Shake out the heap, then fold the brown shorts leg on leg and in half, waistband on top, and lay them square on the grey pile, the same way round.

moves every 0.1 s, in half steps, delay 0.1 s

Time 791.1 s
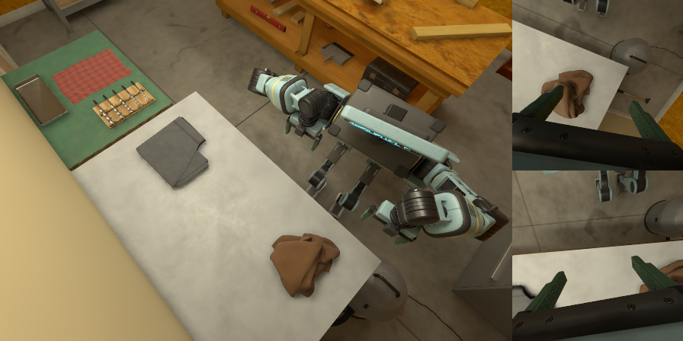C564 R549718393500600501579500438110e512700449 L606706303500600500579500439110e673687307

hold
E490500
E466500
E432500
E402500
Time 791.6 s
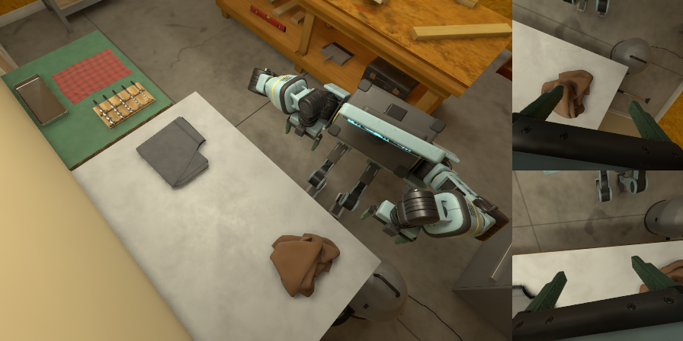C564 R549718393500600501579500438110e512700449 L606706303500600500579500439110e673687307

E384500
E383500
E400500
E433500
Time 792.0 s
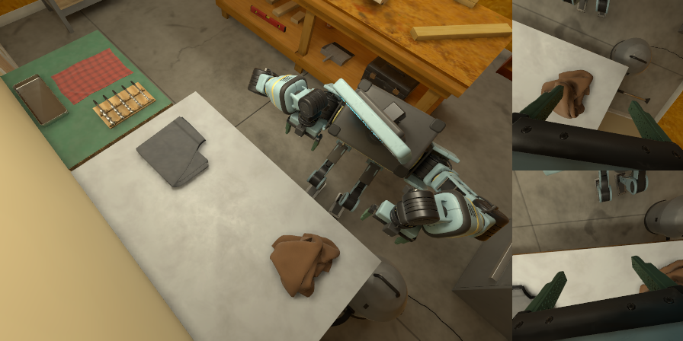C564 R549718393500600501579500438110e512700449 L606706303500600500579500439110e673687307

hold
hold
hold
hold
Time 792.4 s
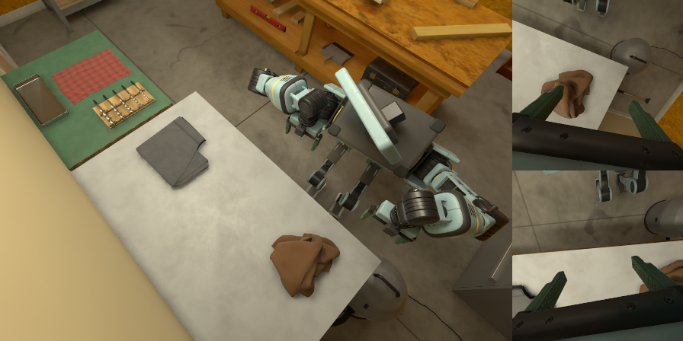C564 R549718393500600501579500438110e512700449 L606706303500600500579500439110e673687307

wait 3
E512499
E538498
E572496
E598495
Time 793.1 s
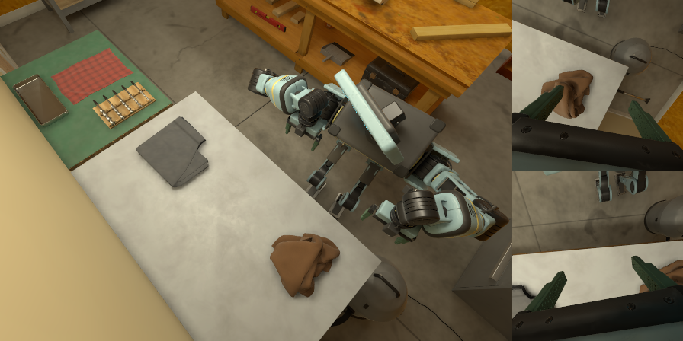C564 R549718393500600501579500438110e512700449 L606706303500600500579500439110e673687307

E608495
E596495
E567496
hold
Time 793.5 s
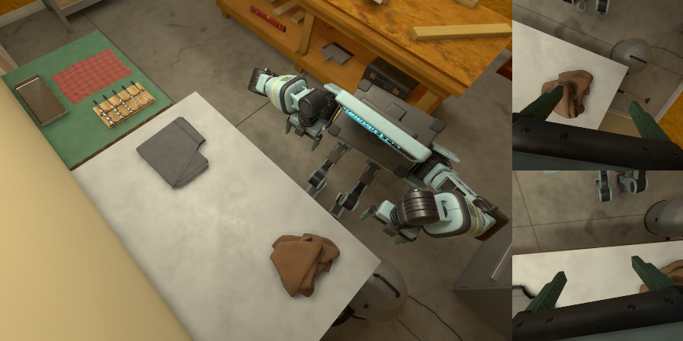C564 R549718393500600501579500438110e512700449 L606706303500600500579500439110e673687307

hold
hold
hold
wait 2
L474522499
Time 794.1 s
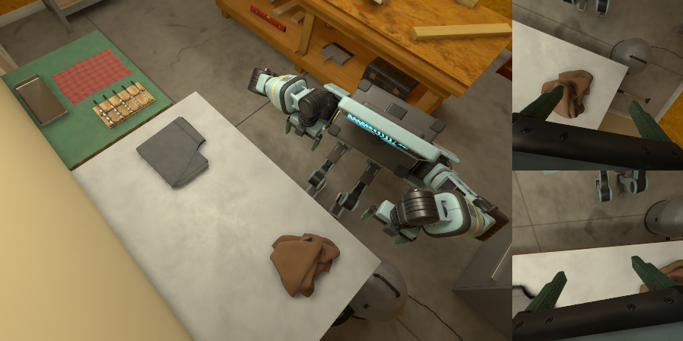C564 R549718393500600501579500438110e512700449 L606706303500600500579500439110e673687307

L448546497
L436556496
L438552495
L439552496
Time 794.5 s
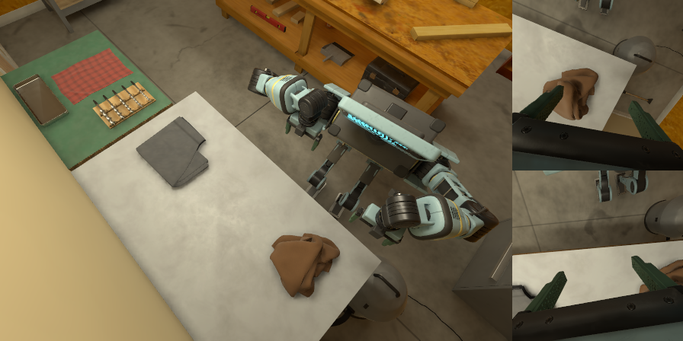C564 R549718393500600501579500438110e512700449 L597714303500600500579500439110e666690307

L438554498
L438554498498502501500
L439552496
L439552496
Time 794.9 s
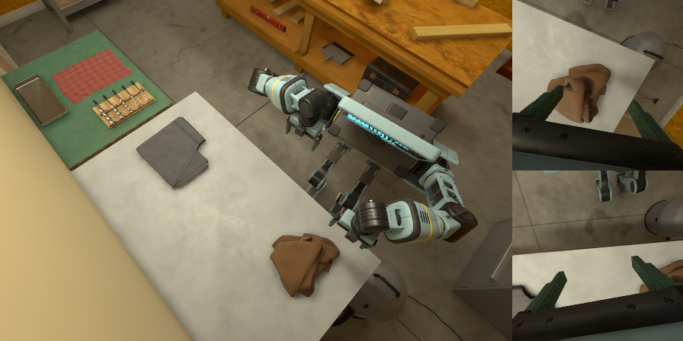C564 R549718393500600501579500438110e512700449 L583726302500600500579500438110e655696307

L439554496e449522516
L439554496
L442548497
L465530497
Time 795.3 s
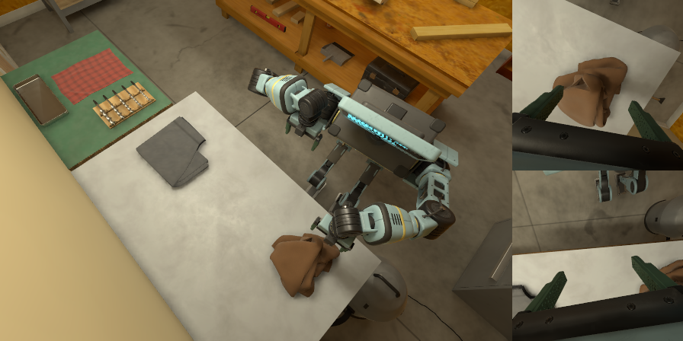C564 R549718393500600501579500438110e512700449 L570737302500600500579500438110e643701311

L489510499
hold
hold
L504526505500500500495
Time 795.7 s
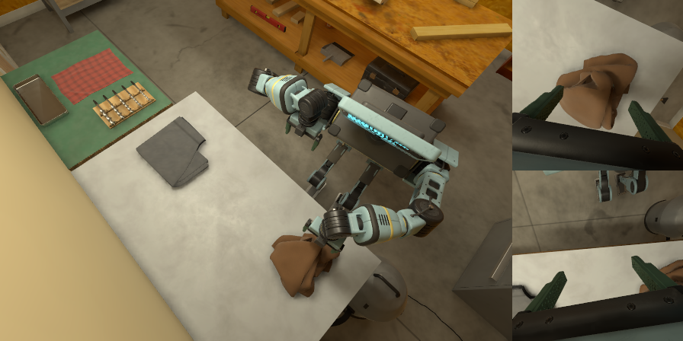C564 R550718393500600501579500438110e512700449 L565741301500600500579500438110e639704313

L509552511500500500490
L511564511
L511562511
L508566507
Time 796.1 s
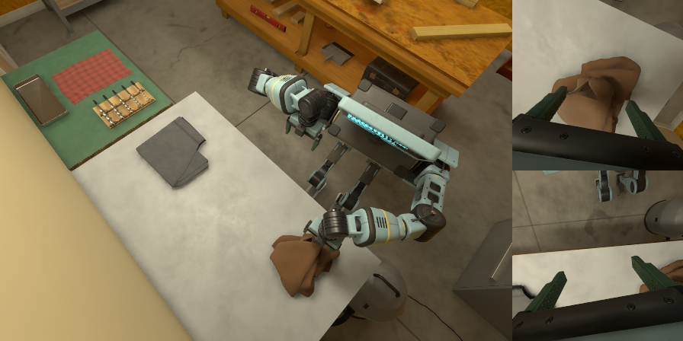C564 R549718393500600501579500438110e512700449 L567750303500600500579500438100e642707309

L502566503
L500544500
hold
hold
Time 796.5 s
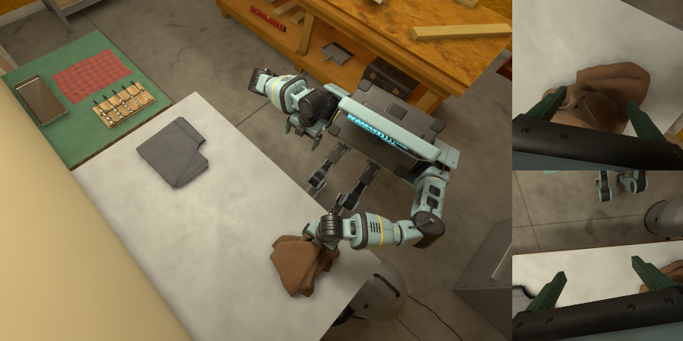C564 R549718393500600501579500438110e512700449 L568763304500600500579500438100e644713305

L500500500500502500475
L500500500
hold
hold
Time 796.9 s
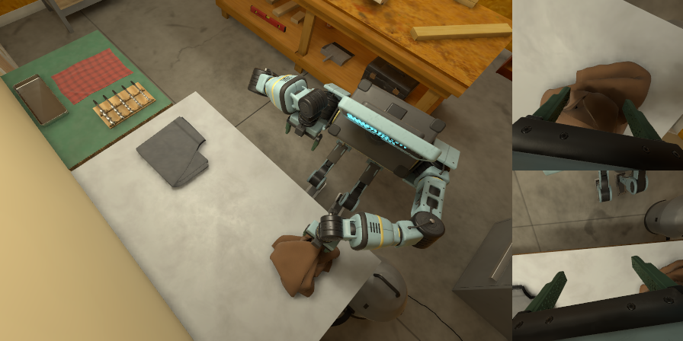C564 R549718393500600501579500438110e512700449 L568763304500600500578500438081e644713305

L500500500500500500475
hold
L500500500
hold
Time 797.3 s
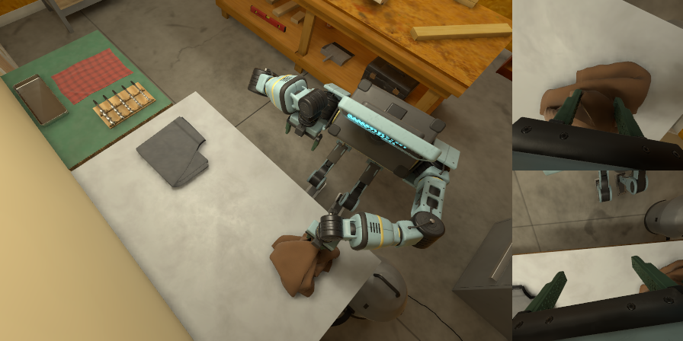C564 R549718393500600501579500438110e512700449 L568763304500600500578500438050e644713305

L500500500500500500490
L500500500500500500490
L500500500500500500490
L500500500500500500490
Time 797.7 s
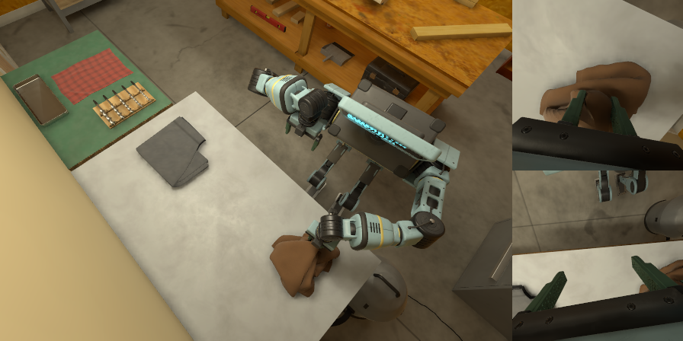C564 R549718393500600501579500438110e512700449 L568763304500600500578500438040e644713305

L500500500500500500490
L500500500500500500492
hold
hold
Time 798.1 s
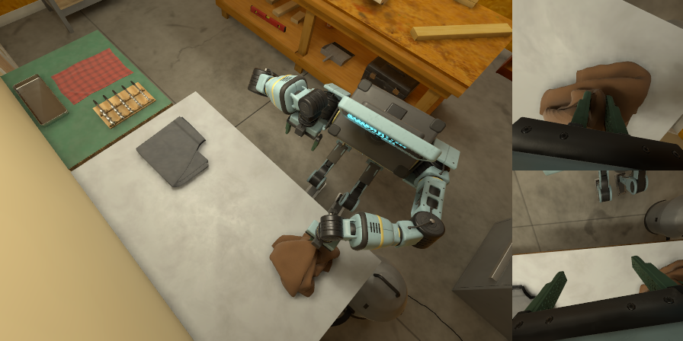C564 R549718393500600501579500438110e512700449 L568763304500600500578500438022e644713305

L500500500500500500490
L500500500500500500490
L500500500500500500493
L500500500500500500493
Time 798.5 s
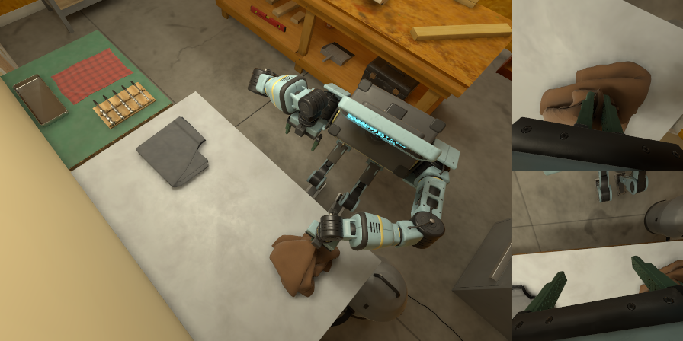C564 R549718393500600501579500438110e512700449 L568763304500600500578500438014e644713305

hold
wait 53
L497462502494500505500e505474506
L494424502487500510500e510452513
L492408503486500511500e513446517
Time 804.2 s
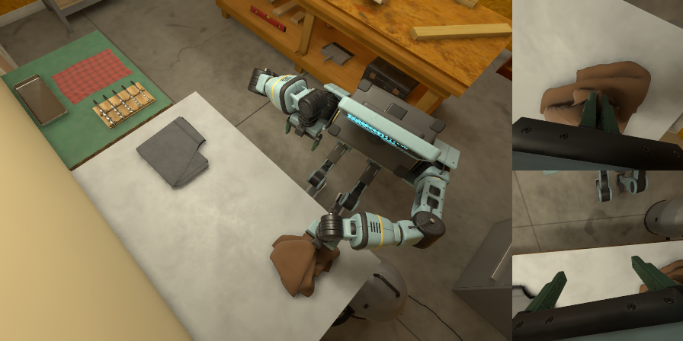C564 R549718393500600501579500438110e512700449 L567760304499600498578500438007e645711306

L492410503486498511500
L490410503484498512500
L491410505484500512500
L492410503486500511500
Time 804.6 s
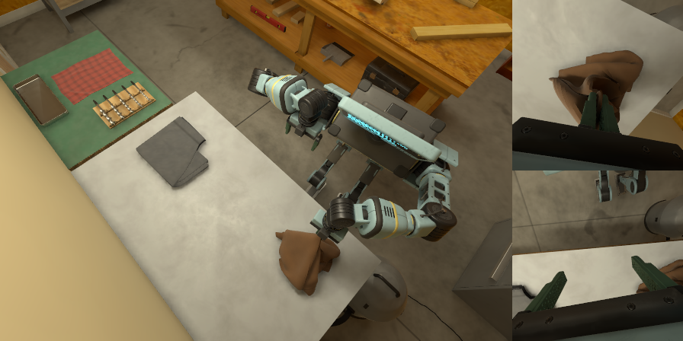C564 R549718393500600501579500438110e512700449 L566740304490599487579500438007e647700310

L492410503486500511500
L492410503484500512500
L492408503484500512500
L492408503484500512500
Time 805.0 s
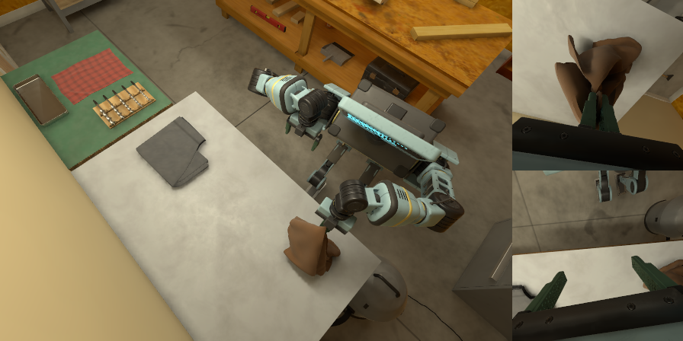C564 R549718393500600501579500438110e512700449 L564721305481595476579500438007e647691315

L492414503486500511500e495476526
L495446504490500507500
hold
L499498498
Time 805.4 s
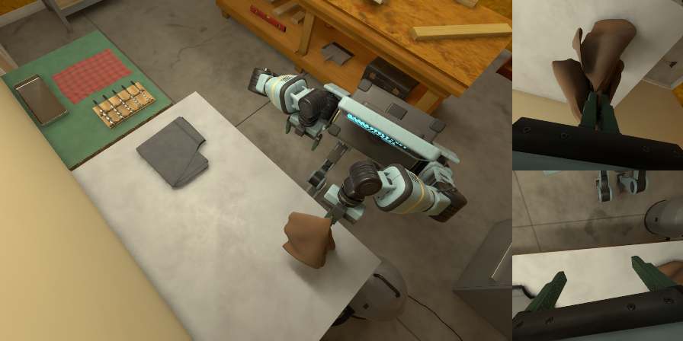C564 R549718393500600501579500438110e512700449 L563704306475591468579500438007e646686320

hold
hold
hold
hold
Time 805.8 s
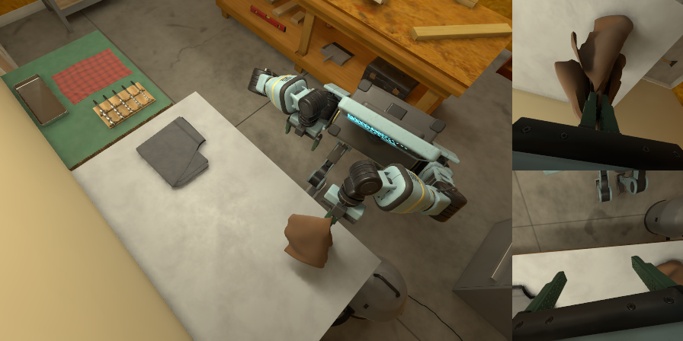C564 R549718393500600501579500438110e512700449 L562704306474591467579500438007e646686321

R500496500 L500494500
R501486502e505482506 L501484502500500503500e502492499
R501474502e506468511 L502472503e502482499
R502464503e506462508 L502462503498500501500e498474501
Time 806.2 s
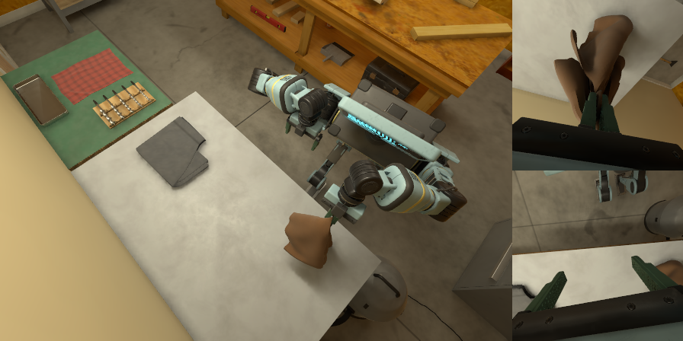C564 R549716393500600501579500438110e513698449 L562703306474591467579500438007e646685321

R501458502e505460504 L501454502e493468508
R500450500498500501500e507456502 L500448500e493462513
R500452500e507456502 L500450500e495462514
R500460500e505460504 L501458502e499464508
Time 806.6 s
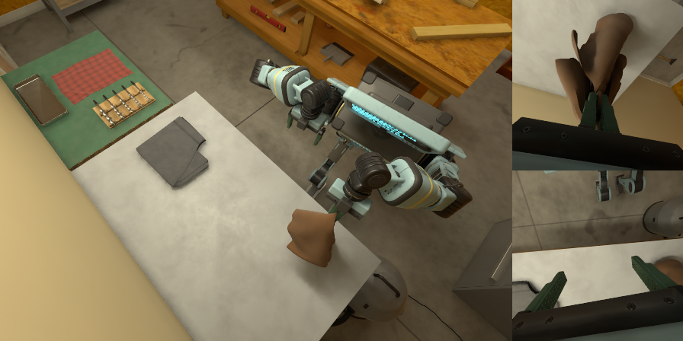C564 R550707393500600500579500438110e514689450 L563693306474591467579500438007e645678322

R500464500e505462504 L500462500e499466506
R500460500e505460504 L499458498e498464507
R500458500e505456504 L500456500498500501500e499460508
R500456500e505456504 L501456502e499460508
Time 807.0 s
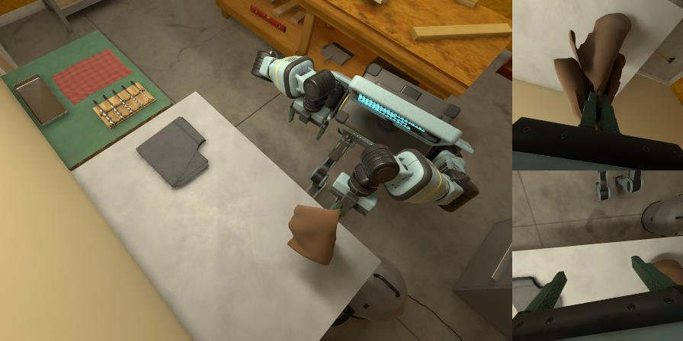C564 R550698393500600500579500438110e516680451 L563684306474591467579500438007e645670324

R500456500e507458502 L501454502e497462510
R500460500e505460504 L500456500e497462510
R500460500e504460502 L500458500e497462510
R500462500e504460502 L500460500e499462508
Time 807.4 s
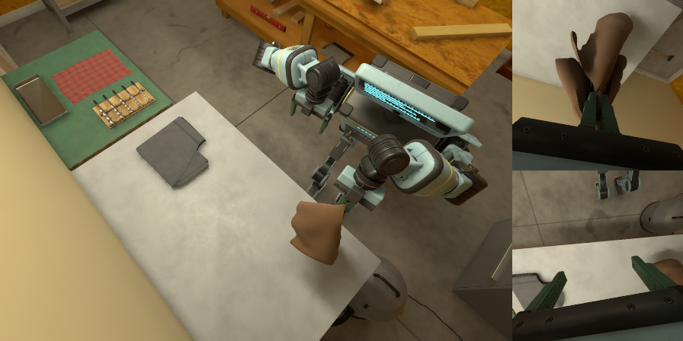C564 R550688393500600500579500438110e517671452 L563674306473590466579500438007e644662326

R501462502e505460504 L500460503e499462508
R501462502e505460504 L500460500e499462508
R500458500e504460502 L500456500e499462511
R500460500e504460502 L500458500e499462508
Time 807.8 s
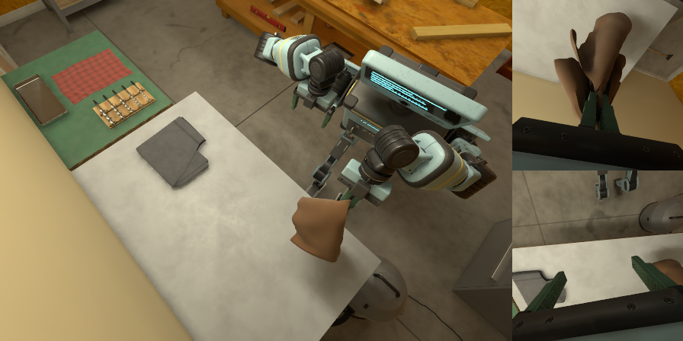C564 R550680393500600500579500438110e518662453 L563666306473590467579500438007e644654328

R500460500e505458504 L500460500e500460510
R500462500e505460504 L500460500e499460511
R500466500e504464502 L500466500e499464508
R499474498e502466503 L499476498e501468504
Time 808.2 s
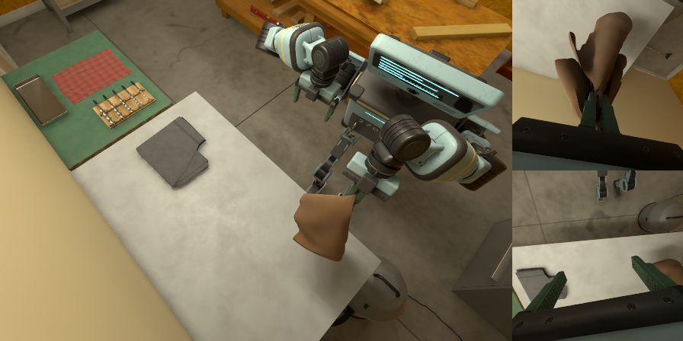C564 R550671393500600500579500438110e519654453 L563657306473590466579500438007e644645331

R498486497e501476504 L498488497500500500500e501478502
R499498498502500499500e498490501 L498498497e499492498
L499502498500500500500e498502497
L500498500500500500500e498500501
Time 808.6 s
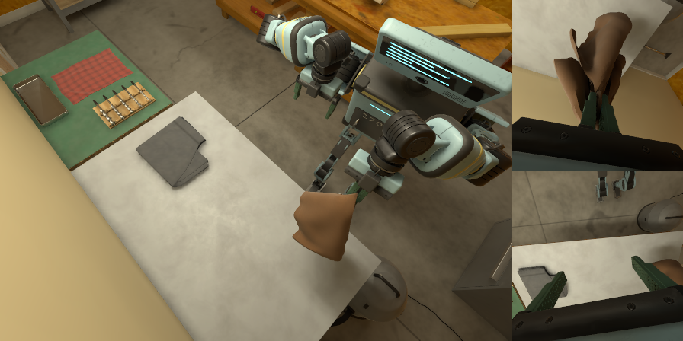C564 R550668393500600501579500438110e519649454 L562654306474591467579500438007e644641331

R500496500
hold
hold
hold
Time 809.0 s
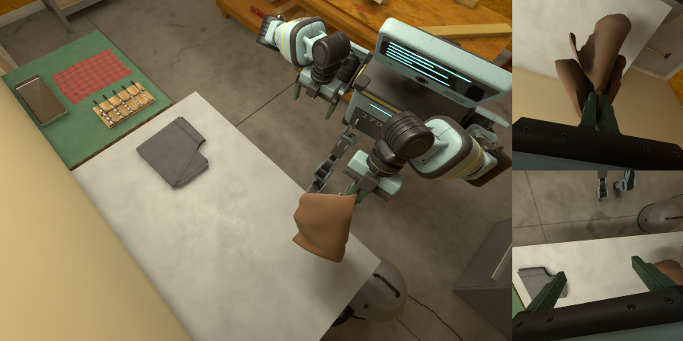C564 R549668393500600501579500438110e519649454 L562654306474591467579500438007e644641331

hold
hold
hold
hold
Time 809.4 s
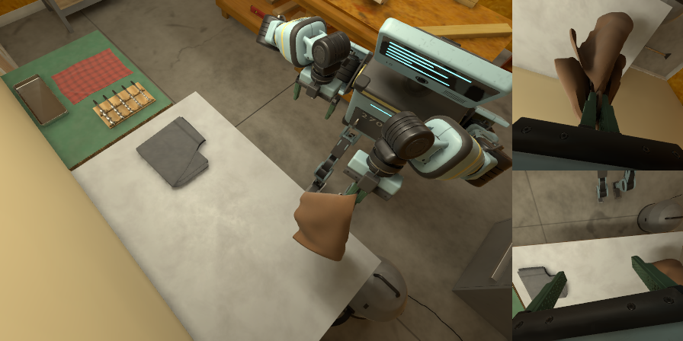C564 R549668393500600501579500438110e519649454 L562654306474591467579500438007e644641331

hold
hold
hold
hold
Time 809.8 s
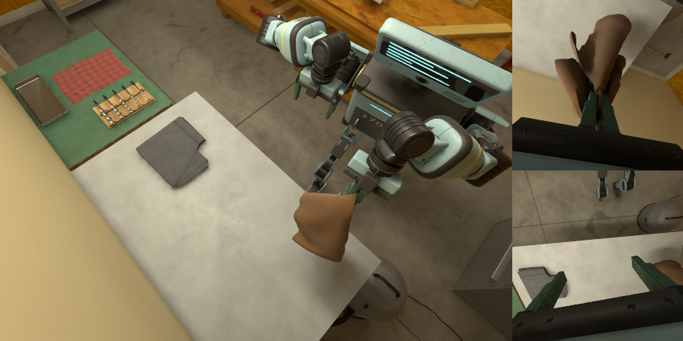C564 R549668393500600501579500438110e519649454 L562654306474591467579500438007e644641331

hold
hold
hold
hold
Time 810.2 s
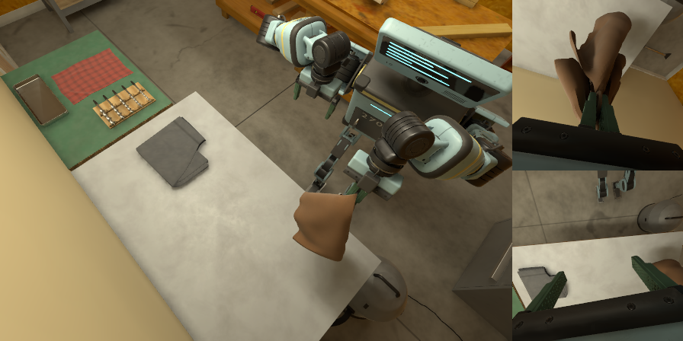C564 R549668393500600501579500438110e519649454 L562654306474591467579500438007e644641331

hold
hold
hold
hold
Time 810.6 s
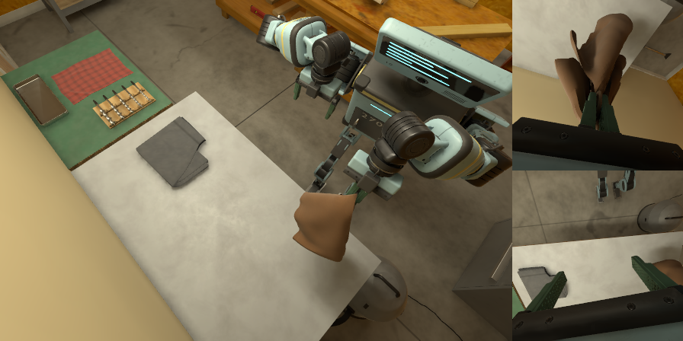C564 R549668393500600501579500438110e519649454 L562654306474591467579500438007e644641331

hold
hold
hold
hold
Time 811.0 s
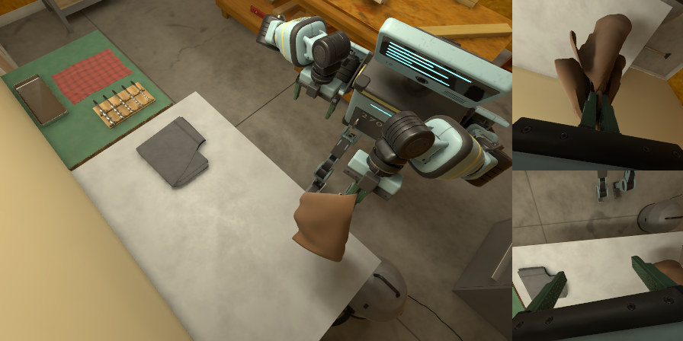C564 R549668393500600501579500438110e519649454 L562654306474591467579500438007e644641331

hold
hold
hold
hold
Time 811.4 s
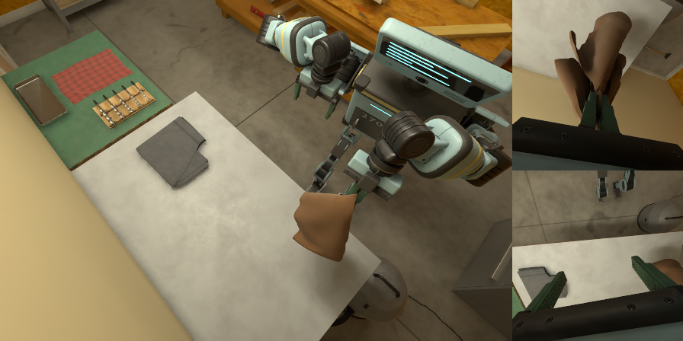C564 R549668393500600501579500438110e519649454 L562654306474591467579500438007e644641331

hold
hold
hold
hold
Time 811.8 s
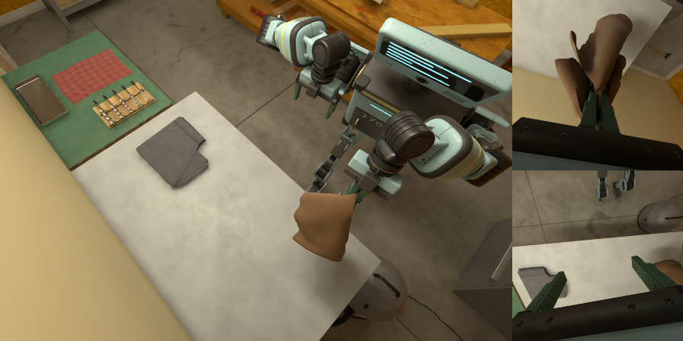C564 R549668393500600501579500438110e519649454 L562654306474591467579500438007e644641331

hold
hold
hold
hold
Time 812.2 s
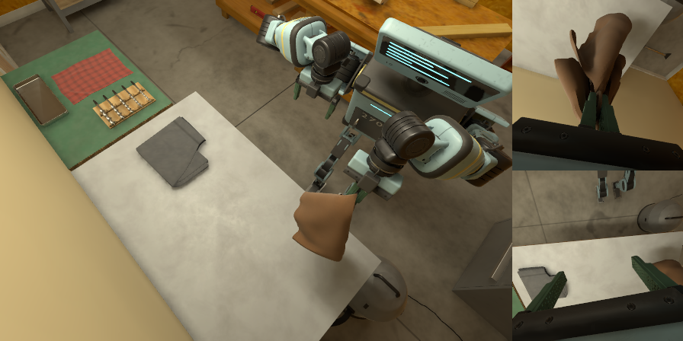C564 R549668393500600501579500438110e519649454 L562654306474591467579500438007e644641331

hold
hold
hold
L502496503504486505500
L504494502507472510500
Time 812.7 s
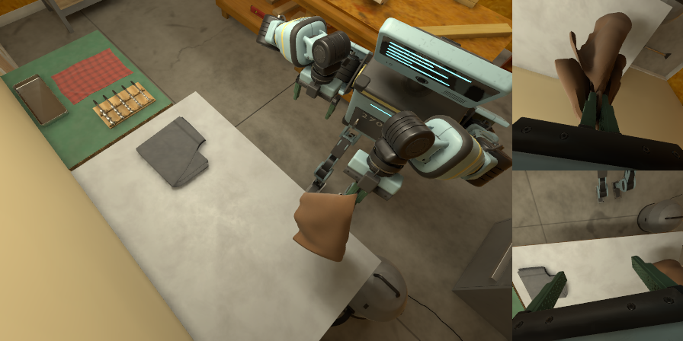C564 R549668393500600501579500438110e519649454 L562654306474591467579500438007e644641331

L505492504509466511500
L505492504509466511500
L504492502509466511500
L504494502509466511500
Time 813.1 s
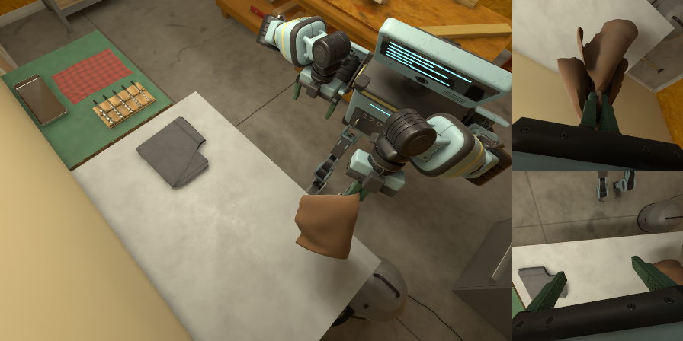C564 R549668393500600501579500438110e519649454 L563653306475591467590510458006e644640332

L504494505509468511500
L505492504509468511500
L504492502509466511500
L504492502509466511500
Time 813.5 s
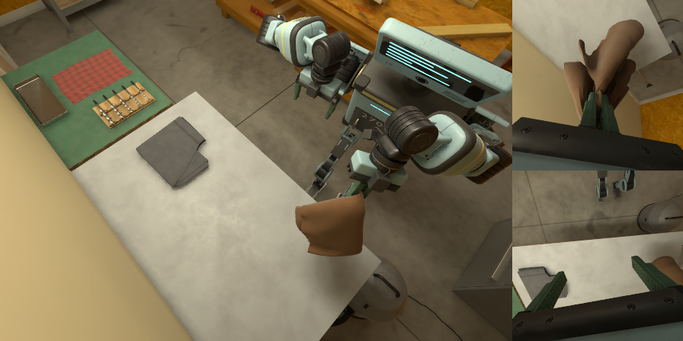C564 R549668393500600501579500438110e519649454 L564652307476591467597519483006e644640332

L504494502509466511500
L505494504509466511500
L505494504509468511500
L504492505509468511500
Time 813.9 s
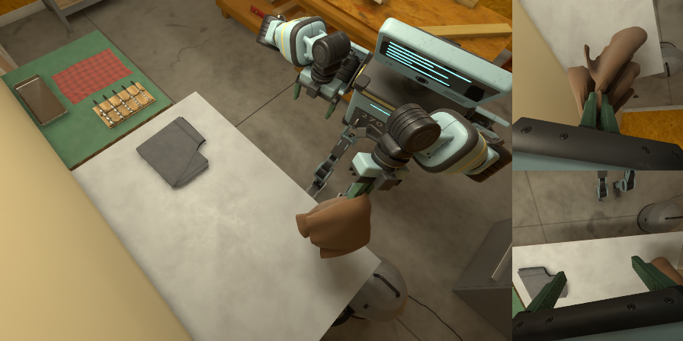C564 R549668393500600501579500438110e519649454 L565651307477592467596527510006e643639333

L504492502509466511500
L504492502509466511500
L504494502510466510500
L504494505509468508500
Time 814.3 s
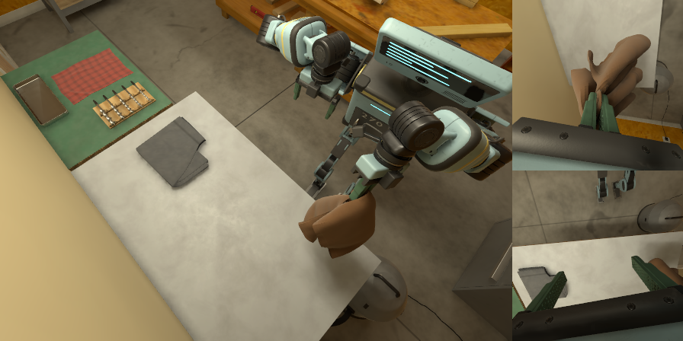C564 R549668393500600501579500438110e519649454 L566649308478592468587533536006e643638334

L504492505507468510500
L505492504509466511500
L504494502509466511500
L504494502509466511500
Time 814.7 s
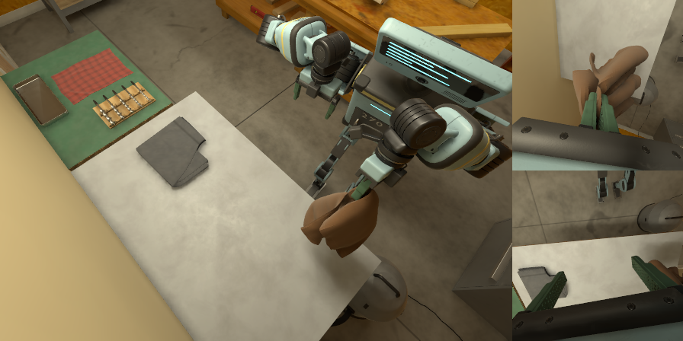C564 R549668393500600501579500438110e519649454 L567648309479593469573536559006e643638335

L505492504509466511500
L505492504509468511490
L505494504507468510500
L504494502507466510500
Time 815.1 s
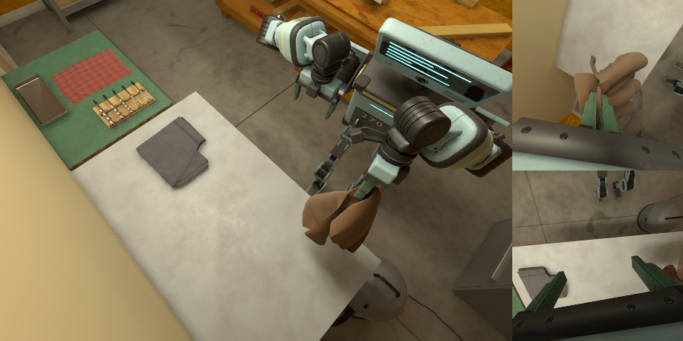C564 R549668393500600501579500438110e519649454 L568647309479593470552536577005e643637336

L502494503509466511500
L504494505509466511500
L505492504510466510500
L504492502510466510500
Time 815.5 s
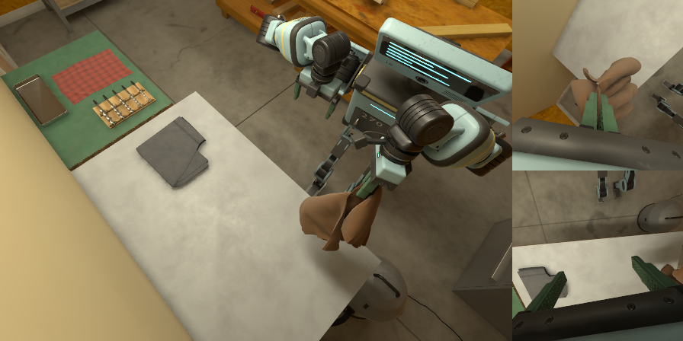C564 R549668393500600501579500438110e519649454 L568646310480593471528534590005e643637336

L502494503509466511500
L504494505509466511500
L505492504509468511500
L504492502507470510500
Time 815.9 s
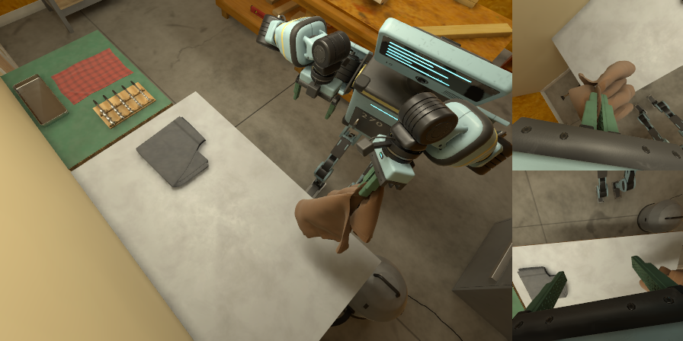C564 R549668393500600501579500438110e519649454 L569645310480594472501528596005e643636337

L503496500505480506500
L501498502
hold
hold
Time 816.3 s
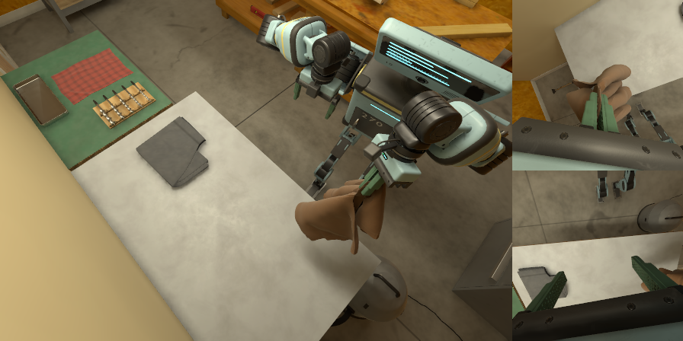C564 R549668393500600501579500438110e519649454 L570644311479594473486524596005e644636336

hold
hold
hold
hold
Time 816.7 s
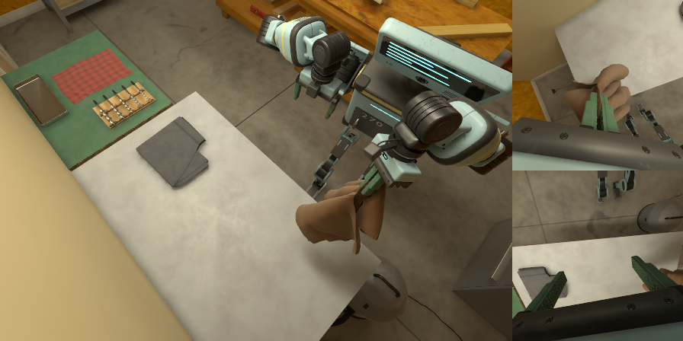C564 R549668393500600501579500438110e519649454 L570644311479594473486524596005e644636337

hold
hold
hold
hold
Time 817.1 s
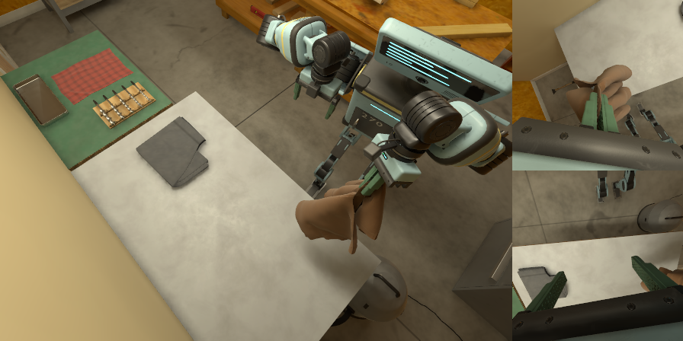C564 R549668393500600501579500438110e519649454 L570644311479594473486525596005e644636337

hold
R505516486486500498500
R510532470472498494495
R510538464468498492500
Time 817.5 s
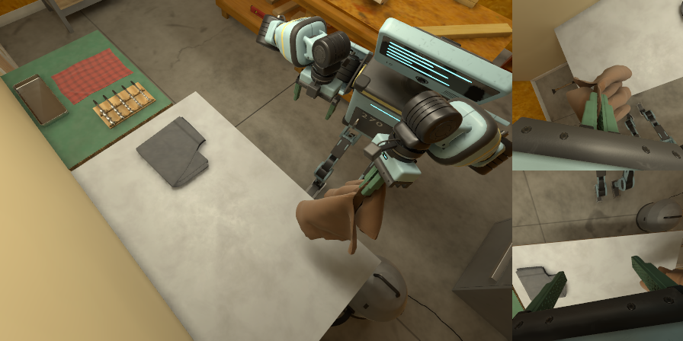C564 R550669391501600497579498438110e519650454 L570644311479594473486524596005e644636337

R510536464468500492497
R512534466467500493500
R512534466467498493500
R512534466467498493500
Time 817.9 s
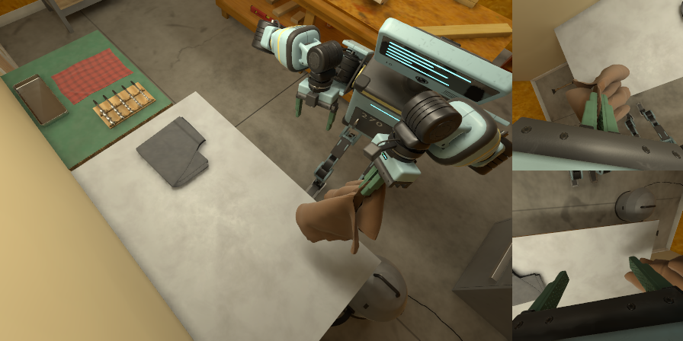C564 R552677384506596473578479442102e515657460 L569644311479594473486524596005e644636337

R509534465467498493495
R509534465468498492500
R510534467467500490500e494534535
R510532467465500491500
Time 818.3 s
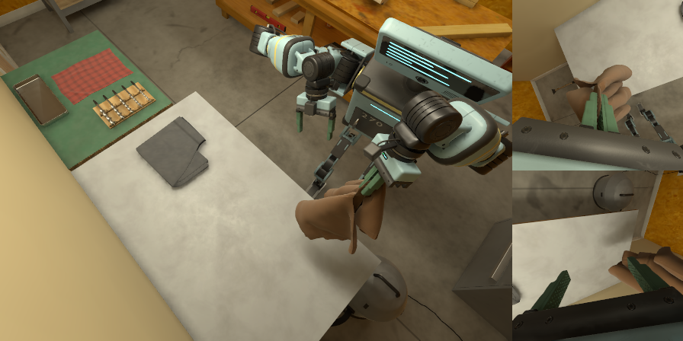C564 R554685376511586451578461450097e513666465 L570644311479594473486525596005e644636337

R510532467467498493495
R510534467468498492500
R510532467468500492500
R511530469467500493500
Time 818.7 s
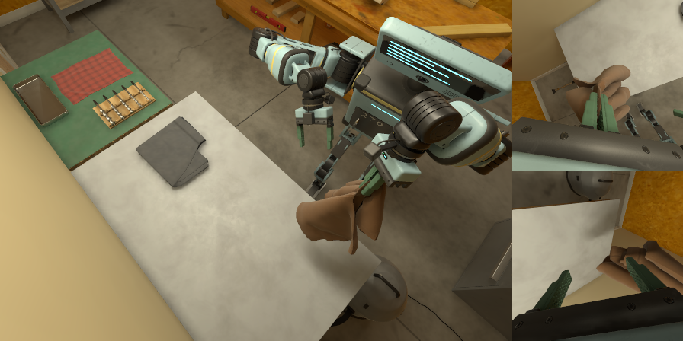C564 R556692368516571431575446462092e512674472 L570644311479594473486525596005e644636336

R511530469467498493495
R510530470468498492500
R510528470468500492500
R510530470467500493500
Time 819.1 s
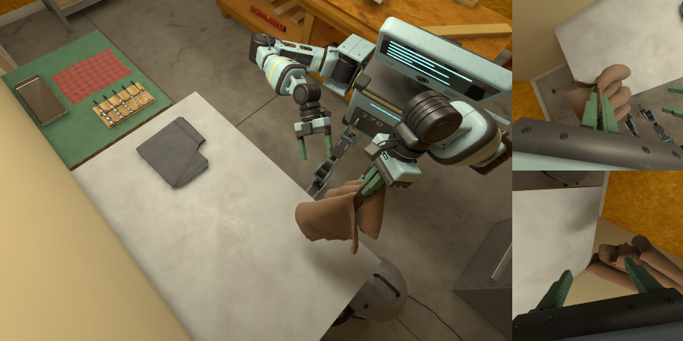C564 R558699361520551416572435477087e511682474 L570644311479594473486525596005e644635336

R510530470467498493495
R509528473467498493500
R509528473468500492500
R509522478474500492500
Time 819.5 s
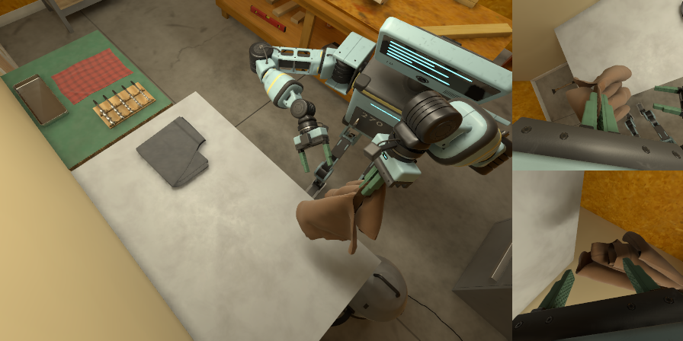C564 R560706354522528407569428495082e511694474 L570644311479594473486525596005e644635336

R505516484479500496500
R506512485482498499500e515572493
R506514485483500498495e526594495
R504516482479500496500e542614496
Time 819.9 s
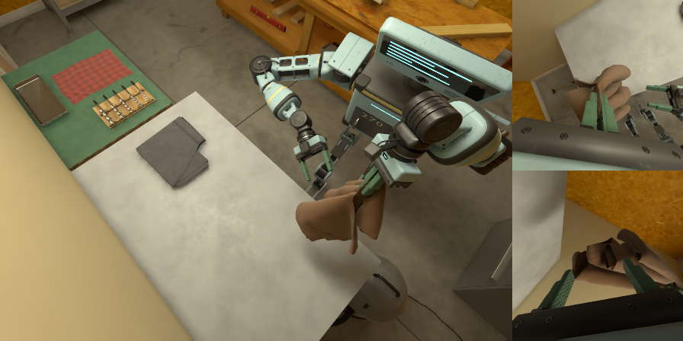C564 R562710350524511404566425508082e514709472 L570644311479594473486524596005e644636336

R501518479475500494500e556618497
R503524478474502492500e566616494
R505526476470502493500e574608491
R506528475467500493495
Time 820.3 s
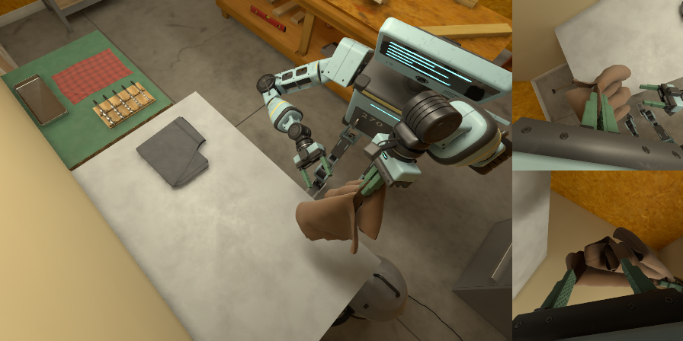C564 R563715346524494403563425520077e525733470 L570644311479594473486525596005e644636336

R506528475467500493500
R506530475468500492500
R506532475468500492500
R505524481472500494500
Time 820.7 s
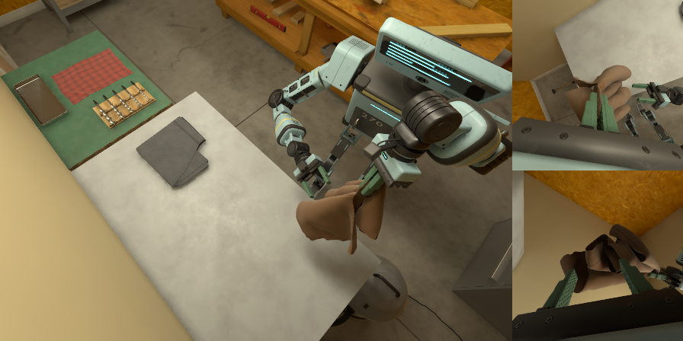C564 R564721340524470408559429538072e540750466 L570644311479594473486525596005e644636336

R504512492
R502502499496500498497
hold
hold
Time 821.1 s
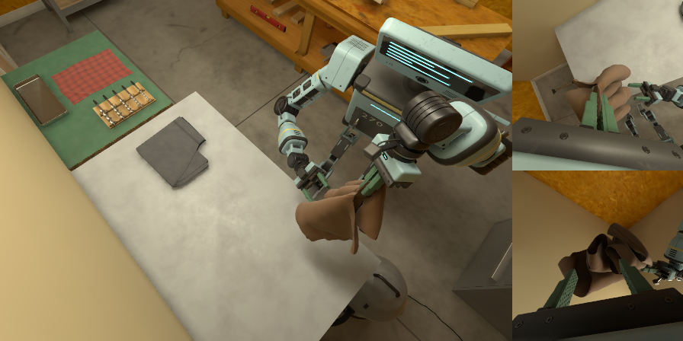C564 R565725338523457412557433547069e546755462 L570644311479594473486525596005e644636336

hold
hold
hold
hold
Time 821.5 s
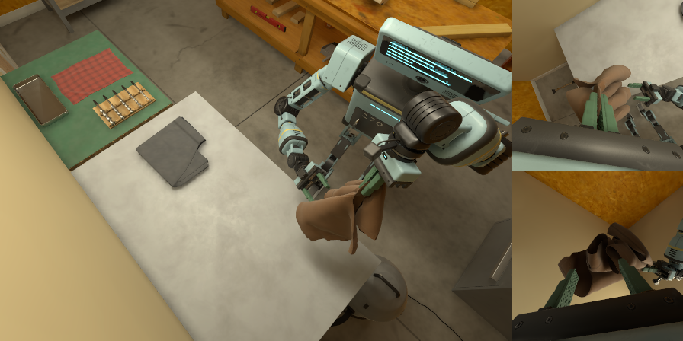C564 R565725338523457412557433547069e546755462 L570644311479594473486525596005e644636336

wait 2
R500494477492510493494e528520474
R500486454485520487487e564540446
R502482443481524482500e583544431
R501480446482524483500e578532430
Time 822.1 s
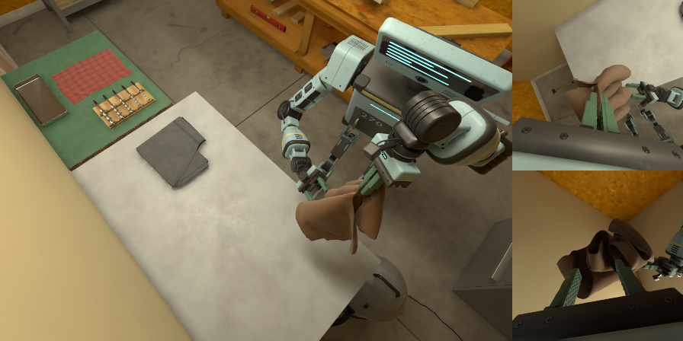C564 R565723333514452414557433547056e552759456 L569644311479594473486525596005e644636337

R502478450490514490500e545510437
R502470453e511494446
R500468454499502498500e495486448
R501472456e497486454
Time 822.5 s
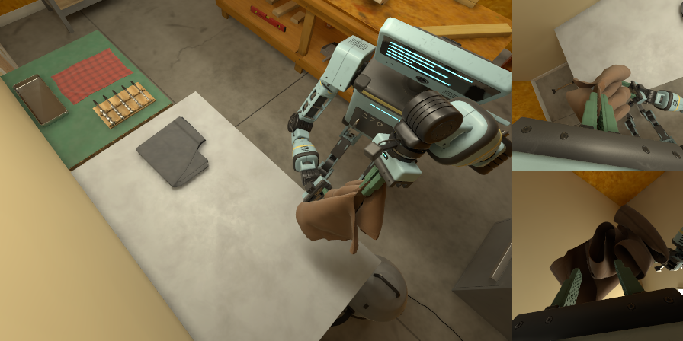C564 R565718321502444417557433547056e561762443 L570644311479594473486525596005e644636337

R502480473500500500500e501492472
hold
hold
hold
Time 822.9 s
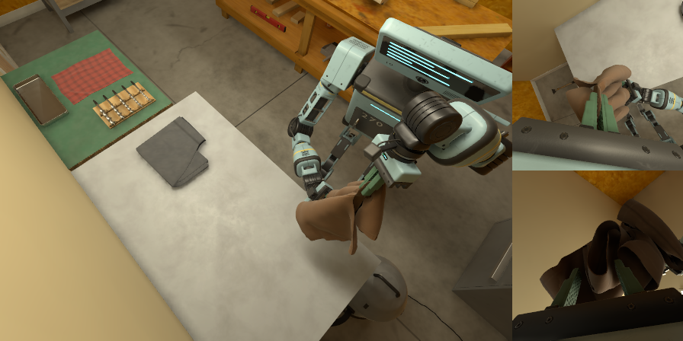C564 R566714315501443418557433547056e561761436 L570644310479594473486524596005e644636336

R500500500
hold
hold
hold
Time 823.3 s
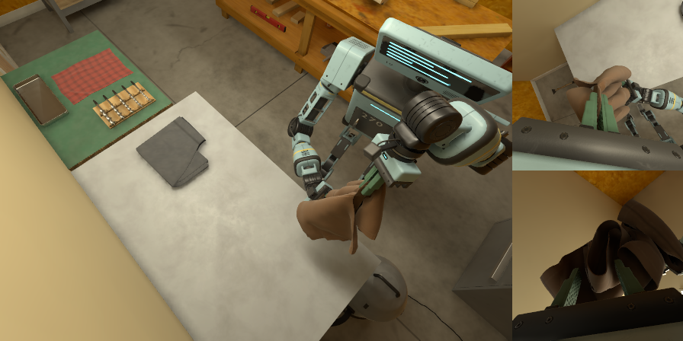C564 R566714315501443418557433547056e561761436 L570644311479594473486525596005e644636337

hold
hold
hold
hold
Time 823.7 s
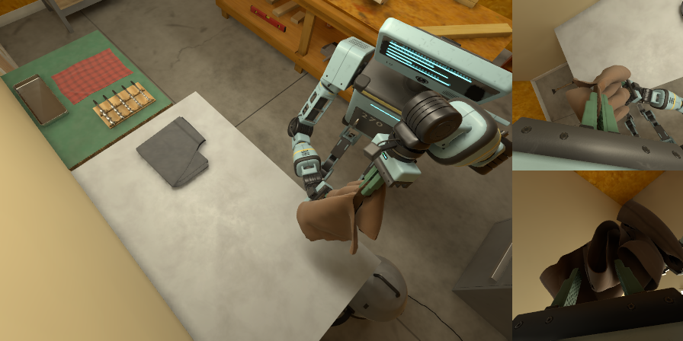C564 R566714315501443418557433547056e561761436 L570644311479594473486525596005e644636337

hold
hold
hold
hold
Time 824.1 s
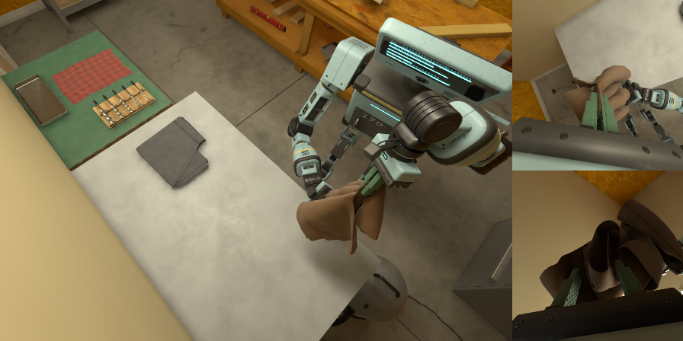C564 R566714315501443418557433547056e561761436 L570644311479594473486525596005e644636337

hold
hold
hold
hold
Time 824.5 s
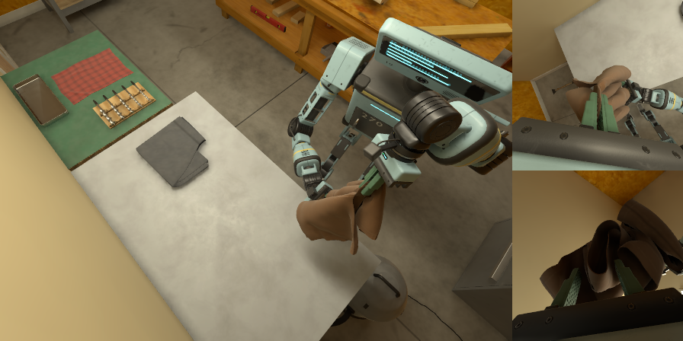C564 R566714315501443418557433547056e561761436 L570644311479594473486525596005e644636337

hold
hold
hold
hold
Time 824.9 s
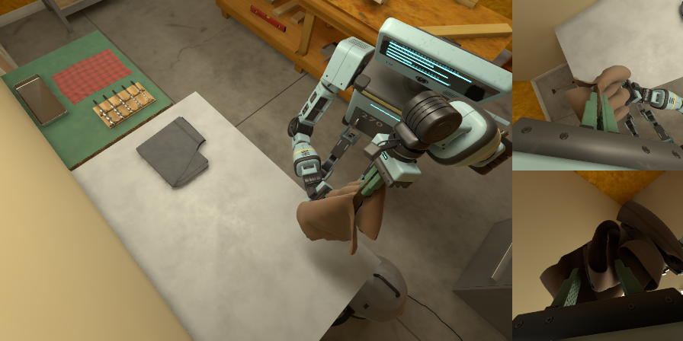C564 R566714315501443418557433547056e561761436 L570644311479594473486525596005e644636337

hold
hold
hold
hold
R499496496500500500494
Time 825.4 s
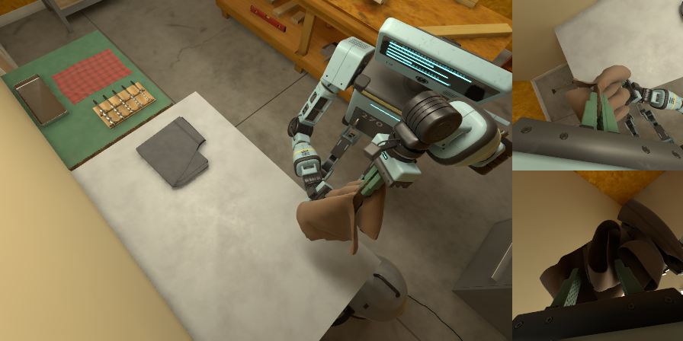C564 R566714315501443418557433547056e561761436 L570644311479594473486525596005e644636336

R497492492500500500477
hold
R499498498
hold
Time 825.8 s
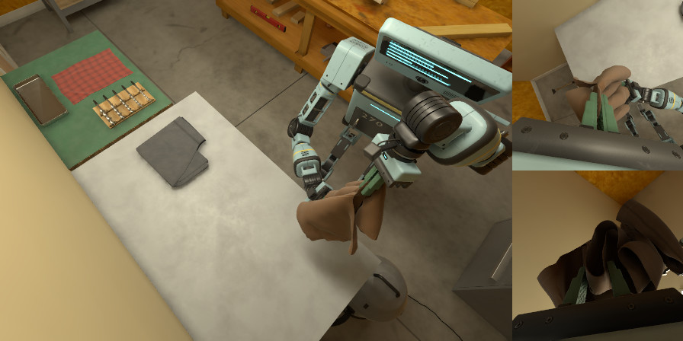C564 R565713314501443418557433547033e561760435 L570644311479594473486525596005e644636337

R500500500500500500490
R500500500500500500490
R500500500500500500490
R500500500500500500490
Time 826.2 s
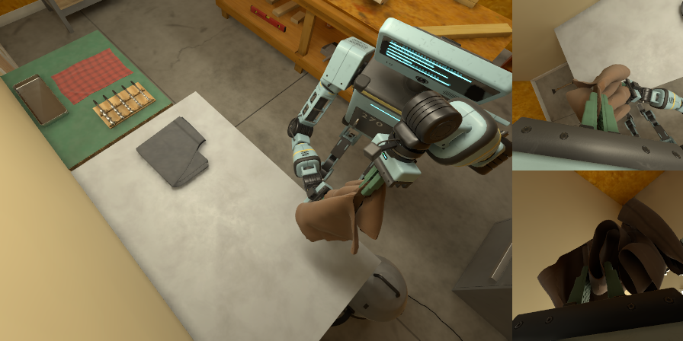C564 R565713314501443418557433547016e561760435 L570644311479594473486525596005e644636336

R500500500500500500503
hold
R500500500500500500492
R500500500500500500492
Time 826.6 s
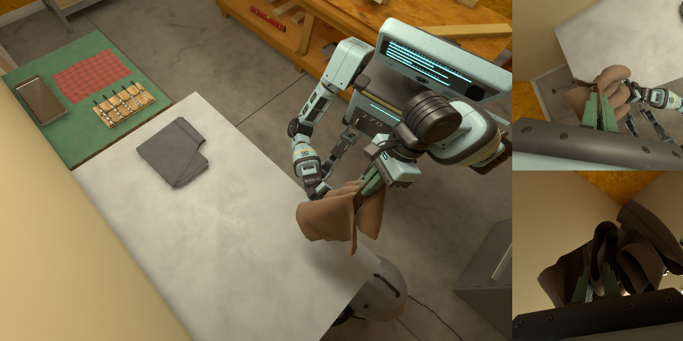C564 R565713314501443418557433547016e561760435 L570644311479594473486525596005e644636336

R500500500500500500494
hold
hold
hold
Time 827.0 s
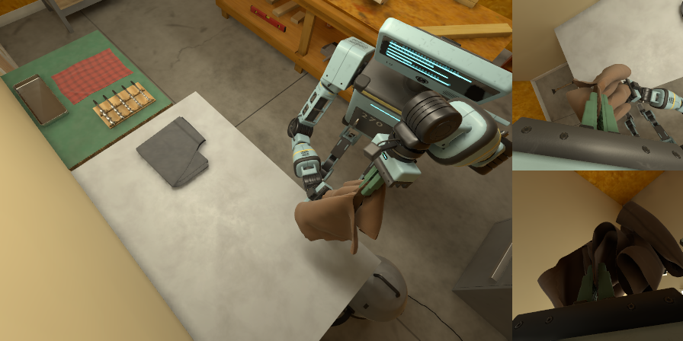C564 R565713314501443418557433547005e561760435 L570644311479594473486525596005e644636336

hold
hold
hold
hold
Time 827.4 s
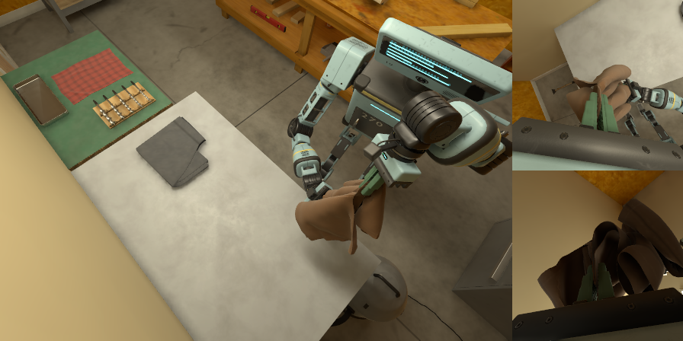C564 R565713314501443418557433547005e561760435 L570644311479594473486525596005e644636336

hold
hold
hold
hold
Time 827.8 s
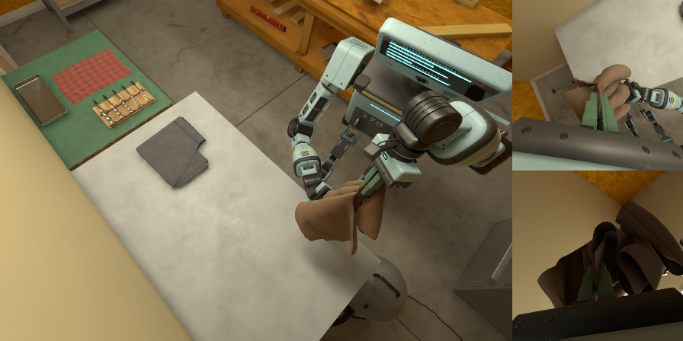C564 R565713314501443418557433547005e561760435 L570644311479594473486525596005e644636336

hold
hold
hold
hold
hold
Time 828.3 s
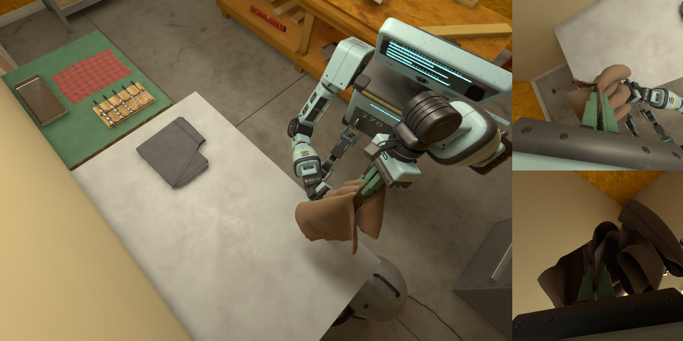C564 R565713314501443418557433547005e561760435 L570644311479594473486525596005e644636336

hold
hold
hold
hold
hold
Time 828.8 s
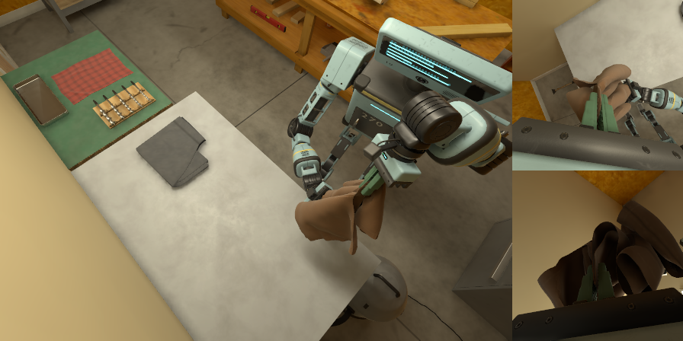C564 R565713314501443418557433547005e561760435 L570644311479594473486525596005e644636336

hold
hold
hold
hold
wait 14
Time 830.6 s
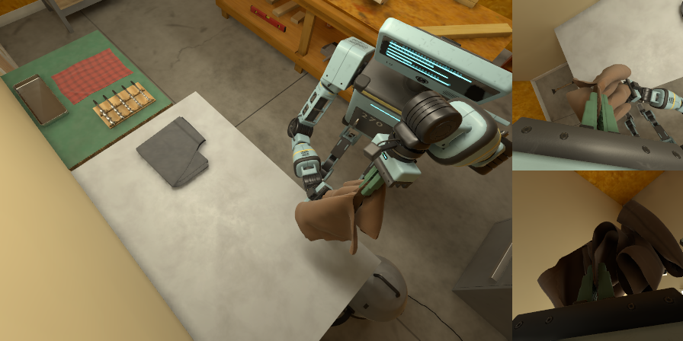C564 R565713314501443418557433547005e561760435 L570644311479594473486525596005e644636336

hold
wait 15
R492496529505488491500 L503510500501504502500
R485492557512476483500 L506524498502508506500
R483488566516472478500 L507530500503508508500
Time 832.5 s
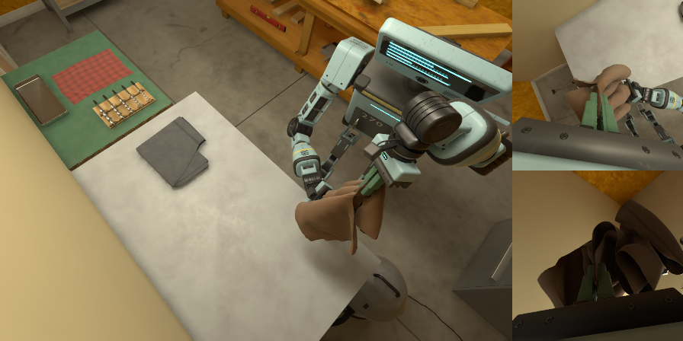C564 R564712316502445417553430548005e559760437 L570645311478594473487524596005e645636335

R485484562516472478500 L507528500503508508500
R484480558517472479500 L508528497503510508500
R479478551517474479500 L508528497504510505500
R477474543519476478500 L506528498504508505500
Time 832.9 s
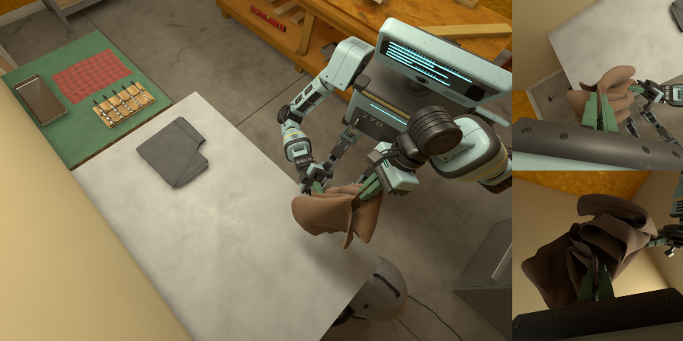C564 R561709330511454412531417547005e547756452 L571652310471593477492522597005e653640324

R475472537519478478500 L506528498503508508500
R473466531519480478500 L508528497503510508500
R469462526521480479500 L509528498502510506500
R467456526521480479500 L507528500502510506500
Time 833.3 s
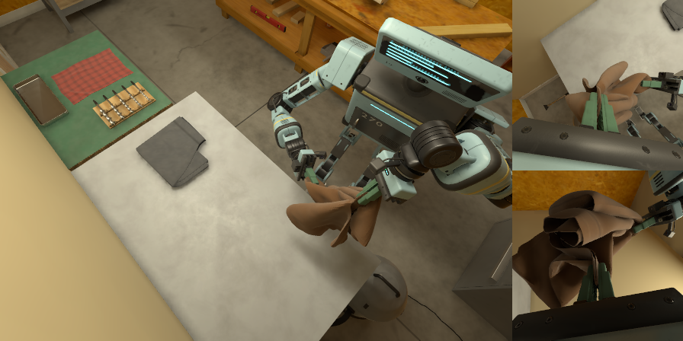C564 R555703339519464409508408538005e535747461 L573658309465592481498520598005e658645317

R464450525521482479500 L506528498505510506500
R465444524523484480500 L506528498505510506500
R466440521524486479500e460428520 L508528497502510506500
R467434520524488479500e483462508 L509528498502510506500
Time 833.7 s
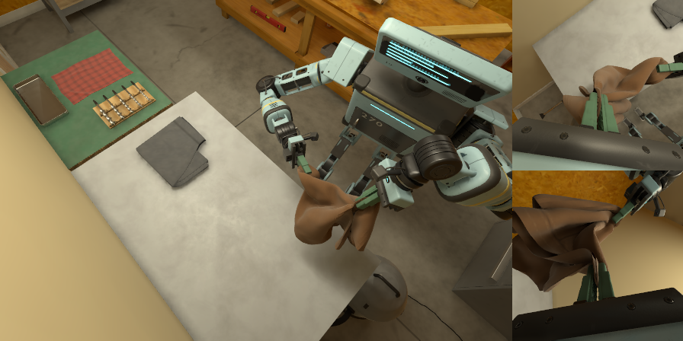C564 R547692344527476407488403522005e520726469 L574665309460590485504518598005e664651312

R472432519523488477500e483462501 L507528500503510508500
R474428515523490477500e478448497 L507526500503508508500
R479430511524492479500e478448491 L508530497504508505500
R483428508524494479500 L508526497502510506500
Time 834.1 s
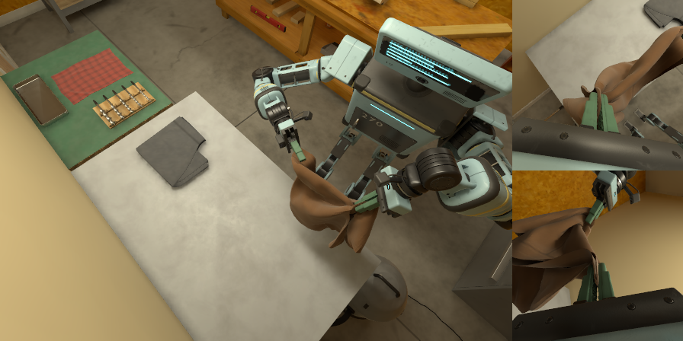C564 R541678348531488406470405502005e516717470 L575671309454588490510517598005e669656307

R490436503523494477500 L508528497502510506525
R496460501515496486500 L504518499
R498486501 L501504502501502502500
hold
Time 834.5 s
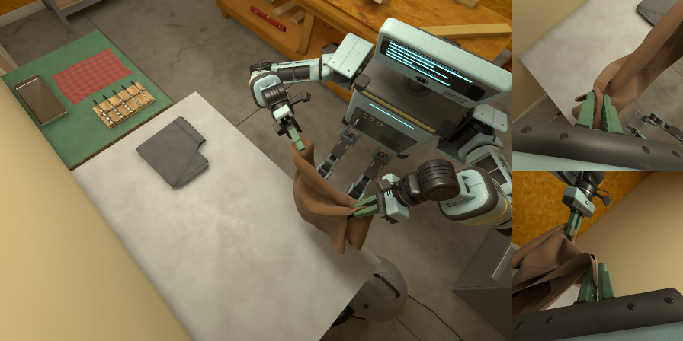C564 R539665349534498406457411487005e513707466 L577676308450587494515516598020e673661304

L500500500500500500530
hold
hold
hold
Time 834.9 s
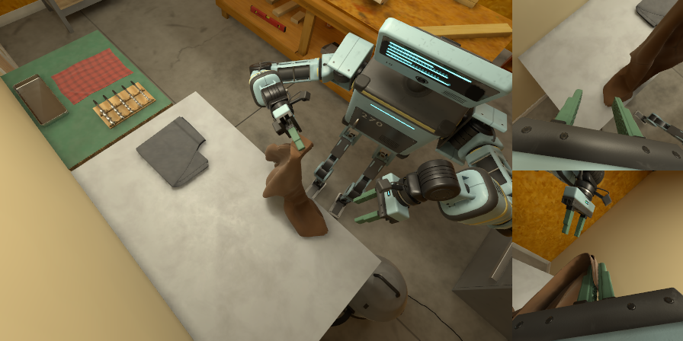C564 R538665350534498406457411486005e513707466 L577676308450586494516516598058e673661304

R502494499500500497500 L503500500501500502503
R502470496509498488500 L516500495504502512500
R504442492518498481500 L533502490507504522500e567528479
R509428488523498477500 L545502486509504525500
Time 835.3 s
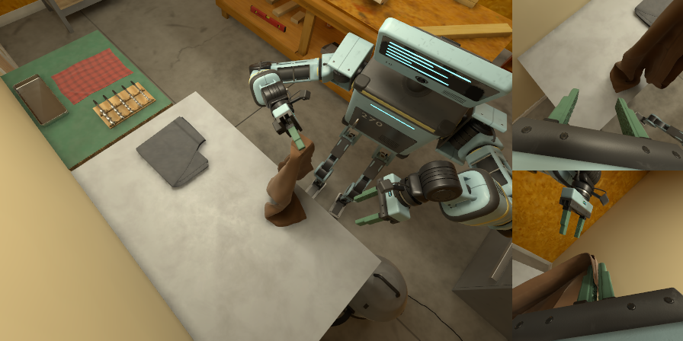C564 R538662349535499406454413484005e512706464 L578676308447585495516515598063e676663303

R513426487523498477500 L546500487511504527505
R512426486523498477500 L541500488511504527500
R513426485525500476500 L540500490509504528500
R514428482525500476500 L541500488509504528500
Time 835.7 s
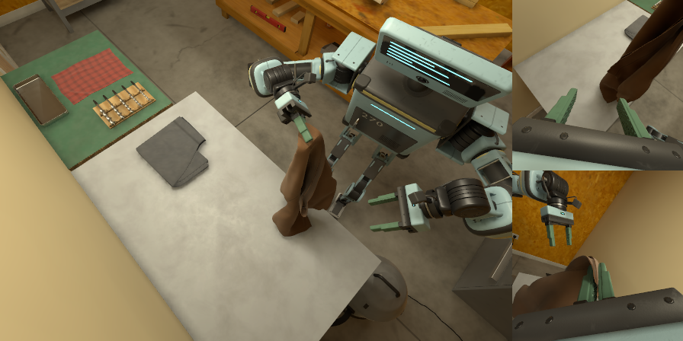C564 R540646346537509407440426469005e510693453 L587677305431572503516511598068e693672299

R515430481522502476500 L543500487511504527505
R517436479522502476500 L543500487509502525500
R519438478522502476500 L541500488509502525500
R521440474522504476500 L541500488511504527500
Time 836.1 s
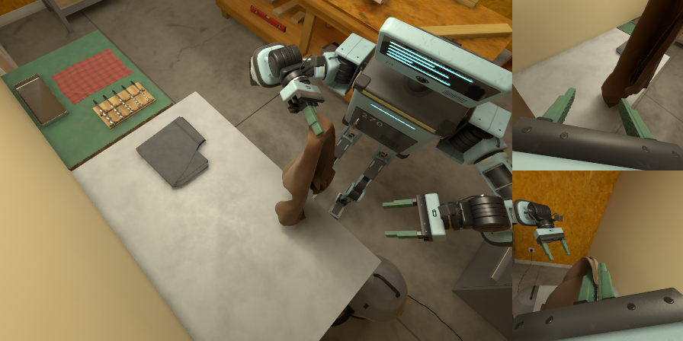C564 R544631342539518410428445458005e512679442 L596677302418556509516508598073e709681300

R522440470522504476500 L543500487509506528505
R526444468519504475500 L545500486509504528500
R529446465519504475500 L545498486511504527500
R529448462520504477500 L544498489511504527500
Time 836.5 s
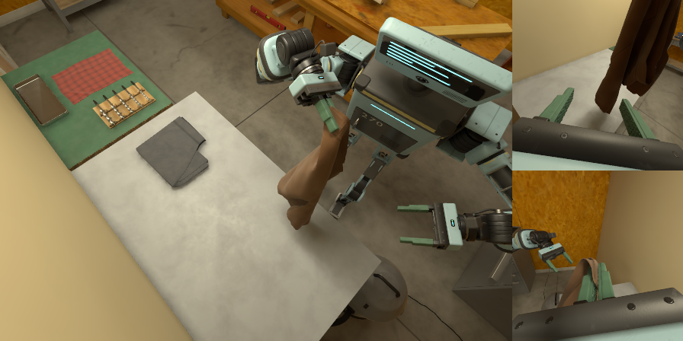C564 R548619336541526412418467452005e518665431 L606677299408538515517504598078e724689304

R529450465519504478500 L541498488509504525500
R519470478512504486500 L525500491505502516500
L508500497502500506503
hold
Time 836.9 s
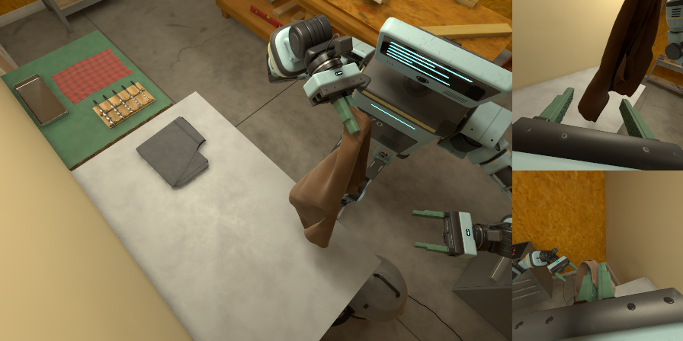C564 R554610329543531415414486451005e526654422 L614676297404520519519501598078e734693309

hold
hold
R504498499499500498500
hold
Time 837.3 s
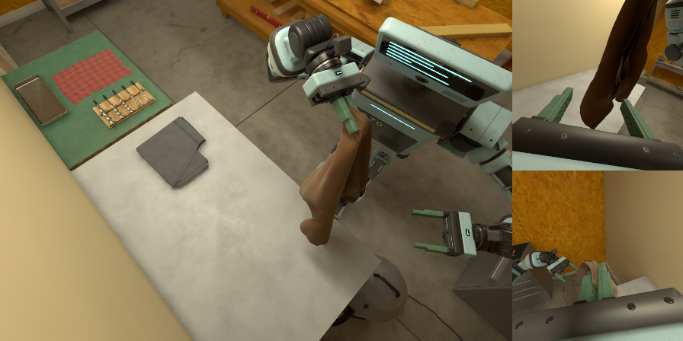C564 R554610329542531415413486452005e526654422 L614676297404520519519501598081e735693309

L500500500
hold
hold
hold
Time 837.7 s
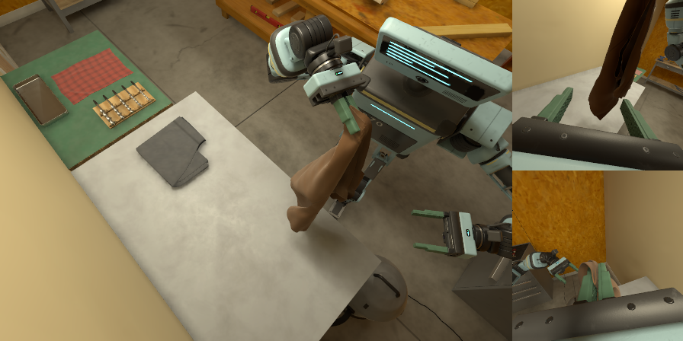C564 R554610329543530415413486452005e526654422 L614676297404520519519501598081e735693309

hold
hold
hold
hold
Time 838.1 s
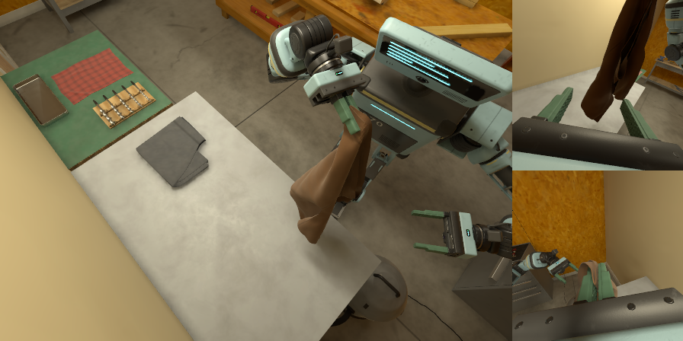C564 R554610329543530415413486452005e526654422 L614676297404520519519501598081e735693309

hold
hold
hold
hold
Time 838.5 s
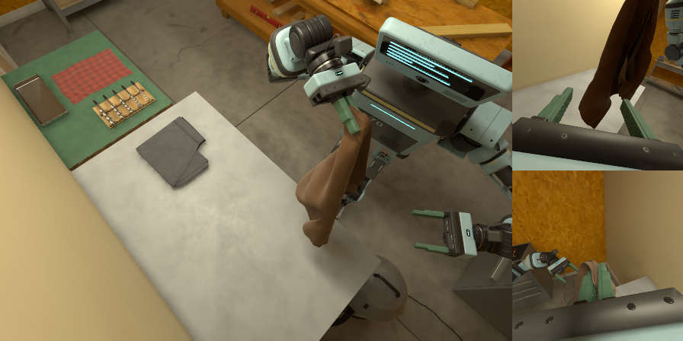C564 R554610329543530415413486452005e526654422 L614676297404520519519501598081e735693309

hold
hold
hold
hold
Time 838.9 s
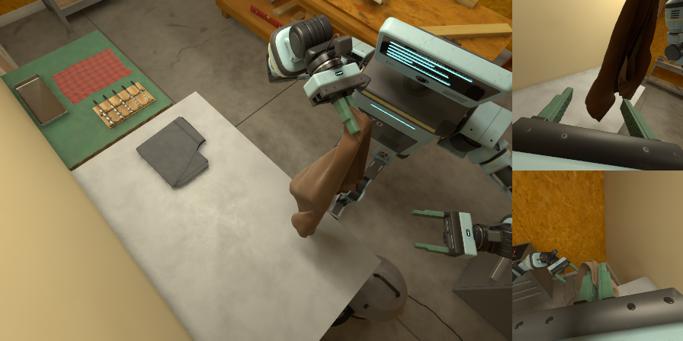C564 R554610329543530415413486452005e526654422 L614676297404520519519501598081e735693309

hold
hold
hold
hold
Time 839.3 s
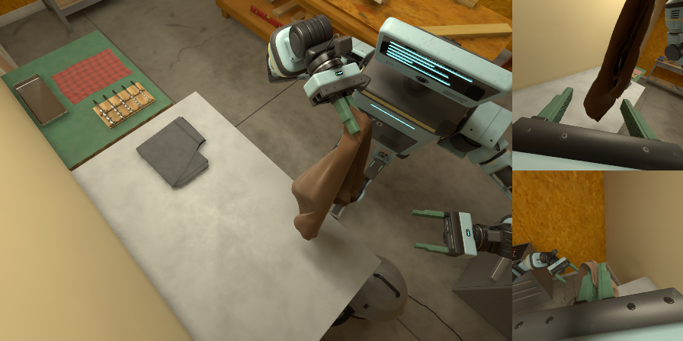C564 R554610329543530415413486452005e526654422 L614676297404520519519501598081e735693309

hold
hold
hold
hold
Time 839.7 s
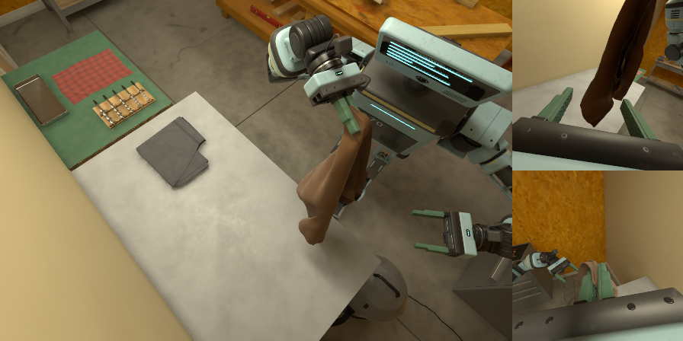C564 R554610329543530415413486452005e526654422 L614676297404520519519501598081e735693309

hold
hold
hold
hold
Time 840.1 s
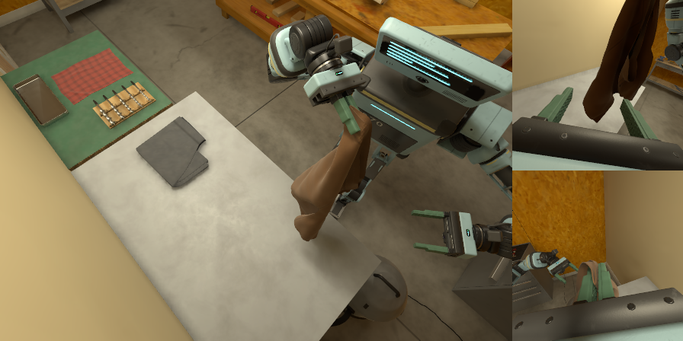C564 R554610329543530415413486452005e526654422 L614676297404520519519501598081e735693309

hold
hold
hold
hold
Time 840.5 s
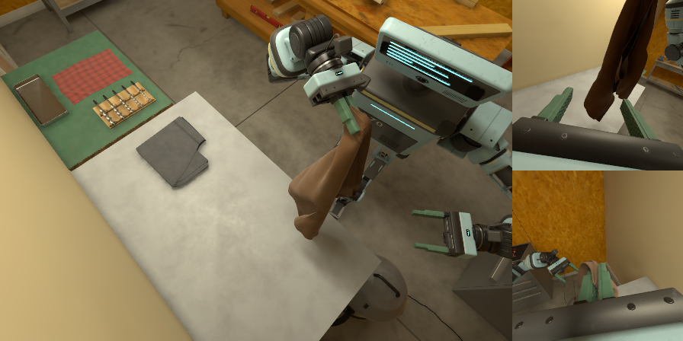C564 R554610329543530415413486452005e526654422 L614676297404520519519501598081e735693309

hold
hold
hold
hold
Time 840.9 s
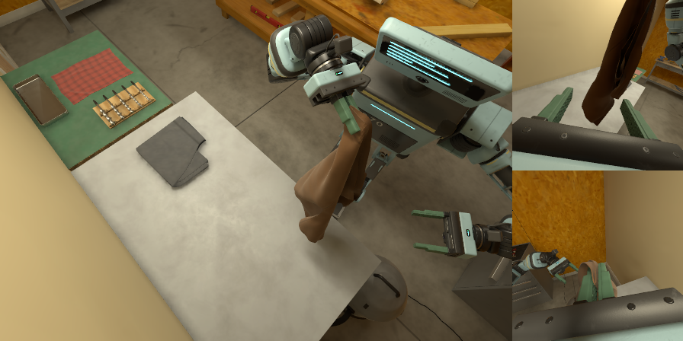C564 R554610329543530415413486452005e526654422 L614676297404520519519501598081e735693309

hold
hold
hold
hold
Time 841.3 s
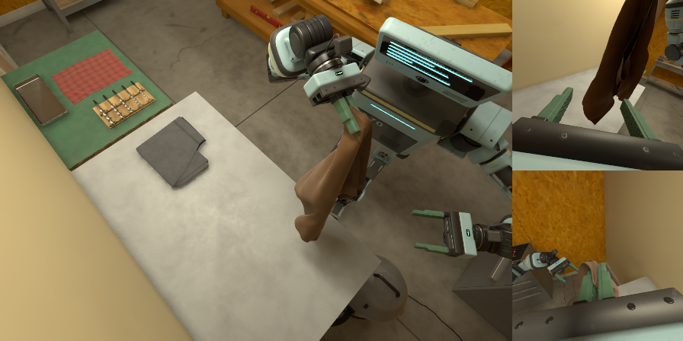C564 R554610329543530415413486452005e526654422 L614676297404520519519501598081e735693309

hold
hold
hold
hold
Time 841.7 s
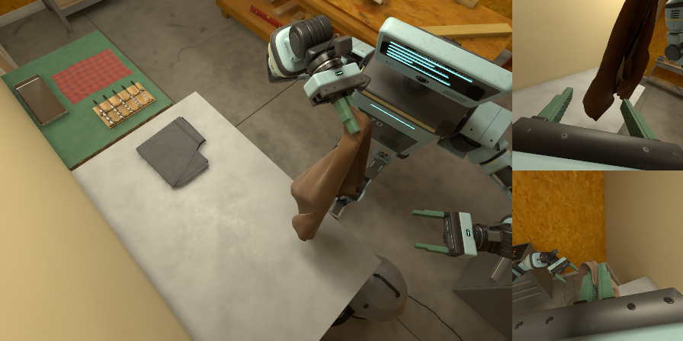C564 R554610329543530415413486452005e526654422 L614676297404520519519501598081e735693309

hold
hold
hold
hold
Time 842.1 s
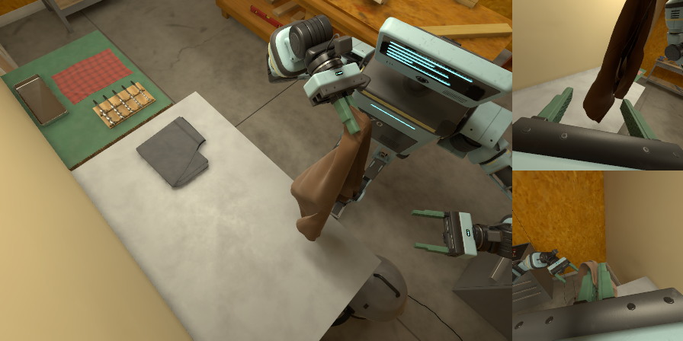C564 R554610329543530415413486452005e526654422 L614676297404520519519501598081e735693309

hold
hold
hold
hold
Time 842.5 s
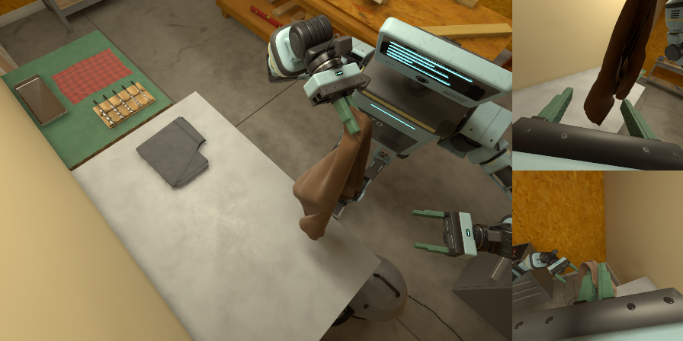C564 R554610329543530415413486452005e526654422 L614676297404520519519501598081e735693309

hold
hold
hold
hold
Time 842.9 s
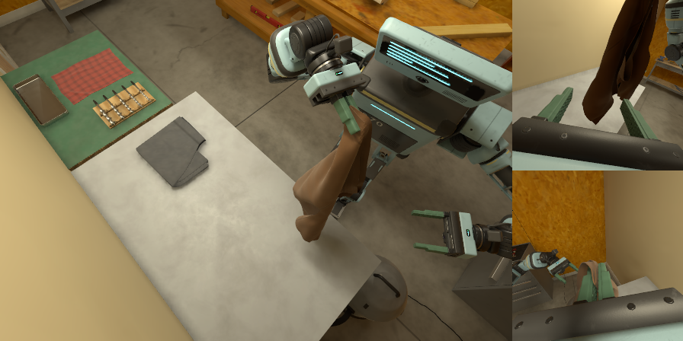C564 R554610329543530415413486452005e526654422 L614676297404520519519501598081e735693309

hold
hold
hold
hold
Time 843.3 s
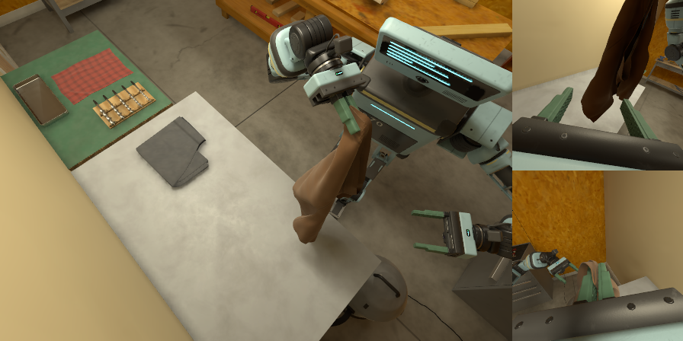C564 R554610329543530415413486452005e526654422 L614676297404520519519501598081e735693309

hold
hold
hold
hold
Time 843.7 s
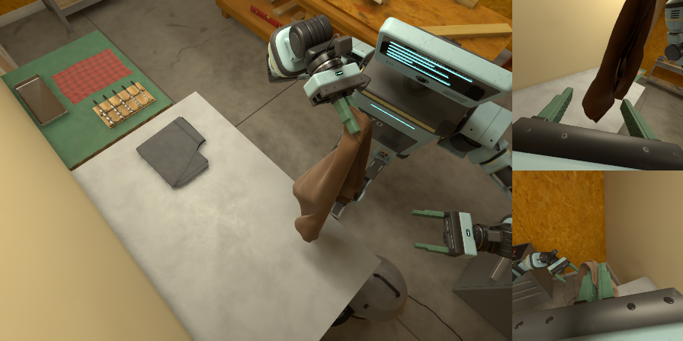C564 R554610329543530415413486452005e526654422 L614676297404520519519501598081e735693309

hold
hold
hold
hold
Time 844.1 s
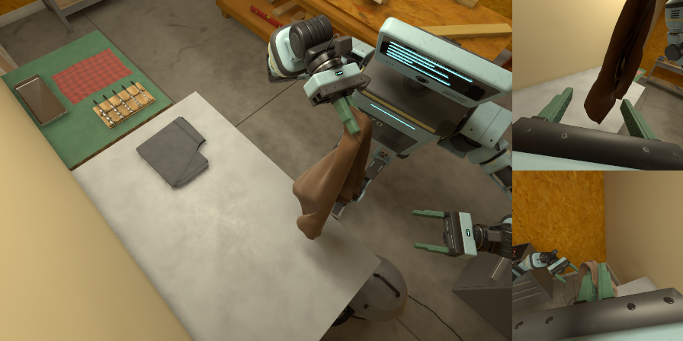C564 R554610329543530415413486452005e526654422 L614676297404520519519501598081e735693309

hold
hold
hold
hold
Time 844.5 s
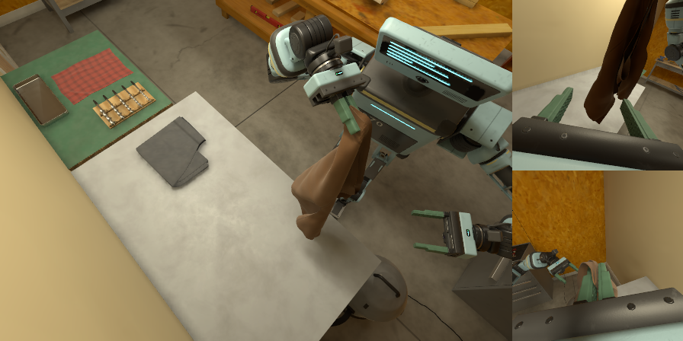C564 R554610329543530415413486452005e526654422 L614676297404520519519501598081e735693309

hold
hold
hold
hold
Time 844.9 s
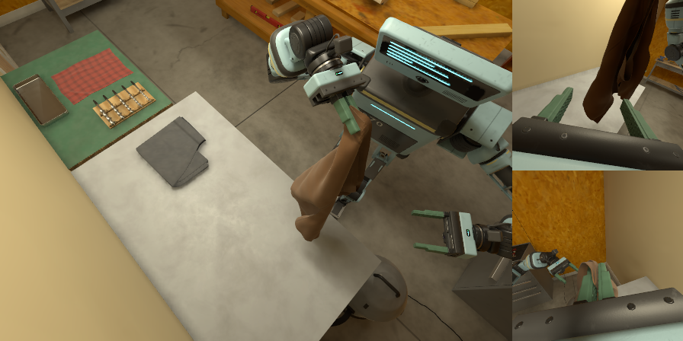C564 R554610329543530415413486452005e526654422 L614676297404520519519501598081e735693309

hold
hold
hold
hold
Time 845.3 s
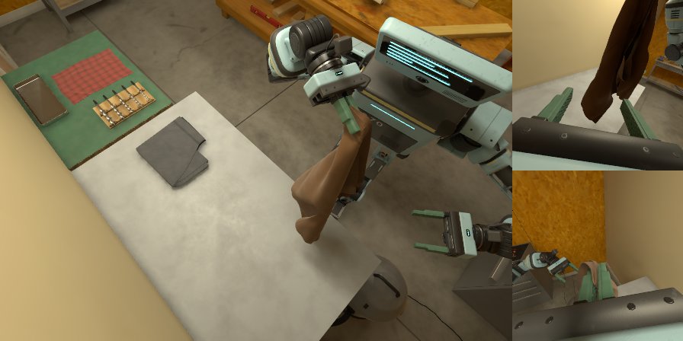C564 R554610329543530415413486452005e526654422 L614676297404520519519501598081e735693309

hold
hold
hold
hold
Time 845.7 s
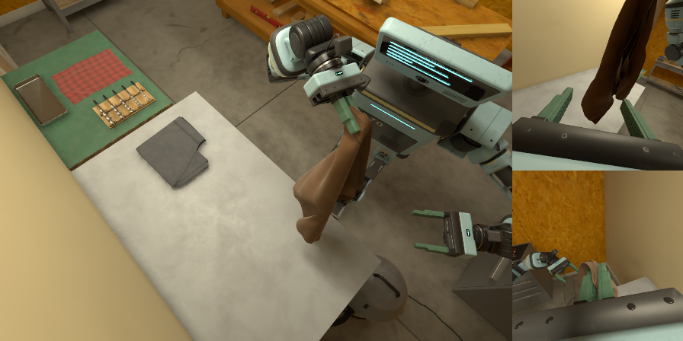C564 R554610329543530415413486452005e526654422 L614676297404520519519501598081e735693309

hold
hold
hold
hold
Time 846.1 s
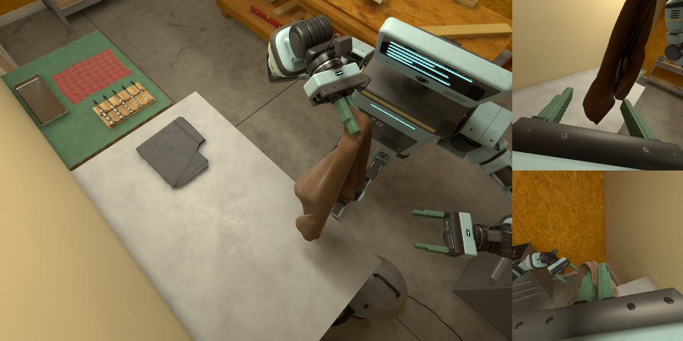C564 R554610329543530415413486452005e526654422 L614676297404520519519501598081e735693309

hold
hold
hold
hold
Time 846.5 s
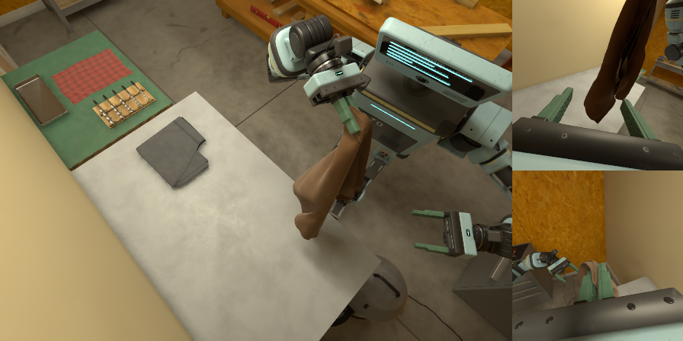C564 R554610329543530415413486452005e526654422 L614676297404520519519501598081e735693309

hold
hold
hold
hold
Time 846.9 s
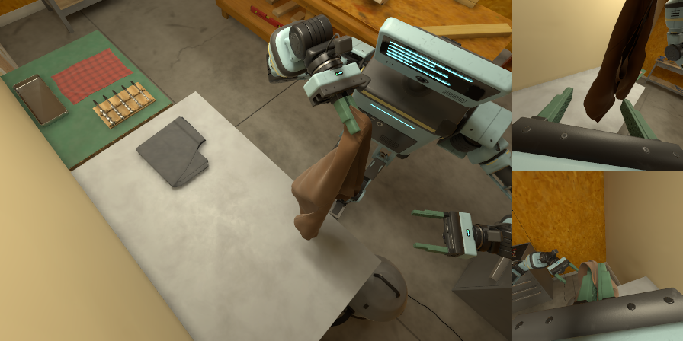C564 R554610329543530415413486452005e526654422 L614676297404520519519501598081e735693309

hold
hold
hold
hold
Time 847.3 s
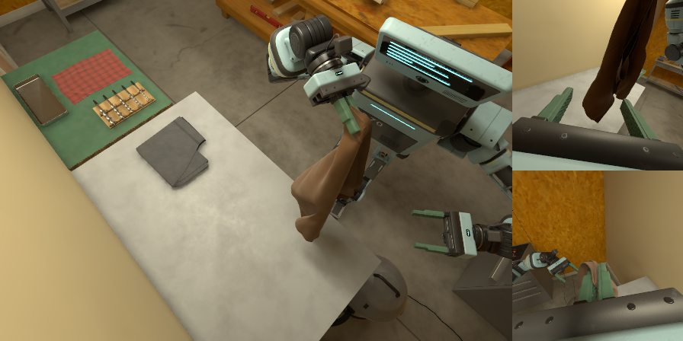C564 R554610329543530415413486452005e526654422 L614676297404520519519501598081e735693309

hold
hold
hold
hold
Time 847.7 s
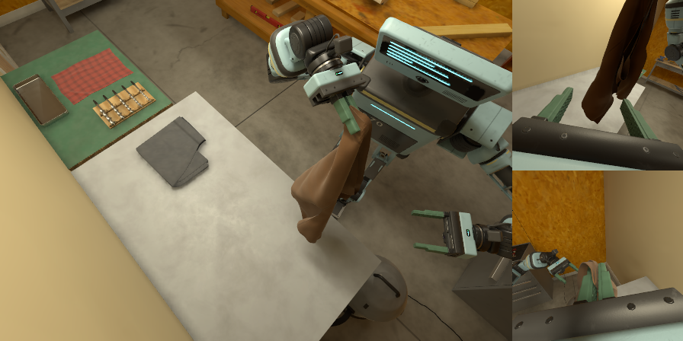C564 R554610329543530415413486452005e526654422 L614676297404520519519501598081e735693309

hold
hold
hold
hold
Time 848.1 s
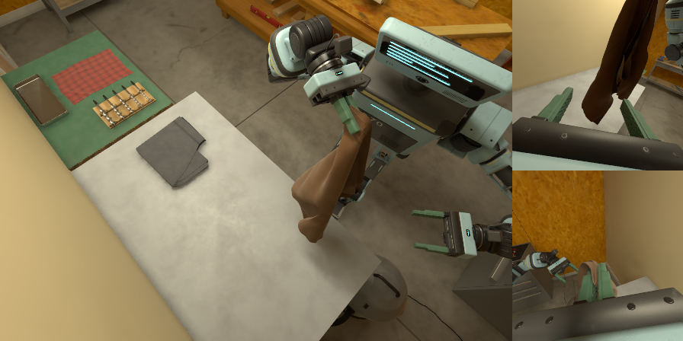C564 R554610329543530415413486452005e526654422 L614676297404520519519501598081e735693309

hold
hold
hold
hold
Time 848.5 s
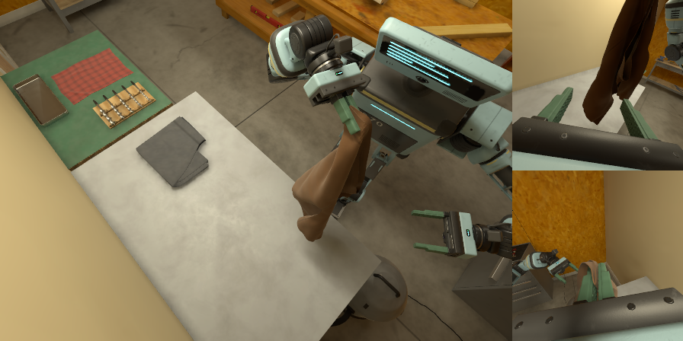C564 R554610329543530415413486452005e526654422 L614676297404520519519501598081e735693309

hold
hold
hold
hold
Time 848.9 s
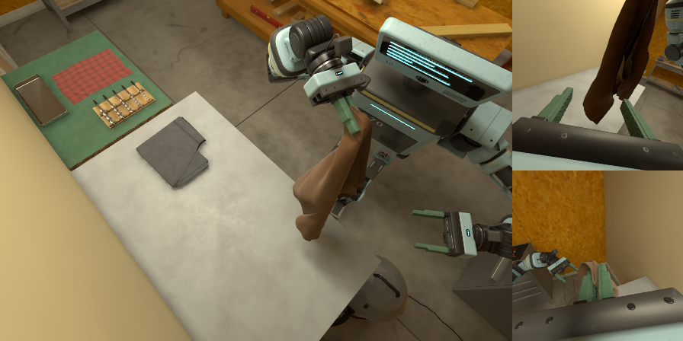C564 R554610329543530415413486452005e526654422 L614676297404520519519501598081e735693309

hold
hold
hold
hold
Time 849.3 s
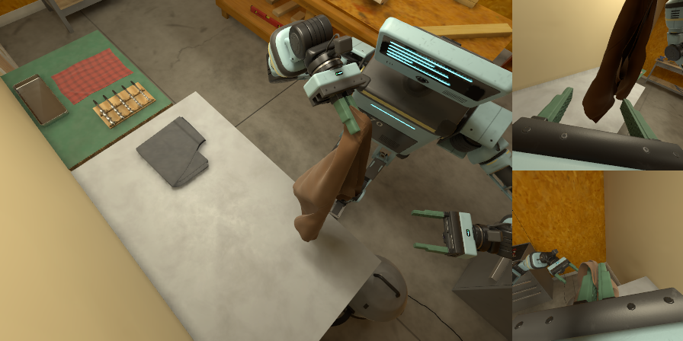C564 R554610329543530415413486452005e526654422 L614676297404520519519501598081e735693309

hold
hold
hold
hold
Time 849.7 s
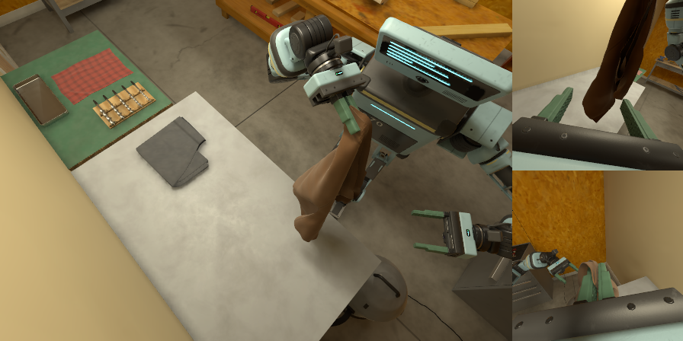C564 R554610329543530415413486452005e526654422 L614676297404520519519501598081e735693309

hold
hold
hold
hold
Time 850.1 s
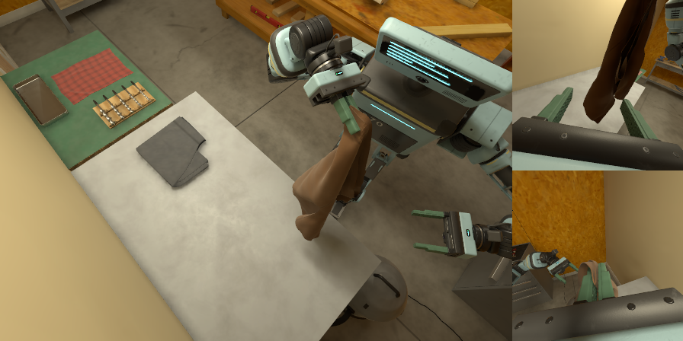C564 R554610329543530415413486452005e526654422 L614676297404520519519501598081e735693309

hold
hold
hold
hold
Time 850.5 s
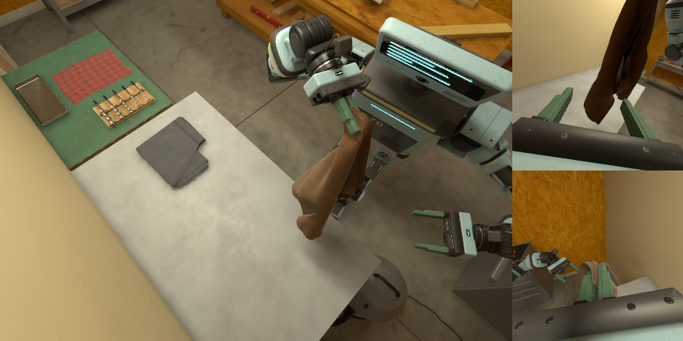C564 R554610329543530415413486452005e526654422 L614676297404520519519501598081e735693309

hold
hold
hold
hold
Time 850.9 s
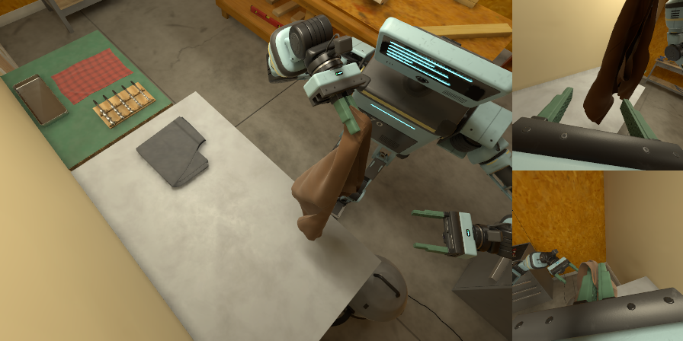C564 R554610329543530415413486452005e526654422 L614676297404520519519501598081e735693309

hold
hold
hold
hold
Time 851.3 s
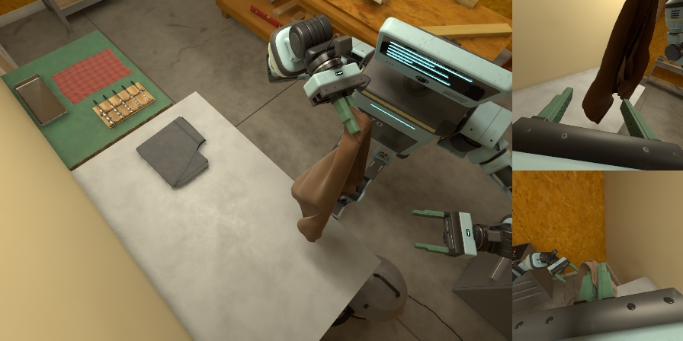C564 R554610329543530415413486452005e526654422 L614676297404520519519501598081e735693309

hold
hold
hold
hold
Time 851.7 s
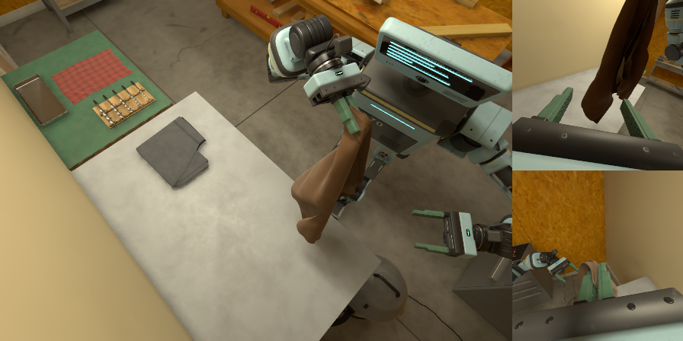C564 R554610329543530415413486452005e526654422 L614676297404520519519501598081e735693309

hold
hold
hold
hold
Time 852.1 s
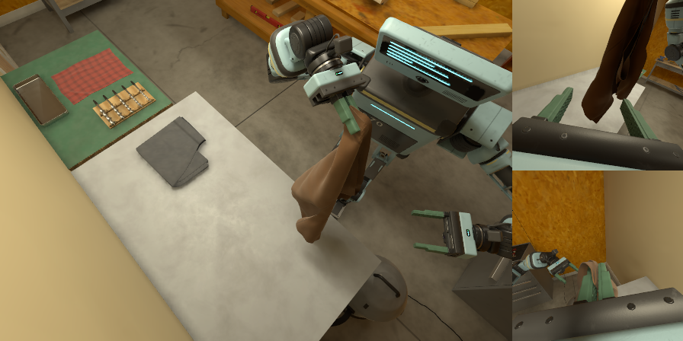C564 R554610329543530415413486452005e526654422 L614676297404520519519501598081e735693309

hold
hold
hold
hold
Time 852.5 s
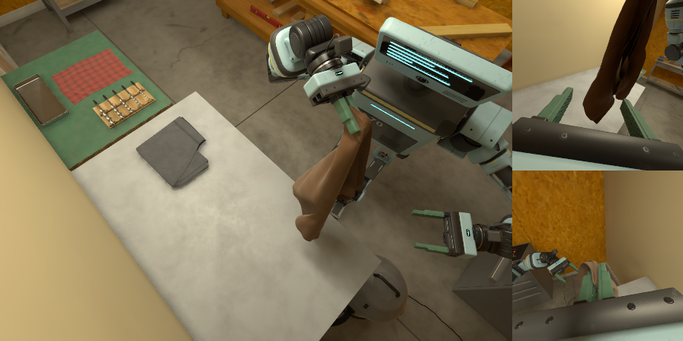C564 R554610329543530415413486452005e526654422 L614676297404520519519501598081e735693309

hold
hold
hold
hold
L482508516503502513494
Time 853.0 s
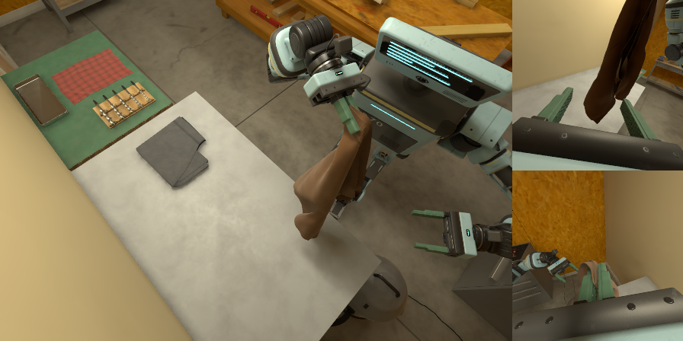C564 R554610329543530415413486452005e526654422 L614676297404520519519501598081e735693309

L466514531507504525489e493524498
L460518536508506530500
L461516538508506530495
L461516538509504531500
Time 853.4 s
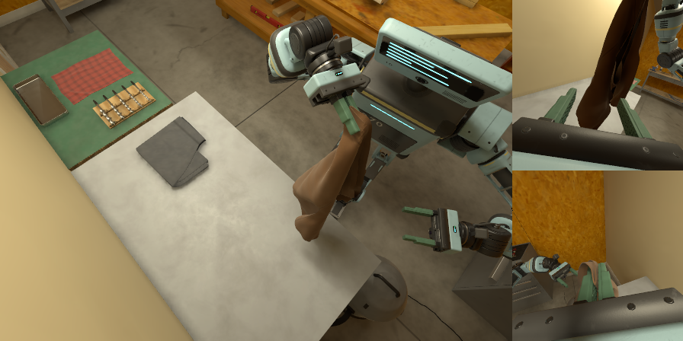C564 R554610329543530415413487452005e526655422 L608679302403505522522500598070e733698309

L462516536509504531495
L461516535509506531500
L461516535508506530495
L461516535508504530500
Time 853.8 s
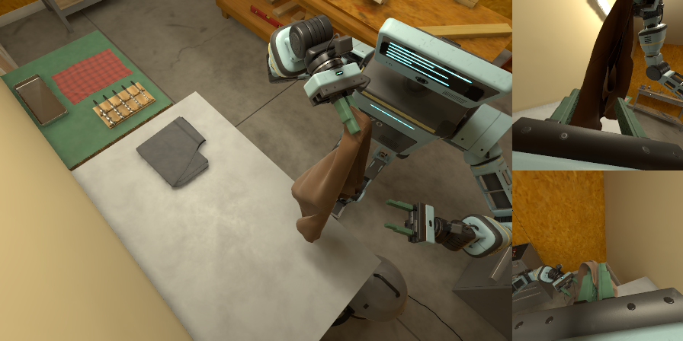C564 R554610329543530415413486452005e526654422 L599682311405482526526500597060e724716309

L464516535509504531495
L464516535509504531500
L467516533506504528500
L480510520503504518500
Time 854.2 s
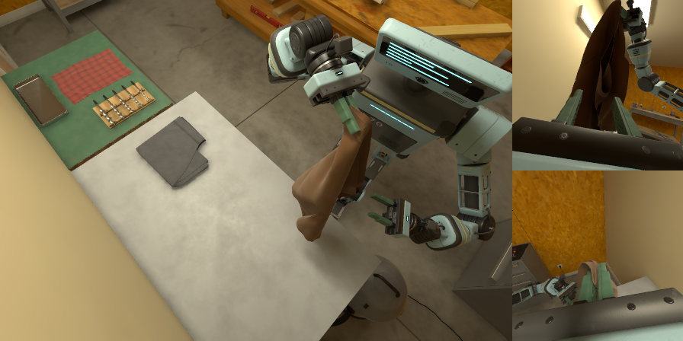C564 R554610329543530415413486452005e526654422 L591686318413459527529500596050e708739318

L493504508
hold
hold
hold
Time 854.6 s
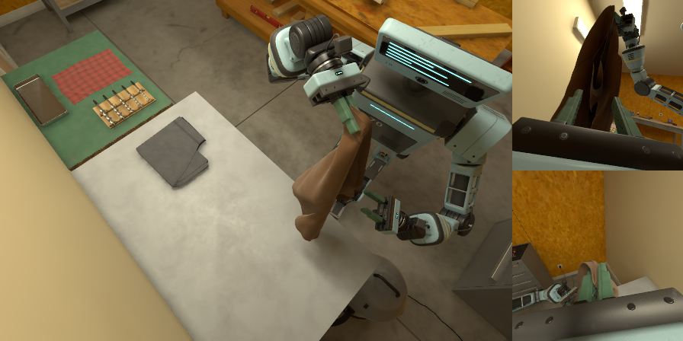C564 R554610329543530415413486452005e526654422 L589687321417452528531501595050e702746323

hold
hold
hold
hold
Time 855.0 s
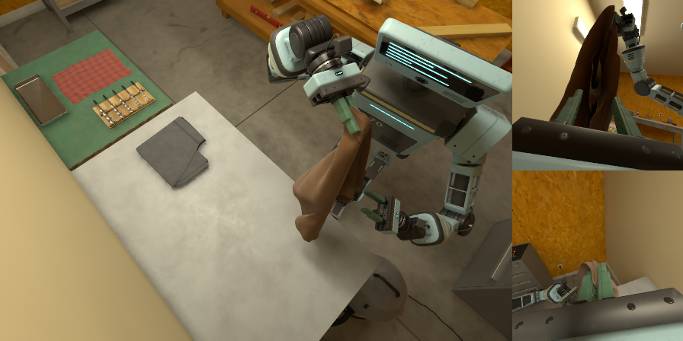C564 R554610329543530415413486452005e526654422 L589687321417452528531501595050e702746323

hold
hold
hold
hold
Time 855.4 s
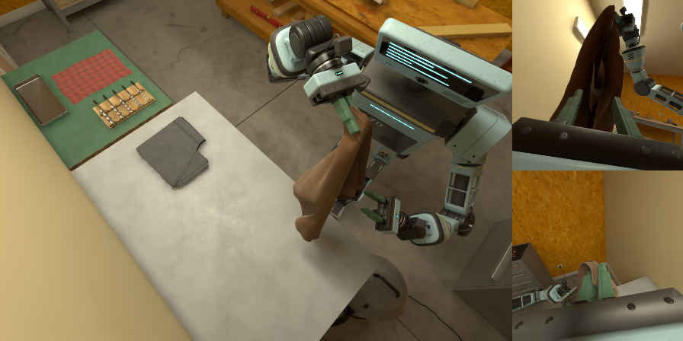C564 R554610329543530415413486452005e526654422 L589687321417452528531501595050e702746323

hold
hold
hold
hold
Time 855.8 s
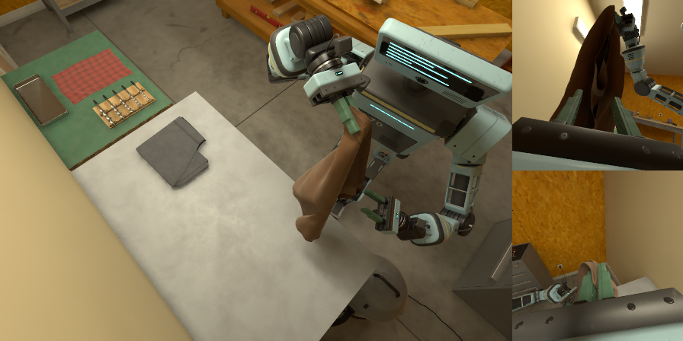C564 R554610329543530415413486452005e526654422 L589687321417452528531501595050e702746323

hold
hold
hold
hold
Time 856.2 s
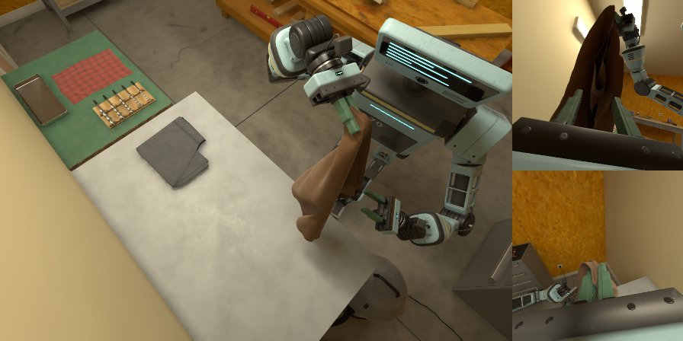C564 R554610329543530415413486452005e526654422 L589687321417452528531501595050e702746323

hold
hold
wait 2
L484492505500500500494
L469484509500500500488
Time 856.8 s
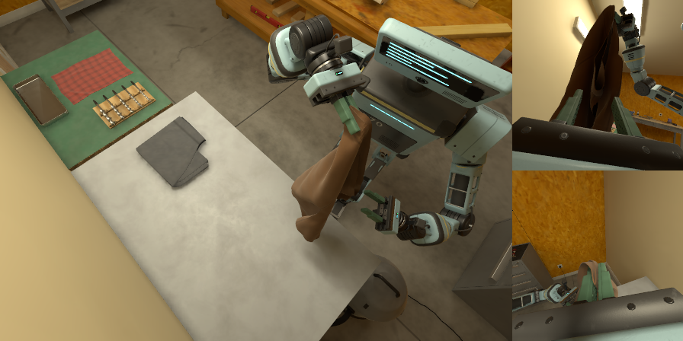C564 R554610329543530415413486452005e526654422 L589687321417452528531501595050e702746323

L460482510
L462484509
L466482511
L467480510
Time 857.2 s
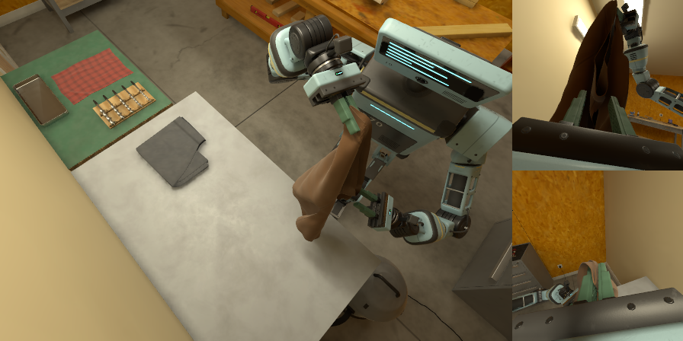C564 R554610329543530415413486452005e526654422 L581684323417452528531501595038e695744320

L469480512
L470482510
L480490507
hold
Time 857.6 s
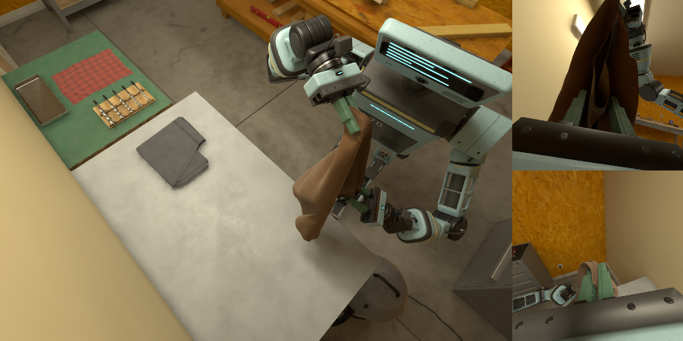C564 R554610329543530415413486452005e526654422 L574680325417452528531501595038e688741317

hold
hold
hold
hold
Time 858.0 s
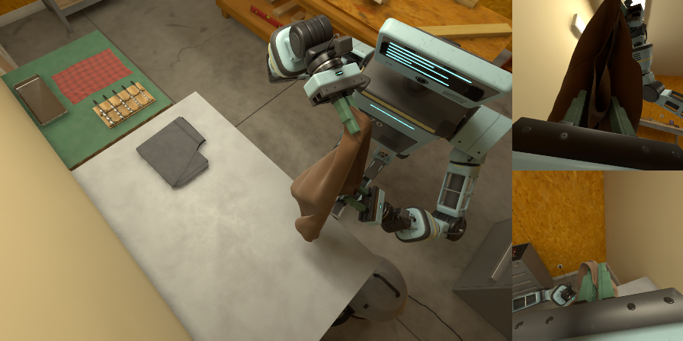C564 R554610329543530415413486452005e526654422 L573679326417452527531501595038e687741317

L500500500
hold
hold
hold
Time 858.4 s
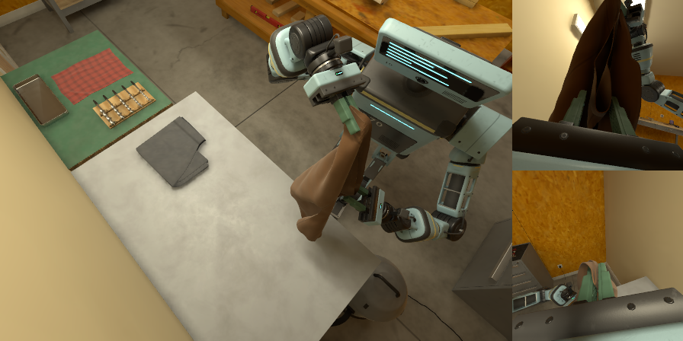C564 R554610329543530415413486452005e526654422 L573679326417452527531501595038e687741317

hold
hold
hold
hold
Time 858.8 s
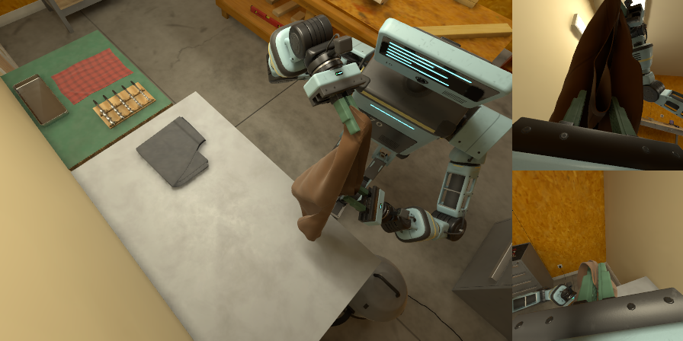C564 R554610329543530415413486452005e526654422 L573679326417452527531501595038e687740317

hold
hold
hold
hold
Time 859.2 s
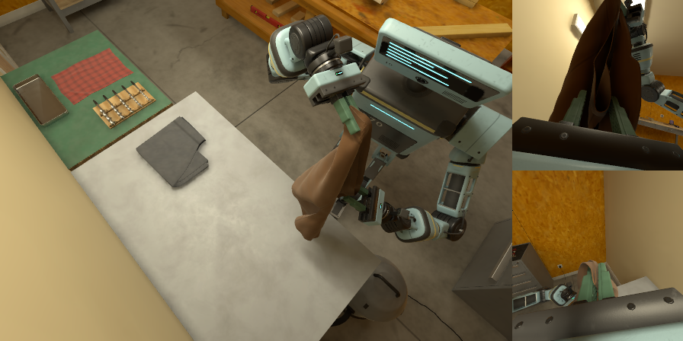C564 R554610329543530415413486452005e526654422 L573679326417452527531501595038e687741317

hold
hold
hold
hold
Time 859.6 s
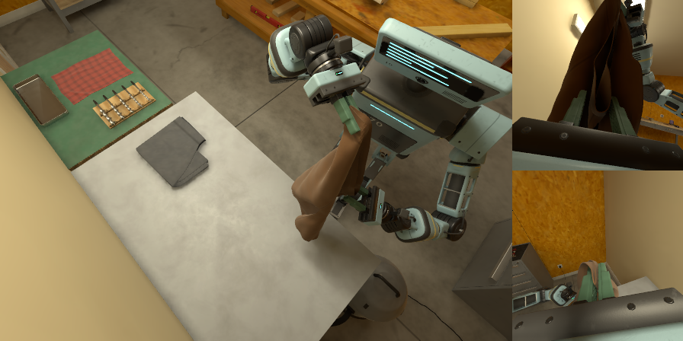C564 R554610329543530415413486452005e526654422 L573679326417452527531501595038e687741317

hold
hold
hold
hold
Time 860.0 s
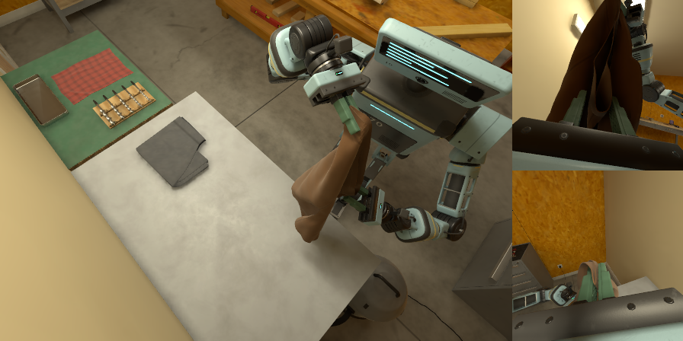C564 R554610329543530415413486452005e526654422 L573679326417452527531501595038e687741317

hold
hold
hold
hold
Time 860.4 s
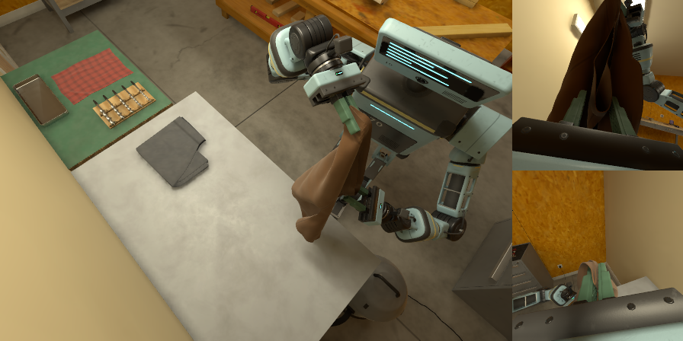C564 R554610329543530415413486452005e526654422 L573679326417452527531501595038e687741317

hold
hold
hold
hold
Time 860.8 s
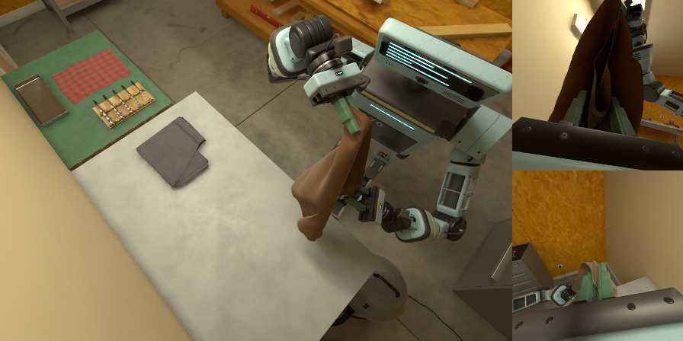C564 R554610329543530415413486452005e526654422 L573679326417452527531501595038e687741317

hold
hold
hold
hold
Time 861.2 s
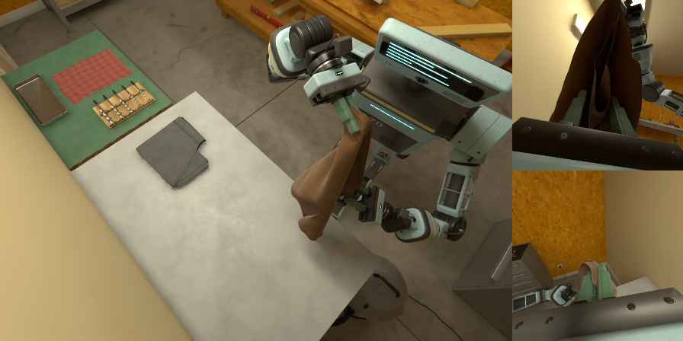C564 R554610329543530415413486452005e526654422 L573679326417452527531501595038e687741317

hold
hold
hold
hold
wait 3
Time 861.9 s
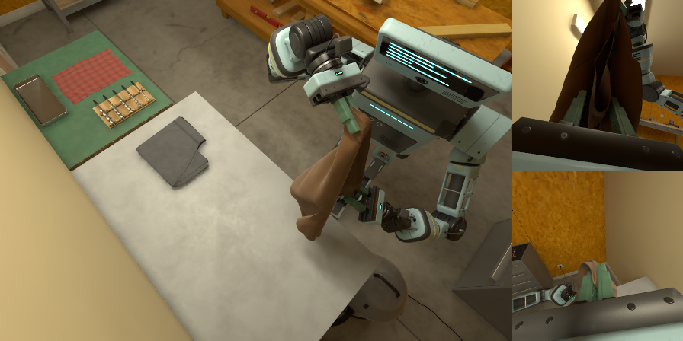C564 R554610329543530415413486452005e526654422 L573679326417452527531501595038e687741317

hold
hold
hold
hold
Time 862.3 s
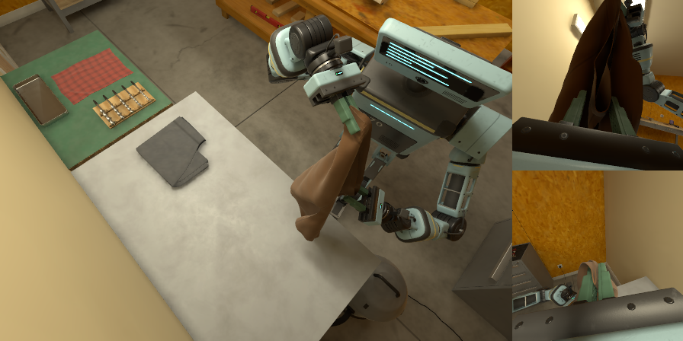C564 R554610329543530415413486452005e526654422 L573679326417452527531501595038e687741317

hold
hold
hold
L495500504500500500492
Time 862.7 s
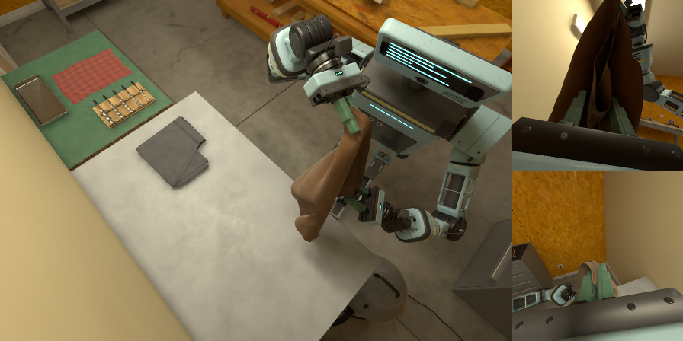C564 R554610329543530415413486452005e526654422 L573679326417452527531501595038e687741317

L491498505500500500477
hold
hold
hold
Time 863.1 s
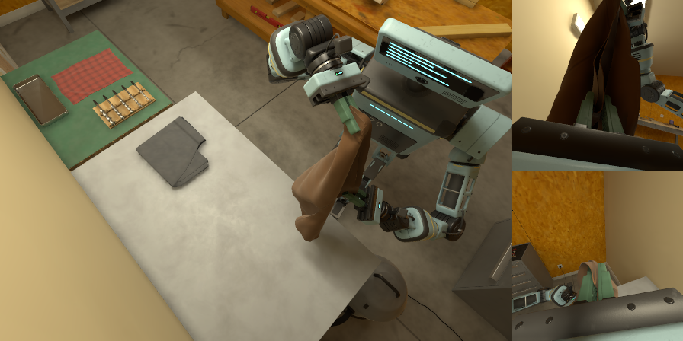C564 R554610329543530415413486452005e526654422 L572679326417452528531501595015e686740317

L500500500500500500493
L500500500500500500493
L500500500500500500495
hold
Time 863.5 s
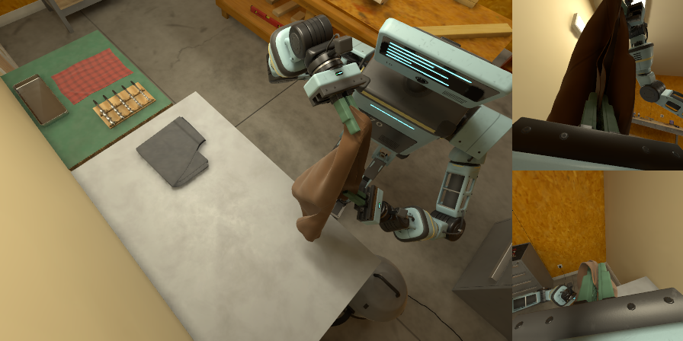C564 R554610329543530415413486452005e526654422 L572679326417452527531500595006e686740317

hold
hold
hold
hold
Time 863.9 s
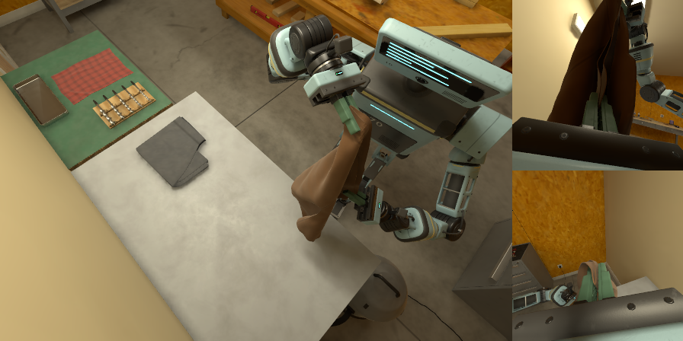C564 R554610329543530415413486452005e526654422 L572679326417452528531500595003e686740317

hold
hold
hold
hold
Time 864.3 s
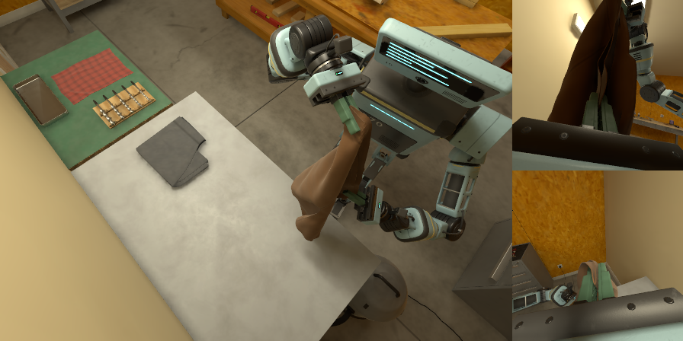C564 R554610329543530415413486452005e526654422 L572679326417452527531500595003e686740317

hold
hold
hold
hold
hold
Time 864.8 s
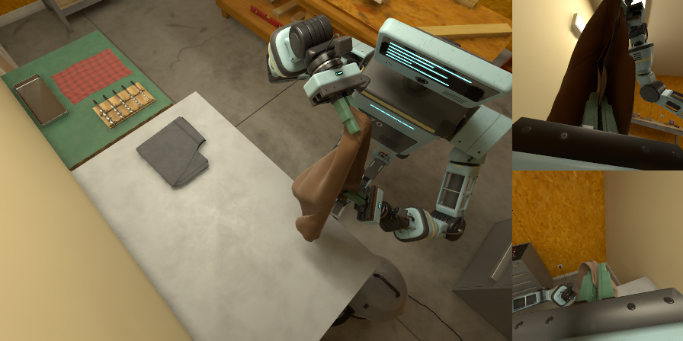C564 R554610329543530415413486452005e526654422 L572679326417452527531500595003e686740317

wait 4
R489502511 L507490492497502492500
R477506523502498499500 L511478484493506485500
R472506529503498498500 L514472482491508482500
R475508529503498498500 L513474480491506482500
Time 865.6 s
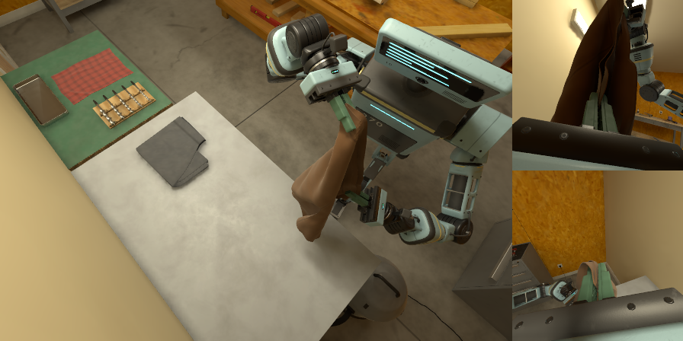C564 R552610331543531415414487451005e525655424 L573677324415457530533501594003e689734312

R478510527503498498500 L513472480491506482500
R477512525503498498500 L514472482491506482500
R478512524503498498500 L514470482491506482500
R478512524503498498500 L511468481491506485500
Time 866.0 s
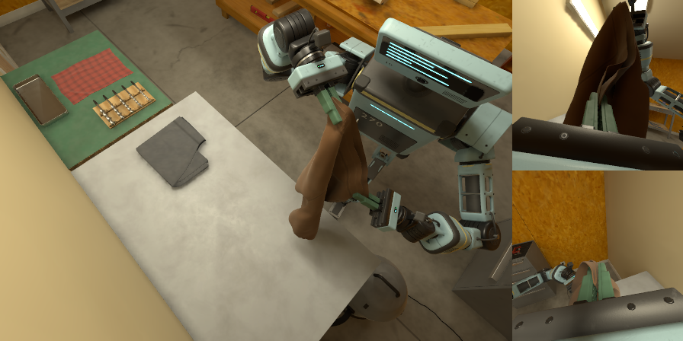C564 R546613337545532416414490450005e522658428 L576671320412471537538503593003e695716303

R481514525 L509468483491508485500
R481514525504498499500 L508468484491508482500
R481514522504496499500 L508464484491506482500e509424488
R483516521 L509464485491506482500e504430492
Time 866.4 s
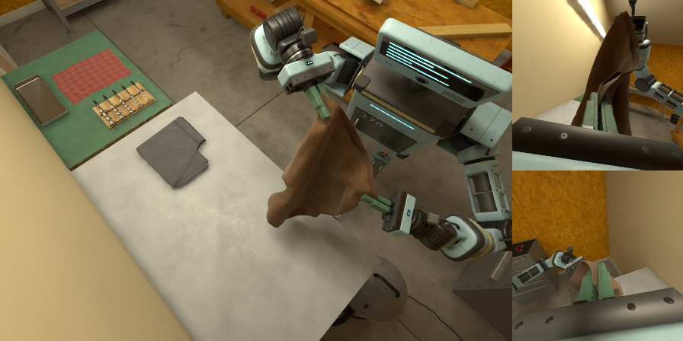C564 R542616343546534418415492449005e519661431 L578664316411485543543504590003e697702299

R484518522503498498500 L509464485491506482500
R483518521 L506464488491506482500
R486518518503498498500 L505462486491506482500
R489520519503498498500 L505462486492506483500
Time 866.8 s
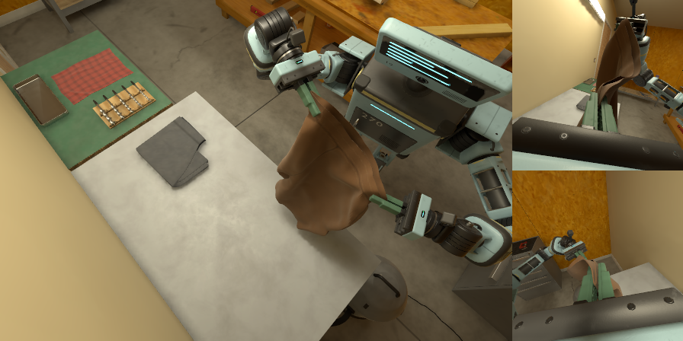C564 R538619347548535419415494447005e517664435 L580656313412500547547503588003e697688298

R487522520503498498500 L504460489491506485500
R488522517 L503460490489506483500
R488522517503498498500 L501458492491506482500
R492522516503496498500 L501458492492506483500
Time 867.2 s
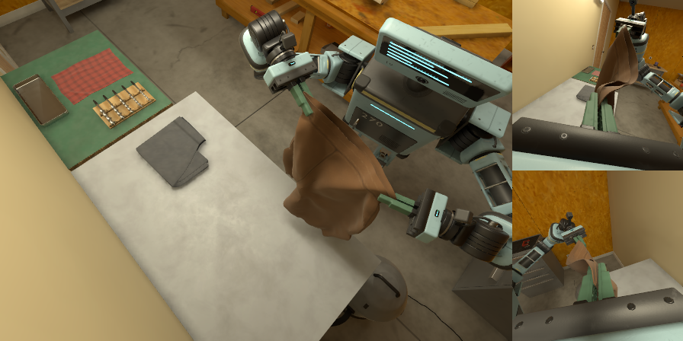C564 R536624351549536421416496446005e515668439 L581647310415515551552503586003e692677298

R491522515503498498500 L500458493492506483500
R493524513503498498500 L500458493491506482500
R495524514 L498456494491506482500
R496524511504498499500 L496458495491506485500
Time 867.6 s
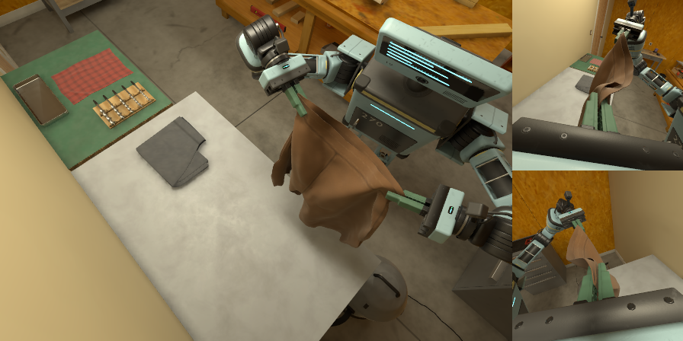C564 R534629354551536422417499444005e513671442 L581638308421529553556501583003e684665301

R498514507 L498474497495504491500
hold
L502500499
hold
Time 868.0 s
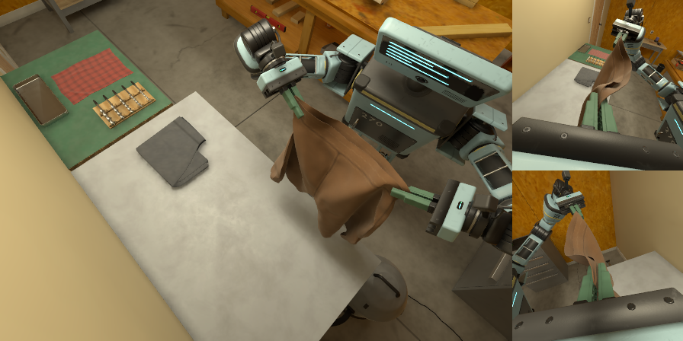C564 R533633356552538423417500444005e512673444 L580633307425538554558500581003e677658304

hold
hold
hold
hold
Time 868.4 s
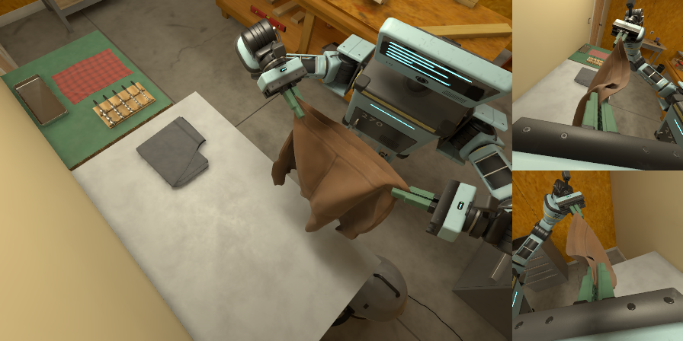C564 R533633356552538424417500444005e512673444 L580633308425537554558500581003e677658304

hold
R500500500
hold
hold
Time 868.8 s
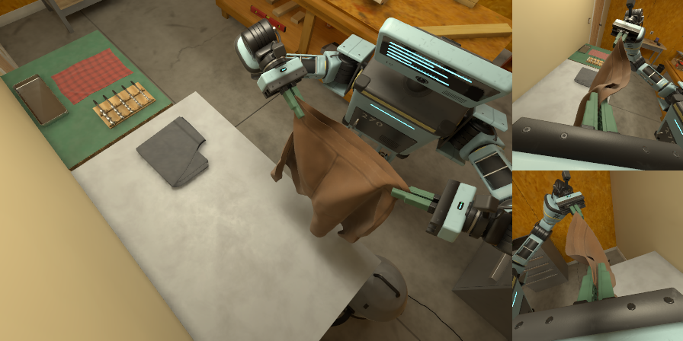C564 R533633356552538424417500444005e512673444 L580633307425537554558500581003e677658304

hold
hold
hold
hold
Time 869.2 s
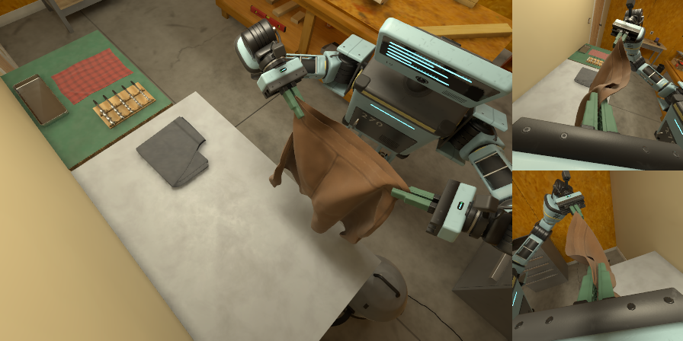C564 R533633356552538424417500444005e512673444 L580633307425537554558500581003e677658304

hold
hold
hold
hold
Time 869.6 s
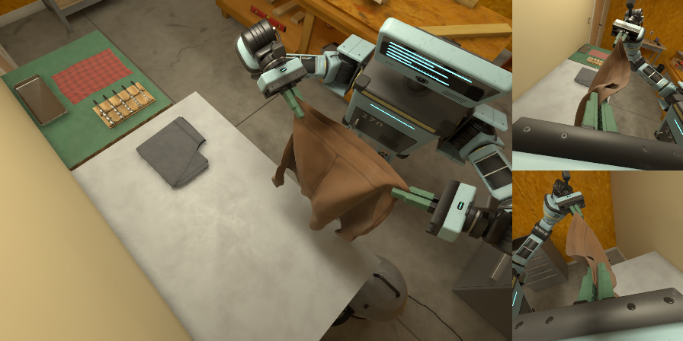C564 R533633356552538424417500444005e512673444 L580633307425537554558500581003e677658304

hold
hold
hold
hold
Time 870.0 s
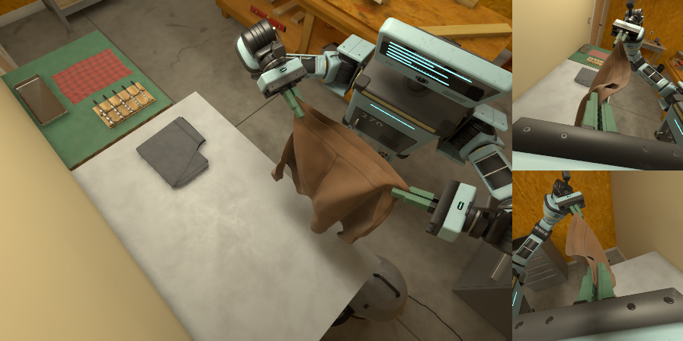C564 R533633356552538424417500444005e512673444 L580633307425537554558500581003e677658304

hold
hold
hold
hold
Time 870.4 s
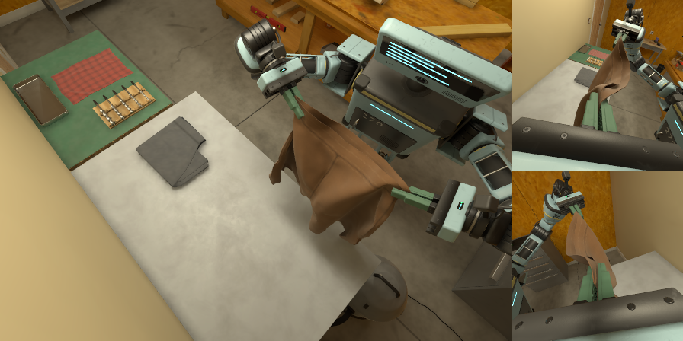C564 R533633356552538424417500444005e512673444 L580633307425537554558500581003e677658304

hold
hold
hold
hold
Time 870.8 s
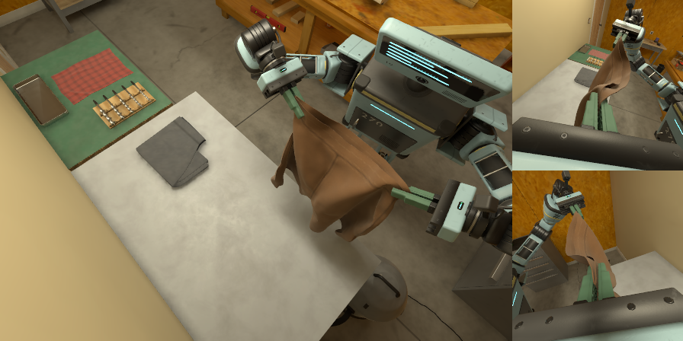C564 R533633356552538424417500444005e512673444 L580633307425537554558500581003e677658304

hold
hold
hold
hold
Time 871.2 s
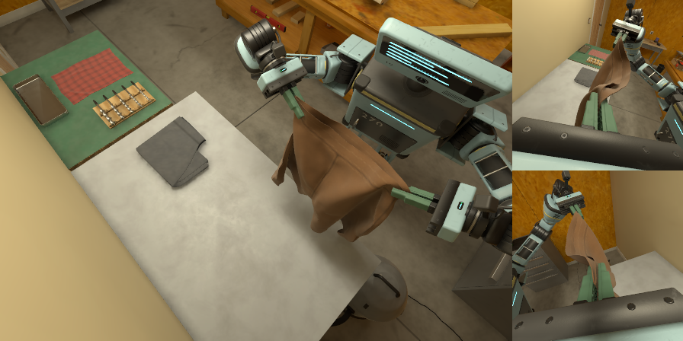C564 R533633356552538424417500444005e512673444 L580633307425537554558500581003e677658304

hold
hold
hold
hold
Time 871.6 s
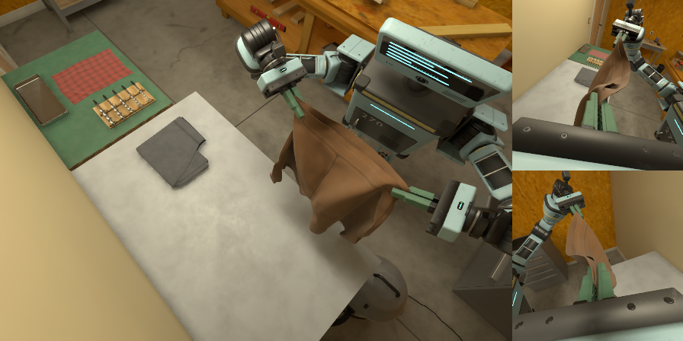C564 R533633356552538424417500444005e512673444 L580633307425537554558500581003e677658304

hold
hold
hold
hold
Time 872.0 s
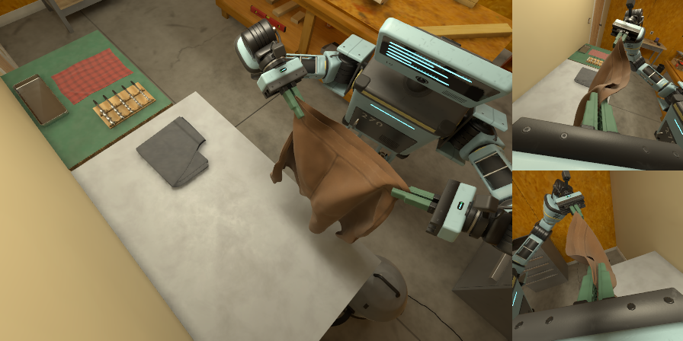C564 R533633356552538424417500444005e512673444 L580633307425537554558500581003e677658304

hold
hold
hold
hold
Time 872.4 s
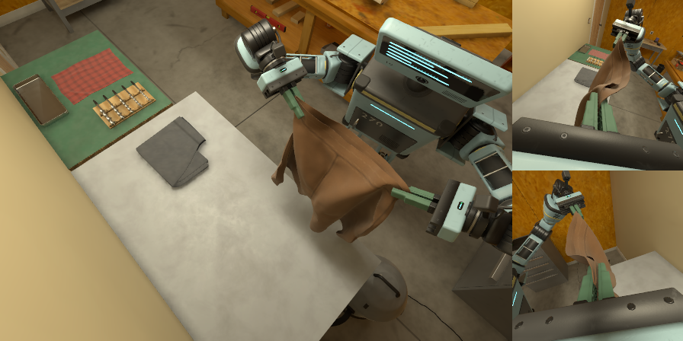C564 R533633356552538424417500444005e512673444 L580633307425537554558500581003e677658304

hold
hold
hold
hold
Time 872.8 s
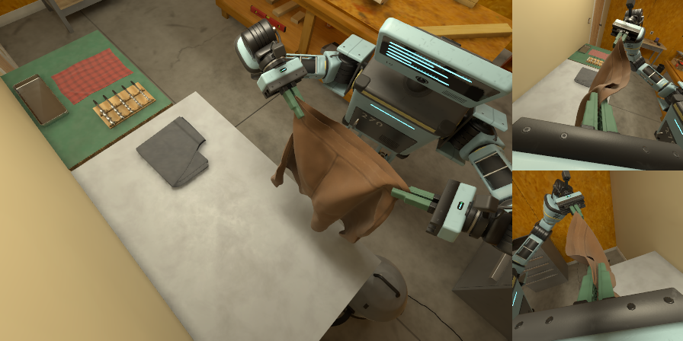C564 R533633356552538424417500444005e512673444 L580633307425537554558500581003e677658304

hold
hold
hold
hold
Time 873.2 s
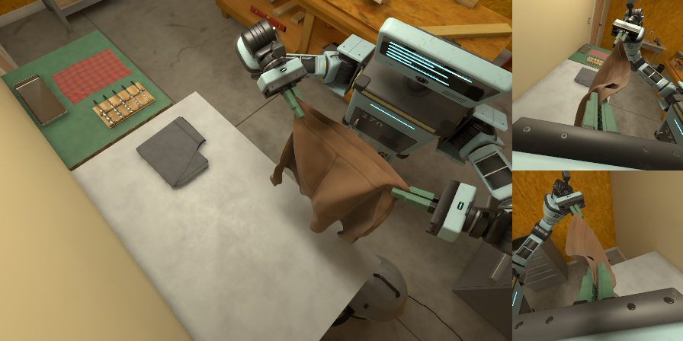C564 R533633356552538424417500444005e512673444 L580633307425537554558500581003e677658304

hold
hold
hold
hold
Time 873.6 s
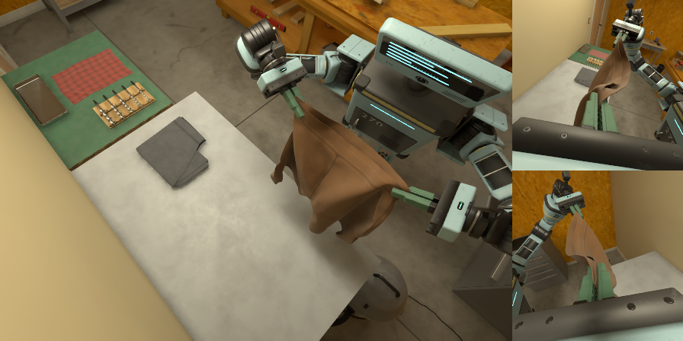C564 R533633356552538424417500444005e512673444 L580633307425537554558500581003e677658304

hold
hold
hold
hold
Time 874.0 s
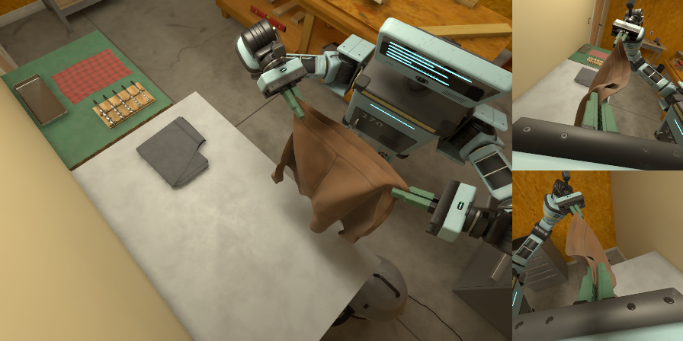C564 R533633356552538424417500444005e512673444 L580633307425537554558500581003e677658304

hold
hold
hold
hold
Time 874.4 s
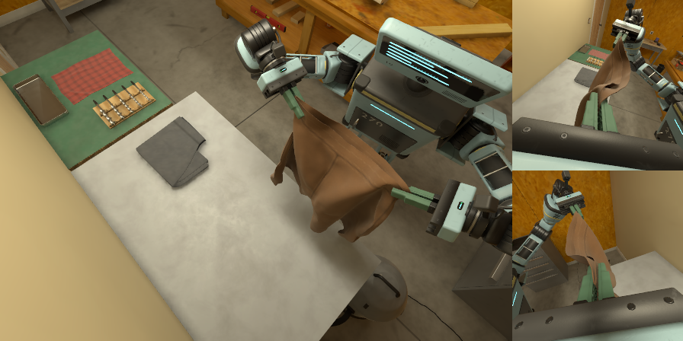C564 R533633356552538424417500444005e512673444 L580633307425537554558500581003e677658304

hold
hold
hold
hold
hold
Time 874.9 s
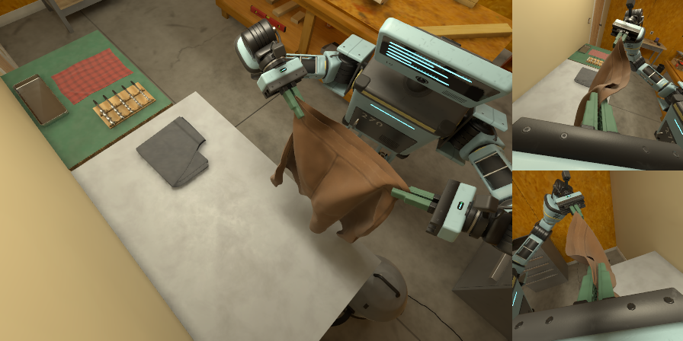C564 R533633356552538424417500444005e512673444 L580633307425537554558500581003e677658304

hold
hold
hold
hold
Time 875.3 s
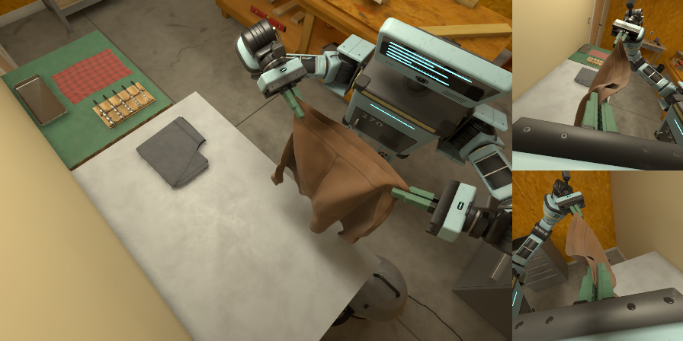C564 R533633356552538424417500444005e512673444 L580633307425537554558500581003e677658304

hold
hold
hold
hold
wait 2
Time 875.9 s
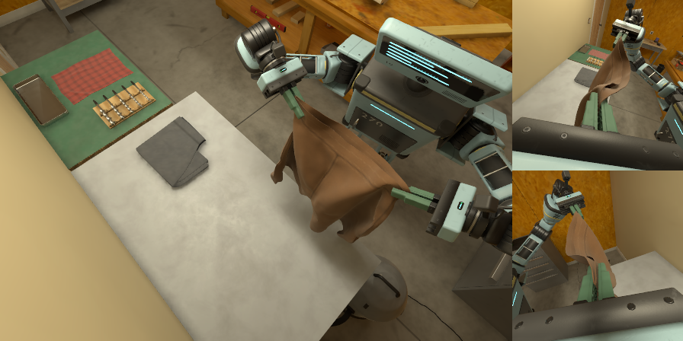C564 R533633356552538424417500444005e512673444 L580633307425537554558500581003e677658304

hold
hold
hold
hold
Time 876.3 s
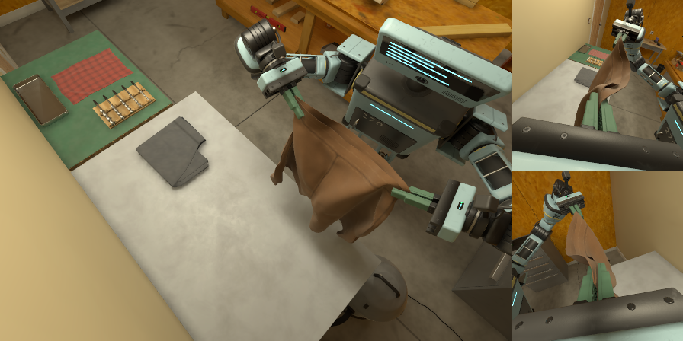C564 R533633356552538424417500444005e512673444 L580633307425537554558500581003e677658304

hold
hold
hold
L502500499
R496500505501496502500 L505500496498504497500
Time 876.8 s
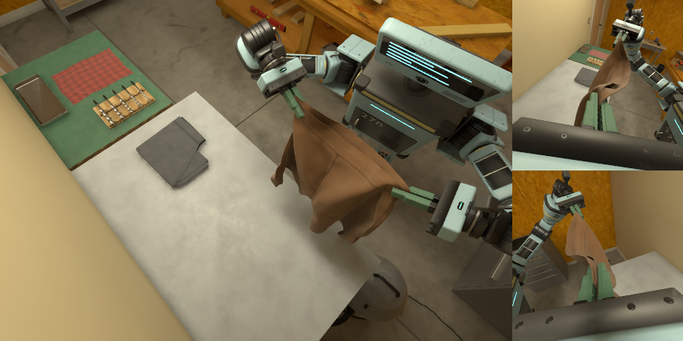C564 R533633356552538424417500444005e512673444 L580633307425537554558500581003e677658304

R493500510505494504500 L510502493495508494500
R491500512506492505500 L511502491492508493500
R491502512506492505500 L512502493492508493500
R491502512508492507500 L512500493494508492500
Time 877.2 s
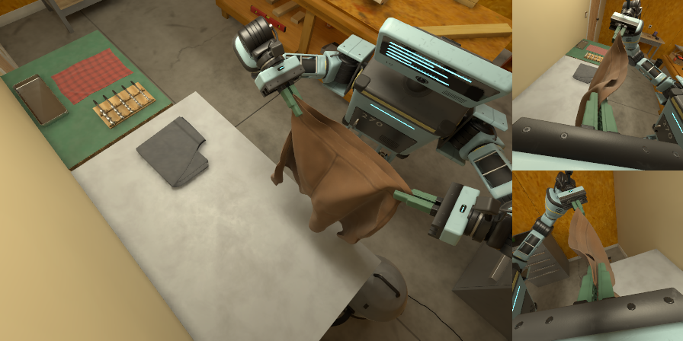C564 R532633358554541427420500440005e513672443 L582633306428542556562500579003e675656305

R491502512506494505500 L511502491495508494500
R495500506504496502500
L502500499499502498500
hold
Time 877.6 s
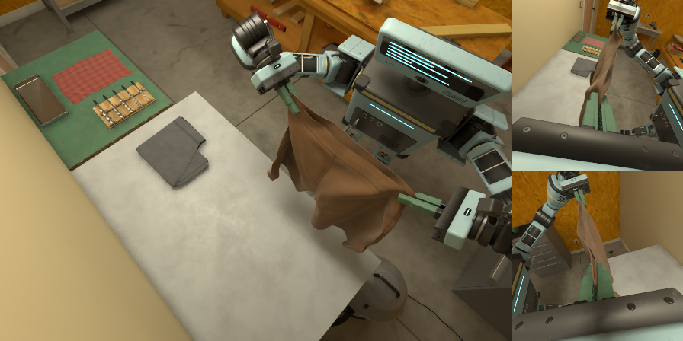C564 R530633360556546431423500437005e514669441 L584634304433546558565500576003e672654307

hold
hold
hold
hold
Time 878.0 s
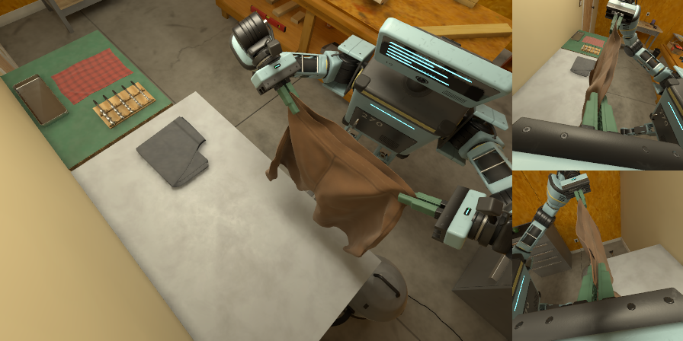C564 R531633360556546432423500437005e514669441 L584633305433547558566500575003e672653307

hold
hold
hold
hold
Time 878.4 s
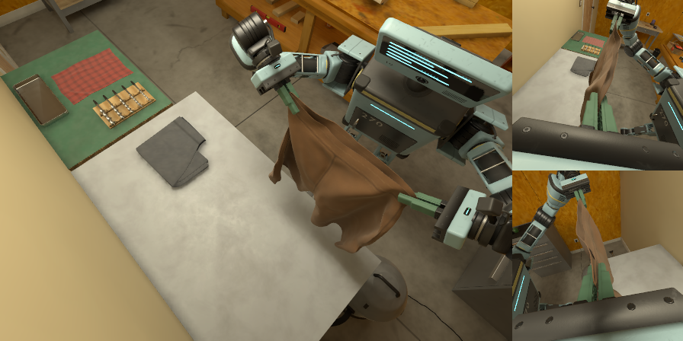C564 R531633360556546432423500437005e514669441 L584633305433547558566500575003e672653307

hold
hold
hold
hold
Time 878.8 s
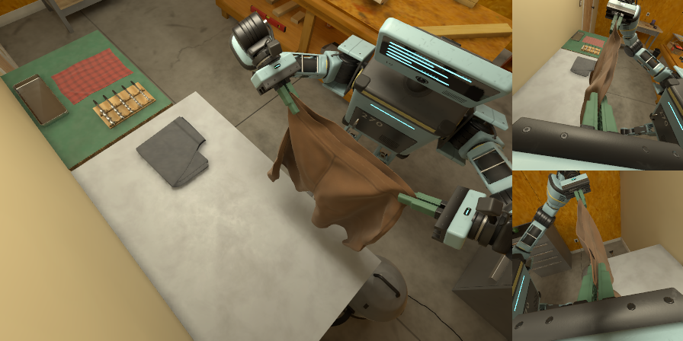C564 R531633360556546432423500437005e514669441 L584633305433547558566500575003e672653307

hold
hold
hold
hold
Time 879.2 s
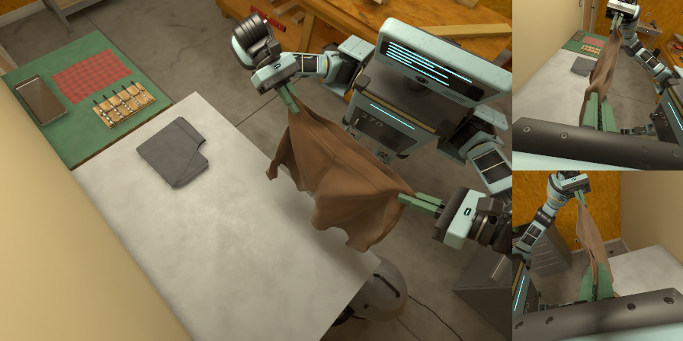C564 R531633360556546432423500437005e514669441 L584633305433547558566500575003e672653307

hold
hold
hold
hold
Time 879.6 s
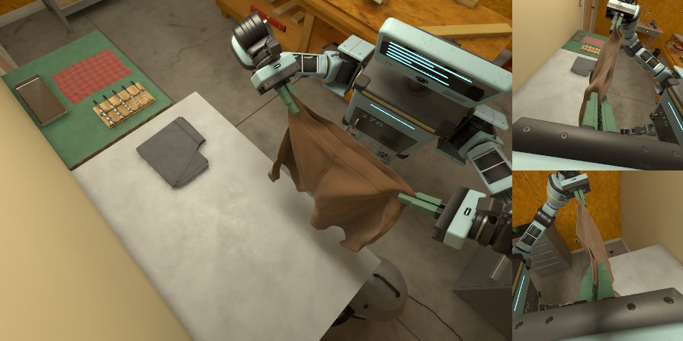C564 R531633360556546432423500437005e514669441 L584633305433547558566500575003e672653307

hold
hold
hold
hold
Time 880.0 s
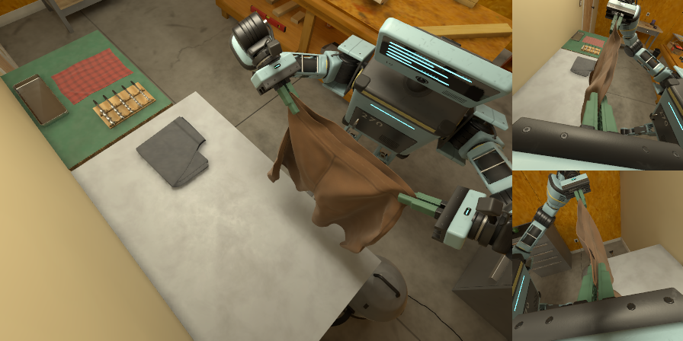C564 R531633360556546432423500437005e514669441 L584633305433547558566500575003e672653307

hold
hold
hold
hold
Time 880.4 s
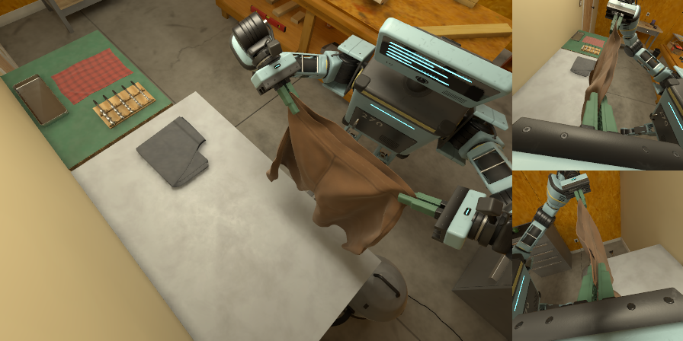C564 R531633360556546432423500437005e514669441 L584633305433547558566500575003e672653307

hold
hold
hold
hold
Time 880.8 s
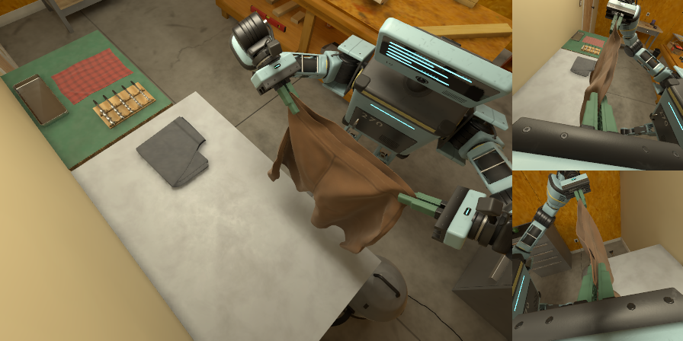C564 R531633360556546432423500437005e514669441 L584633305433547558566500575003e672653307

hold
hold
hold
hold
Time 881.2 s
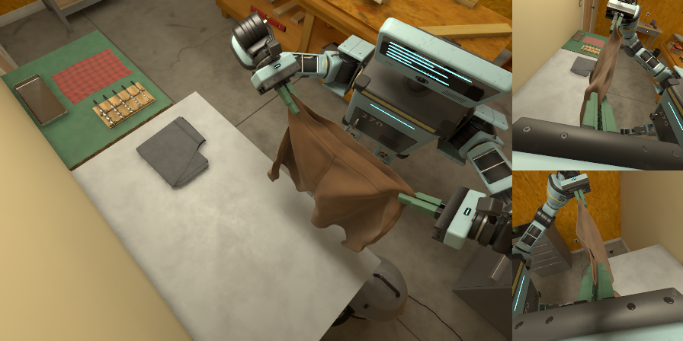C564 R531633360556546432423500437005e514669441 L584633305433547558566500575003e672653307

hold
hold
hold
hold
hold
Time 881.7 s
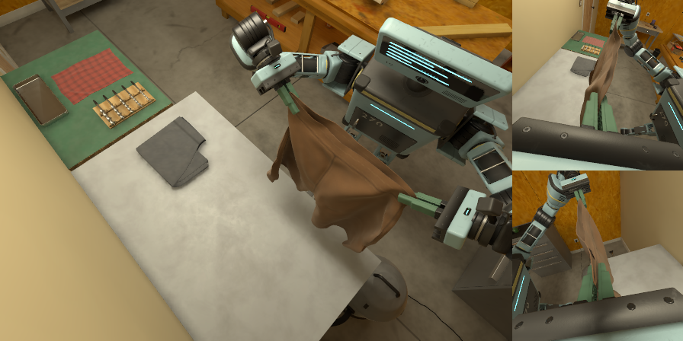C564 R531633360556546432423500437005e514669441 L584633305433547558566500575003e672653307

hold
hold
hold
hold
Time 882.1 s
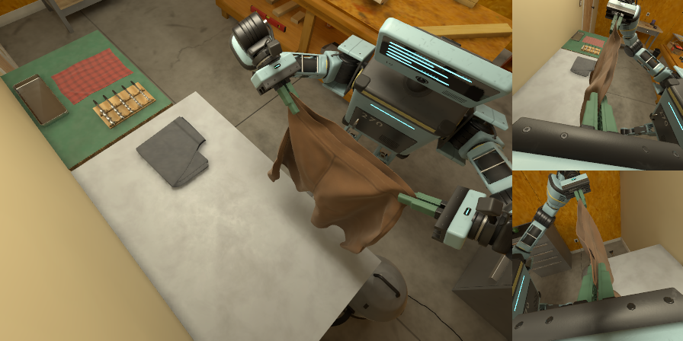C564 R531633360556546432423500437005e514669441 L584633305433547558566500575003e672653307

hold
hold
hold
hold
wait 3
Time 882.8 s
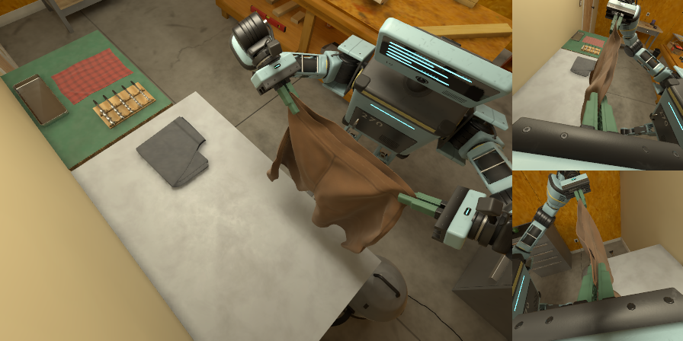C564 R531633360556546432423500437005e514669441 L584633305433547558566500575003e672653307

hold
hold
hold
hold
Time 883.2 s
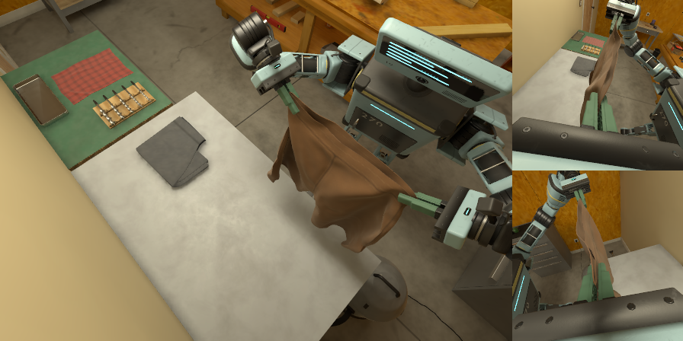C564 R531633360556546432423500437005e514669441 L584633305433547558566500575003e672653307

hold
R500500500
R504500495 L505498496 B500499499
R509500488 L514498492500498500500 B500497497
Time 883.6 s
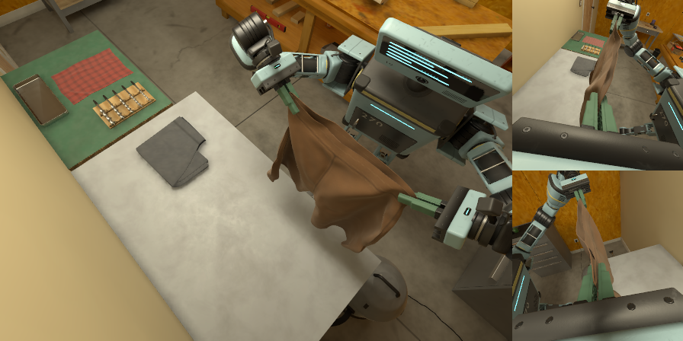C564 R531633360556546431423500437005e514669441 L584633305433547558566500575003e672653307

R514500482500498500500 L522500486 B499494494
R520498477498496501500 L527500482500498500500 B499492492
R525498473498496501500 L532500480500496500500 B499490489
R530500464500496500500 L540498473500494500500 B499488487
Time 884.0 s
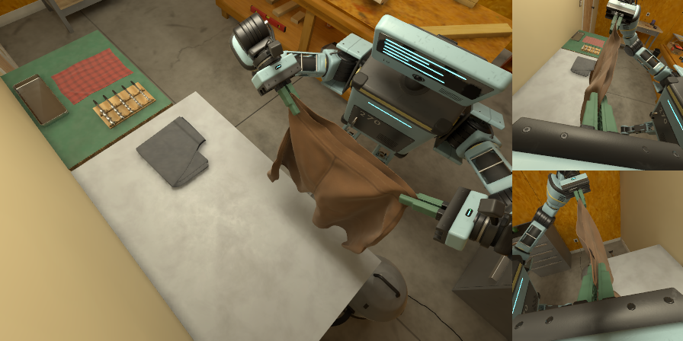C564 R531633359556546431423500437005e513669442 L585633304433547558566500575003e671654308

R533500458500494500500 L545500466 B498486486
R537500457500494500500 L547498466500496500500 B498486486
R538498458500494500500 L548498467500494500500 B498485485
R539498456500494500500 L551498467500494500500 B498485484
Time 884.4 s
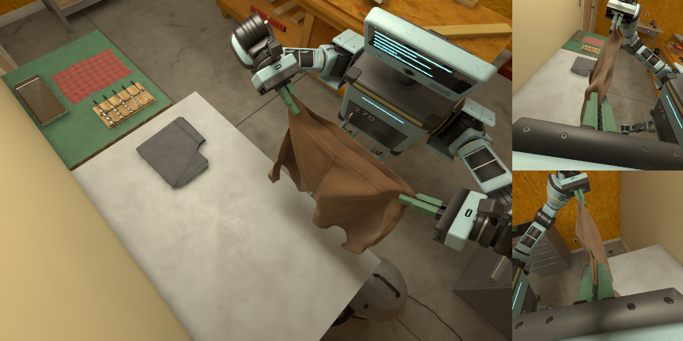C564 R531633359556547431423500437005e512667444 L585633304433547558566500575003e669655309

R538500456500494500500 L550500466500494500500e541500495 B498485485
R535500458500494500500 L545500470500494500500 B498487486
R530498461500496500500 L542498472 B498488487
R528498465500496500500 L536500474500496500500 B499489488
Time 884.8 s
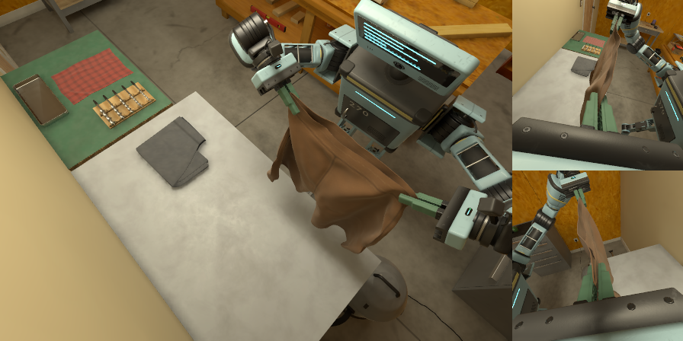C564 R531633359556547432423500437005e512665446 L584633305433547558566500575003e667656311

R522500473 L529500478 B499491491
R516500482499498499500 L520500486500498500500 B499493493
R511500489 L516498490
R506498494500498500500 B500499498
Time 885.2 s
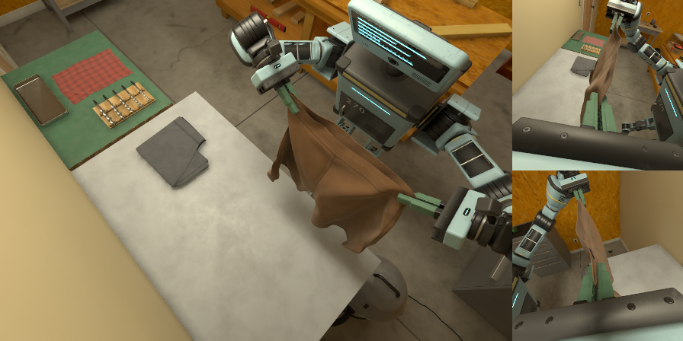C564 R530633360556546431422500437005e512664448 L584634305434547558566500575003e665656313

hold
R501500499
hold
hold
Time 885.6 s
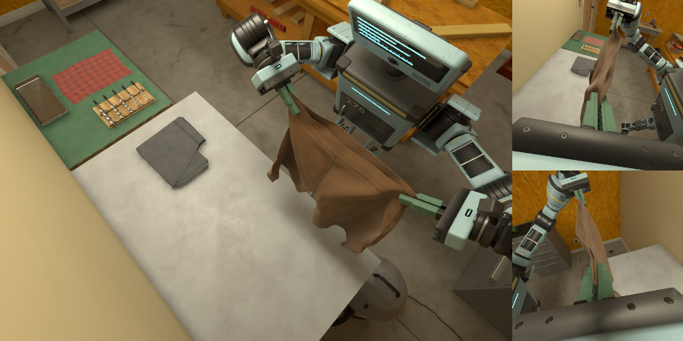C564 R531633359556547432423500437005e512664448 L584633304434547558566500575003e664656313

hold
hold
hold
hold
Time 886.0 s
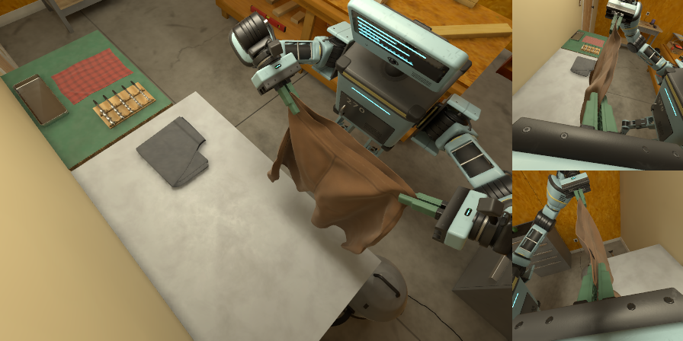C564 R531633359556547431423500437005e512664448 L584633304434547558566500575003e664656313

hold
hold
hold
hold
hold
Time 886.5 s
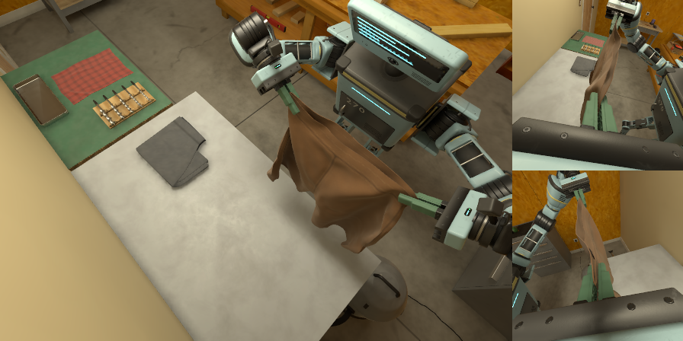C564 R531633359556547431423500437005e512664448 L584633304434547558566500575003e664656313

hold
hold
hold
hold
R497504531 L499504530
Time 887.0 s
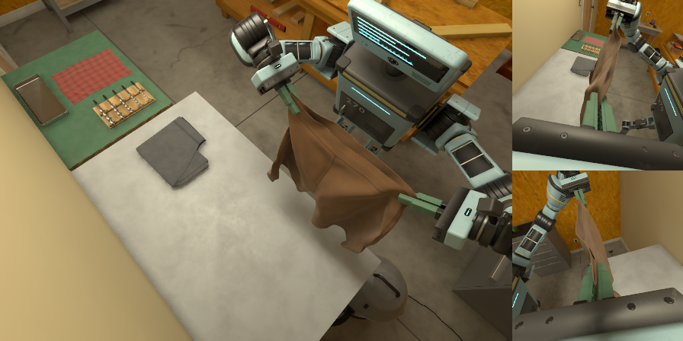C564 R531633359556547431423500437005e512664448 L584633304434547558566500575003e664656313

R493508561 L496510561
R489510576 L496510575
R492510576 L495510574
R492512574 L496510569
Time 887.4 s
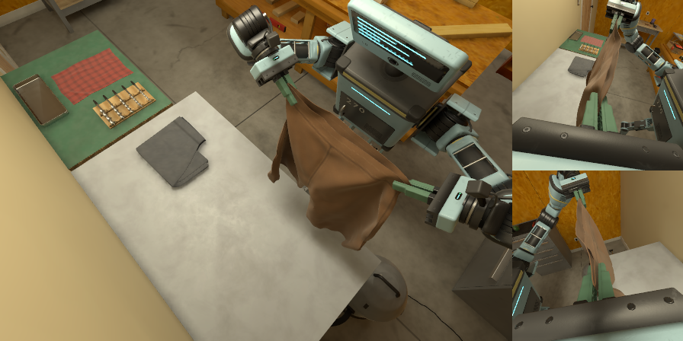C564 R530635370556546431422500437005e508668457 L584635315434548558566501575003e670660311

R492512571 L496512569503500500500
R491512572 L496510569
R492510568 L496510566
R496506544 L499506541
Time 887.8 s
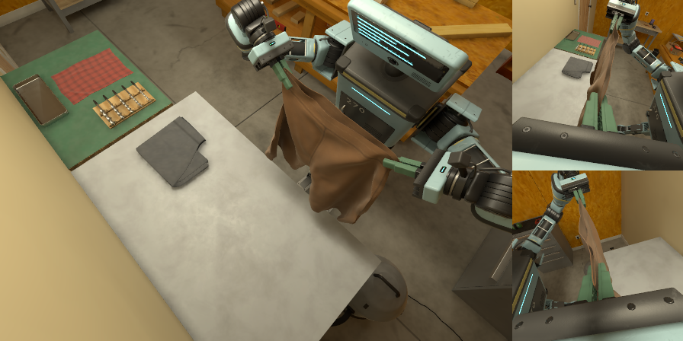C564 R528637386556546431422500437005e504673469 L582637330433547558566500576003e675662310

L500502514
hold
hold
hold
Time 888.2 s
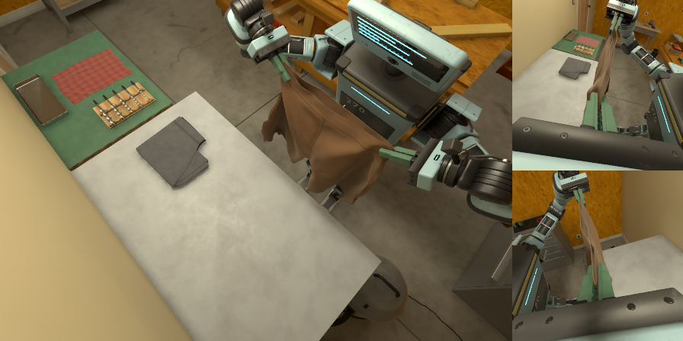C564 R528638391556546431422500437005e503675474 L582638335433547558566500576003e676663310

hold
hold
L501498501
hold
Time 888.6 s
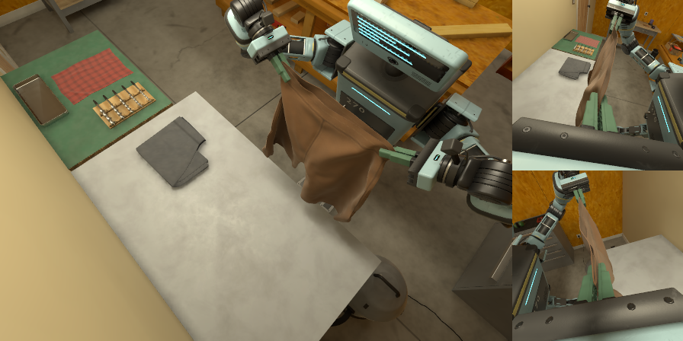C564 R528638391556546431422500437005e503675474 L582638335433547558566500575003e676663310

hold
hold
hold
hold
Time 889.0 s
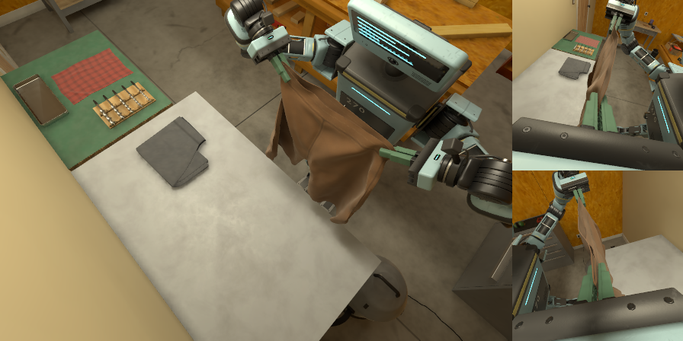C564 R528638391556547431423500437005e503675473 L582638336433547558566500575003e676663310

R482466482 L480468480500498500500e473476507
R460434463501500501500 L460434461e438450517
R453422454 L453422454e421442526
R462440462 L462440462e437452527
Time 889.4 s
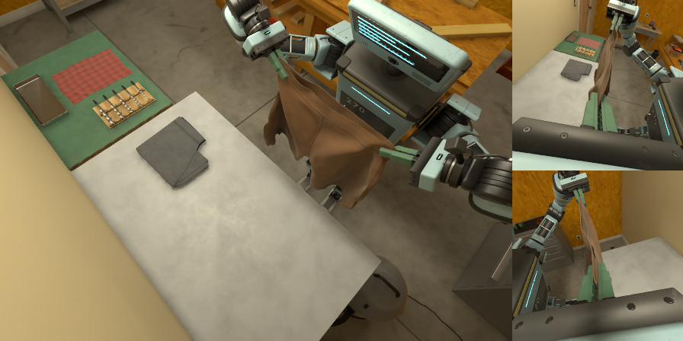C564 R524631387556547432423500437005e505668467 L578631332433547558565500576003e670657312

R482466482 L482468482e468474516
R504506504 L506506503
R526548525 L527546524
R537576539 L540574537
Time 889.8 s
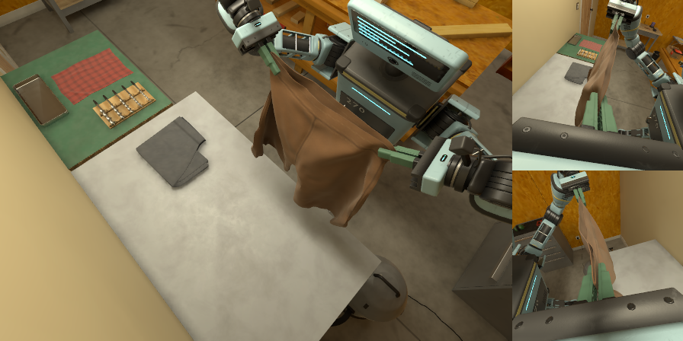C564 R519624383556547432423500436005e509660461 L574624327433547557565500576003e662652315

R541584544 L543584542
R544582544 L543584542
R541580541501498499500 L543578539
R526552528 L530550527
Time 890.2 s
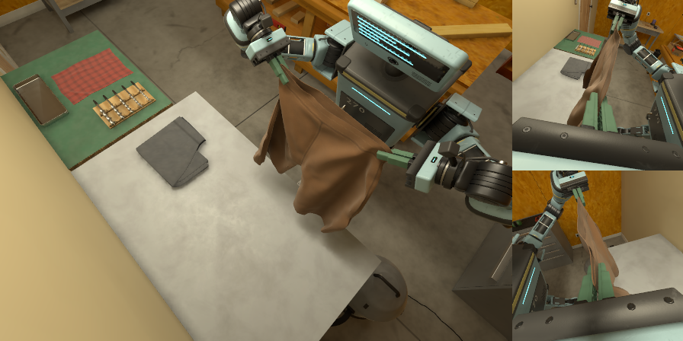C564 R528642391555547431422499437005e503677475 L582642336432547557564500576003e678664310

R507514510 L510514507
R486470486 L484472485e477478503
R466436466 L467436468
R459418459 L459418459
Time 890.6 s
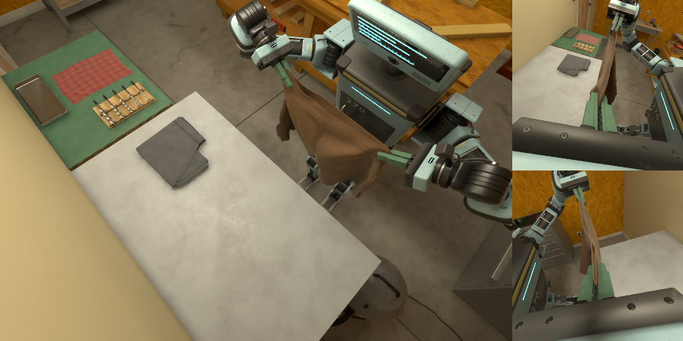C564 R530645394556547432423500437005e502680478 L584645338433547557565500576003e682666310

R459416459 L457418458
R459414459 L459416459
R466430466499502501500 L467430468
R484464482 L483464486
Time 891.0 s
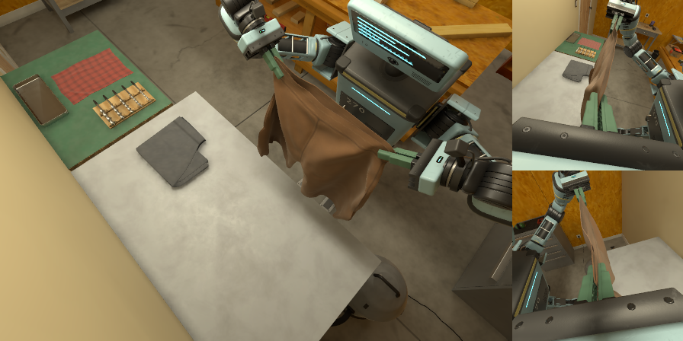C564 R521627385557547433423501436005e507664463 L575628328433547558565499576003e665655313

R504508504 L504508504
R526548525 L527548524
R538574541 L541572538e582550474
R544580546 L547580544e588554480
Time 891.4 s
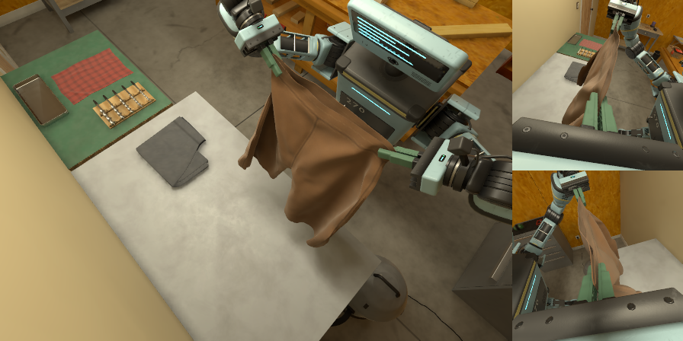C564 R521628385556547432423500437005e507665464 L575628329433547557565500576003e665655313

R543576545 L544576544
R527550530 L528550528
R511520511501498499500 L513520510
L503502500
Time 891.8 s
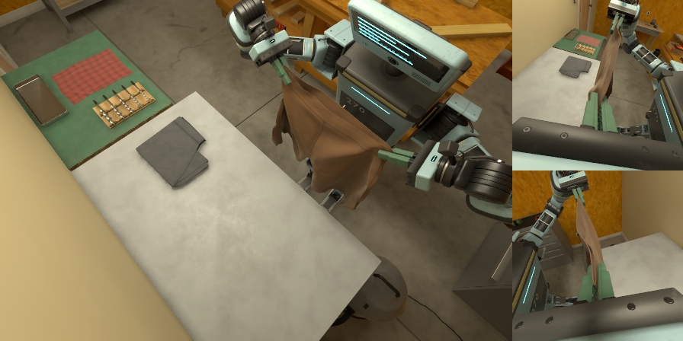C564 R529643393555547431422499437005e502679476 L584643337433547557565500576003e680665310

hold
hold
hold
hold
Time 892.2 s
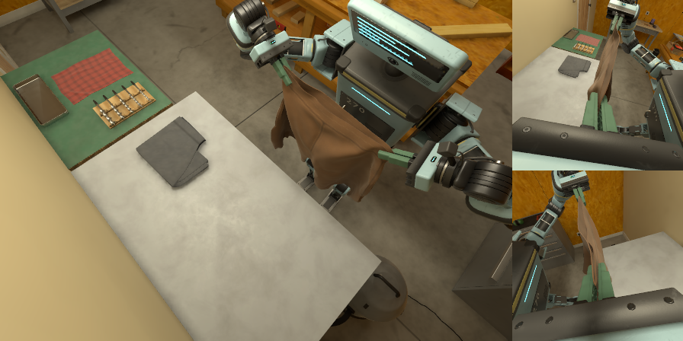C564 R529643393556547432423500437005e502679476 L584643337433547557565500576003e680665310

L501500499
hold
hold
hold
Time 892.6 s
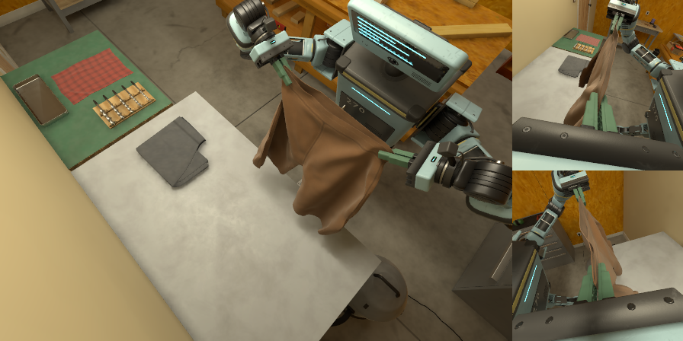C564 R529643393556547432423500437005e502679476 L584643337433547557565500576003e681665310

hold
hold
hold
hold
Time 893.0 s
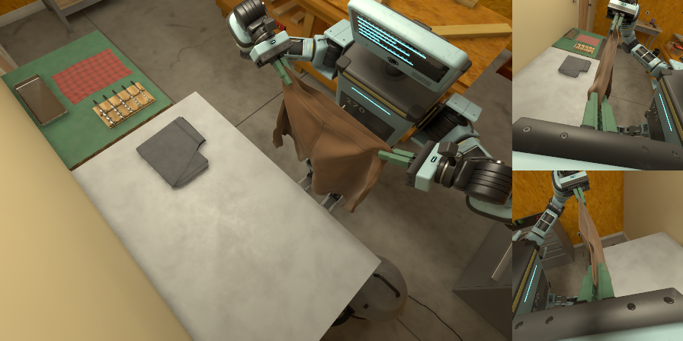C564 R529643393556547432423500437005e502679476 L584643337433547557565500576003e681665310

hold
hold
hold
hold
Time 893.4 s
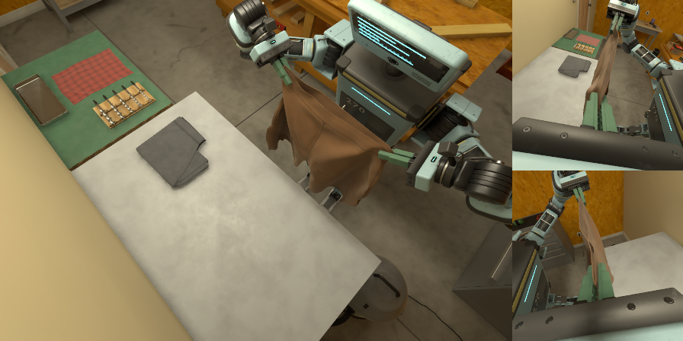C564 R529643393556547432423500437005e502679476 L584643337433547557565500576003e681665310

hold
R501500504 L503500503
R517502520 L518502518
R534506537e497506537 L536506535
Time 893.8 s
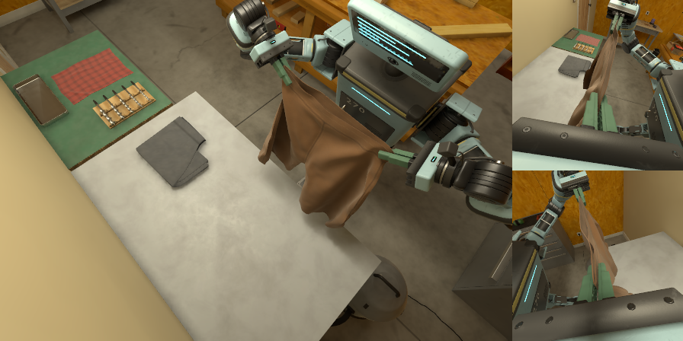C564 R530643393556547432423500437005e502679476 L584643337433547557565500576003e681665310

R543506545e499508547 L546506545
R544506546 L546506545
R544506544 L544504544501502501500
R540516539 L540514539
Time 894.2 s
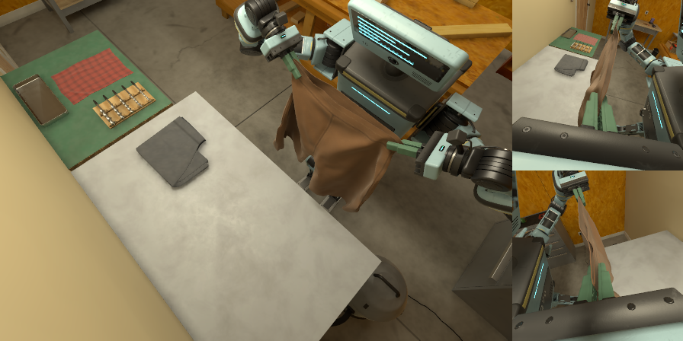C564 R538644402555547432422500437005e502680485 L593644346432547557565501576003e689667311

R528528528 L530528527
R514546517 L517546514
R507556510499498499500 L509556506
R506558506 L506558506
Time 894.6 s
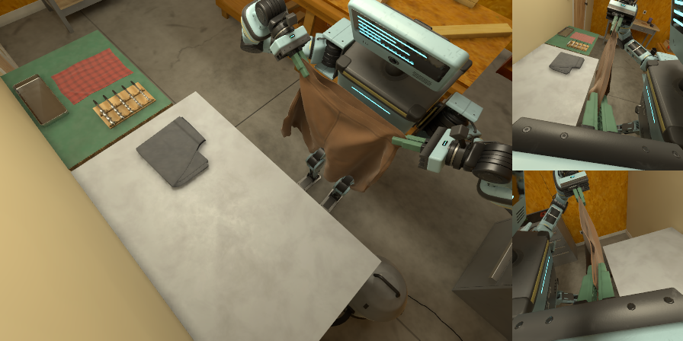C564 R545651408556547432422500437005e503684493 L599651352433547558565500576003e697671312

R503564503500500500500 L503562503
R499568501501500501500 L501568499e530522510
R496572499 L499572496499500499500
R496574496501500501500e512526537 L499572496
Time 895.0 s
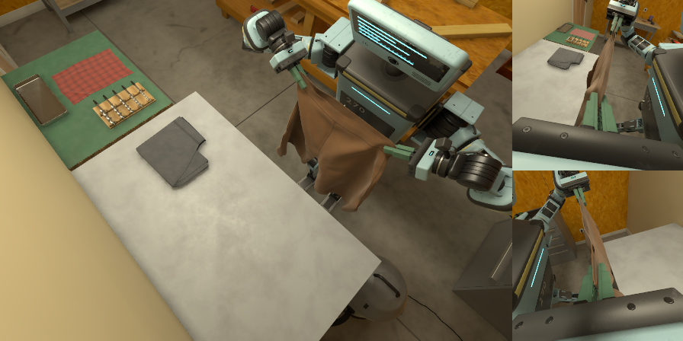C564 R545665409556547432423500437005e504692501 L600665352433547558565500576003e703676313

R496574496e514518540 L497574497499500499500
R496572499501500501500e514520534 L497572497499500499500
R496572499503500503500e513520530 L499572496
R496574499 L497574494499500499500
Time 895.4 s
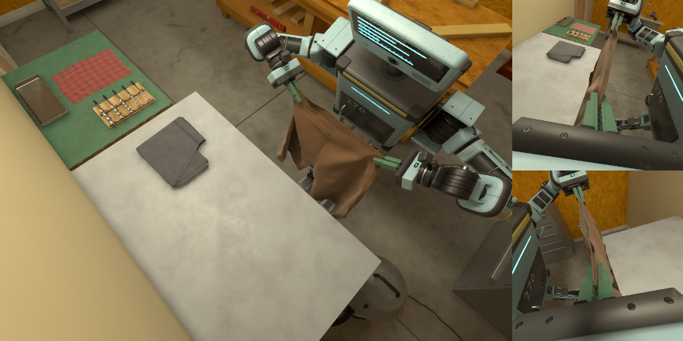C564 R544681408555548432423499437005e507698509 L599681352433548557565500576003e707681314

R496572496 L497572494
R496566499503500500500 L497568497499500499500
R497540500 L499542499
hold
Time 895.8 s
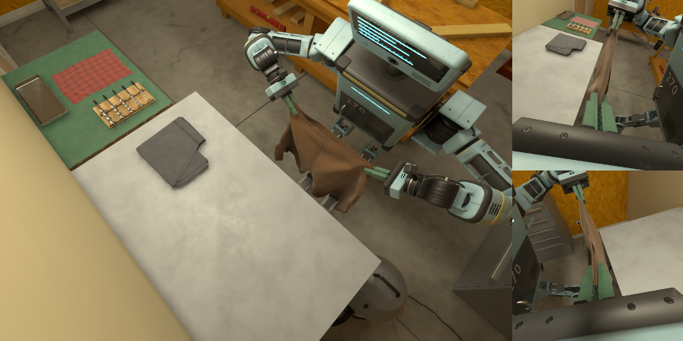C564 R544697407555550433423500437005e510702514 L598697351434549556565500576003e710685315

R500500500
hold
hold
hold
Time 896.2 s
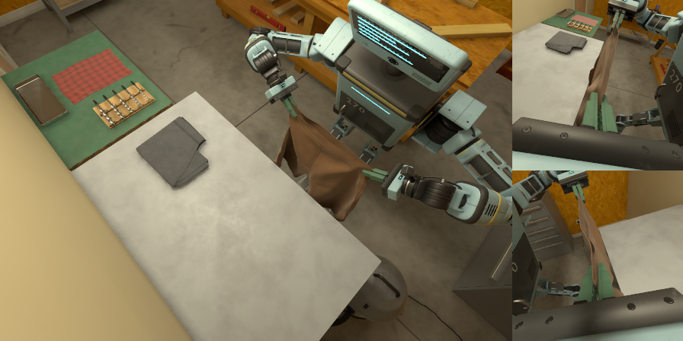C564 R544698407555550433423500437005e510702514 L598698351434549556565500576003e710686315

hold
hold
hold
hold
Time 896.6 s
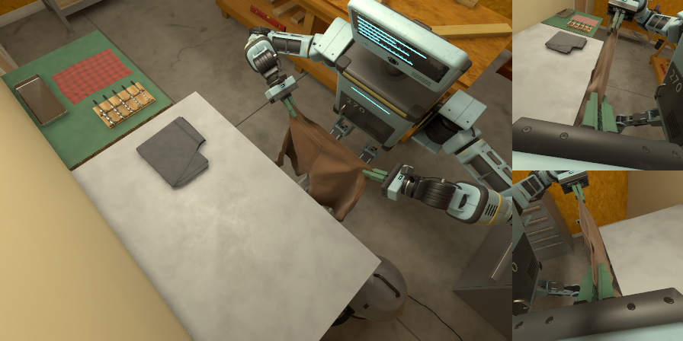C564 R544698407555550433423500437005e510702514 L598698351434549556565500576003e710686315

hold
hold
hold
hold
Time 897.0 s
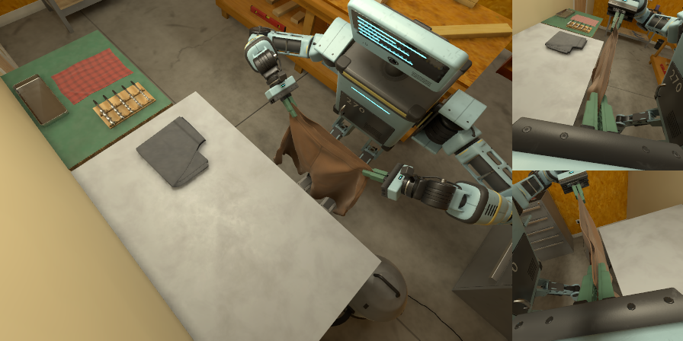C564 R544698407555550433423500437005e510702514 L598698351434549556565500576003e710686315

hold
hold
hold
hold
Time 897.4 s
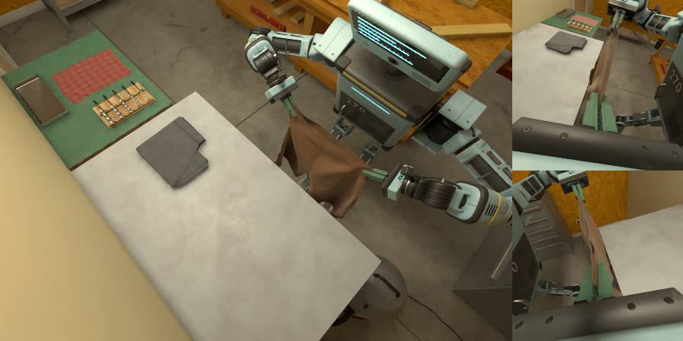C564 R544698407555550433423500437005e510702514 L598698351434549556565500576003e710686315

hold
hold
hold
hold
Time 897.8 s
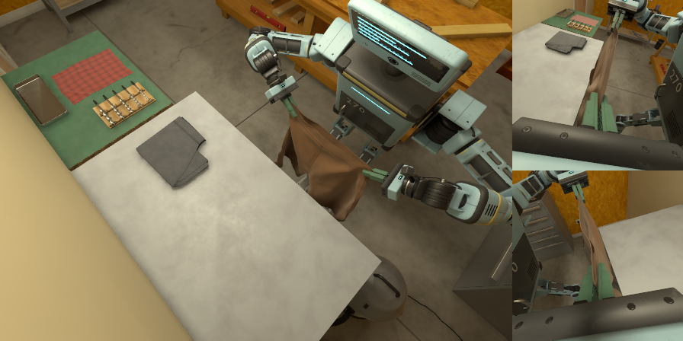C564 R544698407555550433423500437005e510702514 L598698351434549556565500576003e710686315

hold
hold
hold
hold
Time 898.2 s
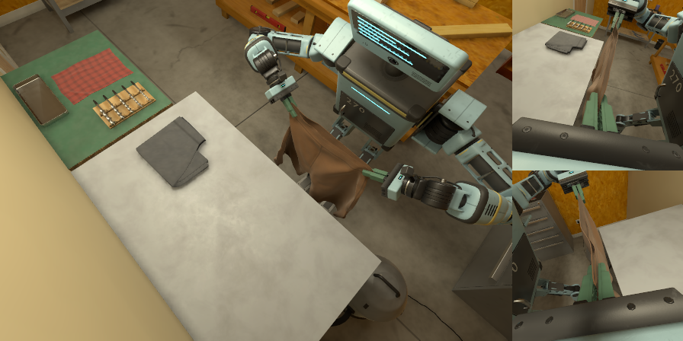C564 R544698407555550433423500437005e510702514 L598698351434549556565500576003e710686315

hold
hold
hold
hold
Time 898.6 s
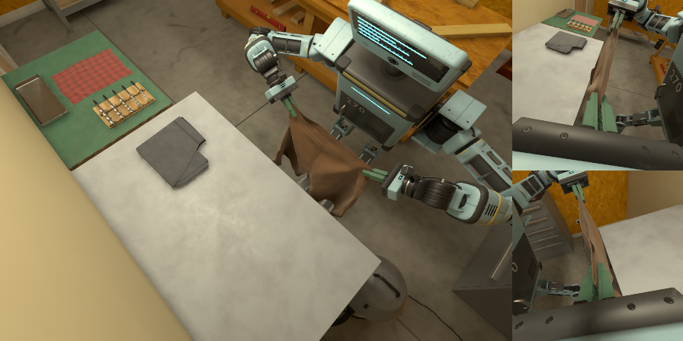C564 R544698407555550433423500437005e510702514 L598698351434549556565500576003e710686315

hold
hold
hold
hold
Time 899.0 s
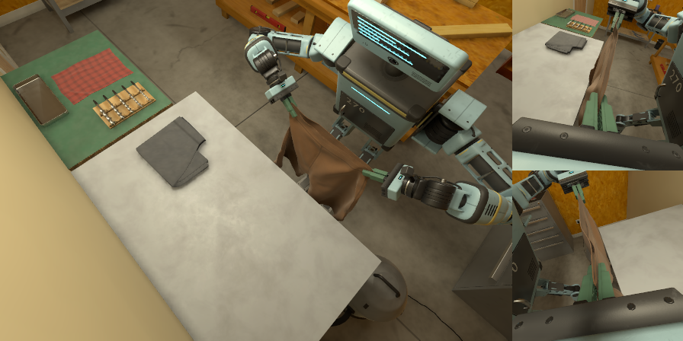C564 R544698407555550433423500437005e510702514 L598698351434549556565500576003e710686315

hold
hold
hold
hold
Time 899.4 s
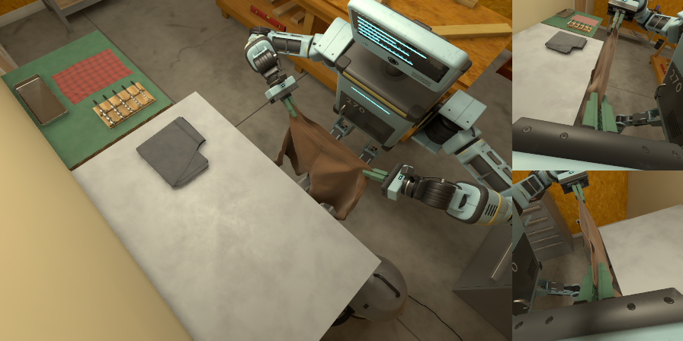C564 R544698407555550433423500437005e510702514 L598698351434549556565500576003e710686315

hold
hold
hold
hold
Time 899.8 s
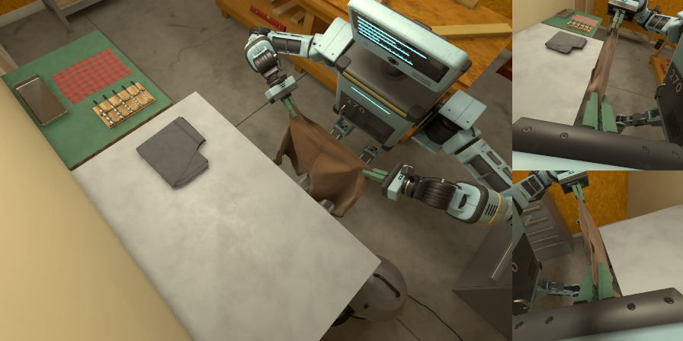C564 R544698407555550433423500437005e510702514 L598698351434549556565500576003e710686315

R499504501 L501504499
R499514501e499518499 L501514499e497520497
R499526499e496538493 L499526499501502499500e494542494
R499536499501500499500e496552490 L500536500e493556493
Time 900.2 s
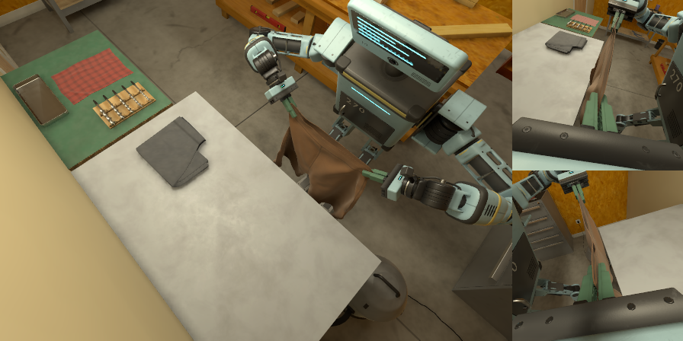C564 R543700407555550433423500437005e510703514 L598700351434550556565500576003e710687315

R500542500e497552494 L500540500e497554494
R501550501e497556497 L500550500e499558496
R501546501e497554497 L500546500501500501500e499558496
R500540500e496550496 L500540500e500554497
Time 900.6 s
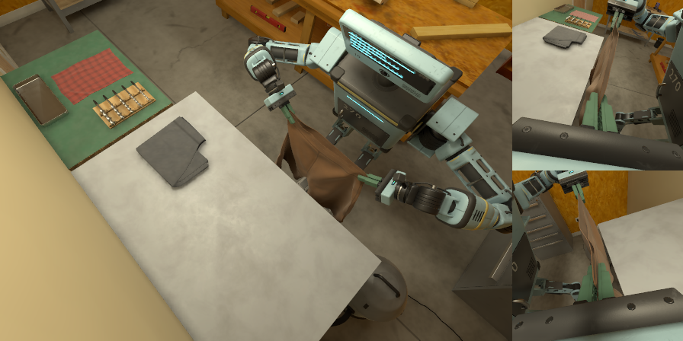C564 R543710407555550433423501437005e510715513 L598710351435550557565499576003e709699314

R500538500e496548496 L501536499e497550497
R500542500e497550497 L503540500e497550497
R499542501e497548497 L501542501e499550499
R499542501e497548497 L500542500e497550497
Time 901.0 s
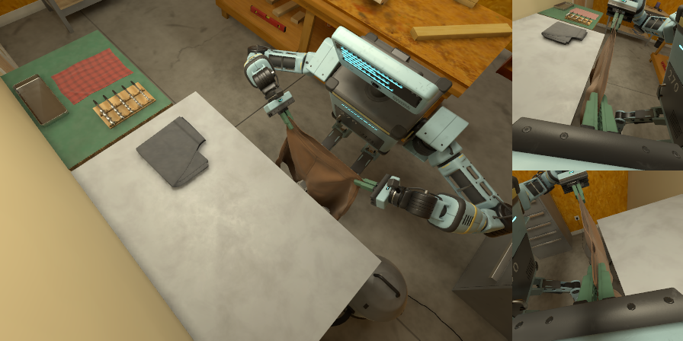C564 R543719407555550433423501437005e509726512 L598719351434549557565499576003e708711313

R500540500e497548497 L500540500e497550497
R500540500e499546496 L500540500e499548499
R500538500e499542499 L500538500e499542499
R500534500e499540499 L500534500e499540499
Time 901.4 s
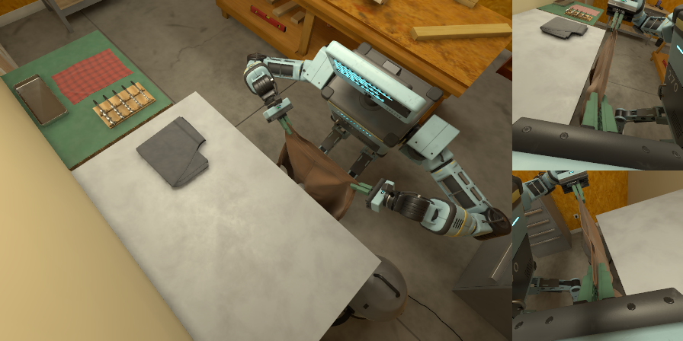C564 R543728407555550433423501437005e508737512 L598728351434550557565499576003e708722313

R500532500e499536499 L500532500e499538499
R500532500e499536499 L500532500e501536499
R499532501e497536500 L501530499e500536497
R500536503e497542500 L501536499e500542497
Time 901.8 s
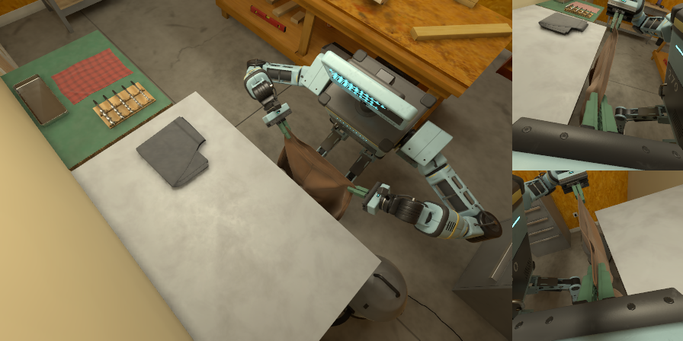C564 R543736407555550433423501437005e508745511 L598736351434549557565499576003e707730312

R501542501e499546499 L500542500e499550499
R500540500499500501500e499544499 L500540500499500501500e499546499
R500536500e496542496 L501534501e499546499
R500528500e493542490 L501528501e496548496
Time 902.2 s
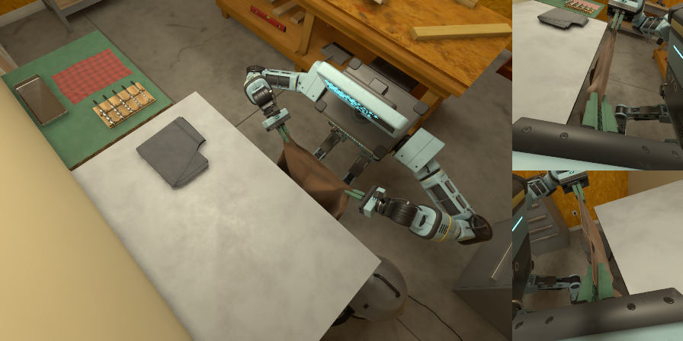C564 R543744407555550433423501437005e508754511 L598744351434550557565500576003e707740312

R501516501e493532490 L501518501e493540496
Re497518494 Le496522499
hold
hold
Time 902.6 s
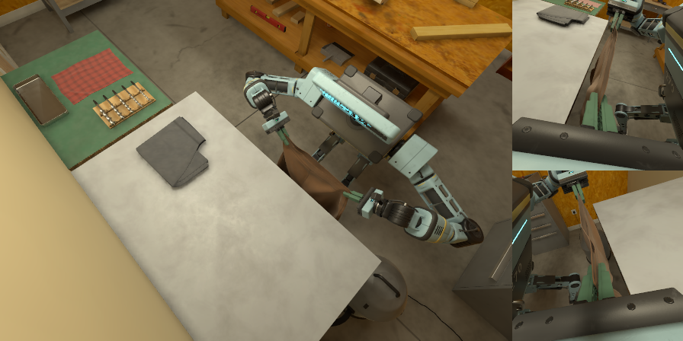C564 R544748407555550433422500437005e507761509 L598748351434550557565500576003e706748311

hold
hold
hold
hold
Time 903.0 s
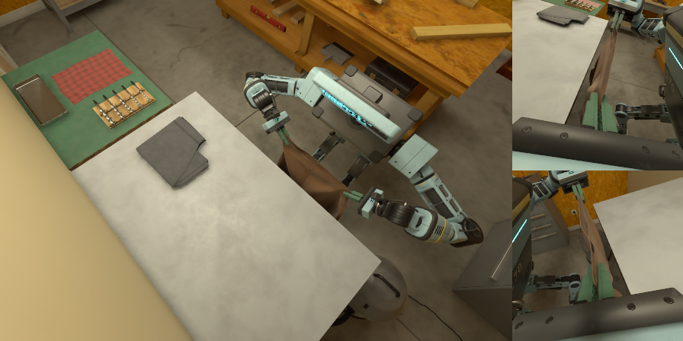C564 R544748407555550433422500437005e507761509 L598748351434550557565500576003e706748311

hold
hold
hold
R489520492503502503500 L491518489499498499500
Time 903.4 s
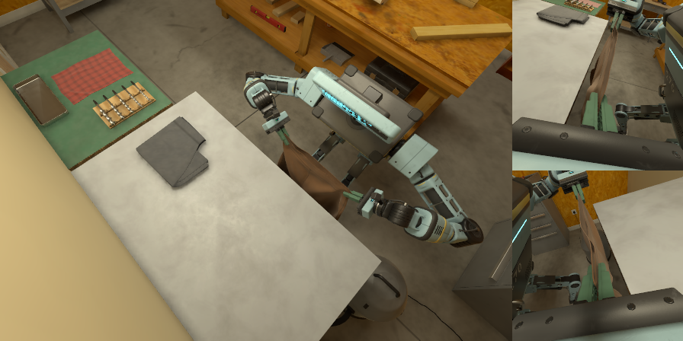C564 R544748407555550433422500437005e507761509 L598748351434550557565500576003e706748311

R479538482504502504500 L481538479496496496500
R476544479506504506500 L479546476496496493500
R476544479506504506500 L479544476496496493500
R476544479506504506500 L479542476494494494500
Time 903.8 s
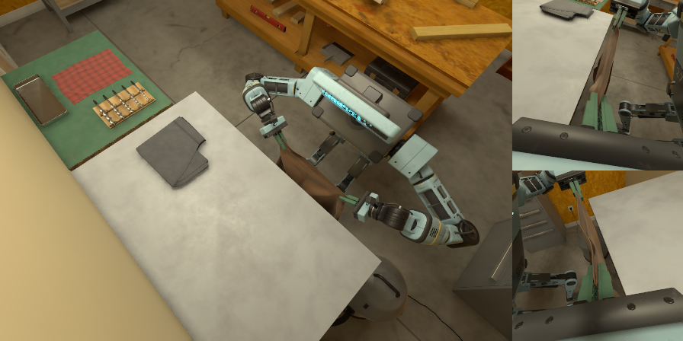C564 R540755404552553433421500438005e507763508 L595755348435553554564500577003e704751310

R474542478507506504500 L479540473494494494500
R467526470 L470526468
R459510462501504501500 L463510461499496499500
R457504458501504501500 L459504456499496499500
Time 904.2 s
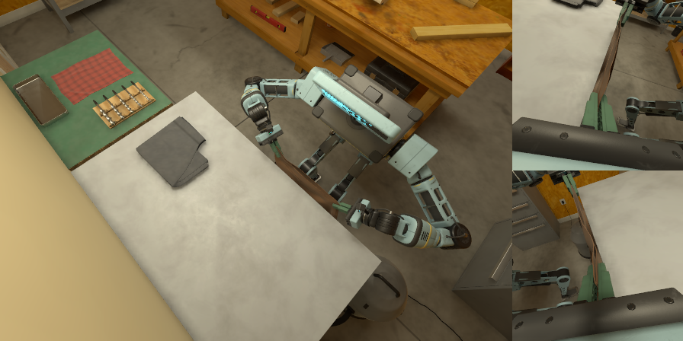C564 R534763399549557434420500441005e506767503 L590763342435557550561500579003e698756309

R457502458501504501500 L459504456499496499500
R456502459501504501500 L459502456499496499500
R456502459500504503500 L459502456499496499500
R455502458500504503500 L457502458499496499500
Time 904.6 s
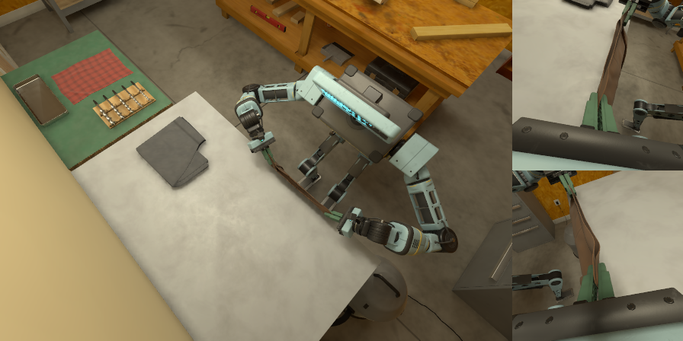C564 R525764390547558434418501442005e504769493 L580764332434558548559500581003e688760306

R455502458501504501500 L457502455
R456504456501504501500 L457504455500496500500
R457504458501504501500 L459504456499494499500
R456502459501504501500 L459502456
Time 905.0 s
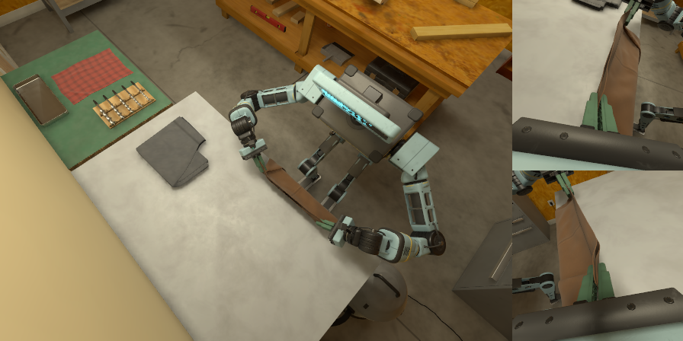C564 R515765380545559433417500444005e502770483 L571765323434559547558499582003e678762305

R455502458500506503500 L457504458497496500500
R455504458 L457504455
R456504459501504501500 L457502455500496500500
R457502458501504501500 L459504456499494499500
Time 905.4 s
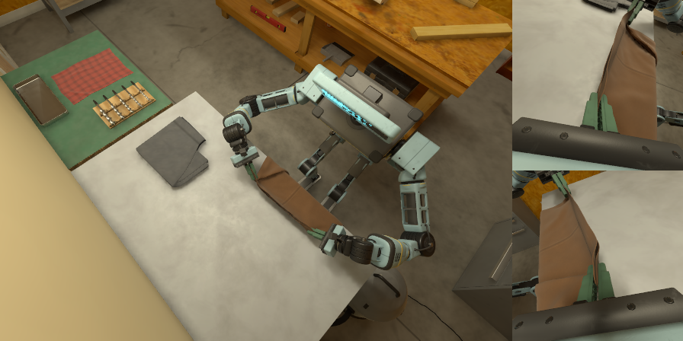C564 R506766371543560432416500446005e501769474 L562765314433560545556500583003e667763304

R456502456501504501500 L459504456
R454502458501506501500 L457504455499496499500
R454504458 L456502456499496499500
R455504458500504503500 L457502458497494500500
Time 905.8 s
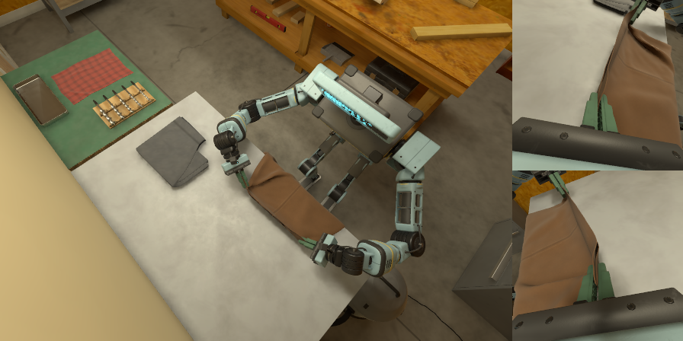C564 R497766362541561432414501449005e501766463 L552766305433561543554499584003e657761304

R459502462500504503500 L462504459
R476500476 L477502475
L493500490500498500500
R497500500
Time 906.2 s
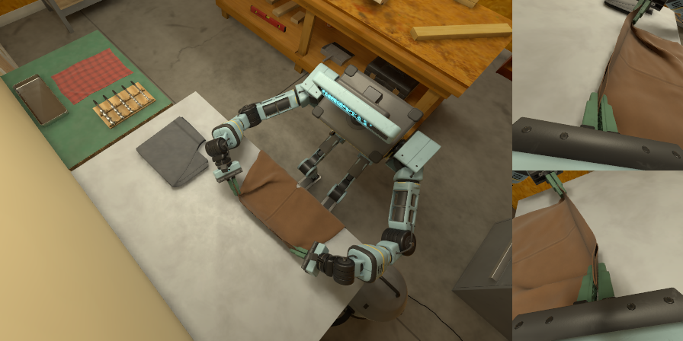C564 R489767354540561432413500450005e501762455 L545767297432561541552500585003e648759305

R499500501
hold
hold
E500501
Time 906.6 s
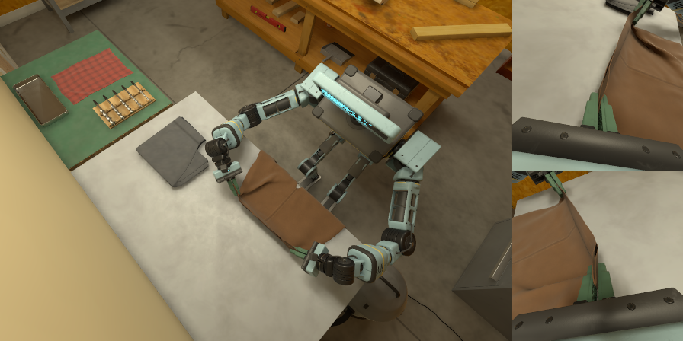C564 R489767354539561432413500450005e501762455 L545767297432561541551500586003e648759305

E500514
E500538
E500561
E500567
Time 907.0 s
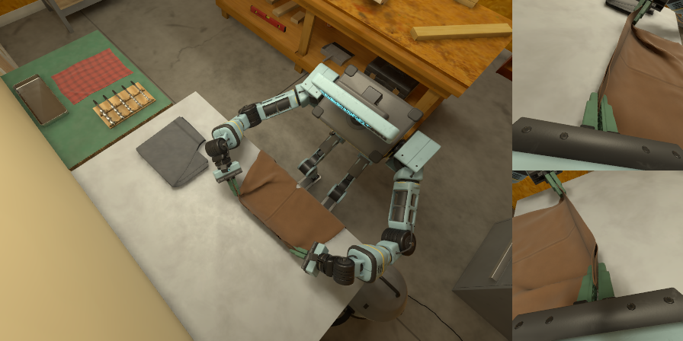C564 R489767354539561432413500450005e501762455 L545767297432561541551500586003e648759305

E500550
hold
hold
hold
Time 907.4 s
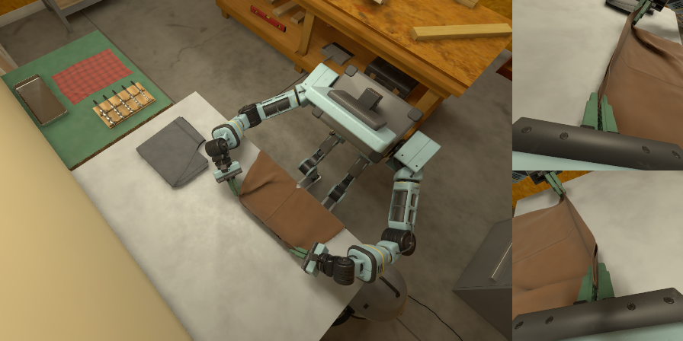C564 R489767354539561432413500450005e501762455 L545767297432561541551500586003e648759305

hold
hold
hold
hold
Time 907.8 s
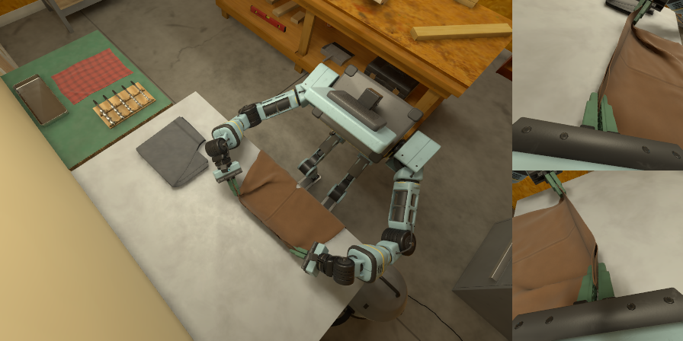C564 R489767354539561432413500450005e501762455 L545767297432561541551500586003e648759305

hold
hold
hold
hold
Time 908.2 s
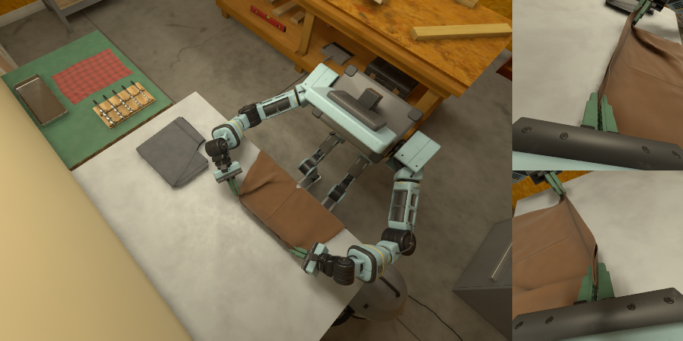C564 R489767354539561432413500450005e501762455 L545767297432561541551500586003e648759305

hold
hold
hold
hold
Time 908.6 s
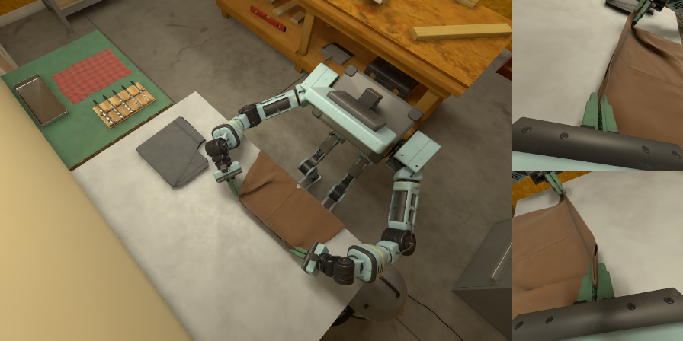C564 R489767354539561432413500450005e501762455 L545767297432561541551500586003e648759305

hold
hold
hold
hold
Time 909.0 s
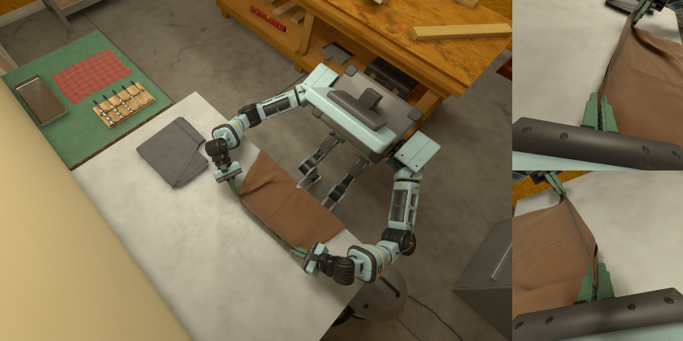C564 R489767354539561432413500450005e501762455 L545767297432561541551500586003e648759305

hold
hold
hold
hold
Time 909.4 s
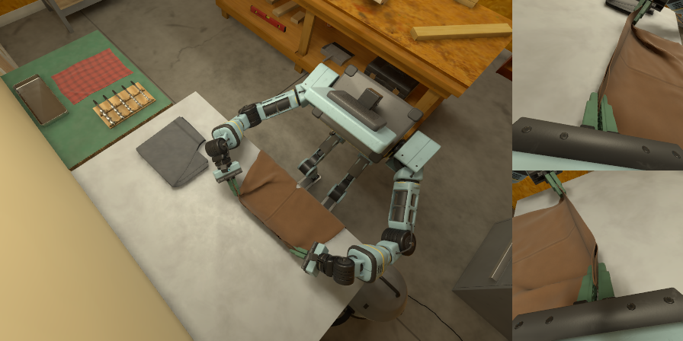C564 R489767354539561432413500450005e501762455 L545767297432561541551500586003e648759305

hold
hold
hold
hold
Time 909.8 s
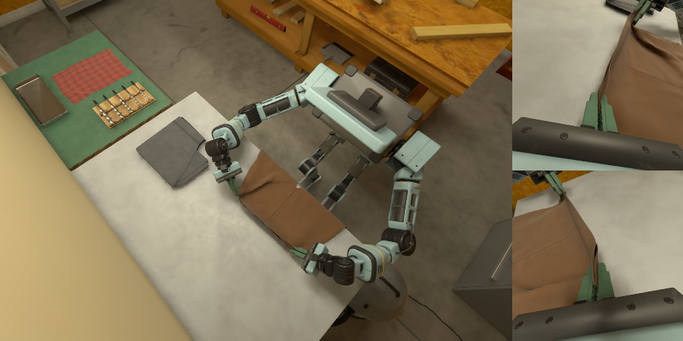C564 R489767354539561432413500450005e501762455 L545767297432561541551500586003e648759305

hold
hold
hold
hold
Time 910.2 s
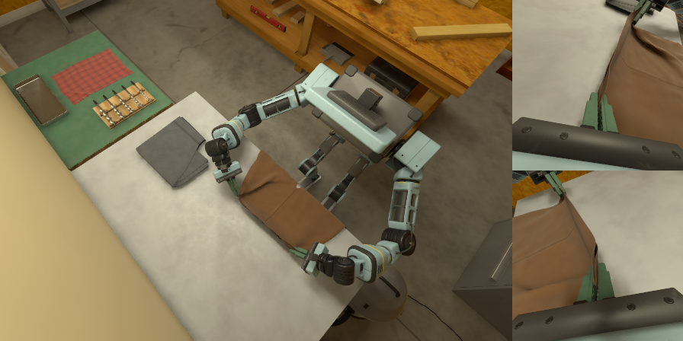C564 R489767354539561432413500450005e501762455 L545767297432561541551500586003e648759305

hold
Le507484493
Le514470489
Le518460487
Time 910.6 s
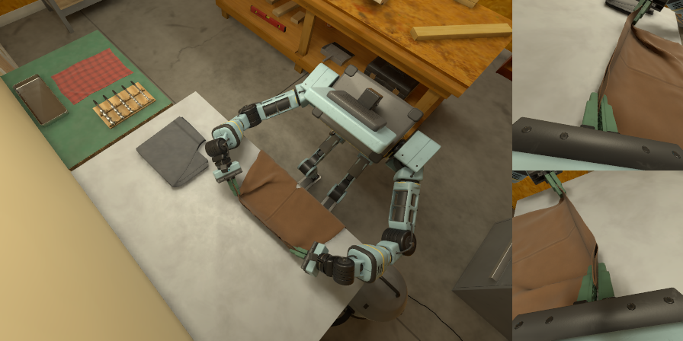C564 R489767354539561432413500450005e501762455 L545767297432561541551500586003e648758304

Le515458487
Le515458490
Le514458491
Le513458493
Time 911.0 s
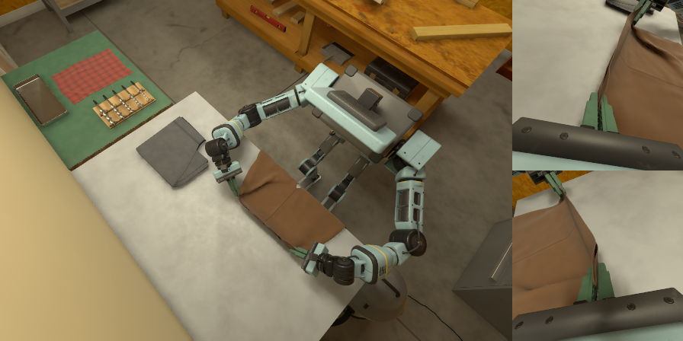C564 R489767354539561432413500450005e501762455 L545767297432561541551500586003e652749302

Le508460494
Le507456496
Le506458497
Le504460499
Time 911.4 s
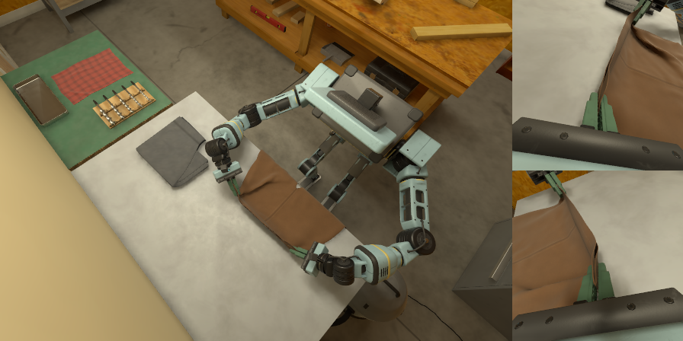C564 R489767354539561432413500450005e501762455 L545767297432561541551500586003e654740301

L501500499499500499500e500460500
Le499460501
Le497458503
L500500497e499462504
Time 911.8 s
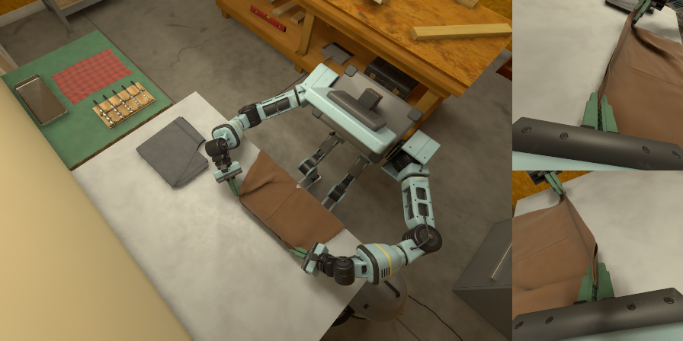C564 R489767354539561432413500450005e501762455 L545767297432561541552500586003e654732301

Le496466504
Le497464506
Le494462506
Re500496503 Le492462509
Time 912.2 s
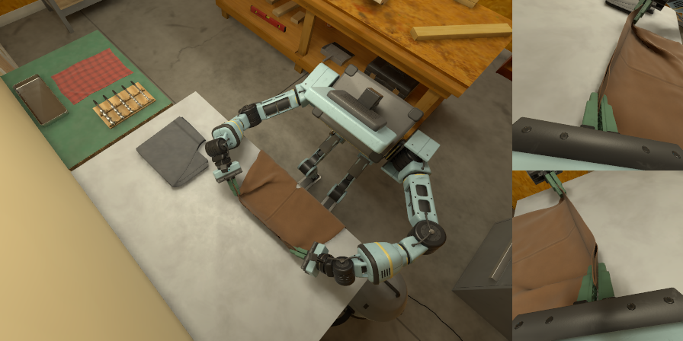C564 R489767354539561431413500450005e501762455 L545767297432561541552500586003e653724302

Le490462510
Le489470509
L501500499
hold
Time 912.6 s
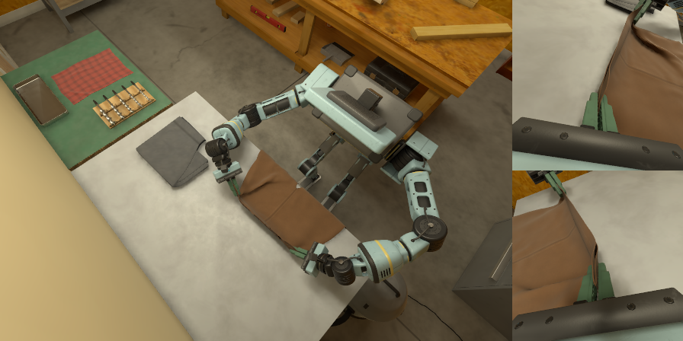C564 R489768354539561432413500450005e501762455 L545767297432561541552500586003e651717304

hold
hold
hold
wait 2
Re496490507
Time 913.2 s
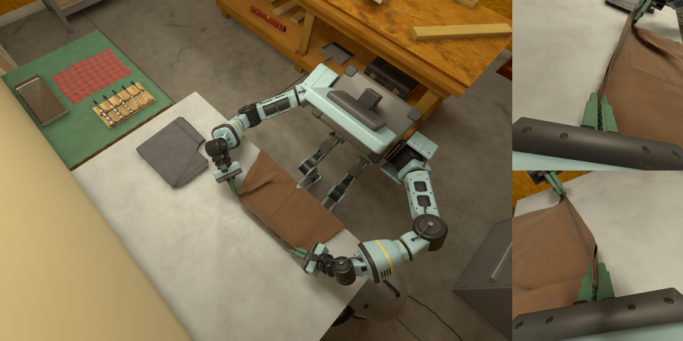C564 R489767354539561431413500450005e501762455 L545767297432561541552500586003e651716304

Re489476517
Re485464521
Re486462523
R499500501e487460521
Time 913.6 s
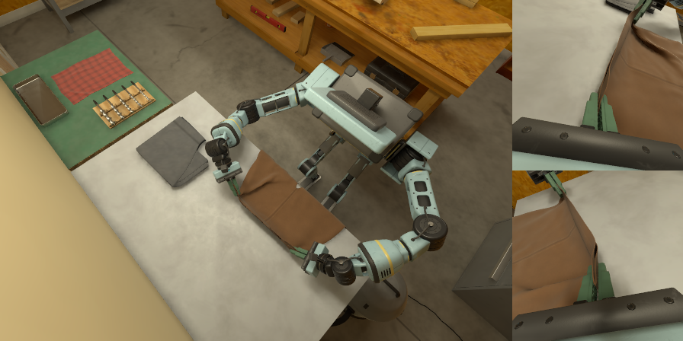C564 R489767354539561431413500450005e499758458 L545767297432561541552500586003e651716304

Re487460518
Re490460518
R500502500e492458514
Re493458513
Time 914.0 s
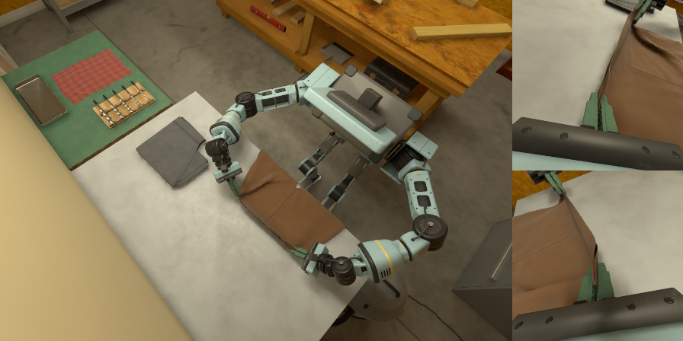C564 R489767354539561431413500450005e497749461 L545767297432561541552500586003e651716304

Re494460509
Re496460507
R499500501e497460506
Re499460504
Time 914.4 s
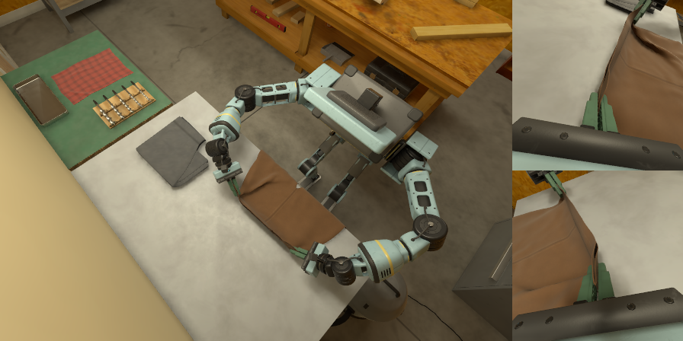C564 R489767354539561431413499450005e496741463 L545767297432561541552500586003e651716304

R499500501e500460503
Re501462504
R499502501501502499500e501464499
Re503460494
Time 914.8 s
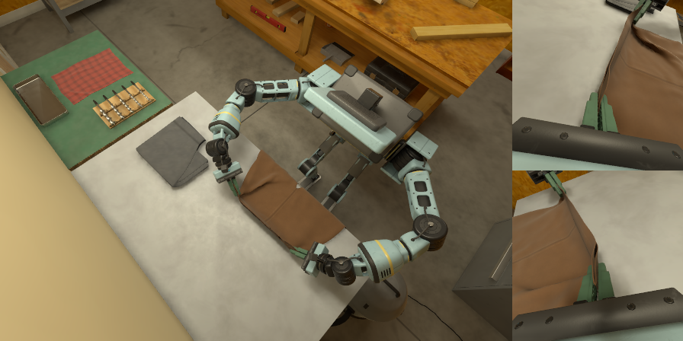C564 R489767354539561431413499450005e495732464 L545767297432561541552500586003e651716304

R499500501501500501500e504460493
Re506464497
Re504464493
Re507466493 Le500498500
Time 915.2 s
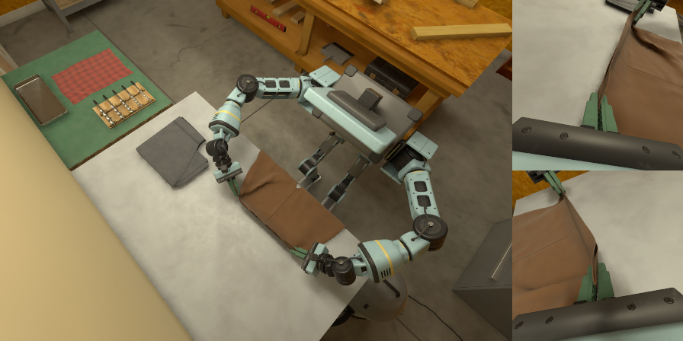C564 R489767354539561431413500451005e496724463 L545767297432561541552500586003e651716304

hold
hold
hold
hold
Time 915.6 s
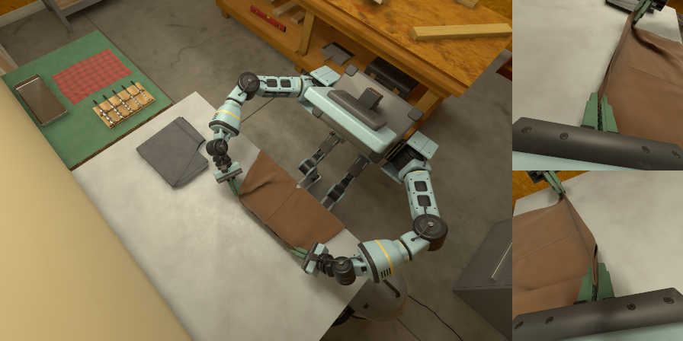C564 R489767354539561431413500451005e497720462 L545767297432561541552500586003e651716304

hold
B504500500
B515500500
B530500501
B543500501
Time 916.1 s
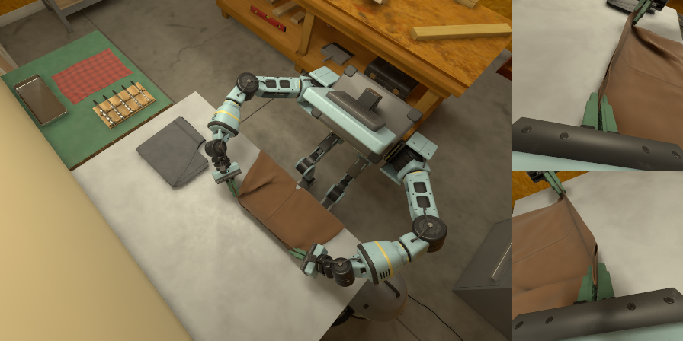C564 R486766352539561431413499451005e495720461 L542766295432561541552500586003e649716302

B553500502
B558500502
B559500502
B556500501
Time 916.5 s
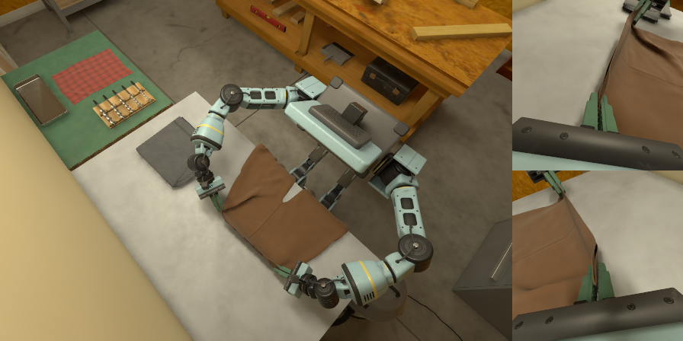C564 R470767335539562432413500450005e480720445 L526767278432561541551500586003e634716287

B549500501
B538500501
B525499501
B511499500
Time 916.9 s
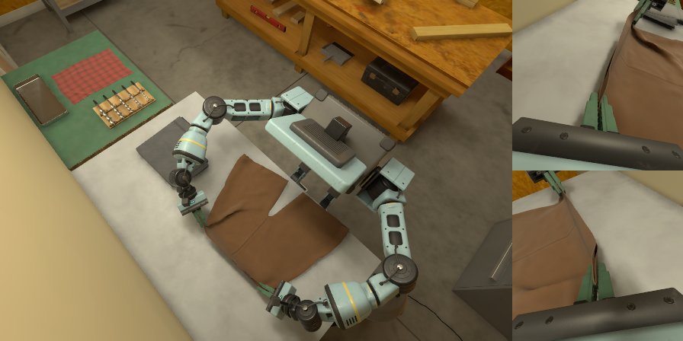C564 R455768320540562432414500450005e464720429 L512767263432561541551499586003e619716272

R501496504
hold
hold
hold
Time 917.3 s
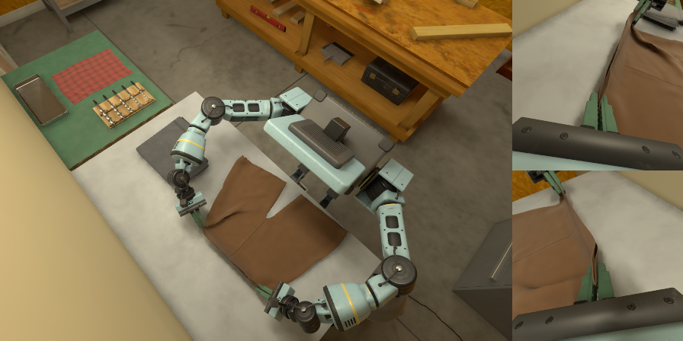C564 R455767320539561432414500450005e462720427 L511767263432561540551500586003e617716270

hold
hold
hold
hold
R492508489503504500500 L496510490499498499500
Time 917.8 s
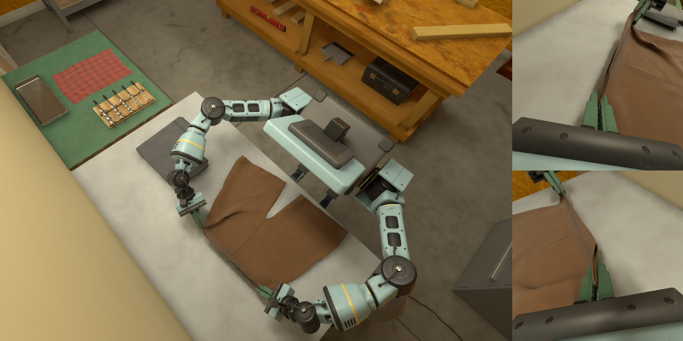C564 R454767319539562432414500450005e462720427 L511767263432561540551500586003e617716270

R482518479504508501500 L490520482499494496500e487516499
R479524473506508503500 L487524476497492494500e484518499
R477522474507510504500 L489524475496492493500
R479522476507510504500 L490522476494492494500
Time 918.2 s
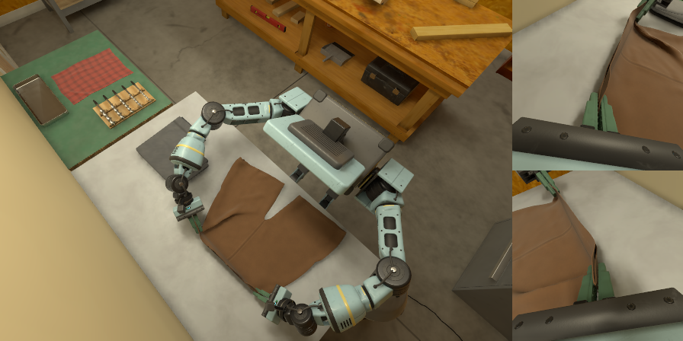C564 R451771315536564432411500454005e463721422 L509771259432564537548499588003e614719270

R479520479506508503500 L492522477496492496500
R486512486503506503500 L494514483
R494504497 L500506492499496499500
R497500503 L503500497
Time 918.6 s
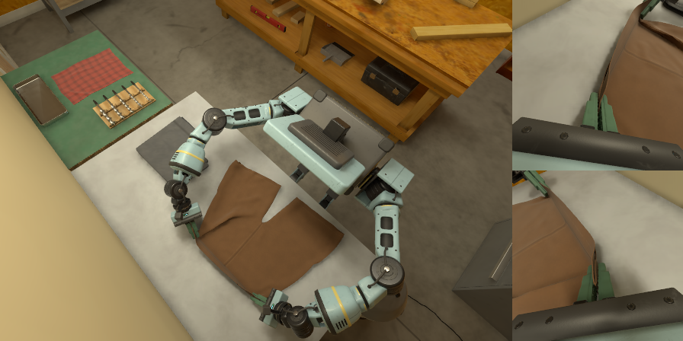C564 R448774311531567432409500459005e464723416 L507775255433566533544500590003e611720271

hold
hold
hold
R492502500500500500515 L499500493499500499517
R486502497501502501535 L496498487499500499537
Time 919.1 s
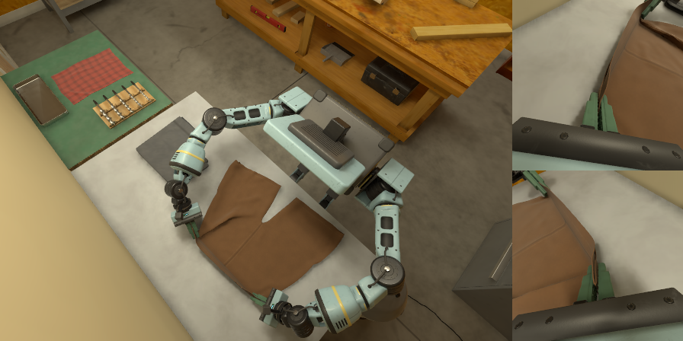C564 R448774311531567432409500459008e464722416 L507775255433567532544500590003e611720271

R487502493 L492500489
R492498491500500500500 L492500491
hold
R496498501 L500496497
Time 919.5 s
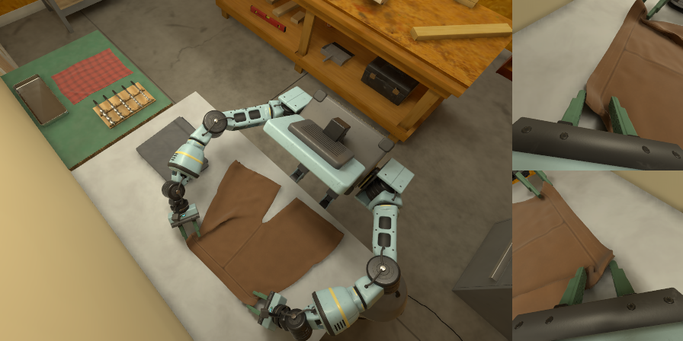C564 R445774309530567432409500459040e465724414 L505775253433567532544500590040e608721271

R482488518 L517486483
R466476537500500500505 L535474465500500500505
R459468544 L545470458
R462466544500500500503 L544468462
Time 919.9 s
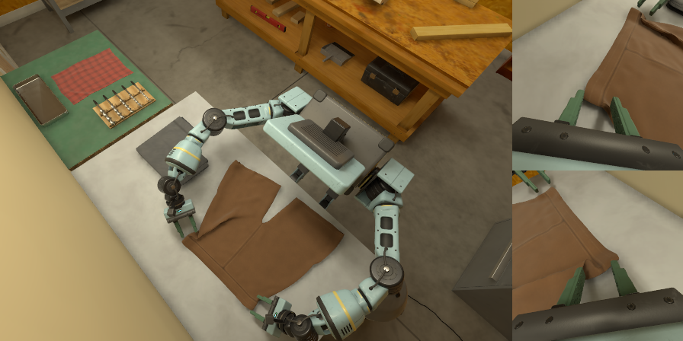C564 R440771315530567432409500459045e464723416 L510771248433567532543500590045e610720271

R482452535 L530452476
R501438527e501458527 L517434492500500500505
R511430523 L513426499
R511434520 L511432497
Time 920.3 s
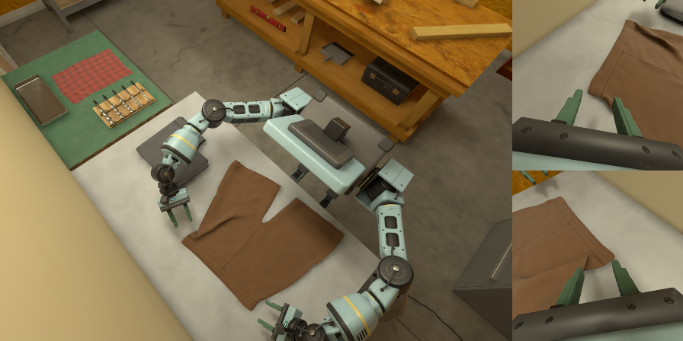C564 R437759322530567432409500459048e463718422 L516759243433567532543500590050e615717270

R506462511 L504460499
R501488504500500500503 L500488500
hold
hold
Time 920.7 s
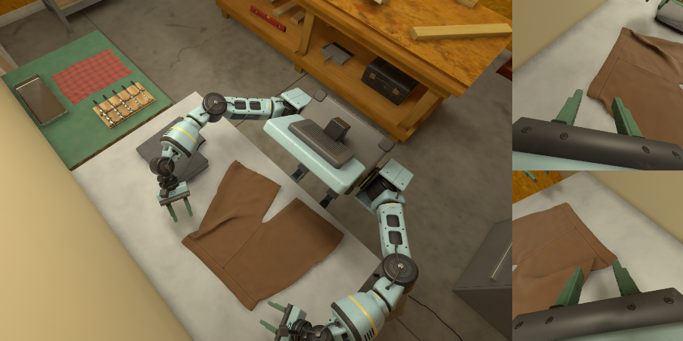C564 R438752324530567432409500460051e464713426 L517752243433567532543500590050e616713271

hold
hold
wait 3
B500497500
B500491500
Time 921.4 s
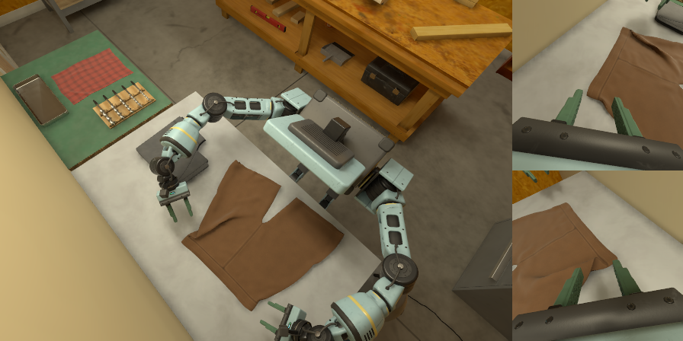C564 R438752324530567432409500459051e464713426 L517752243433567532543500590050e616713271

B500484500
B500479500
B500474500
B501470500
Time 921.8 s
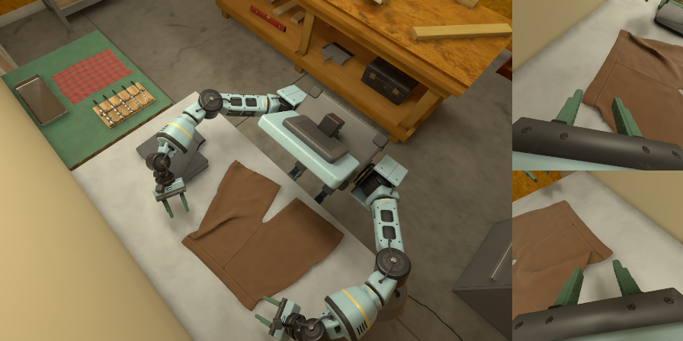C564 R433752329530567432409500459051e460713430 L512752248433567532543500590050e612713275

B501467500
B501466499
B500465499
B500466500
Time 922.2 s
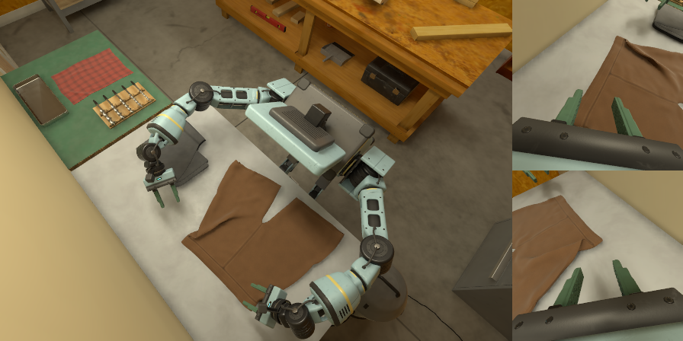C564 R423752340530567432409500460051e450713440 L501752259433567532544500590050e601713285

B501468500
B501471500
B500476500
B500481500
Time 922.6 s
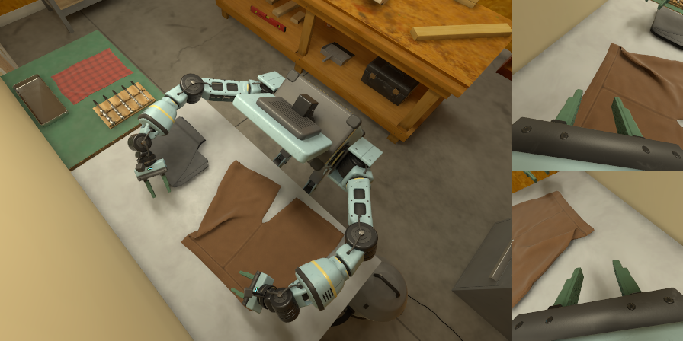C564 R413753349530567432409500460051e440713450 L492752268433567532544500590050e591713295

B500486500
B500492500
hold
hold
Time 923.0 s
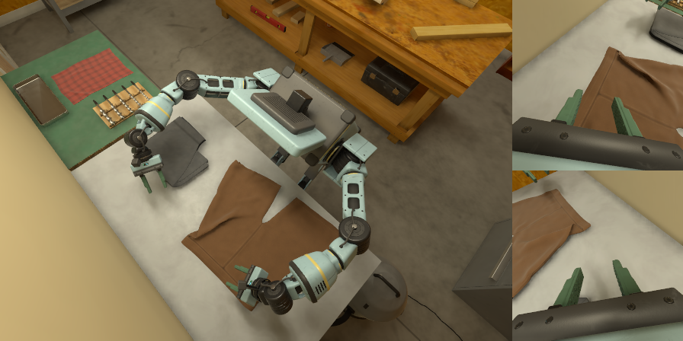C564 R409753353530567432409500460051e435713455 L488752272433567532544500590050e587713300

hold
hold
hold
R518502510500486506500 L490504510489510497500
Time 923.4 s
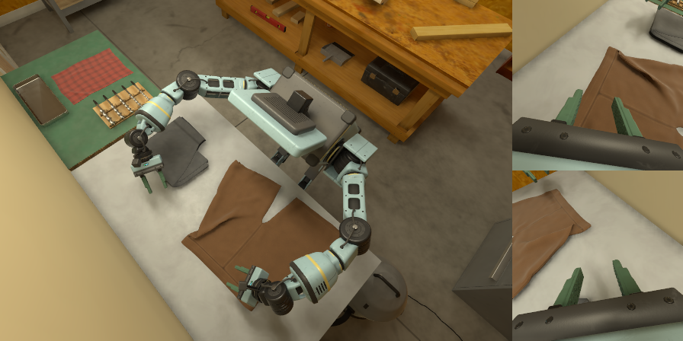C564 R410752353530567432409500460051e435713455 L488752272433567532544500590050e587713300

R537506517501472513500 L477510520479522496500
R542508523501468516500 L470510524475526494500
R542508523500468514500 L472512523475524494500
R541508521500468514500 L475510523473524496500
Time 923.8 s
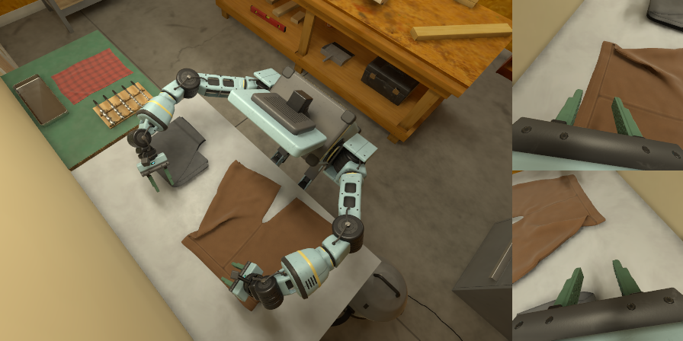C564 R417754357536570439418492443051e435712457 L484754276440574531557512581050e581712301

R542508523501466516500 L475510523473524496500
R542506523501466516500 L473510521475524494500
R541506521500468514503e504486510 L473510521475526494500
R540508523500468514500e504486510 L473510521475526494500
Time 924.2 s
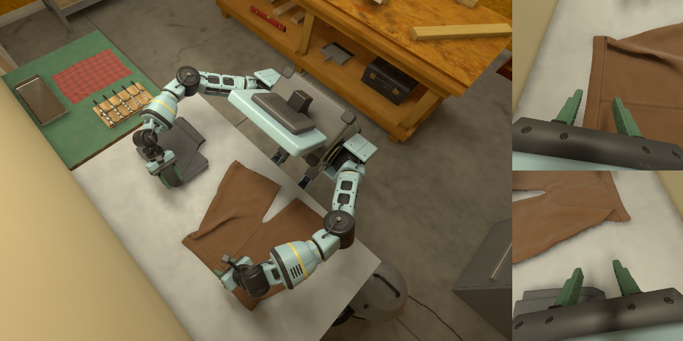C564 R426755361542575449436484424051e435712459 L478756281448582526571524566050e574710304

R542508523500468514500 L473510521476524496500
R541508521501468516500 L473510521476524496500
R540508523501468516500 L473510521475524494500
R540508523500466514500 L473508521473524496500
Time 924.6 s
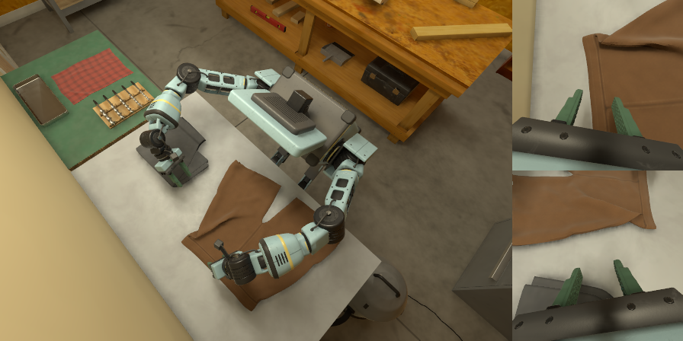C564 R435757366544580460459478412054e436709461 L472759285456588519583532546050e566709308

R540508523500466514500e497508506 L472508520473524496503
R540508523501468516500e497508506 L472510520475524494500
R538510521501468516500e501496501 L472510520475524494500
R538506521500468514500 L473508521475526494500
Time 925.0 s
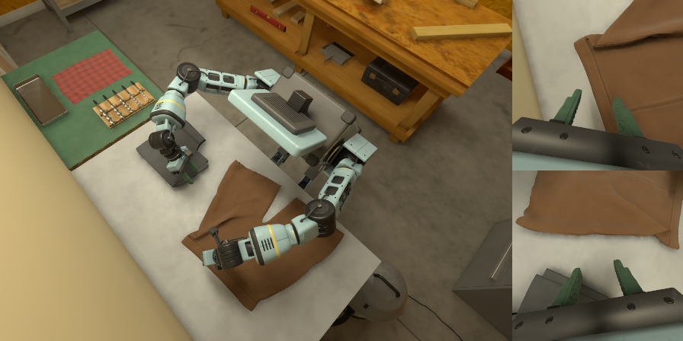C564 R444759371543585471484476404054e435710462 L466761290462592509591535523053e559708313

R540506523500468514503 L475508520475526494500
R540508523501468516500e499504499 L472508520475524497500
R537508523501468516500e497508497 L470508518475524497500
R537508523501468513500 L472508520475524494500
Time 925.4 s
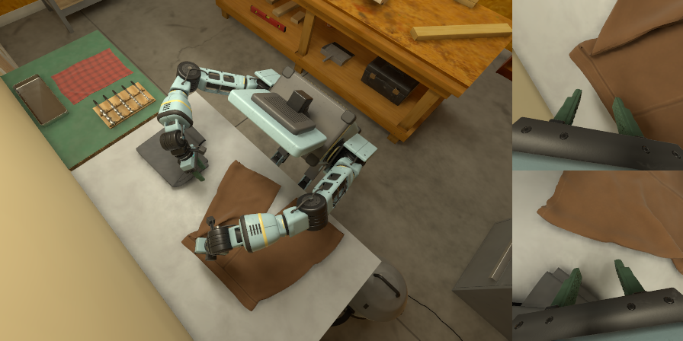C564 R452760375539590482511476404057e436709463 L460762294466594498594534498053e553707318

R538508521500468514500 L472508520475524494500e475508520
R538508521501468516500 L472508520475524494500
R538506521501468516500 L470508518475524494500
R537506523500466514500 L469506520473526496500
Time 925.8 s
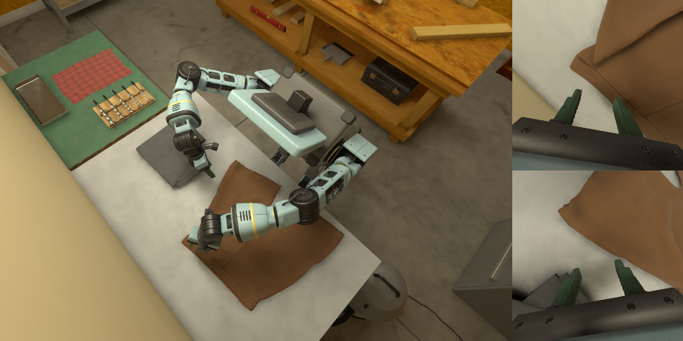C564 R460762380532594491537479409057e436708462 L454764298468594486593528475053e547708323

R535508521500466514500e500502492 L470508521475526497500
R537508520501468516500e499508487 L472506520476524496500
R537508520501468516503e499508487 L470506518475524494500
R535506521500468514500e501502487 L469506520473524496500
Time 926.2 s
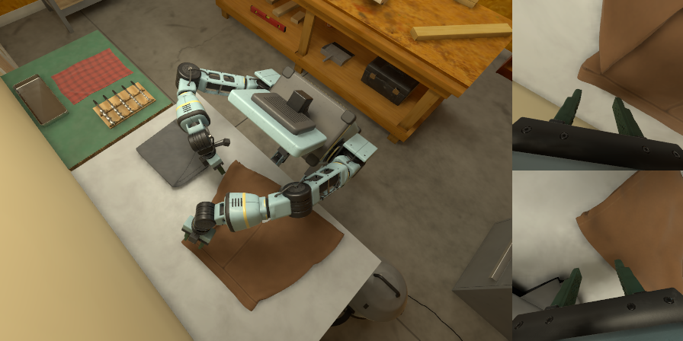C564 R469764385522598499560485421057e436708460 L447765303468591474586518453053e541708329

R535506521500468514500e504492487 L470506521473524496500e482512518
R537506520501468516500 L470506521475526494500
R537506520501468516500 L472506517476524496500
R535508521501468513500e503502480 L482504510486514497500
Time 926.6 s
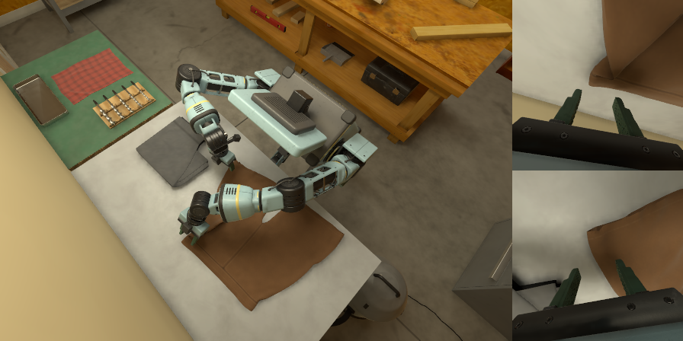C564 R476765389511599503579494439060e437707457 L441767307465586463576503435053e537711334

R533506518501470513500e500510477
R518504510500482508500 L500500500
R506502503500494503500
R500500500
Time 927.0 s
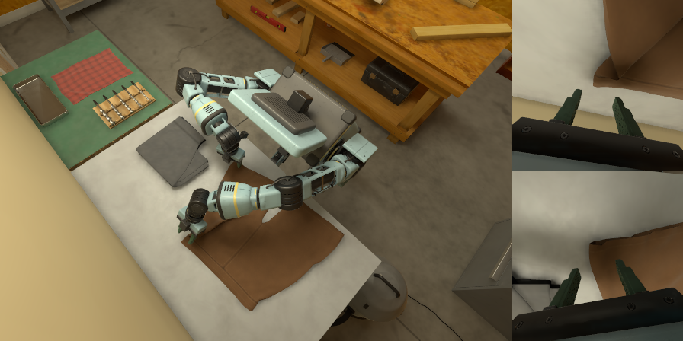C564 R482766392502600504588500453060e437708453 L439767308464585461573500432053e535711336

hold
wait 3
R501500499
L501502499
hold
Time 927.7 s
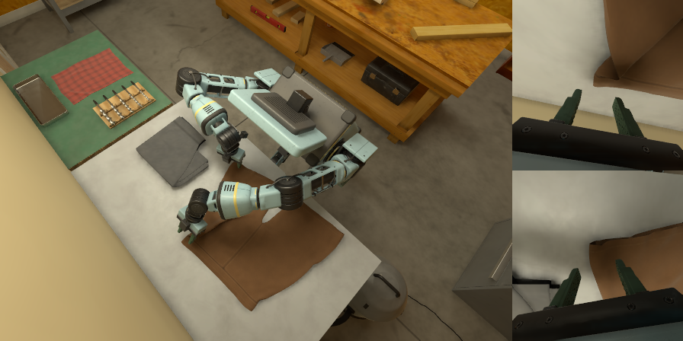C564 R482766392502600505588500453060e437708453 L439767308464585461573500432053e535711336

hold
hold
R500518503500502500495 L497514497499496501500
R500538506500506500490 L496528496499492501497
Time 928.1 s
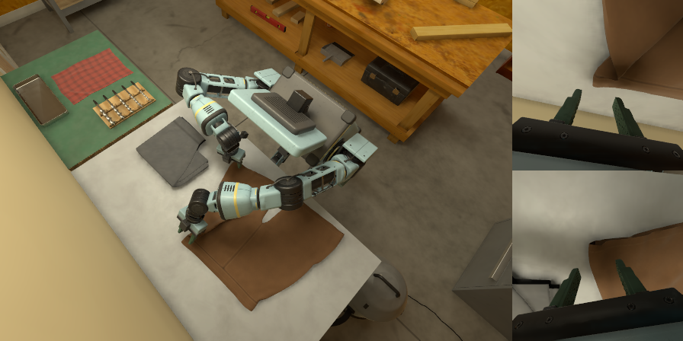C564 R482766392502600504588500453060e437708453 L439768308464585461574500432053e535711336

R497548508500506500500 L494536494500492500500e490532501
R499544507499506499500 L496532493500492500500e492538494
R499532504 L499526496
R499522501 L500518497
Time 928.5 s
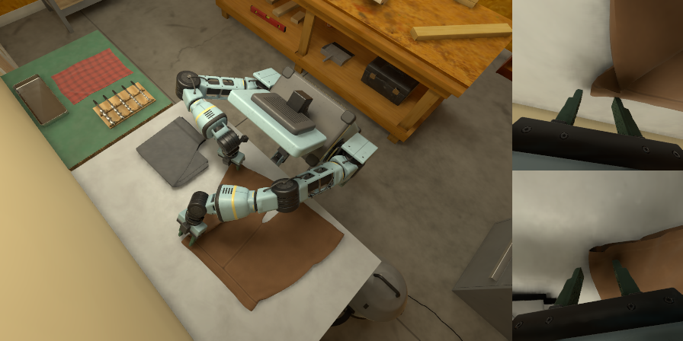C564 R482776393503600504586500449050e436712453 L439775306466585459578500437050e533717336

R500516500 L500516500
R501514499 L500514500
R500510500 L500510500
hold
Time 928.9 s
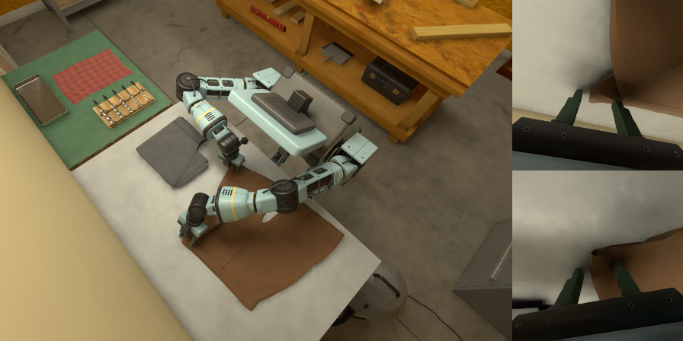C564 R482779393503600504586500449049e435714453 L439778306466584458578500437050e533720336

hold
R500502500
hold
L497502497
R500504500503500500493 L494502494500500500493
hold
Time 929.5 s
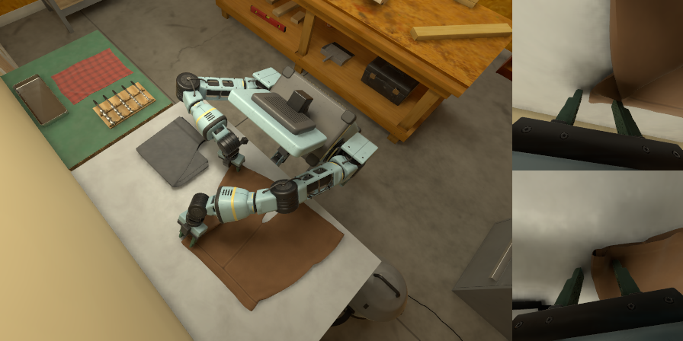C564 R482779393503600504586499449048e435715453 L438778306467584458578500437049e533720336

hold
hold
R499504501500500500493 L497504500501500501493
hold
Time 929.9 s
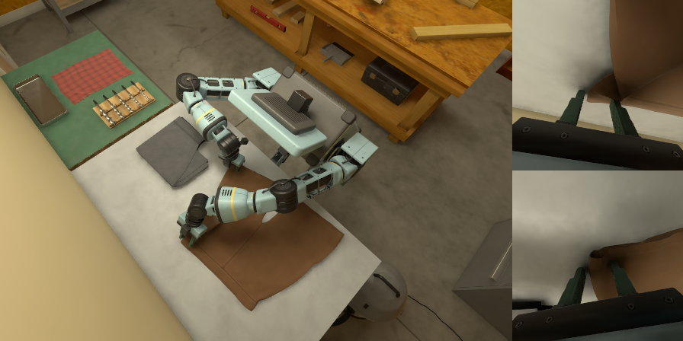C564 R482779393503600504586499449037e435715453 L438778305467584458578500437037e532721336

L499502501500500500497
R499504501501500501493 L499504501500500500490
hold
hold
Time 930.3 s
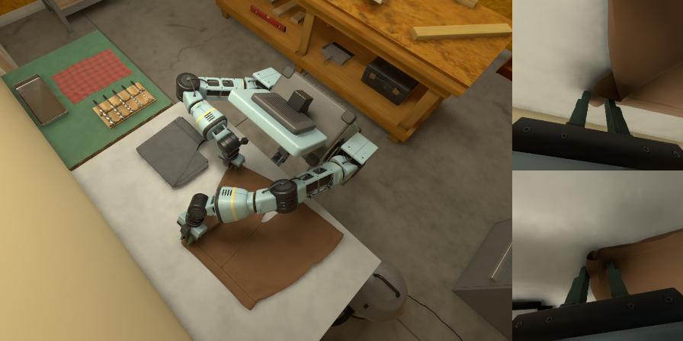C564 R482779393503600504586499449029e435715453 L438778305466584458578500437027e532721336

hold
R499504501500500500490 L499504501501500499493
R499504501500500500490
hold
hold
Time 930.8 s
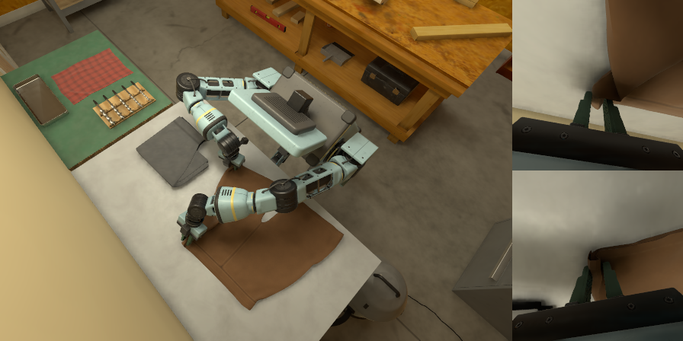C564 R482779393503600504586499449020e435715453 L438778305467585458578499437020e532721336

R497504500501500501493 L499502501501500501492
hold
hold
hold
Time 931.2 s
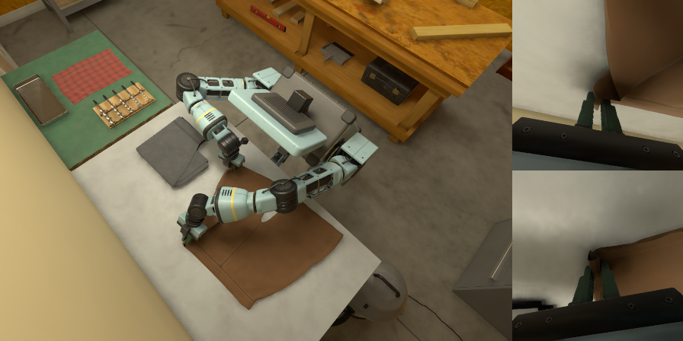C564 R482779393503600504586500449014e435715453 L438778305467584458578500438013e532721336

R500504500501500499494 L497504500500500500496
hold
hold
R501506501501500501494 L499502501500502500495
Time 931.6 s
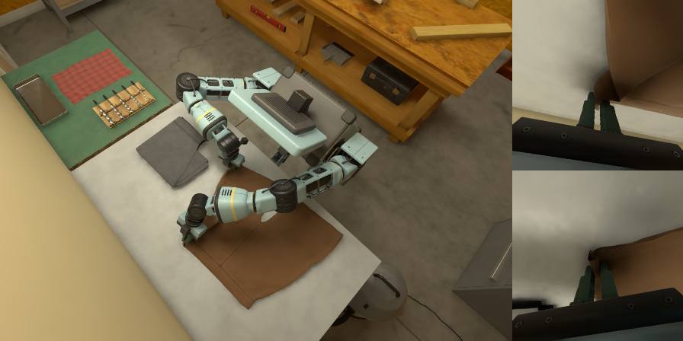C564 R482779393503600504586499449011e435715453 L438778305467584458578500438010e532721336

R501506501501500501494 L499504501500502500495
R500506503501500499495
R499506501501500499495
R500506500501500499495
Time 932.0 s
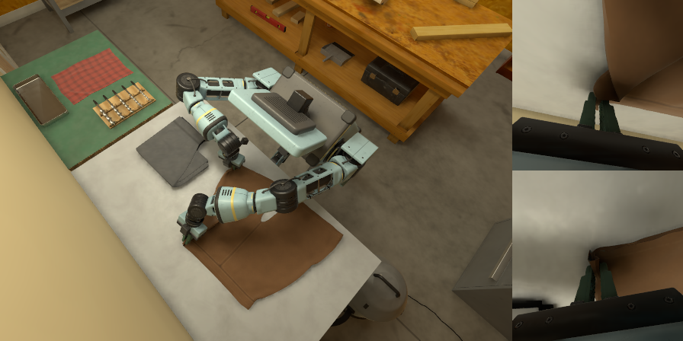C564 R482779393502600504586500449010e435715453 L438778305466584458578500437008e532721336

hold
hold
hold
R504496510504500499500 L500494500
R508486520506500497500 L501484499501498501500
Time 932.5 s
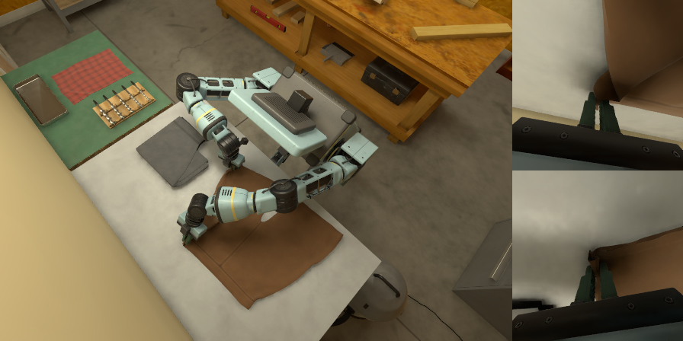C564 R482779393503600504586500449010e435715453 L438778305466584458578500437008e532721336

R510480524506500497500e504482510 L501476499
R511478523506500497500e504484507 L503476500
R517480523508500497500e503486503 L503480497499500501500
R521484524510500496500 L503486494
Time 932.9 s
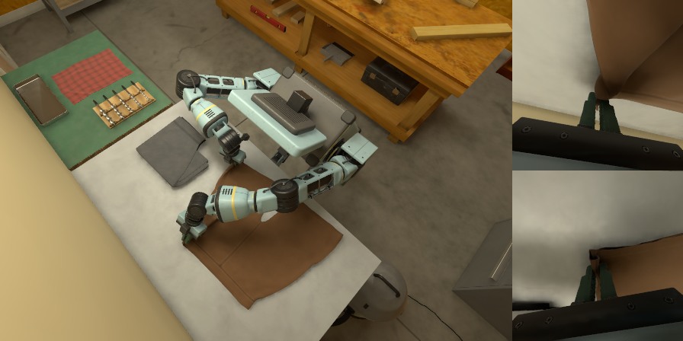C564 R484775397505600508586500449009e436712455 L438774306466584458578500438008e533718336

R523486525508502494500 L504490496499500501500
R521486524508502494500 L503488497
R513490516 L501492499499500501500
hold
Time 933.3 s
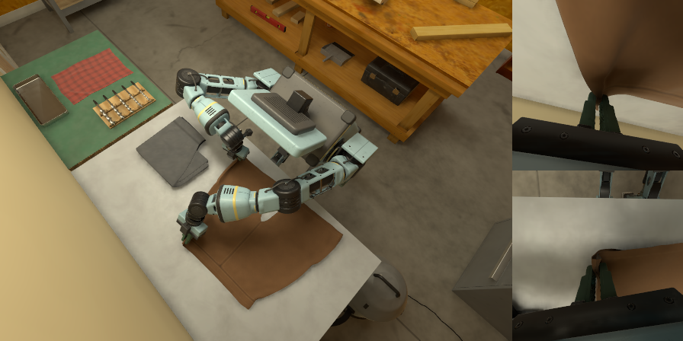C564 R488772402509599514585500448009e436711455 L439771305465584457578501438008e534716335

hold
hold
hold
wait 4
R518476490500502494500 L500492497
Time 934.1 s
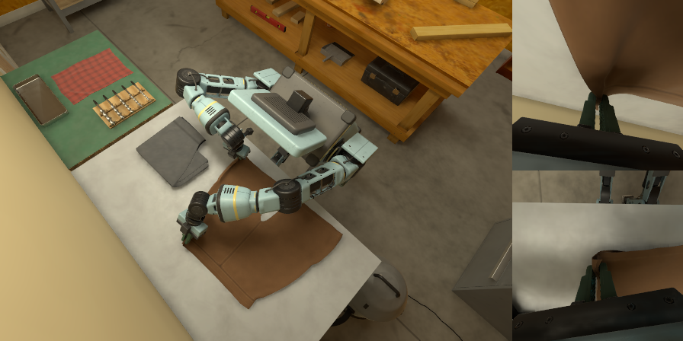C564 R489771403509598515585500448009e436710455 L439771305465583457578501438008e534716335

R534450480500504489500 L501486496499502501500
R540440475500506486500e514474480 L506480494
R541442473500506486500e516472479 L506482494499502501500
R542454469500504489500 L504482496497504500500
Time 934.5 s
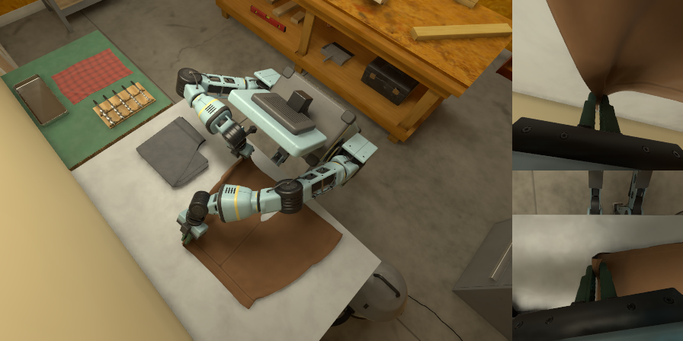C564 R496761399517597514583493445009e438707452 L440768304464583457578501437008e535714334

R542468463500504489500 L503482497
R542472460499504490500 L503482497499502501500
R544472459499504490500 L504482496497502503500
R545474460500504492500e524484459 L504482496
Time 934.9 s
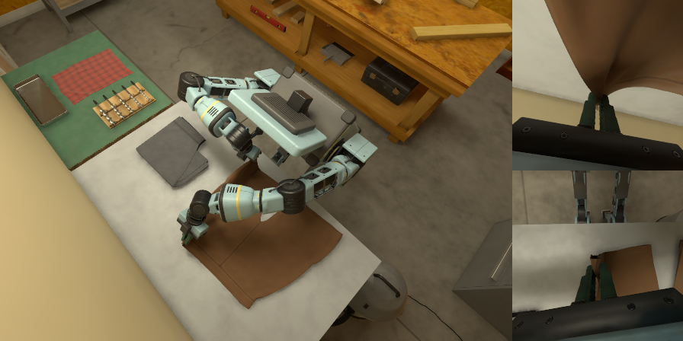C564 R505753390525596513581487443009e441704444 L441764303463582456576500435008e537711333

R541476465500504492500 L503482494499502501500
R525484477
L500496500
hold
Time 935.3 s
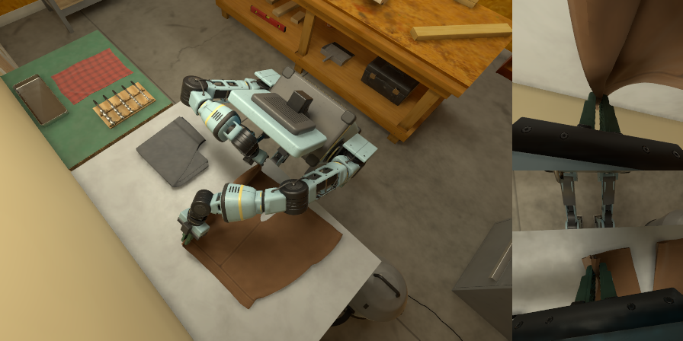C564 R512749384530595513579483441009e446701436 L441761302462581456576500434008e539709332

hold
hold
hold
hold
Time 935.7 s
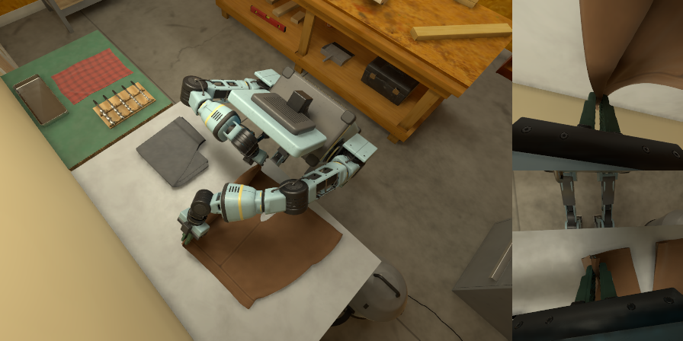C564 R512749384530595512579483441009e446701436 L441761302462581456576500434008e539709332

hold
hold
hold
hold
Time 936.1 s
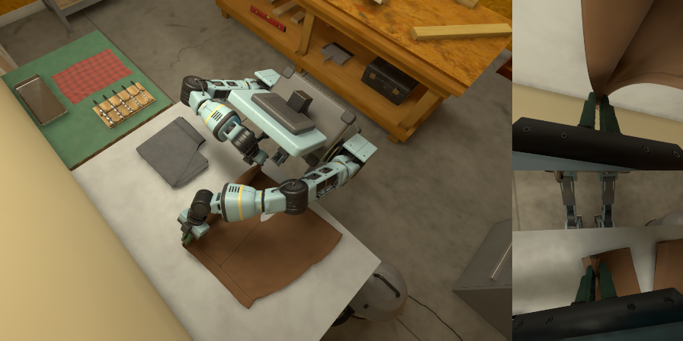C564 R512749384530595512579483441009e446701436 L441761302462581456576500434008e539709332

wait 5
B500501500
B500503500
R500500500 B499507500
B499511500
B499516500
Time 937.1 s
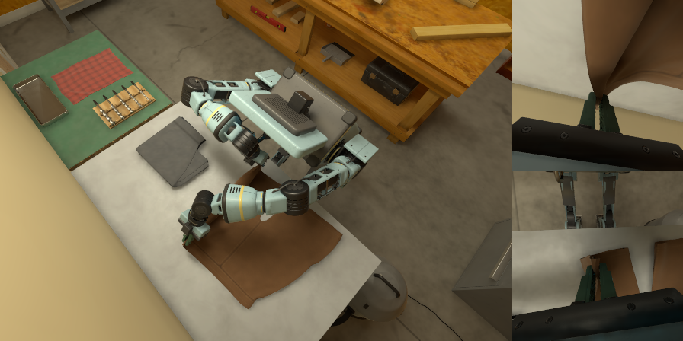C564 R513750383530595512579483441009e447701435 L443761301462581456576500434008e540709331

B498519500
B498523500
B498526500
B497529500
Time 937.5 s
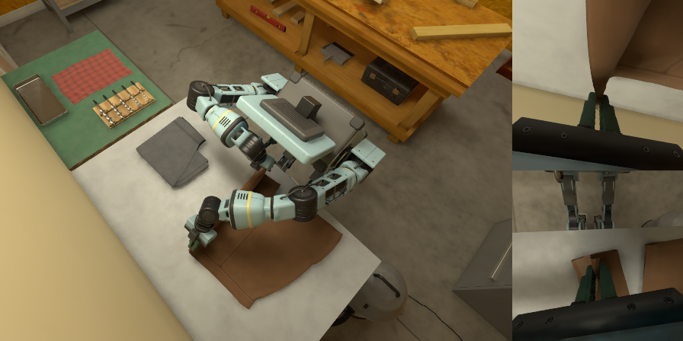C564 R520749377530595512579483441009e453701430 L449761295462581456575500434008e546709325

B497531500
B497533499
B497535499
B496537500
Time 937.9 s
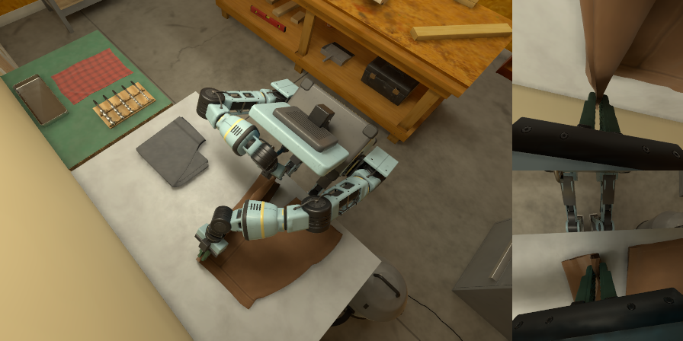C564 R531749368530595512579483441009e463701421 L460761286461581456575500434008e556709317

B496538500
B497538500
B497537500
B497537500
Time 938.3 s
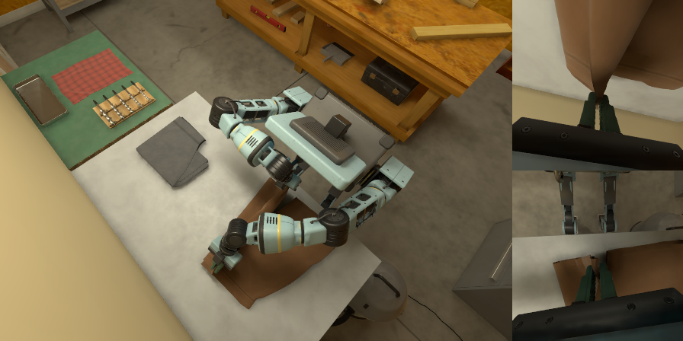C564 R544749357530595512579483441009e476701411 L473761276461581456575500434008e569709306

B496537499
B496535499
B497533500
B498531500
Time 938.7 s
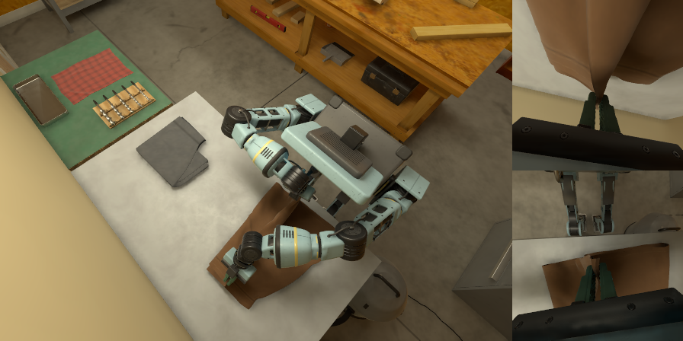C564 R556749347530595512579483441009e488701401 L485761266461581456575500434008e581709296

B498529500
B497526500
B497522500
B498519500
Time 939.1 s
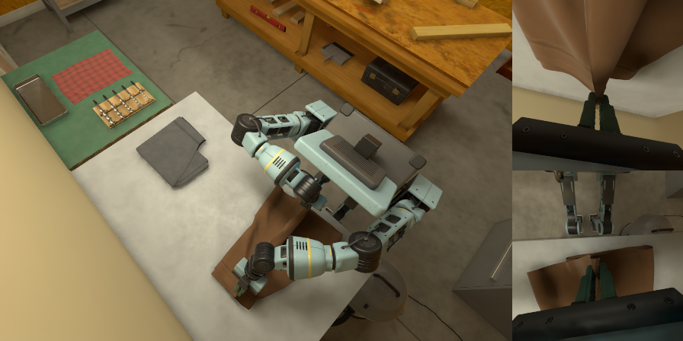C564 R565750339530595512579483441009e498701392 L494761257461581456575500434008e590709287

B499515500
B499511500
B500507500
hold
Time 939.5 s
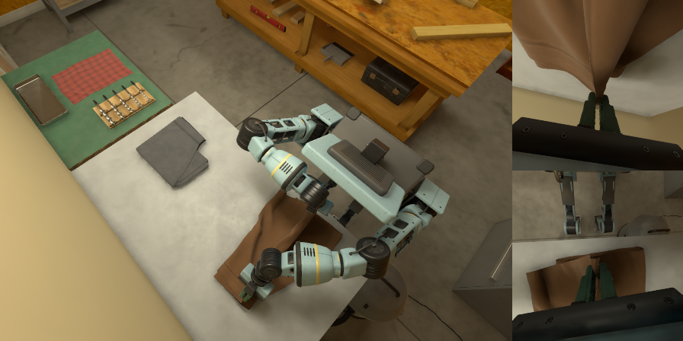C564 R569750335530595512579483441009e503701388 L498761254461581456575500434008e596709283

hold
hold
hold
hold
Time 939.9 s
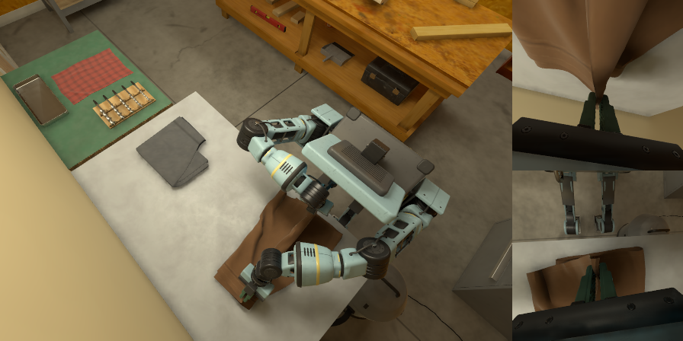C564 R569749335530595512579483441009e503701387 L498761254461581456575500434008e596709282

hold
hold
hold
hold
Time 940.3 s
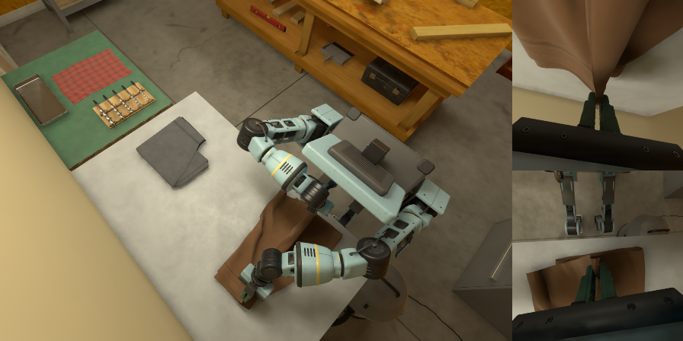C564 R569749335530595512579483441009e503701387 L498761253461581456575500434008e596709282

hold
hold
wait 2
R520512480494506494500 L503504497
R541522459490510490500 L506508494499502501500
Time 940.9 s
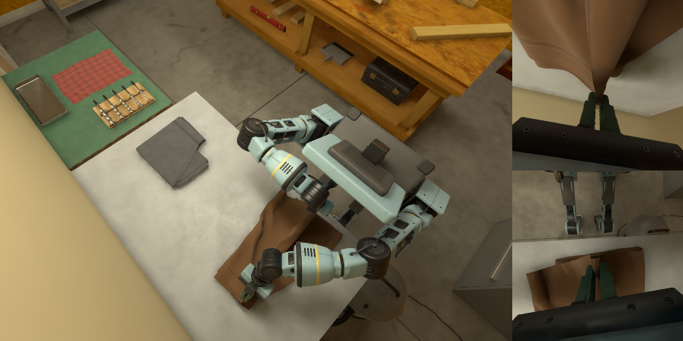C564 R569749335530595512579483441009e503701387 L499761253461581456575500434008e596709282

R548526452489512489500 L506510492
R548526452489512489500e513508470 L507508490499502501500
R548526452487512487500 L507508493499502501500
R548524452487514487500 L506508494497502503500
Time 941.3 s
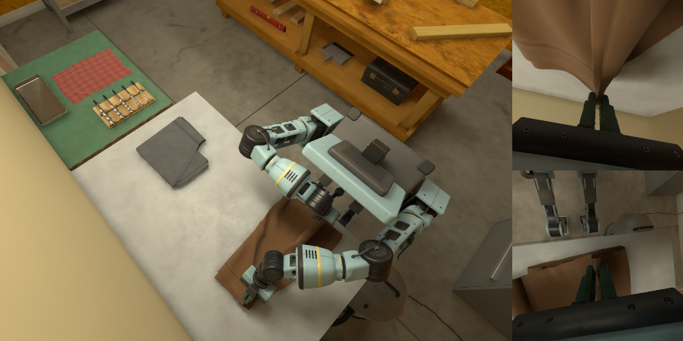C564 R579755326537593503572473436007e505704381 L500763252460580456574500433008e598709280

R545526452487514487500 L507508493
R544526453487512487500 L506510494499502501500
R535528465490508490500 L506516494
R523532477493504496500e508510483 L506524494
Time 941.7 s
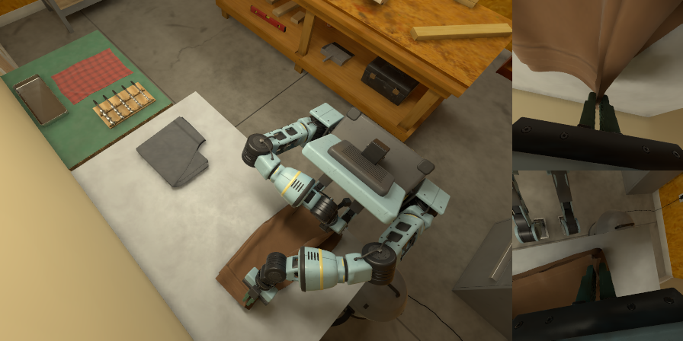C564 R589761315545589490562461432007e508708374 L501765250458579455574500432008e600709278

R517536483494504497500e506512486 L506528494
R517536486494504494500e503514489 L506528494
R517536486494504494500 L506528494
R516532484496502496500 L504526496
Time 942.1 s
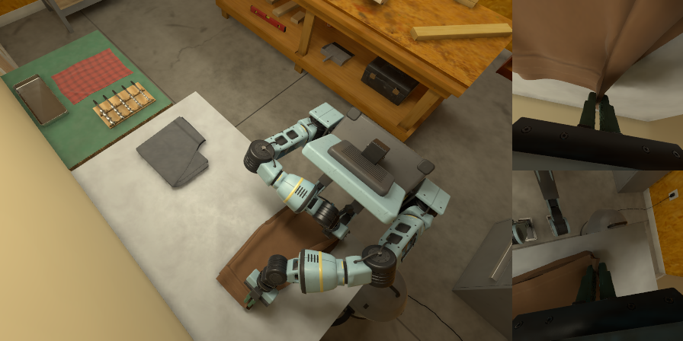C564 R593768311548586485559456432007e510711370 L502770249458579455573500432008e600710277

R510518490 L503516497
R503506497
hold
hold
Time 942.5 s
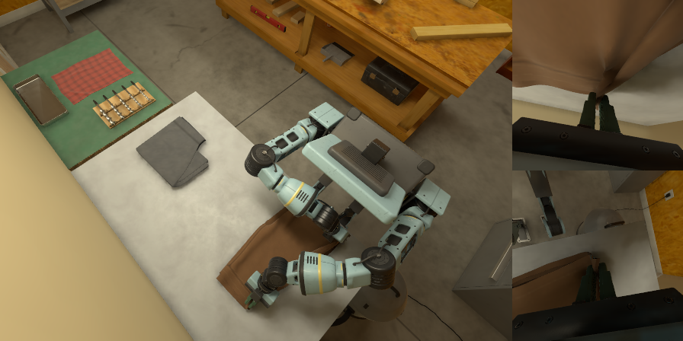C564 R595773308549585483557453433007e510714368 L503774248458579455573500432008e600712276

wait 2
L499500501
hold
L499500501
hold
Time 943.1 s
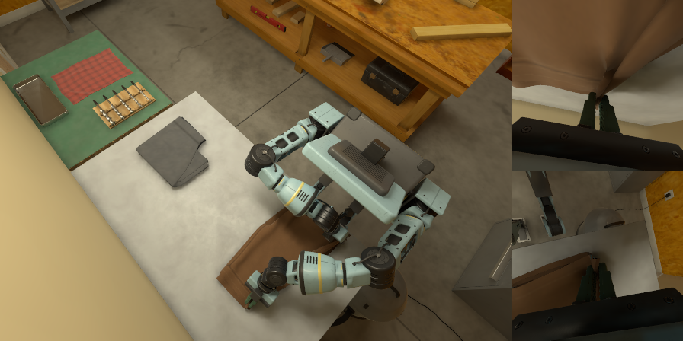C564 R595773308549585483557453433007e510713368 L503774249458579455573500432008e600712276

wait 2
R500498500500500500514 L500498500500500500517
R501494499500500500521 L500496500500500500524
R501492499
R503494497500500500508 L500496500500500500511
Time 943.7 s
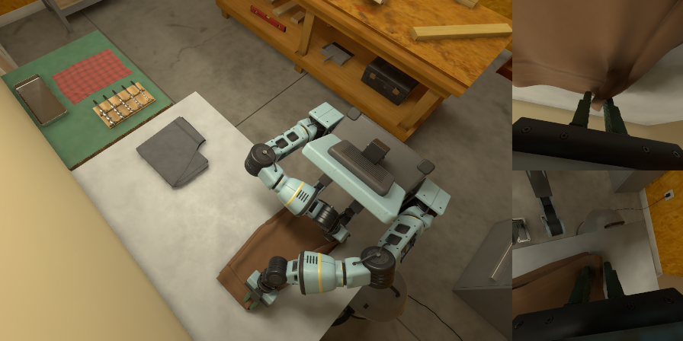C564 R595772308549585483557453433028e511713368 L503773249458579455573500432029e600712276

R503496497
R504494496 L500494500
R506484494 L501486499
R506474494500500500504 L503476497500500500505
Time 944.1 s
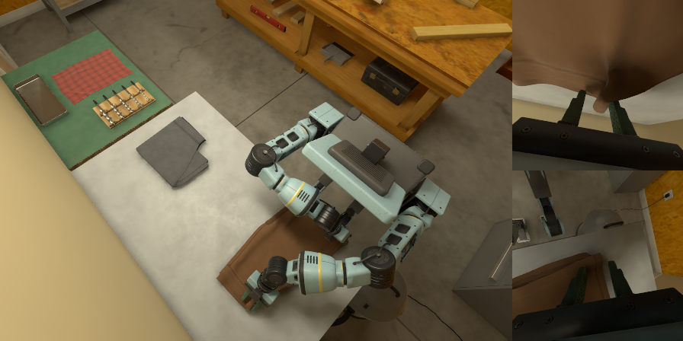C564 R596771308549585483557453433036e511713367 L503773249458579455573500432040e600711276

R506468494 L504470496
R506466494500500500505 L506466497500500500505
R496448499 L513446499
R487436501 L518426504e525472489
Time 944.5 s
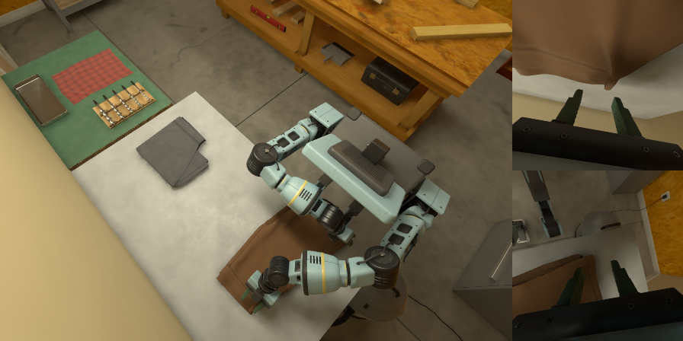C564 R597764306549585483557453433045e513710367 L504766248458579455573500432050e602709276

R487454501 L514446506
hold
L499502499
hold
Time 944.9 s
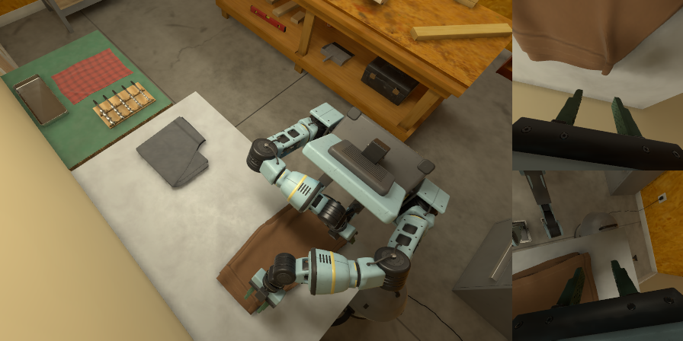C564 R595755307549585483557453433045e512707369 L506756249458579455573500432050e606704274

R494500503500502500500 L501500501500498500500
R465498516503512497500e477492534 L506502503508490500500
R429498528507522496503 L508502506520480500500
R414498533510526496500 L510502507524476501500
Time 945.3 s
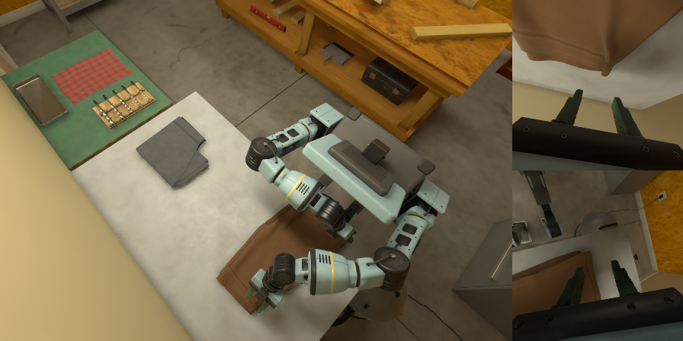C564 R592755308549585482554454430045e510707372 L507756249460580456575502434050e605705274

R414498530511526494500 L510502507524476501503
R418500526510526496500 L513502504523474500500
R419500521510526496500e469506565 L511502506524474499500
R421500517510526496500e476502561 L513502507525476500500
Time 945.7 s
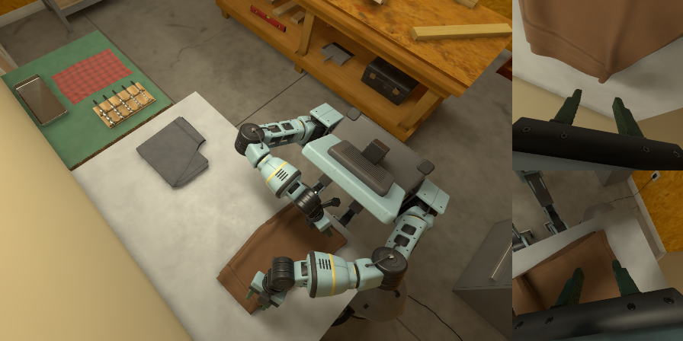C564 R574755315548585478537457418048e500709388 L509757250467587464586512451053e604706275

R422500513510526496503e482504552 L513502507524476501500
R425500507510526496500 L511502506523474500500
R426498503510528496500 L510500507523474500500
R429500500510526496500 L510502507523476500500
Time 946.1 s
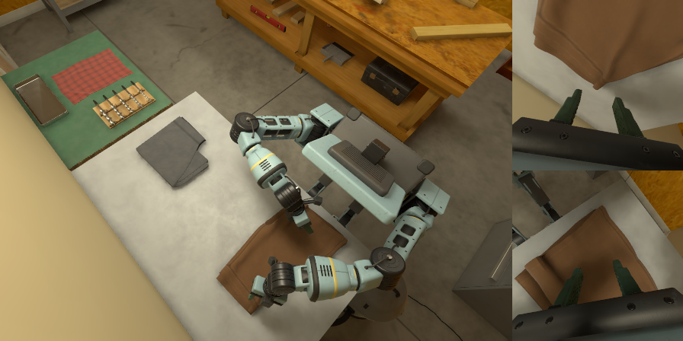C564 R557755318547585474518462409051e495710401 L512757252473593474594520471053e603708275

R431500496510526496500 L510500507524476501503
R434500493511526494500 L510500507524474501500
R435500489510526496500e499498513 L510500507524474499500
R438500483510526496503e500496506 L510500507524476499500
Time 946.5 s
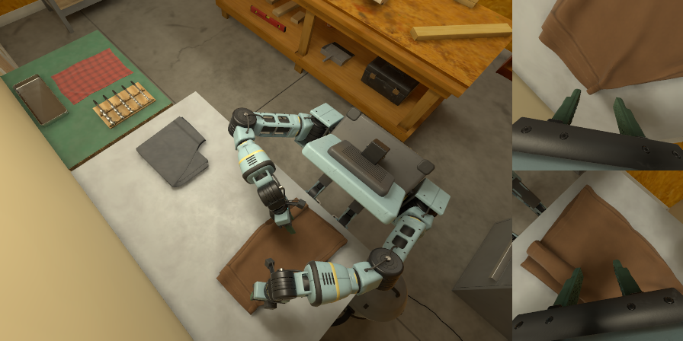C564 R541755318545585472498469405051e493712407 L514757253476596486597523494056e603710274

R439500479510528496500e501496499 L510500507523476500500
R441502475510528496500e501498496 L510500507524476501500
R442502470510526496500 L509502508524476501500
R445500468510526496500 L510500507523474500500
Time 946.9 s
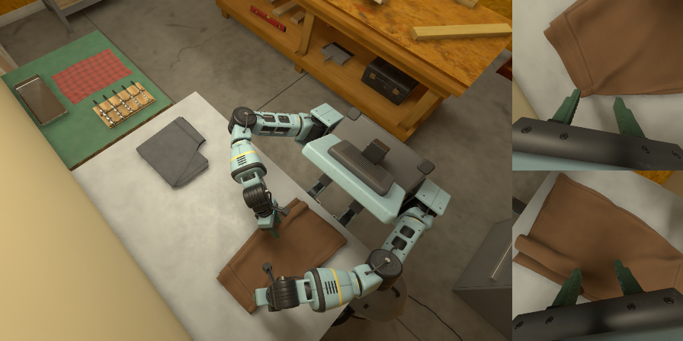C564 R528755314542585469477477405054e493711407 L516757255477597500596522516056e603711274

R448502465510526496500 L510500507523474500503
R449502460508526497503 L507498507524476501500
R449502455508526497500 L507498507524476501500
R452502452510528496500e514496455 L510500507524476499500
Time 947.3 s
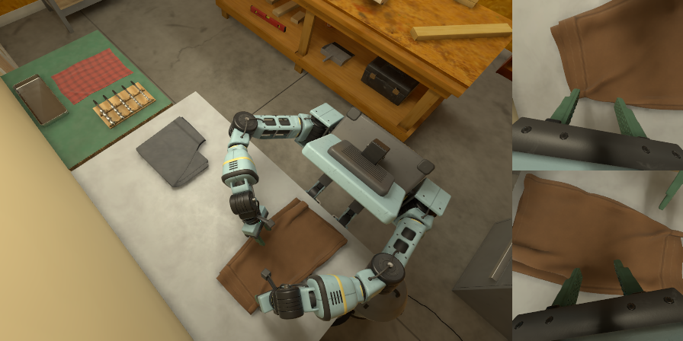C564 R516755306539586468459485410057e494712401 L518757257476596512591518537059e604713271

R456504448510528496500e518496448 L509498508524476499500
R457502444510526496500e523500441 L507498507524474501500
R459504439510526496500e528504435 L507498507524474501500
R460502432507526496503 L507498507524476501500
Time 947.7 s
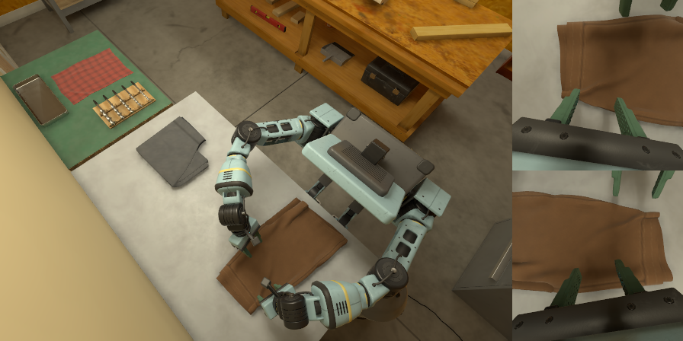C564 R506756295536588467441494420057e498712389 L520757258473593525582509557059e608715268

R465504436508526497500 L507500507523478500500
R477502460504516499500 L506498503514486500500
hold
hold
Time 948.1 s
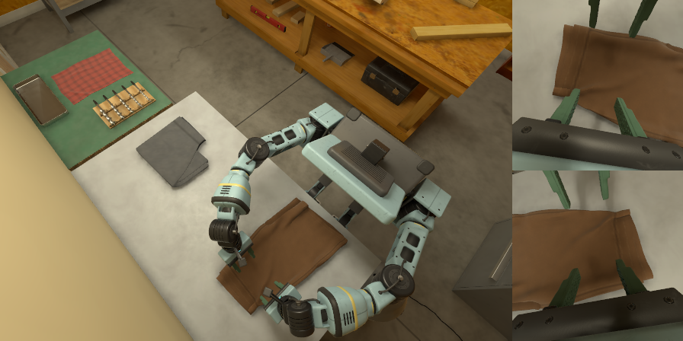C564 R499756283533588467428500430060e505714375 L521756259468588534572500569059e612716264

R500498500
hold
hold
hold
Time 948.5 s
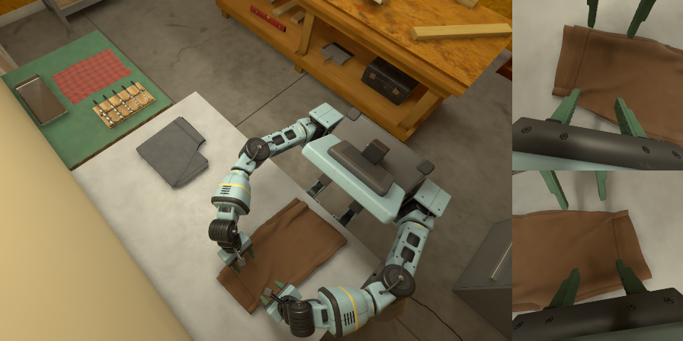C564 R499756283532588466428500430060e505714375 L521756260468588534572500569059e612716264

hold
B504499500
B516495500
B532491500
R492508497501500499500 B542488500
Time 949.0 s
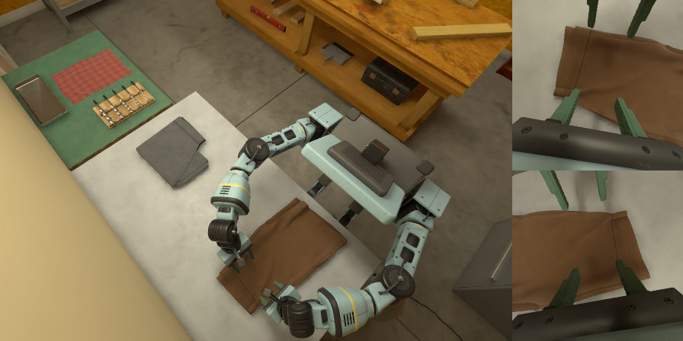C564 R497755282532588466428499430060e503714374 L520755259467588534572500569059e609716263

L493506496 B542488500
B533490500
B518495500
hold
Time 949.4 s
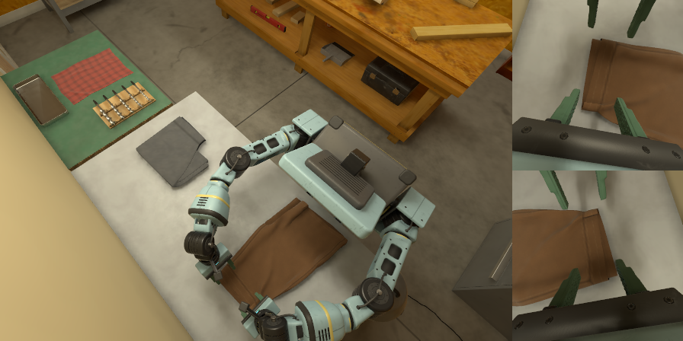C564 R480757273533588467428500430060e487714365 L502757249468588534572499569059e593716254

hold
hold
hold
hold
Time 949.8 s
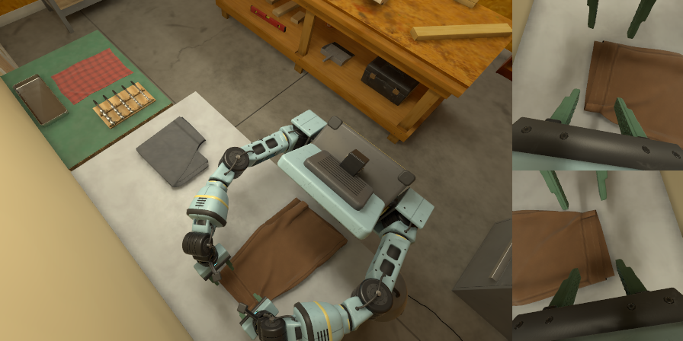C564 R480756273532588466428500430060e486714364 L502756249468588534572500569059e593716254

hold
hold
R503530497506500500507 L497530503500500494500
R504562496513500499514 L496562504501500487500
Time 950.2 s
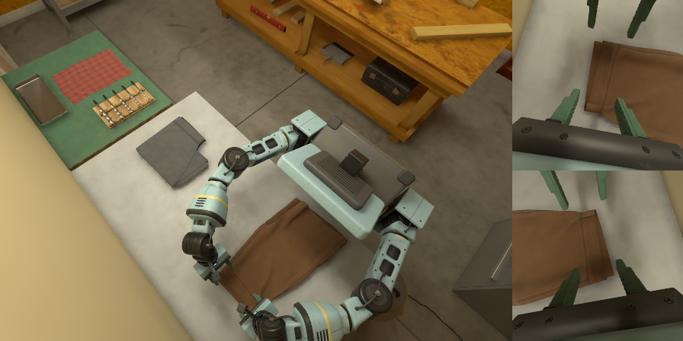C564 R480756273532588466428500430060e486714364 L502756249468588534572500569059e593716254

R506576494514498497500 L494578506503500486500
R506568494513498499500 L496570507501500487500
R506552497508500500500 L499552507500500492500
R501536499 L499536501
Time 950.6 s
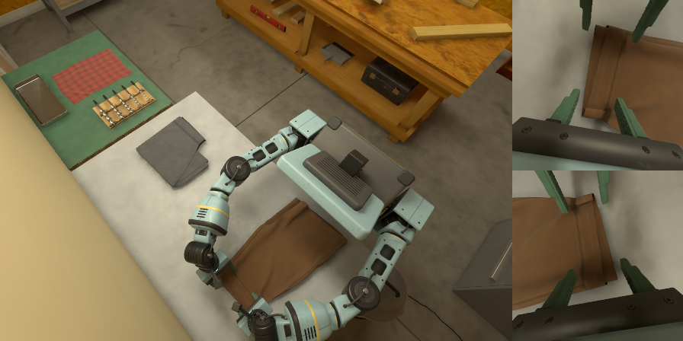C564 R481771272534591475429508430074e489721358 L501771251476591535572492569059e587723256

R500528500 L500528500
R500524500 L500526500
R500516500 L501516499
hold
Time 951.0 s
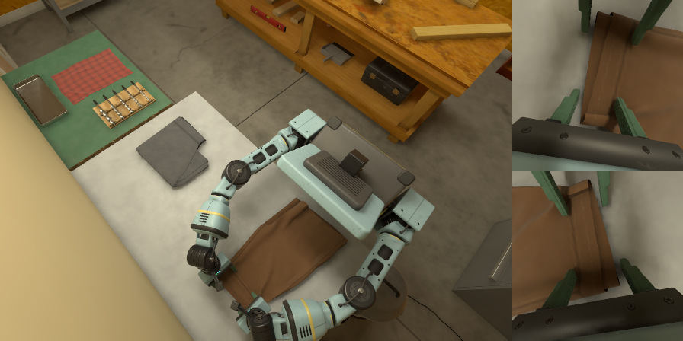C564 R481777272534591476429508430074e489725357 L501778251478591535572491569059e586727256

L500500500
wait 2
R500502500 L500504500
R500506500
L500504500
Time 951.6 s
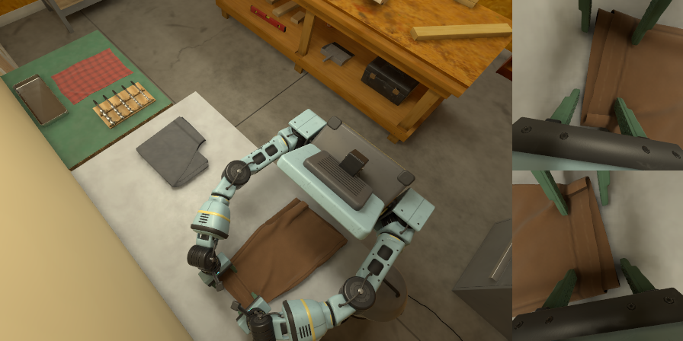C564 R481778272534591476429508430074e488725358 L501778251477591535572491569059e586727256

hold
R500504500501500499500
hold
hold
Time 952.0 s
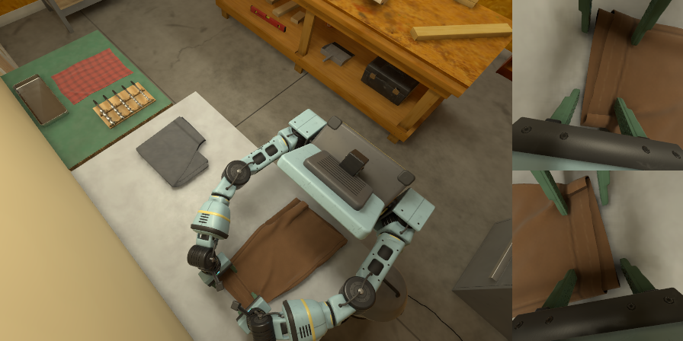C564 R481778272534591476429508430074e488725358 L501778251477591535572492569059e586727256

R501504501500500500492 L501504501500500500494
R503504503500500500483 L501504501500500500488
R504504504 L501504501
R504504504501500499475 L501504501500498500490
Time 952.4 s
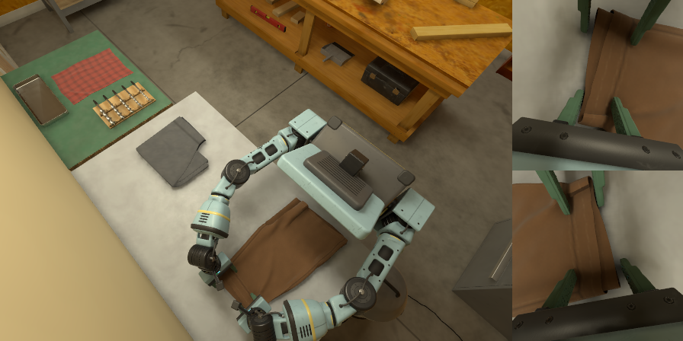C564 R481779272534591475429508430075e488725358 L501778251477591535572491569047e587727256

R504504504 L503504503500500500490
R506504506501500499466 L503506500500500500494
R506502506 L501506501
R503502503501500499490 L501506501500500500492
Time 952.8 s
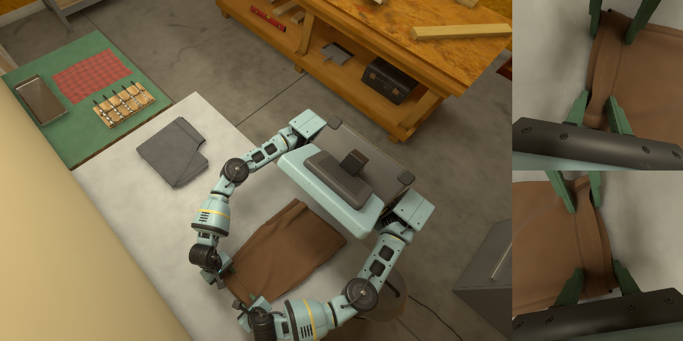C564 R482779273534591476429508431043e487725360 L502778252477591535571491570033e588727255

R501504501500500500490 L501506501
R503504503500500500490 L503508500499500499493
R501504504501500501490 L504506501
R503504503501500501490 L504508501500500500491
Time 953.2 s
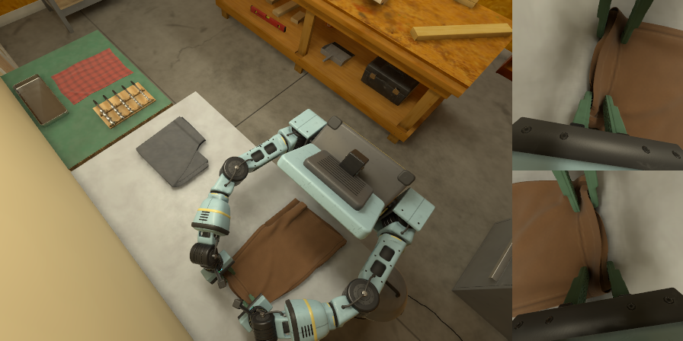C564 R483778274534591476429509431024e486724361 L502778252477591535571491569020e588727255

R503504503500500500490 L504508501500500500500
R501504504500500500490 L503510500499500499495
R499506504500500500493 L501510501
R501506504 L503510500
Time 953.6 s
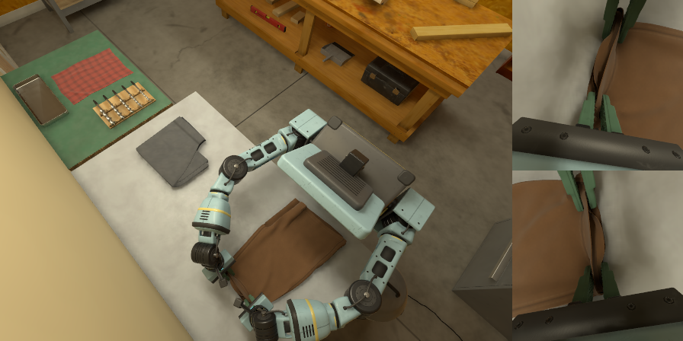C564 R484778274534591476429509430013e486724362 L503778253477591535572492569011e590726254

L503510500
hold
hold
L501510499500500500495
hold
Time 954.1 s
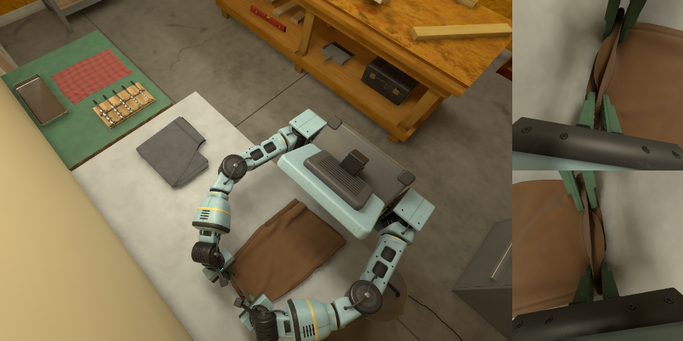C564 R484778275534591476429508430013e485723363 L503777253477591535572492569011e590726253

hold
L501512499500500497495
L501512499500500497495
hold
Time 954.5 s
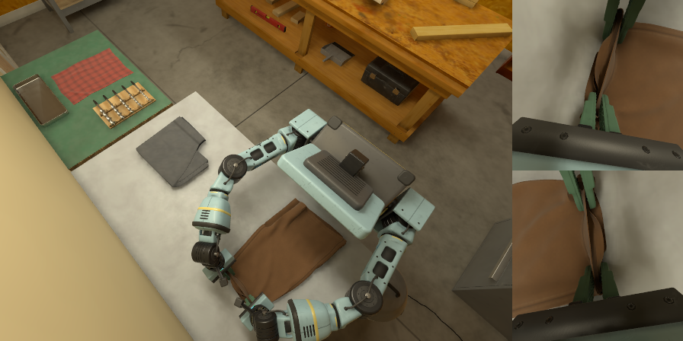C564 R484778275534591476429508430013e485723363 L503777253477591535572492569008e590726253

hold
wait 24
R501480504 L504486501
R504454510503500500500 L508462506
R506436511 L510446510499498499500
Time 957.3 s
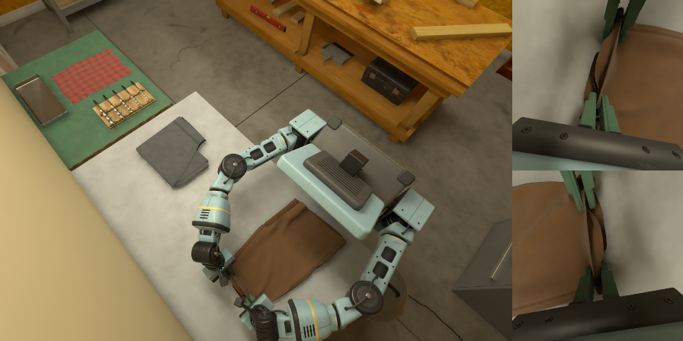C564 R485775275534591476429509431013e485723363 L504775254477591535572491569007e591725253

R509434514501500501500e504456513 L513440513
R518430524500500503500 L521434521497500500500e528452494
R528428534 L533430532496500501500e542442489
R533424541497500503500 L540424540494500503500
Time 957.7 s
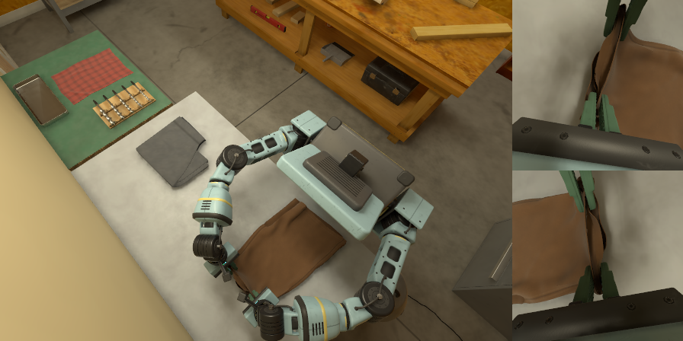C564 R488761279533591477429508430013e485713367 L507761258477591534571493570007e595717252

R535430544497500503500 L543430542
R540440548496500504500 L545442548497500503500
R547456555496500504500e485472564 L552458555496500504500
R551464559496500504500e479492564 L555466558496500504500
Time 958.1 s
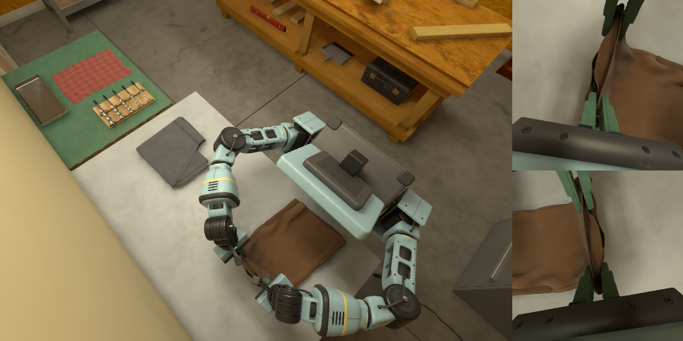C564 R497747289530592474428504430013e483703378 L517748268474592531571497570007e606707249

R547466555496500504500e480504551 L552468555497502503500e547486487
R527480535 L534482534499502501500e524502490
Le507504496
R499500501 L501502499499500499500
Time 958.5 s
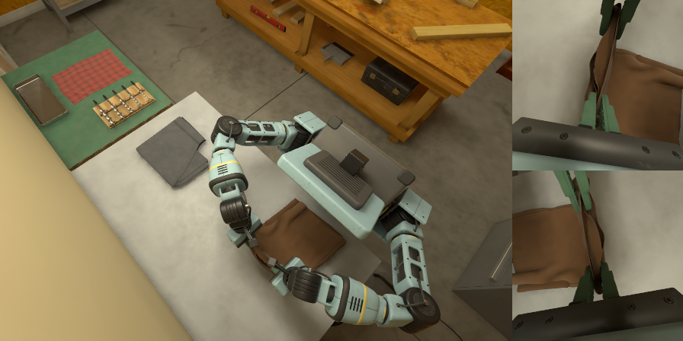C564 R505742298528592471428500430013e480702389 L525742277471591529572500570007e615703247

hold
hold
hold
hold
hold
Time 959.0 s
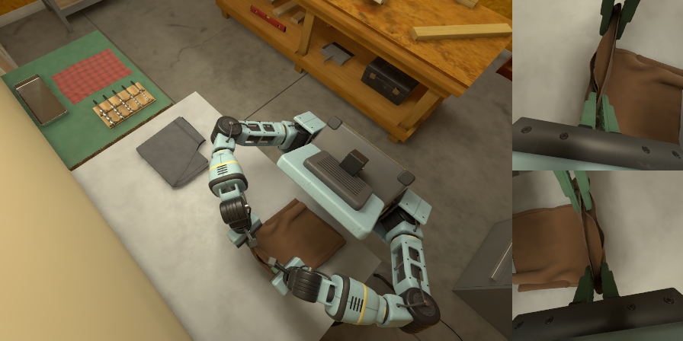C564 R505742297528592472428500430013e480702389 L525742277471591529571500570007e615703247

hold
B495500500
B483499500
B468498500
B455497500
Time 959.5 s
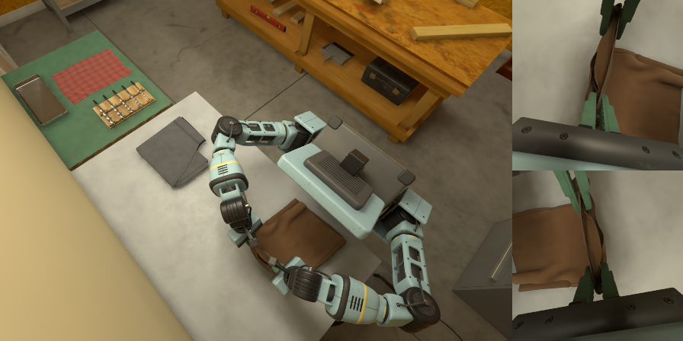C564 R506742299528592472428501430013e482702391 L527743279472591529571500570007e617703249

B447496500
B444496500
B446497500
B454497500
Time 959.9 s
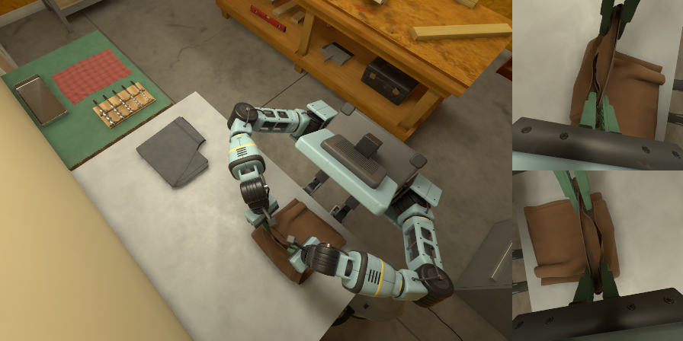C564 R521742316528592472428500430013e496702407 L542742296472591529572500570007e632703265

B467498500
L497504494 B482499500
hold
hold
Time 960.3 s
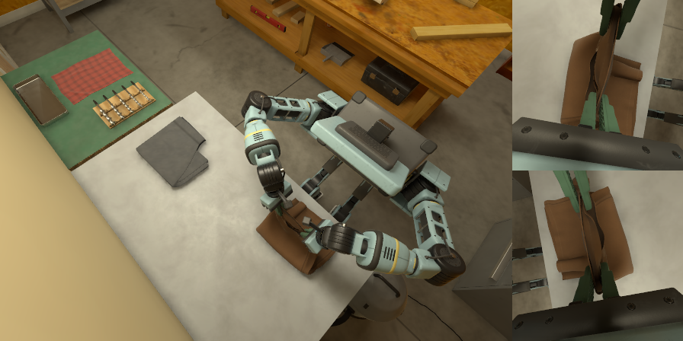C564 R532741328528592471428500430013e507702419 L553742308471592528571501570007e642703277

hold
hold
hold
hold
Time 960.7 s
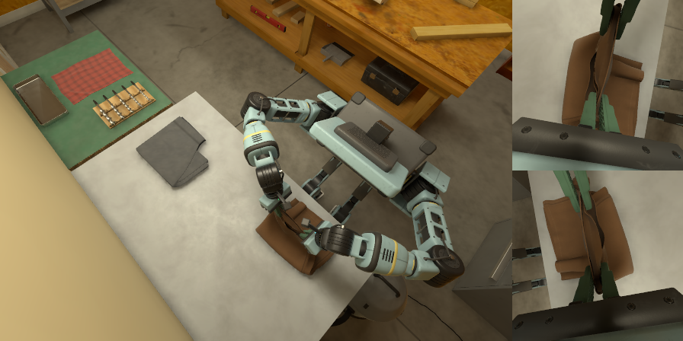C564 R531742327528592472428500430013e506702418 L552742307472591529571500570007e642703276

hold
R500500500 L500500500500500500500
hold
hold
R503502503 L503502503
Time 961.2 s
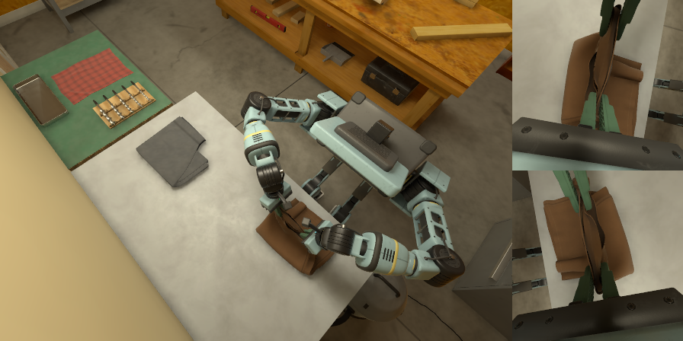C564 R532742327528592472428500430013e506702419 L552742307471591529571500570007e642703276

R514512514497498503500e489518511 L517512517499498501500
R527522530494494503500e483526525 L533522530496496504500e528516483
R534526537493494504500e485518533 L540526537494494506500e534518483
R534526537494494506500e490508533 L541526538494494506500e533510487
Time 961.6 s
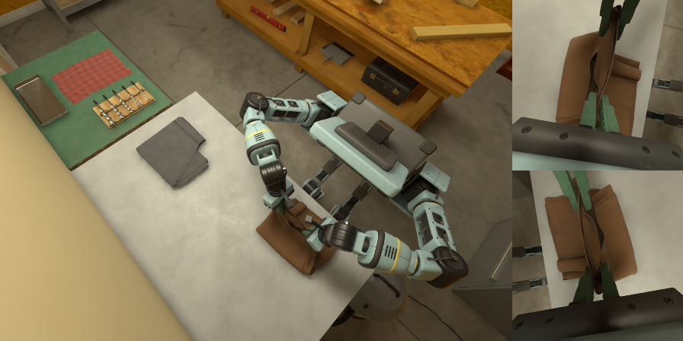C564 R535744330527592470430498429013e504705421 L556745310470591527570502571007e645704275

R534528537496494504500e492506531 L541526538494494506500e525514489
R534530537496494504500 L541528538496494504500e521516490
R534538540496494504500 L541538538494494503500
R534546540494496503500 L541546541494496503500
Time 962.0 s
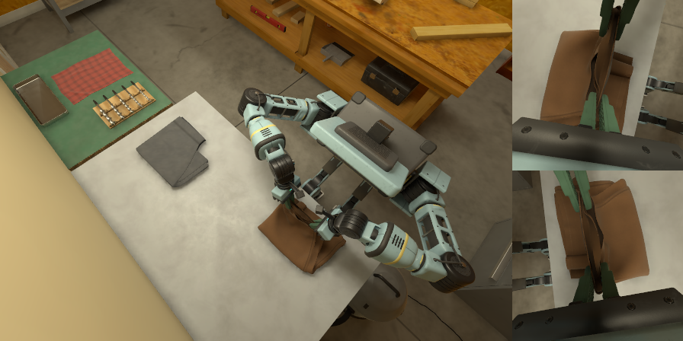C564 R543751338525591467433492426013e503707428 L564751319464591522567508574007e652707272

R534550542494496503500 L540550542494496503500
R531548540496496504500 L538550538496496504500
R520530525 L524530524
L510512507499498499500
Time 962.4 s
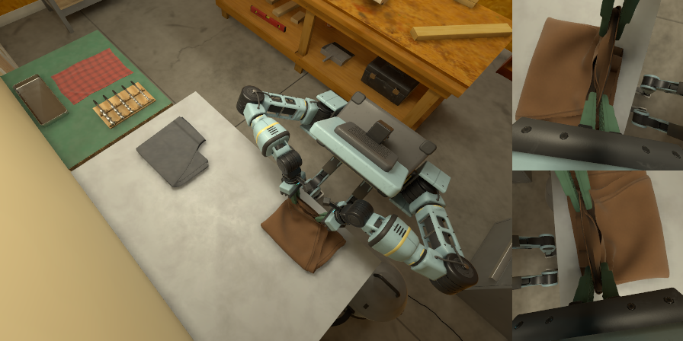C564 R550761346523590464436486424013e501710434 L572761328460590517564514576007e654708271

hold
R497500500500500500500
hold
R499502501 L501502499
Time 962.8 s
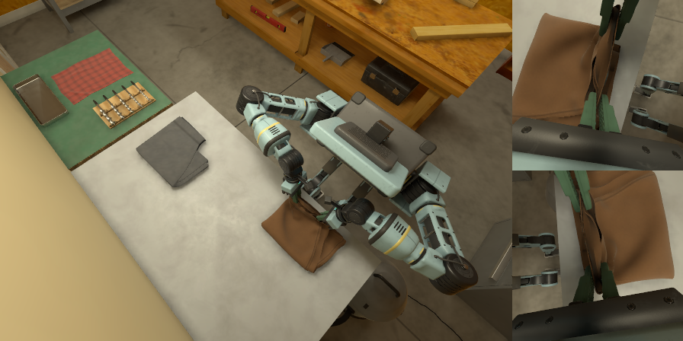C564 R551762347523590464436486424013e501711434 L573762329460590517564514576007e654708271

R503514506e501496501 L507514501
R507528513 L513528507
R509532514 L514534508
R509534514501500501500 L514534508
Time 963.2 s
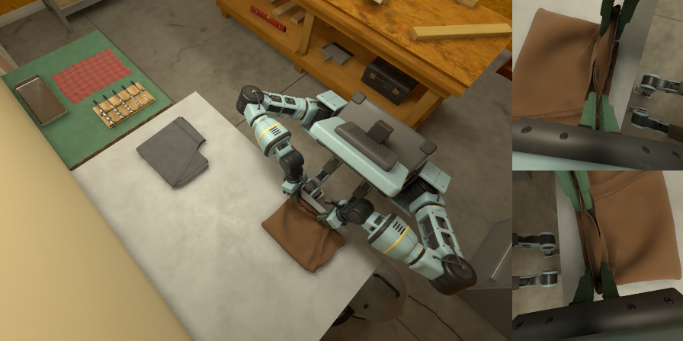C564 R553766348523590464437486424013e500711434 L575766330460590517564514576007e654710270

R509534514 L514534508
R509532514 L514532508
R503520508 L510520504e496500501
hold
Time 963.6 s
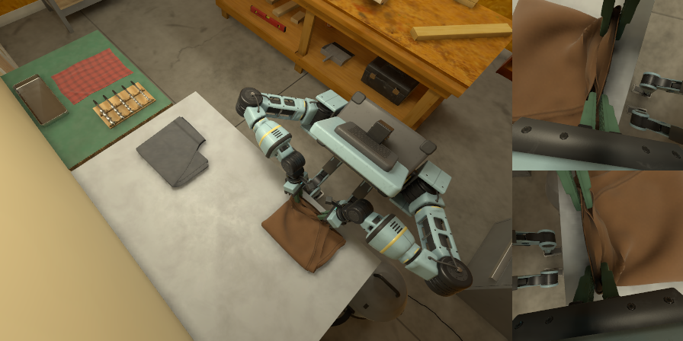C564 R555773351523590464437486424013e500714434 L577773333460590517564514576007e653713270

hold
hold
R500500506501500501510 L507502501499498496509
R504498510501500501523 L511502506499498496525
R509498511 L511500506499500499500
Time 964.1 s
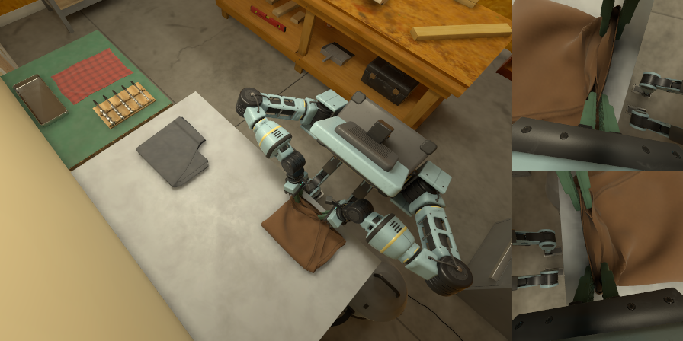C564 R555773351523591464437486424019e500714434 L578773333461590516563514576014e653712270

R510498510500500500520 L510500507500500500520
R509498508 L509500508500500500500
R509498508 L509498508
L506498506
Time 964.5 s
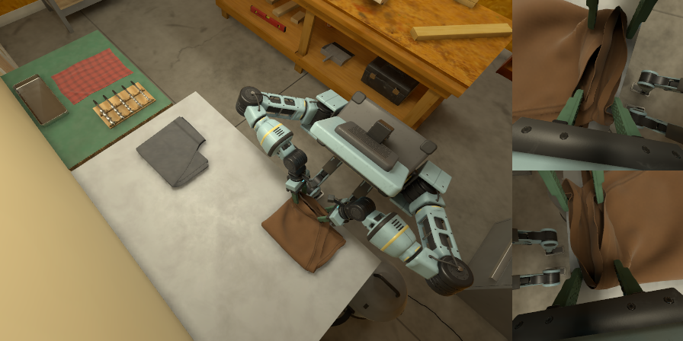C564 R557773354522591464437486424054e500714435 L580773335461591516563514576048e653711270

R503496503 L504498501
R494484511 L510484493
R489470520 L518468487
R484464524500500500503 L525462486500500500503
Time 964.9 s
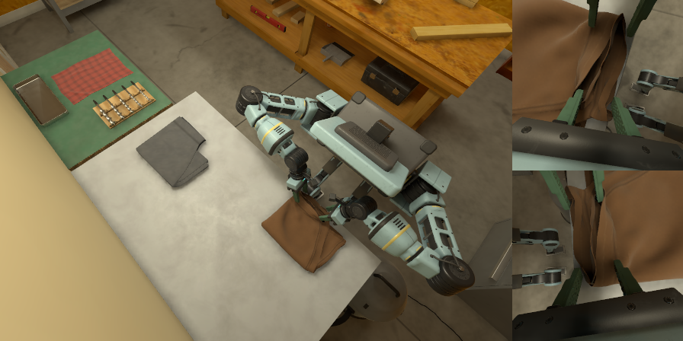C564 R557771355523591464437486424054e500713437 L582771335461591516563514576048e655711270

R483462523e499508535 L524460484e540508494
R479456516 L516454479
R475450509 L507448473
R473444504e500502517 L504442473e524504499
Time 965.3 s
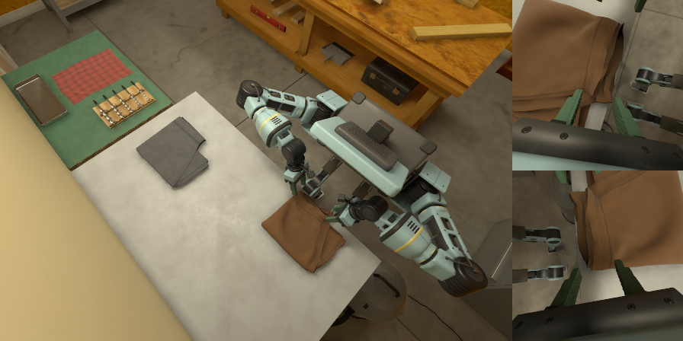C564 R554762360523591464437486424057e500714445 L587762331461591516563514576051e663711269

R476448504e500506511 L504448476e518508496
R483468503e500502506 L501470484e508504500
hold
hold
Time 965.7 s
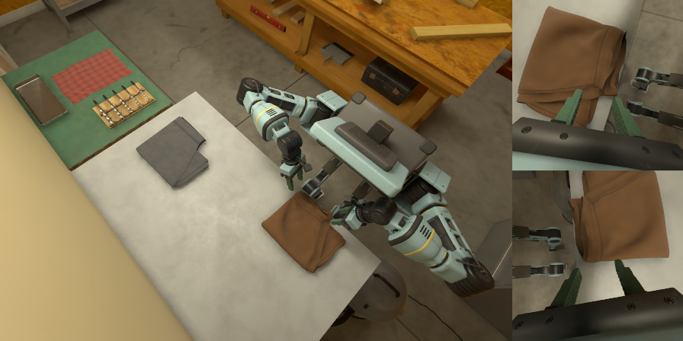C564 R549752361523591464437486424057e500714448 L588752326461591516563514576051e668711269

L500500500
R497502494 L496500496
R483508472506502500500 L479508473501502496500
R469514446511504497503 L462516451503504489505
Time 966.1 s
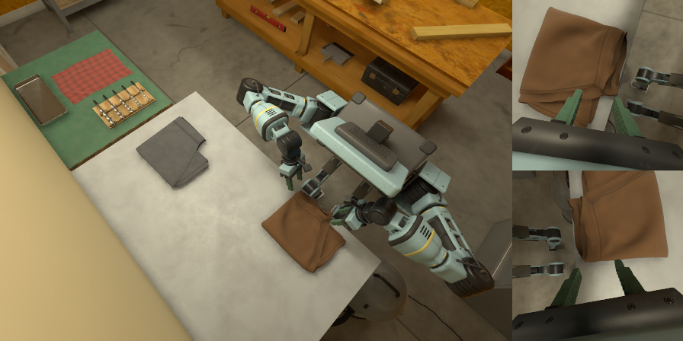C564 R548752360523591465437486424057e500714448 L587752325461591516564514576051e668711269

R462520434514504497500 L453520436503504486500
R460520435513504499505 L452518438504504487503
R462516436513506499500e506496435 L453518439504502487500e466508500
R462516436513506499500e508496435 L453518439501502487503
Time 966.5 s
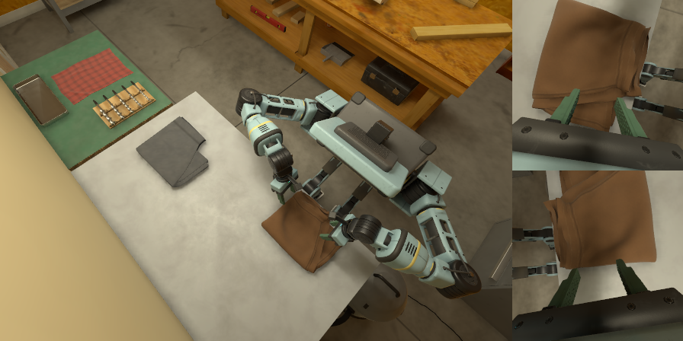C564 R540756346524593473434495425062e499715435 L577756312471594520567504574059e661716268

R460516435514504500500e511500432 L453516439501504487500
R460518435513504499504e514504429 L453518439504504487503
R460518435513504499500 L453518439503504489500
R460518435511504500500 L452516438501504487503
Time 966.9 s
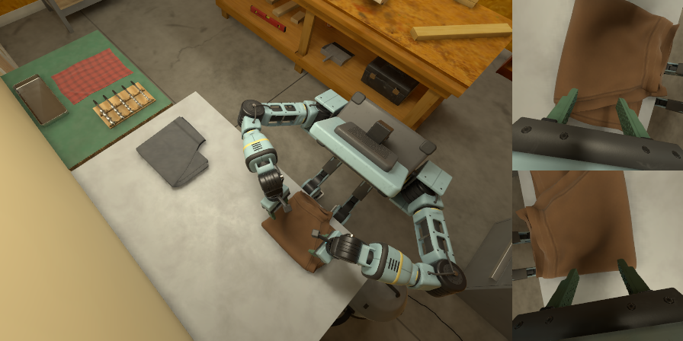C564 R531760332525595483432505427066e502715419 L566760299482595524569495572065e652718269

R462518436511504500500 L453518439501502487500
R463518441511504500500 L457520444503502489500
R477528463508504500500 L473528465501502493500
R493538487503502500503 L490538487
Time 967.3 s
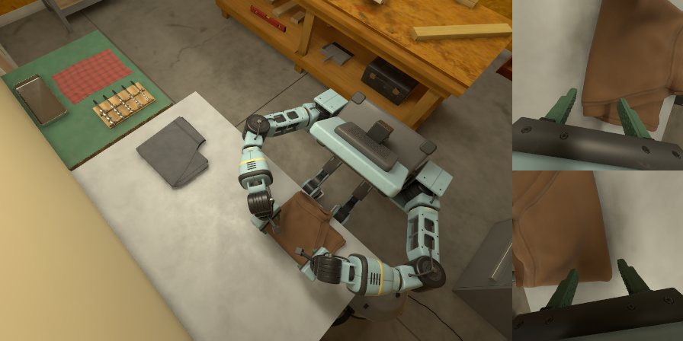C564 R523764320526596491430512430066e507717403 L557764286491596526570487570068e639720272

R500542500 L497542500
R500544500 L501544501
R500544500 L500544500
R500542500 L500540500
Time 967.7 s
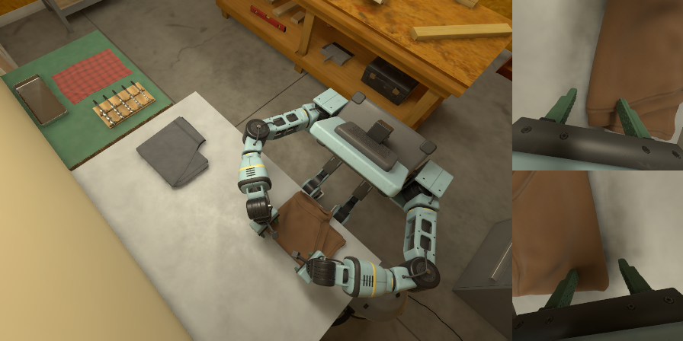C564 R523774319526596492430513430069e507722401 L557774286491596526570487570068e638725271

R500524500 L500524500
R500508500 L500508500
Re501490501
hold
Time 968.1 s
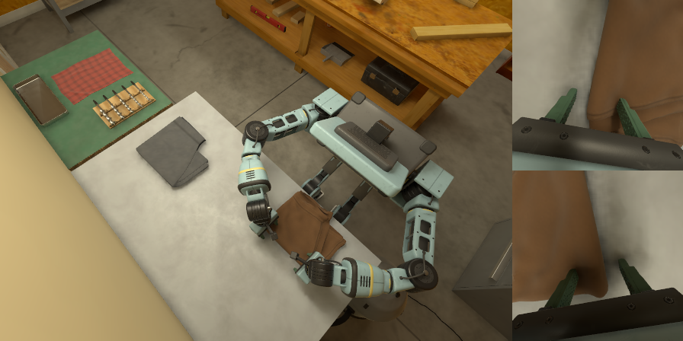C564 R523778319526596491430512430069e506724401 L556778286491596526570488570068e638727271

hold
R500502500 L500502500
R500504500500500500492 L500504500500500500492
R503504503 L503504503
R504502504499500501491 L504502504500500500492
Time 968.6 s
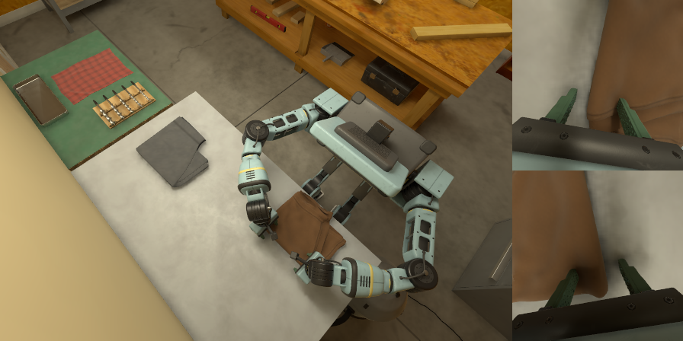C564 R523778319526596491430512430062e507723401 L556778286491596526570488570061e638728271

R504500504 L506502506e507492499
R504502504500500500493 L506502506500500500492
R506502506 L506502506
R506502506500500500492 L504502504499500501490
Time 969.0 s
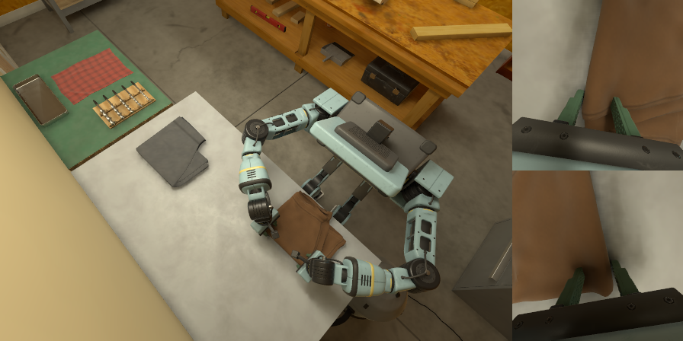C564 R524778320525596491430512430046e506723402 L558778287492596526570487570046e639726271

R506502506 L504502504499500501490
R506502506500500500490 L504504504500500500492
R506502506500500500490 L506504506
R506502506500500500490 L507504507500500500492
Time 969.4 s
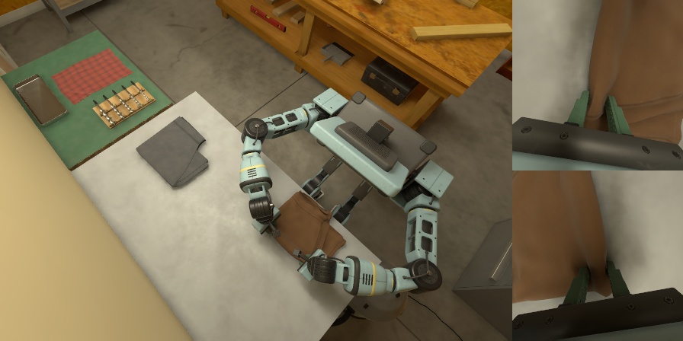C564 R525778322525596491430512430029e505723403 L559778288491596526570488570029e640726270

R506502506 L507504507
R506504506500500500493 L507504504500500500492
R506504506 L507504504
R507506507 L507506507
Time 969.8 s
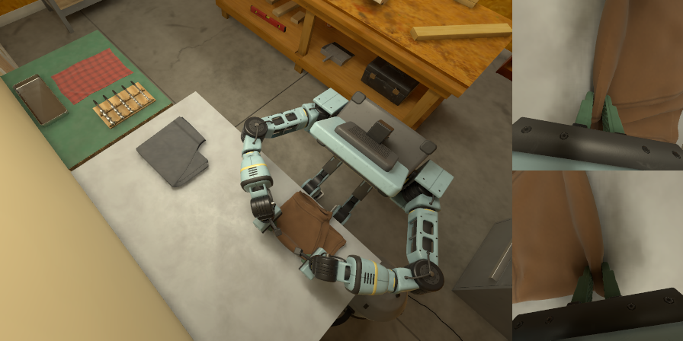C564 R526778323525596491430512430016e505723405 L560777289491596526570488570015e641726270

hold
hold
hold
R501504501501500499492 L501506501500500497492
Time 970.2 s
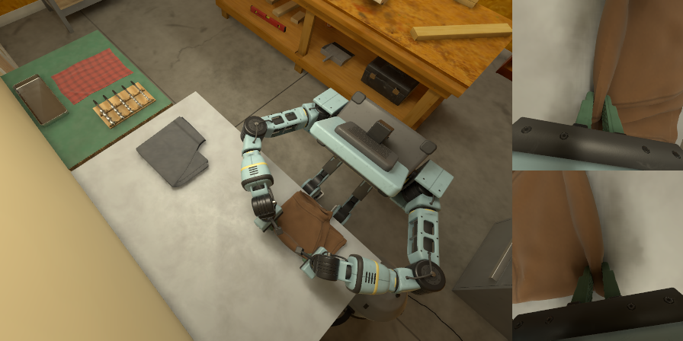C564 R527778323525596490430511430016e505722405 L561777290490596526570488570015e642726270

hold
hold
hold
R501506501501500501493 L500508500500500500494
hold
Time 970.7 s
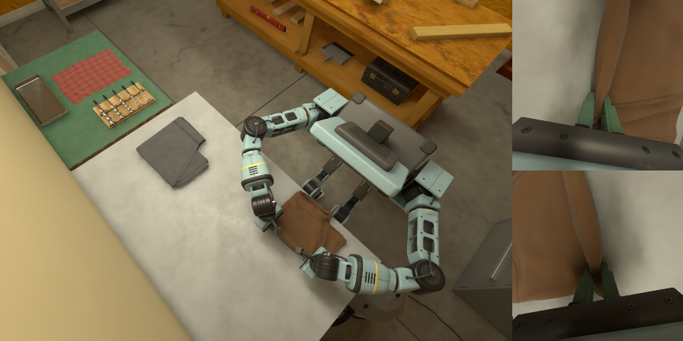C564 R527778323526596490430512430014e505722405 L561777290491596525570488571012e642726270

hold
hold
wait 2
R501484504500500500500 L503484503499502501500
R504462507499498501500 L506462506497502503500
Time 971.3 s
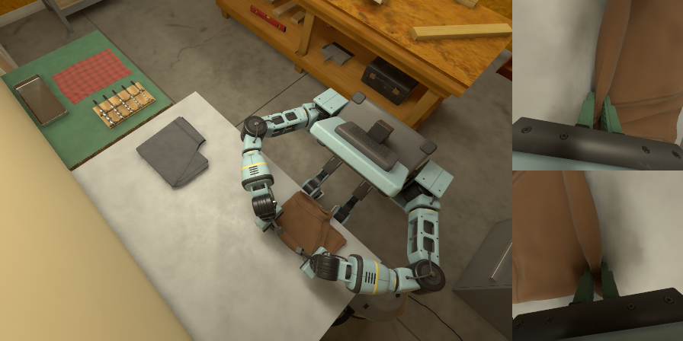C564 R527777323525596490429511430013e505722405 L561777290491596525570488571012e642726270

R506448508497498503500 L506448506494500503500
R504444507496500504500 L506444506494500503500
R503444506496500504500 L507444504496500504500
R504446507497500503500 L507446504496500504500
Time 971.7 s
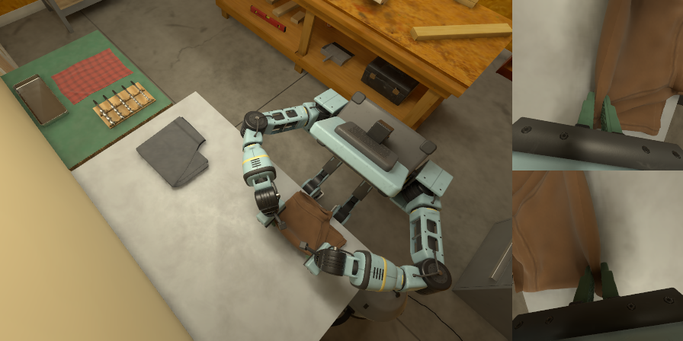C564 R528766325522597488430508429012e505718408 L562766291488597522571492570012e644721270

R510446510497500503500 L509446508496500504500
R514442514496500504500 L514444514497500506500e517470503
R516442516494500503500 L517442517497500506500e518466504
R516442516494498503500 L517442514497500506500
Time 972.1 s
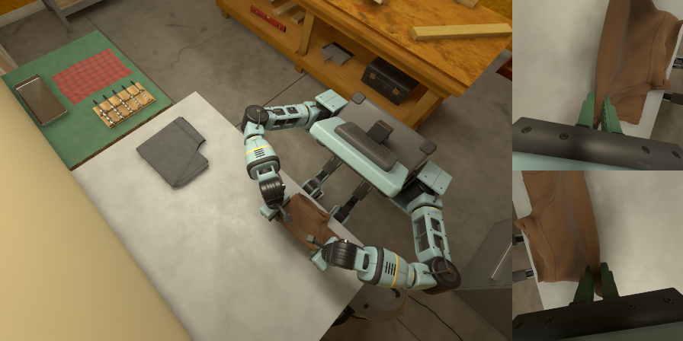C564 R530754327520597485429503429012e505712410 L564754294484597519571497571012e647716270

R514444517496498501500e504470521 L516444516499500504500
R514444517496500501500e506468520 L516444516499500504500
R516442516494500503500e507470518 L517442517497500506500
R516444516494500503500 L518442516497500506500
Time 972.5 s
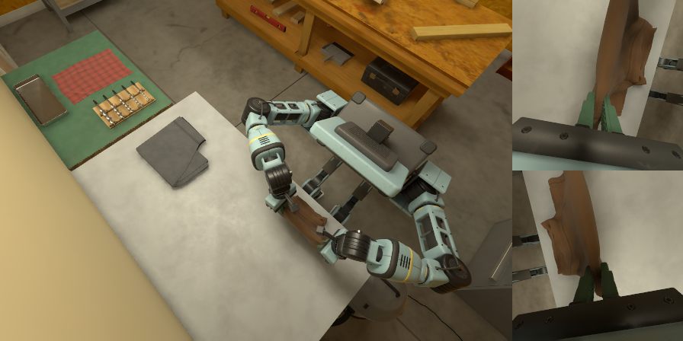C564 R534741330518596481430499429012e506705414 L568741297481596518571501571012e650709271

R517448517496500501500e503486511 L518446516499500504500
R516450518496498501500e499496510 L517450517499500504500
R516452518494498500500e500494508 L517452517499500504500
R517452517496498501500e504486510 L520452517499498504500
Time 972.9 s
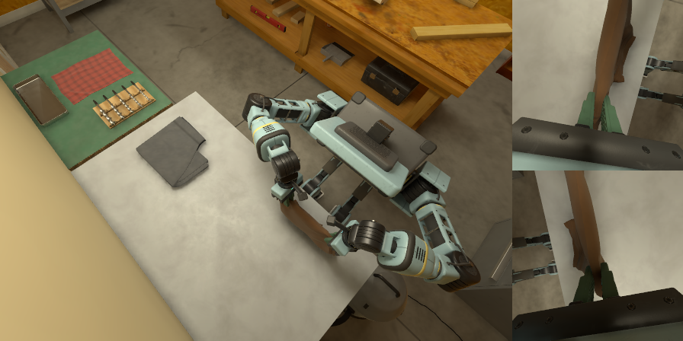C564 R537730334517596477430495429012e507701417 L572730301477596516571505571012e653704273

R517450517496498501500e504488504 L521450518499498504500e510486504
R517450517496500501500e501496501 L520450517499500504500e504494501
R516452518496500501500 L517452517499500504500e504490504
R514456517496498501500 L516456516499498504500
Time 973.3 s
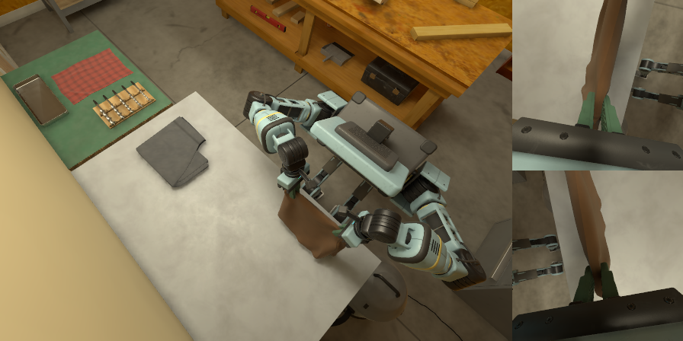C564 R541719338516595474431492428012e508699418 L576719305473595515570509571012e655701274

R509472511 L513472510
R504490504 L506490503
L500500497500500500500
L500500497
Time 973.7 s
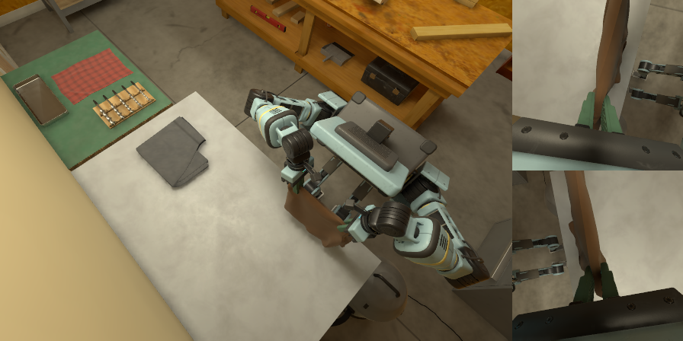C564 R543714339516595472431490428012e509697419 L578714307471595514569510572012e656699275

hold
hold
hold
hold
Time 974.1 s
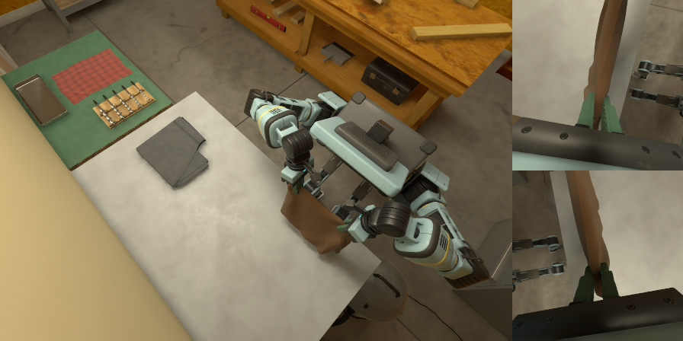C564 R543714339516595472431490428012e509697419 L578714307471595514569510571012e656699275

hold
R499500501
hold
hold
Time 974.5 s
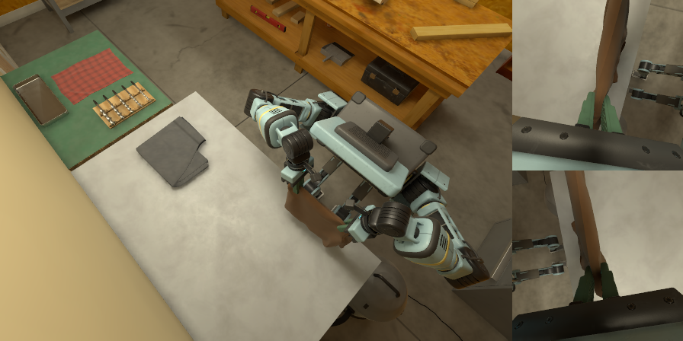C564 R543714339516595472431490428012e509697419 L578714307471595514569510571012e656699275

hold
hold
hold
hold
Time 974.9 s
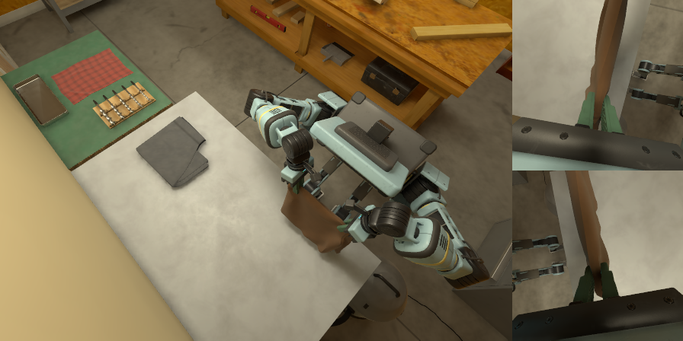C564 R543714339516595472431490428012e509697419 L578714307471595514569510571012e656699275

hold
hold
hold
hold
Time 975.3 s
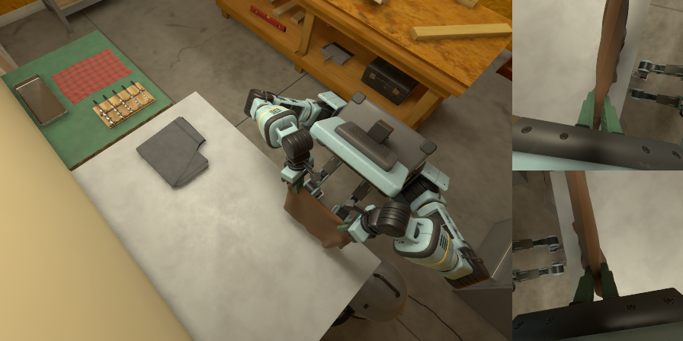C564 R543714339516595472431490428012e509697419 L578714307471595514569510571012e656699275

hold
hold
hold
hold
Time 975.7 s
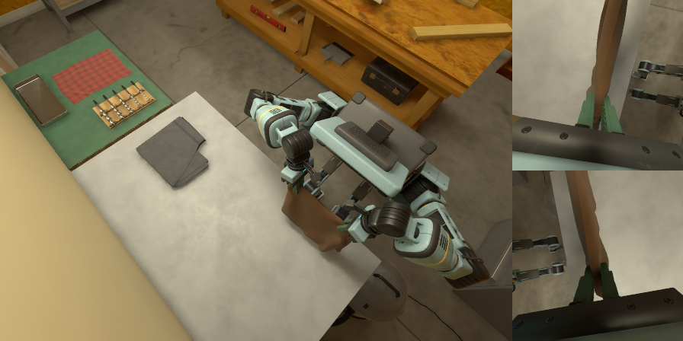C564 R543714339516595472431490428012e509697419 L578714307471595514569510571012e656699275

hold
hold
hold
hold
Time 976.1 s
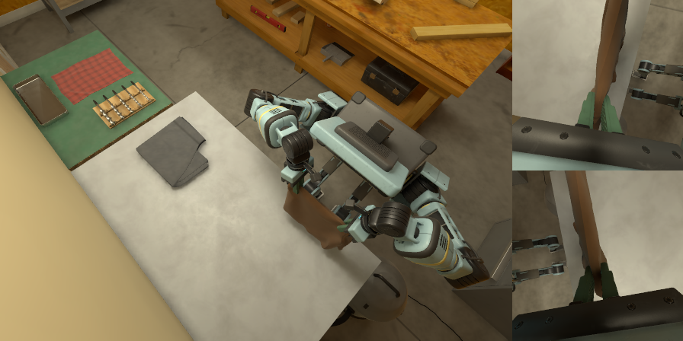C564 R543714339516595472431490428012e509697419 L578714307471595514569510571012e656699275

hold
hold
hold
hold
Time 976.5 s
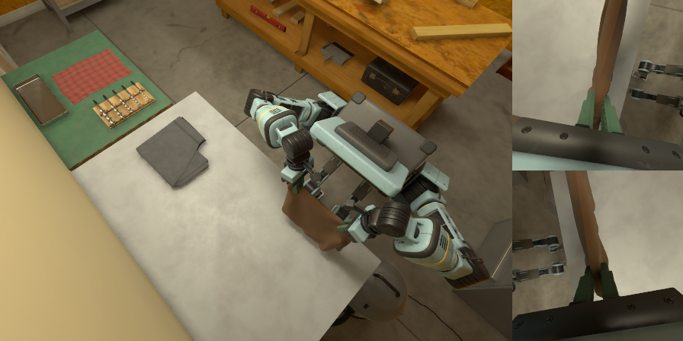C564 R543714339516595472431490428012e509697419 L578714307471595514569510571012e656699275

hold
B500499500
B501497500
B501495500
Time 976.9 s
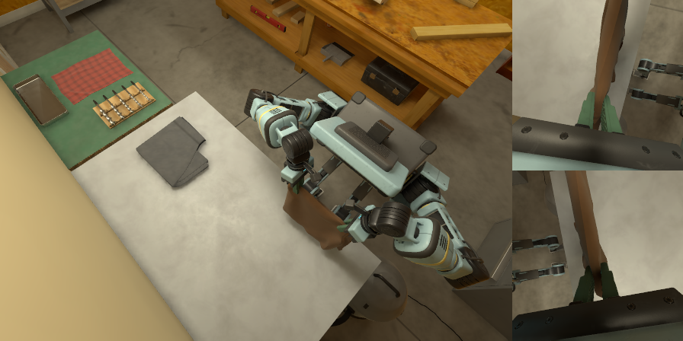C564 R543714340516595472431490428012e509697419 L578714307471595514569510571012e656699275

B500493500
B500491500
B500488500
B500486500
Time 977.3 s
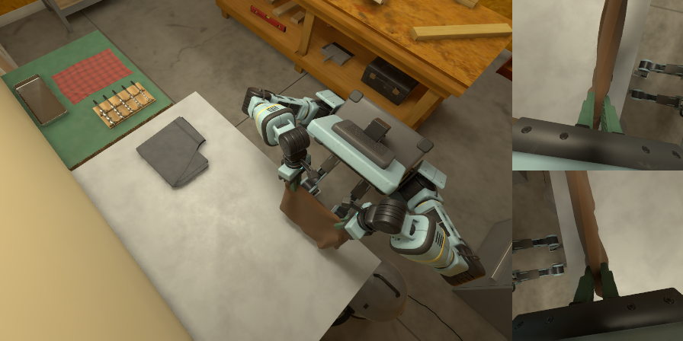C564 R541714342516595472431490428012e507697421 L575714309471595514569510571012e654699277

B500484500
B500482500
B500480500
B501479500
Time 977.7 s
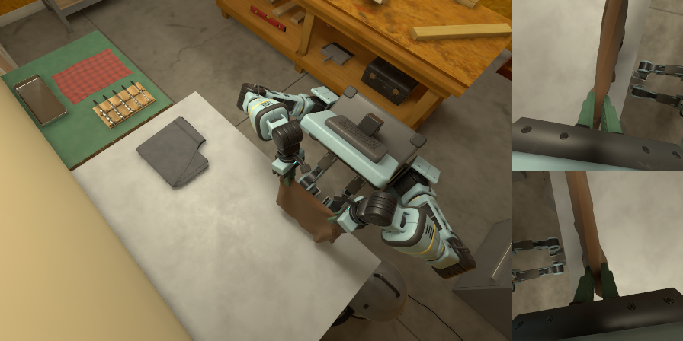C564 R535714347516595472431490428012e502697426 L570714314471595514569510571012e649699282

B501477500
B501475500
B500473501
B500471501
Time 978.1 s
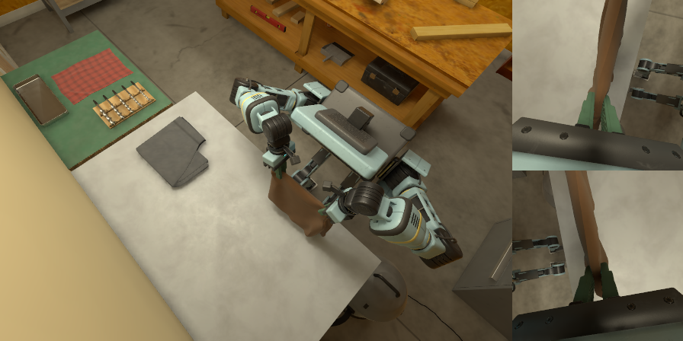C564 R528714354516595472431490428012e495697433 L563715322471595514569510571012e642699288

B500470500
B501469500
B501468500
B501466500
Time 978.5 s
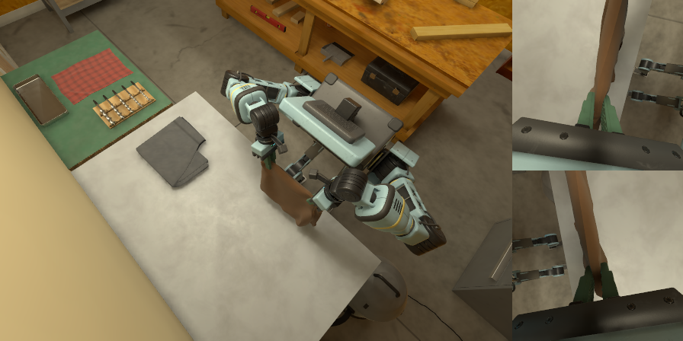C564 R519714364516595472431490428012e486697442 L553714331471595514569510572012e633699298

B500465500
B500464500
B501463500
B501462500
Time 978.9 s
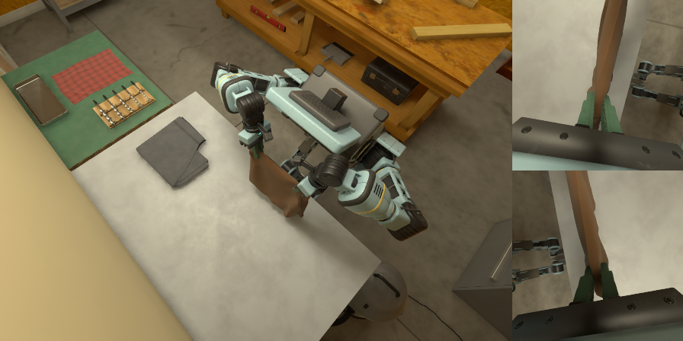C564 R508714375516595472431490428012e475697452 L542714342471595514569510572012e622699309

B501461501
B501460501
B501460500
B500460500
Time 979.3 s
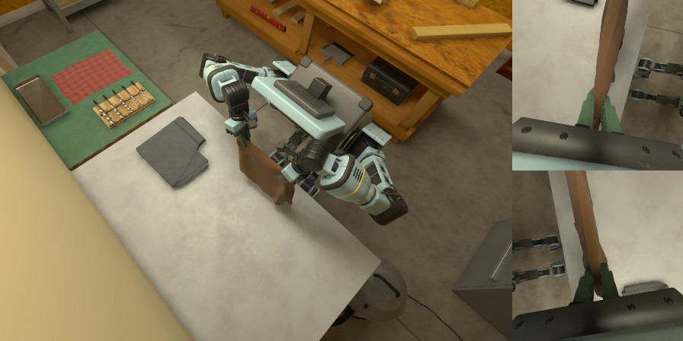C564 R495714386516595472432490428012e462697464 L530714354471595514569510572012e610699320

B500460500
B501460500
B501460500
B501460500
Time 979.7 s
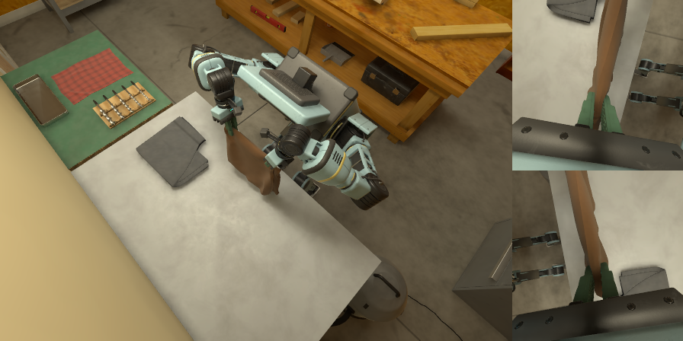C564 R483714399516595472431490428012e450697477 L518714366471595514569510572012e598699333

B501460500
B501460500
B500461501
B500462501
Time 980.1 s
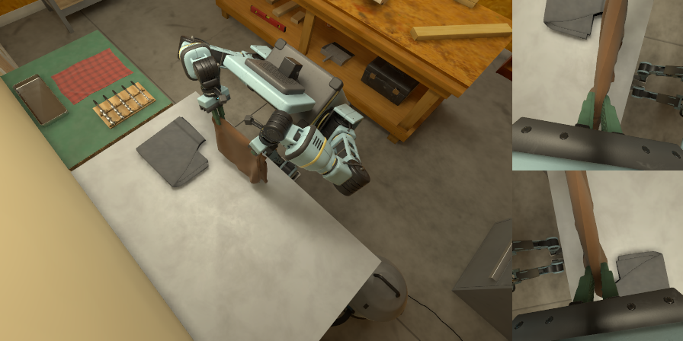C564 R470714411516595472432490428012e437697489 L505714379471595514569510572012e585699345

B501462500
B501463500
B501464500
B501465500
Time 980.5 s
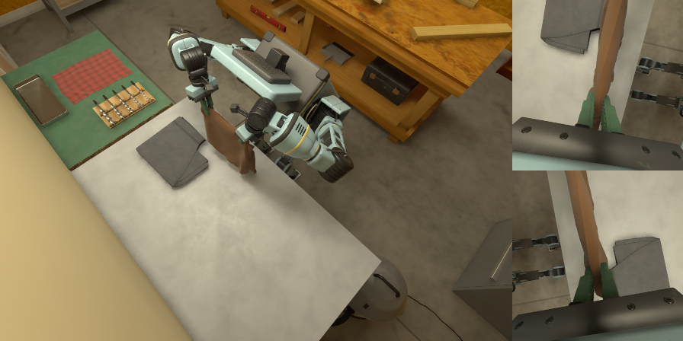C564 R459714422516595472432490428012e426697500 L493715390471595514569510572012e574699357

B500466500
B500467500
B501469500
B501470500
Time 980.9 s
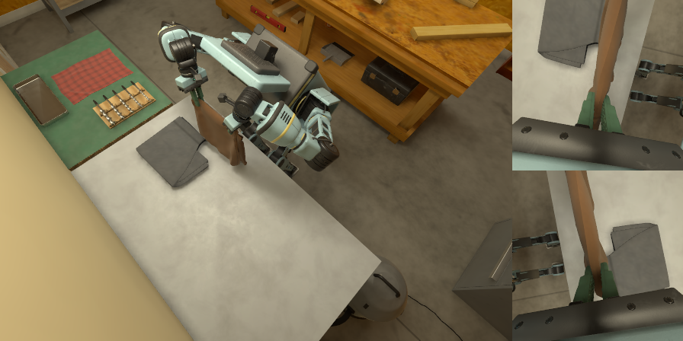C564 R448714433516595472432490428012e415697511 L483714401471595514569510572012e563699367

B500472501
B500473501
B501475500
B501477500
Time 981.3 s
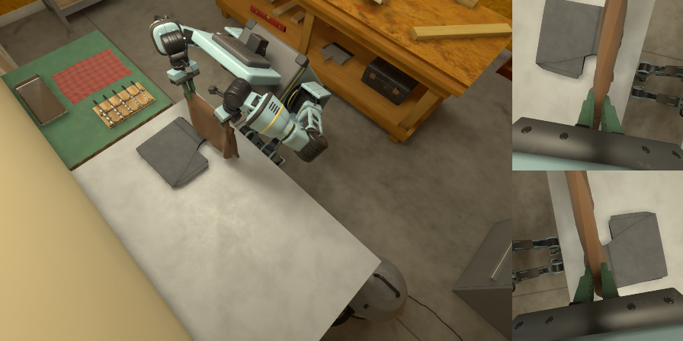C564 R440714441516595472432490428012e406697519 L475714409471595514569510572012e554699376

B500479500
B500481500
B500482500
B500484500
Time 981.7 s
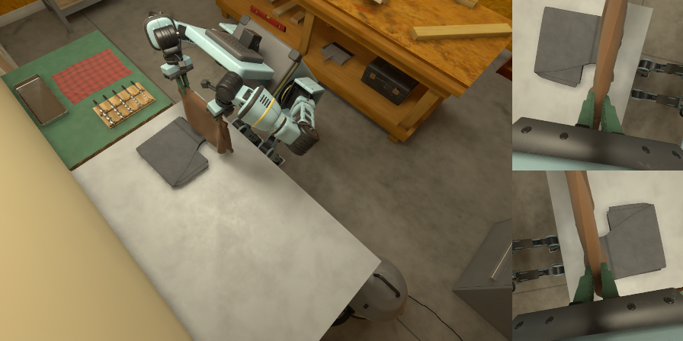C564 R433714448516595472432490428012e399697526 L468714415471595514569510572012e547699383

B500487500
B501489500
B501491500
B500493500
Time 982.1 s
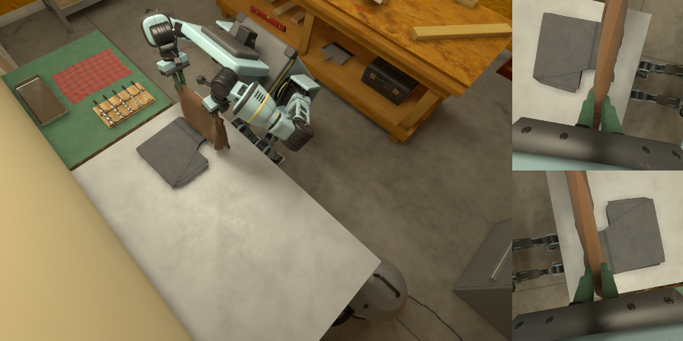C564 R429714451516595472432490428012e395697530 L464714419471595514569510572012e543699387

B500495500
hold
hold
hold
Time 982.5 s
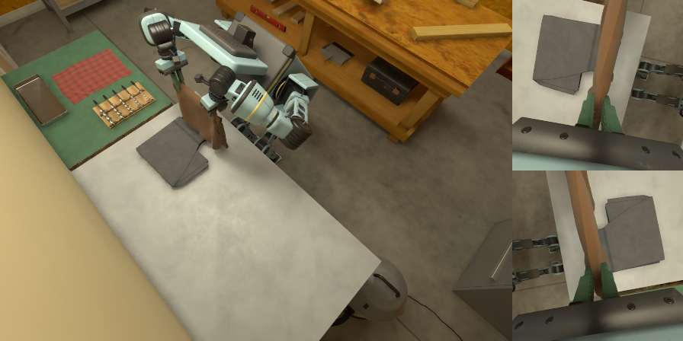C564 R428714453516595472432490428012e393697532 L463714420471595514569510572012e541699388

hold
hold
R500500500 L500500500
hold
hold
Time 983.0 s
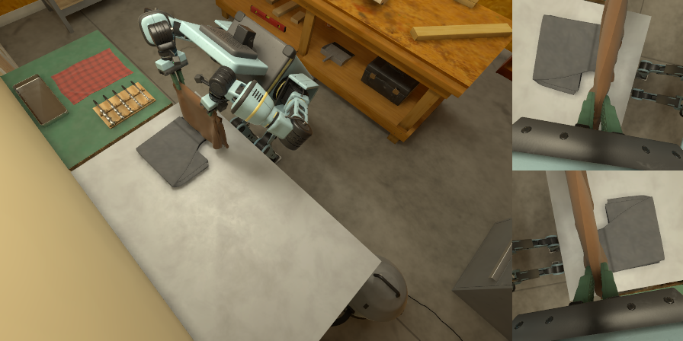C564 R428714453516595472432490428012e393697532 L463714420471595514569510572012e542699388

hold
hold
hold
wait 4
R497504525506500494500 L501504524506498494500
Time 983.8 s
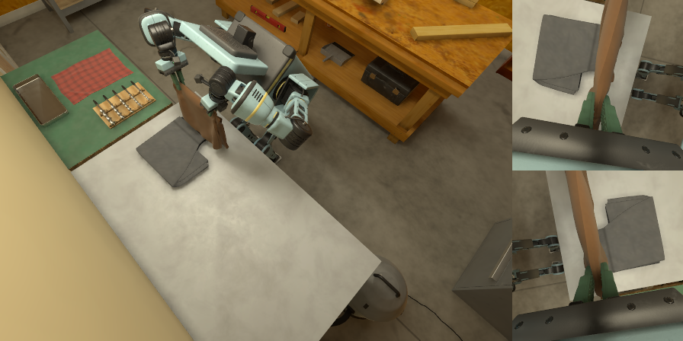C564 R428715452516595472432491428012e393697531 L463715420471595514569510572012e541699388

R498510549510498490500 L501510550511498489500
R495512561511498489500 L500512559514498489500
R496514555511498489500 L500514554513498490500
R490528527 L496528527
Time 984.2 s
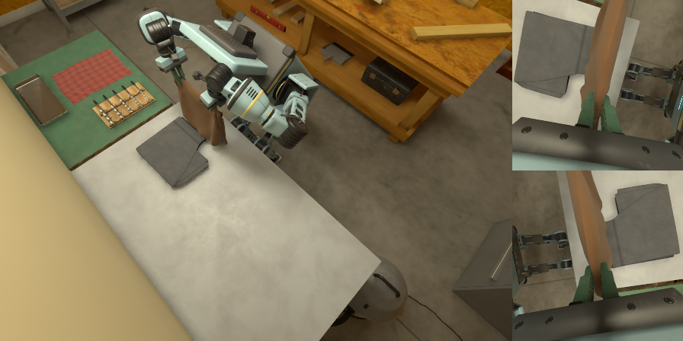C564 R428717462523595478432500427012e391700536 L463717430477595521568500573012e538698389

R484542499 L489544497501498499500
R483550483500500503500 L485552482499500501500
R480550477496500504500 L482550476497500503500
R473542473496500504500e494516497 L476542470494500503500e499516493
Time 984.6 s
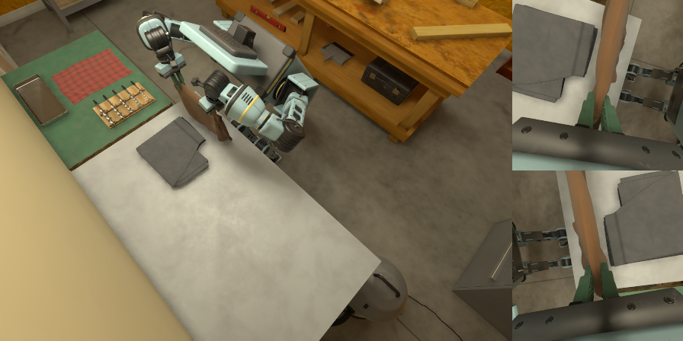C564 R425726462523595480432501426012e388705539 L460726430478595522568499574012e536702388

R466534466497500506500 L469534463493500504500e494510497
R463530460497500508500 L465530459493500504500
R462532459497500508500 L465532456493500501500
R462532459496500507500 L465532459493500501500
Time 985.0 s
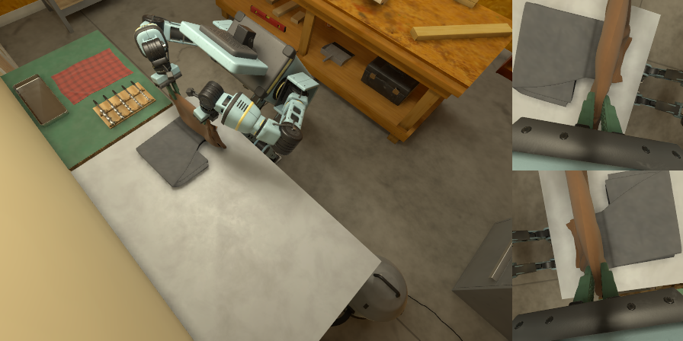C564 R418734454519596478433497426012e387708536 L453734422476596518567503574012e534706387

R462530459496500507500 L465530459492500503500
R463528460496500507500 L465530459493500504500
R465528462494500506500 L465530459494500506500
R463530460494500506500 L465530462494500506500
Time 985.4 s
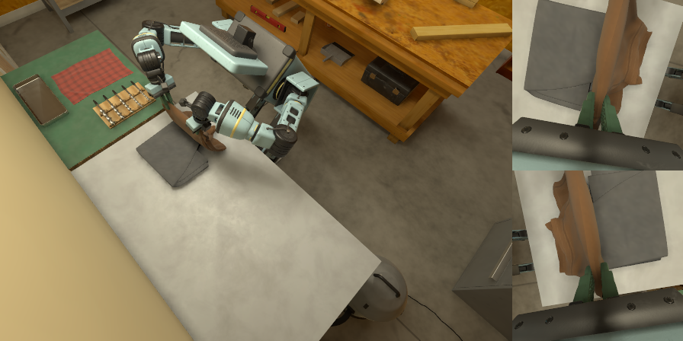C564 R410740446515596476433492426012e387711531 L445740414474596513567508573012e530709387

R463530460494500506500 L465528462493500504500
R466528460494500506500e503510483 L466528460494500506500
R466528460493500504500e503508486 L466528460494500506500
R466526460493500504500 L466528460494500506500
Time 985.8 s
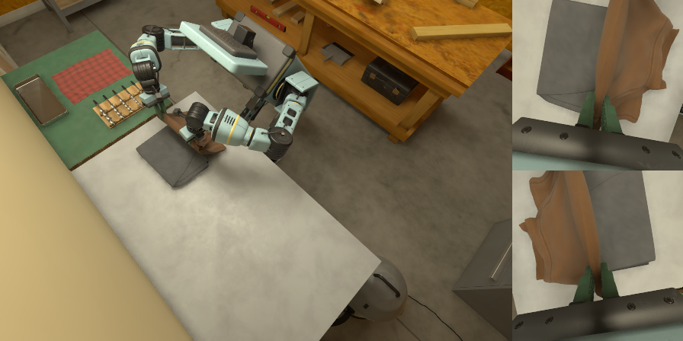C564 R402747437512595472433487427012e388715527 L438747405471595509567513573012e527713386

R465528462494502506500 L465528462494498506500e486508503
R465528462494502506500 L466526463494498506500
R468526465494500506500 L469526466494500506500
R469524466494500506500 L469526466494500506500
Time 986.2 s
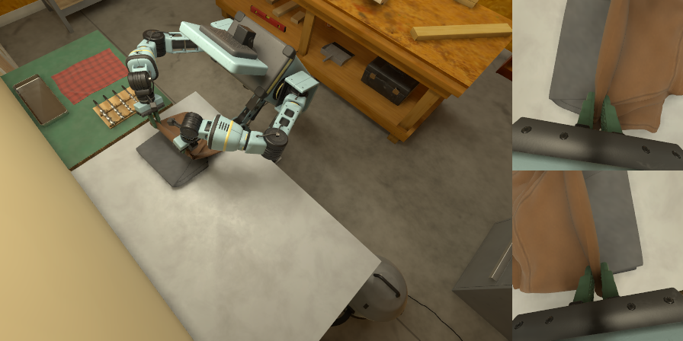C564 R395753429508594468434481428012e388717523 L430753397468594506566518573012e523715387

R469526466494500506500 L470526465491500506500
R469524466491500506500 L470526465493500507500
R470524467491500506500 L472524469494500506500
R483514480 L482514479
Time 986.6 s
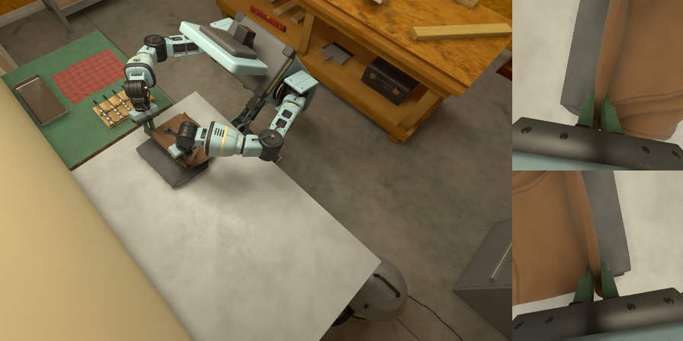C564 R388758422505593464435475428012e390721518 L424759390464593501565524572012e520719387

R493504493
L500500500499500501500
hold
L500500500
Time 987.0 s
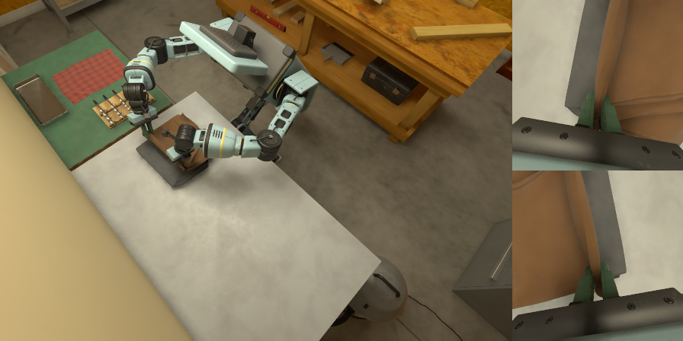C564 R387760420504593463435474429012e390722516 L422760388463593500565526571012e518720388

hold
hold
R486518483501500501500 L483518483
R470536467 L469534466
R472534469 L472534469
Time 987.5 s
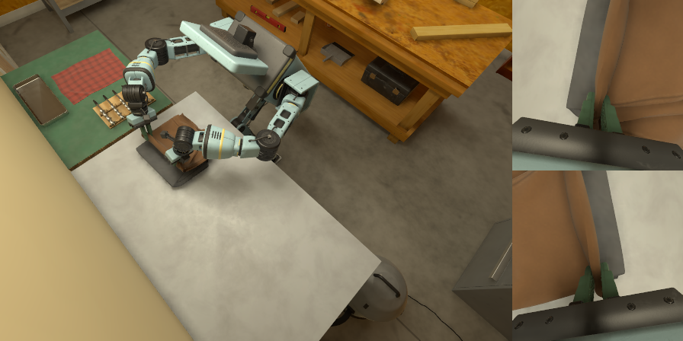C564 R385762418504593463435474428012e391723515 L420762386463593500565526571012e517721388

R483518480500500500500 L482518482
R492508489500500500500 L489508489500498500500
R492508491 L492508491
R493508493 L494508491
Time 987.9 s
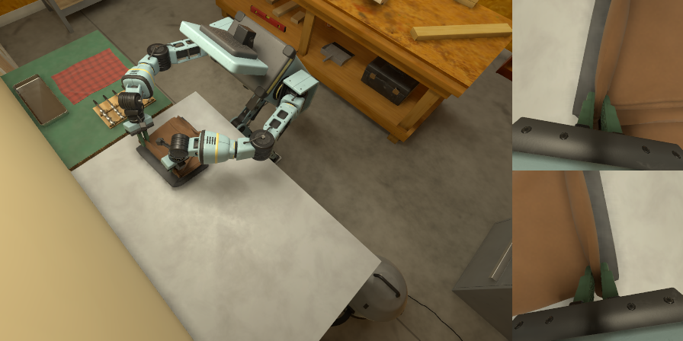C564 R381766414504593464435475428012e393726509 L416766382464593501565525572012e512724390

R497504497500500500500 L499504496500500500500
R499500499
L500500500
hold
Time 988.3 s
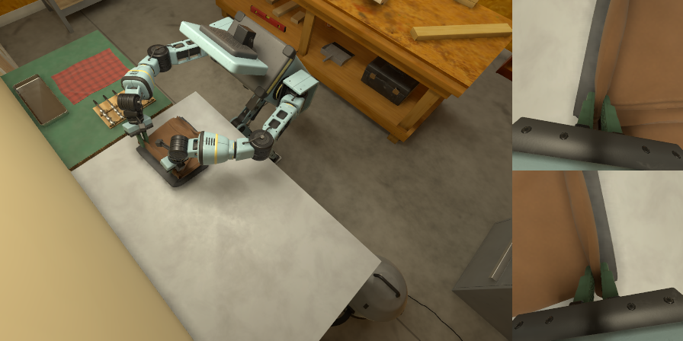C564 R381767413504593464435475428012e394726508 L416767381464593501565525572012e511725391

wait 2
R497498497500500500510 L496500496500500500510
R494498494500500500521 L493498493500500500521
R493498493 L493498493
R493498493500500500520 L493496496500500500520
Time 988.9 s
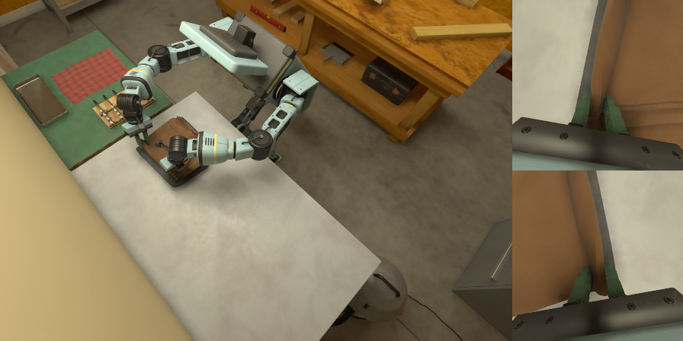C564 R380767413504593464435476428030e395726507 L415767380464593501565525572030e510725391

R494496491 L494496494
R494496494 L494498494
R496498496 L496500496
R499496499 L499496499
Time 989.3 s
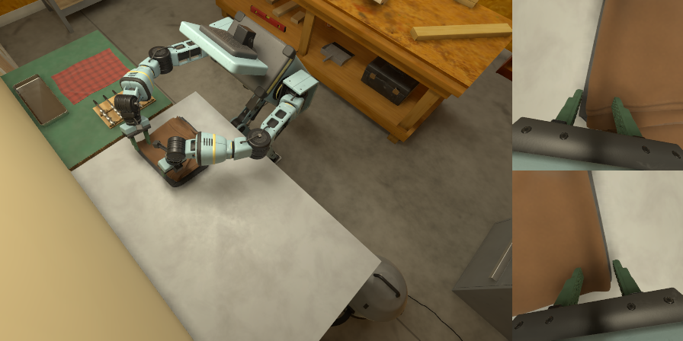C564 R379766411505593464435476428050e396726505 L414766379464593501565525572050e509725392

R496480501 L501480496
R490462504500500500504 L503462492500500500505
R489454506 L504452490
R491454508500500500506 L509450489500500500505
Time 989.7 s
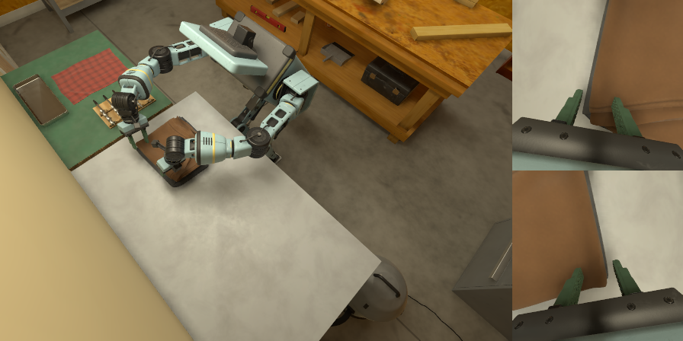C564 R377762412505593464435476428054e397724504 L414762378464593501565524572055e508723393

R493448524 L525450492
R494444542500500500505 L544446496500500500505
R497442554 L551442497
R500444554500500500505 L551442497500500500505
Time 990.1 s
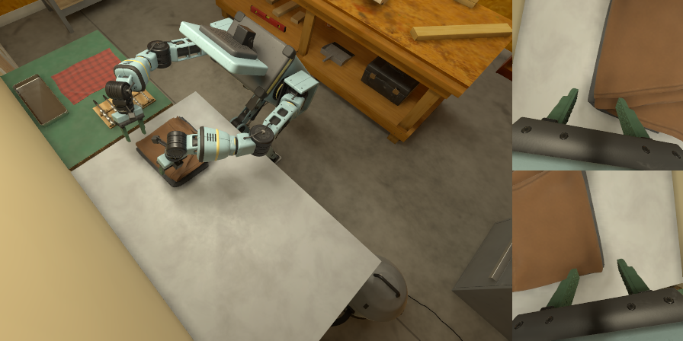C564 R376751417505593464435475428065e396718508 L419751376464593501565525572065e512718392

R498444552 L552444496
R498448547501500499500 L550448496
R498468530 L530466499e524482496
L510490501e508490500
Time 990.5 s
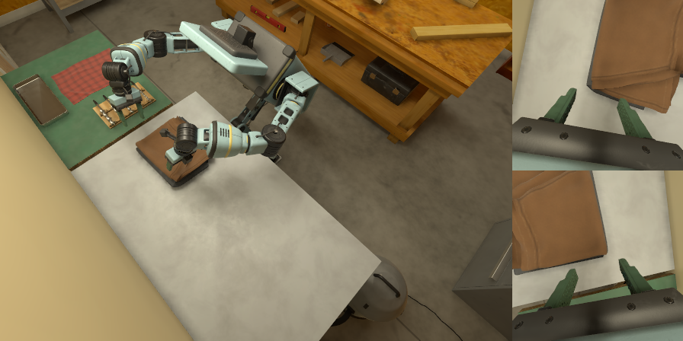C564 R375739428504593464435475428070e392713518 L430738375463593501565525572070e522712388

Le504496501
L499502499
hold
hold
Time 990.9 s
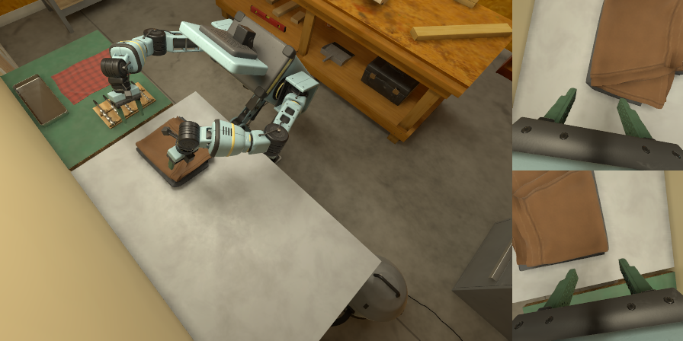C564 R375737429505593464435476428070e391713519 L432737375464593501565525572070e523711388

R500500500
hold
hold
hold
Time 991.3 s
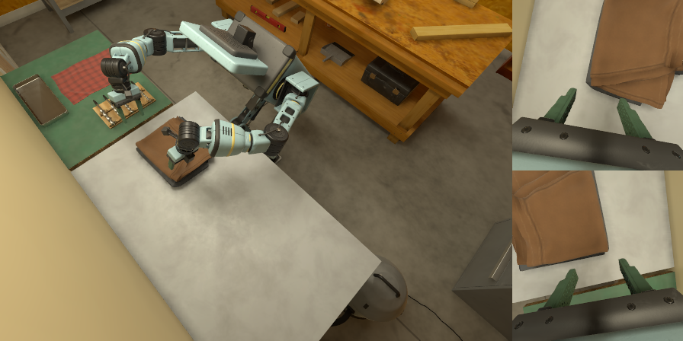C564 R375737429505593464435476428070e391712519 L432737376464593501565525572070e523711389

hold
hold
hold
hold
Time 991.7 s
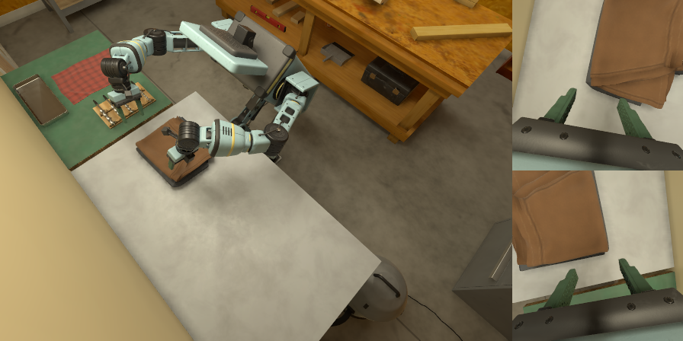C564 R375737429505593464435476428070e391712519 L432737376464593501565525572070e523711389

done
